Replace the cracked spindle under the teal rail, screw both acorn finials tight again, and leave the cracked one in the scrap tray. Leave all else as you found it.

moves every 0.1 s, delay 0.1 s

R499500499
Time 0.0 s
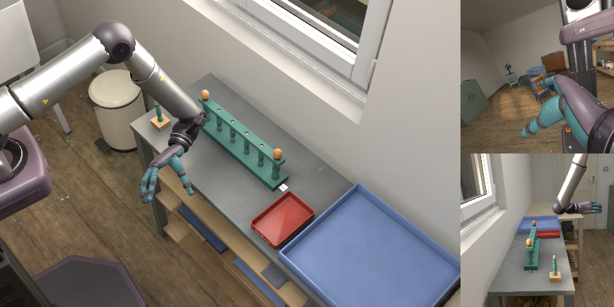C553 R456788439519546413413467464096t515488623i521606624m504606625r487607622l472604602e430699485

hold
Ri501500500r500489501l500498501
Ri502500500m501500500r500458494l502476507
R500499499i502500500m502500500r502437467l506446496
Rm502500500r503449447l507439468
Rr502476456l505461455
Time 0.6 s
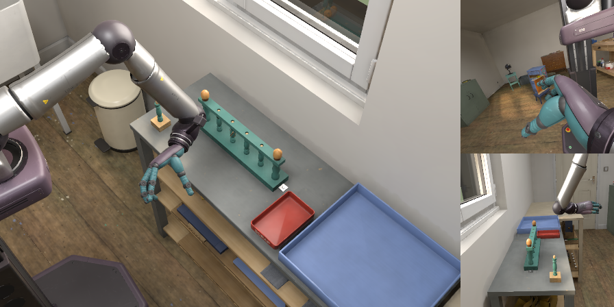C553 R456788439519546413413466464096t515488623i523605624m505606625r488563614l474577609e430699485

Rl501489465
Rr500500496l500501484
Rr500500498l500501494
Rr500501496l501500497 B503497500
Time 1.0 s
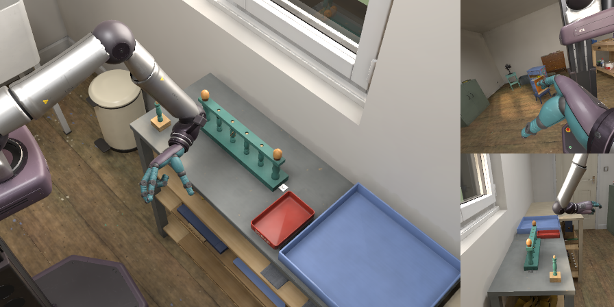C553 R456788439519546413413466464096t515488623i523606624m506606625r490539570l478539563e430699485

B510488500
Rr500500498 B519476500
Rr500500499 B528465500
B534458500
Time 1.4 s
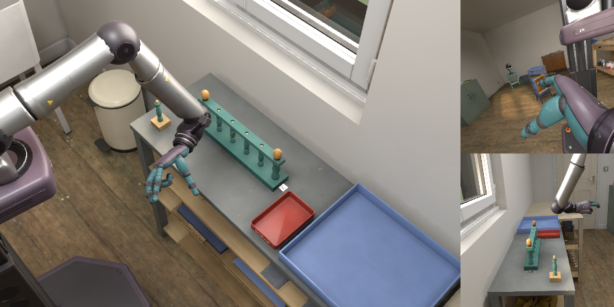C553 R462788438519546413413467463096t515488623i523606624m506606625r490540567l479539560e436699483

B536456500
B535457500
B532461501
B526468501
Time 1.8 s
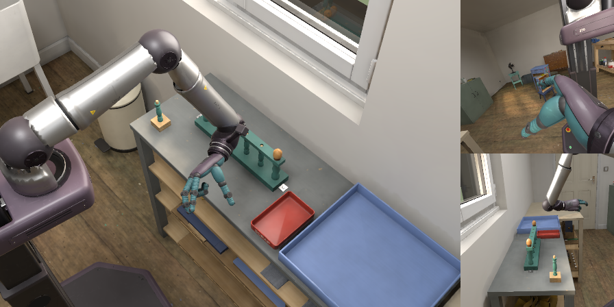C553 R486788431519546413413466464096t515488623i523606624m506606625r490540566l479539560e459699476

B517478500
B508490500
hold
hold
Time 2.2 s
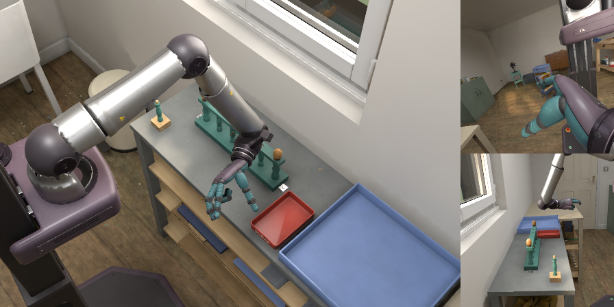C553 R499788426519546413413466463096t515488623i523606624m506606625r490540566l479539560e472699473

hold
hold
hold
hold
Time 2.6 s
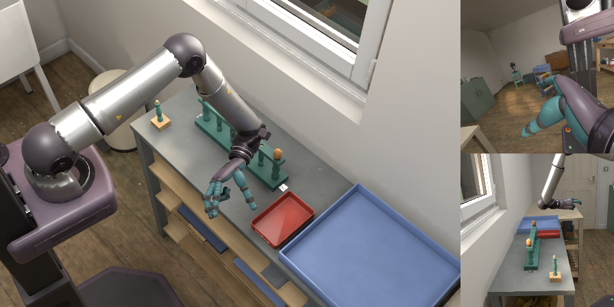C553 R498788427519546413413467463096t515488623i523606624m506606625r490540566l479539560e471699473

hold
hold
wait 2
Re499501500
R500499499e498501500
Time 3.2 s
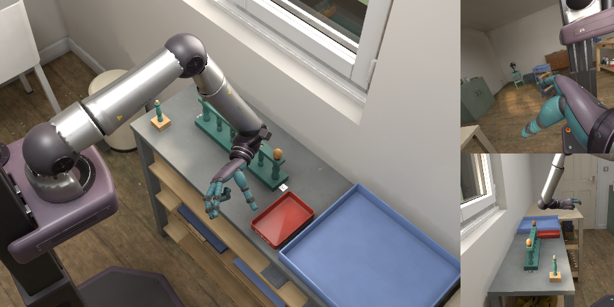C553 R498788427519546413413466463096t515488623i523606624m506606625r490540566l479539560e471699473

Re498501499
Re498501499
R499499499e497502499
Re496503499
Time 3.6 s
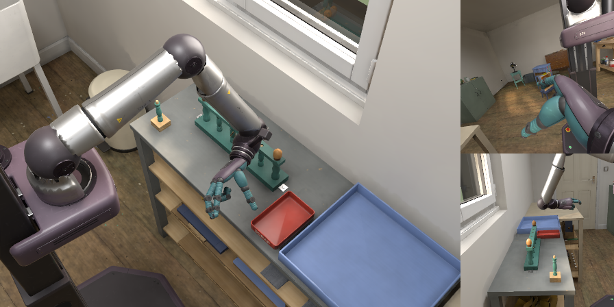C553 R498788427519546413413466463096t515488623i523606624m506606625r490540566l479539560e471699472

Re496503499
Re496503498
Re495504498
Re494505497
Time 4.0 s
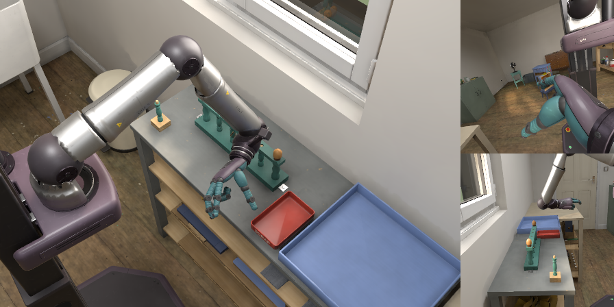C553 R498788427519546413413467463096t515488623i523606624m506606625r490540566l479539560e469700472

Re493505497
Re493505497
Re493506497
Re493506496
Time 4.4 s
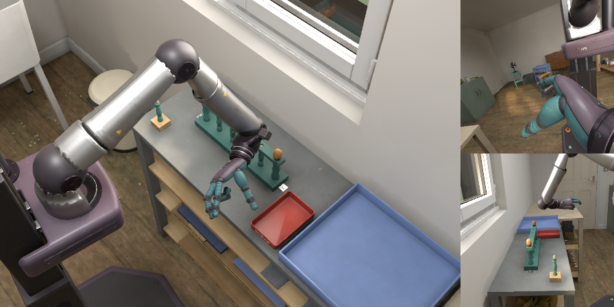C553 R498788427519546413413467463096t515488623i523606624m506606625r490540566l479539560e467701471

Re492507496
Re492507496
Re492507496
Re492507496
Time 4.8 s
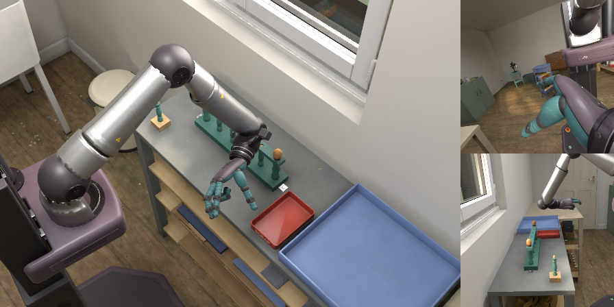C553 R498788427519546413413467463096t515488623i523606624m506606625r490540566l479539560e464703470

Re492508496
Re491508495
Re491509495
Re491509495
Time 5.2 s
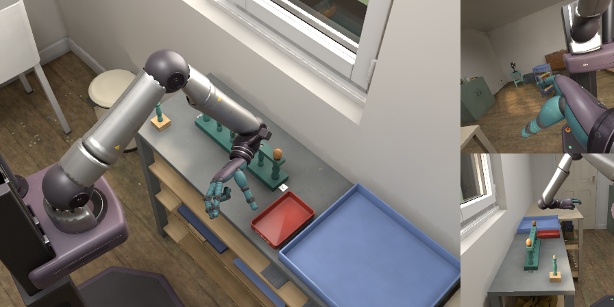C553 R498788427519546413413467463096t515488623i523606624m506606625r490540566l479539560e460706467

Re491509495
Re491510495
Re491511495
Re490511495
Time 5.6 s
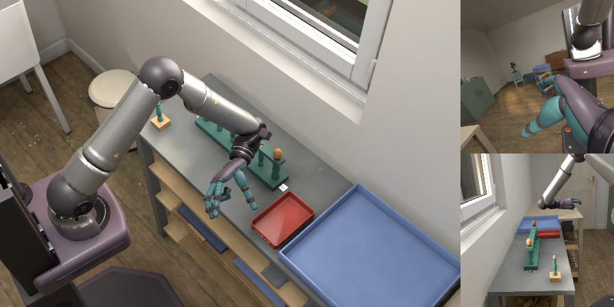C553 R498788427519546413413467463096t515488623i523606624m506606625r490540566l479539560e458709466

Re490511494
Re490512494
Re490512494
Re492512495
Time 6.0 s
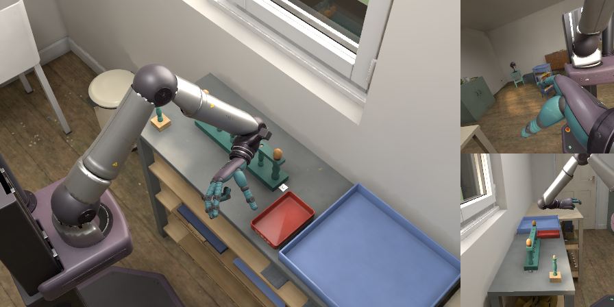C553 R498788427519546413413467463096t515488623i523606624m506606625r490540566l479539560e454712464

R499500499e493510496
Re495509497
Re496507497
Re497507498
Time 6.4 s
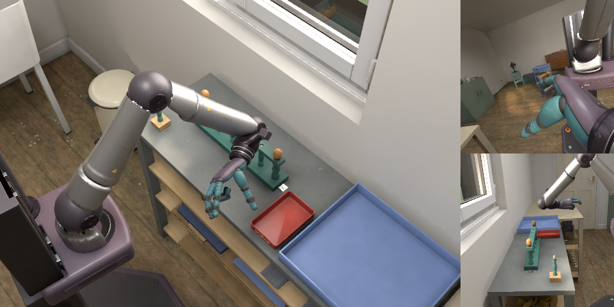C553 R498788427519546413413466463096t515488623i523606624m506606625r490540566l479539560e451716461

hold
Re498505499
hold
hold
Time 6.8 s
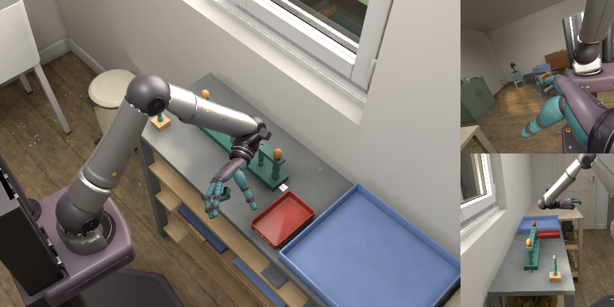C553 R498788427519546413413467463096t515488623i523606624m506606625r490540566l479539560e450717461

hold
hold
R500501504499499490500t500505501i500493501m500494500
R502501510497497478500t500512501i500485501m500488500
R503501517495495463500t500512501i501486501m500488500
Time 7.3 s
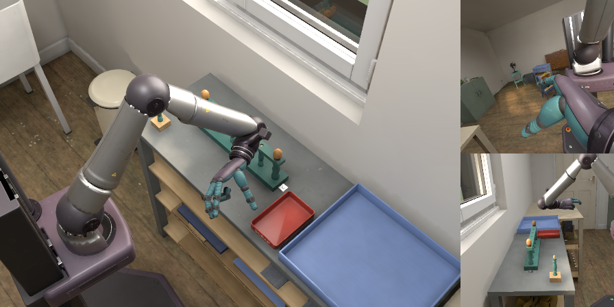C553 R498788428520545413412469463096t515489623i523604625m506605625r490540566l479539560e449718461

R504501521494494454500t500513500i501489500m500488500
R505501524495495448500t500512500i500489500m500488500
R507501525497496446500t500513500i500489500m500488500
R508500526500497445500t500513500i500489500m500488500
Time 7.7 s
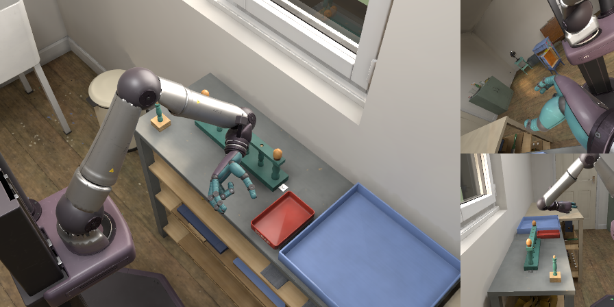C553 R501787436546518413412521457063t515507624i524584626m506587625r490540566l479539560e442717468

R509501525503498445500t500506500i500498500m500498500l500500499
R508501523506502446500t501522496i499490498m500490497r500501498l500500498
R508500519509506447500t500502500i500498500m500496500r500501500l500500499
R508500515512511448500t501516497i499489498m500489498r500500499l500500499
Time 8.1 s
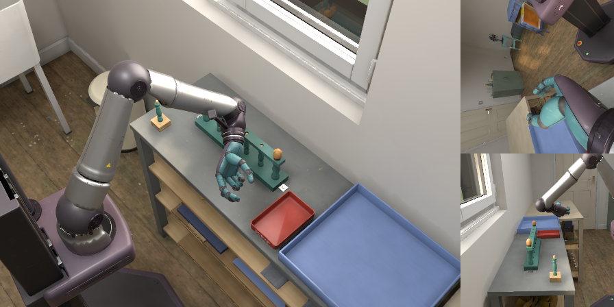C553 R504787445549488413445573459035t516524623i523574625m506576624r490540565l479539559e436718473

R507499511515514449500t499492502i500502501m500501502r500500501l500500501
R507499509517516450500m500502501
R507498508517517450500
R507497507517517450500t500496500e485498505
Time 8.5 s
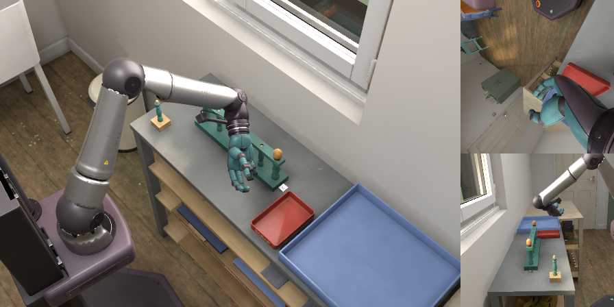C553 R506786449522482404496598481039t515520625i523574626m506575625r490540566l478539559e433718475

R506497508517517450500
R506496507517517450500
R505496507517517450500
R505495506517517450500
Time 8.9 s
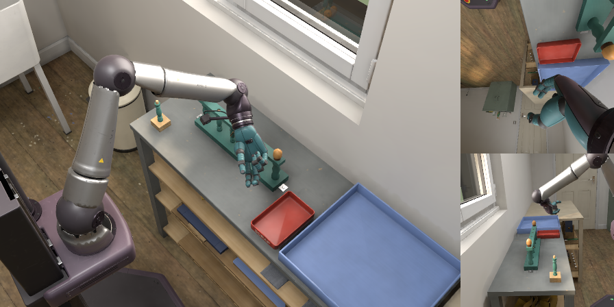C553 R507786452494499400552585496042t515518624i523575626m506575625r490540566l478539560e426717477

R504495507517517450500
R504494507518517450500
R504494509520516451500
R505493513525513454500
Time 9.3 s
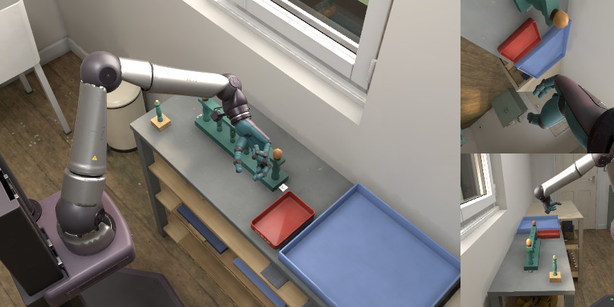C553 R508785455482524405588547495042t515518624i523575626m506575625r490540566l478539560e420716479

R506492519530510456500
R507491522534507458500
R507492522537507460500
R507493522540507463500
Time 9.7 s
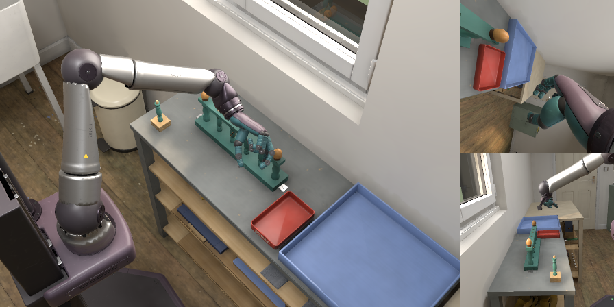C553 R511784462494563423599496489042t515518624i523575626m506575625r490540566l478539560e409713478

R507494521543507466500
R506494521546507469500
R506495521547508472500
R507496520549508477500
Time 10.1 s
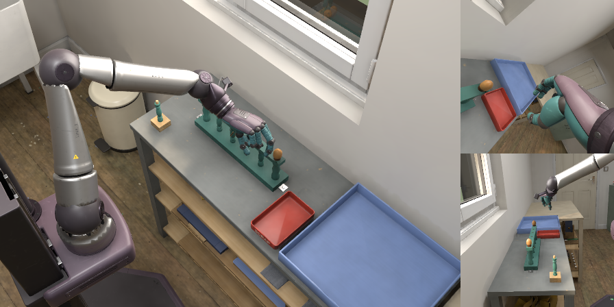C553 R515783472523590463589465470042t515518624i523575626m506575625r490540566l478539560e398711474

R508497519548507481500
R507497515542505485500
R505497512532504489500
R502498507519502493500
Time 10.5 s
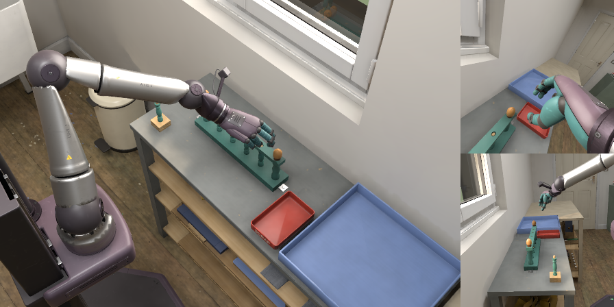C553 R518782481545588514576470443042t515518624i523575626m506575625r490540566l478539560e392711474

R501499502509501497500
hold
hold
hold
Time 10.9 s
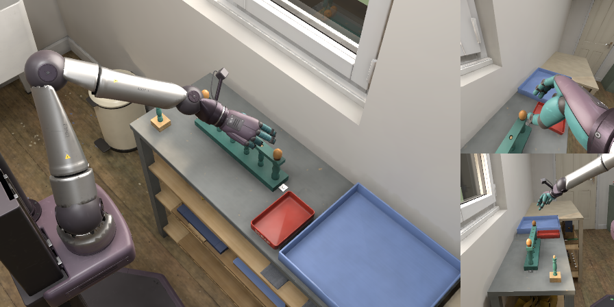C553 R519782484550582527573476436042t515518624i523575626m506575625r490540566l478539560e391712475

hold
hold
R499499498
hold
R499499497
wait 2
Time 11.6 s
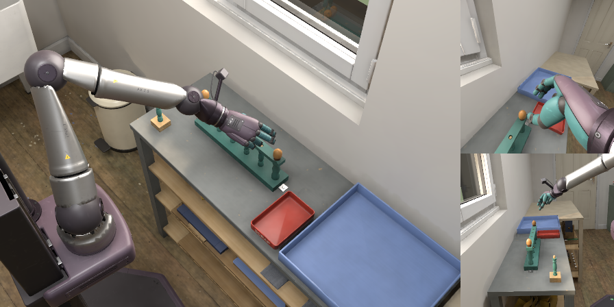C553 R519781484550582527574476437042t515518624i523575626m506575625r490540566l478539560e391712475

hold
R508508502495500509500
R517516505489500519500
R528522507484501529500e566494494
R532526510482500535500e573513510
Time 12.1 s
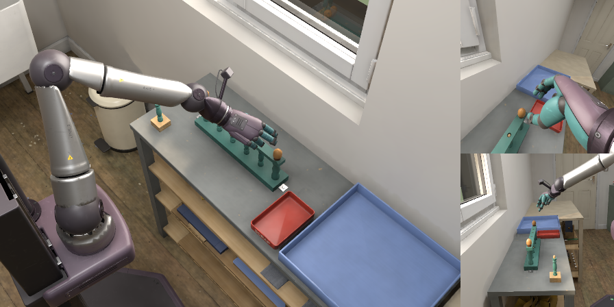C553 R521785484542588522575480438042t515518624i523575626m506575625r490540566l478539560e398709473

R527529511484499533500e567524518
R519528509488499526500
R510519503493499515500
hold
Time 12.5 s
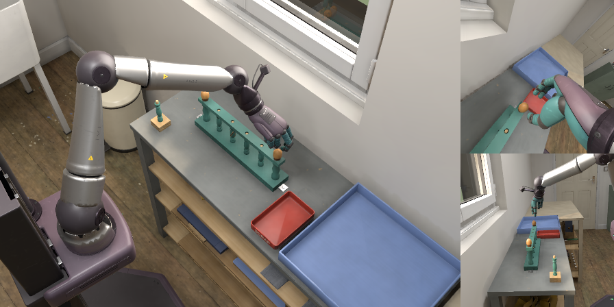C553 R529795488506600502580497440042t515518624i523575626m506575625r490540566l478539560e421715477

hold
hold
hold
R501504499500510500500t500503500i500498500m500499500
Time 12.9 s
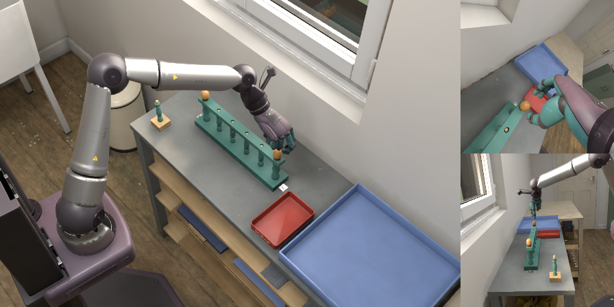C553 R530797488500600500580500440042t515518624i523575626m506575625r490540566l478539560e425717478

R501509499500520500500t501511499i500494499m500495499r500500499l501500499
R501516499500533500500t500506499i500497499m500497499l501500500
R502519499501540500500t500499500i501500500m500499500r500500501
R501519499501539500500r500500501
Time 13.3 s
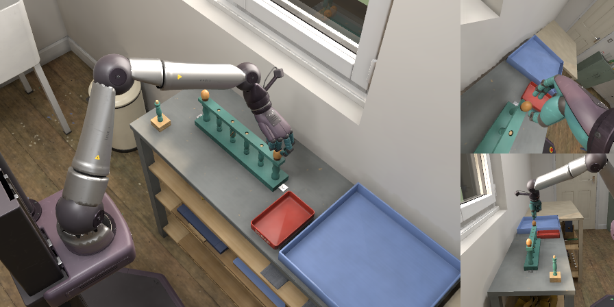C553 R530800488500600500566500425031t515526624i523570625m506572625r490540565l479539559e428723483

R501516499500532500500
R500513499500520500500i500501500
R500511498500510500500t500505500i500495500m500495500
R499508499
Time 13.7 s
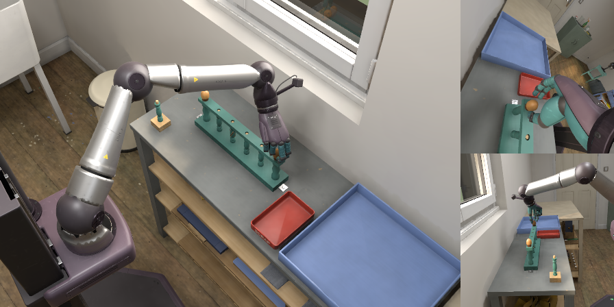C553 R531806488501600500530500405037t515521624i524572625m506573625r490540566l479539559e436735489

Ri500495500m500495500
R500502499t500504500i500495500m500495500
Ri500495500m500495500
Rt500504500i500495500m500495500
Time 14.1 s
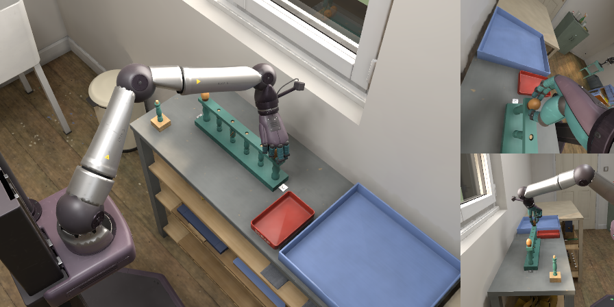C553 R531809488501600500528500404025t515526624i524566625m506567625r490540566l479539559e437736489

Rt500498500i500494500m500498500
Rt500506499i499497499m500497499
Rt502520494i498491497m500491496r500500497l500500498
Rt504533487i497486494m500486493l500500497
R499500498500496500500t503526491i498489496m500489495r500500497l501500497
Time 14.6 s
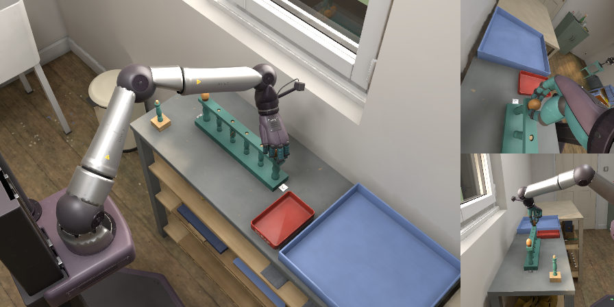C553 R531809488501600500528500404019t515528624i524562625m506563625r490540565l479539558e437736489

R500499498500478500500i498488496m499488495r500500497l501501497
R500499498500456500500r500500497
R500499498500441500500t502526491m499488495r500500497l500500498
R499499498500436500500t502528489i498487495m500487494r500500497l500500498
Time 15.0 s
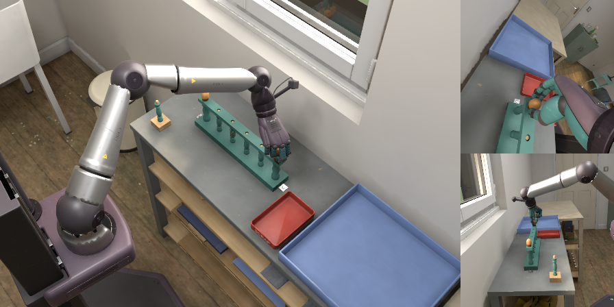C553 R531809488500600500558500418019t516528624i524562625m506562625r490540561l479540555e430727485

R499499498500435499500t503531488i497485495m500486494l500500498
R499500498500436499500t503535485i497483494m500484493r500501497l500501498
R499500497500442499500i497483493l500501498
R500500497500449499500
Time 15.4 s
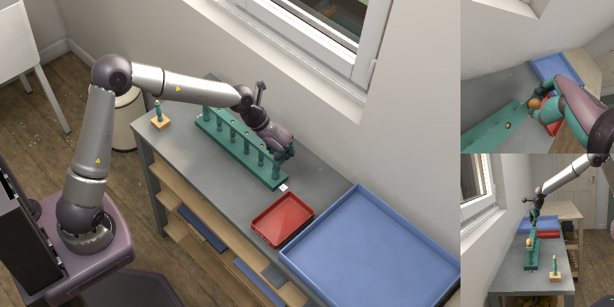C553 R531809488499600500597501475018t516529624i524562625m506562625r490540558l479540553e429714472

R500500498500454499500r500501499l500501499e531482433
R500499497500456499500e532491435
R500499497500457500500e533498437
R500500497501457500500m498483492r499501499e535505439
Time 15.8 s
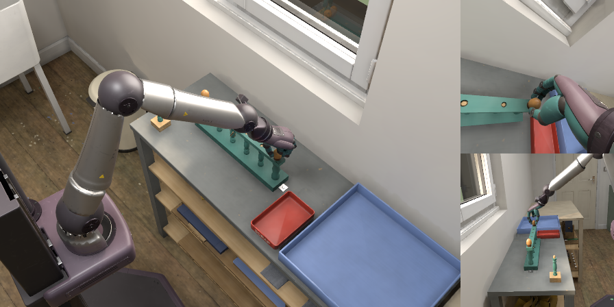C553 R531809488500600499594501534018t516529624i525562625m507563625r490542557l478541551e439706449

R500500497501454501500
R500500498501450501500
R501499498502445501500
R501499498502440501500
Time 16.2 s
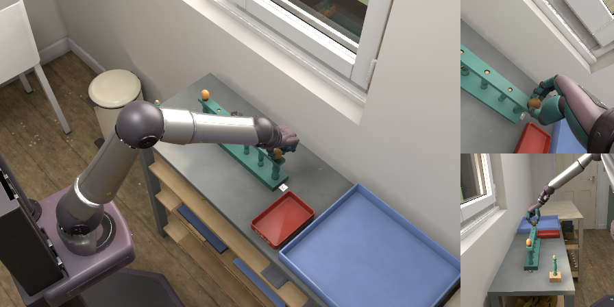C553 R531809488500600498561502579018t516530624i525562625m505563625r490542556l478541551e452709428

R501499498502436501500
R501499498501434501500
R500499498501434501500t501534485r500501500
R500499498501434501500
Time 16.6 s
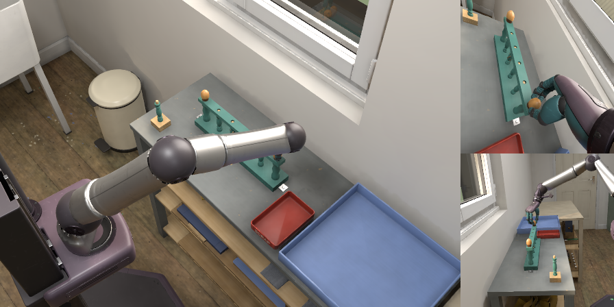C553 R531809488500600499489501599018t517529624i525562625m505562625r490542556l478541551e468724418

R500499498500449501500t500518494i498491497m500492496
R500499498500475501500t501500500i499500500m500499500r500499500
R500499498500507501500t500498500i500502500m500502500
R500499498500535501500t500496500i500503500m500504500
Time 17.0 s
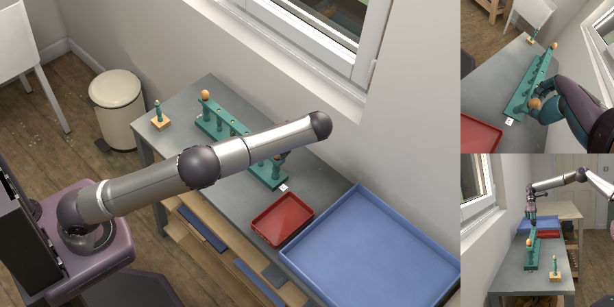C553 R531809488500600500433500574020t517528624i525564626m505563625r490542556l478541551e478738424

R500499498500553500500t499493500i500507500m500508500r500499502l500499501
R499499498500562500500t499494500i499507500m501508500r500499504l501497503
R499499498501565500500t499497500m501504500l501498505
R499499498501565500500t499500500i499501500r500499506
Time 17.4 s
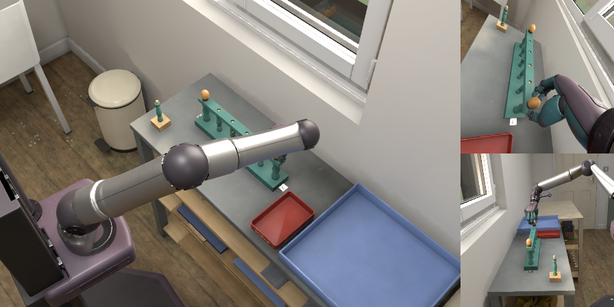C553 R531809488500600499489501599034t516522624i524571626m506571625r490541559l479539553e467722417

R499500498501563500500
R499500499500559500500r500500504l500500502
R499499499500554500500r500500502
R499498500501550499500r500500502l500500502
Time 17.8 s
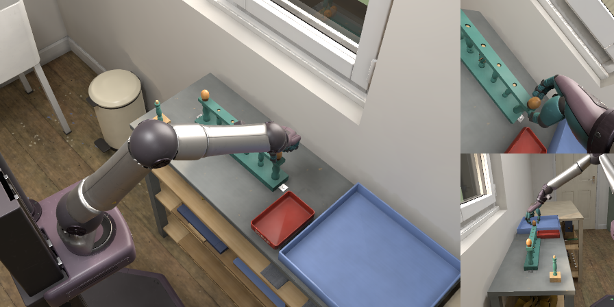C553 R531809488499600499553501585034t516522624i524571626m506571625r490540564l479539557e455711424

R499497500501546499500e461488563
R499497500500544499500l500500502e463496564
R500497500500543499500e466503564
R500497500500544499500e468510564
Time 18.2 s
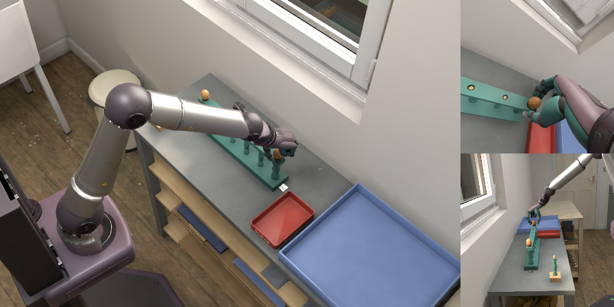C553 R531810488498600500591501541034t515522624i524571626m506571625r490540566l478539559e441706444

R500498500500545499500
R500498500499551500500
R500498500499558500500i500499500
R500497501499563499500t500507499i500496499m500497499r500500499l501500499
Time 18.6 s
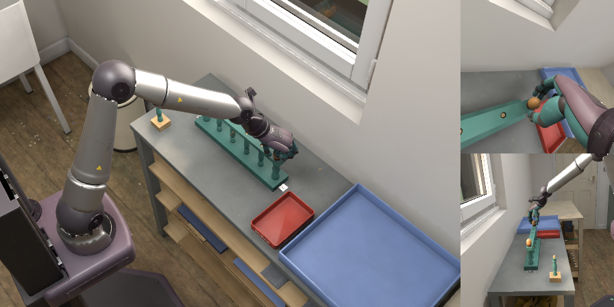C553 R531809487499600501599501487034t515522624i524571626m506571625r490540566l478539560e431711466

R500498501499565499500t500504500i500495500m500496500r500501500l501500500
R500499501499565500500t500504500i500495500m500496500r500500501
R499500500499561501500t500498500i500496500m500496500r500500501
R499500499499543501500i500495500m500496500
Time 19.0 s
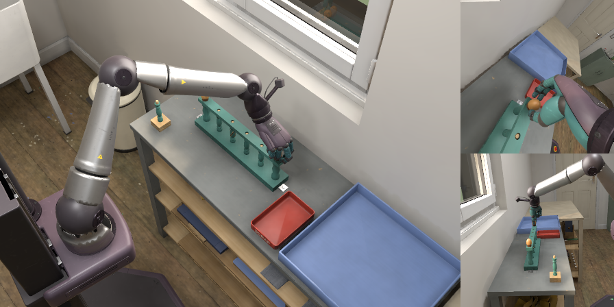C553 R531809488501600501561501421027t515525624i524566625m506568625r490541566l479539559e430727486

R498500499t500498500i500495500m500496500
Ri500495500m500496500
Ri500499500m500496500
Rt501506499i499497499m500498499r500500499
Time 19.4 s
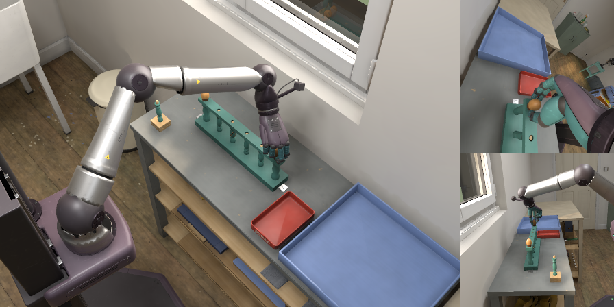C553 R531809488501600500528500404024t515523624i524562626m506564625r490540566l479539560e437736489

Rt502519496i498491497m500493497r500500497l500500498
Rt503529490i497485494m499488494l500500497
Rt502520494i498488496m500491496r500500497l501500497
R500499499500487500500t501513497i499491497m500493497r500500497l501501497
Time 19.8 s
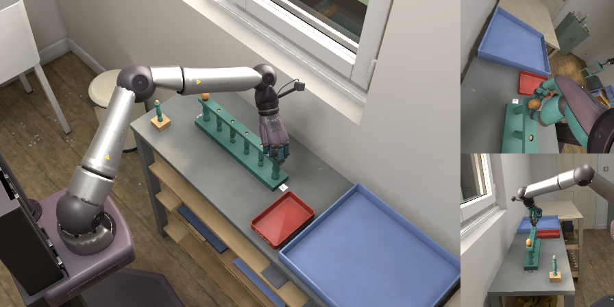C553 R531809488500600500528500404019t515528624i524562625m506562625r490540564l479539558e437736489

R500499498500466500500r500500497
R500499499500447500500r500500497l500500498
R499499499500438499500t501514496r500500497l500500498
R499499499500435499500
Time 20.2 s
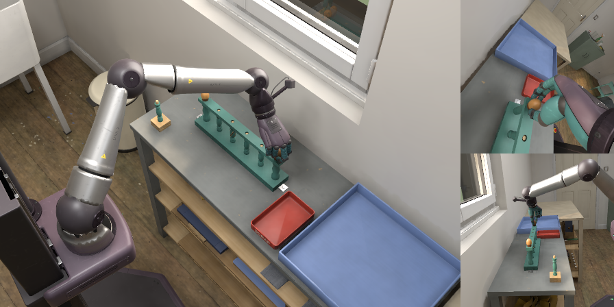C553 R531809488500600500558501419020t515527624i524561625m506562625r490540561l479540555e431729486

R499500498500434499500r500501497l500501498
R499500498500438499500
R499499498500445499500
R499499498500451499500t499513496m500494498r499501499l500501499
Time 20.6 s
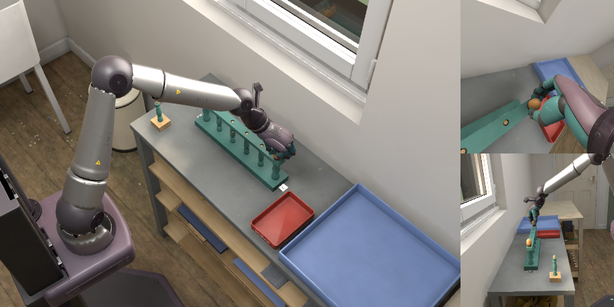C553 R531809488499600500599501485019t516527624i524561625m506562624r490541558l479540552e430712469

R499499497500455499500e532486432
R499499497501457499500e532495436
R499499497501458500500r500501499e533502440
R499500497501455500500
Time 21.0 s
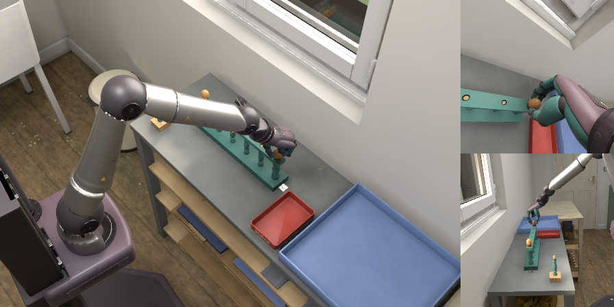C553 R531809488499600499591501541019t516528623i524562625m506562625r490542557l478541551e441706445

R500500497501450500500
R500499497501445500500e544528444
R500499497501440501500
R500499497501437501500
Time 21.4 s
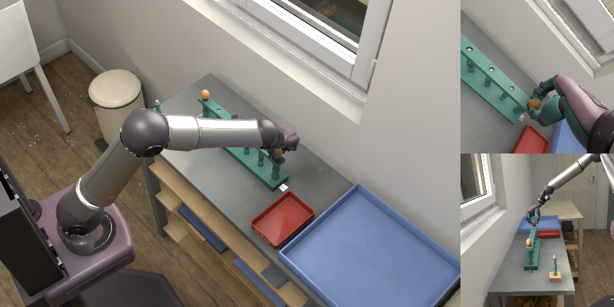C553 R531809489500600499552501585019t516528623i525562625m506563625r490542556l478541551e455711424

R500499497501435501500
R500499497501434501500
R501499497501434501500
R501499497500440501500t500509498i498493498m500495498
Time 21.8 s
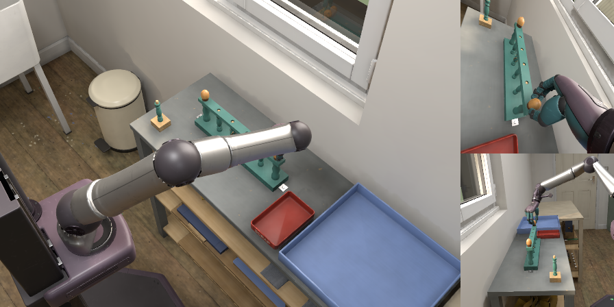C553 R531809488500600499476501597019t516528623i524562625m506563625r490542556l478541551e471727418

Rt500503499i499498499m500499499
R500499497500493500500t499499500i500501500m500501500
R500499497500525500500t499496500i500503500m500504500
R500499497500548500500t499495500i500504500m500505500
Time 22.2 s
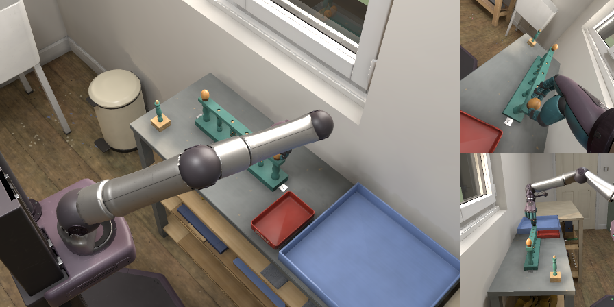C553 R531809488500600500433500574022t517527623i524564626m507564625r490542556l478541551e479739425

R500499497500560501500
R500499498500565501500t499500500
R499500498501566500500t500501500i500503500m500502500r500500501l500500501
R499500498501565500500i500504499m500502500r500500503
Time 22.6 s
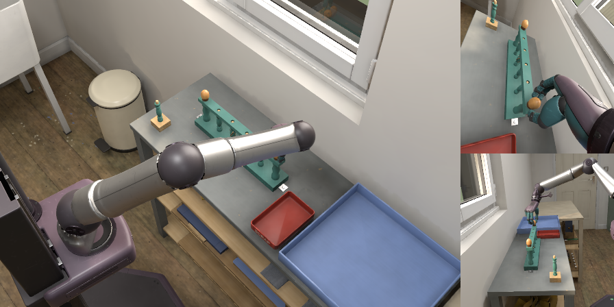C553 R531809488499600499490501600030t516523623i524567626m507569625r490542556l478541551e468724417

R499500498501561499500t500500501i499503500r500499503l500498505
R500499498500557499500t500499501r500498507l500499503
R500498499500552499500r500499505l501497504
R500497499501548499500l501499503
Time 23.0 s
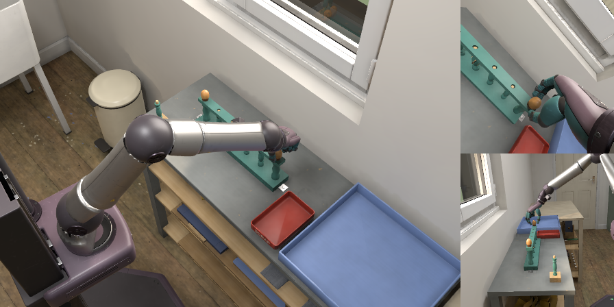C553 R531809488499600499567501574033t515523624i524571626m507570625r490540562l478540555e449708432

R500497499501545499500r500500502l501499503e463492563
R500497499500544499500r500500502e466500562
R500497500500543500500l500500502
R500498500500544500500r500500501e470514564
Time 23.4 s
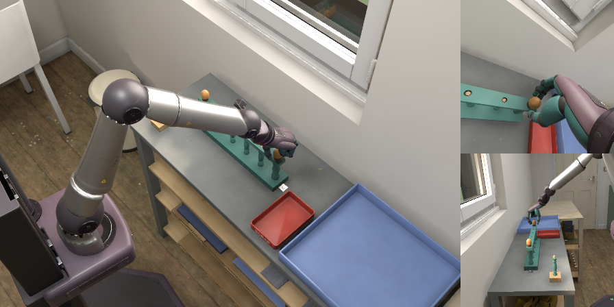C553 R531809488499600501596501528033t515523624i523571626m507571625r490540565l479539558e437707453

R500498499499548499500
R501498499499556499500t500502500i500498500m500499500
R501497500499561499500t500504500
R500497500499564499500t500509498i500495499m500496499r500500498l500501498
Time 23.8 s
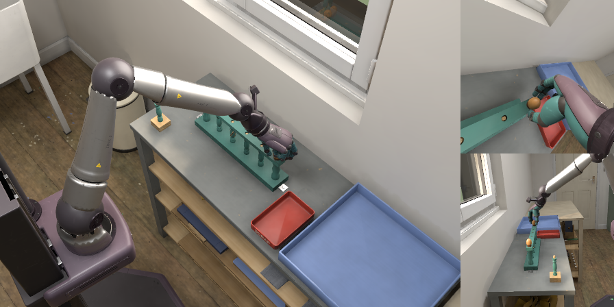C553 R531809488499600501597502476032t515523624i523571626m507570625r490540566l479539560e430713470

R500498500499565500500t500505500i500494500m500496500r500500501l500501500
R500499499499565500500t500499500m500496500r500500501
R500500499499552500500i500496500m500496501l501500501
R499500499499530501500i500494500m500496501
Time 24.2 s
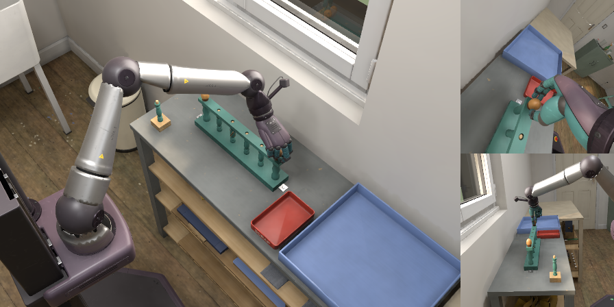C553 R531808488500600501552501415024t514526624i524565626m507566625r490540566l478540559e432730487

Rm500495500
Rt500502500i500499500m500499500
Rt501508498i499497498m499496498r500500499l500500499
Rt501515497i499494498m499494497r500500497l500500497
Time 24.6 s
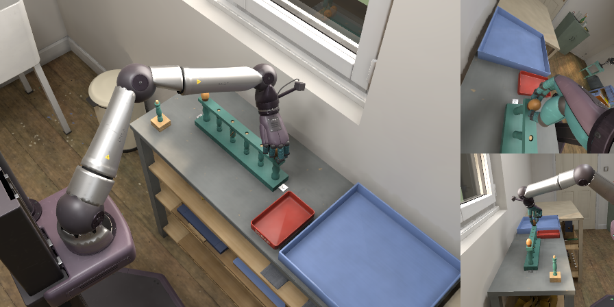C553 R531809488500600500528500404023t515525624i524562626m507564626r490540566l479539559e437736489

R499500499500486500500t501517496i498491497m499491496
R500499498500464500500t501513497i499492497m500493497r500500497
R499499498500446499500t500510498i499494498m500495498r500500497l501501498
R499499498500437499500t500511497i499493498m500495498l501501498
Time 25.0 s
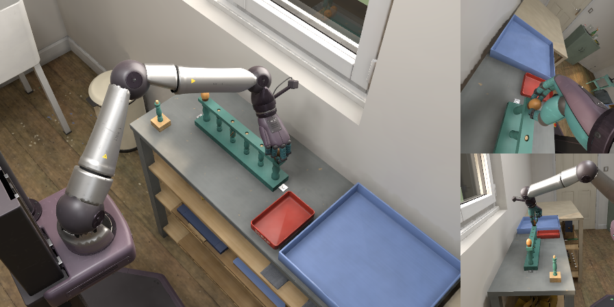C553 R531809488500600500559501419020t516527624i524561625m506563625r490540562l479540556e431728486

R499499498500435499500t500513497m500494498r500500497l500501498
R499500498500434499500t500515496i498492497m500493497r500500497l500500498
R499500498500439499500i498491497l500500498
R499499498500446499500r500501497l500500498
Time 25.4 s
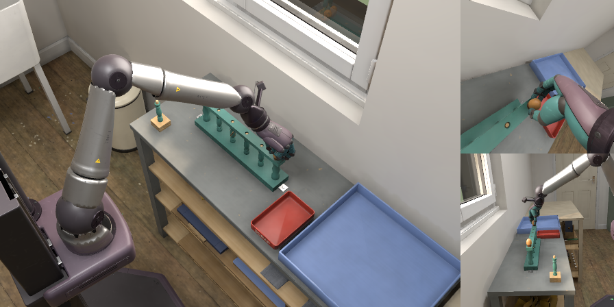C553 R531809488499600501597501477019t516528624i524562625m506562625r490540559l479540554e429715474

R499499498500452499500t499515496l500501498e529479431
R499499497500455499500e531487433
R499499497500457499500e532495435
R500499497500457499500t498514496r499501499l500501499e534502438
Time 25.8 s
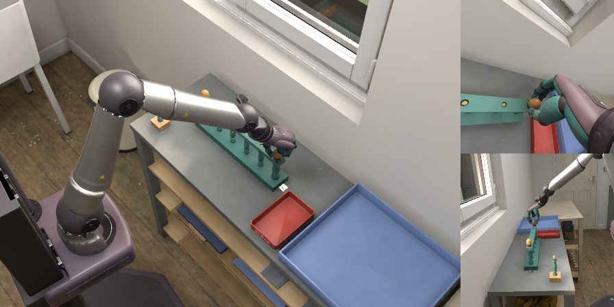C553 R531809488499600499594501535019t516528624i524562625m506563625r490541557l478541552e438706450

R500500497501455500500
R500500497501451500500e541518439
R500499497502447500500
R501499497502441500500
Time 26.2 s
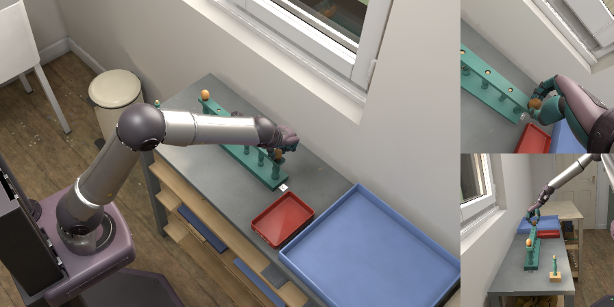C553 R531809489500600498560502580019t515528624i524562625m506563625r490542556l478542551e451708429

R501499497501437501500
R501499497501435500500
R501499497501434500500
R501499497501434501500
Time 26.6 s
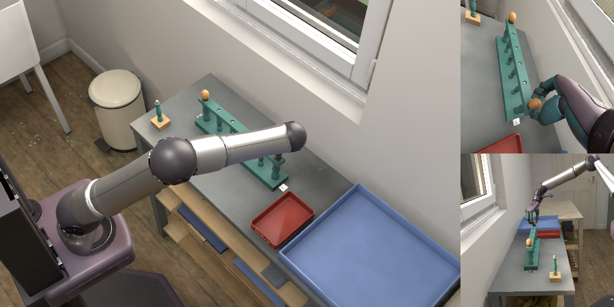C553 R530809488500600499487501599019t515528624i524562625m506563625r490542556l478542551e467722417

R501499498500440501500t499510497i499493498m500495498r500501500
R501499498t500503499i500498499m500498499
R501499498500493500500t500499500i500501500m500501500r500499500
R500499498500525500500t499496500i499503500m500503500r500499500
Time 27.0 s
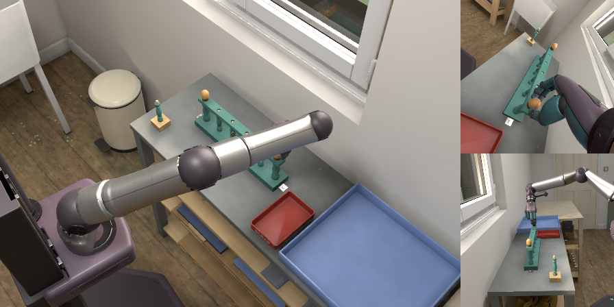C553 R531809488500600500433500574021t516528624i524563626m506564625r490543556l478542551e479738425

R500499498500547500500t499494500i499506500m500506500
R500499498500560501500t499494500i499507499m500507499r500498503l500499501
R499499498501564500500t500498500m500505500r500499506l501498505
R499499498501565500500i500502500l501497505
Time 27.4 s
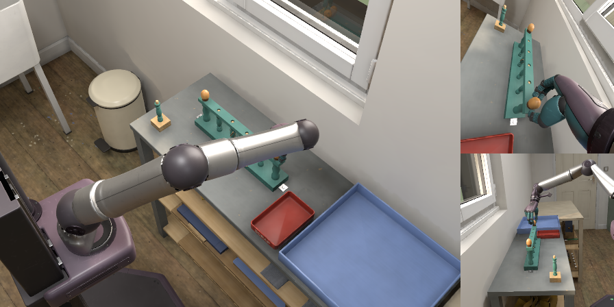C553 R531809488499600499481501598033t515522624i523570625m506570625r490540558l478542551e472728418

R499500497501564500500r500500503l501498505
R499500498500561500500r500500502l500500503
R499500499500557499500r500500502l500500503
R500498499500551499500r500500502
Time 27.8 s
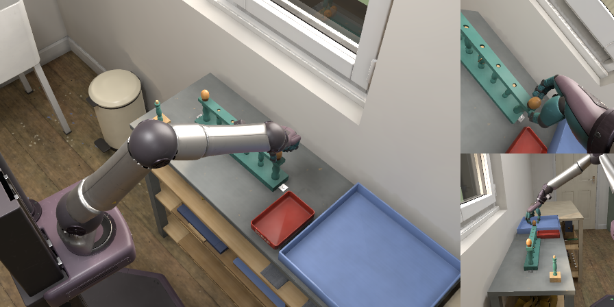C553 R531809488498600499555501584034t515522624i523571625m506572625r490540563l479539557e457712422

R500497499500547499500r500500502
R500497499500544499500r500500502e463492562
R500497500500543499500l500500501e465499562
R500498500500542499500e468506560
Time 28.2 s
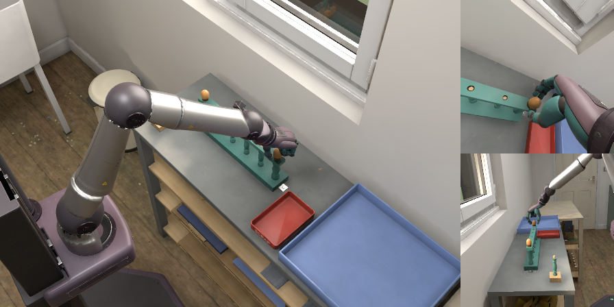C553 R531809488498600500591502541034t515522624i523571625m506572625r490540565l478539559e443706442

R500498500500543499500
R500498499499547499500
R500497500499555499500
R500497500499561499500t500501500i500499500m500499500e485541565
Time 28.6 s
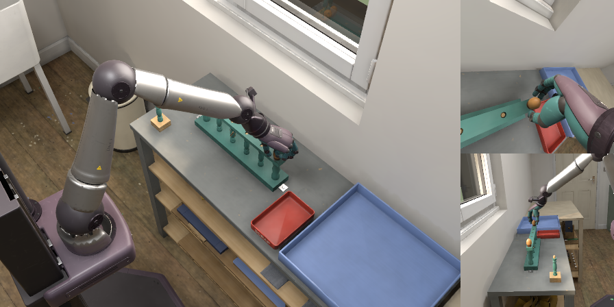C553 R531809487498600501599502487034t515522624i523571625m506572625r490540566l478539560e432710463

R500497501499564499500t500507499i500496499m500496499r500500499l501500499
R500498499499565500500t500504500i500495500m500495500r500500501l501500500
R500499500499565500500
R500500499499553500500t500497501i500497501m500496501r500500501
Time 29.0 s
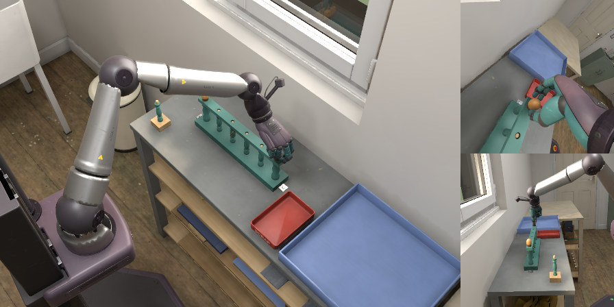C553 R531808488500600501561501421027t515526624i523567625m506568625r490540566l479539559e430724483

R499500499499532501500i500495500m500496500
R498500499499513501500i500495500m500495500
Rt500499500i500494500m500495500
Rt500504499i500499499m500499499
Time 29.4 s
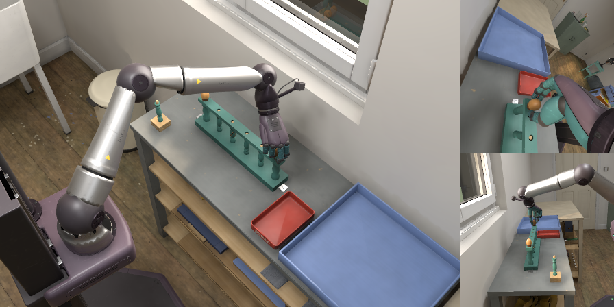C553 R531808488500600500528500404025t515523625i524563626m506563626r490540567l479539560e437735488

Rt501510498i499496498m500497498r500500498l500500499
Rt501516496i499494497m500495497r500500497l500500497
Rt501517496i499491498m500492497r500500497
R500499499500494500500t501515496i499491497r500500497l501500497
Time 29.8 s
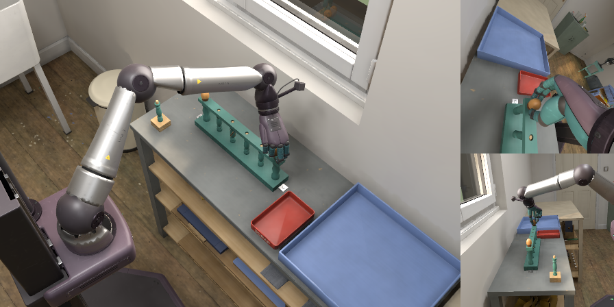C553 R531809488500600500528500404020t515527624i524562625m506563625r490540564l479539558e438736488

R500499498501474500500m500492497r500500497l501501497
R500499498501453500500i498491497r500500497
R499499498500440499500t502515496r500500497l500500498
R499499499500436499500r500501497l500500498
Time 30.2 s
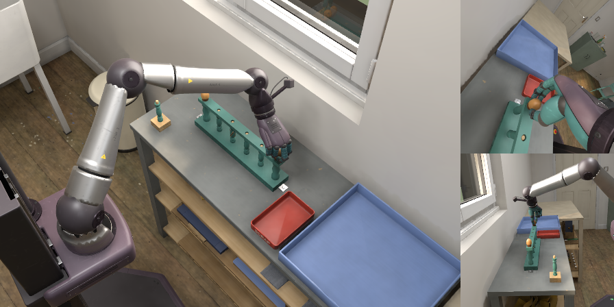C553 R531809488499600501560501420020t515527624i524562625m506562625r490540561l479540555e433729486

R499499499500435499500
R499500498500436499500
R499499498500443499500r500501498l500501498
R499499498500450499500
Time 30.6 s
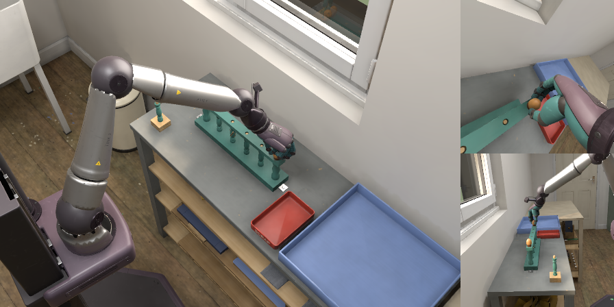C553 R531809488499600500599501487019t516527624i524562625m506562625r490541558l479540553e430713470

R499499498500455499500e530484435
R499499498500457499500t499515496r499501499l500501499e531492437
R499499497500458500500e532499439
R499499497501457500500e534506440
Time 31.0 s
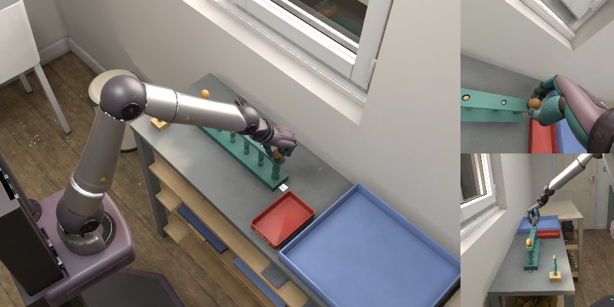C553 R531809488500600499591501542019t516528624i524562625m506562625r490542556l478541551e440706448

R500500497501453501500
R500499498501448501500
R500499498501443501500
R500499498502438501500
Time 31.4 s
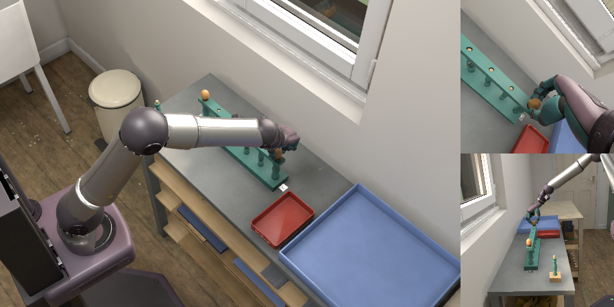C553 R531809488500600498544502590019t516528624i524563625m506562625r490542556l478542551e456712423

R500499497502435501500
R500499497502434501500
R500499497501434501500
R500499497500435501500t499514496m500493497r500501499
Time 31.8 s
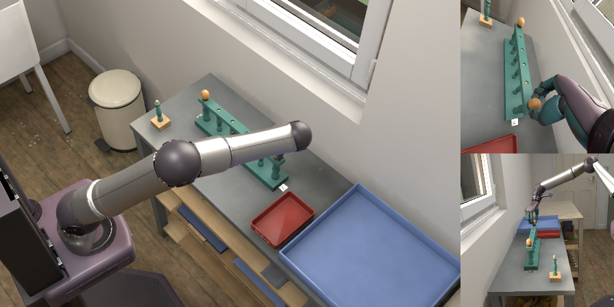C553 R531808488500600500476501597019t516528624i524562625m506562625r490542556l478542551e469724418

R500499497500451501500t500507499i499496499m500497499r500501500
R500499497500477501500t500499500i499500500m499500500r500499500
R500499497500510501500t500498500i500502500m500502500r500499500
R500499497500538500500t499495500i500504500m500504500
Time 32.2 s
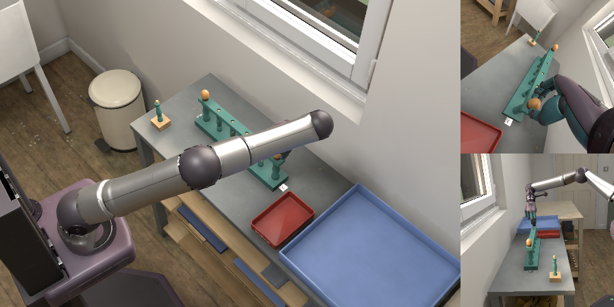C553 R531808488500600500432500573022t516527624i524564626m506563625r490542556l478542551e479739425

R500499497500556500500t499494500i500507500m501507500r500499502l500499502
R499499498500563500500t500497500i500507500m500508500r500499506l500499503
R499499498501565501500t500499500i500504500m500504500l501498506
R499500498501566501500i500501500l500499504
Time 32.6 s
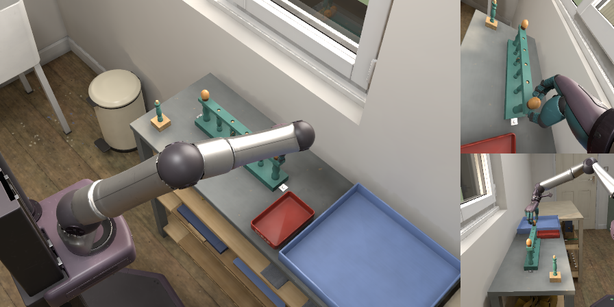C553 R531808488500600499490501600034t515522624i524572626m506571625r490541560l478541553e470726417

R500500498501563500500i500499500r500500502
R499500498500559500500r500500502l500500502
R499499499500554499500r500500502
R499498499500549499500r500500502
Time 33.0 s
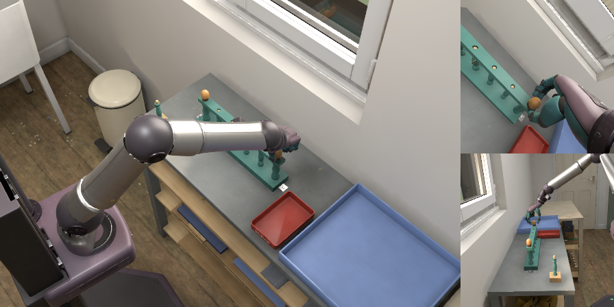C553 R531809488499600499561501579034t515522624i524571626m506571625r490541563l478540557e455711424

R499497499501545499500r500500502l501500501e462488561
R500497499501543499500r500500502l501500501e465496561
R500498499500543499500e468503561
R500498500500543500500l500500501
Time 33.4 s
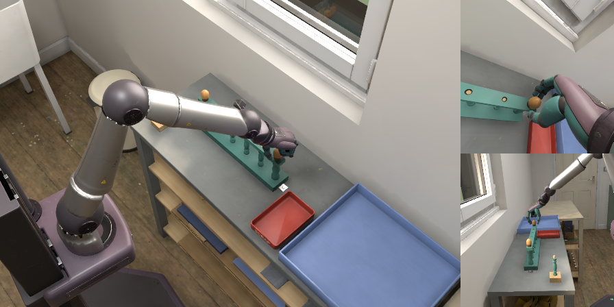C553 R531809488499600501594501535034t515522624i524571626m506571625r490541566l479540559e441706444

R500498500500545500500l500499501
R501498500499552500500e474527568
R501497500499558499500i500499500
R501497500498563499500t500505499i500496499m500498499r500500499
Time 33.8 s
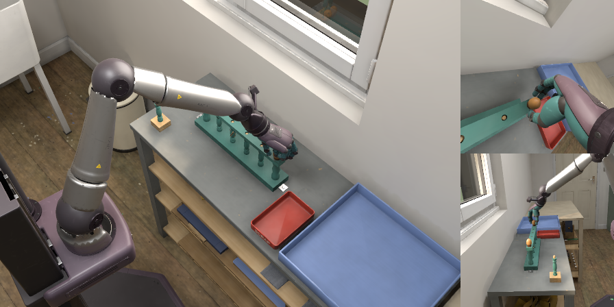C553 R531809488498600501598502478034t515522624i524571626m506571625r490540566l479539560e431711466

R500498499499565499500t500504500i500494500m500495500r500499500
R499499500499566500500
R499499500499562500500t500498500i500496500m500496500
R499500499499543501500i500494500m500495500
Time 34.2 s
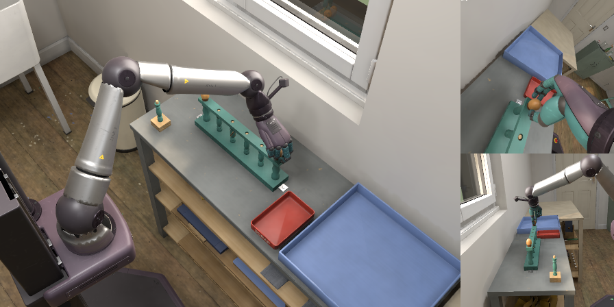C553 R531808488501600501553501415026t515525624i524565626m506567625r490540566l479539560e431726485

R499500499499522501500i500494500m500495500r500501500
Ri500495500m500496500
Rt500503500i499498499m500499499
Rt501509499i499496498m500497498r500500498l500501498
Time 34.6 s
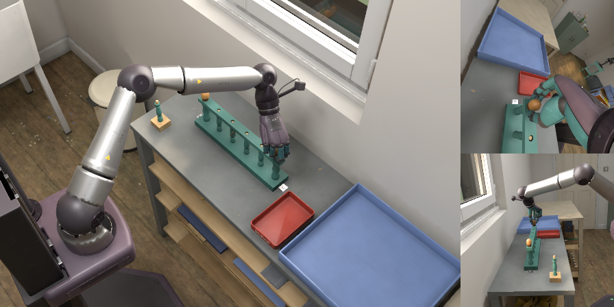C553 R531808488500600500528500404024t515523624i524561626m506563626r490540566l479539560e438735488

Rt501515497i498493497m500494497r500500497l501500497
R499500499500488500500t501515496i499492497m500493497l501501497
R499499499500466500500t501515496i498490497m500491497r500500497l501501497
R499499498500447500500t501512498i499491498m500493498r500500497
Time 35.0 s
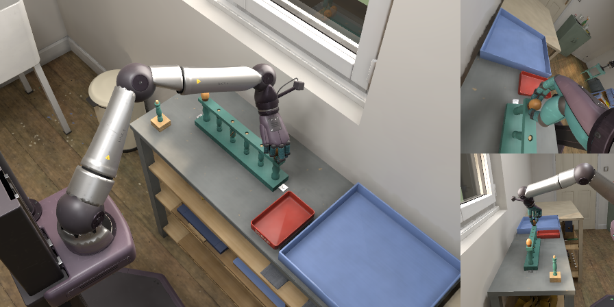C553 R531809488500600500535500406019t515527624i524561625m506563625r490540563l479539557e437735488

R499499498500437499500t501514497m499492498l500500498
R499499498500435499500t500515496i498490497r500500497l500500498
R498500498500434500500i498491497l500500498
R498500498500438500500m500493497r500501497l500501498
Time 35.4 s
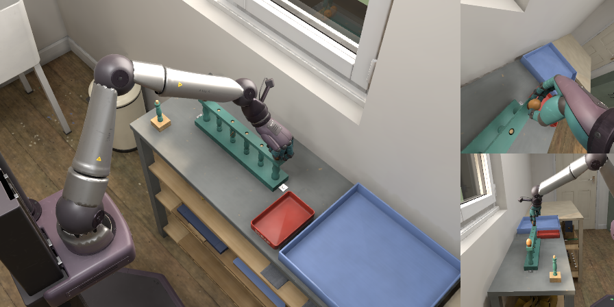C553 R531808488499600500590501456019t516527624i524561626m506562625r490540560l479540554e428719479

R498500497500445499500
R498500497500452499500e527479433
R499500497500455499500r500501498l500501498e530487435
R499500496501457500500e532495436
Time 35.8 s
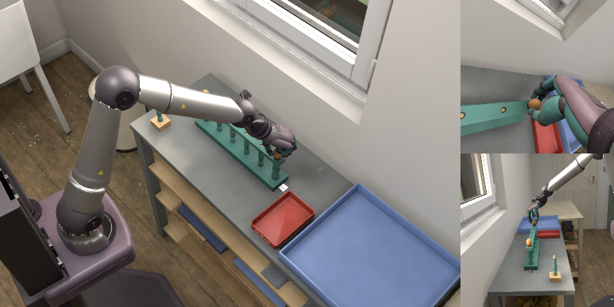C553 R531808489499600499598501521019t517528624i524561626m506562625r490541558l478541552e435707456

R499500496501457500500e533501439
R499500496501456500500t498514496r499502499
R500500497501451500500
R500500496501447500500
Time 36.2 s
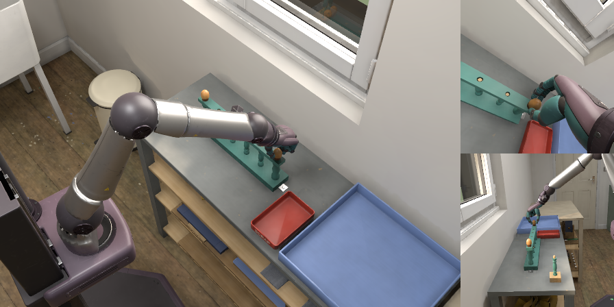C553 R531808489499600499573501568019t516528624i524561626m506563625r490543556l478542551e446707435

R500499496501442500500
R501499496501438500500
R501499497501435501500
R501499497501434501500
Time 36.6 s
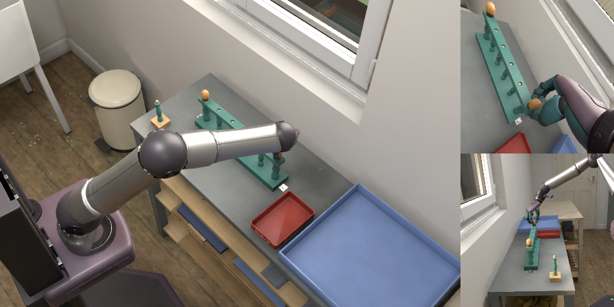C553 R530808489500600499509501600019t515528624i524561626m506562625r490543556l478542550e462717418

R501500497501434500500
R501500497500439500500t499511497i499492497m500494497
R502500497500461500500t500504499i499497499m500498499
R502500497500489501500t500499500i500501500m500501500
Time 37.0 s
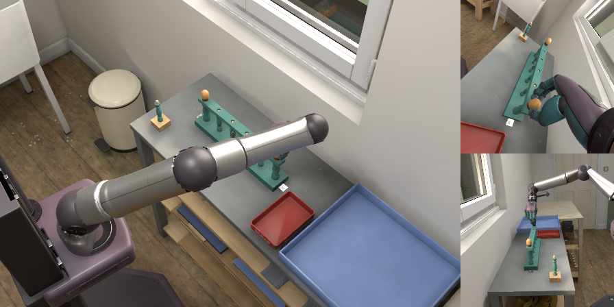C553 R530808488500600500434500575020t516527624i525562626m506563625r490543556l478542550e479738424

R501499497500522501500t499497500i499503500m500503500
R501499498500546500500t499494500i500504500m500505500
R500499498500560500500t499493500i499509499m500508500r500498504l500498504
R499499497500564500500t499498500i499509499m500506500l500499503
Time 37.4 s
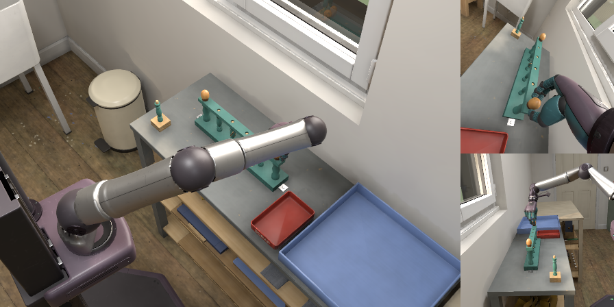C553 R531808488500600500461500592028t516523624i524566626m506567625r490543556l478542551e476733420

R499500497500565500500i499505499m500503500r500498507l501498506
R500499497501565500500i501500500r500500504l501499502
R500499498501561500500i500498500m500499500r500500502l500500502
R500499498500557499500r500500502l500500502
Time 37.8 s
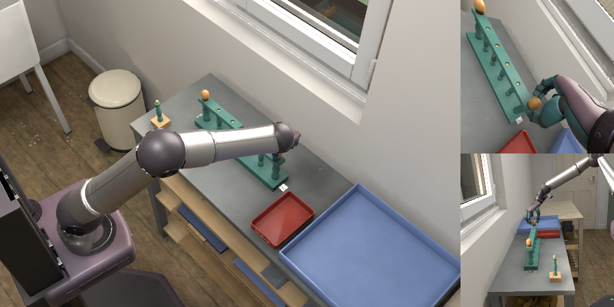C553 R531809488499600499537501593034t515522624i524572625m506572625r490541562l478539556e461716418

R499499498500552499500
R499498499500548499500r500500502
R500497499501545499500r500500502l501500502e463491562
R501496499501543499500e466498561
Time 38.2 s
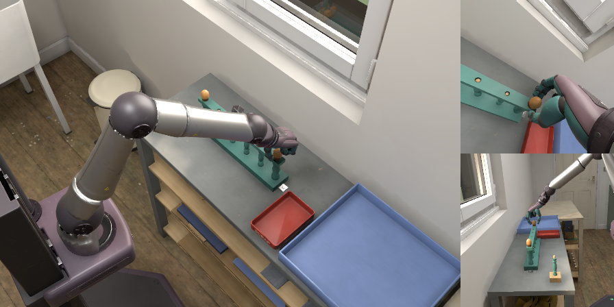C553 R531809488498600500584502554033t515523624i523571625m506571625r490541564l478539558e446707436

R501497499500543499500r500499501e469505560
R500497499499543499500r500499501
R501498499499547499500
R501497499499554499500
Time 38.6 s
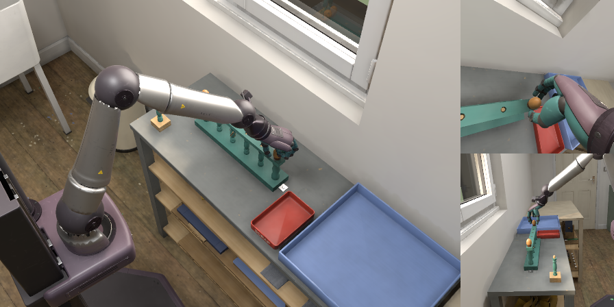C553 R531809488498600501600502504033t515523624i523571625m506571625r490540566l479539559e435707457

R501497499499560499500t500501500m500499500
R500497500499564499500t501506499i500497500m500496499r500500499l500500499
R500498500499565499500t500504500i500496500m500495500r501500500l500499500e513549544
R500499499499565500500i500496500m500495500r501500500
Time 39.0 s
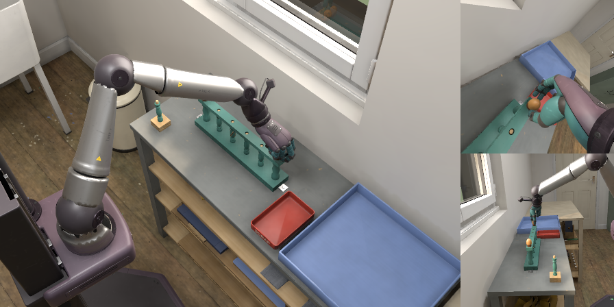C553 R531808488500600501571501429027t515526623i523569625m506568625r490540566l479539559e429724483

R500499498499555500500t500497501i500496500m500496500r500500501l500500501
R499500498499535500500i500496500m500495500
Ri500496500m500495500
Ri500496500m500501500
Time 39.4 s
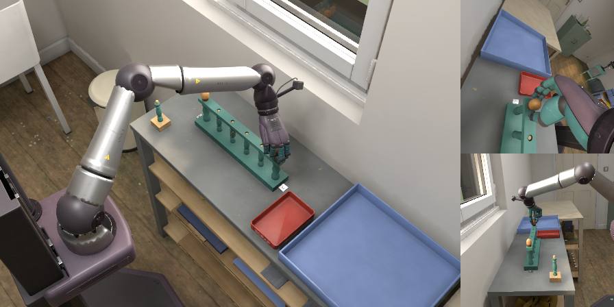C553 R531808488501600500529500404025t515524624i523565625m506564625r490540566l478539560e437734488

Rt500499500i500496500
Rt500503500i500499500m500498499r500500499
Rt500510499i500497499m500494499r500500498l501500498
Rt501516496i499494497m500491497r500500497l501500497
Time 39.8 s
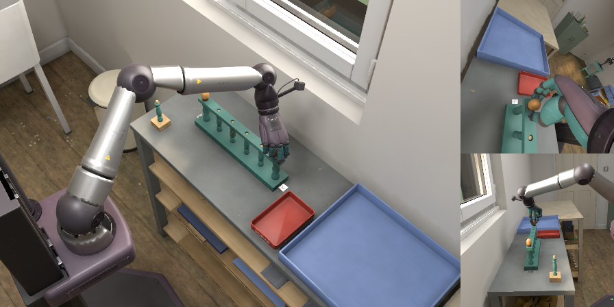C553 R531808488500600500528500404024t515524624i524563626m506563625r490540566l478539560e438735488

R500499499501499500500i499494498r500500497
R500499499501498500500t501510497i499495498r500500497l501500497
R500499499500494500500i499495499r500500497
R500499499500476500500t501510498r500500497l501500498
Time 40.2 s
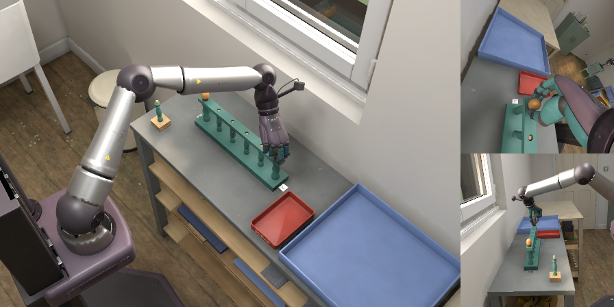C553 R531808488500600500529500404020t515527624i524562625m506562625r490540562l479539556e438735488

R500499499500456500500t500511498r500500497l500500498
R500499499500441500500t500512497l500500498
R499499499500436499500t501514496i499494498m499492497r500501497l500500498
R499499499500434499500t501516496l500501498
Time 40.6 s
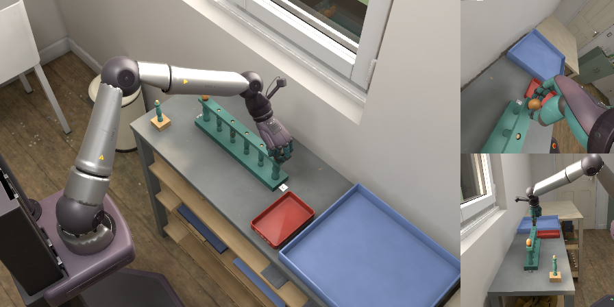C553 R531808488499600500574501433020t516527624i523562625m506562625r490540559l479539554e431725484

R499500498500435499500t500515496
R499499498500442499500i499493498m500492497r499501499l500501499
R499499498501450499500l500501499
R499499498501455499500e529484435
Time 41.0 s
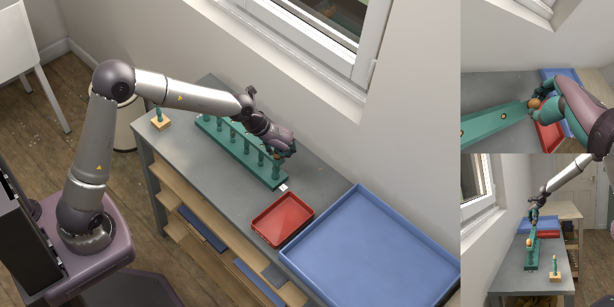C553 R531809488499600500600501502019t517527624i523562625m506561625r490541557l479540552e432710464

R499499497500457500500t499514496r500501499l500501499
R499499497500458500500e532499439
R500499497500458500500e533506441
R499500498501454500500
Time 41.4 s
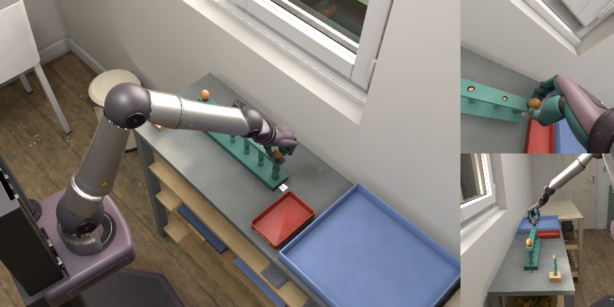C553 R531808488499600499585501553019t516528624i524562625m506562625r490542556l478542551e443706442

R499499498501448500500
R500499497502443501500e545532447
R500499497502438501500
R500499497501436501500
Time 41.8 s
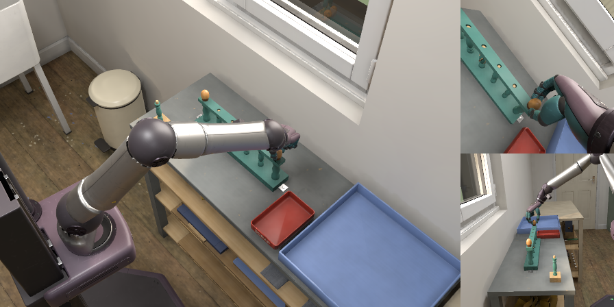C553 R531808488500600499536501593019t516528624i524562625m506562625r490542556l478542551e456712422

R500499497501434501500
R500499497501434501500t498514496r500501499
R500500497500434501500
R500499497500446501500
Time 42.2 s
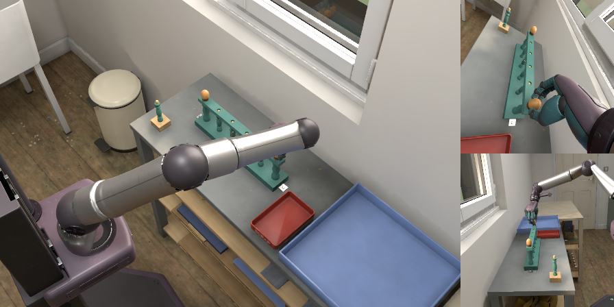C553 R531808488501600500458500591019t516528624i524562625m506562625r490542556l478542551e472729418

R500496497499468501500
R500494497
hold
hold
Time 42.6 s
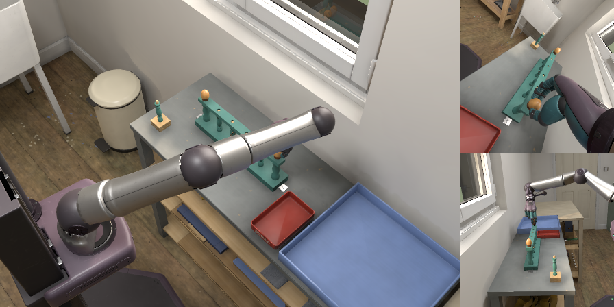C553 R531807488501600500427501568019t515528624i524562625m506562625r490543556l478542551e479740426

R499500498500500501500
hold
hold
hold
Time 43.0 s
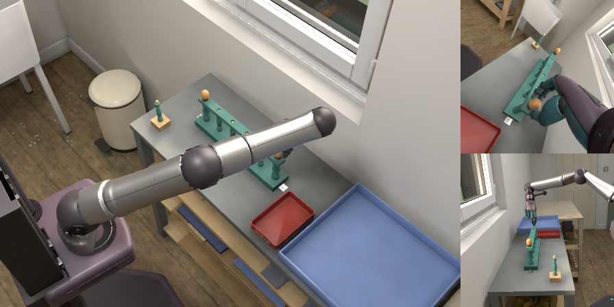C553 R531807488500600500427500568019t514527624i524562625m506562625r490543556l478542551e480741427

R499499500
Rt501514496i499494498m500490496
R498498501
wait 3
R499500499
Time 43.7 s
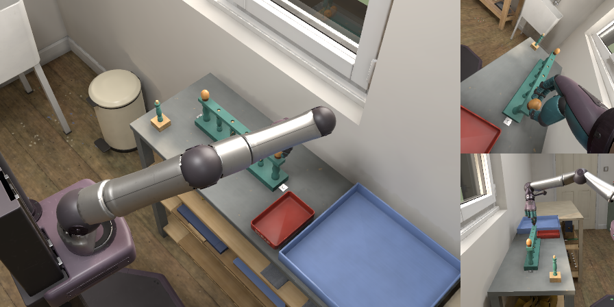C553 R531806488500600500427500568020t514527624i524562625m506562625r490543556l478542551e480740427

R499498499
R499491499
R497483497
R488482490t502515496
R477486481500501500500
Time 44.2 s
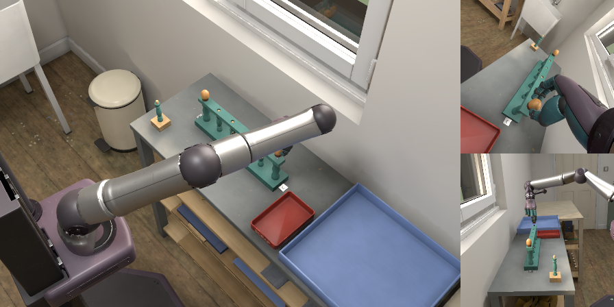C553 R530803488500600500427500568020t514527624i524562625m506562625r490543556l478542551e479739427

R464498473500507500500
R453512470500516500500
R447528474500526500500
R446539480500533500500
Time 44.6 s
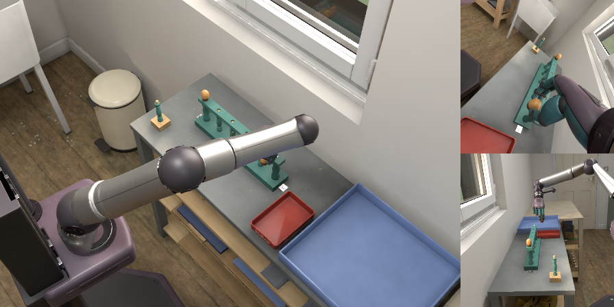C553 R518804478500600500436500576020t515527624i524562625m506562625r490543556l478542551e471727415

R448546484500537501500
R453550486500537500500
R465554489500527500500
R478556493500514500500
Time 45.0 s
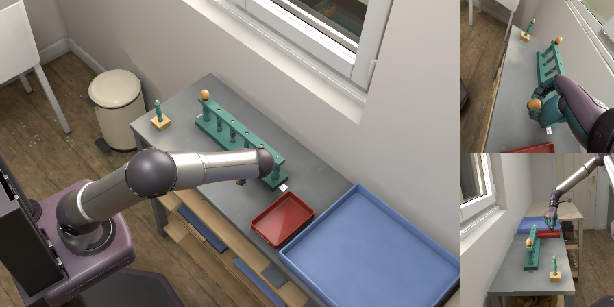C553 R500820473500600499474500597020t515527624i524562625m506562625r490543556l478542551e457715405

R489549497500505500500
R495537499
R498524499
R499516499t501511498i499496499m500493497
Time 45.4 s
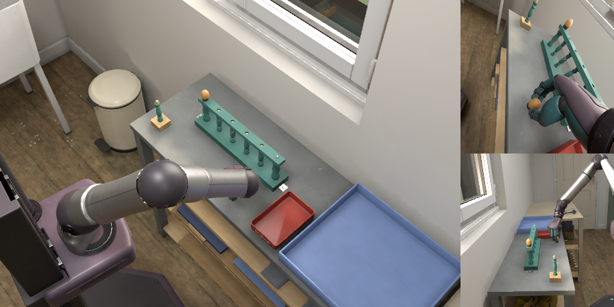C553 R496837472499600499482500598020t515527624i524562625m506562625r490543556l478542551e462721402

Rt500504499i500499500m500497499
Rt500499500i500501500m500501500
Rt500497500i500503500m500504500
Rt500496500i500505500m500505500
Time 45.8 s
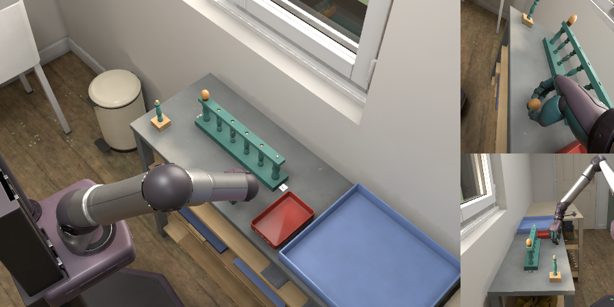C553 R496840472500600499482500598022t516525624i524563625m506563625r490543556l478542551e464723402

Rt500490500i500513500m500514500r500500503l500499504
Rt500493500i500511500m500511500r500499503l500499503
Rt500497500i500507500m500507500r500498507l501498506
Rr500499503l500499503
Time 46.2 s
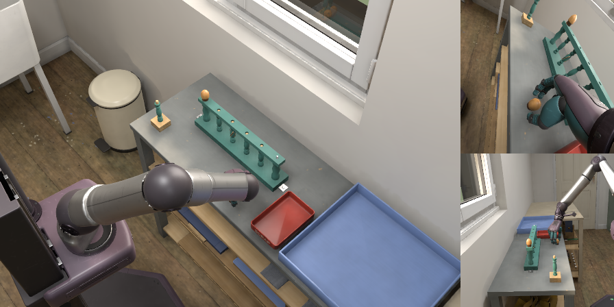C553 R496840472500600499482500598043t515517624i524575625m506575625r490541559l478540554e465723402

R499497500l500500503
R499485500r500500502l500500502
R499470502r500500503
R501453510500504500500r500500502
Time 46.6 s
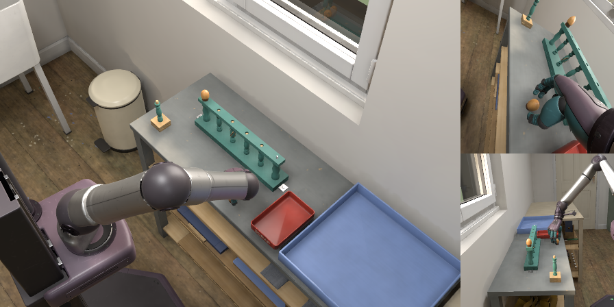C553 R496837472500600499482500598042t515518624i524575625m506575625r490541562l478540558e464722402

R502443522500508500500r500500502l501500501e467466519
R502441536500516500500e464464528
R500444548501523500500e462466535
R496451557501531500500r500499501e460469542
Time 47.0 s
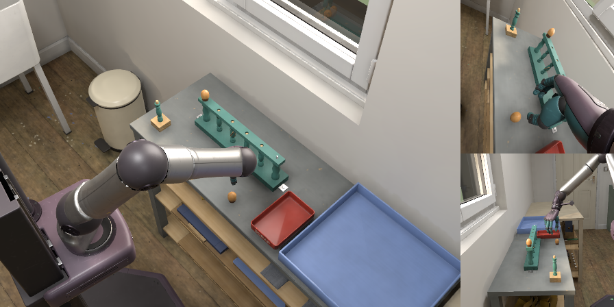C553 R497818480500600499495501600042t515518624i524575625m506575625r490541565l479540559e453711407

R494458561500537500500l500499501e457472548
R492466558500536500500
R492471552501533499500
R493475546501530499500e468490538
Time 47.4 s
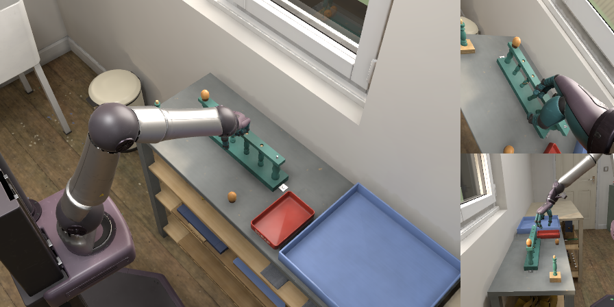C553 R495804501499600499536501593042t515518624i524575625m506575625r490540566l479539560e438701423

R491479542501529499500e471493535
R490483539501528500500e473496534
R488485538501528500500e474499534
R487489535501529500500e475501535
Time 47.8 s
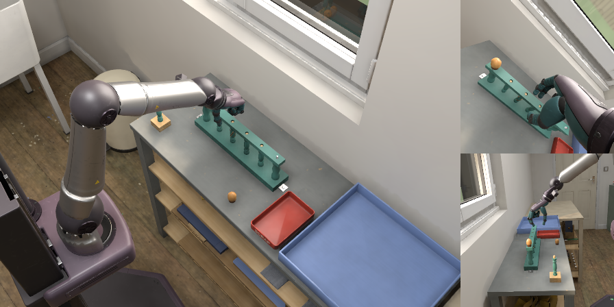C553 R492797516499600500566501575042t515518624i524575625m506575625r490540566l479539560e427698436

R486492532500531500500e476503536
R486494529500532500500
R484495531500535499500
R480497536500542499500
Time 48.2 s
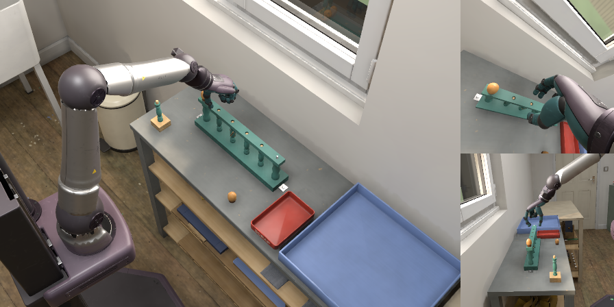C553 R487794528499600500589501545042t515518624i524575625m506575625r490540566l479539560e419699449

R475499542500548499500
R472500544500551500500
R473503540500546500500
R480509528500534500500
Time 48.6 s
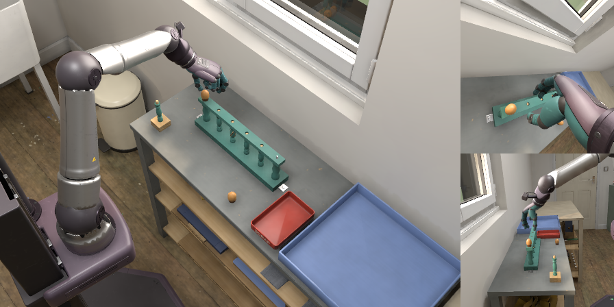C553 R479794543500600501599500489042t515518624i524575625m506575625r490540566l479539560e412707468

R487512515500520500500
R494509505
R498504501500503501500
hold
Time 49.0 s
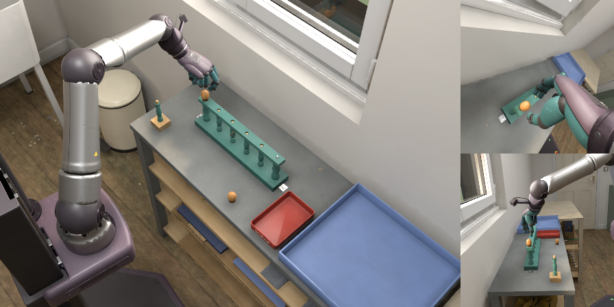C553 R475797549500600500594500465042t515518624i524575625m506575625r490540566l479539560e410716480

hold
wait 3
R501499498
hold
hold
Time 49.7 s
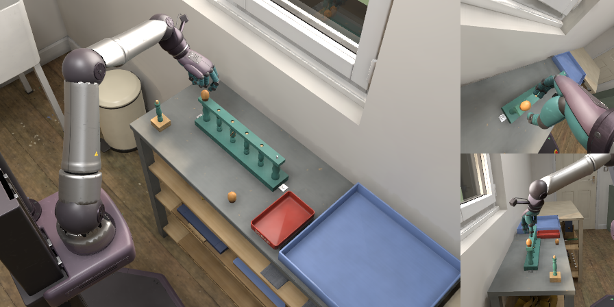C553 R475797549500600500594500465042t515518624i524575625m506575625r490540566l479539560e410716480

hold
R500503498500510500500t500503500i500498500m500497500
R500509499500521500500t500508499i500496500m500496499l500501499
R501516500500534500500t499502500i500498500m500498500l500501500
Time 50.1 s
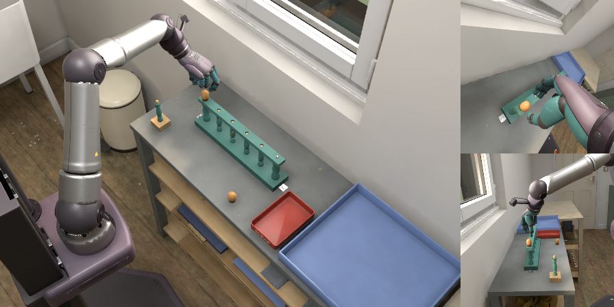C553 R475797549500600500593500463041t516519624i524575625m506575625r490540566l479539560e411716481

R501519500500541500500t500511498i499495499m500495499r500500499l500500499
R501518500500540500500t500498500i500501500m500501500r500500501l501500500
R500516499500533500500t500497501
R500513499500520500500r500500501
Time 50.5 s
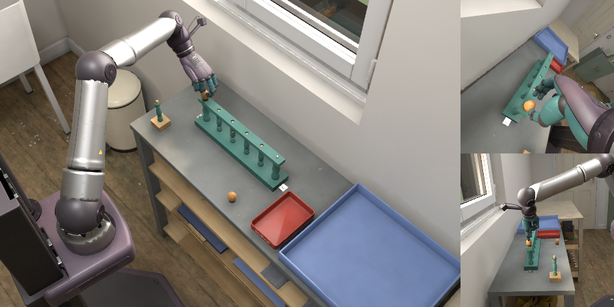C553 R476804549500600500567500426028t515527623i523570625m506570624r490540565l479539559e414729492

R500511498500510500500t500503501i500496501m500496501
R500507498i500496500m500496500
Rt500506500i500495500m500496500
R500501499t500506500i500494500m500495500
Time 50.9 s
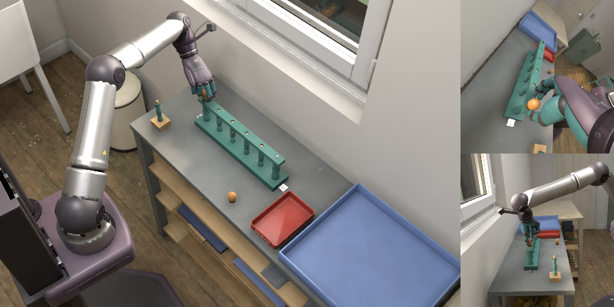C553 R476808549501600500552500415030t515525625i524570626m506570625r490540566l479539559e417735496

R500501499t500501500i500495500
Ri500494500m500495500
Ri500494500m500495500
Rt500508498i500497499m500498499
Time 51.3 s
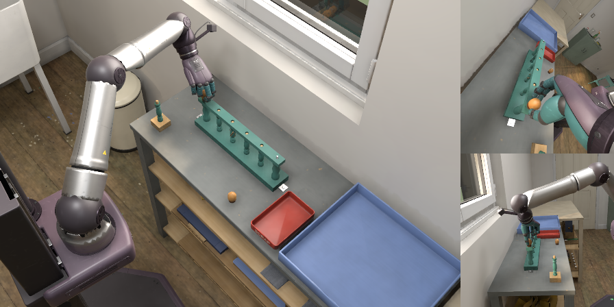C553 R476809549501600500552500415023t515526625i524564626m506565625r490540566l479539559e417735496

Rt502522493i498492497m500493497r500500498l500500498
Rt504535486i497486494m499487493r500500497
R499499498500496500500t504537484i497483493m499484492r500500497l500500497
R500499498500477500500r500500497
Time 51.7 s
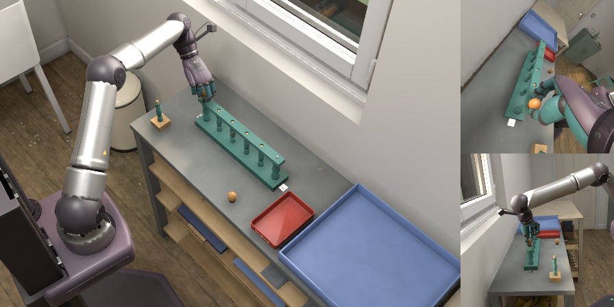C553 R476809549501600500552500415019t515529624i523563625m506564625r490540565l479539558e417735496

R500498498500456500500i498483493r500500497l501500498
R500498498500441500500r500500497l501501498
R500498498500436500500r500500497l500501498
R500498498500434499500e498456456
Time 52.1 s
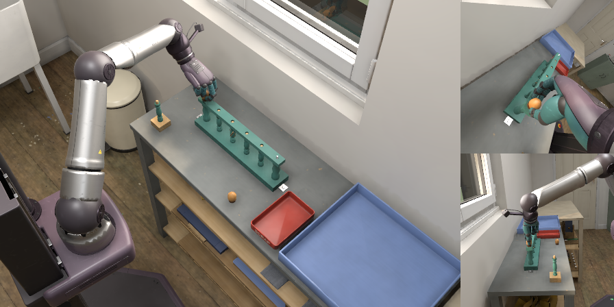C553 R476809550500600500583500444018t515530624i525562625m506563624r490540561l479540555e412725489

R500498497500434499500i496484494r500501497l500500498
R500498497501434499500
R500499497501436499500l500501498
R500499497501442499500
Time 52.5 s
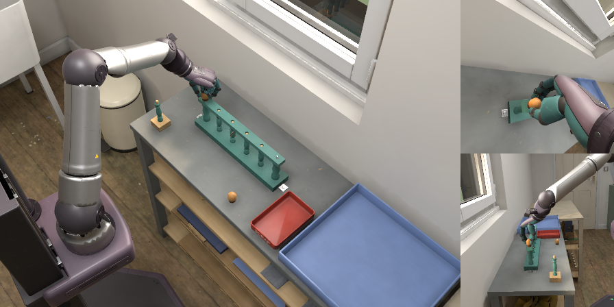C553 R475809550499600500595501532018t516530624i524562625m506563624r491541558l479540553e417709470

R501499497501450499500i497482493r499501499l500501499
R501499498500455500500
R501500498500457500500
R501500498501458500500m500484493r500501499
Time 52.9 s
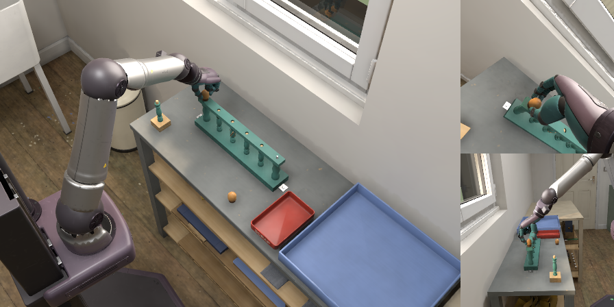C553 R475809549500600499563501577018t516530624i523563625m505563624r490541557l478541552e430707460

R501500498501458500500
R501500498501452501500
R501499498500445501500
R501499498501439502500
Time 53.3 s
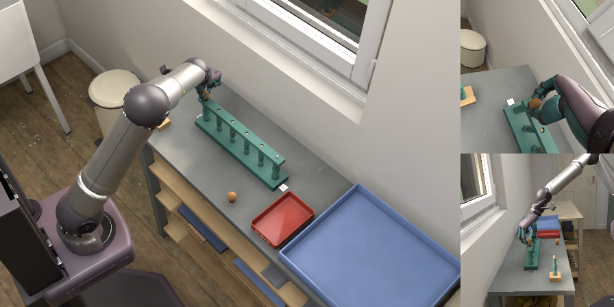C553 R475809549501600499514501599018t516530624i523562625m506563625r490542556l478541551e455715447

R501498499501436502500
R501498499501435502500
R501499499501435501500t502532487i498484494m500486494r500501500e521564541
R501499499501453501500t500515496i499493498m500493498
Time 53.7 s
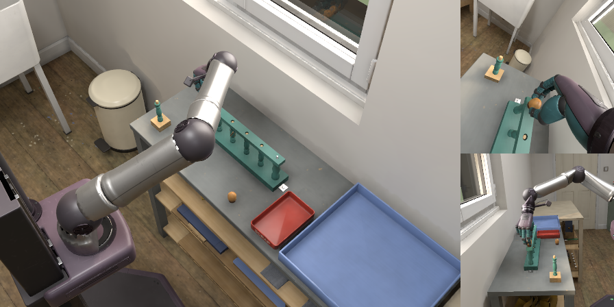C553 R475809549501600499434501575018t516530624i523562625m506563625r490542556l478541551e478745448

R500499499500480501500t499500500i500501500m500501500r500499500
R500499499499513501500t499498500i499503500m500503500r500499500
R501499499499540501500t499496500i499504500m500505500
R501499498500556501500t499494499i500507500m500508500r500499502l500499502
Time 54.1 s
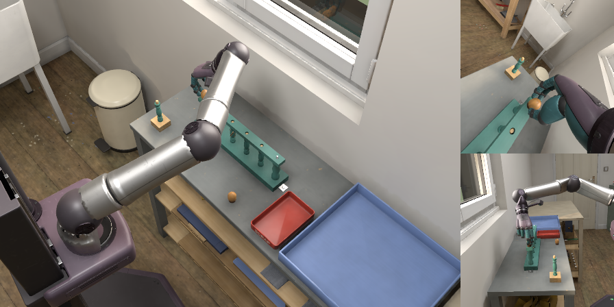C553 R475809549501600500418501558022t516527625i524564625m506565625r490542556l478541551e478749451

R500499497501563500500t499494499i500507500m500505500r500499506l500499503
R499500497501564500500t500497500i500504500
R499500498501563500500i500501500l501499505
R500499499501558500500t500501500r500500502
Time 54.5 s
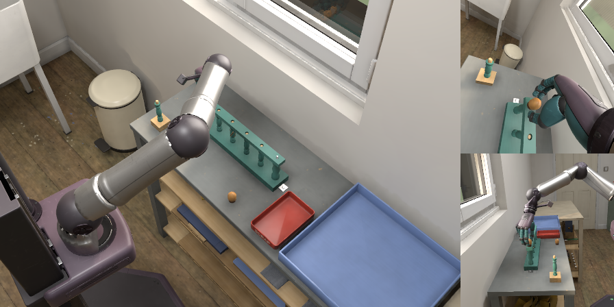C553 R475809549500600499476501597035t515521624i523572625m506571625r490540561l478540554e470729442

R501497499502551500500t500501500r500500502l500499504
R502496499502546499500r500500502
R501496499501543499500r500500502e428478540
R501496499500543499500r500500502
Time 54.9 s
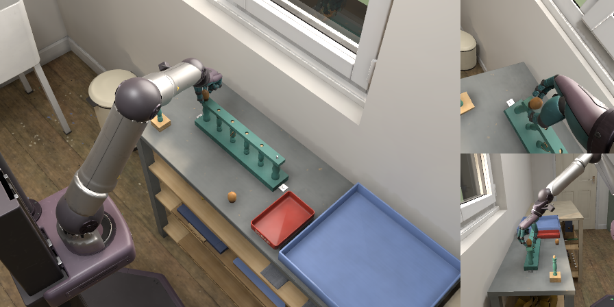C553 R475810549499600499540501591034t515522624i523571625m506571625r490540564l478539559e443710452

R501496499500543499500l501500501
R501496499500547499500
R500496500500555499500
R500497500500561499500
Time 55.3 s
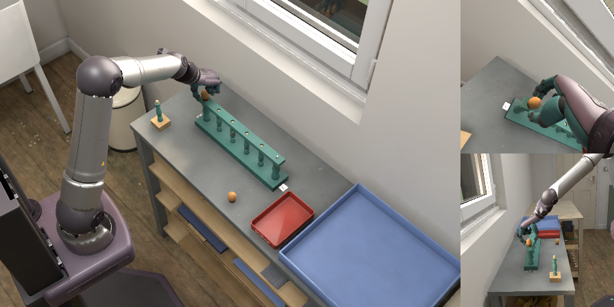C553 R476809549498600500586501551034t515522624i523571625m506571625r490540566l479539560e418708469

R500498500500564499500
R500498500499565499500t500503500i500498500m500499500e488536545
R499499500499565499500t501514497i500493498m500494498r500500498l500500498
R498499499499565500500t500504500i500495500m500496500r499500500l500500499
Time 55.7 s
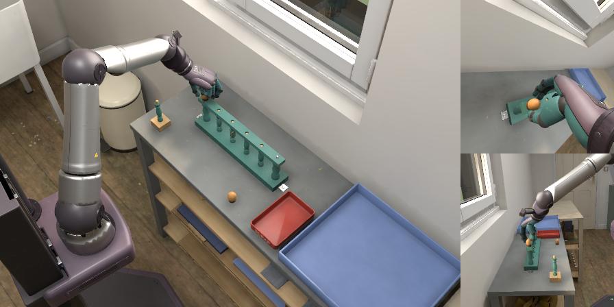C553 R476809549499600501599501486033t515523624i523571625m506571625r490540566l479539560e411715480

R498500499499565500500t500498501m500497501r500500501l500500501
R499499498499553500500i500499501m500498501r500500501l500500501
R498500499498532501500t500497500i500496500m500496500
R498499498499513501500i500495500m500495500
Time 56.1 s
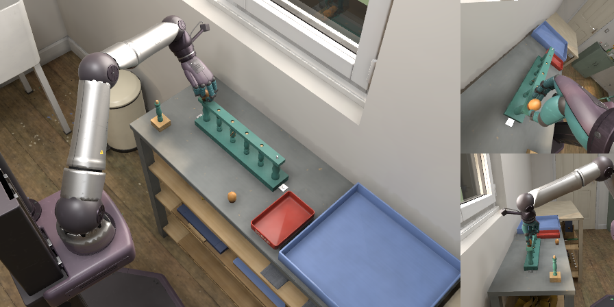C553 R476809549501600501562500421027t515524625i523566625m506566625r490540566l479539560e415732494

Ri500495500m500496500
Rt500507499i500498499m500498499
Rt502519495i499493497m500494496r500500498l500500498
R499500500500497500500t503531490i498487495m499488494r500500497l501500497
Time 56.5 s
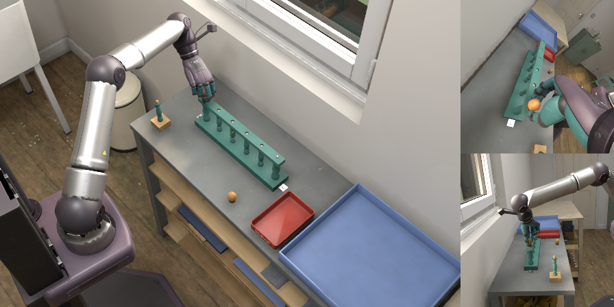C553 R476809549500600500552500415024t515524624i524562626m506563625r490540566l479539560e417735496

R500499499500480500500t502523493i498489496m500490496r500500497
R500498499500458500500t501513497i498493498m500494498r500500497l501501497
R500498498500442500500r500500497
R499499498500436499500r500500497l500500498e487451459
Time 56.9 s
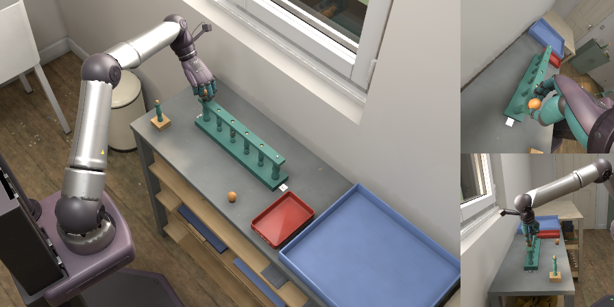C553 R476809549500600500570500428019t515528624i524562625m506563624r490540563l479539556e414730493

R499499498501435499500r500500497l500500498
R499499498501434499500
R499499498500434500500r500501497l500501498
R499499498500435499500
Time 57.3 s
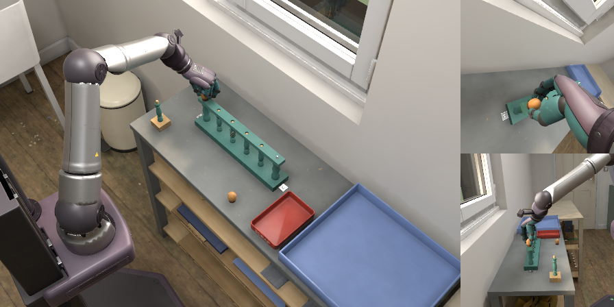C553 R476809549500600500600500500020t516528624i523563625m506563624r490540559l479540554e412714478

R500499498501442499500
R500499498501449500500t499513496r499501499l500501498
R500500498501455500500
R500500498501457500500
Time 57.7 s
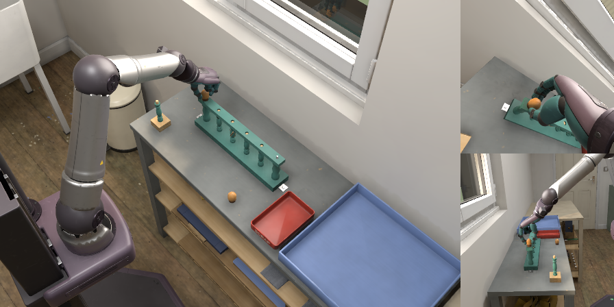C553 R475809549500600499569501572020t516529624i523563625m506563625r490542557l478541551e429707460

R500500498501458500500t499513496r500501499
R500500498500458501500
R500500498500452501500
R500499498500444501500
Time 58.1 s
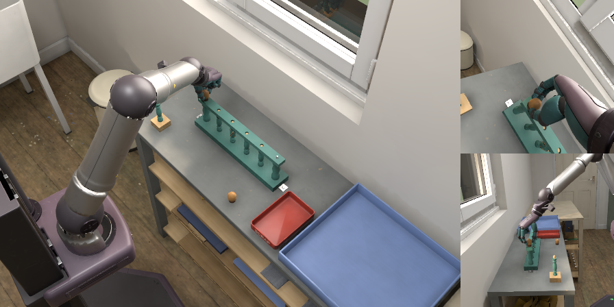C553 R475809550501600499523501597020t515529623i523563625m506563625r490542556l478542551e454715447

R501499498501438502500
R502498498501435502500
R502498498501434502500
R501499498500435502500t500512497i500494498m500494498r500501500
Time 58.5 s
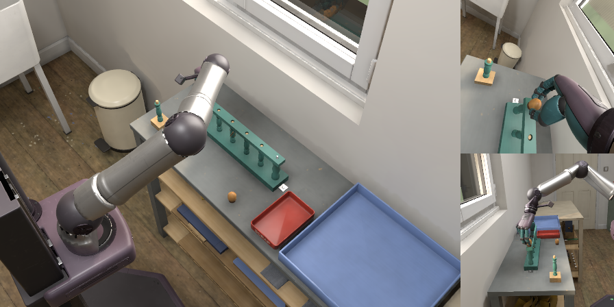C553 R475809549502600499450501587020t515528624i523562625m506563625r490542556l478542551e476739444

R501499498500454502500t499505499i500497499m500497499e509544537
R501499498500480502500t499500500i499500500m500501500r500499500
R501499498500513501500t499498500i499503500m500503500r500499500
R501499498499540501500t499496500i499504500m500505500
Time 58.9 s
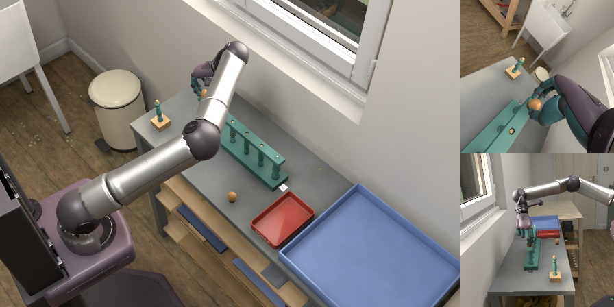C553 R475809549501600500415500553021t516527624i524563625m506563625r490543556l478542551e478749452

R501499498500557501500i500503500
R500499497500563501500t500499500
R500500497501564501500i500503500m500503500r500499502l500499502
R500501498501563500500t500499500i500503500r500499504l500499503
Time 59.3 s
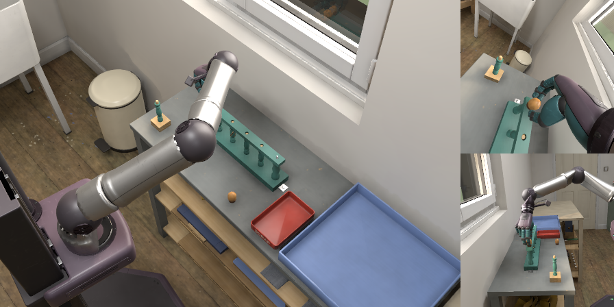C553 R475809549500600499458501591029t515524624i523567625m506568625r490542556l478542551e474735442

R500500498501558500500i501503500l501498506
R500497499501551500500r500499506l500500504
R501496499501546500500l500500502
R502496499501543499500r500500504l500500502
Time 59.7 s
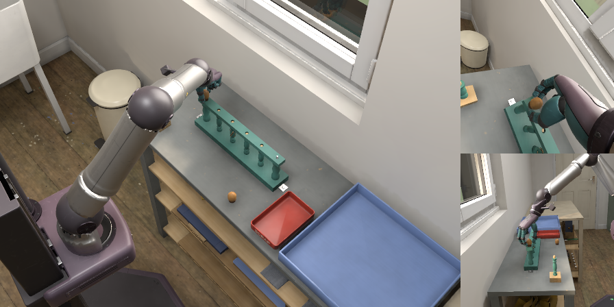C553 R475810549499600499527501596032t515523624i524570625m506570625r490541561l478540556e450712449

R501496499501543499500r500500502e434488538
R501495499501542499500r500500502e442496536
R501496499500546499500l500500502e449504536
R501497499500553499500
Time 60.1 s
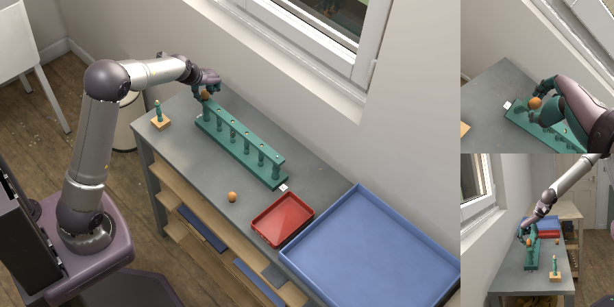C553 R475809549499600500572501570033t515523624i524570625m506570625r490540565l478540558e426707462

R500498500500561499500
R500498500500564499500l501499501
R500498500499565499500t500501500i500499500
R499499499499565500500t501506499i499497499m500498499r500500499l501500499
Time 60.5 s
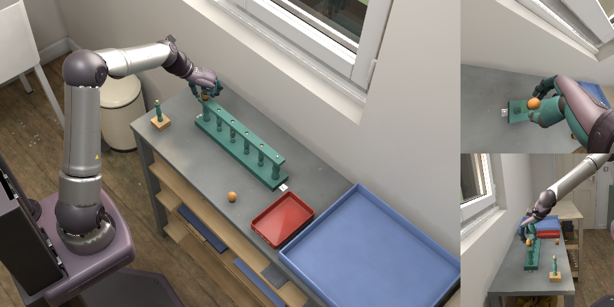C553 R476809549499600501600501508033t515523624i524570625m506570625r490540566l478539559e412712476

R498500499499566500500t500503500i500495500m500496500r499500500l500500499
R498500499499566500500t500503501l500501500
R498500498499555500500t500497501m500497501r500500501l500500501
R498500498499534501500i500496500m500496500
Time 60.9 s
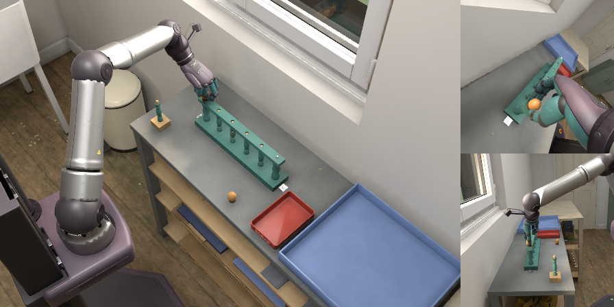C553 R476808549501600501575500434026t515525624i524566625m506567625r490540566l479539559e413728491

Ri500495500m500496500
Rm500496500
Rt500502500i499500500m500501500
Rt500508499i499498499m500499499r500500499l500500499
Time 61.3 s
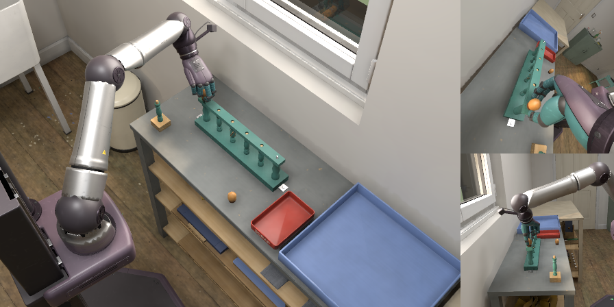C553 R476808549500600500552500415026t515523625i524563626m506564625r490540566l479539560e417735496

Rt501514497i499495498m500496498r500500497l500500497
Rt501517495i499492497m500492497l501500497
R500499499500496500500r500500497
R500498499500479500500t501515496i498490497m500492497r500500497l501501497
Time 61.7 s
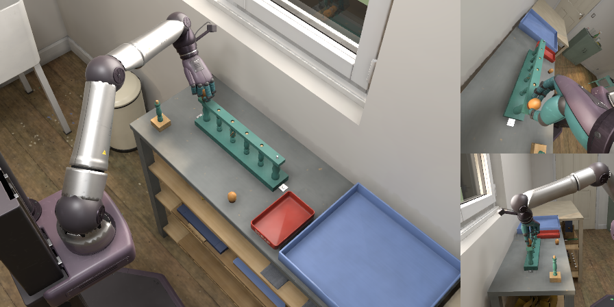C553 R476809549500600500552500415020t515528624i524563625m506563625r490540564l479539557e417735496

R500498499500457500500t501509498i499493499m500495499
R500498498500442499500r500500497e481452465
R500498498500436499500t501512497i499493498m500494498r500500497l500500498
R499499499501434499500t501514496i499492497l500500498
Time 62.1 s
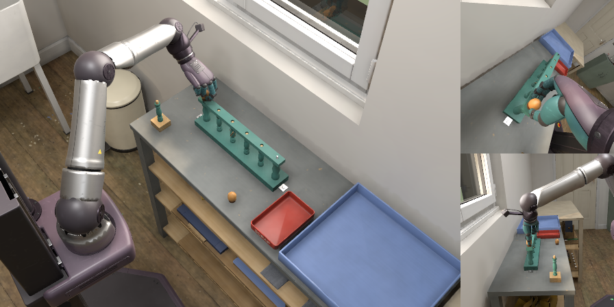C553 R476809549500600500588500452020t515527624i524562626m506562625r490540560l479540554e411721485

R499499499501434500500t501516495m500493497r500501497l500500498
R499499498501434500500l500501498
R499499498500435500500t501516496
R499499498501442499500r499501499
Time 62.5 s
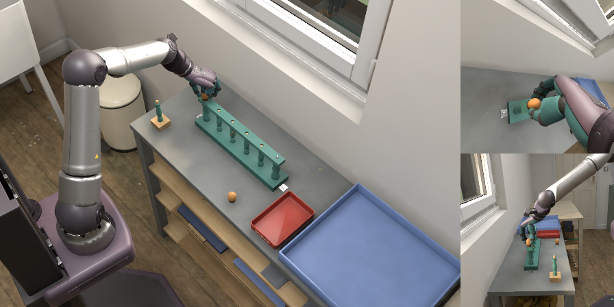C553 R476809549499600500598501521019t516528624i524562625m506562625r490541557l479540552e413711474

R499499498501451499500
R500499498501457500500
R500500498501458500500t500514496i498490497r500502499l500501499
R500500498501458501500
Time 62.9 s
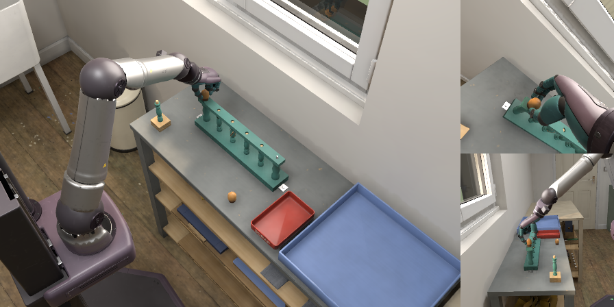C553 R475809549500600499559501581019t516529624i525563625m507563625r490541557l478541551e434707457

R500499498501458501500
R500500498500453501500
R500499498500445501500
R500499498500439502500
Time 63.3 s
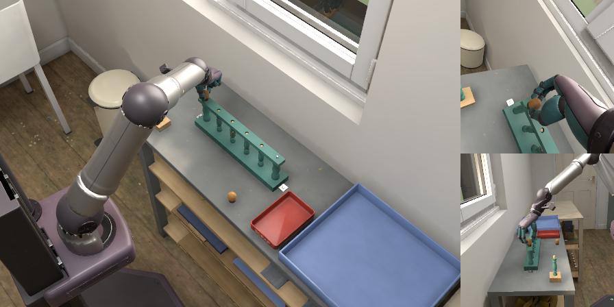C553 R475809550501600499516501599019t515528624i524562625m506563625r490543556l478542551e454714447

R501498498501435502500
R501498498501434502500t503515496i498492498e543575519
R501499498501434502500
R500499498500451502500t500507499i499496499m500497499
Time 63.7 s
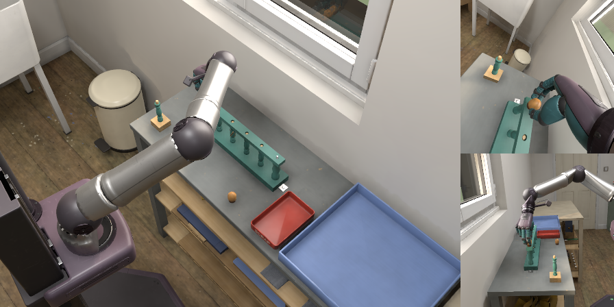C553 R475808550501600500442501582019t516528624i524562625m506563625r490543556l478542551e476739444

R500499498500478501500t498500500i500499500m500501500
R500499497499511501500t498498500i500502500m500503500
R501499497499538501500t498496500i500504500m500505500
R501499498500555501500t499495499i500508499m500507500r500498502l500499502
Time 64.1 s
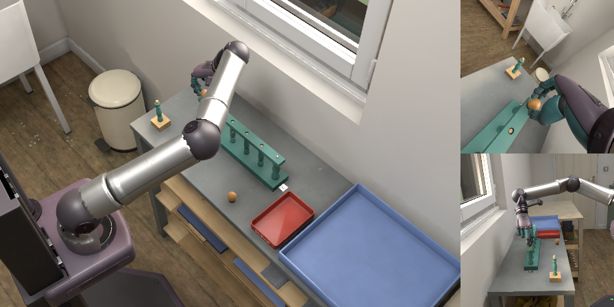C553 R475808550500600500417500556023t516526624i524563626m506564625r490543556l478542551e478748452

R500499498500563500500t499497500i500507499r500499504l500499503
R499500498500564500500t500499500i500504500r500498507l501498506
R499501498501564500500l501499503
R500500498501559500500r500500504l501498504
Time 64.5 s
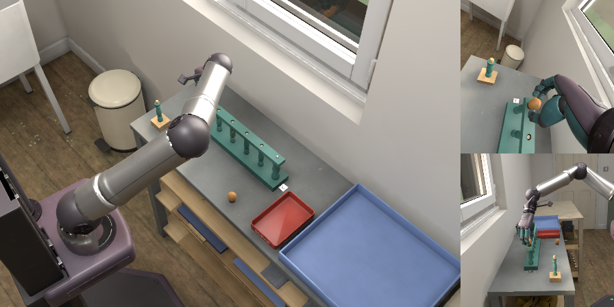C553 R475809549500600498474502596034t515522624i524571625m506571625r490541560l478541554e470729442

R501498498502553500500i499500500r500500502l501499503
R502496499502547499500r500500502
R502495499501544499500r500500502l500500502e427477539
R501495499501542499500r500500502
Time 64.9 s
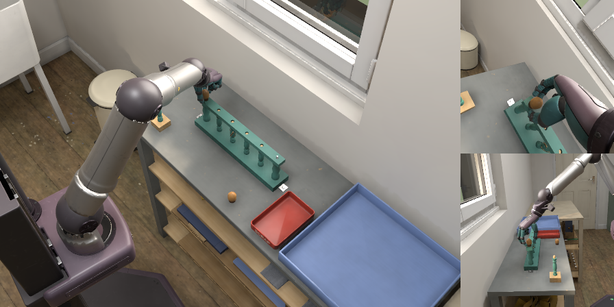C553 R475810549499600499539501592034t515522624i524571625m506571625r490541564l479539558e443710452

R501495499501542499500r500499501
R500496499500545499500
R501497500500553499500
R501498500500560499500
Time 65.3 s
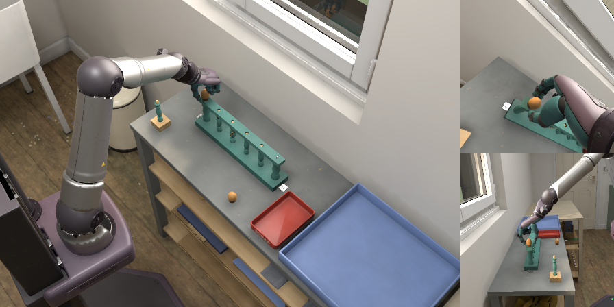C553 R475809549498600500584501554034t515522624i523571625m506571625r490540566l479539559e418708468

R500497500500564499500
R500497499499565499500t500502500i500499500
R499498499499565499500t501507499i500497499m500497499r500500499l500500499e497541545
R499499499499565499500t500505500i500495500m500496500r500501500l500500501
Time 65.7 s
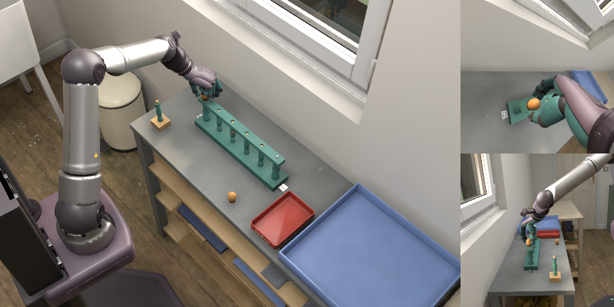C553 R476808549499600501599501490033t515523624i523571625m506571625r490540566l479539559e411715479

R498500499499565500500t500501500
R499500499499557500500t500498501i500497501m500497501r500500501l500500501
R498500499499536501500t500498500i500496500m500496500
Ri500495500m500495500
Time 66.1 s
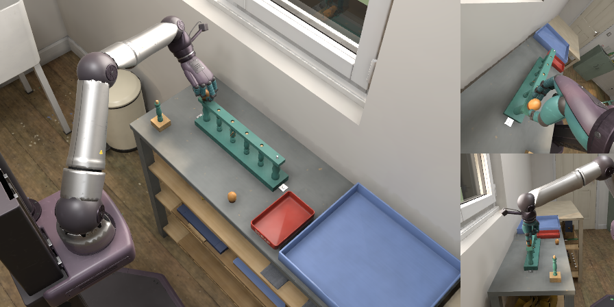C553 R476808549501600501564500423026t515525624i523566625m506567625r490541566l478539560e415731494

Ri500494500m500495500
R499499498500501500500t500503500i500499500m500499500
Rt501509498i499497498m500498498r500500498l501500498
Rt501515497i499494497m499495497r500500497l501500497
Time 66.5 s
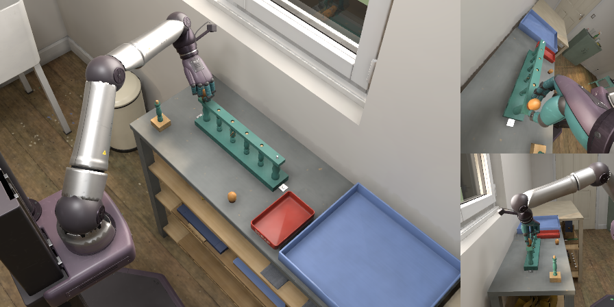C553 R476808549500600500553500415024t515524624i524563626m507564626r490540566l478539560e417735496

R500499499500492500500t501517496i499492497m499493497r500500497
R500498499500471500500t501515496r500500497l501500497
R500498498500451500500t501515496i499490497m500492497r500500497
R500498498500439499500r500500497l501500497
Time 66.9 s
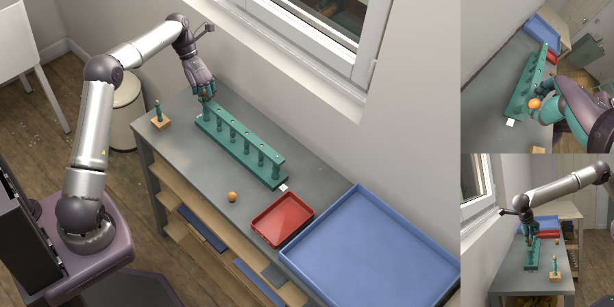C553 R476809549500600500562500422020t515528624i524563625m506563625r490540563l479539557e415732494

R500498498500435499500r500500497
R499498498501434499500i498492498r500500497l500500498
R499498498501434500500
R499498498501434500500r500501498l500501498
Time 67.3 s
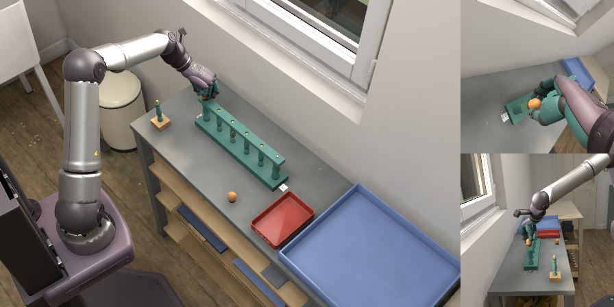C553 R476809549500600500599500487019t515528624i524562625m506562625r490540559l479539554e410716480

R499499498500437499500
R499499498501445499500
R500499498501453499500i498490497m500493498r499501499l500501499
R500499498501457500500
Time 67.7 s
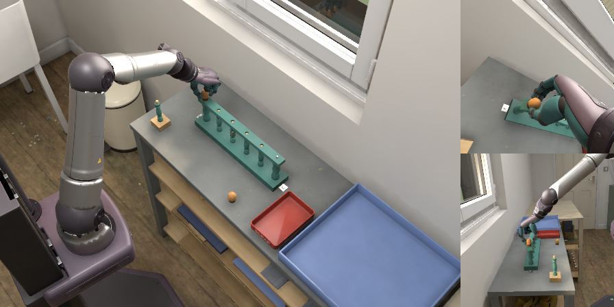C553 R475809549500600499575501566019t516528624i524563625m506563625r491541558l479540552e425707463

R500499498501459500500e568510459
R500500498501459500500t500515496r500501499l500501499
R500500498500458501500
R500500498500451501500
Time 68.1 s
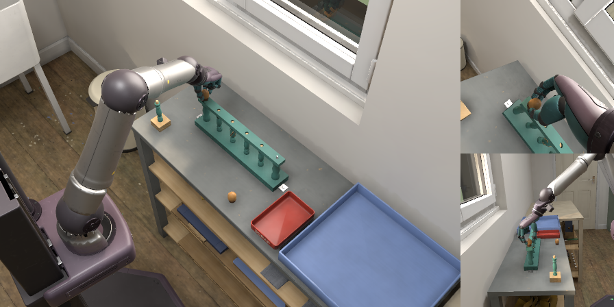C553 R475809549501600499539500592019t515528624i524563625m506563625r490541557l479541551e442709453

R500499498500443501500
R501498498501437502500
R501498498501435502500
R501499498501434502500
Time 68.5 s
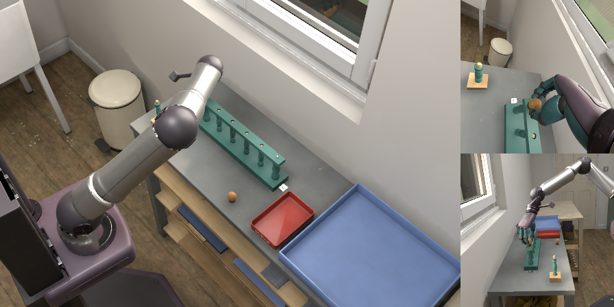C553 R475808550501600499465502594020t515528624i523562625m506563625r490542556l478542551e474735443

R501499498501437502500t500513497i499493498m500495498r500501500
R501499498500458502500t500505499i500497499m500498499
R501499498500486501500t499499500i500501500m500501500r500499500
R501499498499519500500t499497500i500503500m500503500r500499500
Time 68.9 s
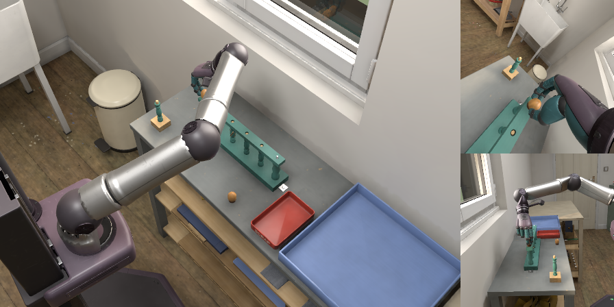C553 R475808550500600500417500555020t516527624i524562625m506563625r490543556l478542551e478748452

R501499498499544500500t499495500i499504500m500505500
R500499497500558501500t500494500i499508500m500508500r500498502l500499501e486452462
R500499497501564501500t500498500m500506500r500499506l500498505
R499500498501564500500i500504500m500503500l500499504
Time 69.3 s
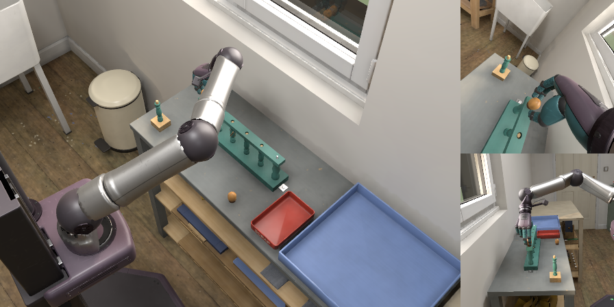C553 R476808549501600499444501583030t515523624i523568626m506568625r490541557l478541551e476739444

R499500499501563500500i501500500r500500504l501499506
R500499499501557500500r500500502
R501497498502550500500r500500502l501499504
R502496498502545499500r500500502l500500502
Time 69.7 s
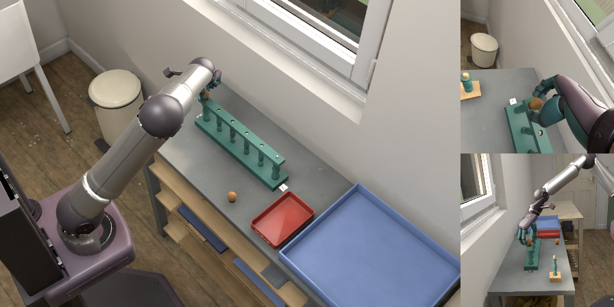C553 R475809549499600498516502599034t515522624i524571626m506571625r490540563l479539557e455715446

R501496499501543499500r500500502
R501495500501542499500r500500502
R501496499500542499500
R501496499500547499500e450506536
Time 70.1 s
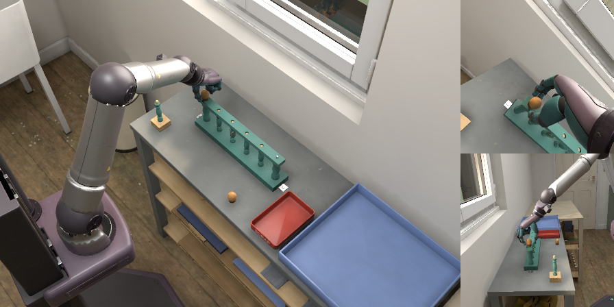C553 R475809549499600500564501577034t515522624i524571626m506571625r490540565l479539559e429707460

R500497499500555499500e458514539
R500497500500562499500
R500498500500565499500t500501500i500499500m500499500
R500499500499565499500t500504499i499497499
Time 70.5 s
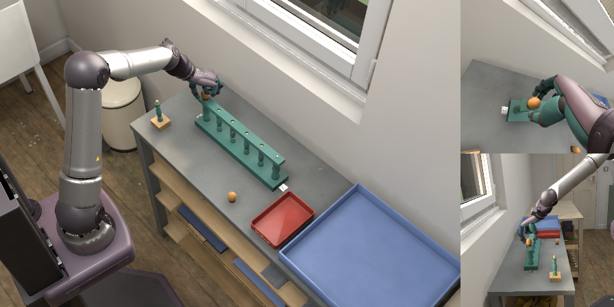C553 R476808549499600501599501514033t515522624i524571626m506571625r490540566l479539559e412713476

R499499499499565499500t501510498i499495499m500496499r500500498l500500498
R498499499499565500500t500505500i500495500m500495500r499500500l500499500
R498499499499565500500t500498500r500500501l500500501
R499500499499551500500i500497501m500496501
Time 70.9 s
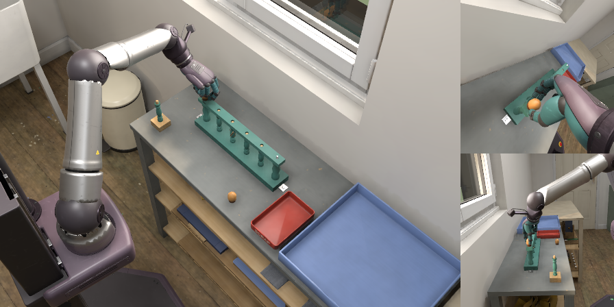C553 R476808549500600501585500447025t515527624i523566625m506568625r490540565l479539558e411724488

R499500498499529501500i500495500m500495500
Ri500494500m500495500
Ri500494500m500500499
R498499499500501500500t501504500i500498499m500498499r500500499l500500499
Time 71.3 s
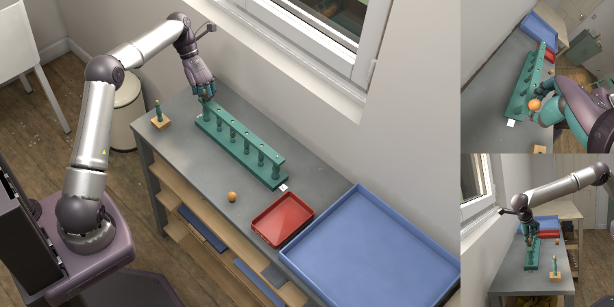C553 R476808549500600500553500415024t515523624i524562626m506563626r490540566l478539560e417735496

Rt501510499i499495498m500495498r500500497l501500498
R499500500t502515497i498492497m500492497l501500497
Rt501515496i498491497m500492497r500500497
Rt501515496i498489497m500490497r500500497l500500497
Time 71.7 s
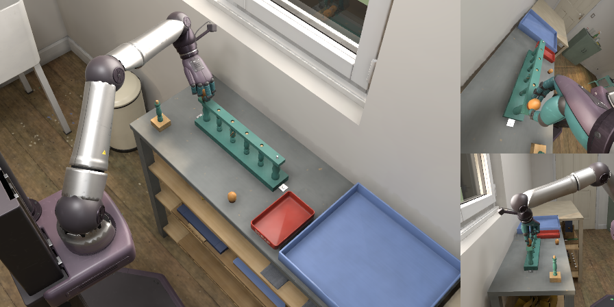C553 R476808549500600500552500415020t515527624i524562626m506563625r490540564l479539558e417735496

R500499499500486500500r500500497
R500499499500464500500m499490496r500500497l500500498
R499499499500445500500r500500497l501501498
R499499499500436500500
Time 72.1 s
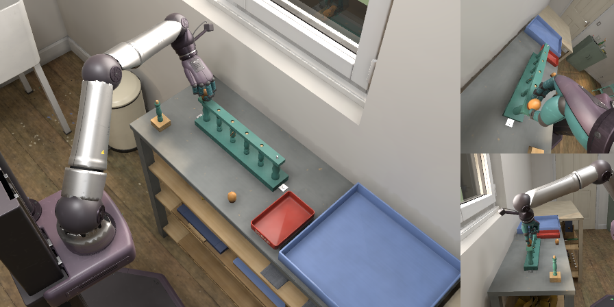C553 R476808549500600500565500424019t515527624i524561626m506562625r491540561l479540555e414731494

R499499499500434499500t502516496r500501497l500501498e493453456
R498499498501434499500
R498499498501433500500
R498500498501433500500t501516496m500492497r499501499l500501498
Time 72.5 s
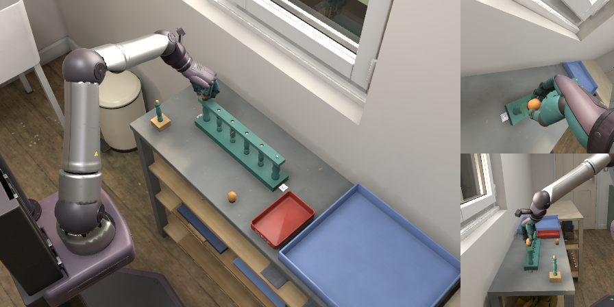C553 R476808549500600500600500493019t515527624i524561626m506561625r491541557l479541553e411715479

R498500498500439499500
R498500497501447499500
R499500497501454499500t500516496r500502499
R499500497501457500500
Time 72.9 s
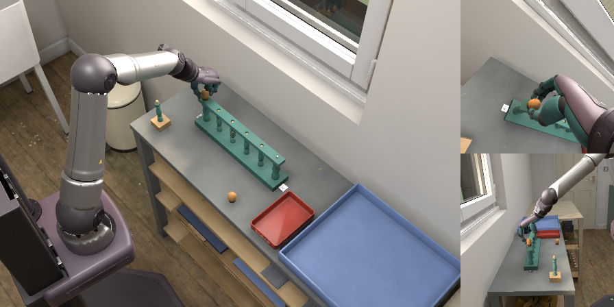C553 R476808550500600499573501568019t516527624i524561626m506562625r490542556l478542551e427706461

R499500497500458500500
R500500497500459500500
R499501497500456500500
R499501497500448501500
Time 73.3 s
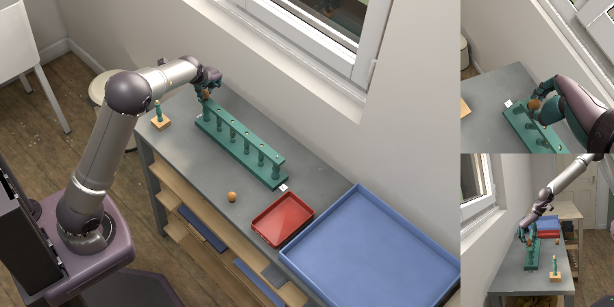C553 R475808550500600499536501593019t515527624i524561626m506562625r490543556l478542551e444710452

R500500497501440501500
R501499497501436502500
R501499497501434501500
R501499497501434501500
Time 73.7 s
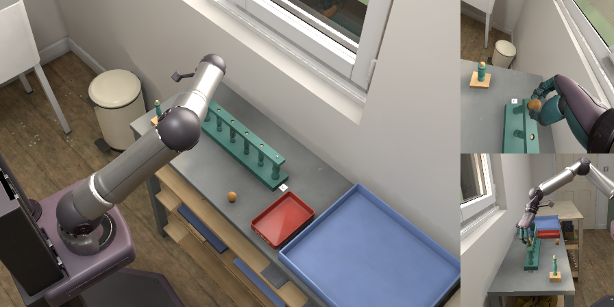C553 R475808550501600499460501592019t515527624i524561626m506562625r490543556l478542551e474736444

R501500497501441501500t500510498i499494498m500494498e515556541
R501500497501465501500t500502500i500498500m500499500
R501500498500496501500t499498500i500501500m500502500
R501500498499527500500t499497500i500503500m500504500
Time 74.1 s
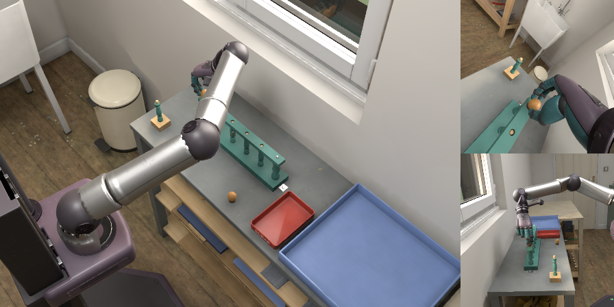C553 R475808550500600500416500554020t516526624i525561626m506562626r490543556l478542551e478749452

R501500498499549500500t499494499i500508499m500508499r500499501l500500501
R501499498500560500500t500494500i500511499m500509500r500498504l500499504
R500499497501564500500t500499500i499508499m500505500r500499503l501497504
R499500498501563500500i499503499r500498506l500499504
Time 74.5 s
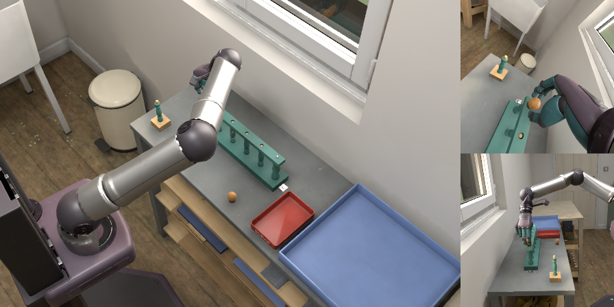C553 R476808549500600499449501586033t515521624i525569626m506570625r490542557l478541552e475737443

R499500498501561500500i499499500r500499504
R499499499501554499500i500498500r500500504l500500502
R500497499502548499500r500500503
R501496499502544499500l500500502
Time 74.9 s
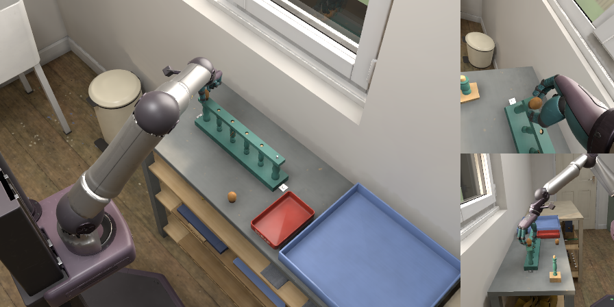C553 R475809549499600498521502598034t515522624i524572625m506571625r490541563l478540556e453714447

R501495499501543499500r500500502l500500502
R500495499501542499500r500500501
R500496499500543499500e446500535
R500497499500549499500l501500501
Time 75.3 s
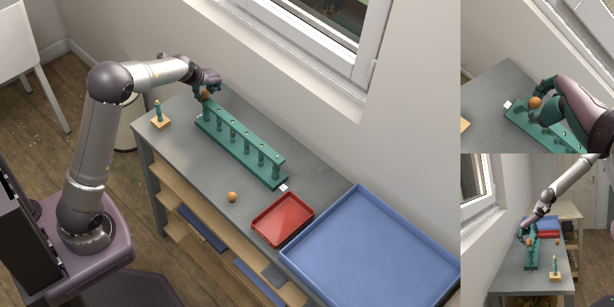C553 R475809549498600500568501574034t515522624i524571625m506571625r490541565l478540558e427707461

R501498499499556499500
R500497500499562498500
R499498500499564498500l500499501
R499498500499565499500t501505499i499498500m500497499l500499500
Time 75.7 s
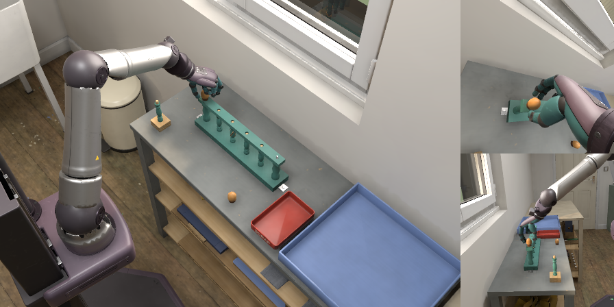C553 R476808549499600500598501518034t515522624i524571625m506571625r490541566l479540559e413711474

R499499499499565500500t500503500i500497500m500496500
R498499499499565500500t500504500i500496500m500495500
R498500499499562500500t500498500i500496500m500496500
R498500498499544500500t500498500i500496500m500495500
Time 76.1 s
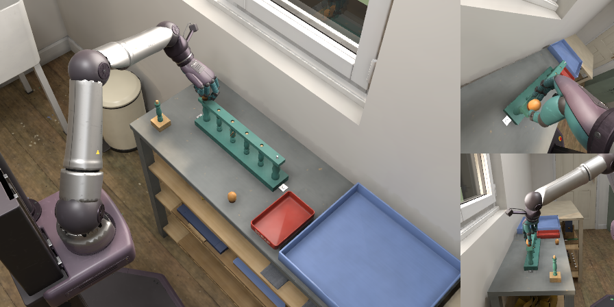C553 R476808549500600501581500442028t515525624i524568625m506568625r490540566l479539559e411726490

R498500498499523501500i500496500m500495500
Ri500496500m501500500
Ri500496500m500501500
R499500499500500500500t500501500i500499500m500499499
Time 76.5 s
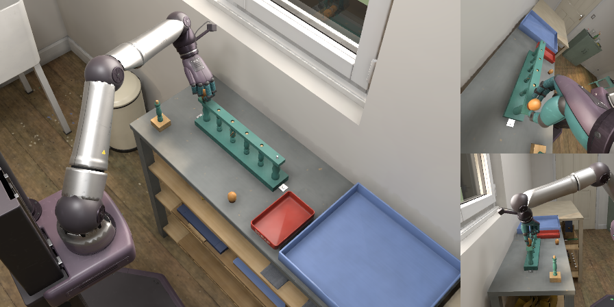C553 R476808549500600500552500415026t515523624i524563625m506564626r490540566l479539559e416736496

Rt501506499i499498499m500495499
Rt501512498i499495498m500493498r500500497l500501498
Rt501517496i499492498m500491497l501500497
R499499499500499500500t501512497i499494498m499493497r500500497l501501497
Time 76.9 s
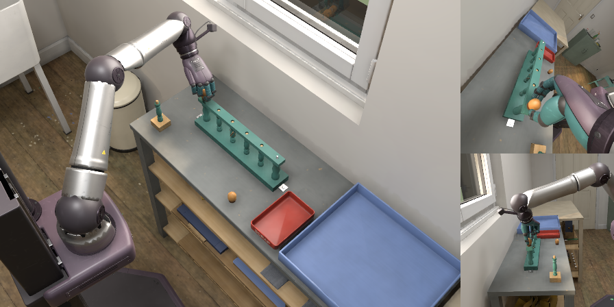C553 R476808549500600500552500415021t515526624i524563625m506563625r490540565l479539559e416736496

R499499499500498500500t501512497i499493498m499492497r500500497l501501498
R499499499501486500500l500500498
R500499499501465500500t501512497r500500497l500500498e485468481
R500499499501447500500t501514497i499492498m500491497r500500497l500500498
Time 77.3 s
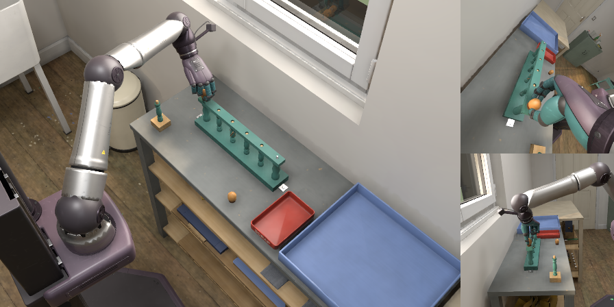C553 R476808549500600500557500418020t515528624i524562625m506562625r490540561l479540555e415734495

R499498499500437499500t500514496l500501498
R499499499500434499500t500515496r500501497l500501498
R499499498500434499500l500501498
R499499498500434500500
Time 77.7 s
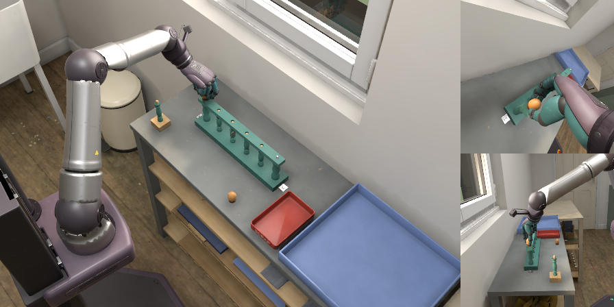C553 R476808549500600500596500474019t516527624i524561625m506562625r491541558l479540553e410718483

R499499498500434500500r499501499l500501499
R499499497501438500500
R499499497501446499500
R499500497501454499500
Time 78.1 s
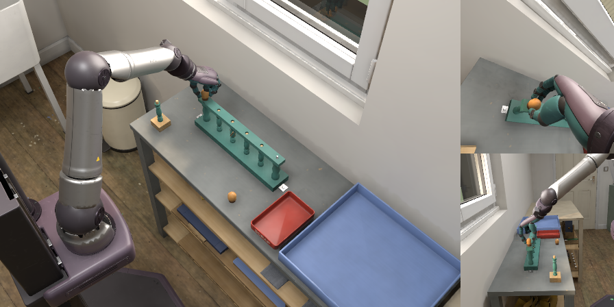C553 R476808550499600499586501551019t516528624i524561625m506562625r490542556l478542551e418708468

R500500497501458500500
R500500497501458500500
R500500497501458501500
R500500497500455501500e580538458
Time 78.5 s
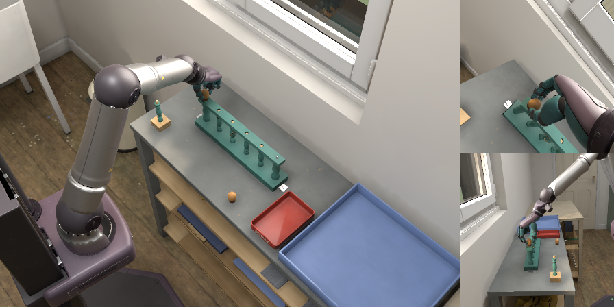C553 R475808550500600499546501589019t515528624i524562625m506562625r490542556l478542551e438708455

R500500498500448501500
R501499497501440501500
R501498497501436501500
R502499497501434501500
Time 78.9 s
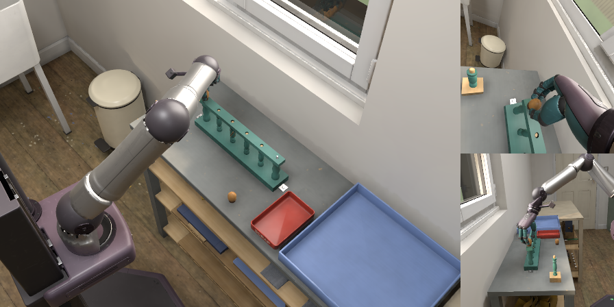C553 R475808550501600498486502599019t515528624i524561625m506562625r490542556l478542551e465724443

R501499498501434501500
R501499498500440502500
R501496498500461502500
R501495498
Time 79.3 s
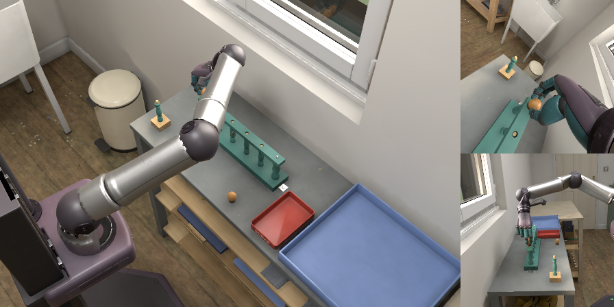C553 R475808550501600500420501560019t515528624i524561625m506562625r490542556l478542551e477746451

R501495497
hold
hold
R499499499
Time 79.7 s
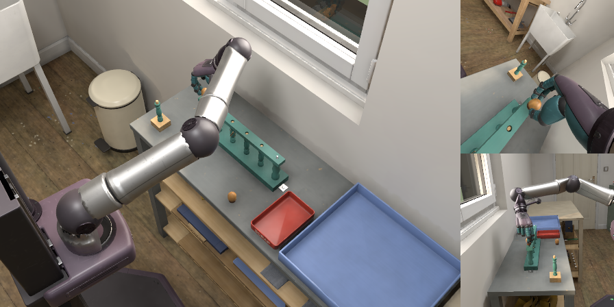C553 R476807549500600500412500547019t515528624i524561625m506562625r490542556l478542551e477749455

R499499499
R499499499500499500500
hold
R499492498
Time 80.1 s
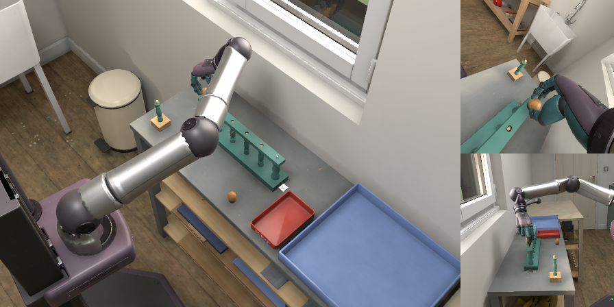C553 R476807549500600500411500546019t515528624i524561625m506562625r490542556l478542551e477749455

R498483496
R488480487
R474485475500501500500e502480470
R466501460500507500500e505476449
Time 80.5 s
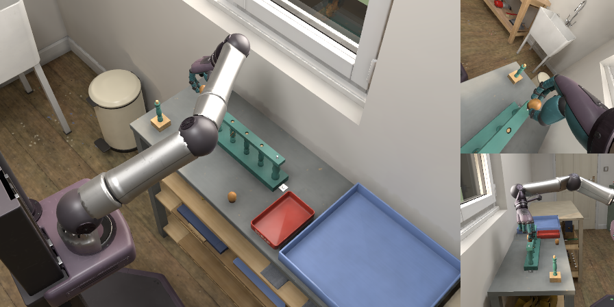C553 R473802547500600500411500546019t515528624i524561625m506562625r490542556l478542551e476747454

R465520449500515500500
R469537443500523500500
R472548442500527500500
R478556449500525501500
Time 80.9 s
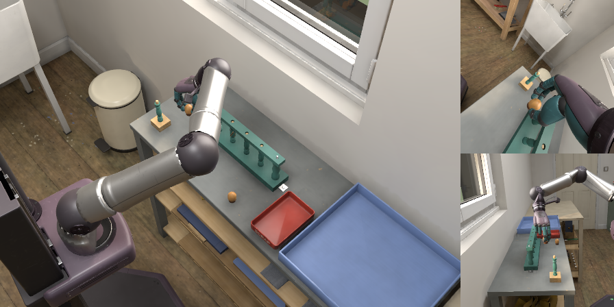C553 R461812527501600500425501566019t515528624i524561625m506562625r490542556l478542551e477735428

R484563459500520501500
R490560475500512501500
R495552488500506500500
R497537496
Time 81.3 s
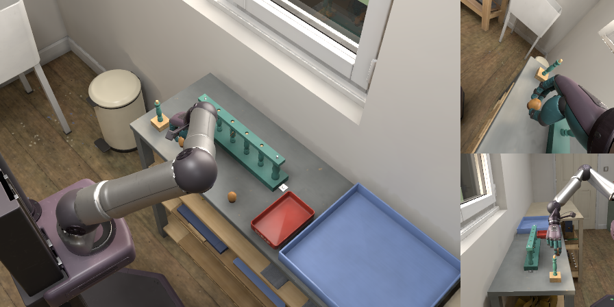C553 R457831517499600499438500578019t515528624i524561625m506562625r490542556l478542551e477735421

R499525498t500513496r500501500
R499513498t500506499i499497499m500496499
R499504499t500499500i500501500m500501500r500499500
Rt500498500i500503500m500503500r500499500
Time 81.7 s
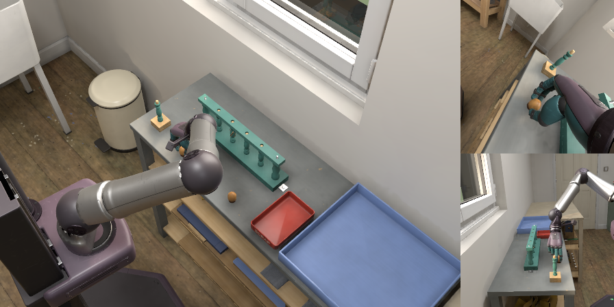C553 R456840516500600499438500579020t515527624i524561625m506562626r490542556l478542551e480740423

Rt500496500i500505500m500505500
Rt500490500i500514500m500513500r500499502l500499501
Rt500492500i500511500m500511500r500499506l500499503
Rt500496500m500507500l500499503
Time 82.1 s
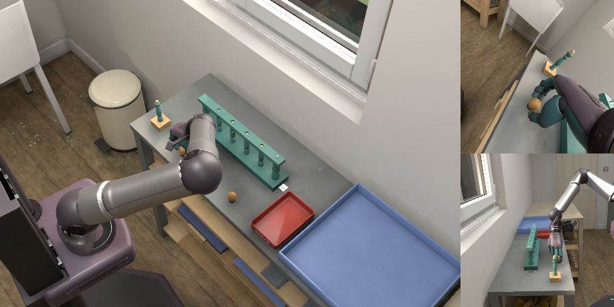C553 R456840516500600499438500579037t515520624i524571625m506572626r490541557l478541552e480740423

Rl501498506
Rr500500502
Rr500500502l500500503
R499500500i499500500r500500502l500500502
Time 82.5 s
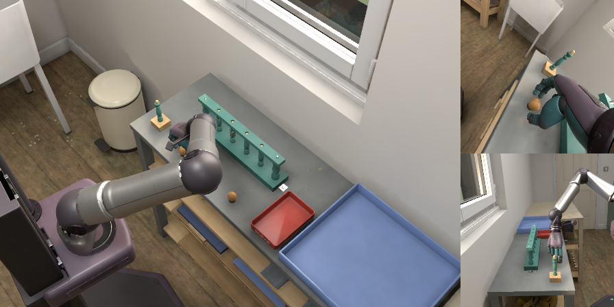C553 R456840516500600499438500579042t515518624i524575625m506576626r490540563l479539558e480740423

Rr500500502
Rr500500502
hold
hold
R499486499505503498500
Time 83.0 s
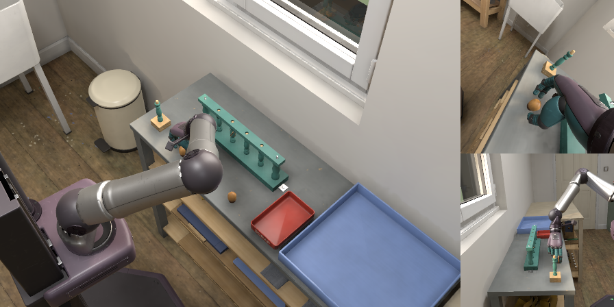C553 R456840517500600499438500579042t515518624i523575625m506576626r490540565l478539559e480740423

R499470498510506495500
R498451496517511492500
R499440495521514490500
R504435495525516489500
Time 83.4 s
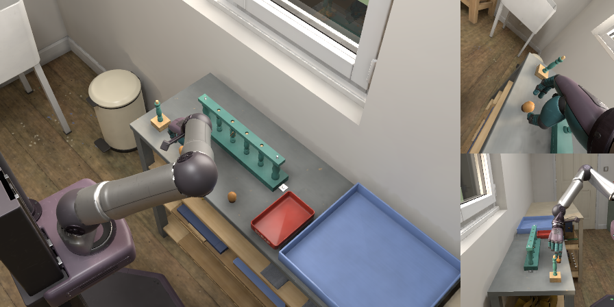C553 R456831517505599510444495582042t515518624i523575625m506576626r490540566l478539559e476734416

R512437496526519489500t500498500i500502500m500502499
R524448498518528495500
R534463501507536504500
R545478504498542512500
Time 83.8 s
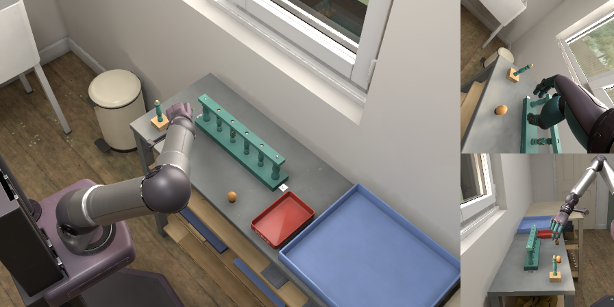C553 R461809516522592534463476590045t515517624i523576625m506577625r490540566l478539559e462721400

R552488505494544515500
R552493504494541515500
R547494503495536513500
R544495503496532512500
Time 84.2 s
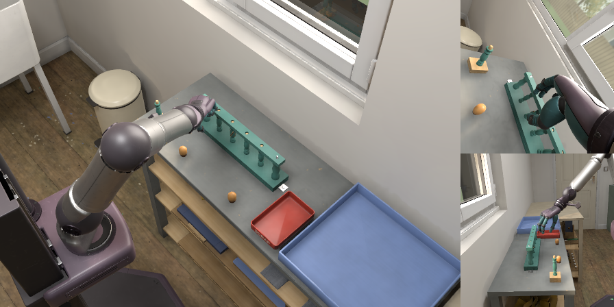C553 R477804517519597517516479596046t515516624i523577625m506577625r490540566l478539559e443704416

R544496502496531511500e476493552
R545497502495531512500e485500550
R543499501495530511500e491504546
R536502501495525509500e496507540
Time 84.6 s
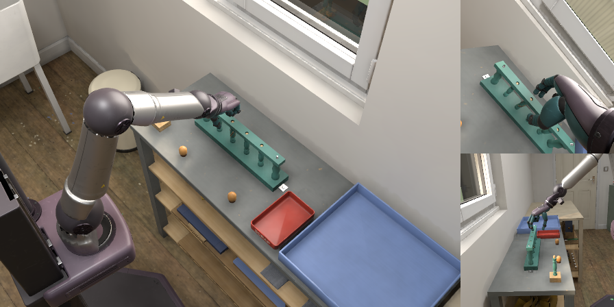C553 R493803518508599506554490583046t515516624i523577625m506578625r490540566l478539559e434700434

R525504500496518506500
R513504499497510503500
hold
hold
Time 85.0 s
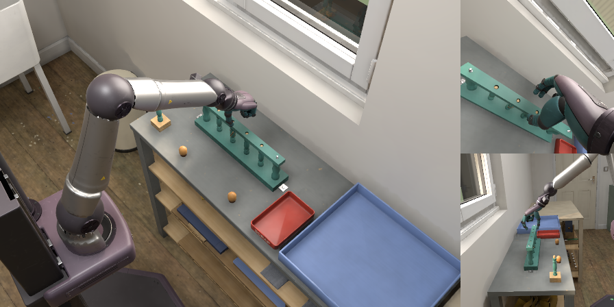C553 R503804519500600501574500567046t515516624i523577625m506578625r490540566l478539559e433702445

R500500498
hold
hold
R500509499t500502500i500498500m500498500
R500517499t501507500i500497500
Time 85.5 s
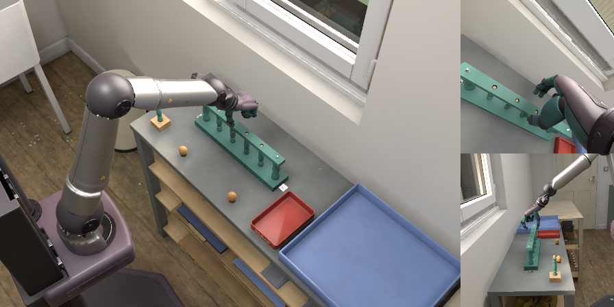C553 R503805519500600500574500567046t515516624i523577625m506578625r490540566l478539559e433703446

R500522499t500502500i500499500
R500520499t501509499i500496500m500496500r500500499l501500499
R499517498t500498500i500501500m500500501r500500501l501500500
R500512498501500500500t500503500i500496500m500496500
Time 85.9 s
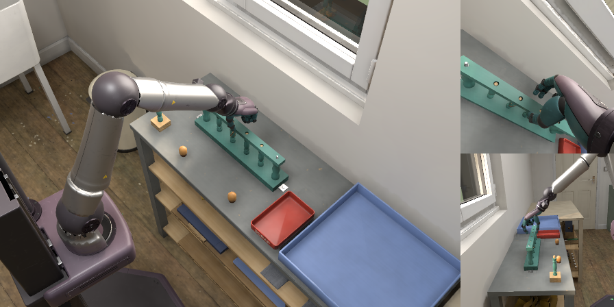C553 R503811519500600500574500567039t515521624i523574625m506575625r490540566l479539559e436704449

R500507499t499502500i500496500m500496500r500500501l500500501
R500503499t500503500m500495500
R499501499t500503500i500496500m500496500
R499501499t500503500i500496500m500496500
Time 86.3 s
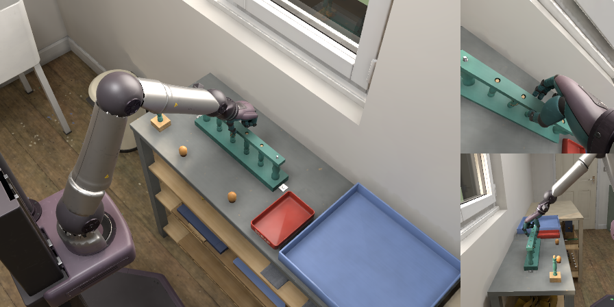C553 R503815519500600500574500567031t515524624i523570625m506570625r490540566l479539560e437706450

Ri500496500m500495500
Rt500499500i501500500m501500500
Rt501510498i500496499m500496499r500500498l500500499
Rt502521494i499491497m500492496r500500497l500500497
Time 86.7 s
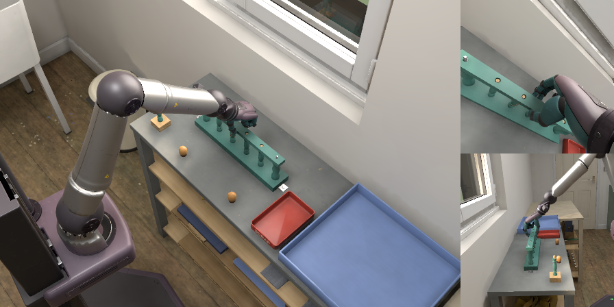C553 R503815519500600500574500567028t515525624i524568625m506568625r490540566l479539560e437706450

Rt503528491i498487496m499488495l501500497
R500499499t502526491r500500497
R500497499t503526491i498486496m499487495r500500497l501501497
R500495499m500487495
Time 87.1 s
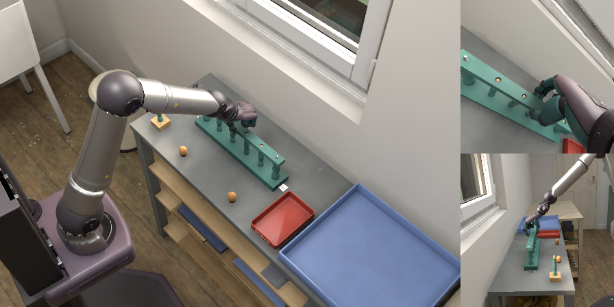C553 R503815519500600500574500567024t515528624i524567625m506567625r490540563l479539557e437706450

R500493499r500500497l500500498
R500492499r500500497l500500498
R500492499
R500492499r500501497l500501498
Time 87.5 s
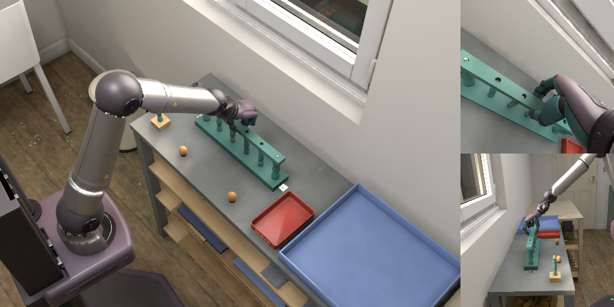C553 R503813519500600500574500567024t515528624i523567625m506567625r490540559l479540553e437705449

R500492499
R500491499
R499491499r499501499l500501499
R499492498
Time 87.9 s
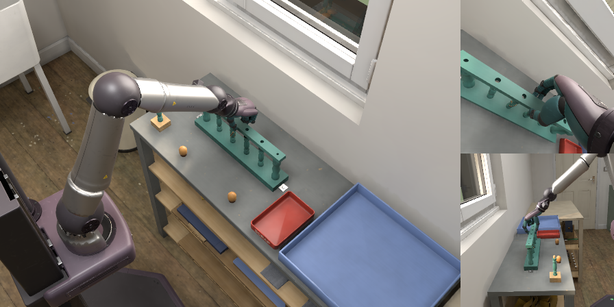C553 R503811519500600500574500567024t515527624i524567625m507567625r490541557l479541552e436704448

R499492498
R500492499r500502499
R500492499
R500494499
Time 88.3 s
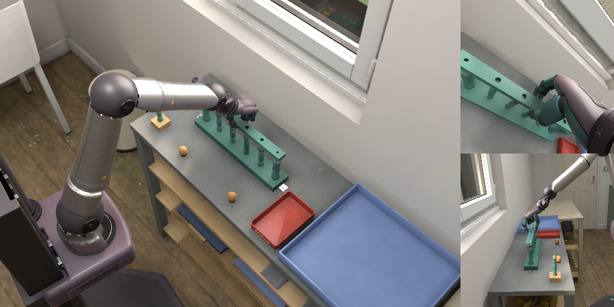C553 R503808519500600500574500567024t515527624i524567625m506567625r490542556l478541551e435704447

hold
hold
R499498499
hold
hold
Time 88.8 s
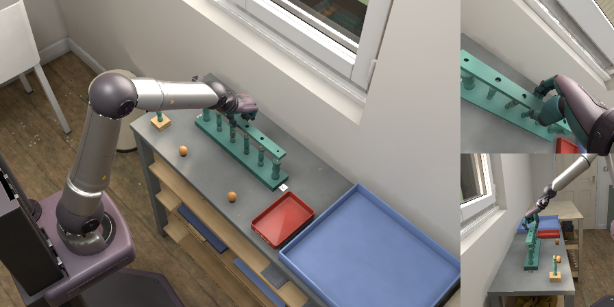C553 R503807519500600500574500567024t515527624i524567625m506567625r490543556l478541551e434703447

R493493492
R485489485
R471490473
R461498465
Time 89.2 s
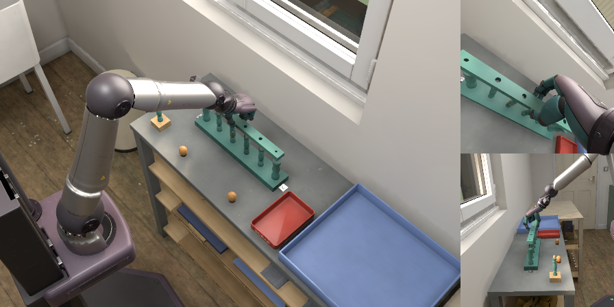C553 R501805517500600500574500567024t515527624i524567625m506567625r490543556l478541551e432702445

R461516465
R469534472
R481551483
R491559492
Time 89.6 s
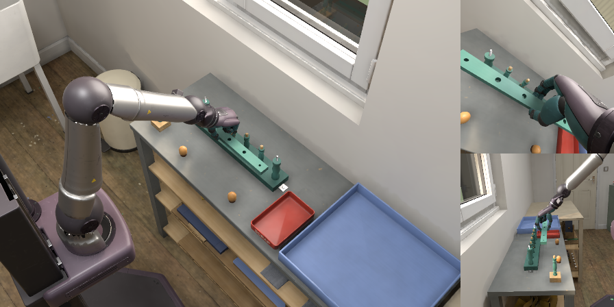C553 R489810505500600501574499567024t515527624i523567625m506567625r490543556l478541551e424698439

R497562497
R500560499
R500548499
R500535498
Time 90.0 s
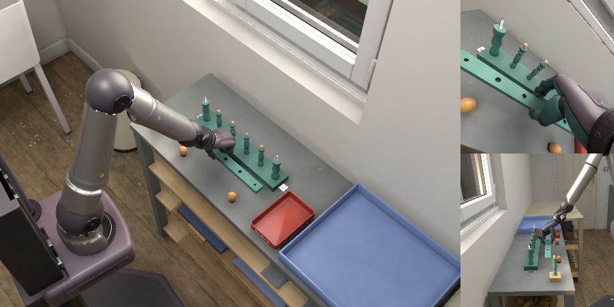C553 R486831504500600500574500567024t515527624i523567625m506567625r490543556l478541551e433705452

R499522498
R499515498t502520494i499490498m499490497
R499508499t501507498i500496499m500497499
Rt500499500i500501500m500501500
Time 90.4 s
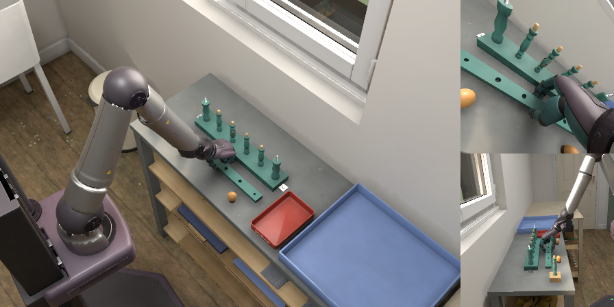C553 R486842503500600500574500567024t515527624i524567625m506567625r490543556l478541551e439710459

Rt500497500i500503500m500503500
Rt500495500i500505500m500505500
Rt500491500i500510500m500509500r500498504l500500503
Ri500506500m500506500r500499503l500499503
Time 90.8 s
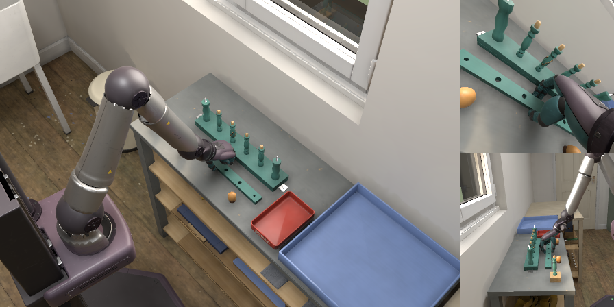C553 R486843503500600500574500567033t515523624i524571625m506571625r490543556l478541551e439711459

R500499499t500496500r500498507l501498506
R500497499r500500504l500499503
R500487499500501500500r500500504l500500503
R500473499500502500500r500500502l500500502
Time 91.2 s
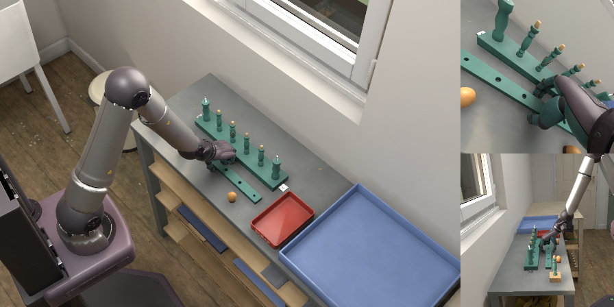C553 R486843503500600500574500567044t515517624i524576625m506576625r490541562l478540556e439711459

R499456499500504500500r500500502
R499444499500505500500
R500436500500505500500r500499501l501500501
R502435503500506500500t500505500i500495500m500495500r500499502l501499501
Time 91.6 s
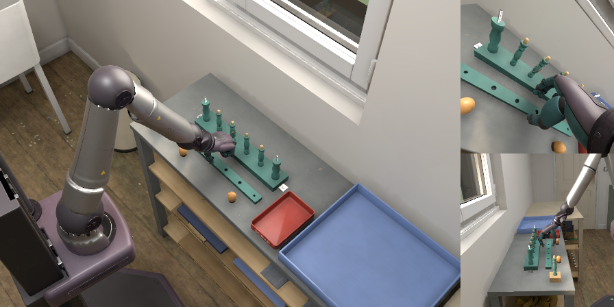C553 R486830503500600500577500564044t515517624i524576625m506576625r490541564l478540558e430704453

R507445514500511501500e463489493
R513458526500516501500i500495500m500495500e471499515
R520473537500520500500t500503500i500497500m500497500e480510537
R525487545499523500500t500503500r500500499e488519553
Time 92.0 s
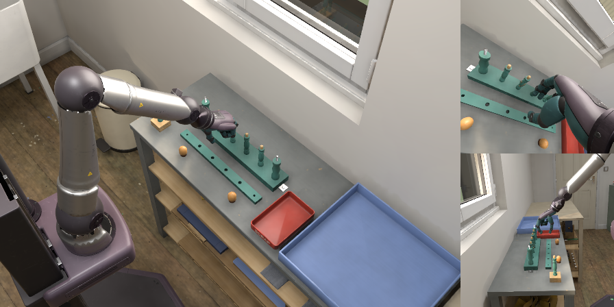C553 R489808510499600500586500551034t515522624i524571625m506571625r490540566l479539559e415700452

R523498542499520499500t500512498i499494499m500494499r500500497l500501498
R517505532500515499500t500503499i500497499m500498499r500500499l500501500
R510505518500509499500t501512497i499493498m500494498r500500498l500501499
Rt499495502i500503501m500503501r500500502l500500501
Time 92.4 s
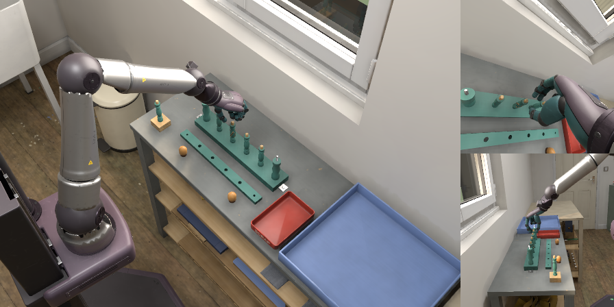C553 R496807523500600500595500532022t516530623i523566625m506566624r490540564l479539558e413706466

Rt499494502
Rt499492502
hold
Rt500501500i500498500m500499500
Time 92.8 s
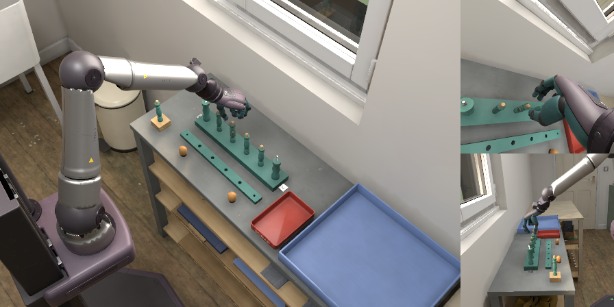C553 R498808525500600500596500528029t515525625i523569626m506569625r490540566l479539559e413707469

R500506499m500498500
R500517499501500500500
R500526499
R500529499
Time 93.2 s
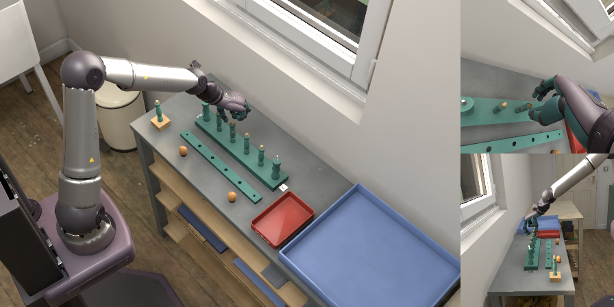C553 R498812525500600500596500528026t515526625i523567626m506567625r490540566l479539559e414708470

R499525499
R499518499t500501500i500498500m500499500
R499511499t500505500i500494500m500495500
R500506499t500505500
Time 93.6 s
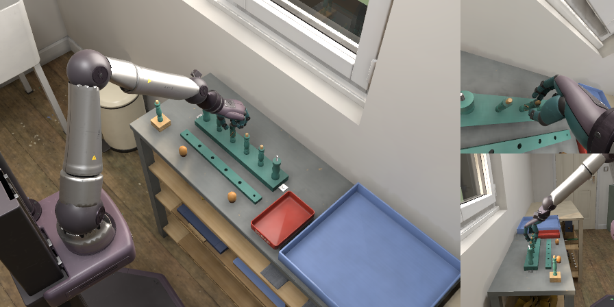C553 R497820525500600500596500528025t515527625i523566626m506567625r490540566l479539559e415712475

Rt500505500i500494500m500495500
R500501499t500505500i500494500m500495500
Rt500505500i500494500m500495500
Rt500503500i500494500m500495500
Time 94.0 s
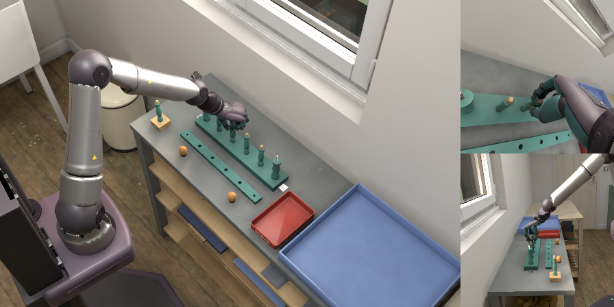C553 R498822525500600500596500528012t515532625i523558626m506560626r490540566l479539559e415713476

Rt500505499i500497499m500498499
Rt501512496i499495497m500496497r500500498l500500499
Rt502518493i498493496m499494496r500500497l501500497
Rt502518493i498492497m499492496
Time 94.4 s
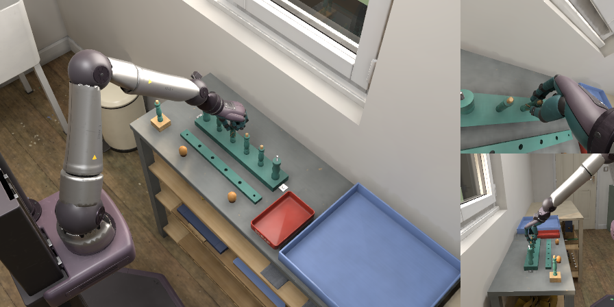C553 R498822525500600500596500528009t515534625i524557625m506559625r490540565l478539559e415713476

R500492498t502517494i498491497m499491496r500500497
R500480498r500500497l500500498
R499468497l500500498
R498462496r500500497l500500498
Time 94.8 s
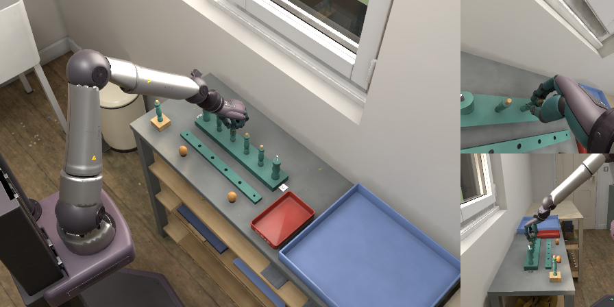C553 R498816525500600500596500528008t515535624i524557625m505559625r490540561l479540555e414710473

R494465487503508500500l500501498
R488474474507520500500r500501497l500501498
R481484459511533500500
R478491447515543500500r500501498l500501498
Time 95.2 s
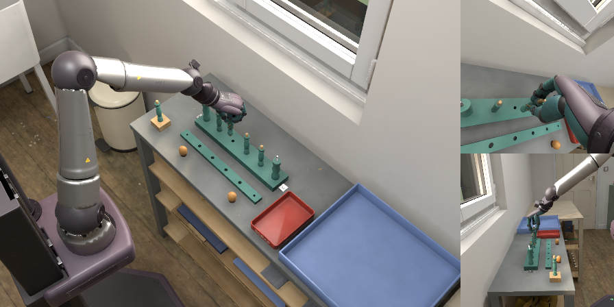C553 R494806518501600507600498508008t515535624i524557625m505559625r490541558l479541553e405706467

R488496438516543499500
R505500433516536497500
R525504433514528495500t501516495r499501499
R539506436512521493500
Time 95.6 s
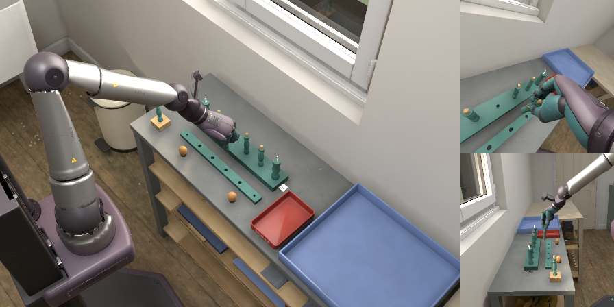C553 R495806496511596525593499463000t517541622i522551624m505556624r490541557l478541551e395705466

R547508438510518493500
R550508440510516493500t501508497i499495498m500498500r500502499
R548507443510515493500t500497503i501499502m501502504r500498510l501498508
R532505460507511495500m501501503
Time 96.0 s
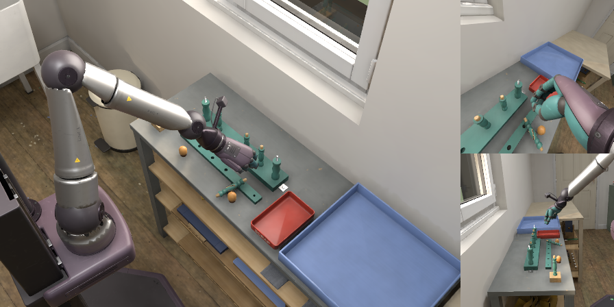C553 R511808478523592532584498446000t515543622i523552624m505552622r490543556l478541551e403707469

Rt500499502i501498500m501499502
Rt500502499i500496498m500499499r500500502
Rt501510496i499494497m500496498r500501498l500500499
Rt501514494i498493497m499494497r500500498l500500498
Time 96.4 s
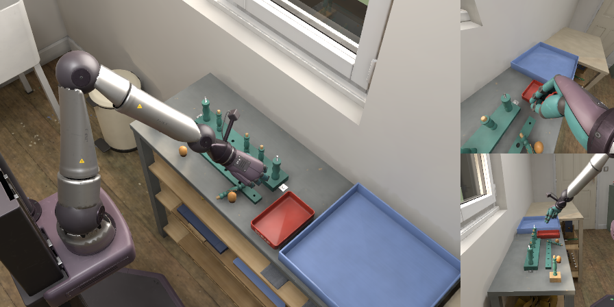C553 R517809471528589535580498440000t515541624i524550625m506552625r490540566l479539559e411707469

R496505502498505504500t501508497i499498499m500499499r500500498
R490511507495512508500t500493500i500509501m500509501r500500501l501500500
R484516512492517512500t500482501i500515500m500518501r500500502l500500502
R481518515490520514500t500480501i500516500m500517501
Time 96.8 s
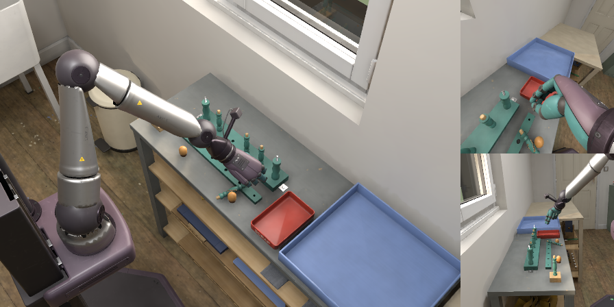C553 R514812473525593527572501431006t515537623i524557625m506559625r490540565l479539558e408712476

R480520515490522515500t500486501i500513500
R481521515490522515500
R482521514490521514500
R484520512491519514500
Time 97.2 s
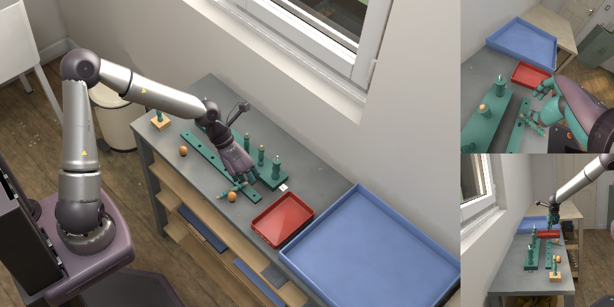C553 R507819477514598511554502416031t515524624i524570625m506570625r490540566l478539559e407720485

R489520508493514510500
R494518503
R498513500
hold
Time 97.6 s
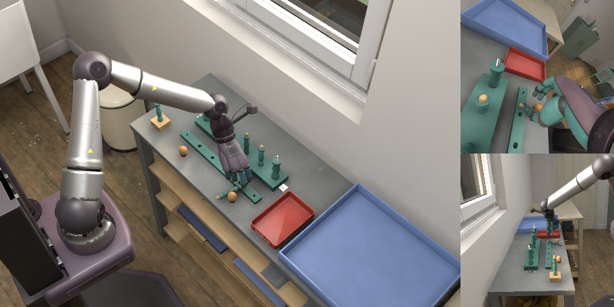C553 R503826480505600502540499408032t515523624i524570625m506570625r490540566l478539559e411729492

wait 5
R500500498
hold
hold
hold
R500508499t500501500i500499500m500499500
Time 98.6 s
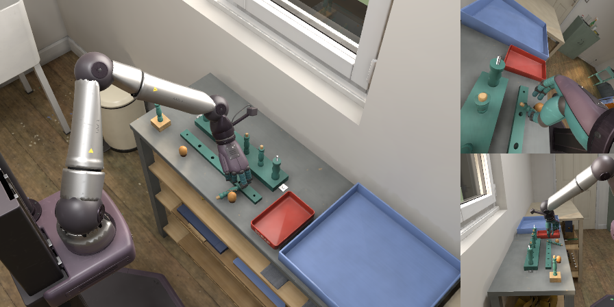C553 R503827480505600502540500408032t515523624i524570625m506570625r490540566l478539559e412730493

R501517499
R501523499
R501523499
R500518499
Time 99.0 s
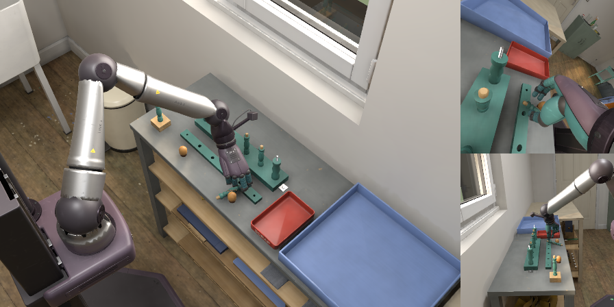C553 R504833480505600502540500408030t515524624i524569625m506569625r490540566l478539559e413732494

R499513499t500505500i500495500m500495500
R499507499
R500504499t500505500i500495500m500495500
Rt500504500i500495500m500495500
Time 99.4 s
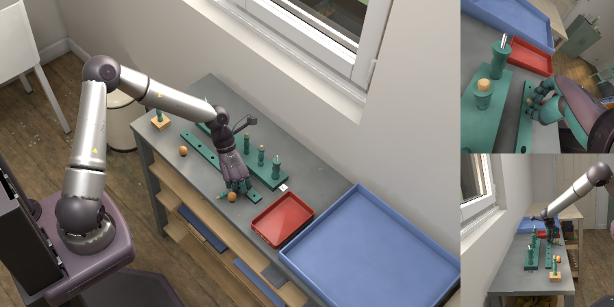C553 R504838480505600502540500408022t515528624i524565625m506565625r490540566l478539559e415735496

R500501499t500504500i500495500m500495500
Rt500504500i500495500m500495500
Rt500499500i500499500m500495500
Rt500504499i499498499m500499499
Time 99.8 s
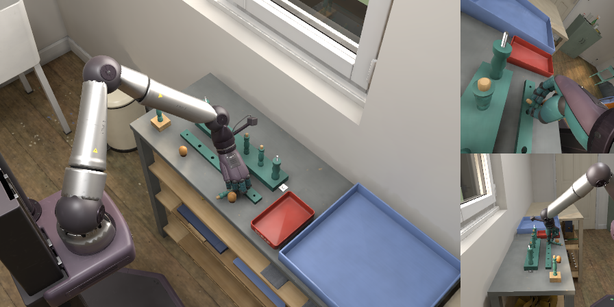C553 R504838480505600502540500408014t515531625i524561626m506560626r490540566l478539559e415736497

Rt501511497i499495498m500497498r500501498l501500498
Rt502518494i499492497m500495497r500500497
R500498499t502518494i499492497m500493497l501500497
R499487500i498491497r500500497
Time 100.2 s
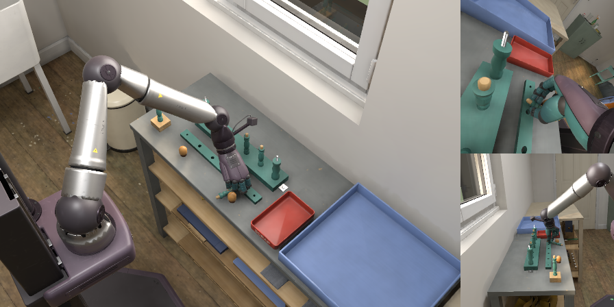C553 R504838480505600502540500409012t515533624i524560625m506559625r490540564l479539558e415736497

R499475501t501516495m499492497r500500497l501500498
R498465502r500500497l500500498
R500463501r500500497l500500498
R509464495500499501500
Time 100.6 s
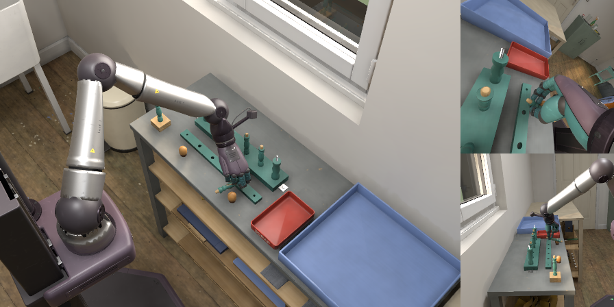C553 R503828481505600502540500409012t515533624i523560625m506559625r490540560l479540555e412730493

R520469487499498502500m500493497r500501497l500501498
R535480476499497503500
R545491467498496504500
R552498462498496504500r500501498l500501498
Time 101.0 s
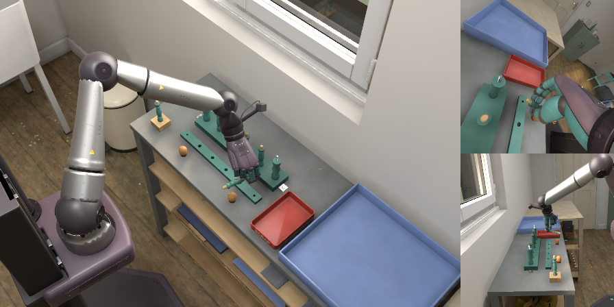C553 R514820474502600501543500410012t515533624i523560625m506559625r490541558l479540553e420727489

R553500460498496504500
R553500461498496504500
R552502461498496504500r499502499
R544509467498496503500
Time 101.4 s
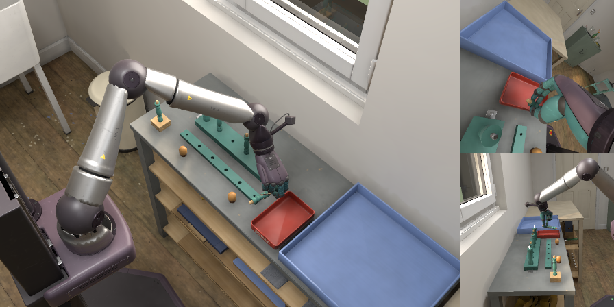C553 R531820462496600498547500412012t515533624i523560625m507559625r490542556l478541551e434730486

R533518474499497502500
R518524486
R508526493
R501519498
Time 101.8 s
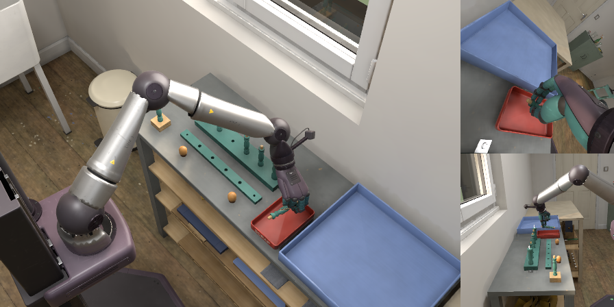C553 R542827454493600496550500413012t515533624i523560625m507559625r490543556l478541551e448736482

hold
hold
hold
hold
R499508501499500500500
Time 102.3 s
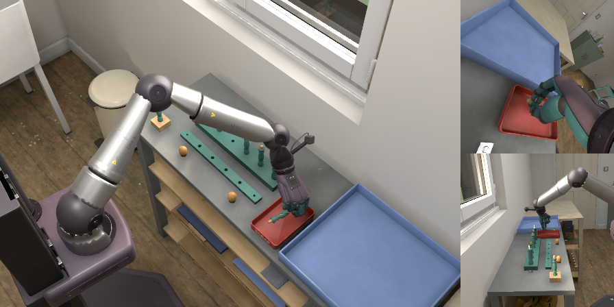C553 R542830454494600497550500413012t515533624i523560625m507559625r490543556l478541551e449739483

R497516503499500501500
R496522505
R496521504499500501500
R497517502
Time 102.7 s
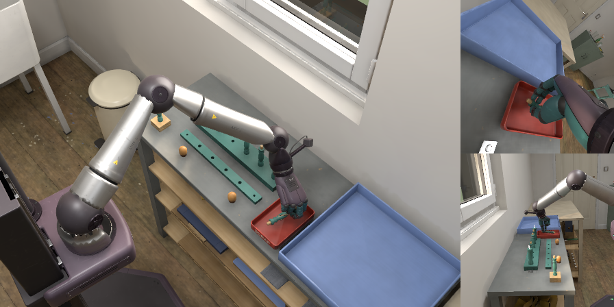C553 R541836456493600496550500413012t515533624i523560625m507559625r490543556l478541551e450742485

R498513501500500501500t501513496i499494498m499495497
Rt500504499i500498499m500498499
R500502499t500499500i500501500m500501500
Rt500497500i500503500m500503500
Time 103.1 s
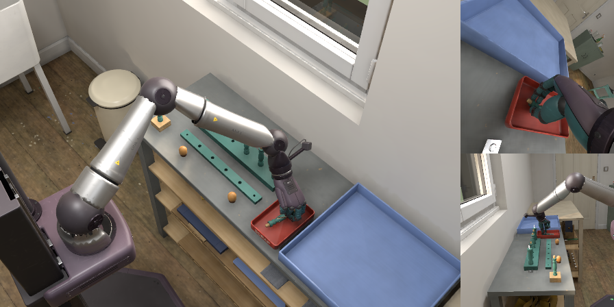C553 R540840456492600495550500413013t515532624i524561625m506559625r490543556l478541551e451745486

Rt500495500i500505500m500505500
Rt500492500i500508500m500510500r500498504l500500503
Rt500494500i500506500m500507500r500499504l500499503
Rt500497500r500498507l501498506
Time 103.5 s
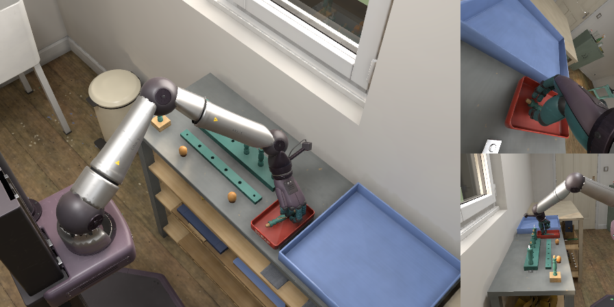C553 R540840456492600495550500413027t515525624i524567625m506567625r490542558l478541552e451745486

R499497499r500500504l501499503
R499484499r500500504l500500503
R500468499r500500502l500500502
R500449499r500500502
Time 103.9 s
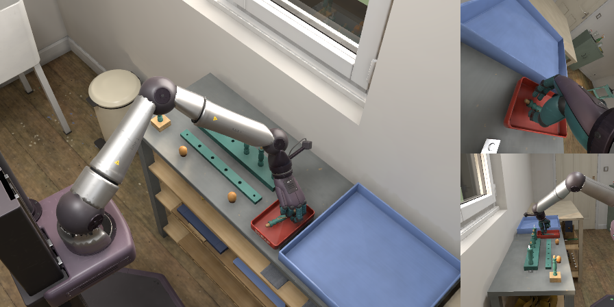C553 R540837456492600495550500413030t515524624i524569625m506569625r490541563l478540557e450744485

R498436500r500500502
R492429505l501500501
R483430512501498498500r500499501
R468442523505494492500
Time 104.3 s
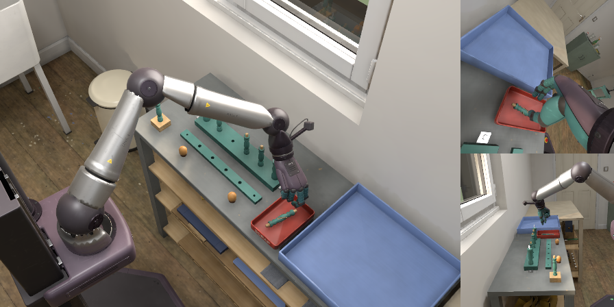C553 R538812458493600496551500414030t515524624i524569625m506569625r490541566l479540559e442729481

R454456533509489485500
R444473540511486482500
R440484544511485481500l500499501
R439491545511486482500
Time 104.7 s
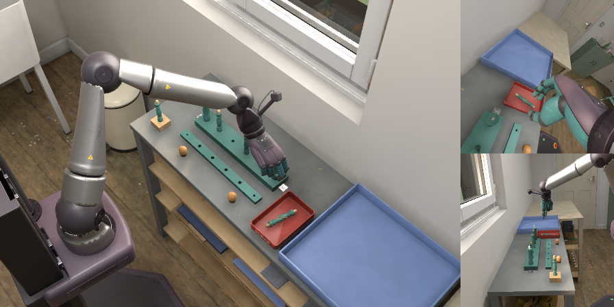C553 R524800470510599506561499421030t515524624i524569625m506569625r490540566l479540559e421717479

R439493546511486482500
R439494546511486482500
R439495546511486482500
R440496547511486482500
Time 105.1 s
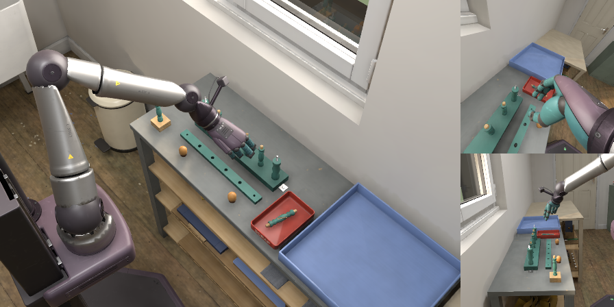C553 R503797487530593523573493432030t515524624i524569625m506569625r490540566l479539560e392711474

R440497547510485483500
R442499548503481490500
R444500550494477498500
R446502551488474503500
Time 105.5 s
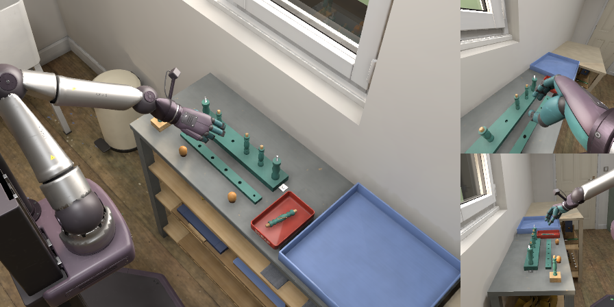C553 R479796507537585537586484451030t515524624i524569625m506569625r490540566l478539560e362719469

R447503552485473505500
R446505552484472506500e507481477
R447506553484472506500e515480482
R447506553484472506500
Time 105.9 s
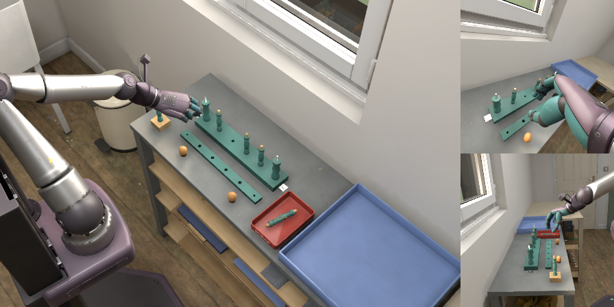C553 R461798523522593531597483481030t515524624i524569625m506569625r490540566l479539560e361715463

R447506553484473506500
R448508552484473506500
R452510548484475506500
R467517534485482506500
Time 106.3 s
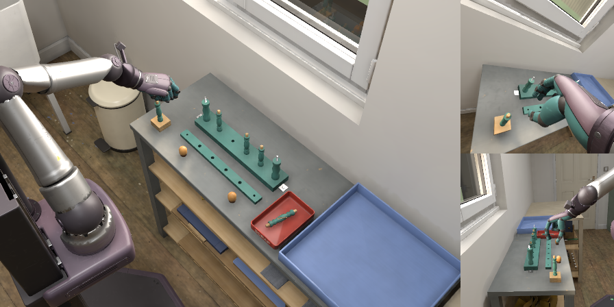C553 R440802544506599513597491521030t515524624i524569625m506569625r490540566l479539560e370710462

R483522518486491506500
R495518506490497505500
hold
hold
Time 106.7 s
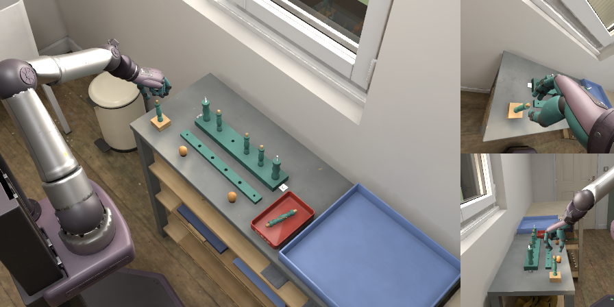C553 R435808548500600500596500530030t515524624i524569625m506569625r490540566l479539560e374712468

hold
hold
R502511500t500501500
R503522501t501506499i500498500m500498500l500501499
R503530501t500501500i500501500m500501500l500501500
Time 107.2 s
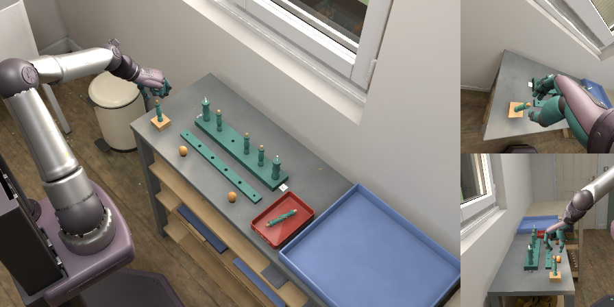C553 R435809548500600500595500530030t515524624i524569625m506569625r490540566l479539560e374712469

R501531500t501506499i500497500m500497500r500500499l501500499
R501525499501500499500t500498500i500501500m500501500r500500501l501500500
R500518499t500504499i500497499m500497499r500500499
R499509499t499502501i500496500m500496500r500500501
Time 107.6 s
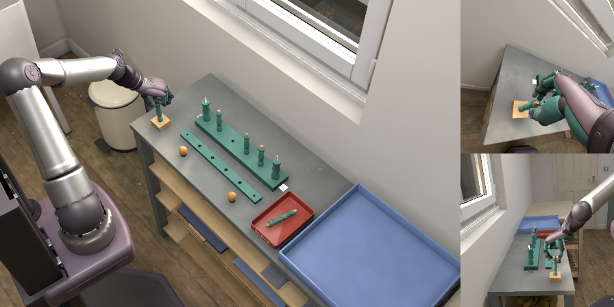C553 R436820549500600500596500530024t516528624i524568625m506567625r490540566l479539559e373717475

R499504499500500500500
R500502499t500502501m500497501
Rt500504500i500496500m500496500
Rt500505500i500496500m500495500
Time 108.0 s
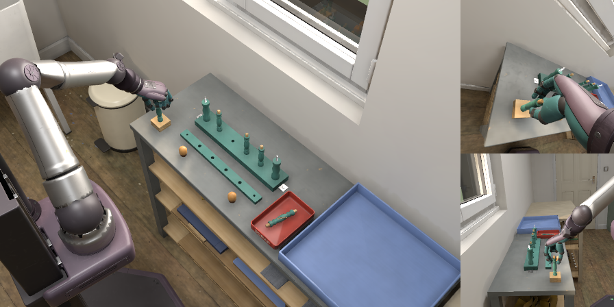C553 R436823549500600500596500530018t515530625i524564625m506564625r490540566l479539559e372719476

Rt500505500i500495500m500495500
Rt500505500i500495500m500495500
Rt500503499i500499500m500499500
Rt501509497i499497499m500497498r500500498l500500499
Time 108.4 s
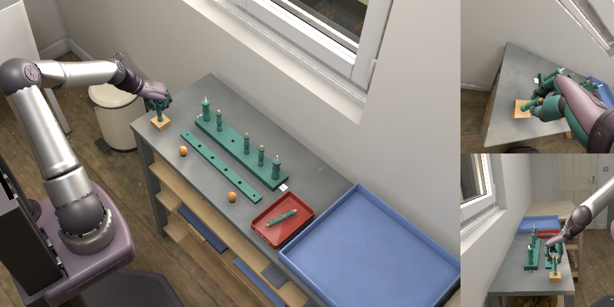C553 R436823549500600500596500530011t515534625i524560626m506559626r490540566l479539559e372719476

R500498499t502516494i499494497m500495496r500500497l500500497
R500488499t502518494i498492497m499492496
R500476498t501516494r500500497
R501466497i498491497r500500497l501501498
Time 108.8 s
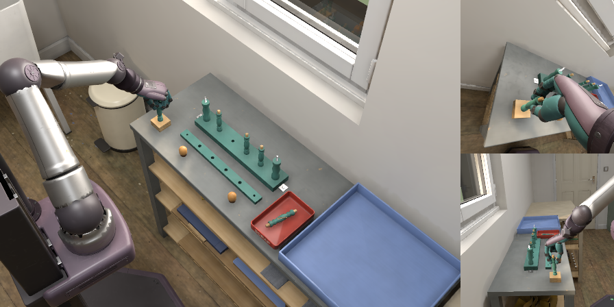C553 R436821549500600500596500529008t515536624i524560625m506558624r490540563l479539557e373717475

R505464494l501501498
R518470486i499490497r500500497l501501498
R531479475l500500498
R545489464500501500500r500501497l500500498
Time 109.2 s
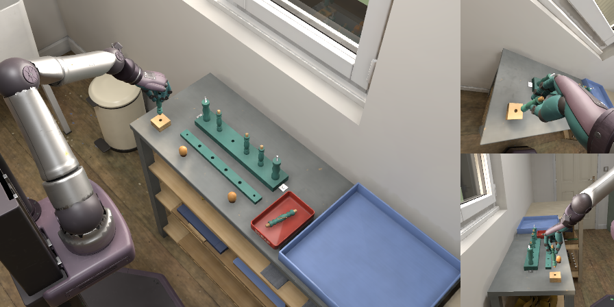C553 R438810547500600500596499530007t515537624i524560625m505558624r490540561l479540555e375712470

R554495457
R558499453r500501498l500501498
R559500452
R560500452
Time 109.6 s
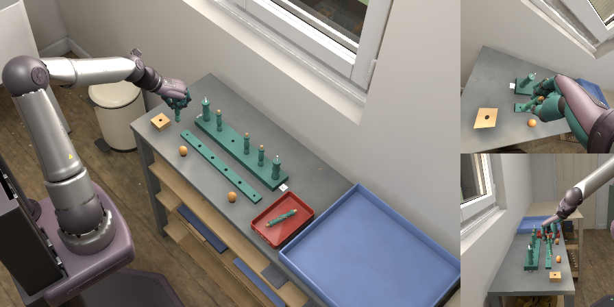C553 R456808534500600500596500529007t515537624i525560626m505558624r490541558l479541552e384707465

R560500455i497490496r500501499l500501499
R563502467500501499500
R565505484
R559508506r499501499
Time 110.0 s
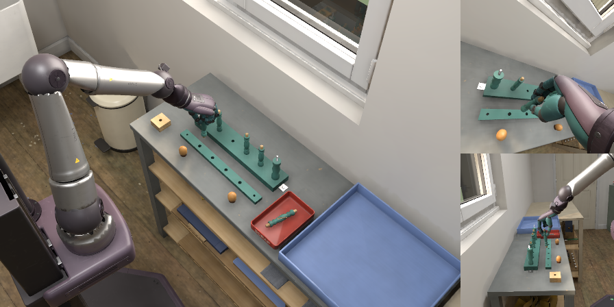C553 R478808519500600500596500529007t515536624i524560625m505557624r490542557l478542551e397703463

R549510521
R531513521
R517515513
R505512504
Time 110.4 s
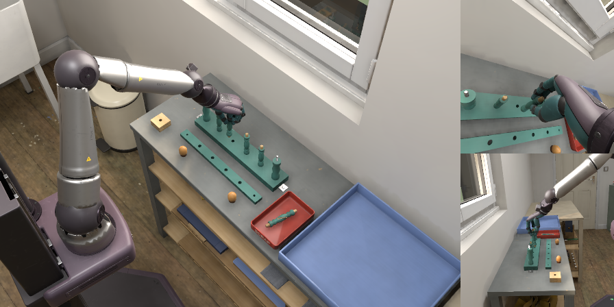C553 R497813524500600500596500528007t515536624i524560625m505557624r489542556l478542551e412710473

R501506501
hold
Rt500515495m501495498r500501500
hold
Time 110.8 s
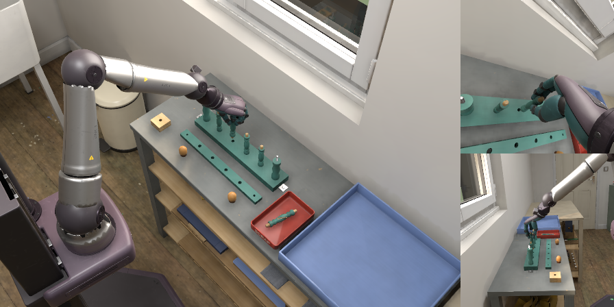C553 R498815525501600500596499528007t515536624i524560625m505557624r489542556l478542551e412711474

hold
R499501498501500499500
R498503498502500498500
R497504498503500497500
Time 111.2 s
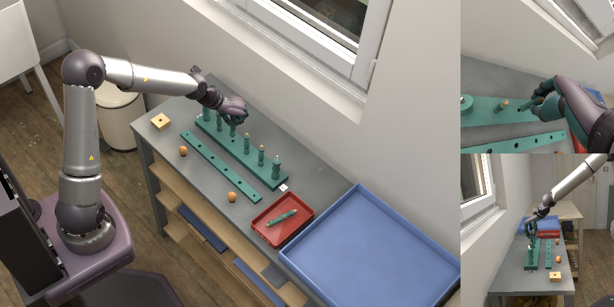C553 R498815525501600500596499528008t515536624i524560625m506558625r490543556l478542551e412711474

R496504498503500497500
R497505497503500497500
R497505498502500497500
R498505498
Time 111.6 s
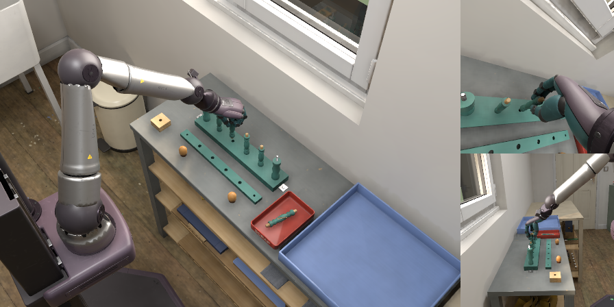C553 R497817525504600504596495528008t515536624i524560625m506558625r490543556l478542551e410712476

R499505499
R500506498
R500506498
R500505498
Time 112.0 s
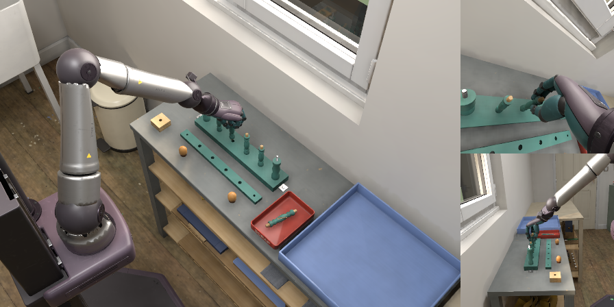C553 R496819524506600504596493528008t515536624i524560625m506558625r490543556l478542551e409713478

R500505499
R499506499
R500499499
R499499498500500500500
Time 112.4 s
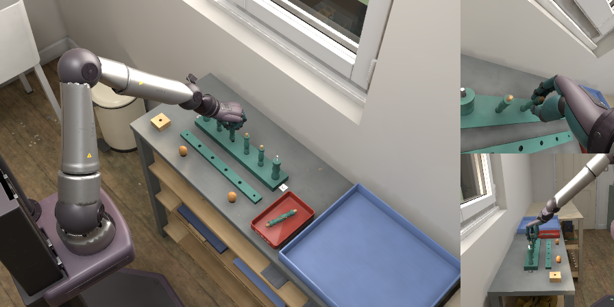C553 R497820524507600505596492528007t515536624i524560625m506558624r490543556l478542551e409714478

hold
hold
hold
hold
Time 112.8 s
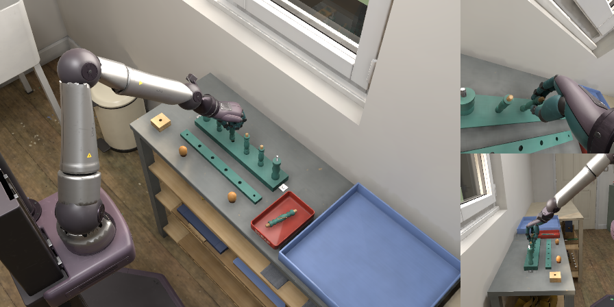C553 R497820524507600505596492528008t514536624i524560625m506558625r490543556l478542551e409714478

R499494499
R499489499
R499484499
R500485499
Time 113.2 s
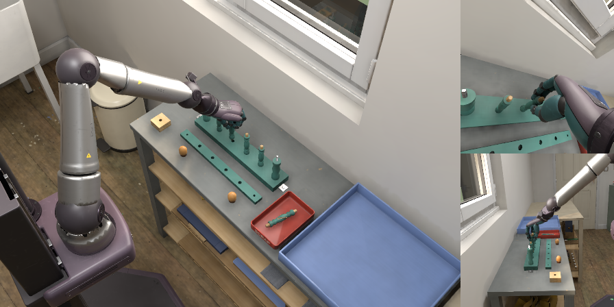C553 R496818524506600505596492528008t514536624i524560625m506558625r490543556l478542551e408713477

R500490499
hold
hold
hold
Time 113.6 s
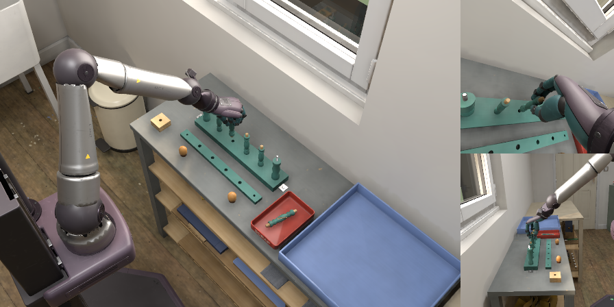C553 R496815524506600505596492528008t514536624i524560625m506558625r490543556l478542551e408711475

hold
R500501499
R500503498
R501505498499500500500
R501506498
R501506499
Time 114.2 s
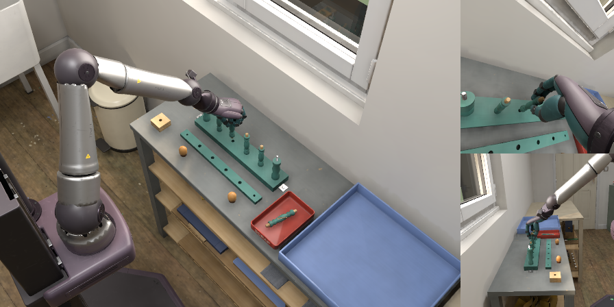C553 R497817524506600504596493528008t514536624i524560625m506558625r490543556l478542551e408712476

R501505499499500499500
R501505499
R500505499
R500506499
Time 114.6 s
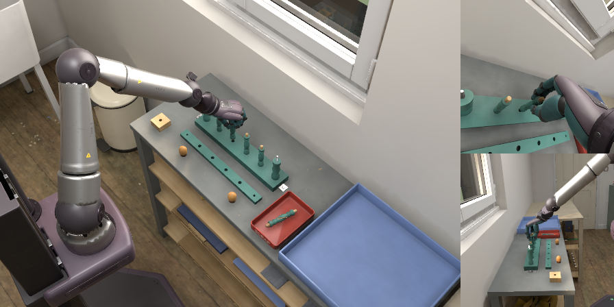C553 R497819524507600503596492528008t514536624i524560625m506558625r490543556l478542551e408713478

R500506498
R500506498
R500505499
R499505499
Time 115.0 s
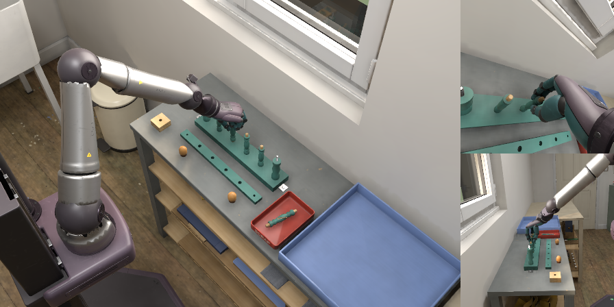C553 R497821524507600503596492528008t514536624i524560625m506558625r490543556l478542551e408715479

R499506499
R499506498
R500505498
R500503499
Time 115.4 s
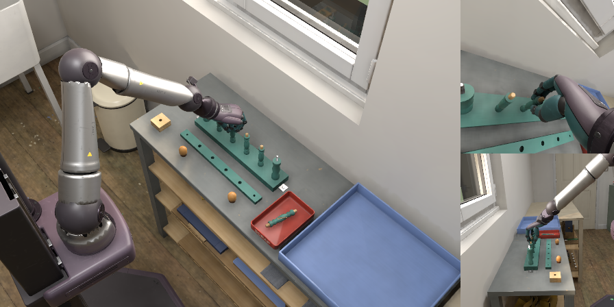C553 R497823524507600503596492528008t514536624i524560625m506558625r490543556l478542551e408716481

hold
R500499499t502515495i498489496
R500499498
hold
hold
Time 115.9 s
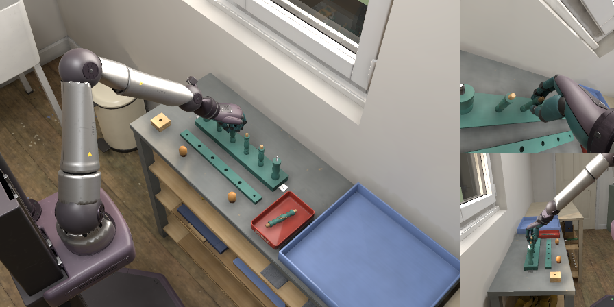C553 R497823524507600503596492528008t515536624i524560625m506558625r490543556l478542551e408716481

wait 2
Rt501510497i499493498m500497499
R500499499t500502500i500498500m500499500
R500498499t500498500i500502500m500502500
R500495499t500497500i499504500m500504500
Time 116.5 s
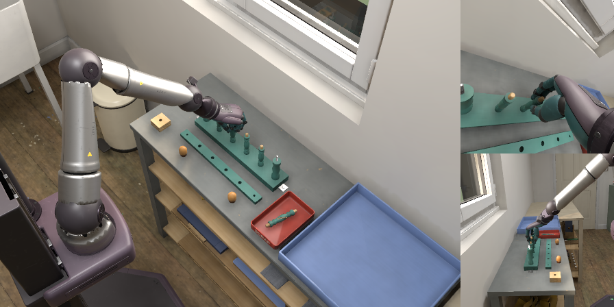C553 R497823524507600503596492528008t515535624i524560625m506558625r490543556l478542551e408716481

R500484499t500493500i500507500m500507500r500499501l500500501
R498472496500499500500t500498500i500501500m500502500r500498502l501498502
R493464485499492501500t500491500i500508500m500509500r500498504l501498503
R487466474498484503500t500486500i500512500m500514500l501497503
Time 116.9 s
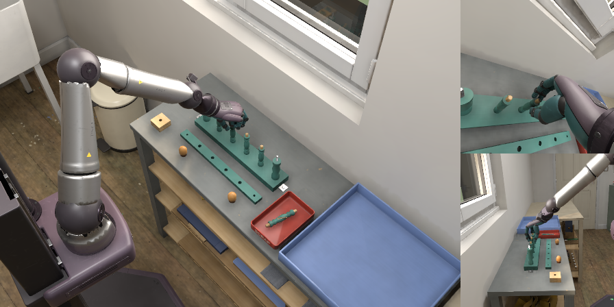C553 R497819524507600503596492528019t515530624i524566625m506564625r490542557l478542552e408713478

R485478468498480504500l500499505
R485492469498480503500r500499505
R485502472498481503500l500500503e523484454
R486505474499481503500r500500504e524488457
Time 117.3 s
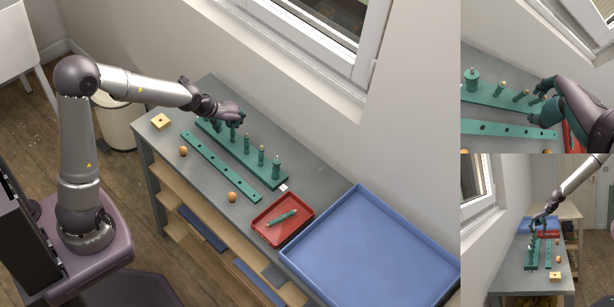C553 R492810514503600501588497548045t514517624i524577626m506577625r490540561l478539557e414702458

R487511475499483503500r500500502l501500502
R489528478499487501500r500500502
R491545483
R494548490500497501500
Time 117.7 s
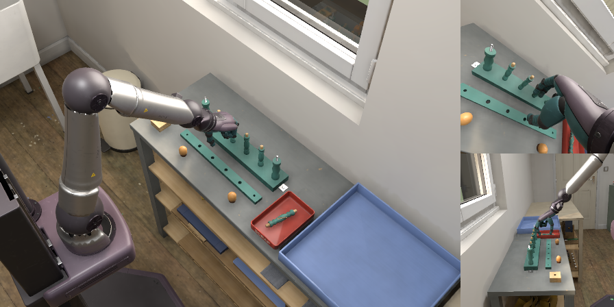C553 R488815506500600500576500565046t514516624i524577626m506577625r490540566l479539559e423699446

R497538495
R499521497
R499508498
hold
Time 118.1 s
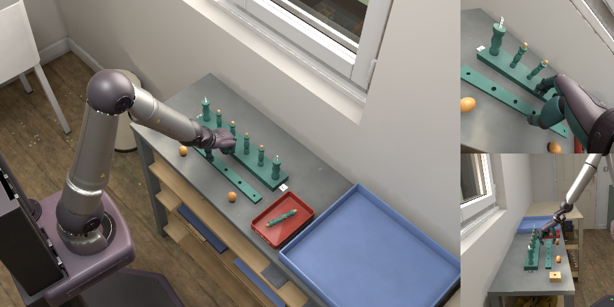C553 R486829504499600500574501567046t514516624i524577626m506577625r490540566l479539559e433703449

hold
R500510499t501502500i500499500
R500520499t501509499i499496500m500497500r500500499l500500499
R499527499500501499500t500502500i500498500m500498501r500501500l500500501
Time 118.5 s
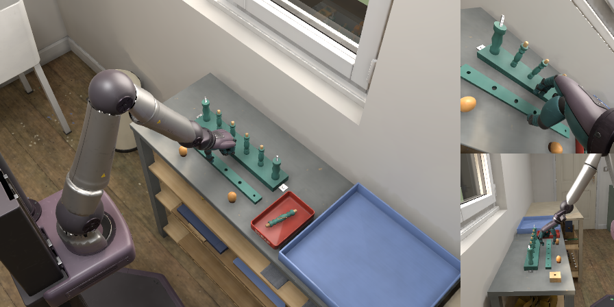C553 R486830503499600500574501567046t515516624i524577626m506577625r490540566l479539559e434704450

R499527500t501509498i499495499m500495499r500500499l500500499
R498521499t500497500i500501500m500499500r500500501l500500501
R499515499t500503500i500495500m500495500
R500508499
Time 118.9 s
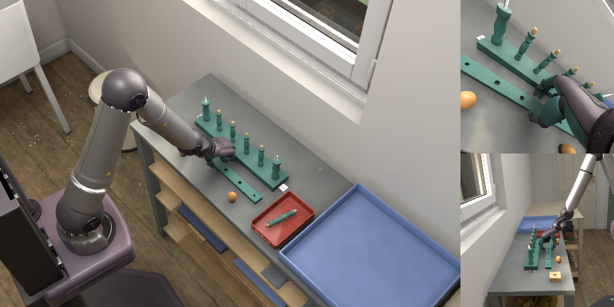C553 R486840504500600500575500566035t516523623i523573625m506573625r490540566l478539559e439709456

R500504499i500495500m500496500
R500501499t500503500i500495500m500495500
R500501499i500495500m500495500r500500499
Rt500503500i500495500m500495500
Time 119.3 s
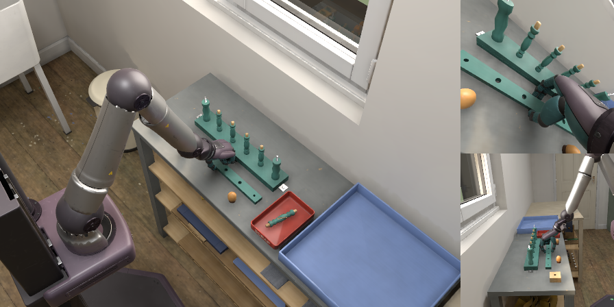C553 R486842504500600500575500566029t515524624i524569625m506569625r490540567l478539560e441710458

Rt500504499i500498499m500498499l501500499
Rt501515496i499494498m500494497r500500498l501500497
Rt502525492i498489496m499490495r500500497
Rt502527491i498487496m499488495r500500497l501500497
R500497499i498486496m499488495r500500497l501500497
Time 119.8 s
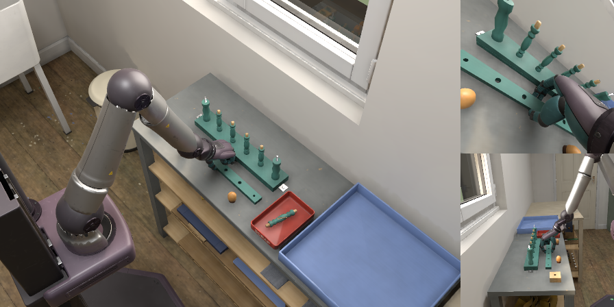C553 R486843504500600500575500566025t515526624i523566625m506566625r490540564l479539558e441711458

R500485499r500500497
R500469499t503526491r500500497l500500498
R499450499r500500497l500500498
R499436499
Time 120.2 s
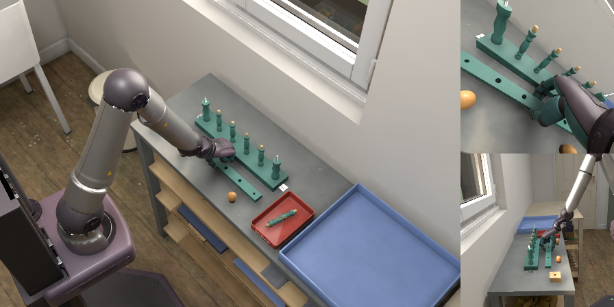C553 R486838504500600500575500566024t515527624i523566625m506566624r490540561l479539555e438708455

R500428499500499500500r500501498l500501498
R503427502
R516440513
R530457526r500501499l500501499
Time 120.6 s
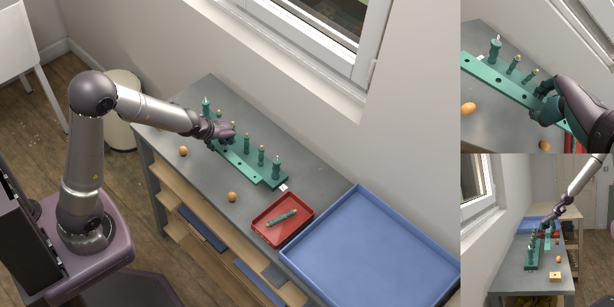C553 R487812504501600500574500567024t515527624i523566625m506566624r490540558l479540552e421697441

R540478534
R541492535
R530503525m500488496r499501499l500501499
R518508515
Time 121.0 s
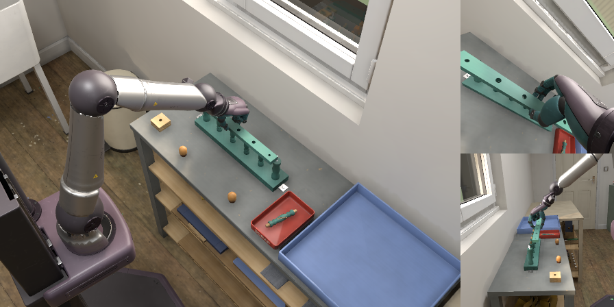C553 R499804515500600499574501567024t515527624i523566625m506566624r490541557l478541552e426700446

R507508505
Rr500501499
hold
hold
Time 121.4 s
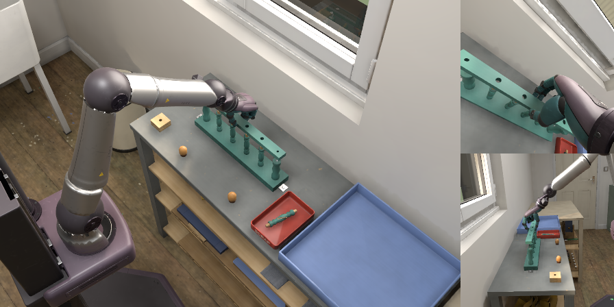C553 R503807519500600499574500567024t515527624i523566625m506566625r490542556l478542551e431703450

hold
R499501499501499500500
R499503498
R499505498501499499500
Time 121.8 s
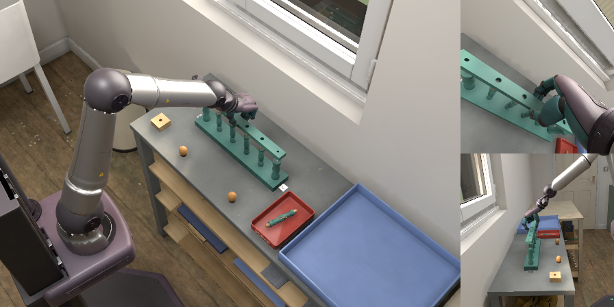C553 R503807519500600500574500567024t515527624i523566625m506566625r490543556l478542551e432703450

R499505499
R499506499
R499506499
R500506499
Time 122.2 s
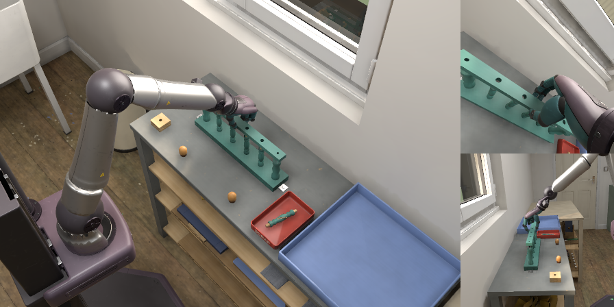C553 R503810519501600501573499568024t515527624i523566625m506566625r490543556l478542551e432704450

R500505499
R500505499
R500505499
R499505499
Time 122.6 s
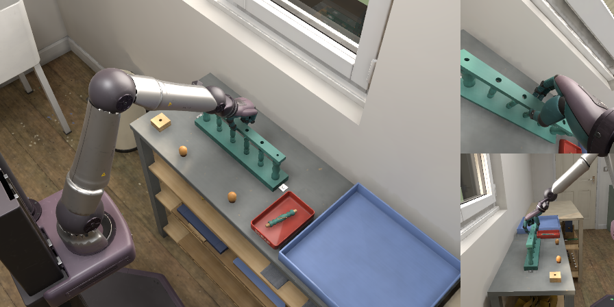C553 R503812519501600501573499568024t515527624i523566625m506566625r490543556l478542551e433704451

R499505498
R499506498
R500506498
R500506499
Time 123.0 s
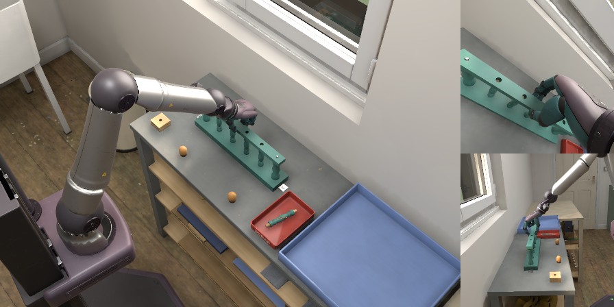C553 R503814519501600501573499568024t515527624i523566625m506566625r490543556l478542551e434705452

R500505499
hold
hold
Rt501520494i499490497m500491496
Rt500507499i500496499m500497499
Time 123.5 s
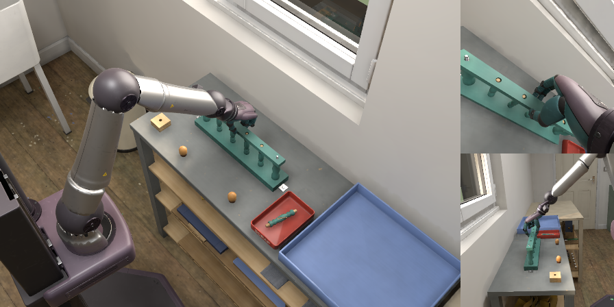C553 R503815519501600501573499568025t515526624i523566625m506566625r490543556l478542551e435705453

R499500499t500499500i500501500m500501500
R499497499t500497500i500503500m500503500
R499486498t500496500i500505500m500505500
R499473496500499500500t500498500i500502500m500503500r500499502l500499501
R498466483500491500500t500495500i500506500m500506500r500498503e495487467
R496468467500482501500r500498506l501498505e500487451
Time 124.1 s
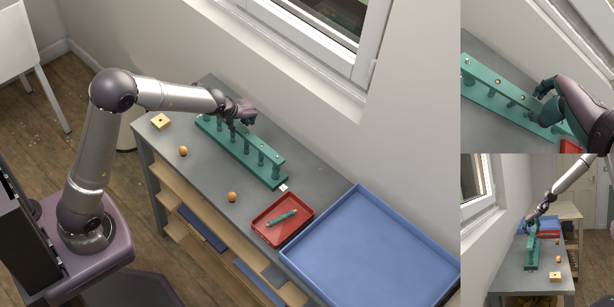C553 R503811519501600501573499568033t515523624i523571625m506571625r490542556l478542551e433704451

R494479454500474501500r500499504l501499503e506490444
R493490450500470500500r500500503l500499503e508495448
R492498448500468500500r500500502l501498503e510499452
R491501440500463500500r500500502e511502453
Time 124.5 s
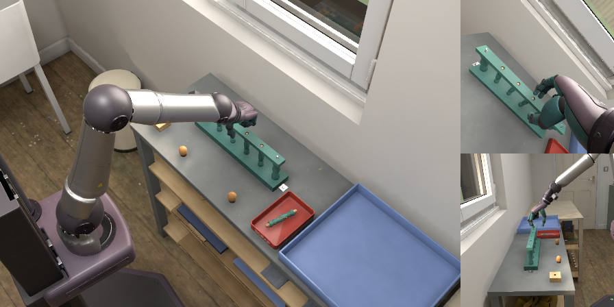C553 R501803503501600500549500587041t515519624i523575625m506575625r490540562l478540555e435700429

R489504433500459501500r500500502l501499503
R489512431500456501500r500500502
R490523437500459501500r500500502
R493541454500471501500r500500502l500501501
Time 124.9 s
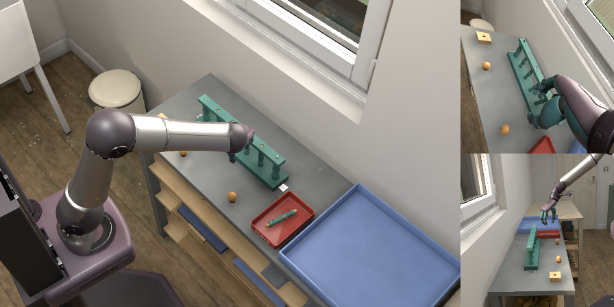C553 R498805483501600500508500600042t515519624i523575625m506575625r490540564l479538558e438701418

R496555473
R497555488
R498544496
R499525498
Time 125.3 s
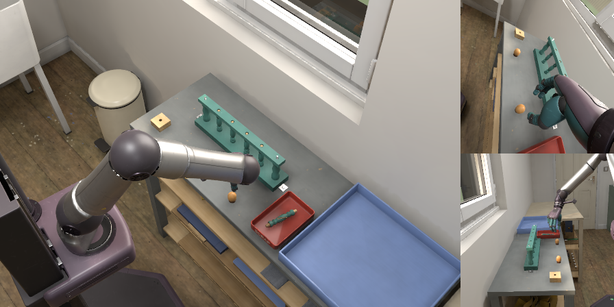C553 R497821471500600500483500598042t515519624i523575625m506575625r490540566l479539559e451709411

R499511499
hold
hold
hold
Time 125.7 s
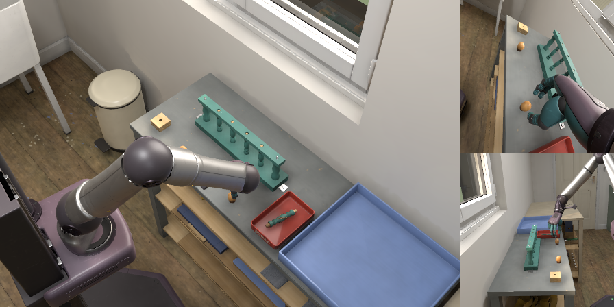C553 R497828471500600500483500599042t515519624i523575625m506575625r490540566l479539559e455712410

hold
hold
R498500501
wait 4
R499509500t500502500i500499500m500499500
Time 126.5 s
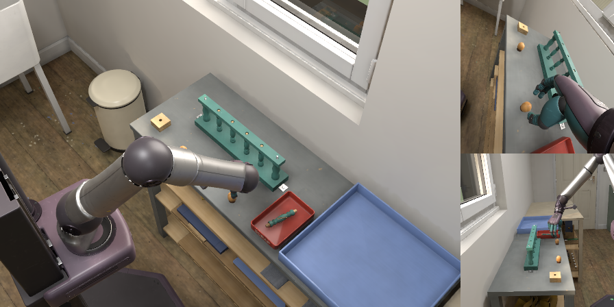C553 R496828471500600500483500599042t515519624i523575625m506575625r490540566l479539559e455712410

R499518500t501507500i500496500m500497500r500500498l500500499
R499524500t500502500i500499500m500499500r499500500l501500500
R500524500t500508499i500496499m500496499r500500498l500500499
R499519500t499498500i501500500m500499500r500500501l500500501
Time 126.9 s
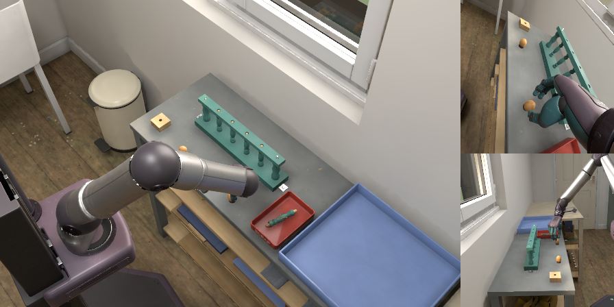C553 R496834471499600500483500598035t515523624i523573625m506573625r490540565l479539559e459715409

R499513500t500502500i500496500m500496500
R499507500t500501501m500497501
R499504500i500496500m500496500
Rt500503500i500496500m500496500
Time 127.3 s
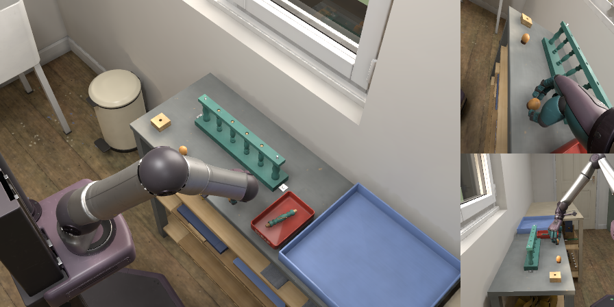C553 R496839471500600500483500599029t515525624i523569625m506569625r490540566l479539560e462719409

R499501500t500504500i500496500m500495500
Rt500504500i500496500m500496500
Rt500504500i500496500m500495500
Rt499500500i500501500m500499500
Rt500506498i500498499m500497499r500500499l500500499
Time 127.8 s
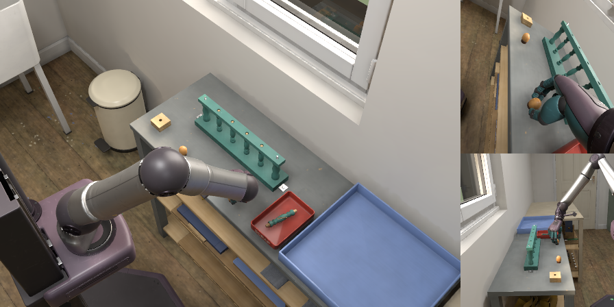C553 R496840471500600500483500599022t515528625i524565625m506565626r490540566l479539560e463719409

Rt501513496i499495498m500495497r500500497l501500497
R499497499t502518495i499492498m500492497
R499485499500502500500m500492497r500500497l501501497
R499469500500504500500r500500497l501501497
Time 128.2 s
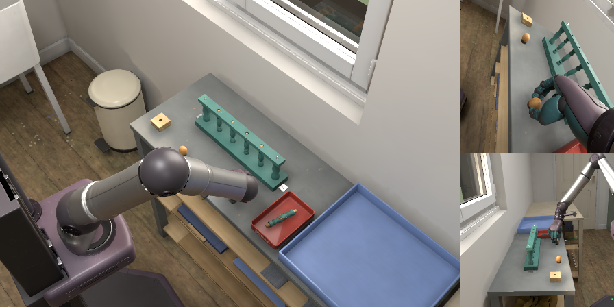C553 R496839471500600500483500599020t515530624i524564625m506565625r490540563l479539557e463719409

R499450500500508500500t501515496
R501437500500510500500m499491497r500500497l500500498
R505429502500512500500
R511430506501510500500r500501497l500500498
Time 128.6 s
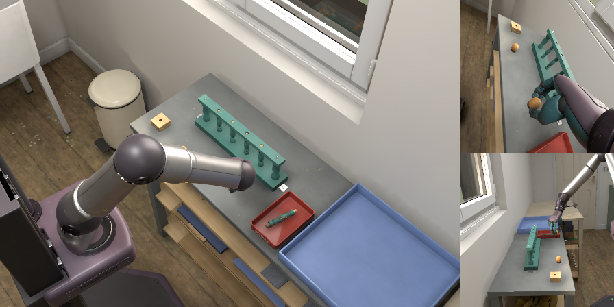C553 R497821471500600500493500600020t515530624i524564625m506564625r490540560l479540554e451710410

R523440513501496500500
R536454518500479500500
R548471523500466500500t501515495r500501498l500501499e552531513
R555485525500460500500e568546520
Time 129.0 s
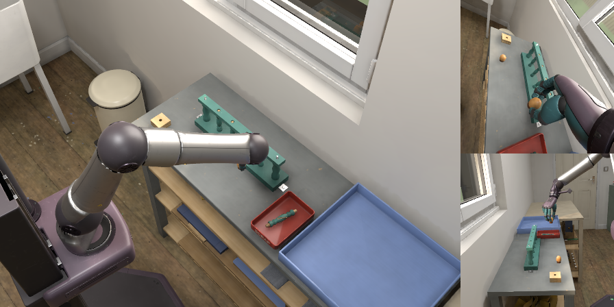C553 R508800477500600500477500597019t515530624i524564625m505564625r490541557l479540552e449708414

R554494525500460500500
R550498523499464500500r499501499l500501499
R541501519499470500500
R528506513500479500500
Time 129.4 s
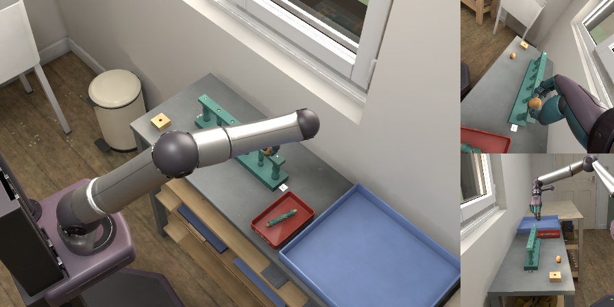C553 R525799485500600500440500580019t515530624i524564625m505564625r490542556l478541551e468723422

R515510507500488500500
R506507503
hold
R500500500500500499500
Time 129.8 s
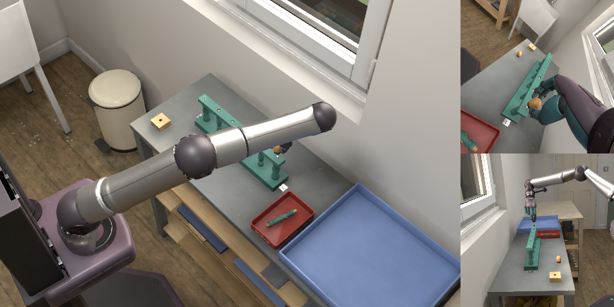C553 R531801488499600500429499570019t515530624i524564625m505564625r490542556l478542551e477735430

hold
R499499499
hold
R499500499
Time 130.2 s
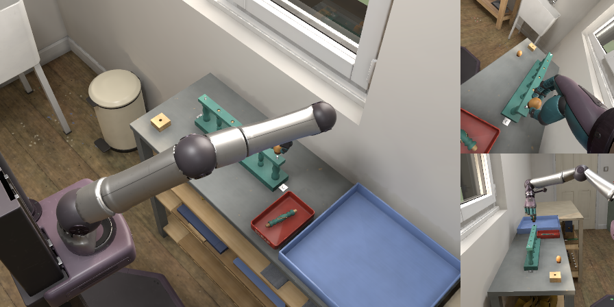C553 R531801488500600500429500570019t515530624i524564625m505564625r490542556l478542551e477736430

R499502499
R499504499
R499505499501500500500
R499506499
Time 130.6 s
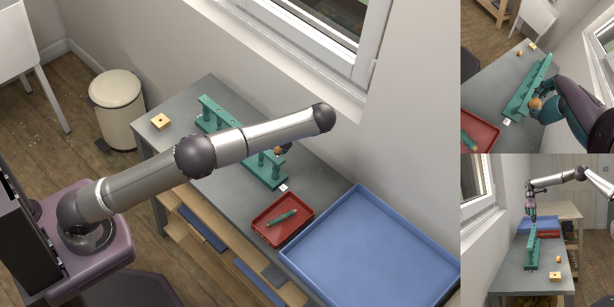C553 R531803488500600500429500570019t515530624i524564625m505564625r490542556l478542551e477736430

R499506499501500501500
R499506499t500515496r500501500
R499505499
R499505499
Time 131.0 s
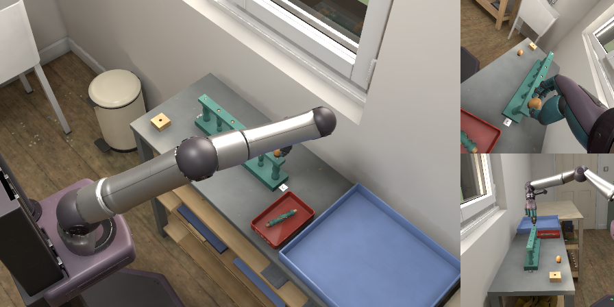C553 R531805488499600501429499570019t515530624i524564625m505564625r490543556l478542551e477737430

R499506499
R499506499
R499506500
R499505500
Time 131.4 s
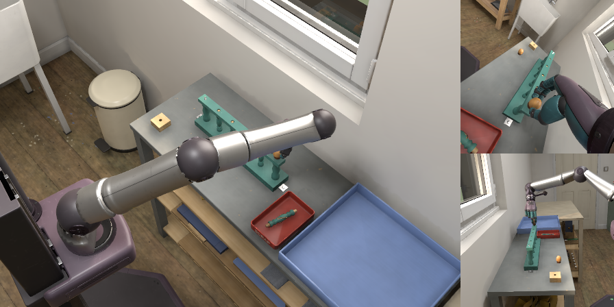C553 R531807488499600501429498570019t515530624i524564625m505564625r490543556l478542551e478737430

hold
hold
R499500499
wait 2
R499500499500522500500
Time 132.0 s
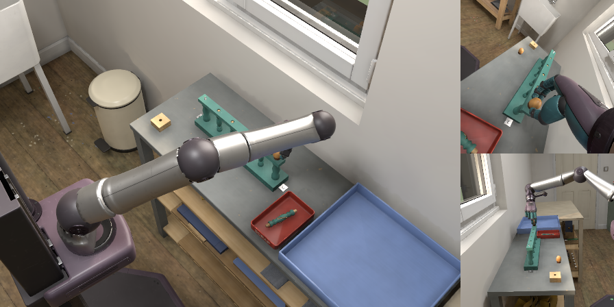C553 R531808488499600501429498570019t515530624i524564625m505564625r490543556l478542551e478738430

R499500499500543500500
R498499499500559500500
R498500499500563500500
R498500499501565499500
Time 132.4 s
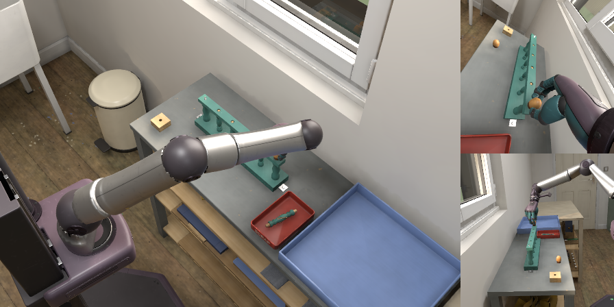C553 R530808488499600501481499598019t514530624i524564625m505564625r490543556l478542551e468723422

R498500499501565499500
R498500499500564499500
R499500499500563500500
R499500499500556499500
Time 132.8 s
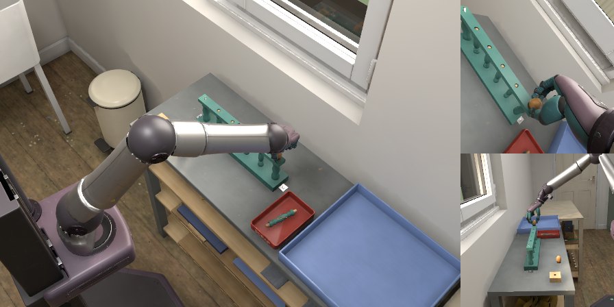C553 R530808488500600501548499588019t514530624i524564625m505565625r490543556l478542551e456712424

R499500499500549499500
R499500499500544499500e463494560
R499500499500542500500e465501562
R499500499500541500500t503515496i498493498m501491496e466508564
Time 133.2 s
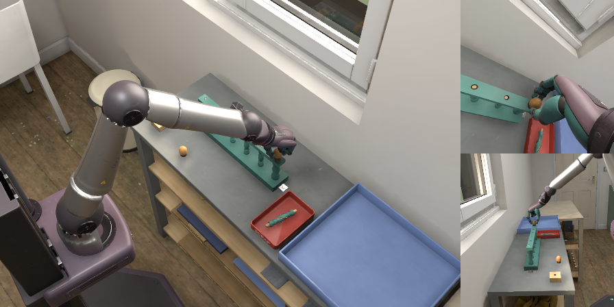C553 R530809488500600500592499539019t514530624i524564625m505565625r490543556l478542551e439706448

R499501499500542499500
R499501499499548500500e465529577
R499500500499555500500
R500500500499561500500
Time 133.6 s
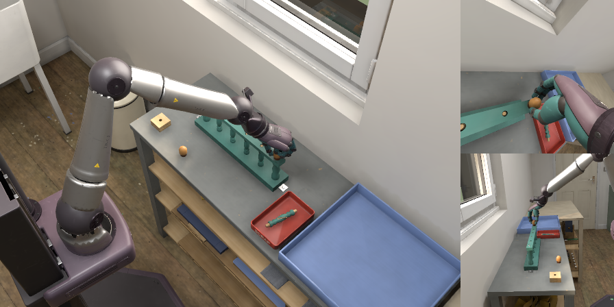C553 R530809488500600501600500492019t515530624i523564625m507565625r490543556l478542551e430710466

R500499500499564499500
R500499500499564499500
R500500500499562500500t501513496i499493498m499493497
R500500500499543500500t501505499i500497499m500497499
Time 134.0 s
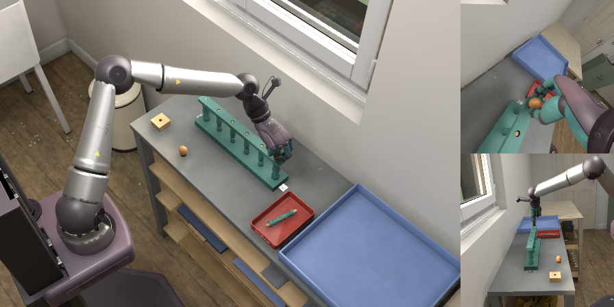C553 R531808488501600500566499425020t515530624i523564625m507564625r490543556l478542551e425729489

R500500500499517500500t500499500i500501500m500501500
R499499499500484500500t501497500i500503500m501503500
R499499499500460501500t501496500i500505500m500504500
R499499498500445501500t501494500i500506500m500505500r500498503l500499503
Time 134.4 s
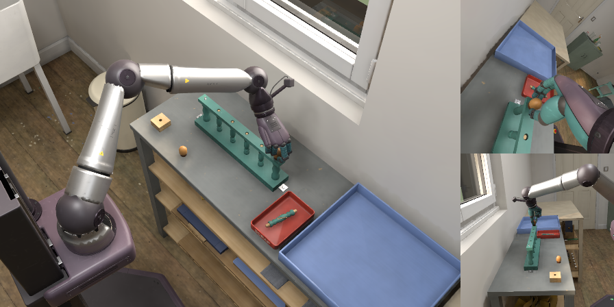C553 R531809489501600499556499417024t515527624i523566625m507567625r490543556l478542551e430736493

R499499498500440500500t500496500i500504500r500497504
R499499498500439500500r500498507l501498506
R499499498501441500500l500499503
R499498498501446499500r500500504l500500503
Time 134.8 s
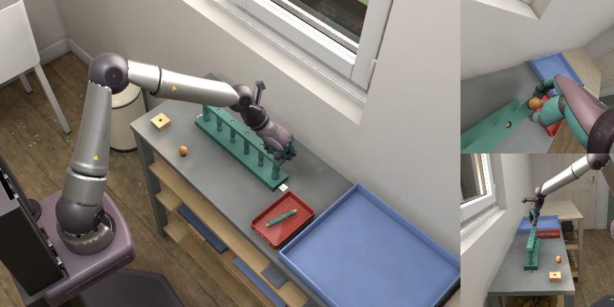C553 R531809488499600499597501474033t515523624i524571625m507571625r490540562l478540556e425719480

R499496499501451499500l500500502
R500495500501456499500r500500502e531480431
R500496499501457499500r500500502e531490437
R500497499501458499500l501500501e532497442
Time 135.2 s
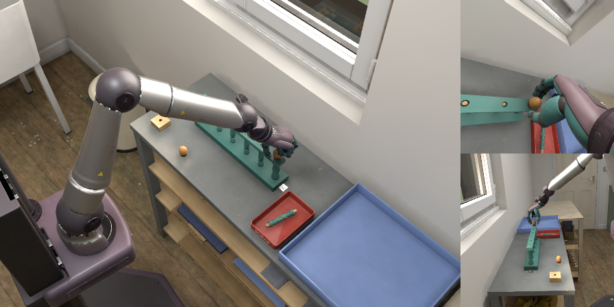C553 R530809488499600499594501533033t515522624i524571625m507571625r490540565l478540558e436707454

R501497499501457499500
R501497499501452499500
R501497499501445500500l500499501
R501497499502440500500e544529458
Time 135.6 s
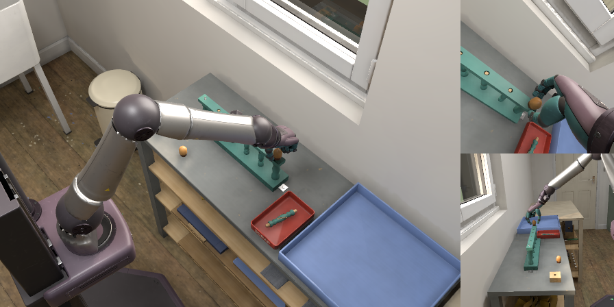C553 R530809488500600498562502578033t515522624i524571625m507571625r490540566l479540559e448707435

R501497499502438501500t500502500i500499500m500498500
R500498499502438501500t500504499i500499500
R500498499501438501500t500501500i500500501m500499500
R500499498501438501500t500504500i500497500m500495500
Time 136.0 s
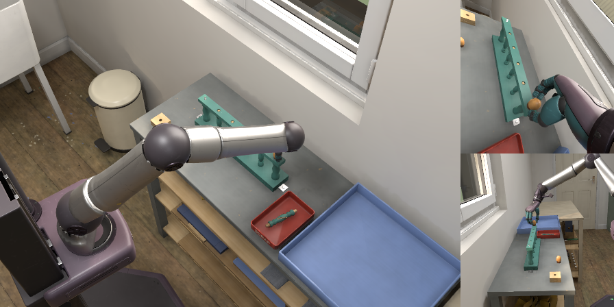C553 R531808488501600499483501598030t515525624i524570625m507570625r490540566l478539560e467722424

R499499498500438501500i500496500
R499500498500453501500t500504500i500494500m500495500
R499500499500473501500t499501500m500495500
Rt499499500i500495500m500495500
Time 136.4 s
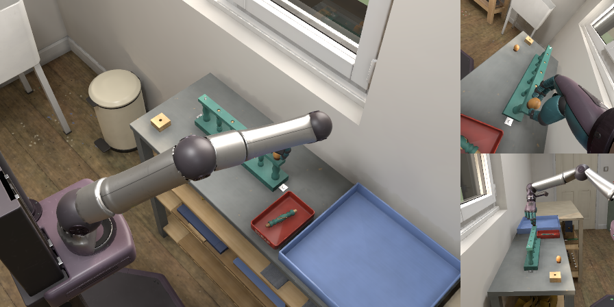C553 R531808488500600500430500572023t516527624i524565626m507565625r490540566l478539560e477736430

Rt500502500i500498500m500499500
Rt501510498i499496499m500497498r500500498l501501499
R499500498500501500500t501517496i499494498m499495497r500500497l501500497
R499499499500516500500t501518495i499492497m499493497l501501497
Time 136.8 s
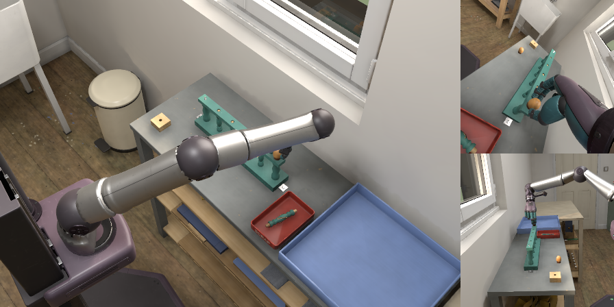C553 R531808488500600500429500570021t515528624i524564626m507564625r490540565l479539559e478737430

R499499499500537500500t501513497i499494498m500494498r500500497
R499499499500554500500t502510497i499495498m500495498r500500497l501500498
R499499499500561500500t502511497l500500498
R499499499500563500500t503513496i499494498m500494497r500500497l500500498
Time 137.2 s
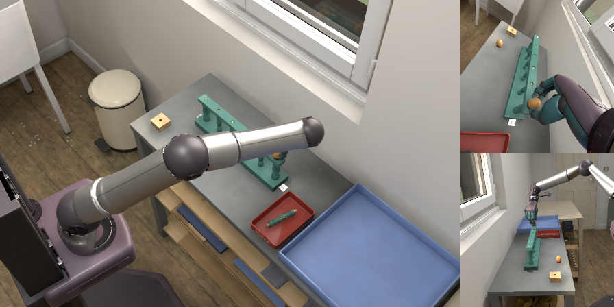C553 R531808488500600499476500597020t514529624i524564625m506563625r490540561l479540555e469724423

R499499499501564499500t503515496i499493498l500500498
R499499499501564499500i499492498m500493498r500501497l500501498
R498499499500564499500l500501498
R499499499500559499500r500501498l500501498
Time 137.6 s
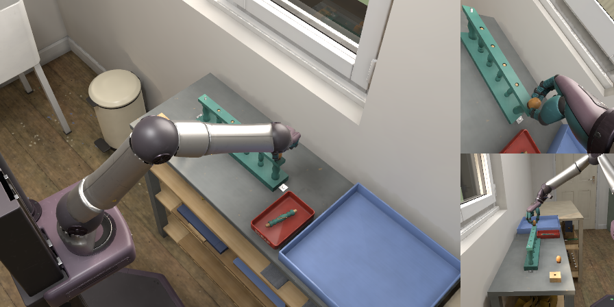C553 R531809488499600500543501590019t515529624i524564625m506564625r490541559l478540553e457713425

R499499499500552499500m499492497r500501498
R499499499500545499500
R499499500500543499500e465500561
R499499500500542499500m500493497r500501499l500501499
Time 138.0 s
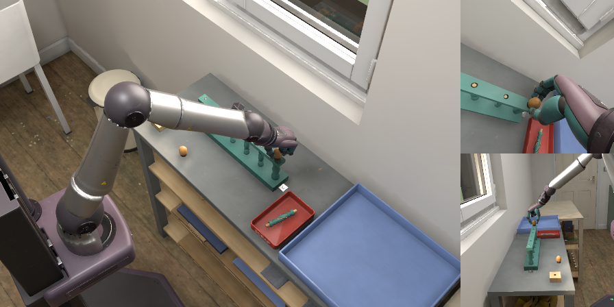C553 R531809488499600500588501547019t515530624i524564625m506563625r490542556l478541551e442706443

R499499500500543499500
R500500500499548500500e465528577
R500499500499555500500
R500498500499560500500
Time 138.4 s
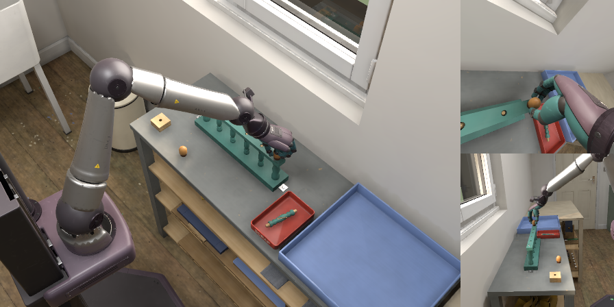C553 R531809488499600501599502484019t515529624i524564625m506563624r490542556l478542551e428714472

R500498500499563499500
R500498500498564499500t502515495m500494498r499501500
R500499500498563500500t502514496m500495498
R500499500499545500500t501507498i499497499m500498499r500501500
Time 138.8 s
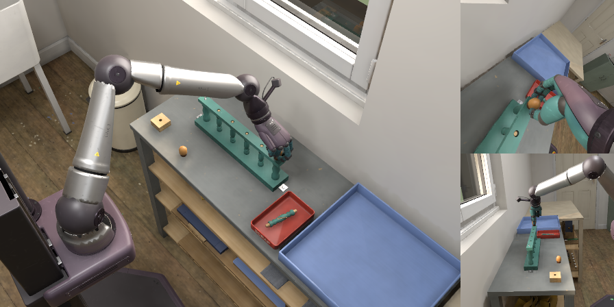C553 R531808488500600501567501426019t515529624i524563625m506563625r490543556l478542551e425728488

R499499500499519500500t501500500i500501500m500501500r501499500
R499498499500487500500t502498500i500503500m500502500
R499499499500461500500t502496500i500505500m500504500
R499499499500446500500t501495500i500506500m500506500r500499502l500499501
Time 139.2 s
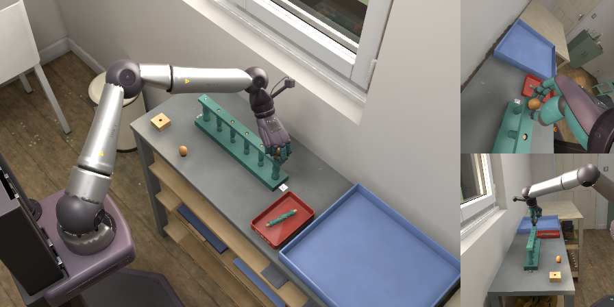C553 R531808488500600500554500416024t515526624i524565625m506565625r491542556l478542551e430736492

R499499499499440500500m500506500r500499506l501498505
R499499500499439500500t500498500r499499505l500498504
R499500499500441499500l501499506
R499500499500445499500r500500502
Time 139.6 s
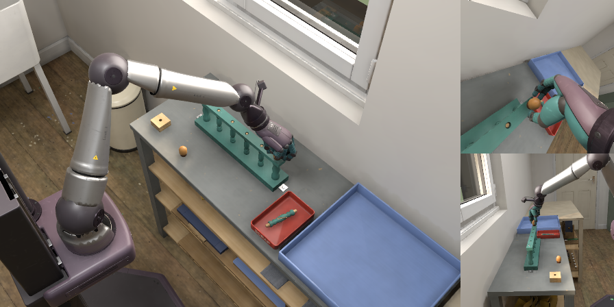C553 R531809488499600500596501472033t515522624i524571625m506571625r490541561l478540555e425719480

R499498500501451499500r500500502l501499504
R500496500501455499500r500500502l500500502e532479431
R500496500501457499500r500500502e532488437
R500497499501457499500r500500502l500500501e533496440
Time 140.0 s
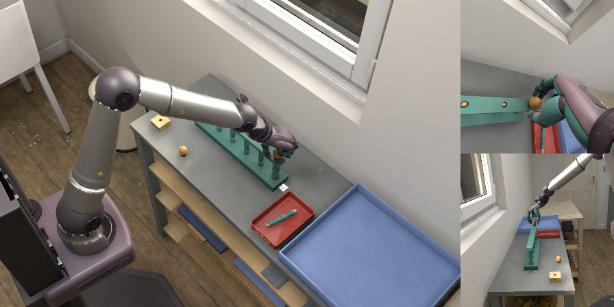C553 R530809488499600499595501532034t515522624i524571625m506571625r490541563l479539559e435707455

R501498499501457499500r500500502
R501498500501453500500
R500497500501446500500
R500497500502441500500
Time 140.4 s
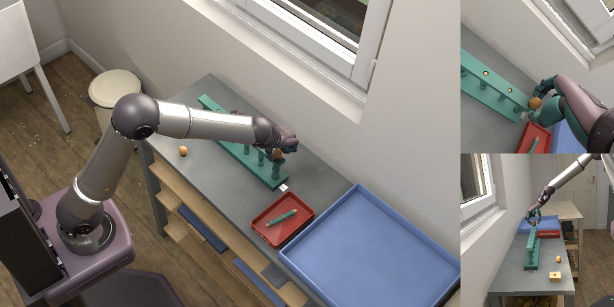C553 R530809488500600498564502577034t515522624i524571625m506571625r490541565l479539560e447707436

R501497499502438500500t500501500i500499500
R501498499502437501500t500503500i499499500
R500499499501437501500t500508498i499496499m500497499r500500499l500500498
R499499499501437501500t500504500i500495500m501496500r500499501l501500500
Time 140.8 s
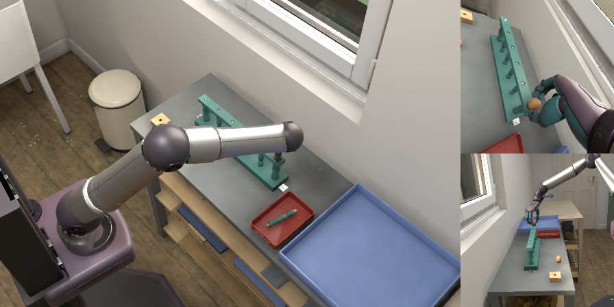C553 R531808488501600499484501599030t515525624i523569625m506571625r490541565l479539559e467722423

R499500499500438501500t500503501
R499500498500451501500t499497501i500497501m500497501l500500501
R499500498500472501500i500496500m500496500
R498499498500489501500i500497500m500496500
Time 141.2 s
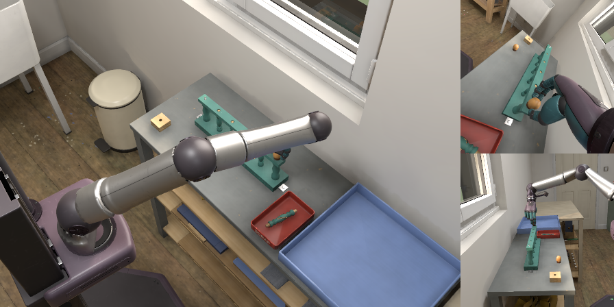C553 R531808488501600500433500574025t515526625i524566626m506567625r490540566l479539560e476735428

Ri500500499m500495500
Rt500505499i499497499m500499499r500500499
Rt501511498i499494499m500497499r500501498l500500498
Rt502517496i499491498m500494497r500500497l501500497
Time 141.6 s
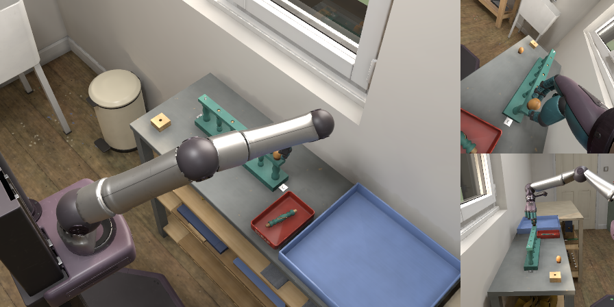C553 R531808488500600500429500570023t515526624i524564625m506564625r490540566l478539560e478737430

Rt501513497i499492498r500500497
R499500499500506500500t501510498i499494498m499495498r500500497l501501497
R499499500500525500500r500500497
R500499499500545500500t501510497i499494498r500500497l501500498
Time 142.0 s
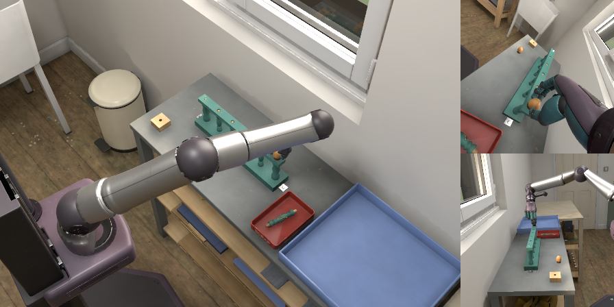C553 R531808488500600500432500574020t515528624i524563625m506564625r490540562l479539556e478737429

R500499499500558500500t502511497i499493498r500500497l500500498
R500499499500562500500t502513497m500495498l500500498
R499499499500564499500t502514496i498491497r500501497l500500498e455453501
R499500499500564499500m500494498l500501498
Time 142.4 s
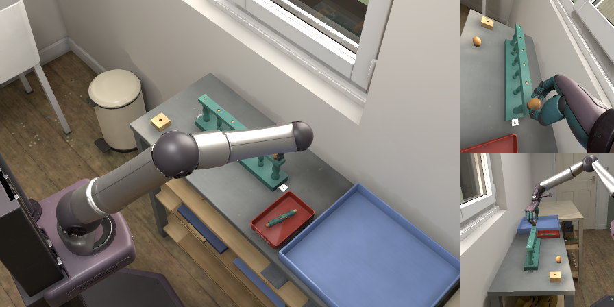C553 R531808488499600499494501600020t515528624i524563625m506563625r490540559l479540553e468723422

R499500498500564499500
R499500498500562499500r499501499
R499500498500555499500
R499499499500548499500r499501499l500501499
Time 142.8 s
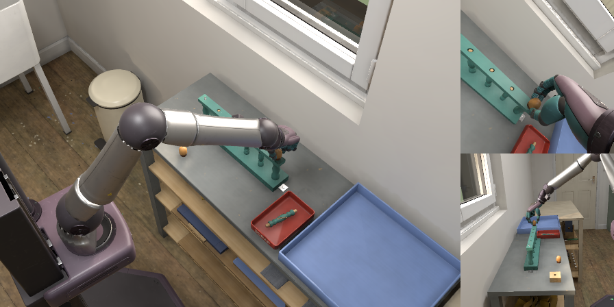C553 R530809488499600499566501575019t514529624i524563625m506564625r490541557l479541552e451709430

R499499499500544499500e464496560
R499500499500542499500e466503562
R499500499500542499500r500502499
R500500499499544500500e467521572
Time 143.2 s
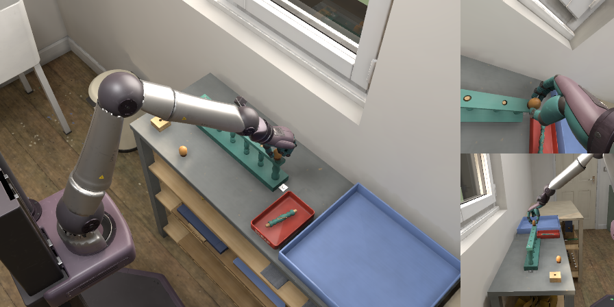C553 R531809488499600501596500529019t515529624i524563625m506564625r490542556l478542551e438706450

R500500499499550501500
R500499499498557500500
R499499499498561500500
R499499500498563500500
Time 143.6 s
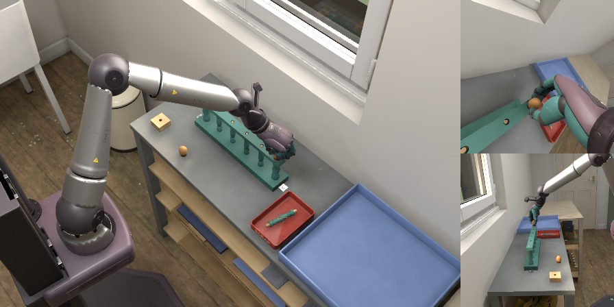C553 R531809488499600501594501467019t515528624i524563625m506563624r490543556l478542551e427715475

R499499499499564500500
R499499499499558500500t500510497i499493498m500497498
Rt500503500i500498500m500499500
R499499499499506501500t501499500i500502500m500501500
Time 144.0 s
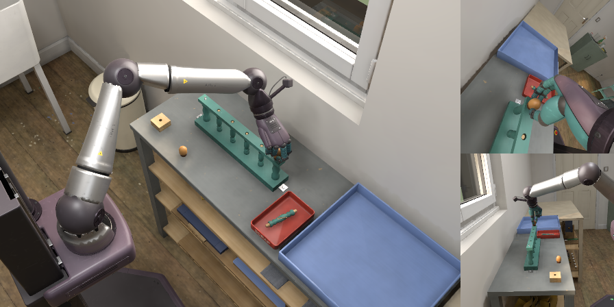C553 R531808488501600501547500412020t514528624i524563625m506563624r490543556l478542551e429735492

R499499499500475501500t501497500i500504500m500503500
R499500499500454501500t501496500i500505500m500505500
R499500499500442500500i500504500
R499500499499438499500t500499500i500504500m500504500r500499502l500499501
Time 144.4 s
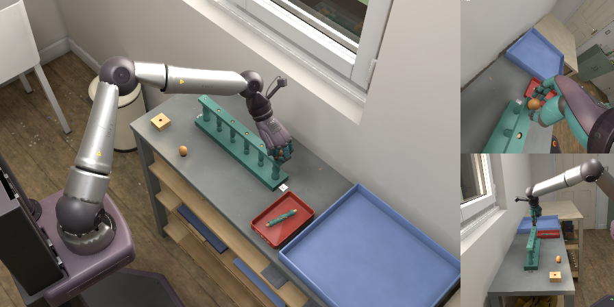C553 R531808488499600500571501430028t515524624i524567625m506567625r490543556l478542551e427731490

R499500500500439499500t500499500r500496504l501497503
R499500500500441499500m500502500r500499505l501498505
R499499500500447499500i500501500r500499503
R499497500501452499500r500501504l500500502e532472427
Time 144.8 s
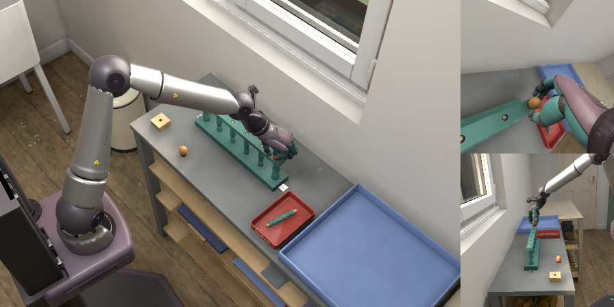C553 R530809488499600499600502503032t515523624i524570625m506570625r490541561l479539555e431710465

R500496500501456499500r500501503l500500502e532483432
R500496499501457499500r500501503e533491436
R500497499501457499500r500500502l500500502e534499438
R500497500501456499500
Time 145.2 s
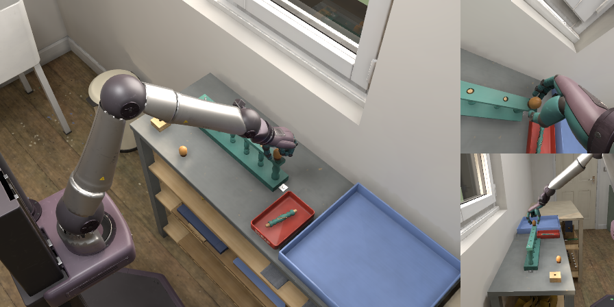C553 R530809488499600499584502554033t515523624i524571625m506571625r490542564l478539557e442706443

R501497500501450499500r500499501l501500502
R501497500502443500500r500499501
R501497500502439500500
R501497499502437500500m501501500r500499501
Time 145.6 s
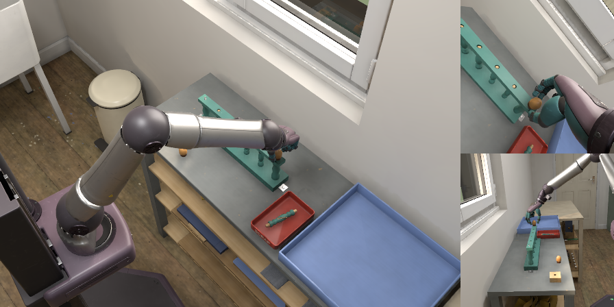C553 R530809488500600498543502590033t515523624i524571625m506571625r490541565l479539559e453710429

R500498499502437500500t500505500i499498500m500499500
R500499499501437501500t500504500i500496500m500496500
R499499499501437501500t500504500i500496500
R499499499500441501500t500504500i500496500m500496500
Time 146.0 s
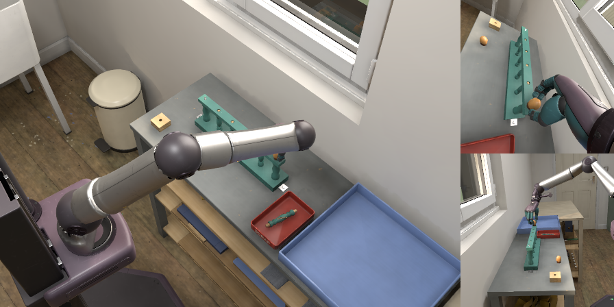C553 R531808488501600500468501595027t515526624i524568625m506569625r490540566l479539559e469724422

R499499499500459501500t500499500i500496500m500496500
R499499499500479501500i500496500
Ri500498500m500496500
Ri500501500m500499500
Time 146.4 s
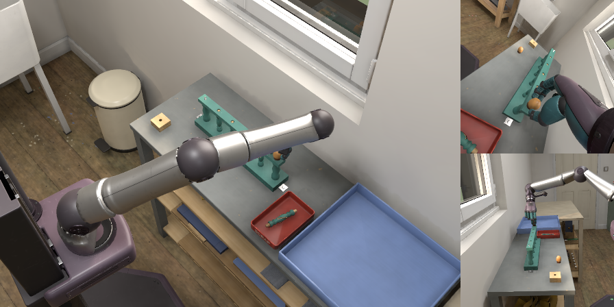C553 R531808488500600500429500571024t515526624i524564625m506565625r490540566l479539559e478737429

Rt500506499i499497499m500498499r500500499
Rt501513497i499494498m500496498r500500497l500500498
Rt501515497i499492498m500494498
R499499499500501500500t501510497i499494498m500495498r500500497l501500497
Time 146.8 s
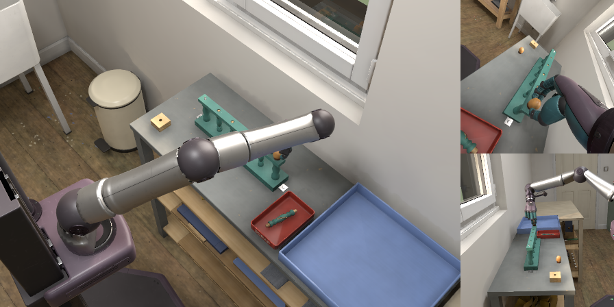C553 R531808488500600500429500570021t515528624i524564625m506564625r490540564l479539558e478738429

R499499500500513500500t501510498r500500497
R499499500500533499500l501501498
R499499499500551499500r500500497l500500498e470456478
R499499499501561500500
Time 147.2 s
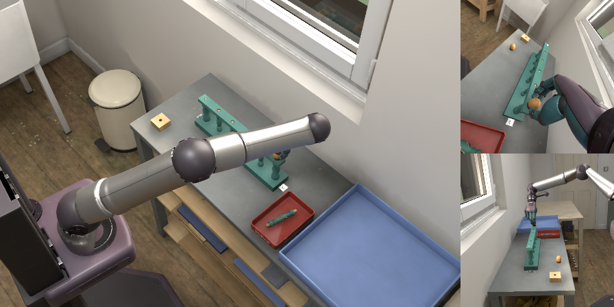C553 R531808488500600499447500585020t515528624i524564625m506564625r490540561l479540555e476734427

R499499499501563500500t501511497i499494499m500495498r500501497l500500498
R500499499501564500500t501513496i499493498m500494498l500501498
R500500499500564499500t502515496m500493498r500501498l500501498
R499500499500564499500i499492498r500501498l500501498
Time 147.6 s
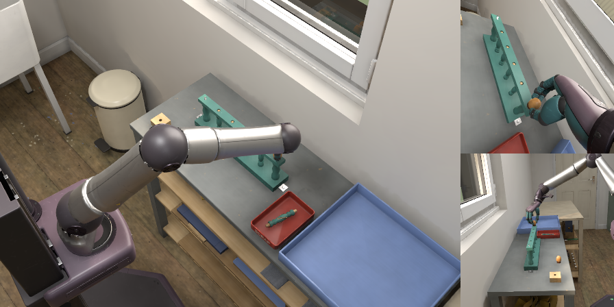C553 R531809488499600500522500598020t515529624i524563625m506564625r490541558l479540553e462717422

R499500499500559499500t502515496m500493497
R499500499500552499500r499501499l500501499
R499500499500546499500
R499500499500543499500e464498562
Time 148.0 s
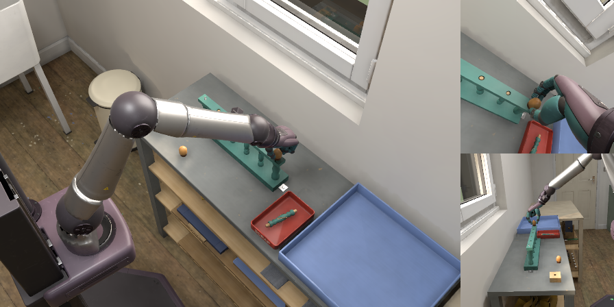C553 R530809488499600500580501560020t515529624i524563625m507564625r490542556l478541551e446707436

R499500499500542500500r500502499e467506563
R500500499499542500500
R500500499499546500500
R500500499498553500500e467539580
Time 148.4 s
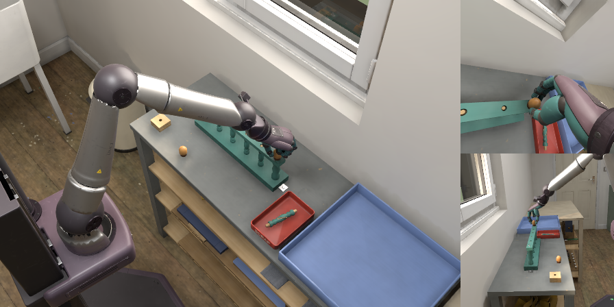C553 R531809488499600501599501511020t515529624i524564625m507564624r490543556l478541551e434707458

R500499499498559500500
R500499499498563500500
R499499499498564500500
R499499499498564500500
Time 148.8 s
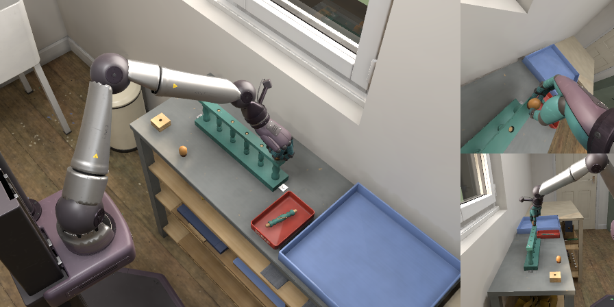C553 R531809488500600501582501442020t515528624i524563625m507563624r490543556l478541551e425722483

R499500499498549501500t501508498i499496499m500497499
R499500499499524501500t501500500i500501500m500499500
R499499499499493501500t501498500i500503500m500502500
R499499499499466501500t501496500i500505500m500504500
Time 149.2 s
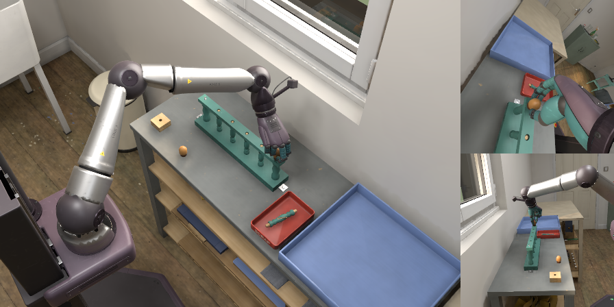C553 R531808488501600500544500410022t514527624i524563625m507564625r490543556l478541551e431737493

R499500499499448500500t501495500i500507500m500506500r500499502l500499501
R498500499500440500500t500496500m500505500r500496504l500499504
R498500499500438500500t500498500r500499505l500499503
R499500499500440500500r500499503l501499505
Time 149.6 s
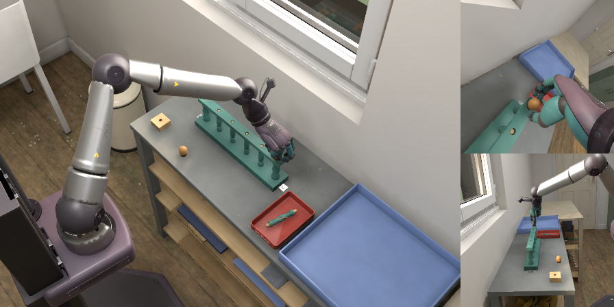C553 R531809488499600500587501451033t515522624i524571625m507570625r490541559l478540553e425725486

R499500499500443499500t500501500m500501501r500501504
R499499500500449498500l500500503
R499497500500454498500r500501503l500500502e532477430
R500497500500457499500r500500502e532487435
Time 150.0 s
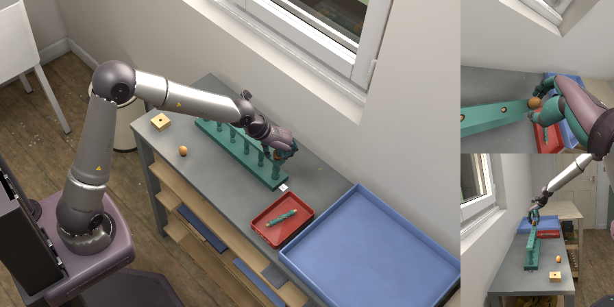C553 R530809488499600499599501516033t515523624i524571625m507571626r490541563l478540558e432709462

R501497499501457499500e533495440
R501498499501457500500r500499501l501500501
R500498500501454500500r500499501
R500498500501447500500
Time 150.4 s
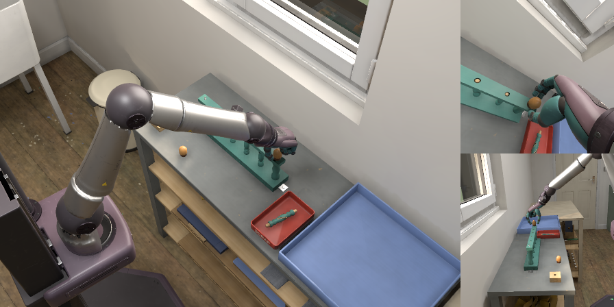C553 R530809488500600499577501564033t515523624i524571625m507571626r490541565l479540559e443706442

R500497500502441500500r500499501
R501497499502438500500l500499500
R500498499502437501500t500502500i500499500m500498499
R500499499501437501500t500508499i499496500m500495499r500500499l500500499
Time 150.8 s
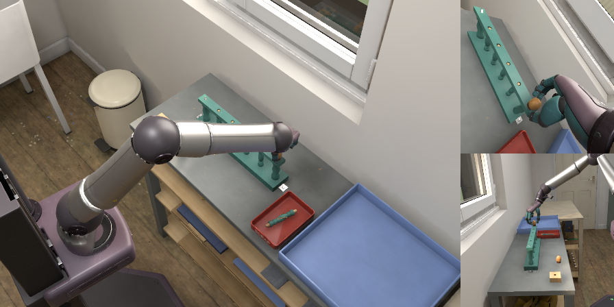C553 R530809488501600499517501598033t515523624i524571625m507571626r490540566l479539559e458714425

R500499499501437501500t500505500i500495500m500495500r500501500l500500501
R500499499500437501500t500504500i500495500m500496500l500500501
R499499499500447501500t499498500i500495500m500496500r500500501
R498500499500467501500i500495500m500495500
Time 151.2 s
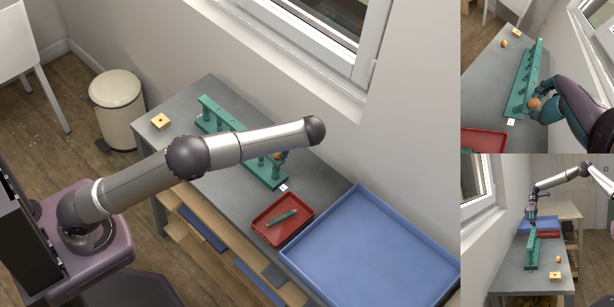C553 R531808488501600500444501583024t516527624i524566625m507566625r490541566l479539560e473730425

Ri500499500
Ri500499500m499500500
Rt501507499i499496499m500498499r500500499l500500499
Rt501513497i499493498m500495497r500500497l501500497
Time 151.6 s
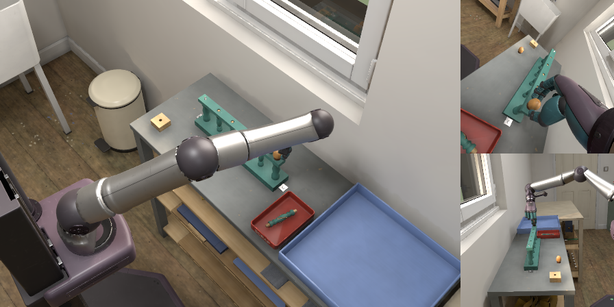C553 R531809488500600500429500571024t515525624i524564626m506564626r490540566l479539560e478737430

Rt501513497
Rt501511498m500494498r500500497l501501497
Rr500500497l501500497
R500499499500503500500t501511497i499494498r500500497
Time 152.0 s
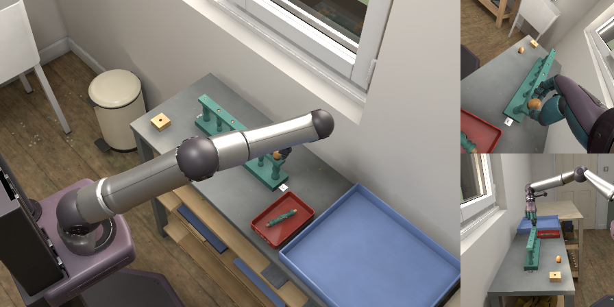C553 R531809488500600500429500571020t515528624i524563625m507563625r490540562l479539556e478737430

R500499499500520500500r500500497l500500498
R500499499500541500500e477465482
R499499499500557500500t501512497i499493498m499493497r500500497l500500498
R499499499501562500500t501514497i498492498m499492497l500501498
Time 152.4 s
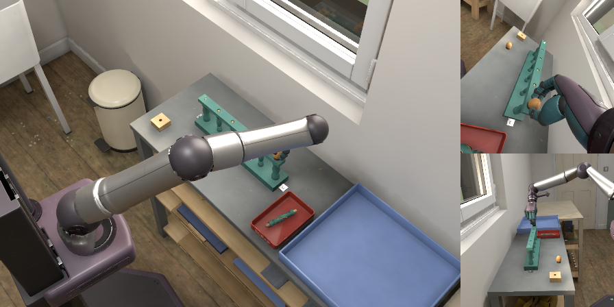C553 R531809488500600500453500588020t515528624i524563625m507563625r490540560l479539554e475732427

R499499498501564499500t501515496r500501498l500501498
R500499498500564499500
R499499498500564499500i499492497r499501499l500501499
R499500498500563500500
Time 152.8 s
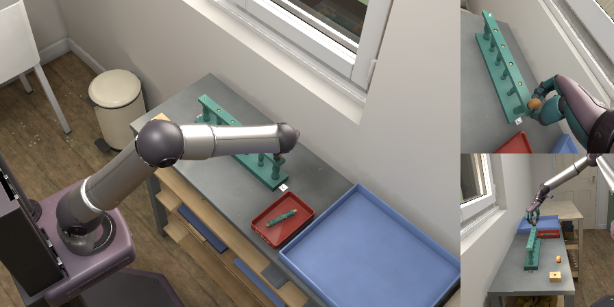C553 R531809488499600499529501596020t515528624i523563625m506563625r491541557l479540552e460715424

R499500498500557499500
R499499498500550499500r500501499l500501499
R499499499500545499500e463494560
R499499499500543499500e465502562
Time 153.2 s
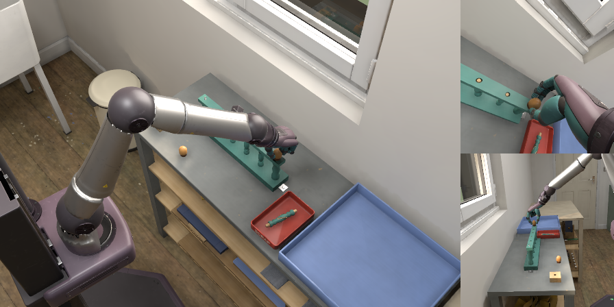C553 R531809488499600500583501555019t515529624i524563625m506564625r490541556l478542551e445706439

R499500499500542500500r500502499
R499500499499543500500
R499500498499549500500
R499499499499556500500e469545580
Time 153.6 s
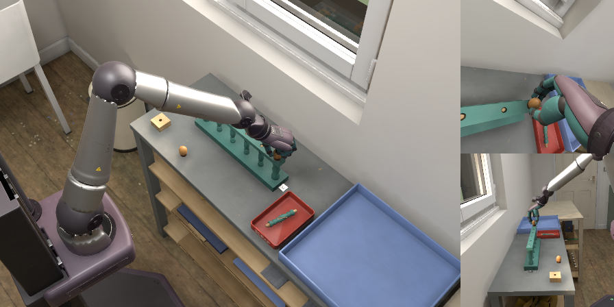C553 R531809488499600501600501497019t515529624i524563625m506563625r490543555l478542551e429711468

R499499499499561500500
R500499499498563500500
R499499499498564500500
R499499499499561500500t501512497i499493498m500494497
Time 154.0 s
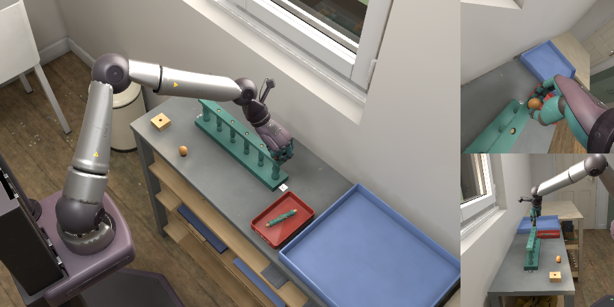C553 R531809488499600501577501436019t515528624i524563625m506563625r490543555l478542551e424725487

R499499499499540500500t500504499i499498499m500498499
R499499499500513500500t500499500i500501500m500501500
R499499499500480500500t501497500i500503500m500503500
R499499499500457500500t501496500i500505500m500505500
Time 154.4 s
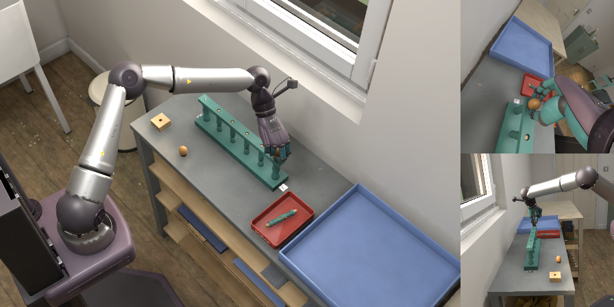C553 R531809488500600500545500411022t515527624i524564625m506564625r490543555l478542551e431739494

R499499499500443500500t500495500i500507500m500507500r500499502l500499501
R499500499500439500500t500497500i500505500m500505500r500498506l501498505
R499501499500439500500t500499500r500498505l500498504
R499501499500441499500r500499507l501498506
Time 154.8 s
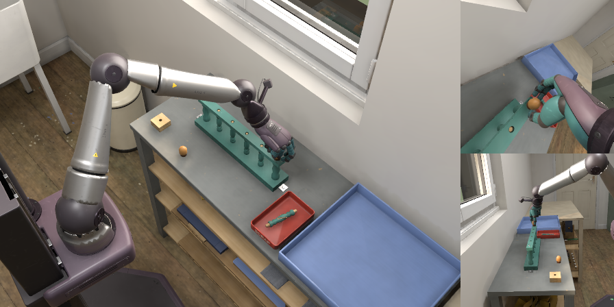C553 R531809488499600500591501458033t515522624i524571625m506571625r490542559l478540554e424724485

R500499499500445499500r500499505
R500497500501451498500r500499504l501500504
R500496500501455498500r500500502l500500502e533480429
R500496500501457499500r500500501e532489436
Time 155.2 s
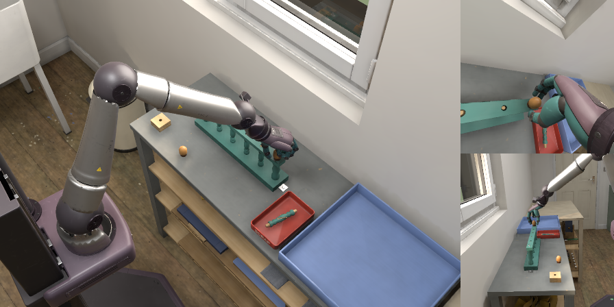C553 R530810488499600499598501521033t515523624i524571625m506571625r490540565l479539559e433709461

R500496500501457499500e533497439
R500497500501456499500
R501497500501451499500
R501497499501445500500
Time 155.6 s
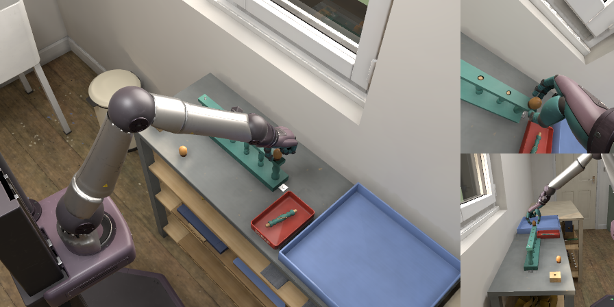C553 R530810488500600498573501568033t515523624i524571625m506571625r490540566l479539559e445706440

R501496499502440500500
R501497499502438500500t500502500i499499500m500498500
R500497499502437500500t500504500
R500498499501437500500t500501500
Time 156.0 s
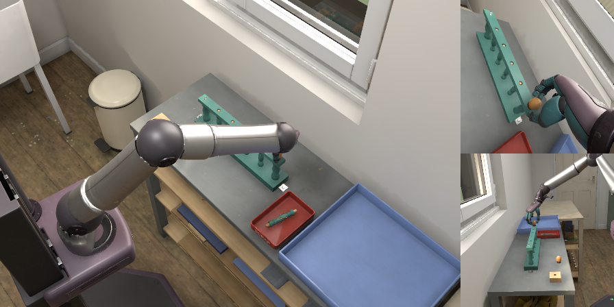C553 R530809488500600499509501600032t515524624i524570625m506570625r490540566l479539559e460715424

R500499499501437501500t500504500i500496500m500495500
R500499499501439501500
R500500499500455501500i500496500m500495500
R499499499500476501500t500499500i500496500m500495500
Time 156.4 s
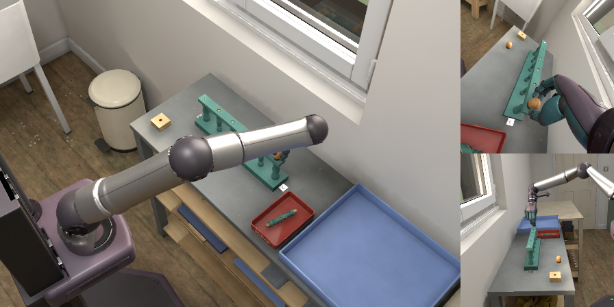C553 R531809488500600500439500579024t515527624i523567625m506566625r490540566l479539559e475732426

Ri500496500m501500500
R498499498500498500500t500501500i500501500m500499500
R499499499t500508498i500498499m500496498r500500499l500500499
R500499499500501500500t501513497i499496498m499493497r500500497l501500497
R500499500500517500500t501511498i499496499
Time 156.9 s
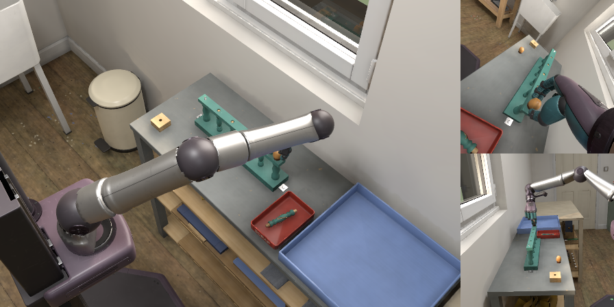C553 R531809488500600500429500570022t515527624i524565625m506565626r490540566l478539559e478737430

R499499500500539500500t501512497i499495499m500493497r500500497l501501497e479467482
R499499499501555500500t500514496i499494499m500492497r500500497l501501497
R499499499501562500500t500516495i499493498m500491497
R499499499501563500500t501518494i499492497m500490496r500500497l500500498
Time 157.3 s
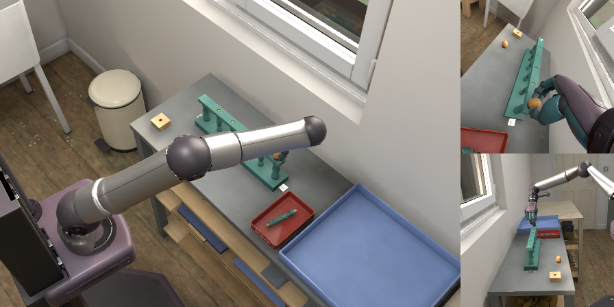C553 R531809488500600500469500595020t516529624i523564625m506564625r490540561l479540555e469724423

R499499499500564499500t501520493i499491497m500489495r500500497l500500498
R500499499500564499500t502523492i499490497m499488495l500500498
R499499499500563499500r500501498l500501498
R499499499500557499500
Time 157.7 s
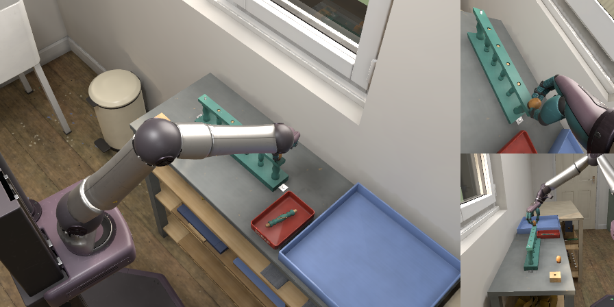C553 R530809488499600500536501593019t515530624i524563624m506564625r491540558l479540553e457713425

R500499499500550499500r499501499
R500499499500545499500e463493561
R500499499500542499500r499501499l500501499e465501563
R500499500500542500500e467508564
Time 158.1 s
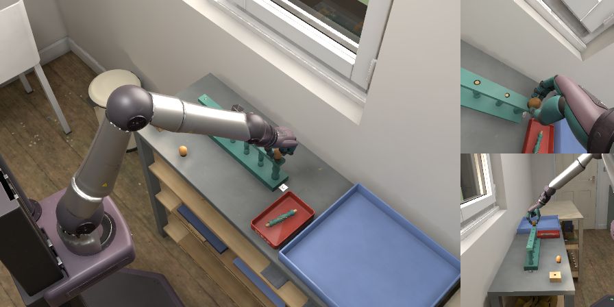C553 R530809488499600500589501546018t515530624i524564625m505564625r490541557l479541551e439706448

R500500499499542500500
R500500499499546500500r500502499e468526571
R500499499499551500500
R500499499499552499500
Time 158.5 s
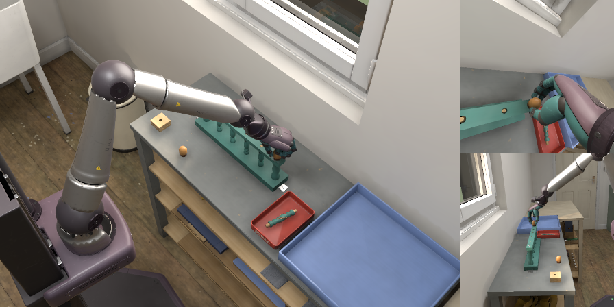C553 R530809488499600501600501501018t515530624i524564625m505563625r490542556l478542551e430710466

R500499499499549499500
R500499499499535499500
hold
hold
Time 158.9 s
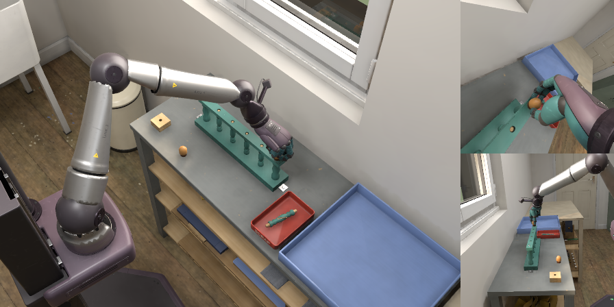C553 R531809489501600500584500446018t512530623i525563625m505564625r490543556l478542551e424724485

Rt508522493i497491497m500487495
hold
R499499498500501501500
R499499498500508501500
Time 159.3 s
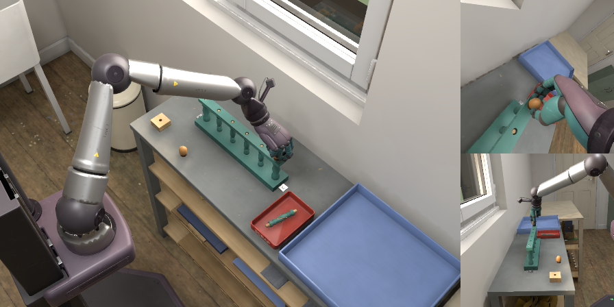C553 R531809488501600500582499442019t512530624i524563625m506564625r490543556l478542551e424725487

R499499498500516501500t508523492
R499499498500515500500
hold
hold
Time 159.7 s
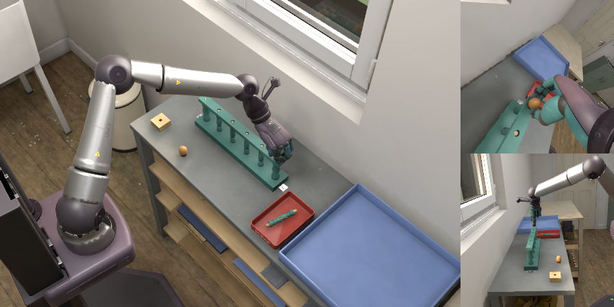C553 R531809488500600499573500432019t512530624i524563625m506564625r490543556l478542551e425729489

Rt509523492i498489497
hold
Rt508520494i498491497m500490496
R500499499t503508498i499496499m500496499
Rt499499500i500501500m500501500
R500498499t499497500i500503500m500503500
R500496499t500496500i500505500m500505500
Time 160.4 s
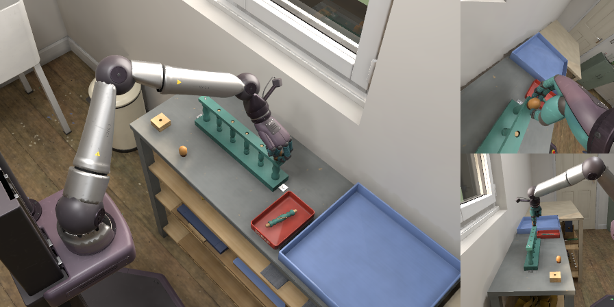C553 R531809488500600499572499430022t512528624i524565625m506564626r490543556l478542551e425729489

R500486499t501491500i500510500m500511500r500498503l500499503
R499474499t502492500i500508500m500508500r500499503
R493466504500491500500t502495500i500504500r500498506l501498506
R485465511500480500500i500501500r500499504l500499503
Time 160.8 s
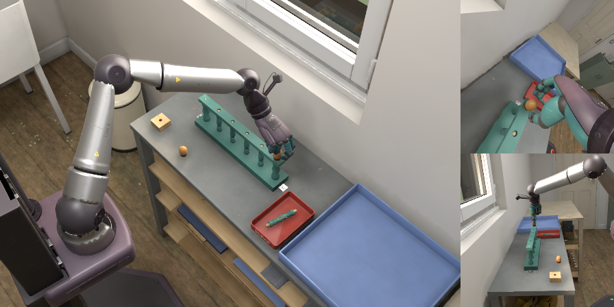C553 R530801489500600499573499432040t514519624i524574625m506574626r490542559l478540554e424726487

R476474519500466500500
R468486525500456500500t501500500r500500502l500500502
R464496529500449500500r500500502
R463499530500447500500r500500502
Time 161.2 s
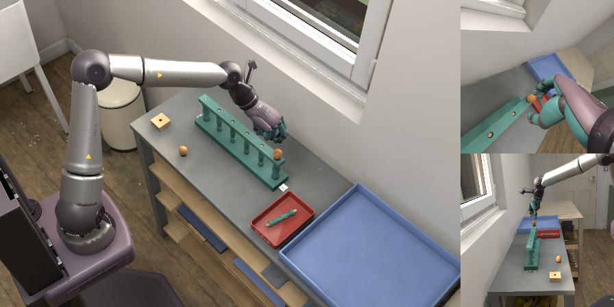C553 R522795496500600499594500467040t515519624i524574625m506574625r490541563l478540557e416715479

R462500529501447500500r500500502l501500502
R462500528501447500500
R463501525501448500500
R464502522500449500500t500499500i500501500m500501500r500499501
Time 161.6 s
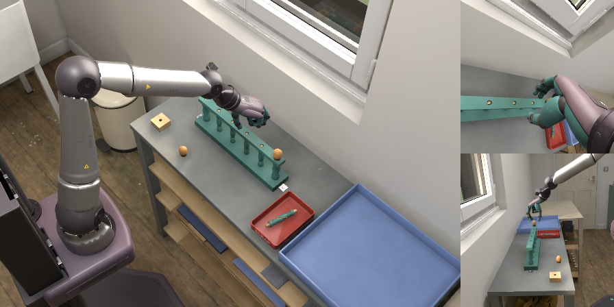C553 R508796506500600499595501532040t515519624i524574625m506574625r490541565l479540559e414702459

R462504519500450500500
R459507517501450500500
R455510515501449500500
R451515511501448501500
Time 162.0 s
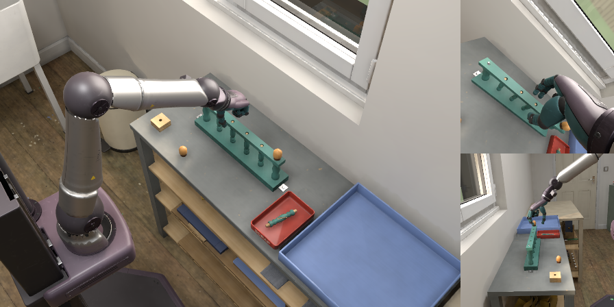C553 R494798513500600498558501581042t515518624i524575625m506575626r490540566l479540559e423698442

R447519508501447501500
R445523504501446502500
R444525502501446502500
R443526500501446502500
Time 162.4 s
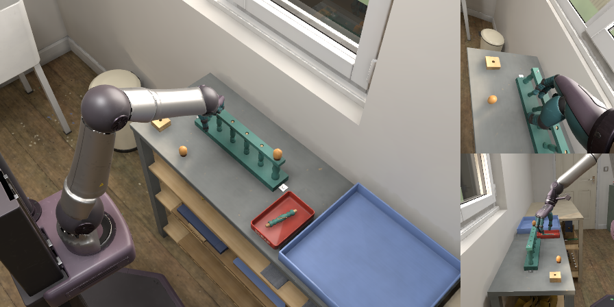C553 R473806516502600499488502599042t515518624i524575625m506575626r490540566l479540559e436701434

R449531499501452502500
R459540499501462502500
R473545498500475502500
R485543499500487501500
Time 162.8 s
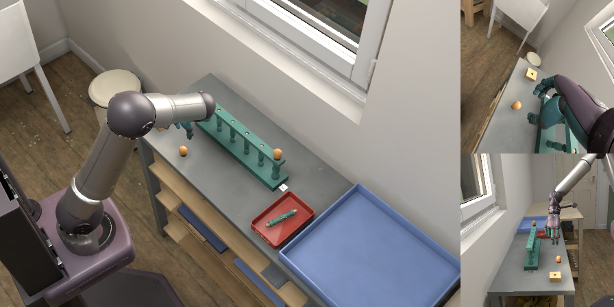C553 R459817516501600500444501583042t515518624i524575625m506575626r490540566l479540559e445706436

R494531498
R498517498
hold
hold
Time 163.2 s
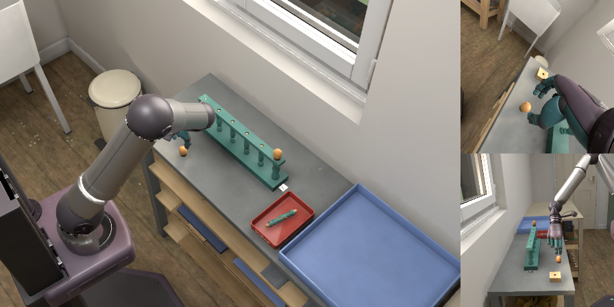C553 R456828516501600500438500579042t515518624i524575625m506575626r490540566l479540559e454712439

hold
R500509500500500501500
R500518500t501505500i500498500m500497499e511511508
R500525500t500502500m500498500
R499524500t500506500i499497500m500497500r500500499
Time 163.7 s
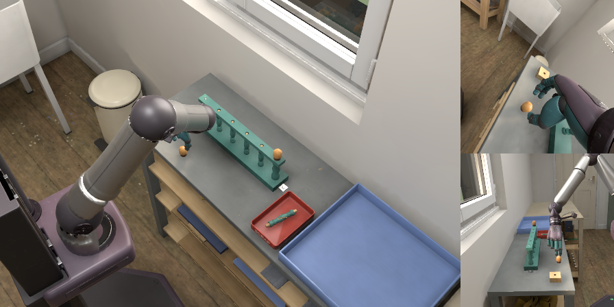C553 R456831516500600500438500579041t515519624i524575625m506575625r490540566l479540559e456714440

R499519499t500499500i499500500m500501500r500500501
R499514499t500505499i500498499m500497499r500500499
R500508499t500503500i501496500m500495500r500500501
R500504499m500496500
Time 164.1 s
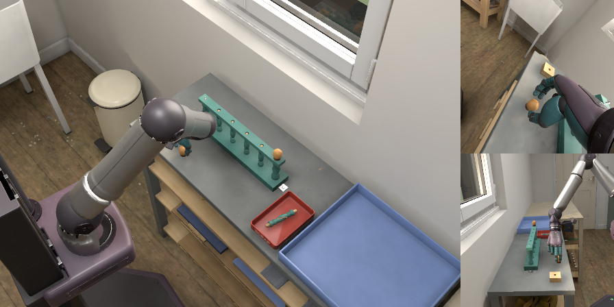C553 R456838516500600500438500579035t515523624i523573625m506573625r490540566l479540559e460719443

R500501499t500502501i500497501m500496501
Rt500503500i500496500m500496500
R499500499t500503500i500495500m500495500
Rt500504500i500495500m500495500
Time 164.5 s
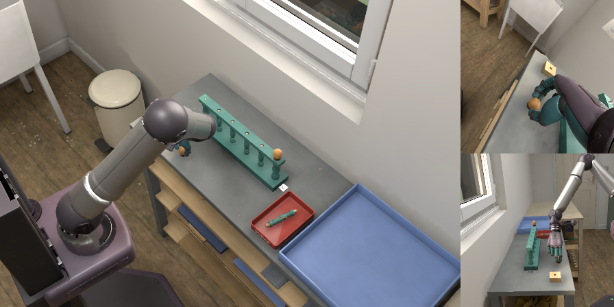C553 R456839516500600500438500579026t515526624i524568625m506567625r490540566l479540559e461720443

Rt500499500i500495500m501500500
Rt500501500i499499500m500499500
Rt500508498i499497499m500496498r500500498l500500499
Rt501515496i499495498m500493497r500500497l500500497
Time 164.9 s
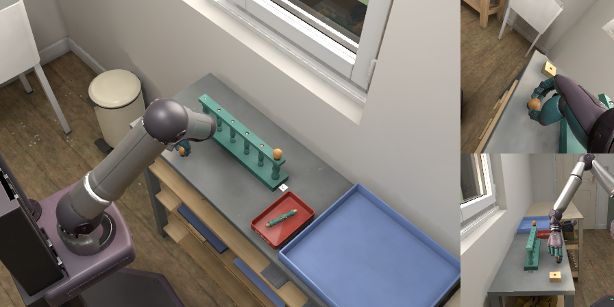C553 R456839516500600500438500579023t515526624i524564626m506565626r490540566l479540559e461720443

Rt501513497m500494498
R500500498r500500497
Rm499494498r500500497l501501498
Rt501512497i499494499l501501498
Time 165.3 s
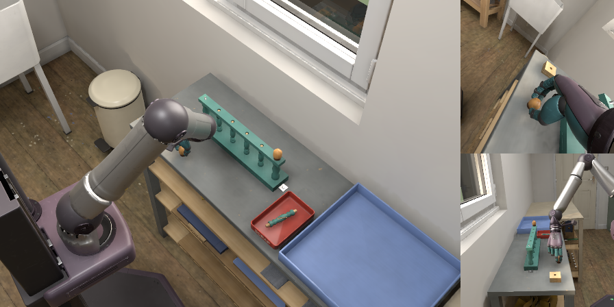C553 R456840516500600500438500579020t515529624i524564625m506564625r490540563l479540556e461720443

Rm500493498r500500497l501501498
Ri499494498l500500498
Rt501513497r500501497l500500498
Rt501513496i499494498m500493497l500500498
R500492499500504500500t501514496r500501498l500501498
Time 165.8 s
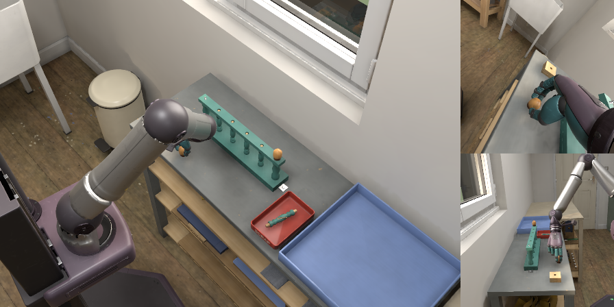C553 R456840516500600500438500579020t515529624i524563625m506564625r490540559l479541553e461720443

R500479499500511500500i499493498r500501498
R500461499500519500500m499492497
R499444499500527500500t501515496r499501499
R500434501500534500500
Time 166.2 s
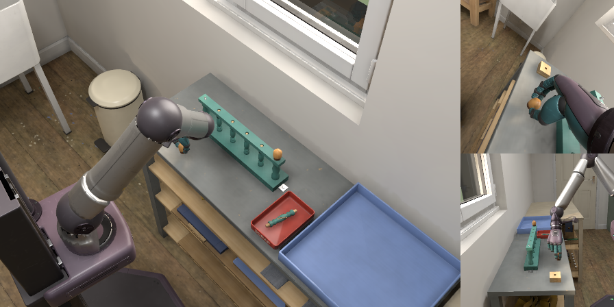C553 R456833516500600500448500585020t515529624i524563625m506564625r490541557l478542551e456715440

R502430505500539500500t501516495i498492498r500502499
R507436512501530500500m500491497
R512447521501511500500
R518462530500488500500
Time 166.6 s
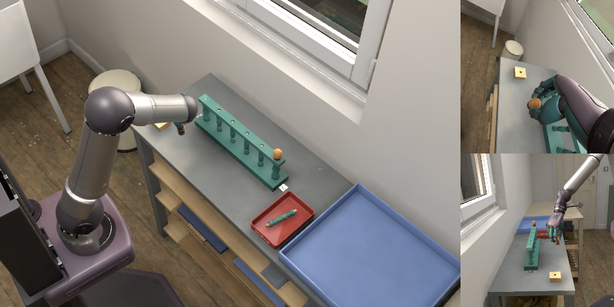C553 R457810518500600500487500599019t515529624i524564625m506564625r490543556l478542551e432700434

R522475536500468500500
R525486542500456500500e555532535
R528492546500451500500
R528496546500452500500
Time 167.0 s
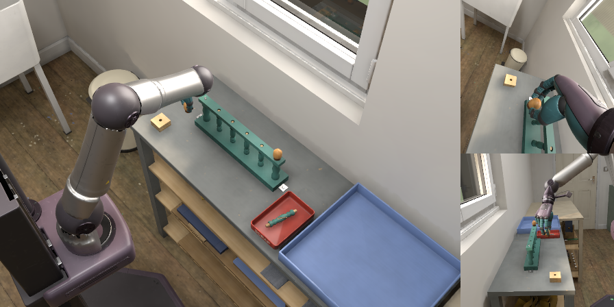C553 R464799531500600500460500591019t515529624i523564625m506564626r490543556l478542551e440704440

R527498544500455500500
R521502534500464500500
R514508521500477500500
R507509509
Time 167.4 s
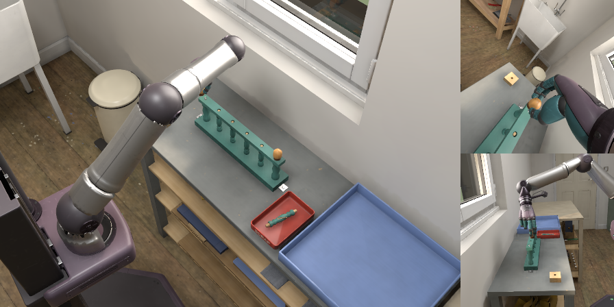C553 R474799547500600500417500556019t515529624i523564625m506564626r490543556l478542551e458724460

R502506502501496500500
hold
hold
hold
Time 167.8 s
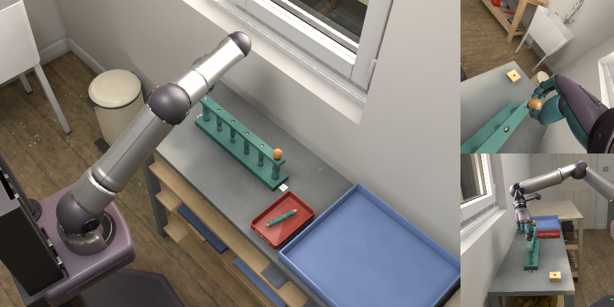C553 R475801549500600500412500548019t515529624i523564625m506564626r490543556l478542551e460730464

R500500498
R500502498t500516495
R500504498
R500505498
R501506498
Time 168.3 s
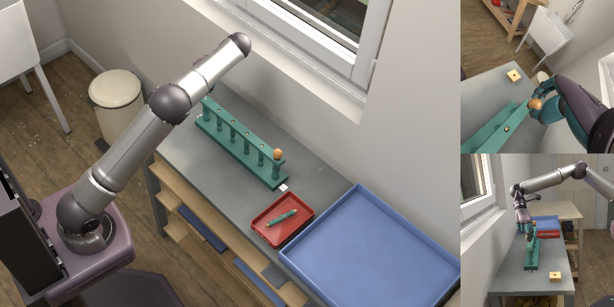C553 R475802549500600500412500548019t515529624i523563625m506564626r490543556l478542551e460730464

R501506497
R500506497
R500505498
R500505498
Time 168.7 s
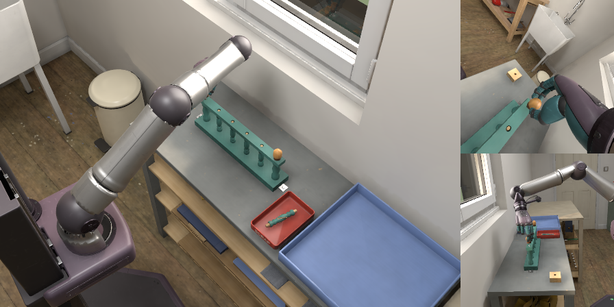C553 R476805549500600500412500548019t515529624i523563625m506564626r490543556l478542551e461731464

R500505499
R500506499
R500506499
R499505498
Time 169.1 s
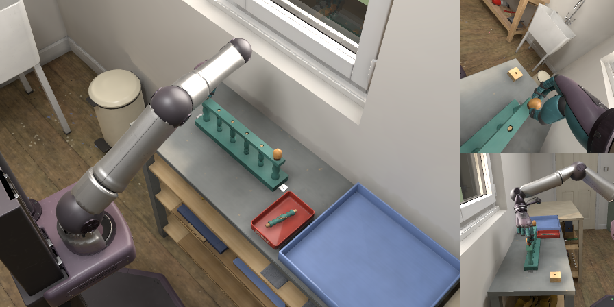C553 R476807549499600500412499548019t515529624i523563625m506564626r490543556l478542551e461732464

R500499499
hold
R500499499
hold
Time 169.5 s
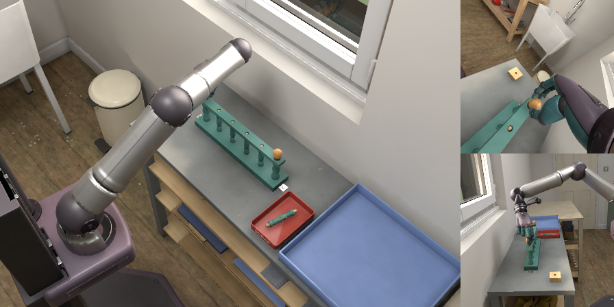C553 R476807549499600500412499548019t515529624i523563625m506564625r490543556l478542551e461732464

hold
hold
R499494499
R499488498
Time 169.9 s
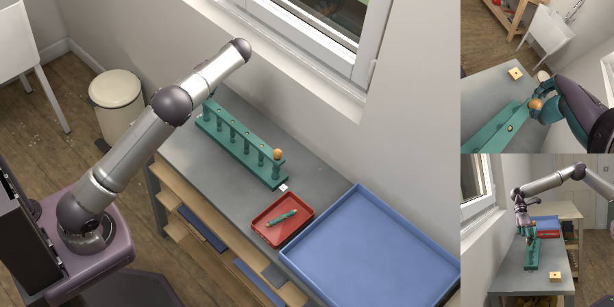C553 R476806549500600500412500548019t515529624i523563625m506564626r490543556l478542551e461731464

R499484499
R500484498
R500489499
hold
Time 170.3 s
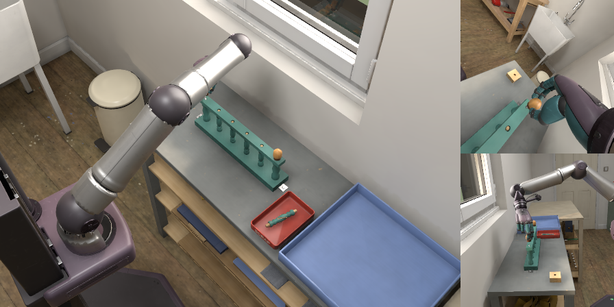C553 R476802549500600500412500548019t515529624i523563625m506564626r490543556l478542551e460730464

hold
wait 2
R499502498
R499504498
R499506498
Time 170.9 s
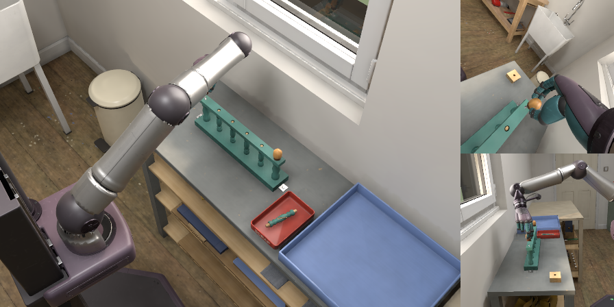C553 R476801549500600500412500548019t515529624i523563625m506564626r490543556l478542551e460730464

R500506498501500500500
R500506498
R499505498
R499505499
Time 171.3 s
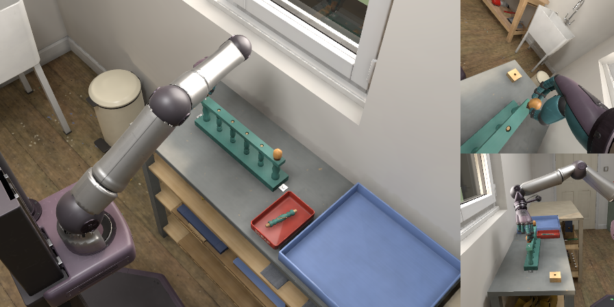C553 R476804549500600501412499548019t515529624i523563625m506564626r490543556l478542551e461730464

R499506499
R500506499
R500506498
R500506498
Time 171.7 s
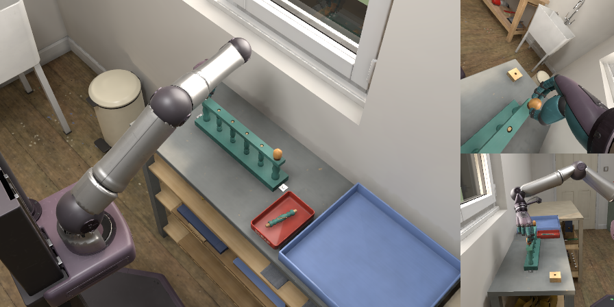C553 R475806549499600501412499548019t515529624i523563625m506564626r490543556l478542551e461731464

R499506498
R500499499
hold
hold
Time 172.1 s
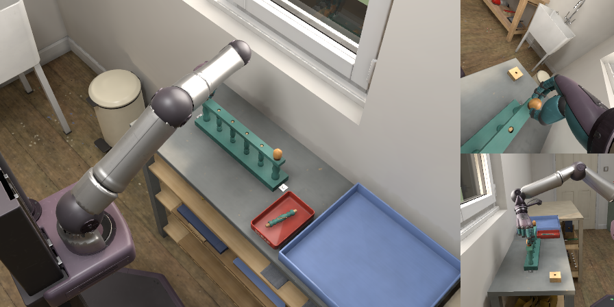C553 R475808549499600501412499548019t514529624i523563625m506564626r490543556l478542551e462732464

hold
hold
hold
R499494499
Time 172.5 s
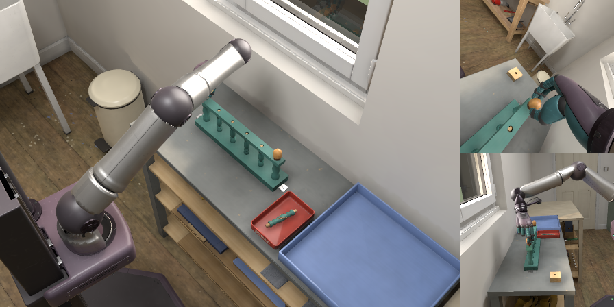C553 R476807549500600501412499548019t514529624i523563625m506564626r490543556l478542551e461731464

R499489499
R499484499
R499485498
R499490498
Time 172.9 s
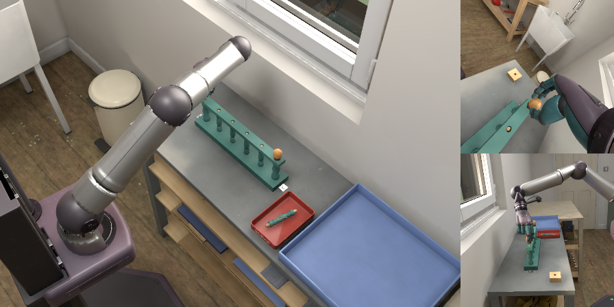C553 R475804549500600501412499548019t514529624i523563625m506564626r490543556l478542551e461730463

hold
R500498499
hold
hold
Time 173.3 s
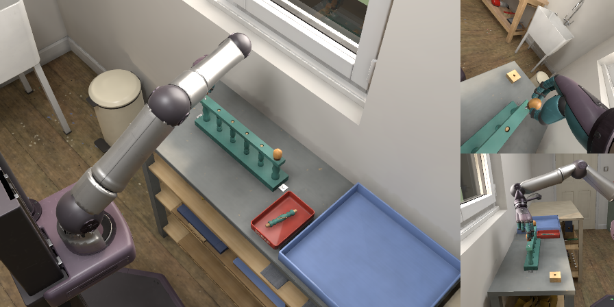C553 R475801549500600501412499548019t514529624i523563625m506564626r490543556l478542551e460729463

hold
R500501498
R500504499
R500505499
R500506499
R500506498
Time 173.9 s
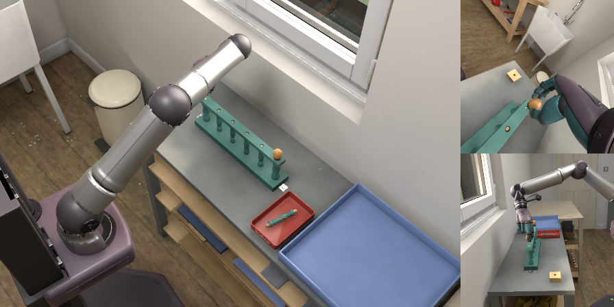C553 R475803549500600501412499548019t514529624i523563625m506564626r490543556l478542551e461730463

R500506498
R500506498t502515496m500490495
R500506499
R500506499
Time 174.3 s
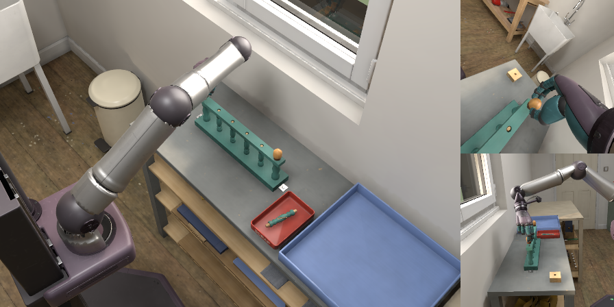C553 R476805549499600501412499548019t514529624i523563625m506564626r490543556l478542551e461731464

R500505499
R500505499
R500505498
hold
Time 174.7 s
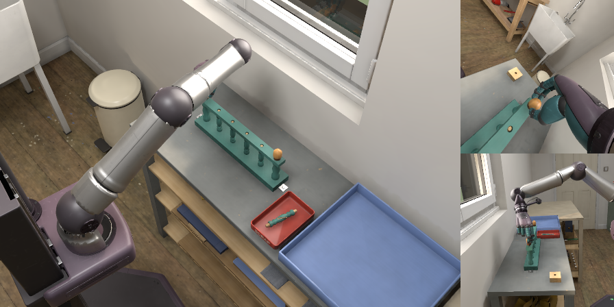C553 R476807549499600501412499548019t515529624i523563625m506563625r490543556l478542551e462732464

R500501498
hold
hold
R500500498500522501500
R499500498500544501500
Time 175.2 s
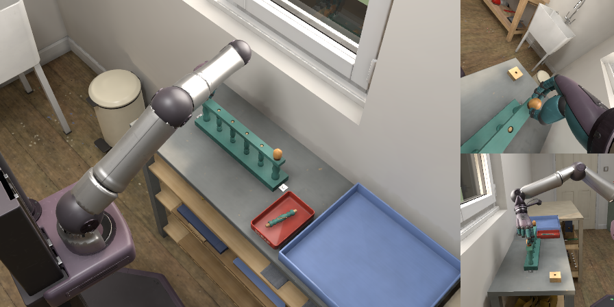C553 R475808549500600501412499548019t515529624i523563625m506564625r490543556l478542551e462732464

R499500498500559500500
R499500498500563500500
R499500498501564500500
R499501498501563500500
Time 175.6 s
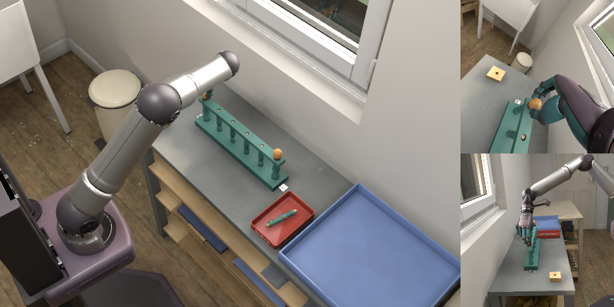C553 R475808549500600500455500589019t514529624i523563625m506564625r490543556l478542551e454718455

R499501498501557499500
R499501498501550499500
R499501498501545500500
R499501498500543500500e435496533
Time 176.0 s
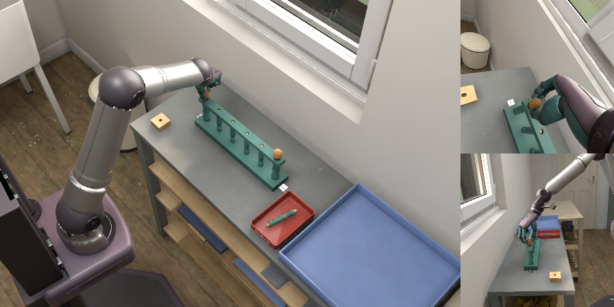C553 R475808549500600501524499597019t514529624i523563625m506564625r490543556l478542551e434707458

R499501498500543500500e434504536
R499501499500544500500e435512538
R499501499500547500500
R499501499499550499500
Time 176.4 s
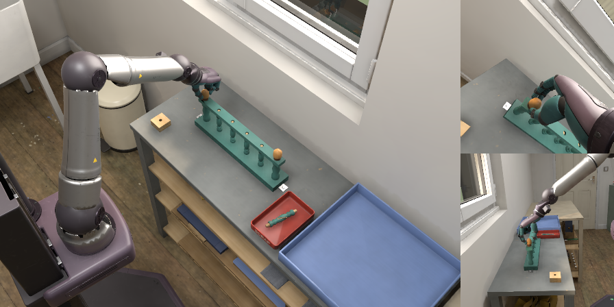C553 R475808549500600501570500572019t514529624i523563625m506564625r490543556l478542551e412708469

R499500499499554499500
R499500500499559499500
R500500500499562499500
R500500500499564499500
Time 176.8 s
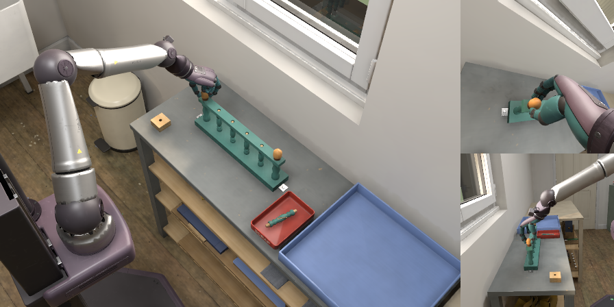C553 R475808550500600500599500515019t515529624i523563625m506564625r490543556l478542551e391721485

R500500500499564499500
R500500500499564500500t502515496i499493498m500491497
R499501499499548500500t501507498i500497499m500496499
R499500499499522500500t501500500i500501500m500500499
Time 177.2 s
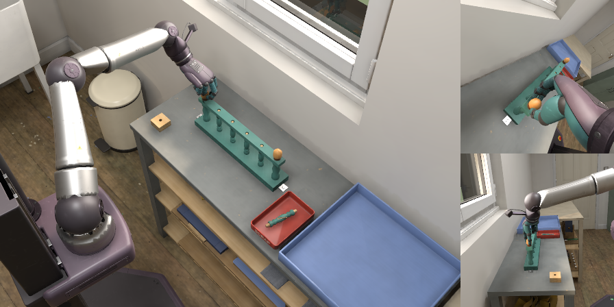C553 R476808550501600499581499441019t513529624i523563625m506564625r490543556l478542551e393740499

R499500499500490500500t501497500i500503500m500502500
R499500499501464500500t501496500i500505500m500504500
R499499498501447500500t501494500i500507500m500506500r500498502l500499501
R499498497500440500500t501496500r500499504l501497503
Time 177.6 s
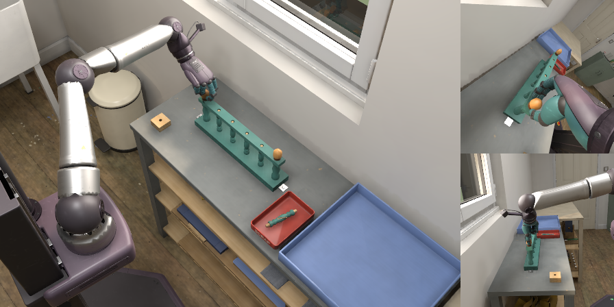C553 R476809550501600499579499439025t514526624i524566625m506567625r490543556l478542551e393741500

R499498497500438500500i500503500m500502500r500498507l500498505
R499498497500438499500l500499503
R498499498501440499500r499500504l500500502
R498499498501444500500r500500502l501500502
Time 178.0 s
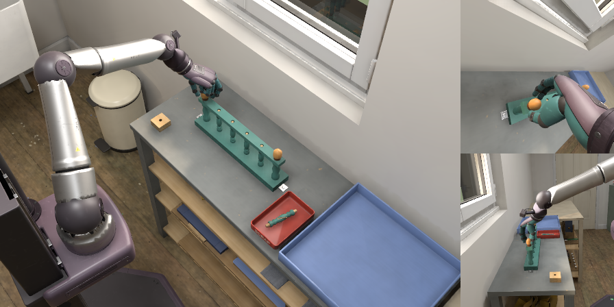C553 R476809549500600499600500508033t515523624i524571625m506571625r490541562l478539556e390723487

R499498498501449500500r500500502
R500496499501452499500l500500502
R500496499501455499500r500499502l500500502e564482460
R500496499501456499500e561491464
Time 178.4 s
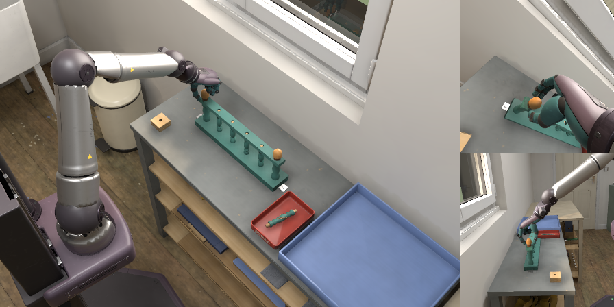C553 R475809549499600499574501567033t515522624i524571625m506571625r490541565l479539558e410709471

R500497499501456500500e562500467
R501496500502456500500l500500501
R501496500502453501500
R500496499501447501500
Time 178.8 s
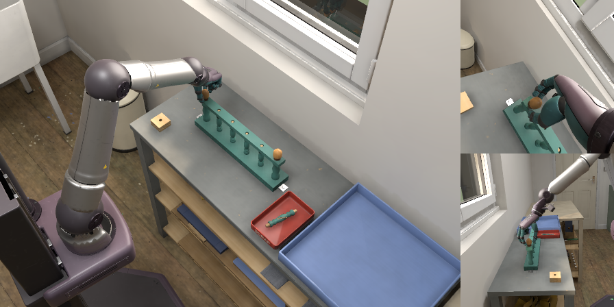C553 R475809549501600498529501596033t515522624i524571625m506571625r490540566l479539559e432707460

R500497499501441501500t501501500i500499500m500499500
R501497499501438501500t501507499i500497499m500497499r500500499l500500499e553539502
R501498499501438501500t500504500i500495500m500495500r499500500l501500500
R501498499501438501500t500503500
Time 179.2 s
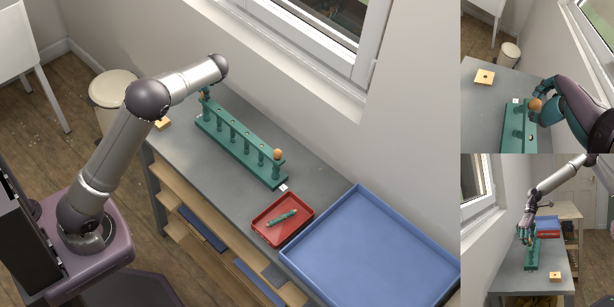C553 R475808549501600499453501588028t515526624i524569625m506569625r490540566l478539559e456721457

R501499498500447502500t500497501i500497501m500496501
R501499498500467502500i500496500m500495500
Rt500498500i500495500m500495500r501500500
R500499497500496500500i500494500m500494500
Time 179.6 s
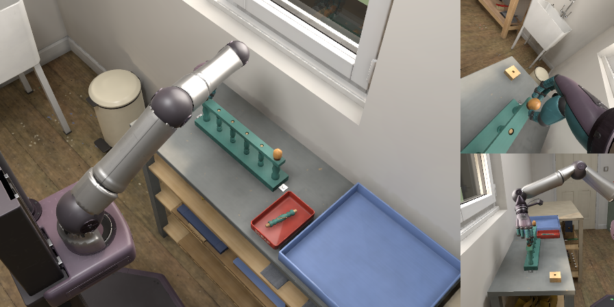C553 R475808550500600500413500550025t515524625i524565626m506564626r489540566l479539560e462732464

Rt500506499i499498499m500498499
Rt501513498i499495498m500496497r500500497l500500498
Rt501518496i499493497m500493496l500500497
R500499498500501500500i499492497m500492496r500500497
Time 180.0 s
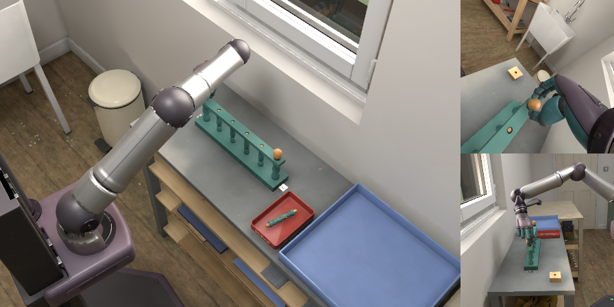C553 R475808549500600500412500548021t515527624i524563625m506563626r490540566l479539559e462732464

R500499498500505500500t501515496i498490497m500490496r500500497l501501497
R500499498500523500500i498490497r500500497
R500499498500543500500r500500497l501501498
R500499498500557500500r500500497l500500498
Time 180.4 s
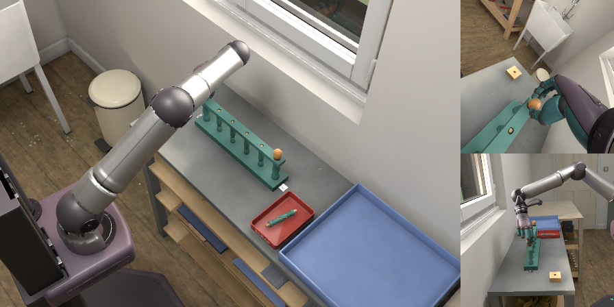C553 R475808550500600500421500561019t515528624i524563625m506562625r490540561l479540555e460727460

R500499498501562500500
R500499498501564500500r500501497l500500498
R500499497501563500500
R500499497501557500500
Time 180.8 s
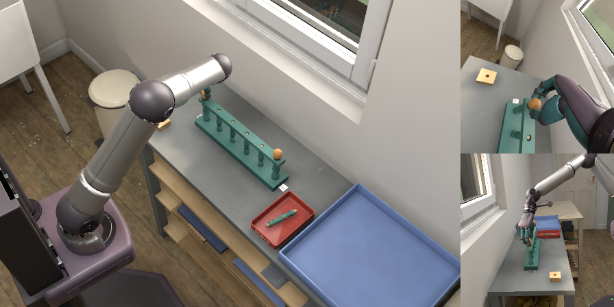C553 R475808550500600499475501597019t514528624i524562625m506562625r491540558l479540553e450715454

R500499497501550500500t504515496r499501499l500501499
R500499498500545500500
R499499498500543499500e434497534
R499499498500543499500r500501499l500501499e435504535
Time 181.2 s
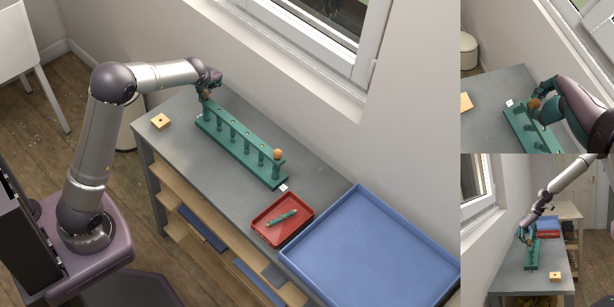C553 R475809549499600500538501592019t515528624i524563625m506563625r490541557l479541552e429707461

R499499498500543499500
R499500498500547500500
R499499499500551499500
R499499499499556499500
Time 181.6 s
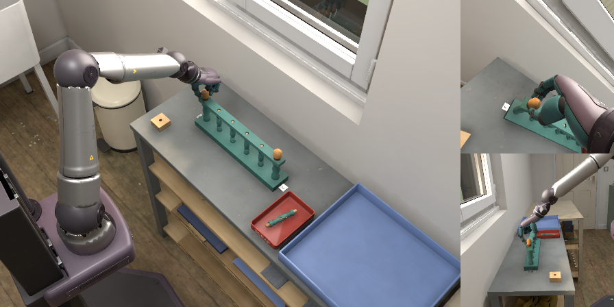C553 R476809549498600500585501553019t516528624i524563625m507562625r490542556l478542551e400713477

R499498499499560499500
R499499499499563499500
R499499500499564499500t501516495m499492497r500501500
R499499500499564499500
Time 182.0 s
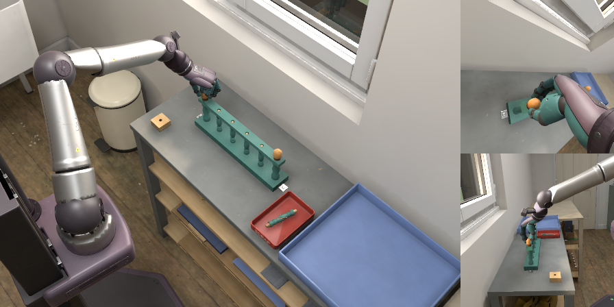C553 R476808549499600500600501492019t516528624i524562625m506562625r490542556l478542551e389726489

R499499500499563500500t502515496i499492498m500493498
R498499499499545500500t502507499i500497499m500497499
R499499499499519500500t501499500i500501500m501500500r500499500
R499499499500487500500t502497500i500503500m500502499
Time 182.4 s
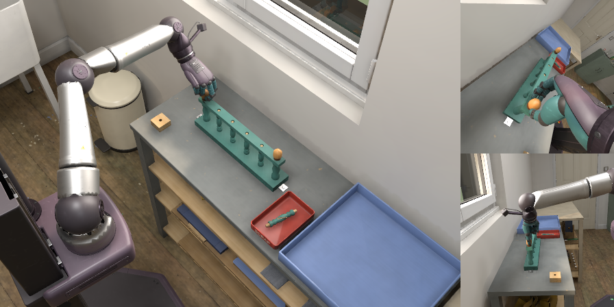C553 R476808549500600500567500425020t514527624i524562625m506563626r490543556l478542551e397744502

R499499499500461500500t502496500i500505500m500504499
R499499499500445500500t501495500i500507500m500508500r500499502l500499501
R498499499500439500500t500497500m500507500r500499506l501498505
R499499498500437499500t500499500m500504500r500499506l500499504
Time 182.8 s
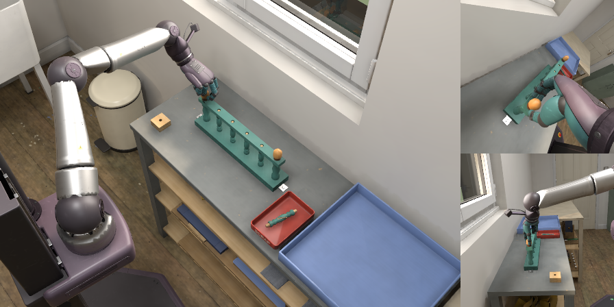C553 R476808549500600500589500454029t516523624i524567625m506567625r490542556l478542551e390736497

R499499498500437499500t500501500r500499503l500499503
R499499498500440499500r500500502l501498503
R499499499501444499500r500500502l501498503
R499499499501449499500
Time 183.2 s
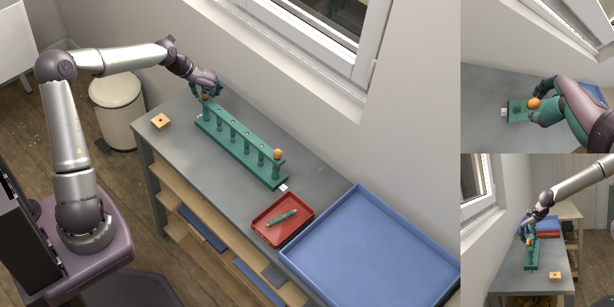C553 R476809549499600499596501528033t515522624i524571625m506571625r490540562l478539556e394718482

R499497499501452499500r500500502
R499496499501455499500r500500502l500500501e565483459
R500496499501456500500e563492464
R500497500501456500500l500501501e563500467
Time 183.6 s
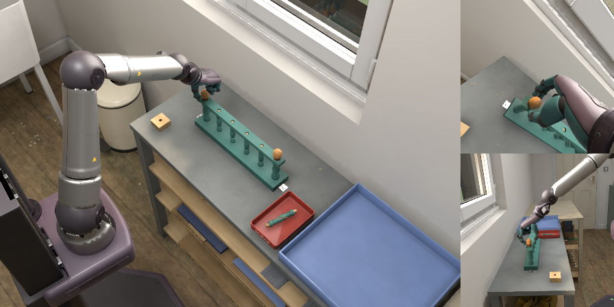C553 R475809549500600498563501577033t516523624i524571625m506571625r491540565l479538558e416707468

R501497500502455500500l500501501
R501497500502452501500
R500496499501446501500e563525480
R500497500501441501500t500503500i500499500m500499500e558533491
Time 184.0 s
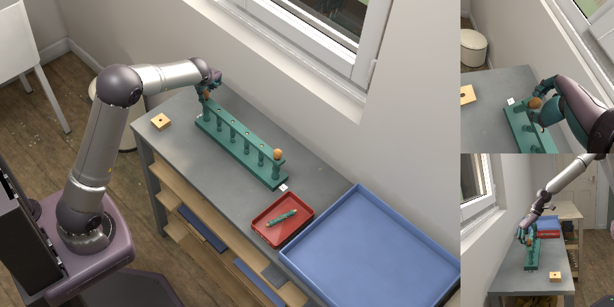C553 R475809549501600499513501599033t516523624i524571625m506571625r491540565l479539559e438709457

R500497500501438501500t500508498i499496499m500496499r500500499l500500499
R501498499501437501500t499504500i500495500m500496500r500500501l501500500
R501498498501437502500t499500500m500496500l500500501
R501499498501449502500t499497501i500497501m500497501l500500501
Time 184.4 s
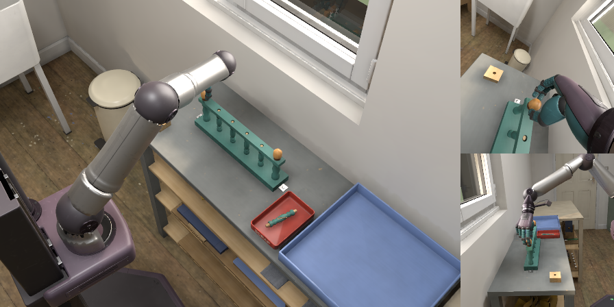C553 R475808549501600499443501582026t516526624i523567625m506568625r491540565l479539559e456721457

R501500498500470501500i500495500m500496500
Ri500495500m500495500
Ri500499500m500495500
Rt500504499i499498499m500500499
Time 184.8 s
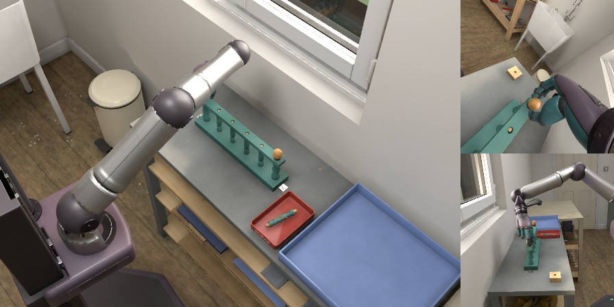C553 R475808549500600500413500549025t515524625i524564626m506564625r491540566l479539560e462732463

Rt501510498i499495498m500497498r500500498l500500498
Rt501516496i499492497m500494497r500500497l501500497
Rt501516496i499490497m500492497
R500499498500503500500r499500497l501501497
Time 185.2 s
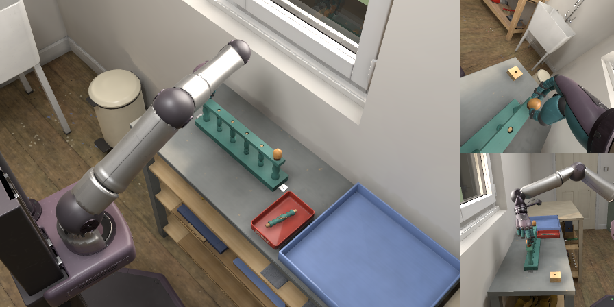C553 R475808549500600500413500549020t515528624i524563625m506563625r491540564l479539558e463732464

R500498498500520500500i498490497r499500497
R500498498500541500500l500500498
R500498498501556500500t502515496r500500497l500500498e472455474
R500499498501562500500
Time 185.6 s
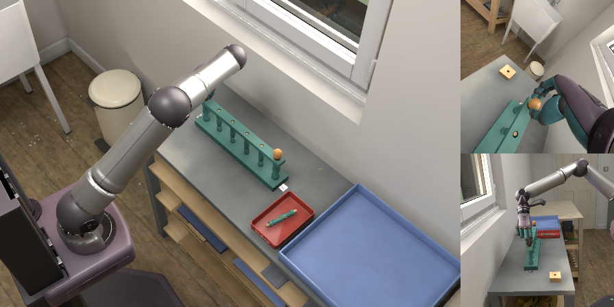C553 R475808549500600499438500579020t514528624i524563625m507563625r490540561l479540555e458723457

R500499498501564500500t503515496r500501497l500501498
R500499498500564500500
R500499498501558500500r500501498l500501498
R500499498501551499500
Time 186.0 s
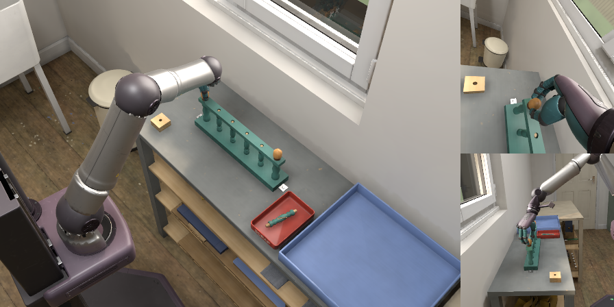C553 R475809549500600499501501600020t514528624i524563625m507563625r490541558l478541553e445712455

R500499498501545499500
R500499498500543500500m499492497r500501499l500501499e436496532
R499499498500542500500e437503533
R499499498500543500500e437510536
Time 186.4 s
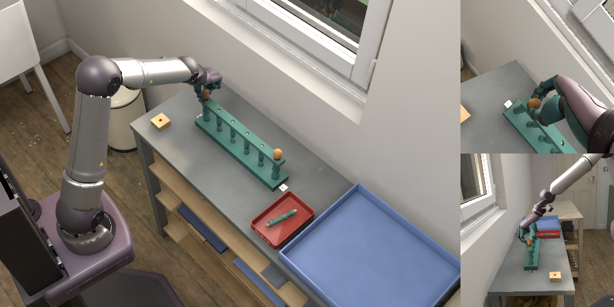C553 R475809549499600500555501584019t514529624i524563625m506563625r490542557l478542551e424707464

R499499498500547499500t503515496r500501499
R500499498500551499500
R499499499499556499500
R499498499499560499500
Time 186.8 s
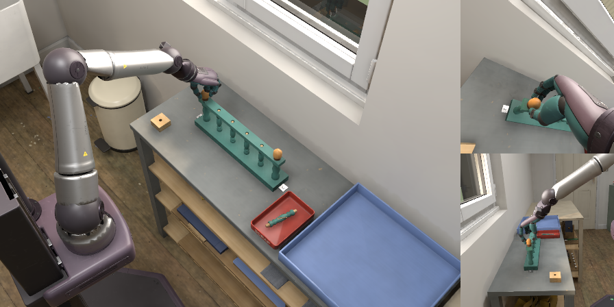C553 R476809549499600500592501540019t516528624i524563625m506563625r490543556l478542551e401712477

R499498499499563499500
R499499499499564499500
R499499499499564499500
R499499499499563500500t502515496m500494498
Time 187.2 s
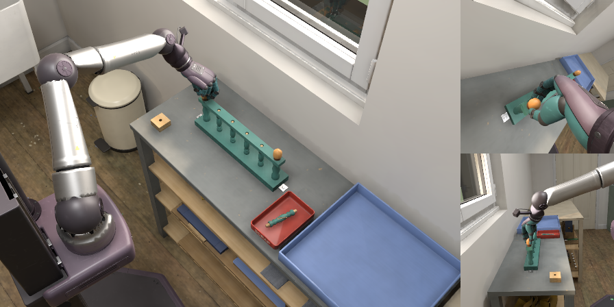C553 R476809549500600501594501465019t515528624i524563625m506562625r490543556l478542551e388730493

R499499499499547500500t501507498i499496499m500497499
R499499499499522500500t501500500i500501500m500500499
R499499499500490500500t501498500i500503500m500502500
R499499499500463500500t501496500i500505500m500504500
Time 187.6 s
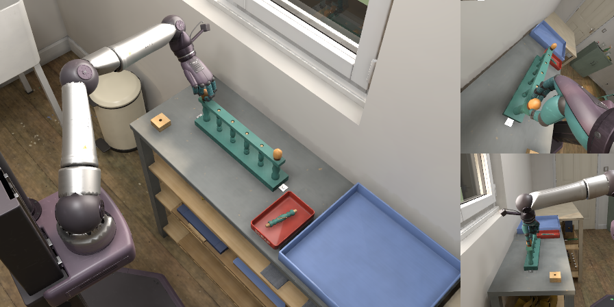C553 R476809549501600500567499425022t514527624i524564625m506563625r490543556l478542551e397744502

R499498499500446500500t501495500i500507500m500507500r500499502l500499502
R499499498500440500500t500496500m500506500r500499504
R499499498500438500500t500499500r500497505l501498506
R499499498500437499500r500499506l500499503
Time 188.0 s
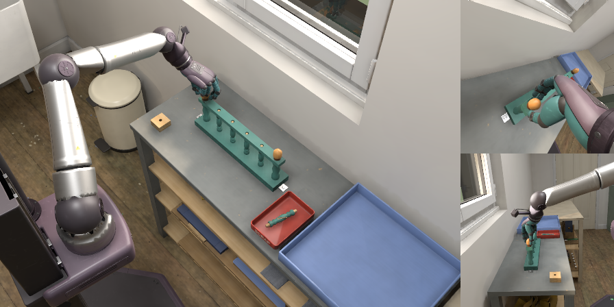C553 R476809549499600500599501488034t515522624i524571625m506571625r490541560l478541554e389727490

R499499499500439499500l501498503
R499499499501444499500r500500504l501499503
R499499499501448499500
R499498499501452499500r500500502
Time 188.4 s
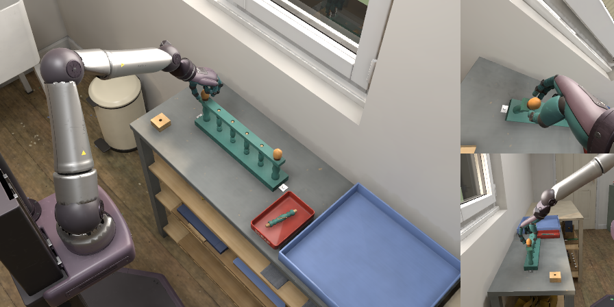C553 R476809549499600499587501549033t515523624i524571625m506571625r490540565l479539558e398714479

R500497499501455499500l500500501e565483459
R500496499502456500500l500500501e562492463
R500497499501456500500
R500496500502455500500
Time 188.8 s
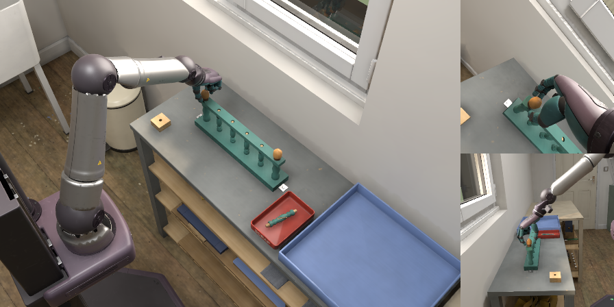C553 R475809549500600498548501588033t515523624i524571625m506571625r490540566l479539559e421707465

R500497500501453500500
R501496500501447501500
R501497499501441501500t500502500i500499500e560532489
R501497499502438502500t500507499i500496499m500497499r500500499l500500499
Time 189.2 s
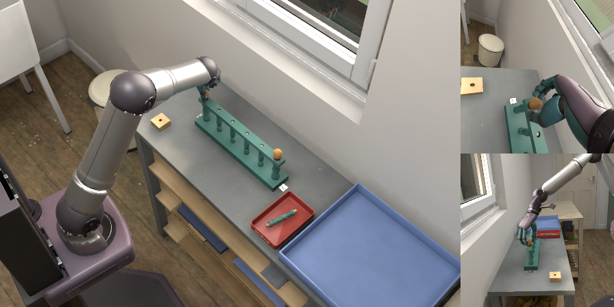C553 R475809549501600498489502599033t515523624i524571625m506571625r490540566l479539559e443711456

R501498499501437502500t500504500i500495500m500496500r499500500l500500501
R501498499501438501500t500503500i500496500l500500501
R501499498500447501500t500497501i500497501m500497501r500500501l500500501
R500499498500467501500i500495500m500496500
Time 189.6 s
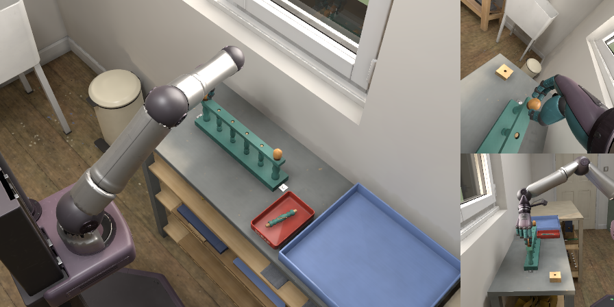C553 R475808550501600500424501565026t515526624i524566625m506567625r490540566l479539560e459725459

Ri500495500m500496500
Rm500495500
Ri500499500
Rt500505499i499497499m501500500
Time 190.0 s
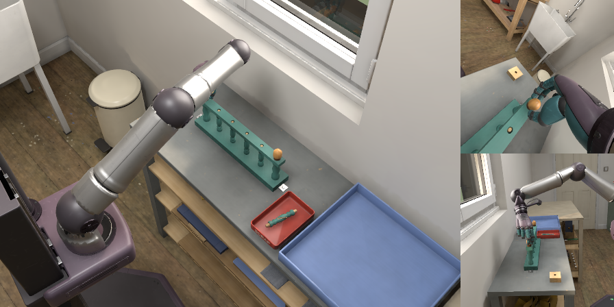C553 R475808549500600500412500548025t515524625i524563626m506563626r490540566l479539560e462732464

Rt500511497i499494498m500498498r500500498l500500498
Rt501516496i499491497m500494497r500500497l501500497
R500499498500501500500t501517496i499490497m500492497
R500499498500502500500i498490497r500500497l501501497
R500499498500506500500r500500497
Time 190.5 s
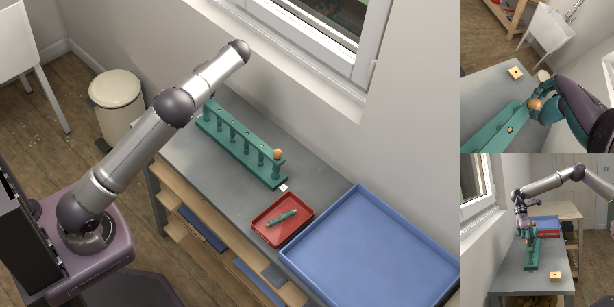C553 R475808549500600500413500548020t515528624i524563625m506563625r490540564l479539557e463733464

R500499498500523500500r500500497l501500498
R500499498500543500500t502515496r500500497l500500498
R500499498501557500500
R500499498501562500500r500501497l500500498
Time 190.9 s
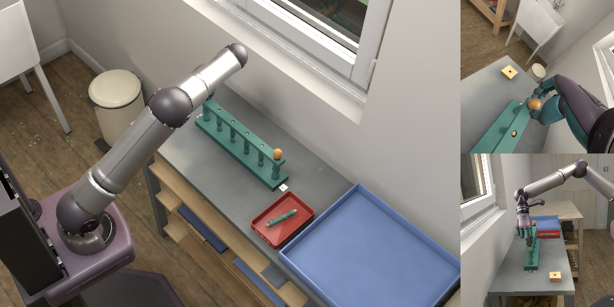C553 R475808549500600499427500568020t514528624i524562626m507563625r490540561l479539555e460727459

R500499498501564500500
R500500498500563500500t503515496r500501498l500501498
R500500498500557500500
R500500498501549499500r499501498
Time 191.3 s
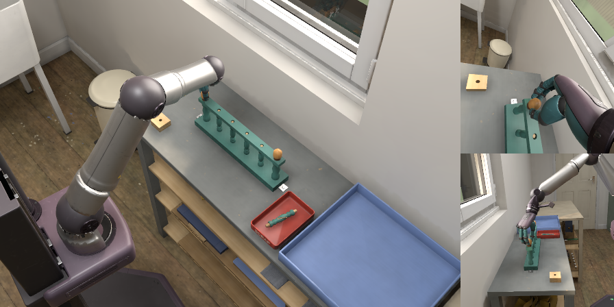C553 R475809549499600499495501600019t514528624i524562626m507563625r490541558l479540553e445712455

R500499498501544499500
R499499498500543499500i498490497r499501499l500501499e435497533
R499500498500543500500
R499500498500543500500e435512539
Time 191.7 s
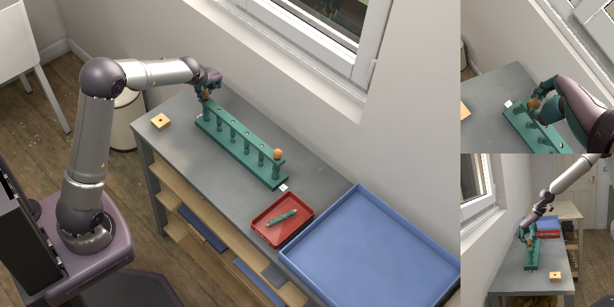C553 R475809549499600500551501586019t515528624i524563626m507563625r490542556l478541551e423706464

R499500498500547500500
R499500498499551499500
R499499499499556499500
R499499499499560499500
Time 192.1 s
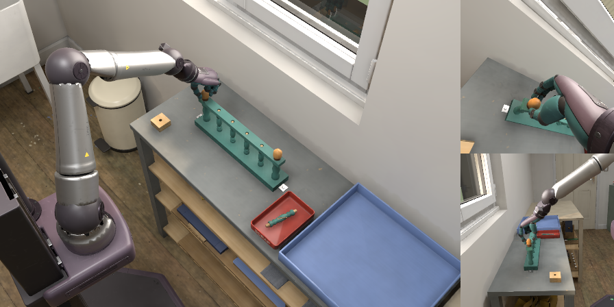C553 R476809549498600501589501545019t516528624i524563626m507563625r490542556l478542551e400713478

R499499499499563499500
R499499499498564499500
R499499500498564500500
R499500499499563500500t503515496i499491497m499495498r500501500
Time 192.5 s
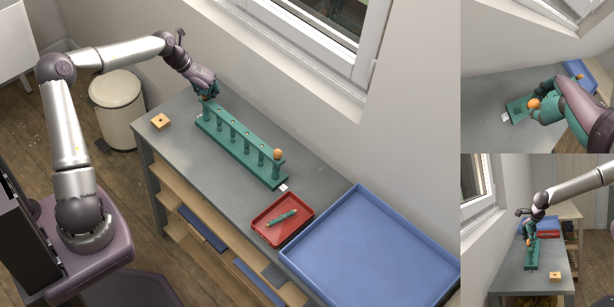C553 R476808549500600501596501471020t515527624i524562626m507562625r490542556l478542551e388731493

R498500499499545500500t502507499i499496499m500497499
R498499499499519500500t501500500i500501500m501500500r500499500
R499499499499486501500t501497500i500503500m501502500r500499500
R499499499500461501500t501496500i500505500m500504500
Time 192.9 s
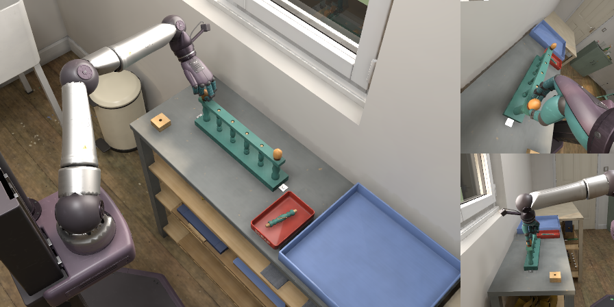C553 R476808549501600500565500424021t514527625i524562626m507563625r490543556l478542551e397744502

R498499499500445500500t501494500i500509500m499508500r500499502l500499501
R498499499500438499500t500497500i500507500r500499506l501498505
R498500499500436499500t500499500i500504500m500504500r500499506l500499504
R499500498500437499500t500501500l500499503
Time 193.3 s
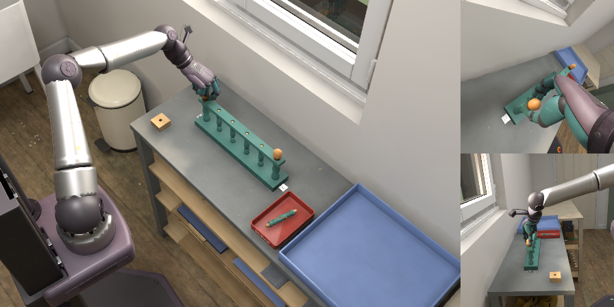C553 R476809549499600500596501471034t515521625i524571626m506570625r490541558l478540552e389731494

R499500498500440499500r500500502l500500502
R499499498501444499500r500500502
R499498499501448499500r500500502l501500502
R499497500501452499500r500500502e566474456
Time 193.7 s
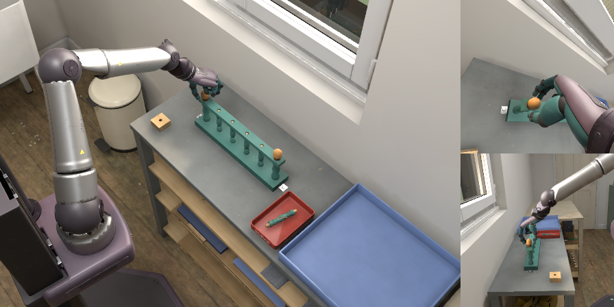C553 R476809549499600499590501543034t515522625i524571626m507571625r490541563l478540556e399714479

R499496500501454499500r500500502l500500502e565484459
R499496499501456500500l500500502e563493463
R500497499501456500500e564500465
R500497500502455500500
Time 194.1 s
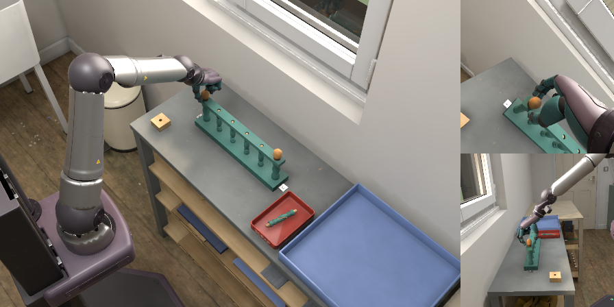C553 R475809549500600498547502588034t515522625i524571626m507571625r490541566l478540559e427707462

R500497500502452500500
R500497500501446501500
R501496500501441501500t500504500i500498500m500499500e559534491
R501497499501438501500t500509498i499495499m499496499r500500499l501500499e552541503
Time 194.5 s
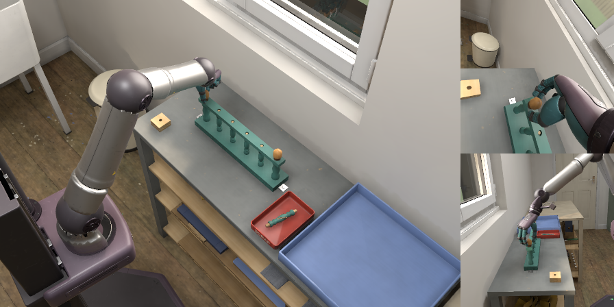C553 R475809549501600499497501600034t515522625i524571626m507571625r490541566l478540559e444711455

R501498499501437501500t500505500i500494500m500495500r500500501l501500500
R501499498501437501500t500501500i500495500
R501499498500449502500t499498500i500496500m500496500r500500501
R500499498500469502500i500495500m500495500
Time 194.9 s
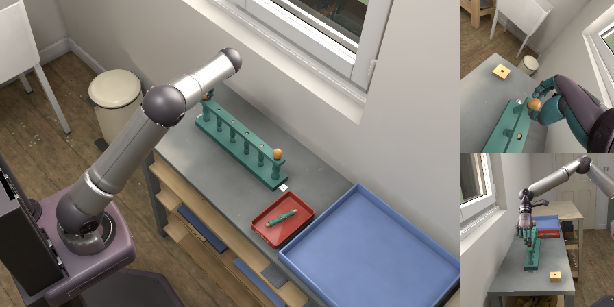C553 R475809549501600500429501570025t516526624i524566625m506567625r490541566l479539559e460726459

Ri500499500
Rm500496500
Rt500504499i500497499m500499499r500500499
Rt501511498i499494498m500496498r500500497l500500498
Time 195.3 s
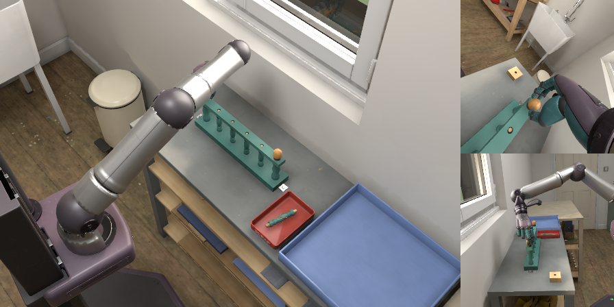C553 R475808549500600500412500548024t515525624i524564626m506563626r490541566l479540559e463733463

Rt502516496i499491497m499493496
Rt501513497i499492498m500494497r500500497l500500497
R500499498500501500500t501509498i499494498m500495498r500500497
R500499499500513500500r500500497l501501498
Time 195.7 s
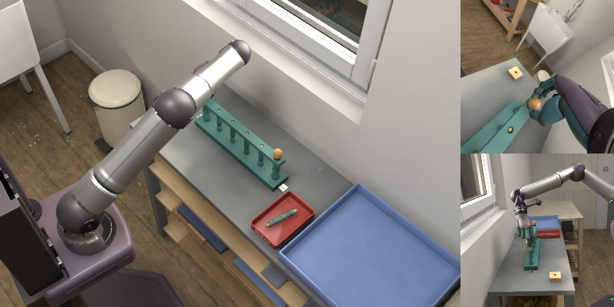C553 R475809549499600500412499548020t515528624i524563625m506563625r490540563l479540557e463733464

R500499499500533500500r500500497l501501498
R500499498500551500500r500500497l500501498
R500499498500560500500l500500498
R500499498501563499500t501511497i499493498m499494498r500501497l500500498e455454486
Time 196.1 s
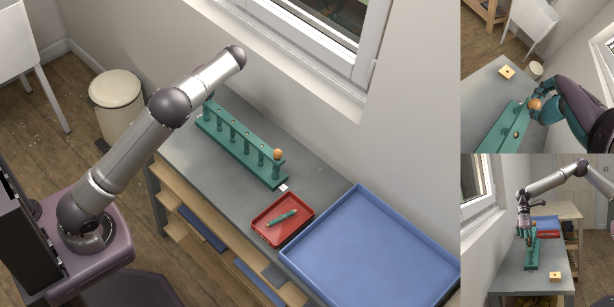C553 R475809549500600500433500574020t515528624i524563625m506563625r490540560l479541554e460725458

R500499498501564499500t502513497l500501498
R500499498501560499500t502515496i498492498m500493497
R500499498501553500500r500501499l500501499
R500499498501547500500t503514496m500492497
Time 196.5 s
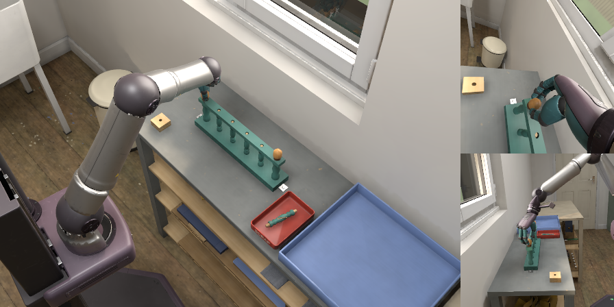C553 R475809549500600499503501600020t514528624i524563625m506563625r490541557l478541552e442710456

R500499498500544500500i499491497r499501499l500500499e438492531
R500499498500542499500e438499533
R499500499500542499500
R499500499499545499500e431518542
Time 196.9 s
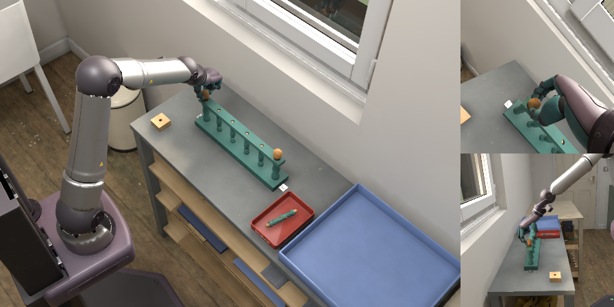C553 R475809549499600500556501583019t515529623i524563625m506563625r490542556l478542551e421706465

R499500499499549500500
R500499499499554499500
R499499499499558499500
R499499499499561499500
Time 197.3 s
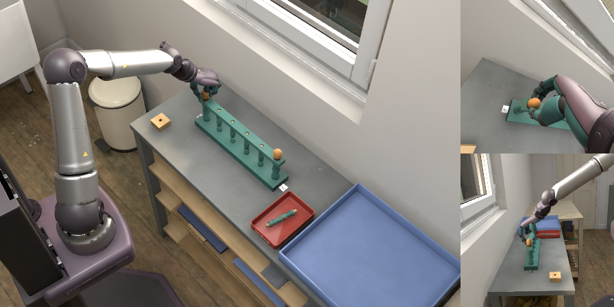C553 R476809549498600500593501538019t516528624i524563625m506563625r489542556l478542551e398714479

R499499499499563499500
R499499499499564499500
R499499499499564500500t501515496i498492498m500494498r500501500
R499499499499556500500t501510498i499495499m500496499
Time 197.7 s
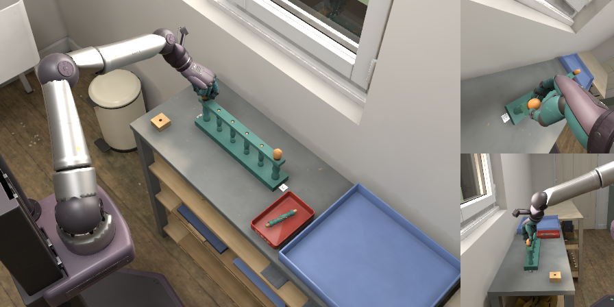C553 R476809549500600501593500463020t515528624i524562625m506562625r489542556l478542551e390733494

R499499499499532501500t501502500i500499500m500499500r500500499
R498499499499503501500t502499500i500502500m500501500r500499500
R498499499499473501500t502497500i500504500m500503500
R498499499499452500500t501496500i500505500m500504500e468468479
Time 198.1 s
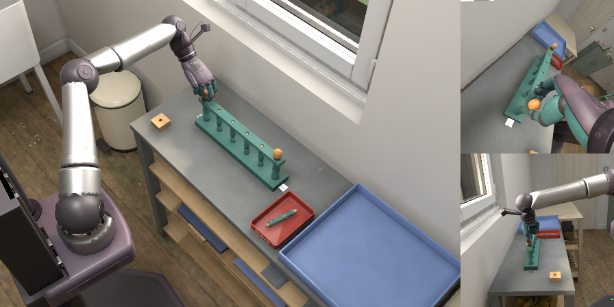C553 R476809549500600500567500426022t514526624i524562625m506563625r490542556l478542551e397742501

R498499499500441500500
R499499498500438499500t500499500i500505500m500504500r500499502l500499501
R499500498500437499500m500504500r500497503l501498505
R499500498500438499500r500499506l500499504
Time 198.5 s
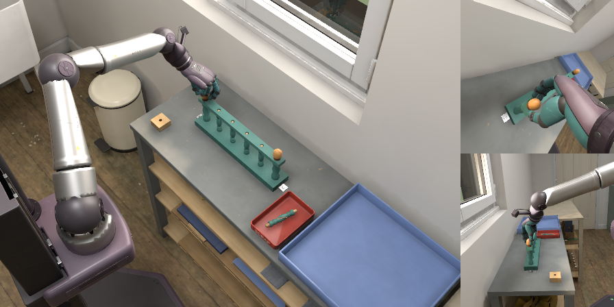C553 R476809549499600500598501481030t515523624i524568625m506568625r490542557l478541551e389729492

R498500499500442499500l501498504
R499499499501446499500r500500503l501499504
R499498499501450499500i500501500r500500502l501499504
R500496499501454499500r500500502e566479458
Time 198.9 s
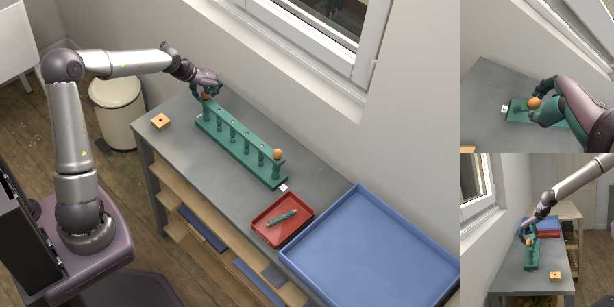C553 R475810549499600499586501550032t515523624i524570625m506571625r490540562l479539556e402712477

R500496499501456499500r500500502e563488462
R499497500501456500500r500500502e563497465
R500497500501455500500r500500502
R500497500501454501500
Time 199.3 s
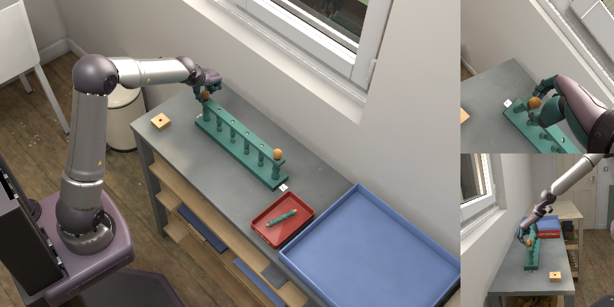C553 R475810549500600498547501588033t515523624i524571625m506571625r490540565l479539559e424707464

R500496499501449501500
R500497499501443501500m500499500e562529485
R501497499502439501500t501505500i499498500m500497499r500500499
R501497500502438502500t500504500i500496500m500495500r500501500
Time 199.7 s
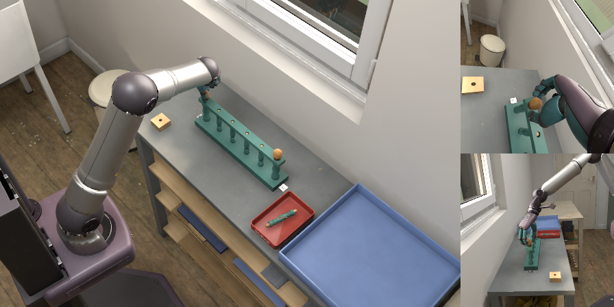C553 R475809549501600498487502599033t515523624i524571625m506571625r490540566l479539559e446712455

R501498499501437502500i500496500m500495500
R501499498500441501500t500498500i500496500m500496500
R501499498500459501500i500495500m500495500
R500499498500479501500m500495500
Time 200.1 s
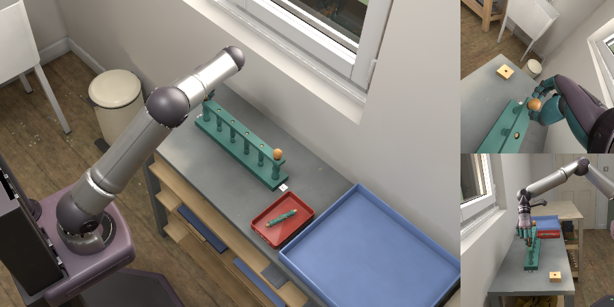C553 R475809549501600500423500564025t515526624i524567625m506565625r490541566l479539559e461728460

Ri500495500m500501500r500499500
Rt500501500i500499500m500499500
Rt500507499i499497499m500496498r500500499
Rt501513497i499494498m500492497r500500497l500500498
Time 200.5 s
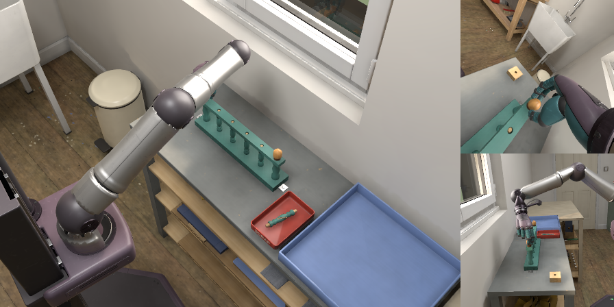C553 R475809549500600500412500548024t515525624i524563626m506564626r490540566l479539559e463733463

Rt501516496i498492497m500491496l501500497
R500499498500511500500t502521494i498489496m499488495r500500497
R500499499500532500500t502521493r500500497l501501497
R500499498500551500500t502523493i498488496m499487495r500500497
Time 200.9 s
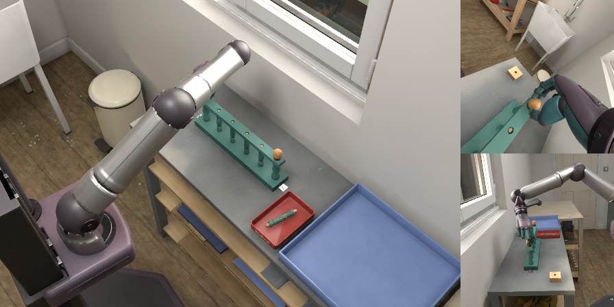C553 R475809549500600500414500551019t515528624i523562625m506562625r490540563l479539557e463732463

R500499498500561500500r500500497l500500498e466453476
R501499498501563500500r500500497l500500498
R501499498501564500500
R500500498500560499500
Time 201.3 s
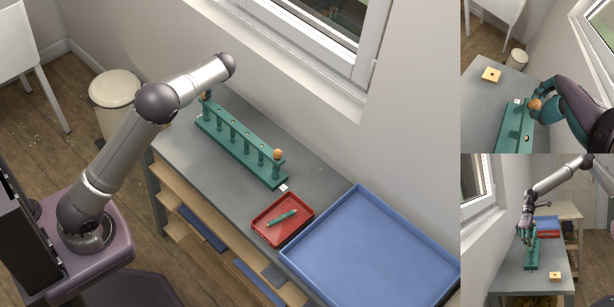C553 R475809550500600499465500594019t515528624i523562625m506562625r490540560l479539554e453717455

R500500498500553499500r500501498l500501498
R500500498500546499500
R500500497501543500500
R500500498500542500500r499501499l500501499e436500533
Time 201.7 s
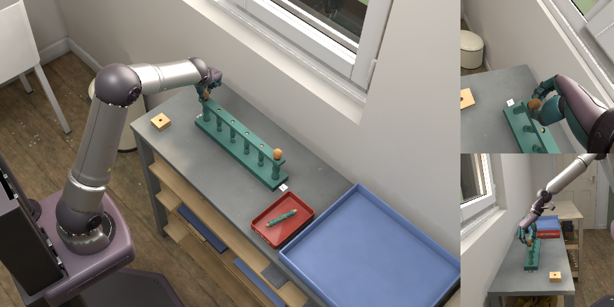C553 R475809550500600499532501595019t515529624i523562625m506562625r490541557l479540552e432707460

R499500498500542500500e437507535
R499500498499544499500
R499500498499548499500t501522492r500502499l500501500
R499500498499551499500
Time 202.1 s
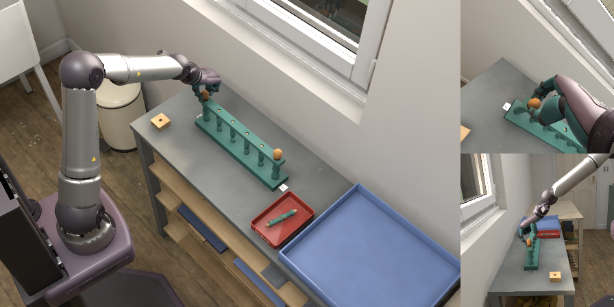C553 R475809549499600500575501566019t516529624i524562625m506562625r490541556l478541551e410709471

R499499498499554499500e447544544
R499499498499555499500
R499499498499553499500
R499499498499545499500
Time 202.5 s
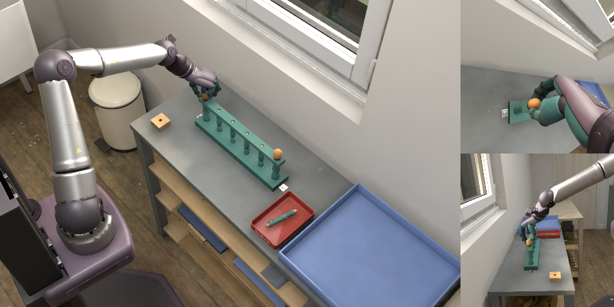C553 R476809549499600501600501507019t514528624i524562625m506562625r490543556l478542551e390722486

R499499498499529500500
hold
Rt507522492
hold
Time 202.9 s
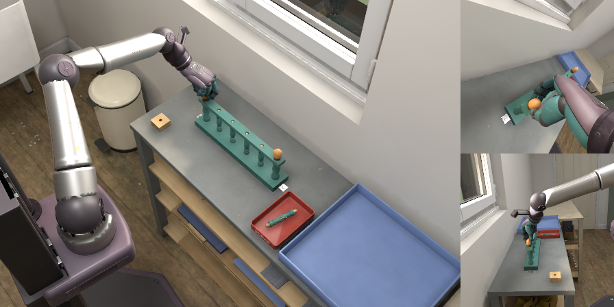C553 R476809549500600500594500467018t511529623i524561625m506562625r490543556l478542551e389732494

hold
R499499498500512500500
R499499498500524500500
R499499499500530501500
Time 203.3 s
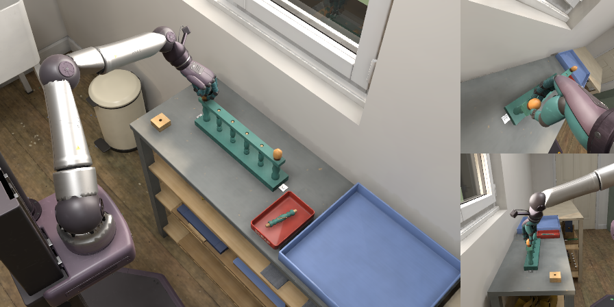C553 R476809549500600500593500463018t512528623i524562625m506562625r490543556l478542551e389733495

R499499499500529501500t508523493
R499499499500520501500
hold
Rt511523493m500486494
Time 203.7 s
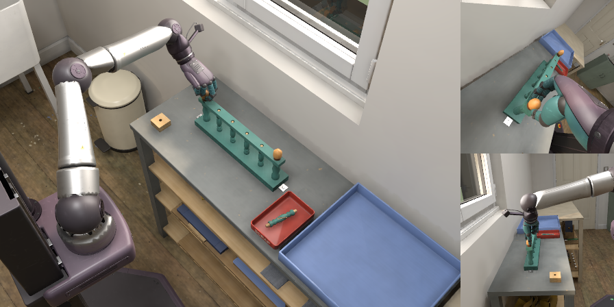C553 R476809549501600500575500434018t510529623i524561625m506562625r490543556l478542551e394741500

hold
Rt513523492
R499499499t510517495i498491497m499489495
Rt503506499i499497499m499496499
R499498499t500499500i500501500m500501500
Rt500497500i500503500m500503500
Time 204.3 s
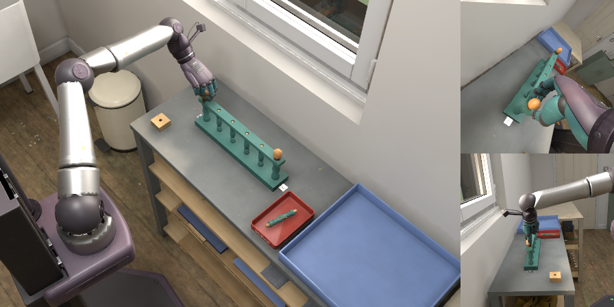C553 R476809549500600500574500433019t510528624i524562625m506563626r490543556l478542551e395741500

R499495499t500495500i500504500m500505500
R500485499t503488500i500512500m500513499r500498504l501498503
R500475498t504492501i499513500r500499504l501497505
R500478498i499508500m500507500r500498507l500499503e507488494
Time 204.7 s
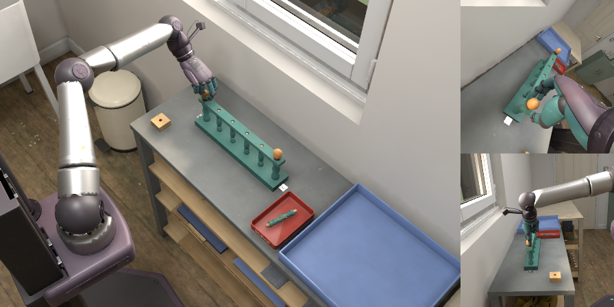C553 R475806550500600500574500432037t511520624i525571625m506572625r490542558l478541552e395741500

R500488498i499501500m500501500r500500504l500499505e512485492
Rt501501500m500499500r500500503e516484491
Rr500500502l501499504e518484491
Rt501500500r500500502e519485490
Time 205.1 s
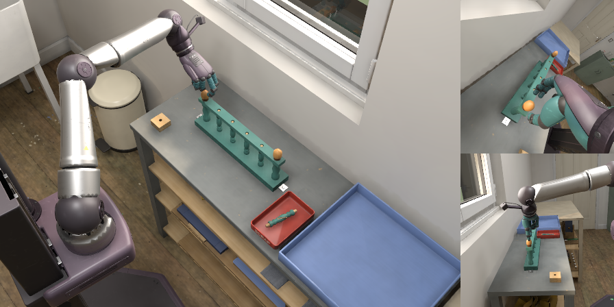C553 R475802549500600500574500432042t514518624i523575625m506576625r490541563l478539558e400734496

Rt501500500e520486490
Rr500499501e521487490
R497493496501500499500t500491500i500509500m500508500r500499501e514483487
R489475488506499496500t500486500i500514500m500513500e496468475
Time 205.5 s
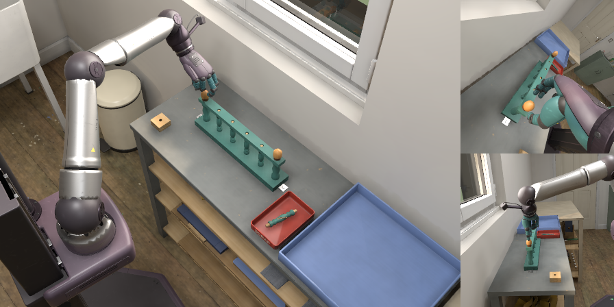C553 R475802549500600500574500432042t515518624i523575625m506576625r490541565l479539559e405730494

R478460479512498493500m500512500r500500501
R465458467518497489500
R457467459523497486500
R452474454525497485500
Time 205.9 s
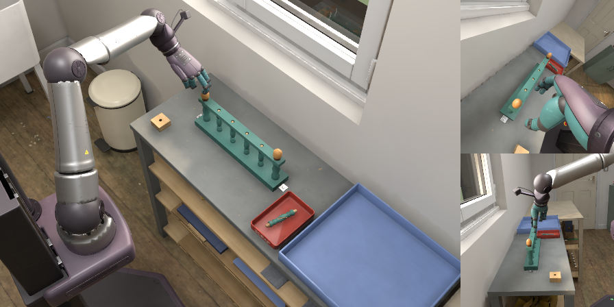C553 R465788541512597520576504435069t515505624i523589625m506589625r490540566l479539559e395709472

R452478453526497485500
R459483459522497488500e496468417
R469488468517498491500
R482494482510499494500
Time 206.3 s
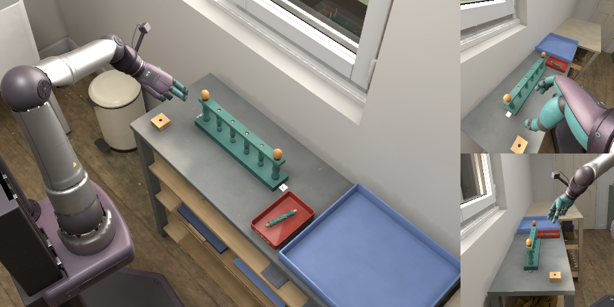C553 R452781528524586545579509440070t515504624i523589625m506589625r490540566l479539559e390698448

hold
hold
R500499499
hold
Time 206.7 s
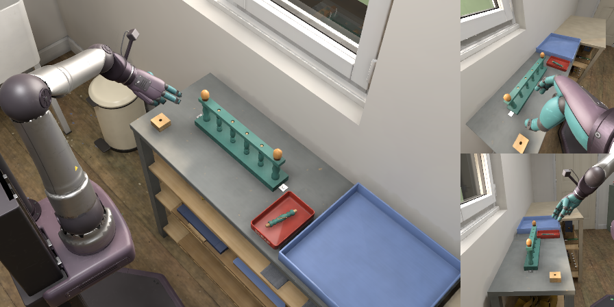C553 R449780526528582550580509441070t515504624i523589625m506589625r490540566l479539559e392695438

hold
hold
hold
hold
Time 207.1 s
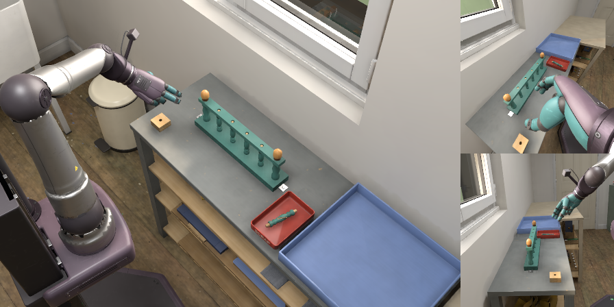C553 R449780526527582550580510441070t515504624i523589625m506589625r490540566l479539559e392695438

hold
hold
hold
hold
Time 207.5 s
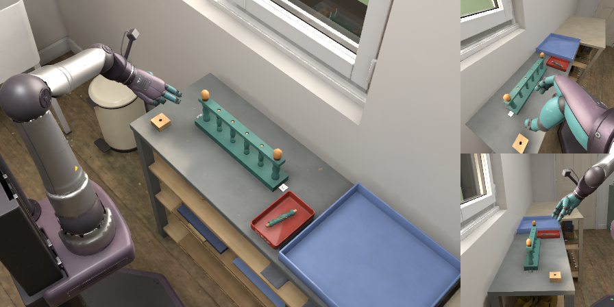C553 R449780526527582550580510441070t515504624i523589625m506589625r490540566l479539559e392695438

done
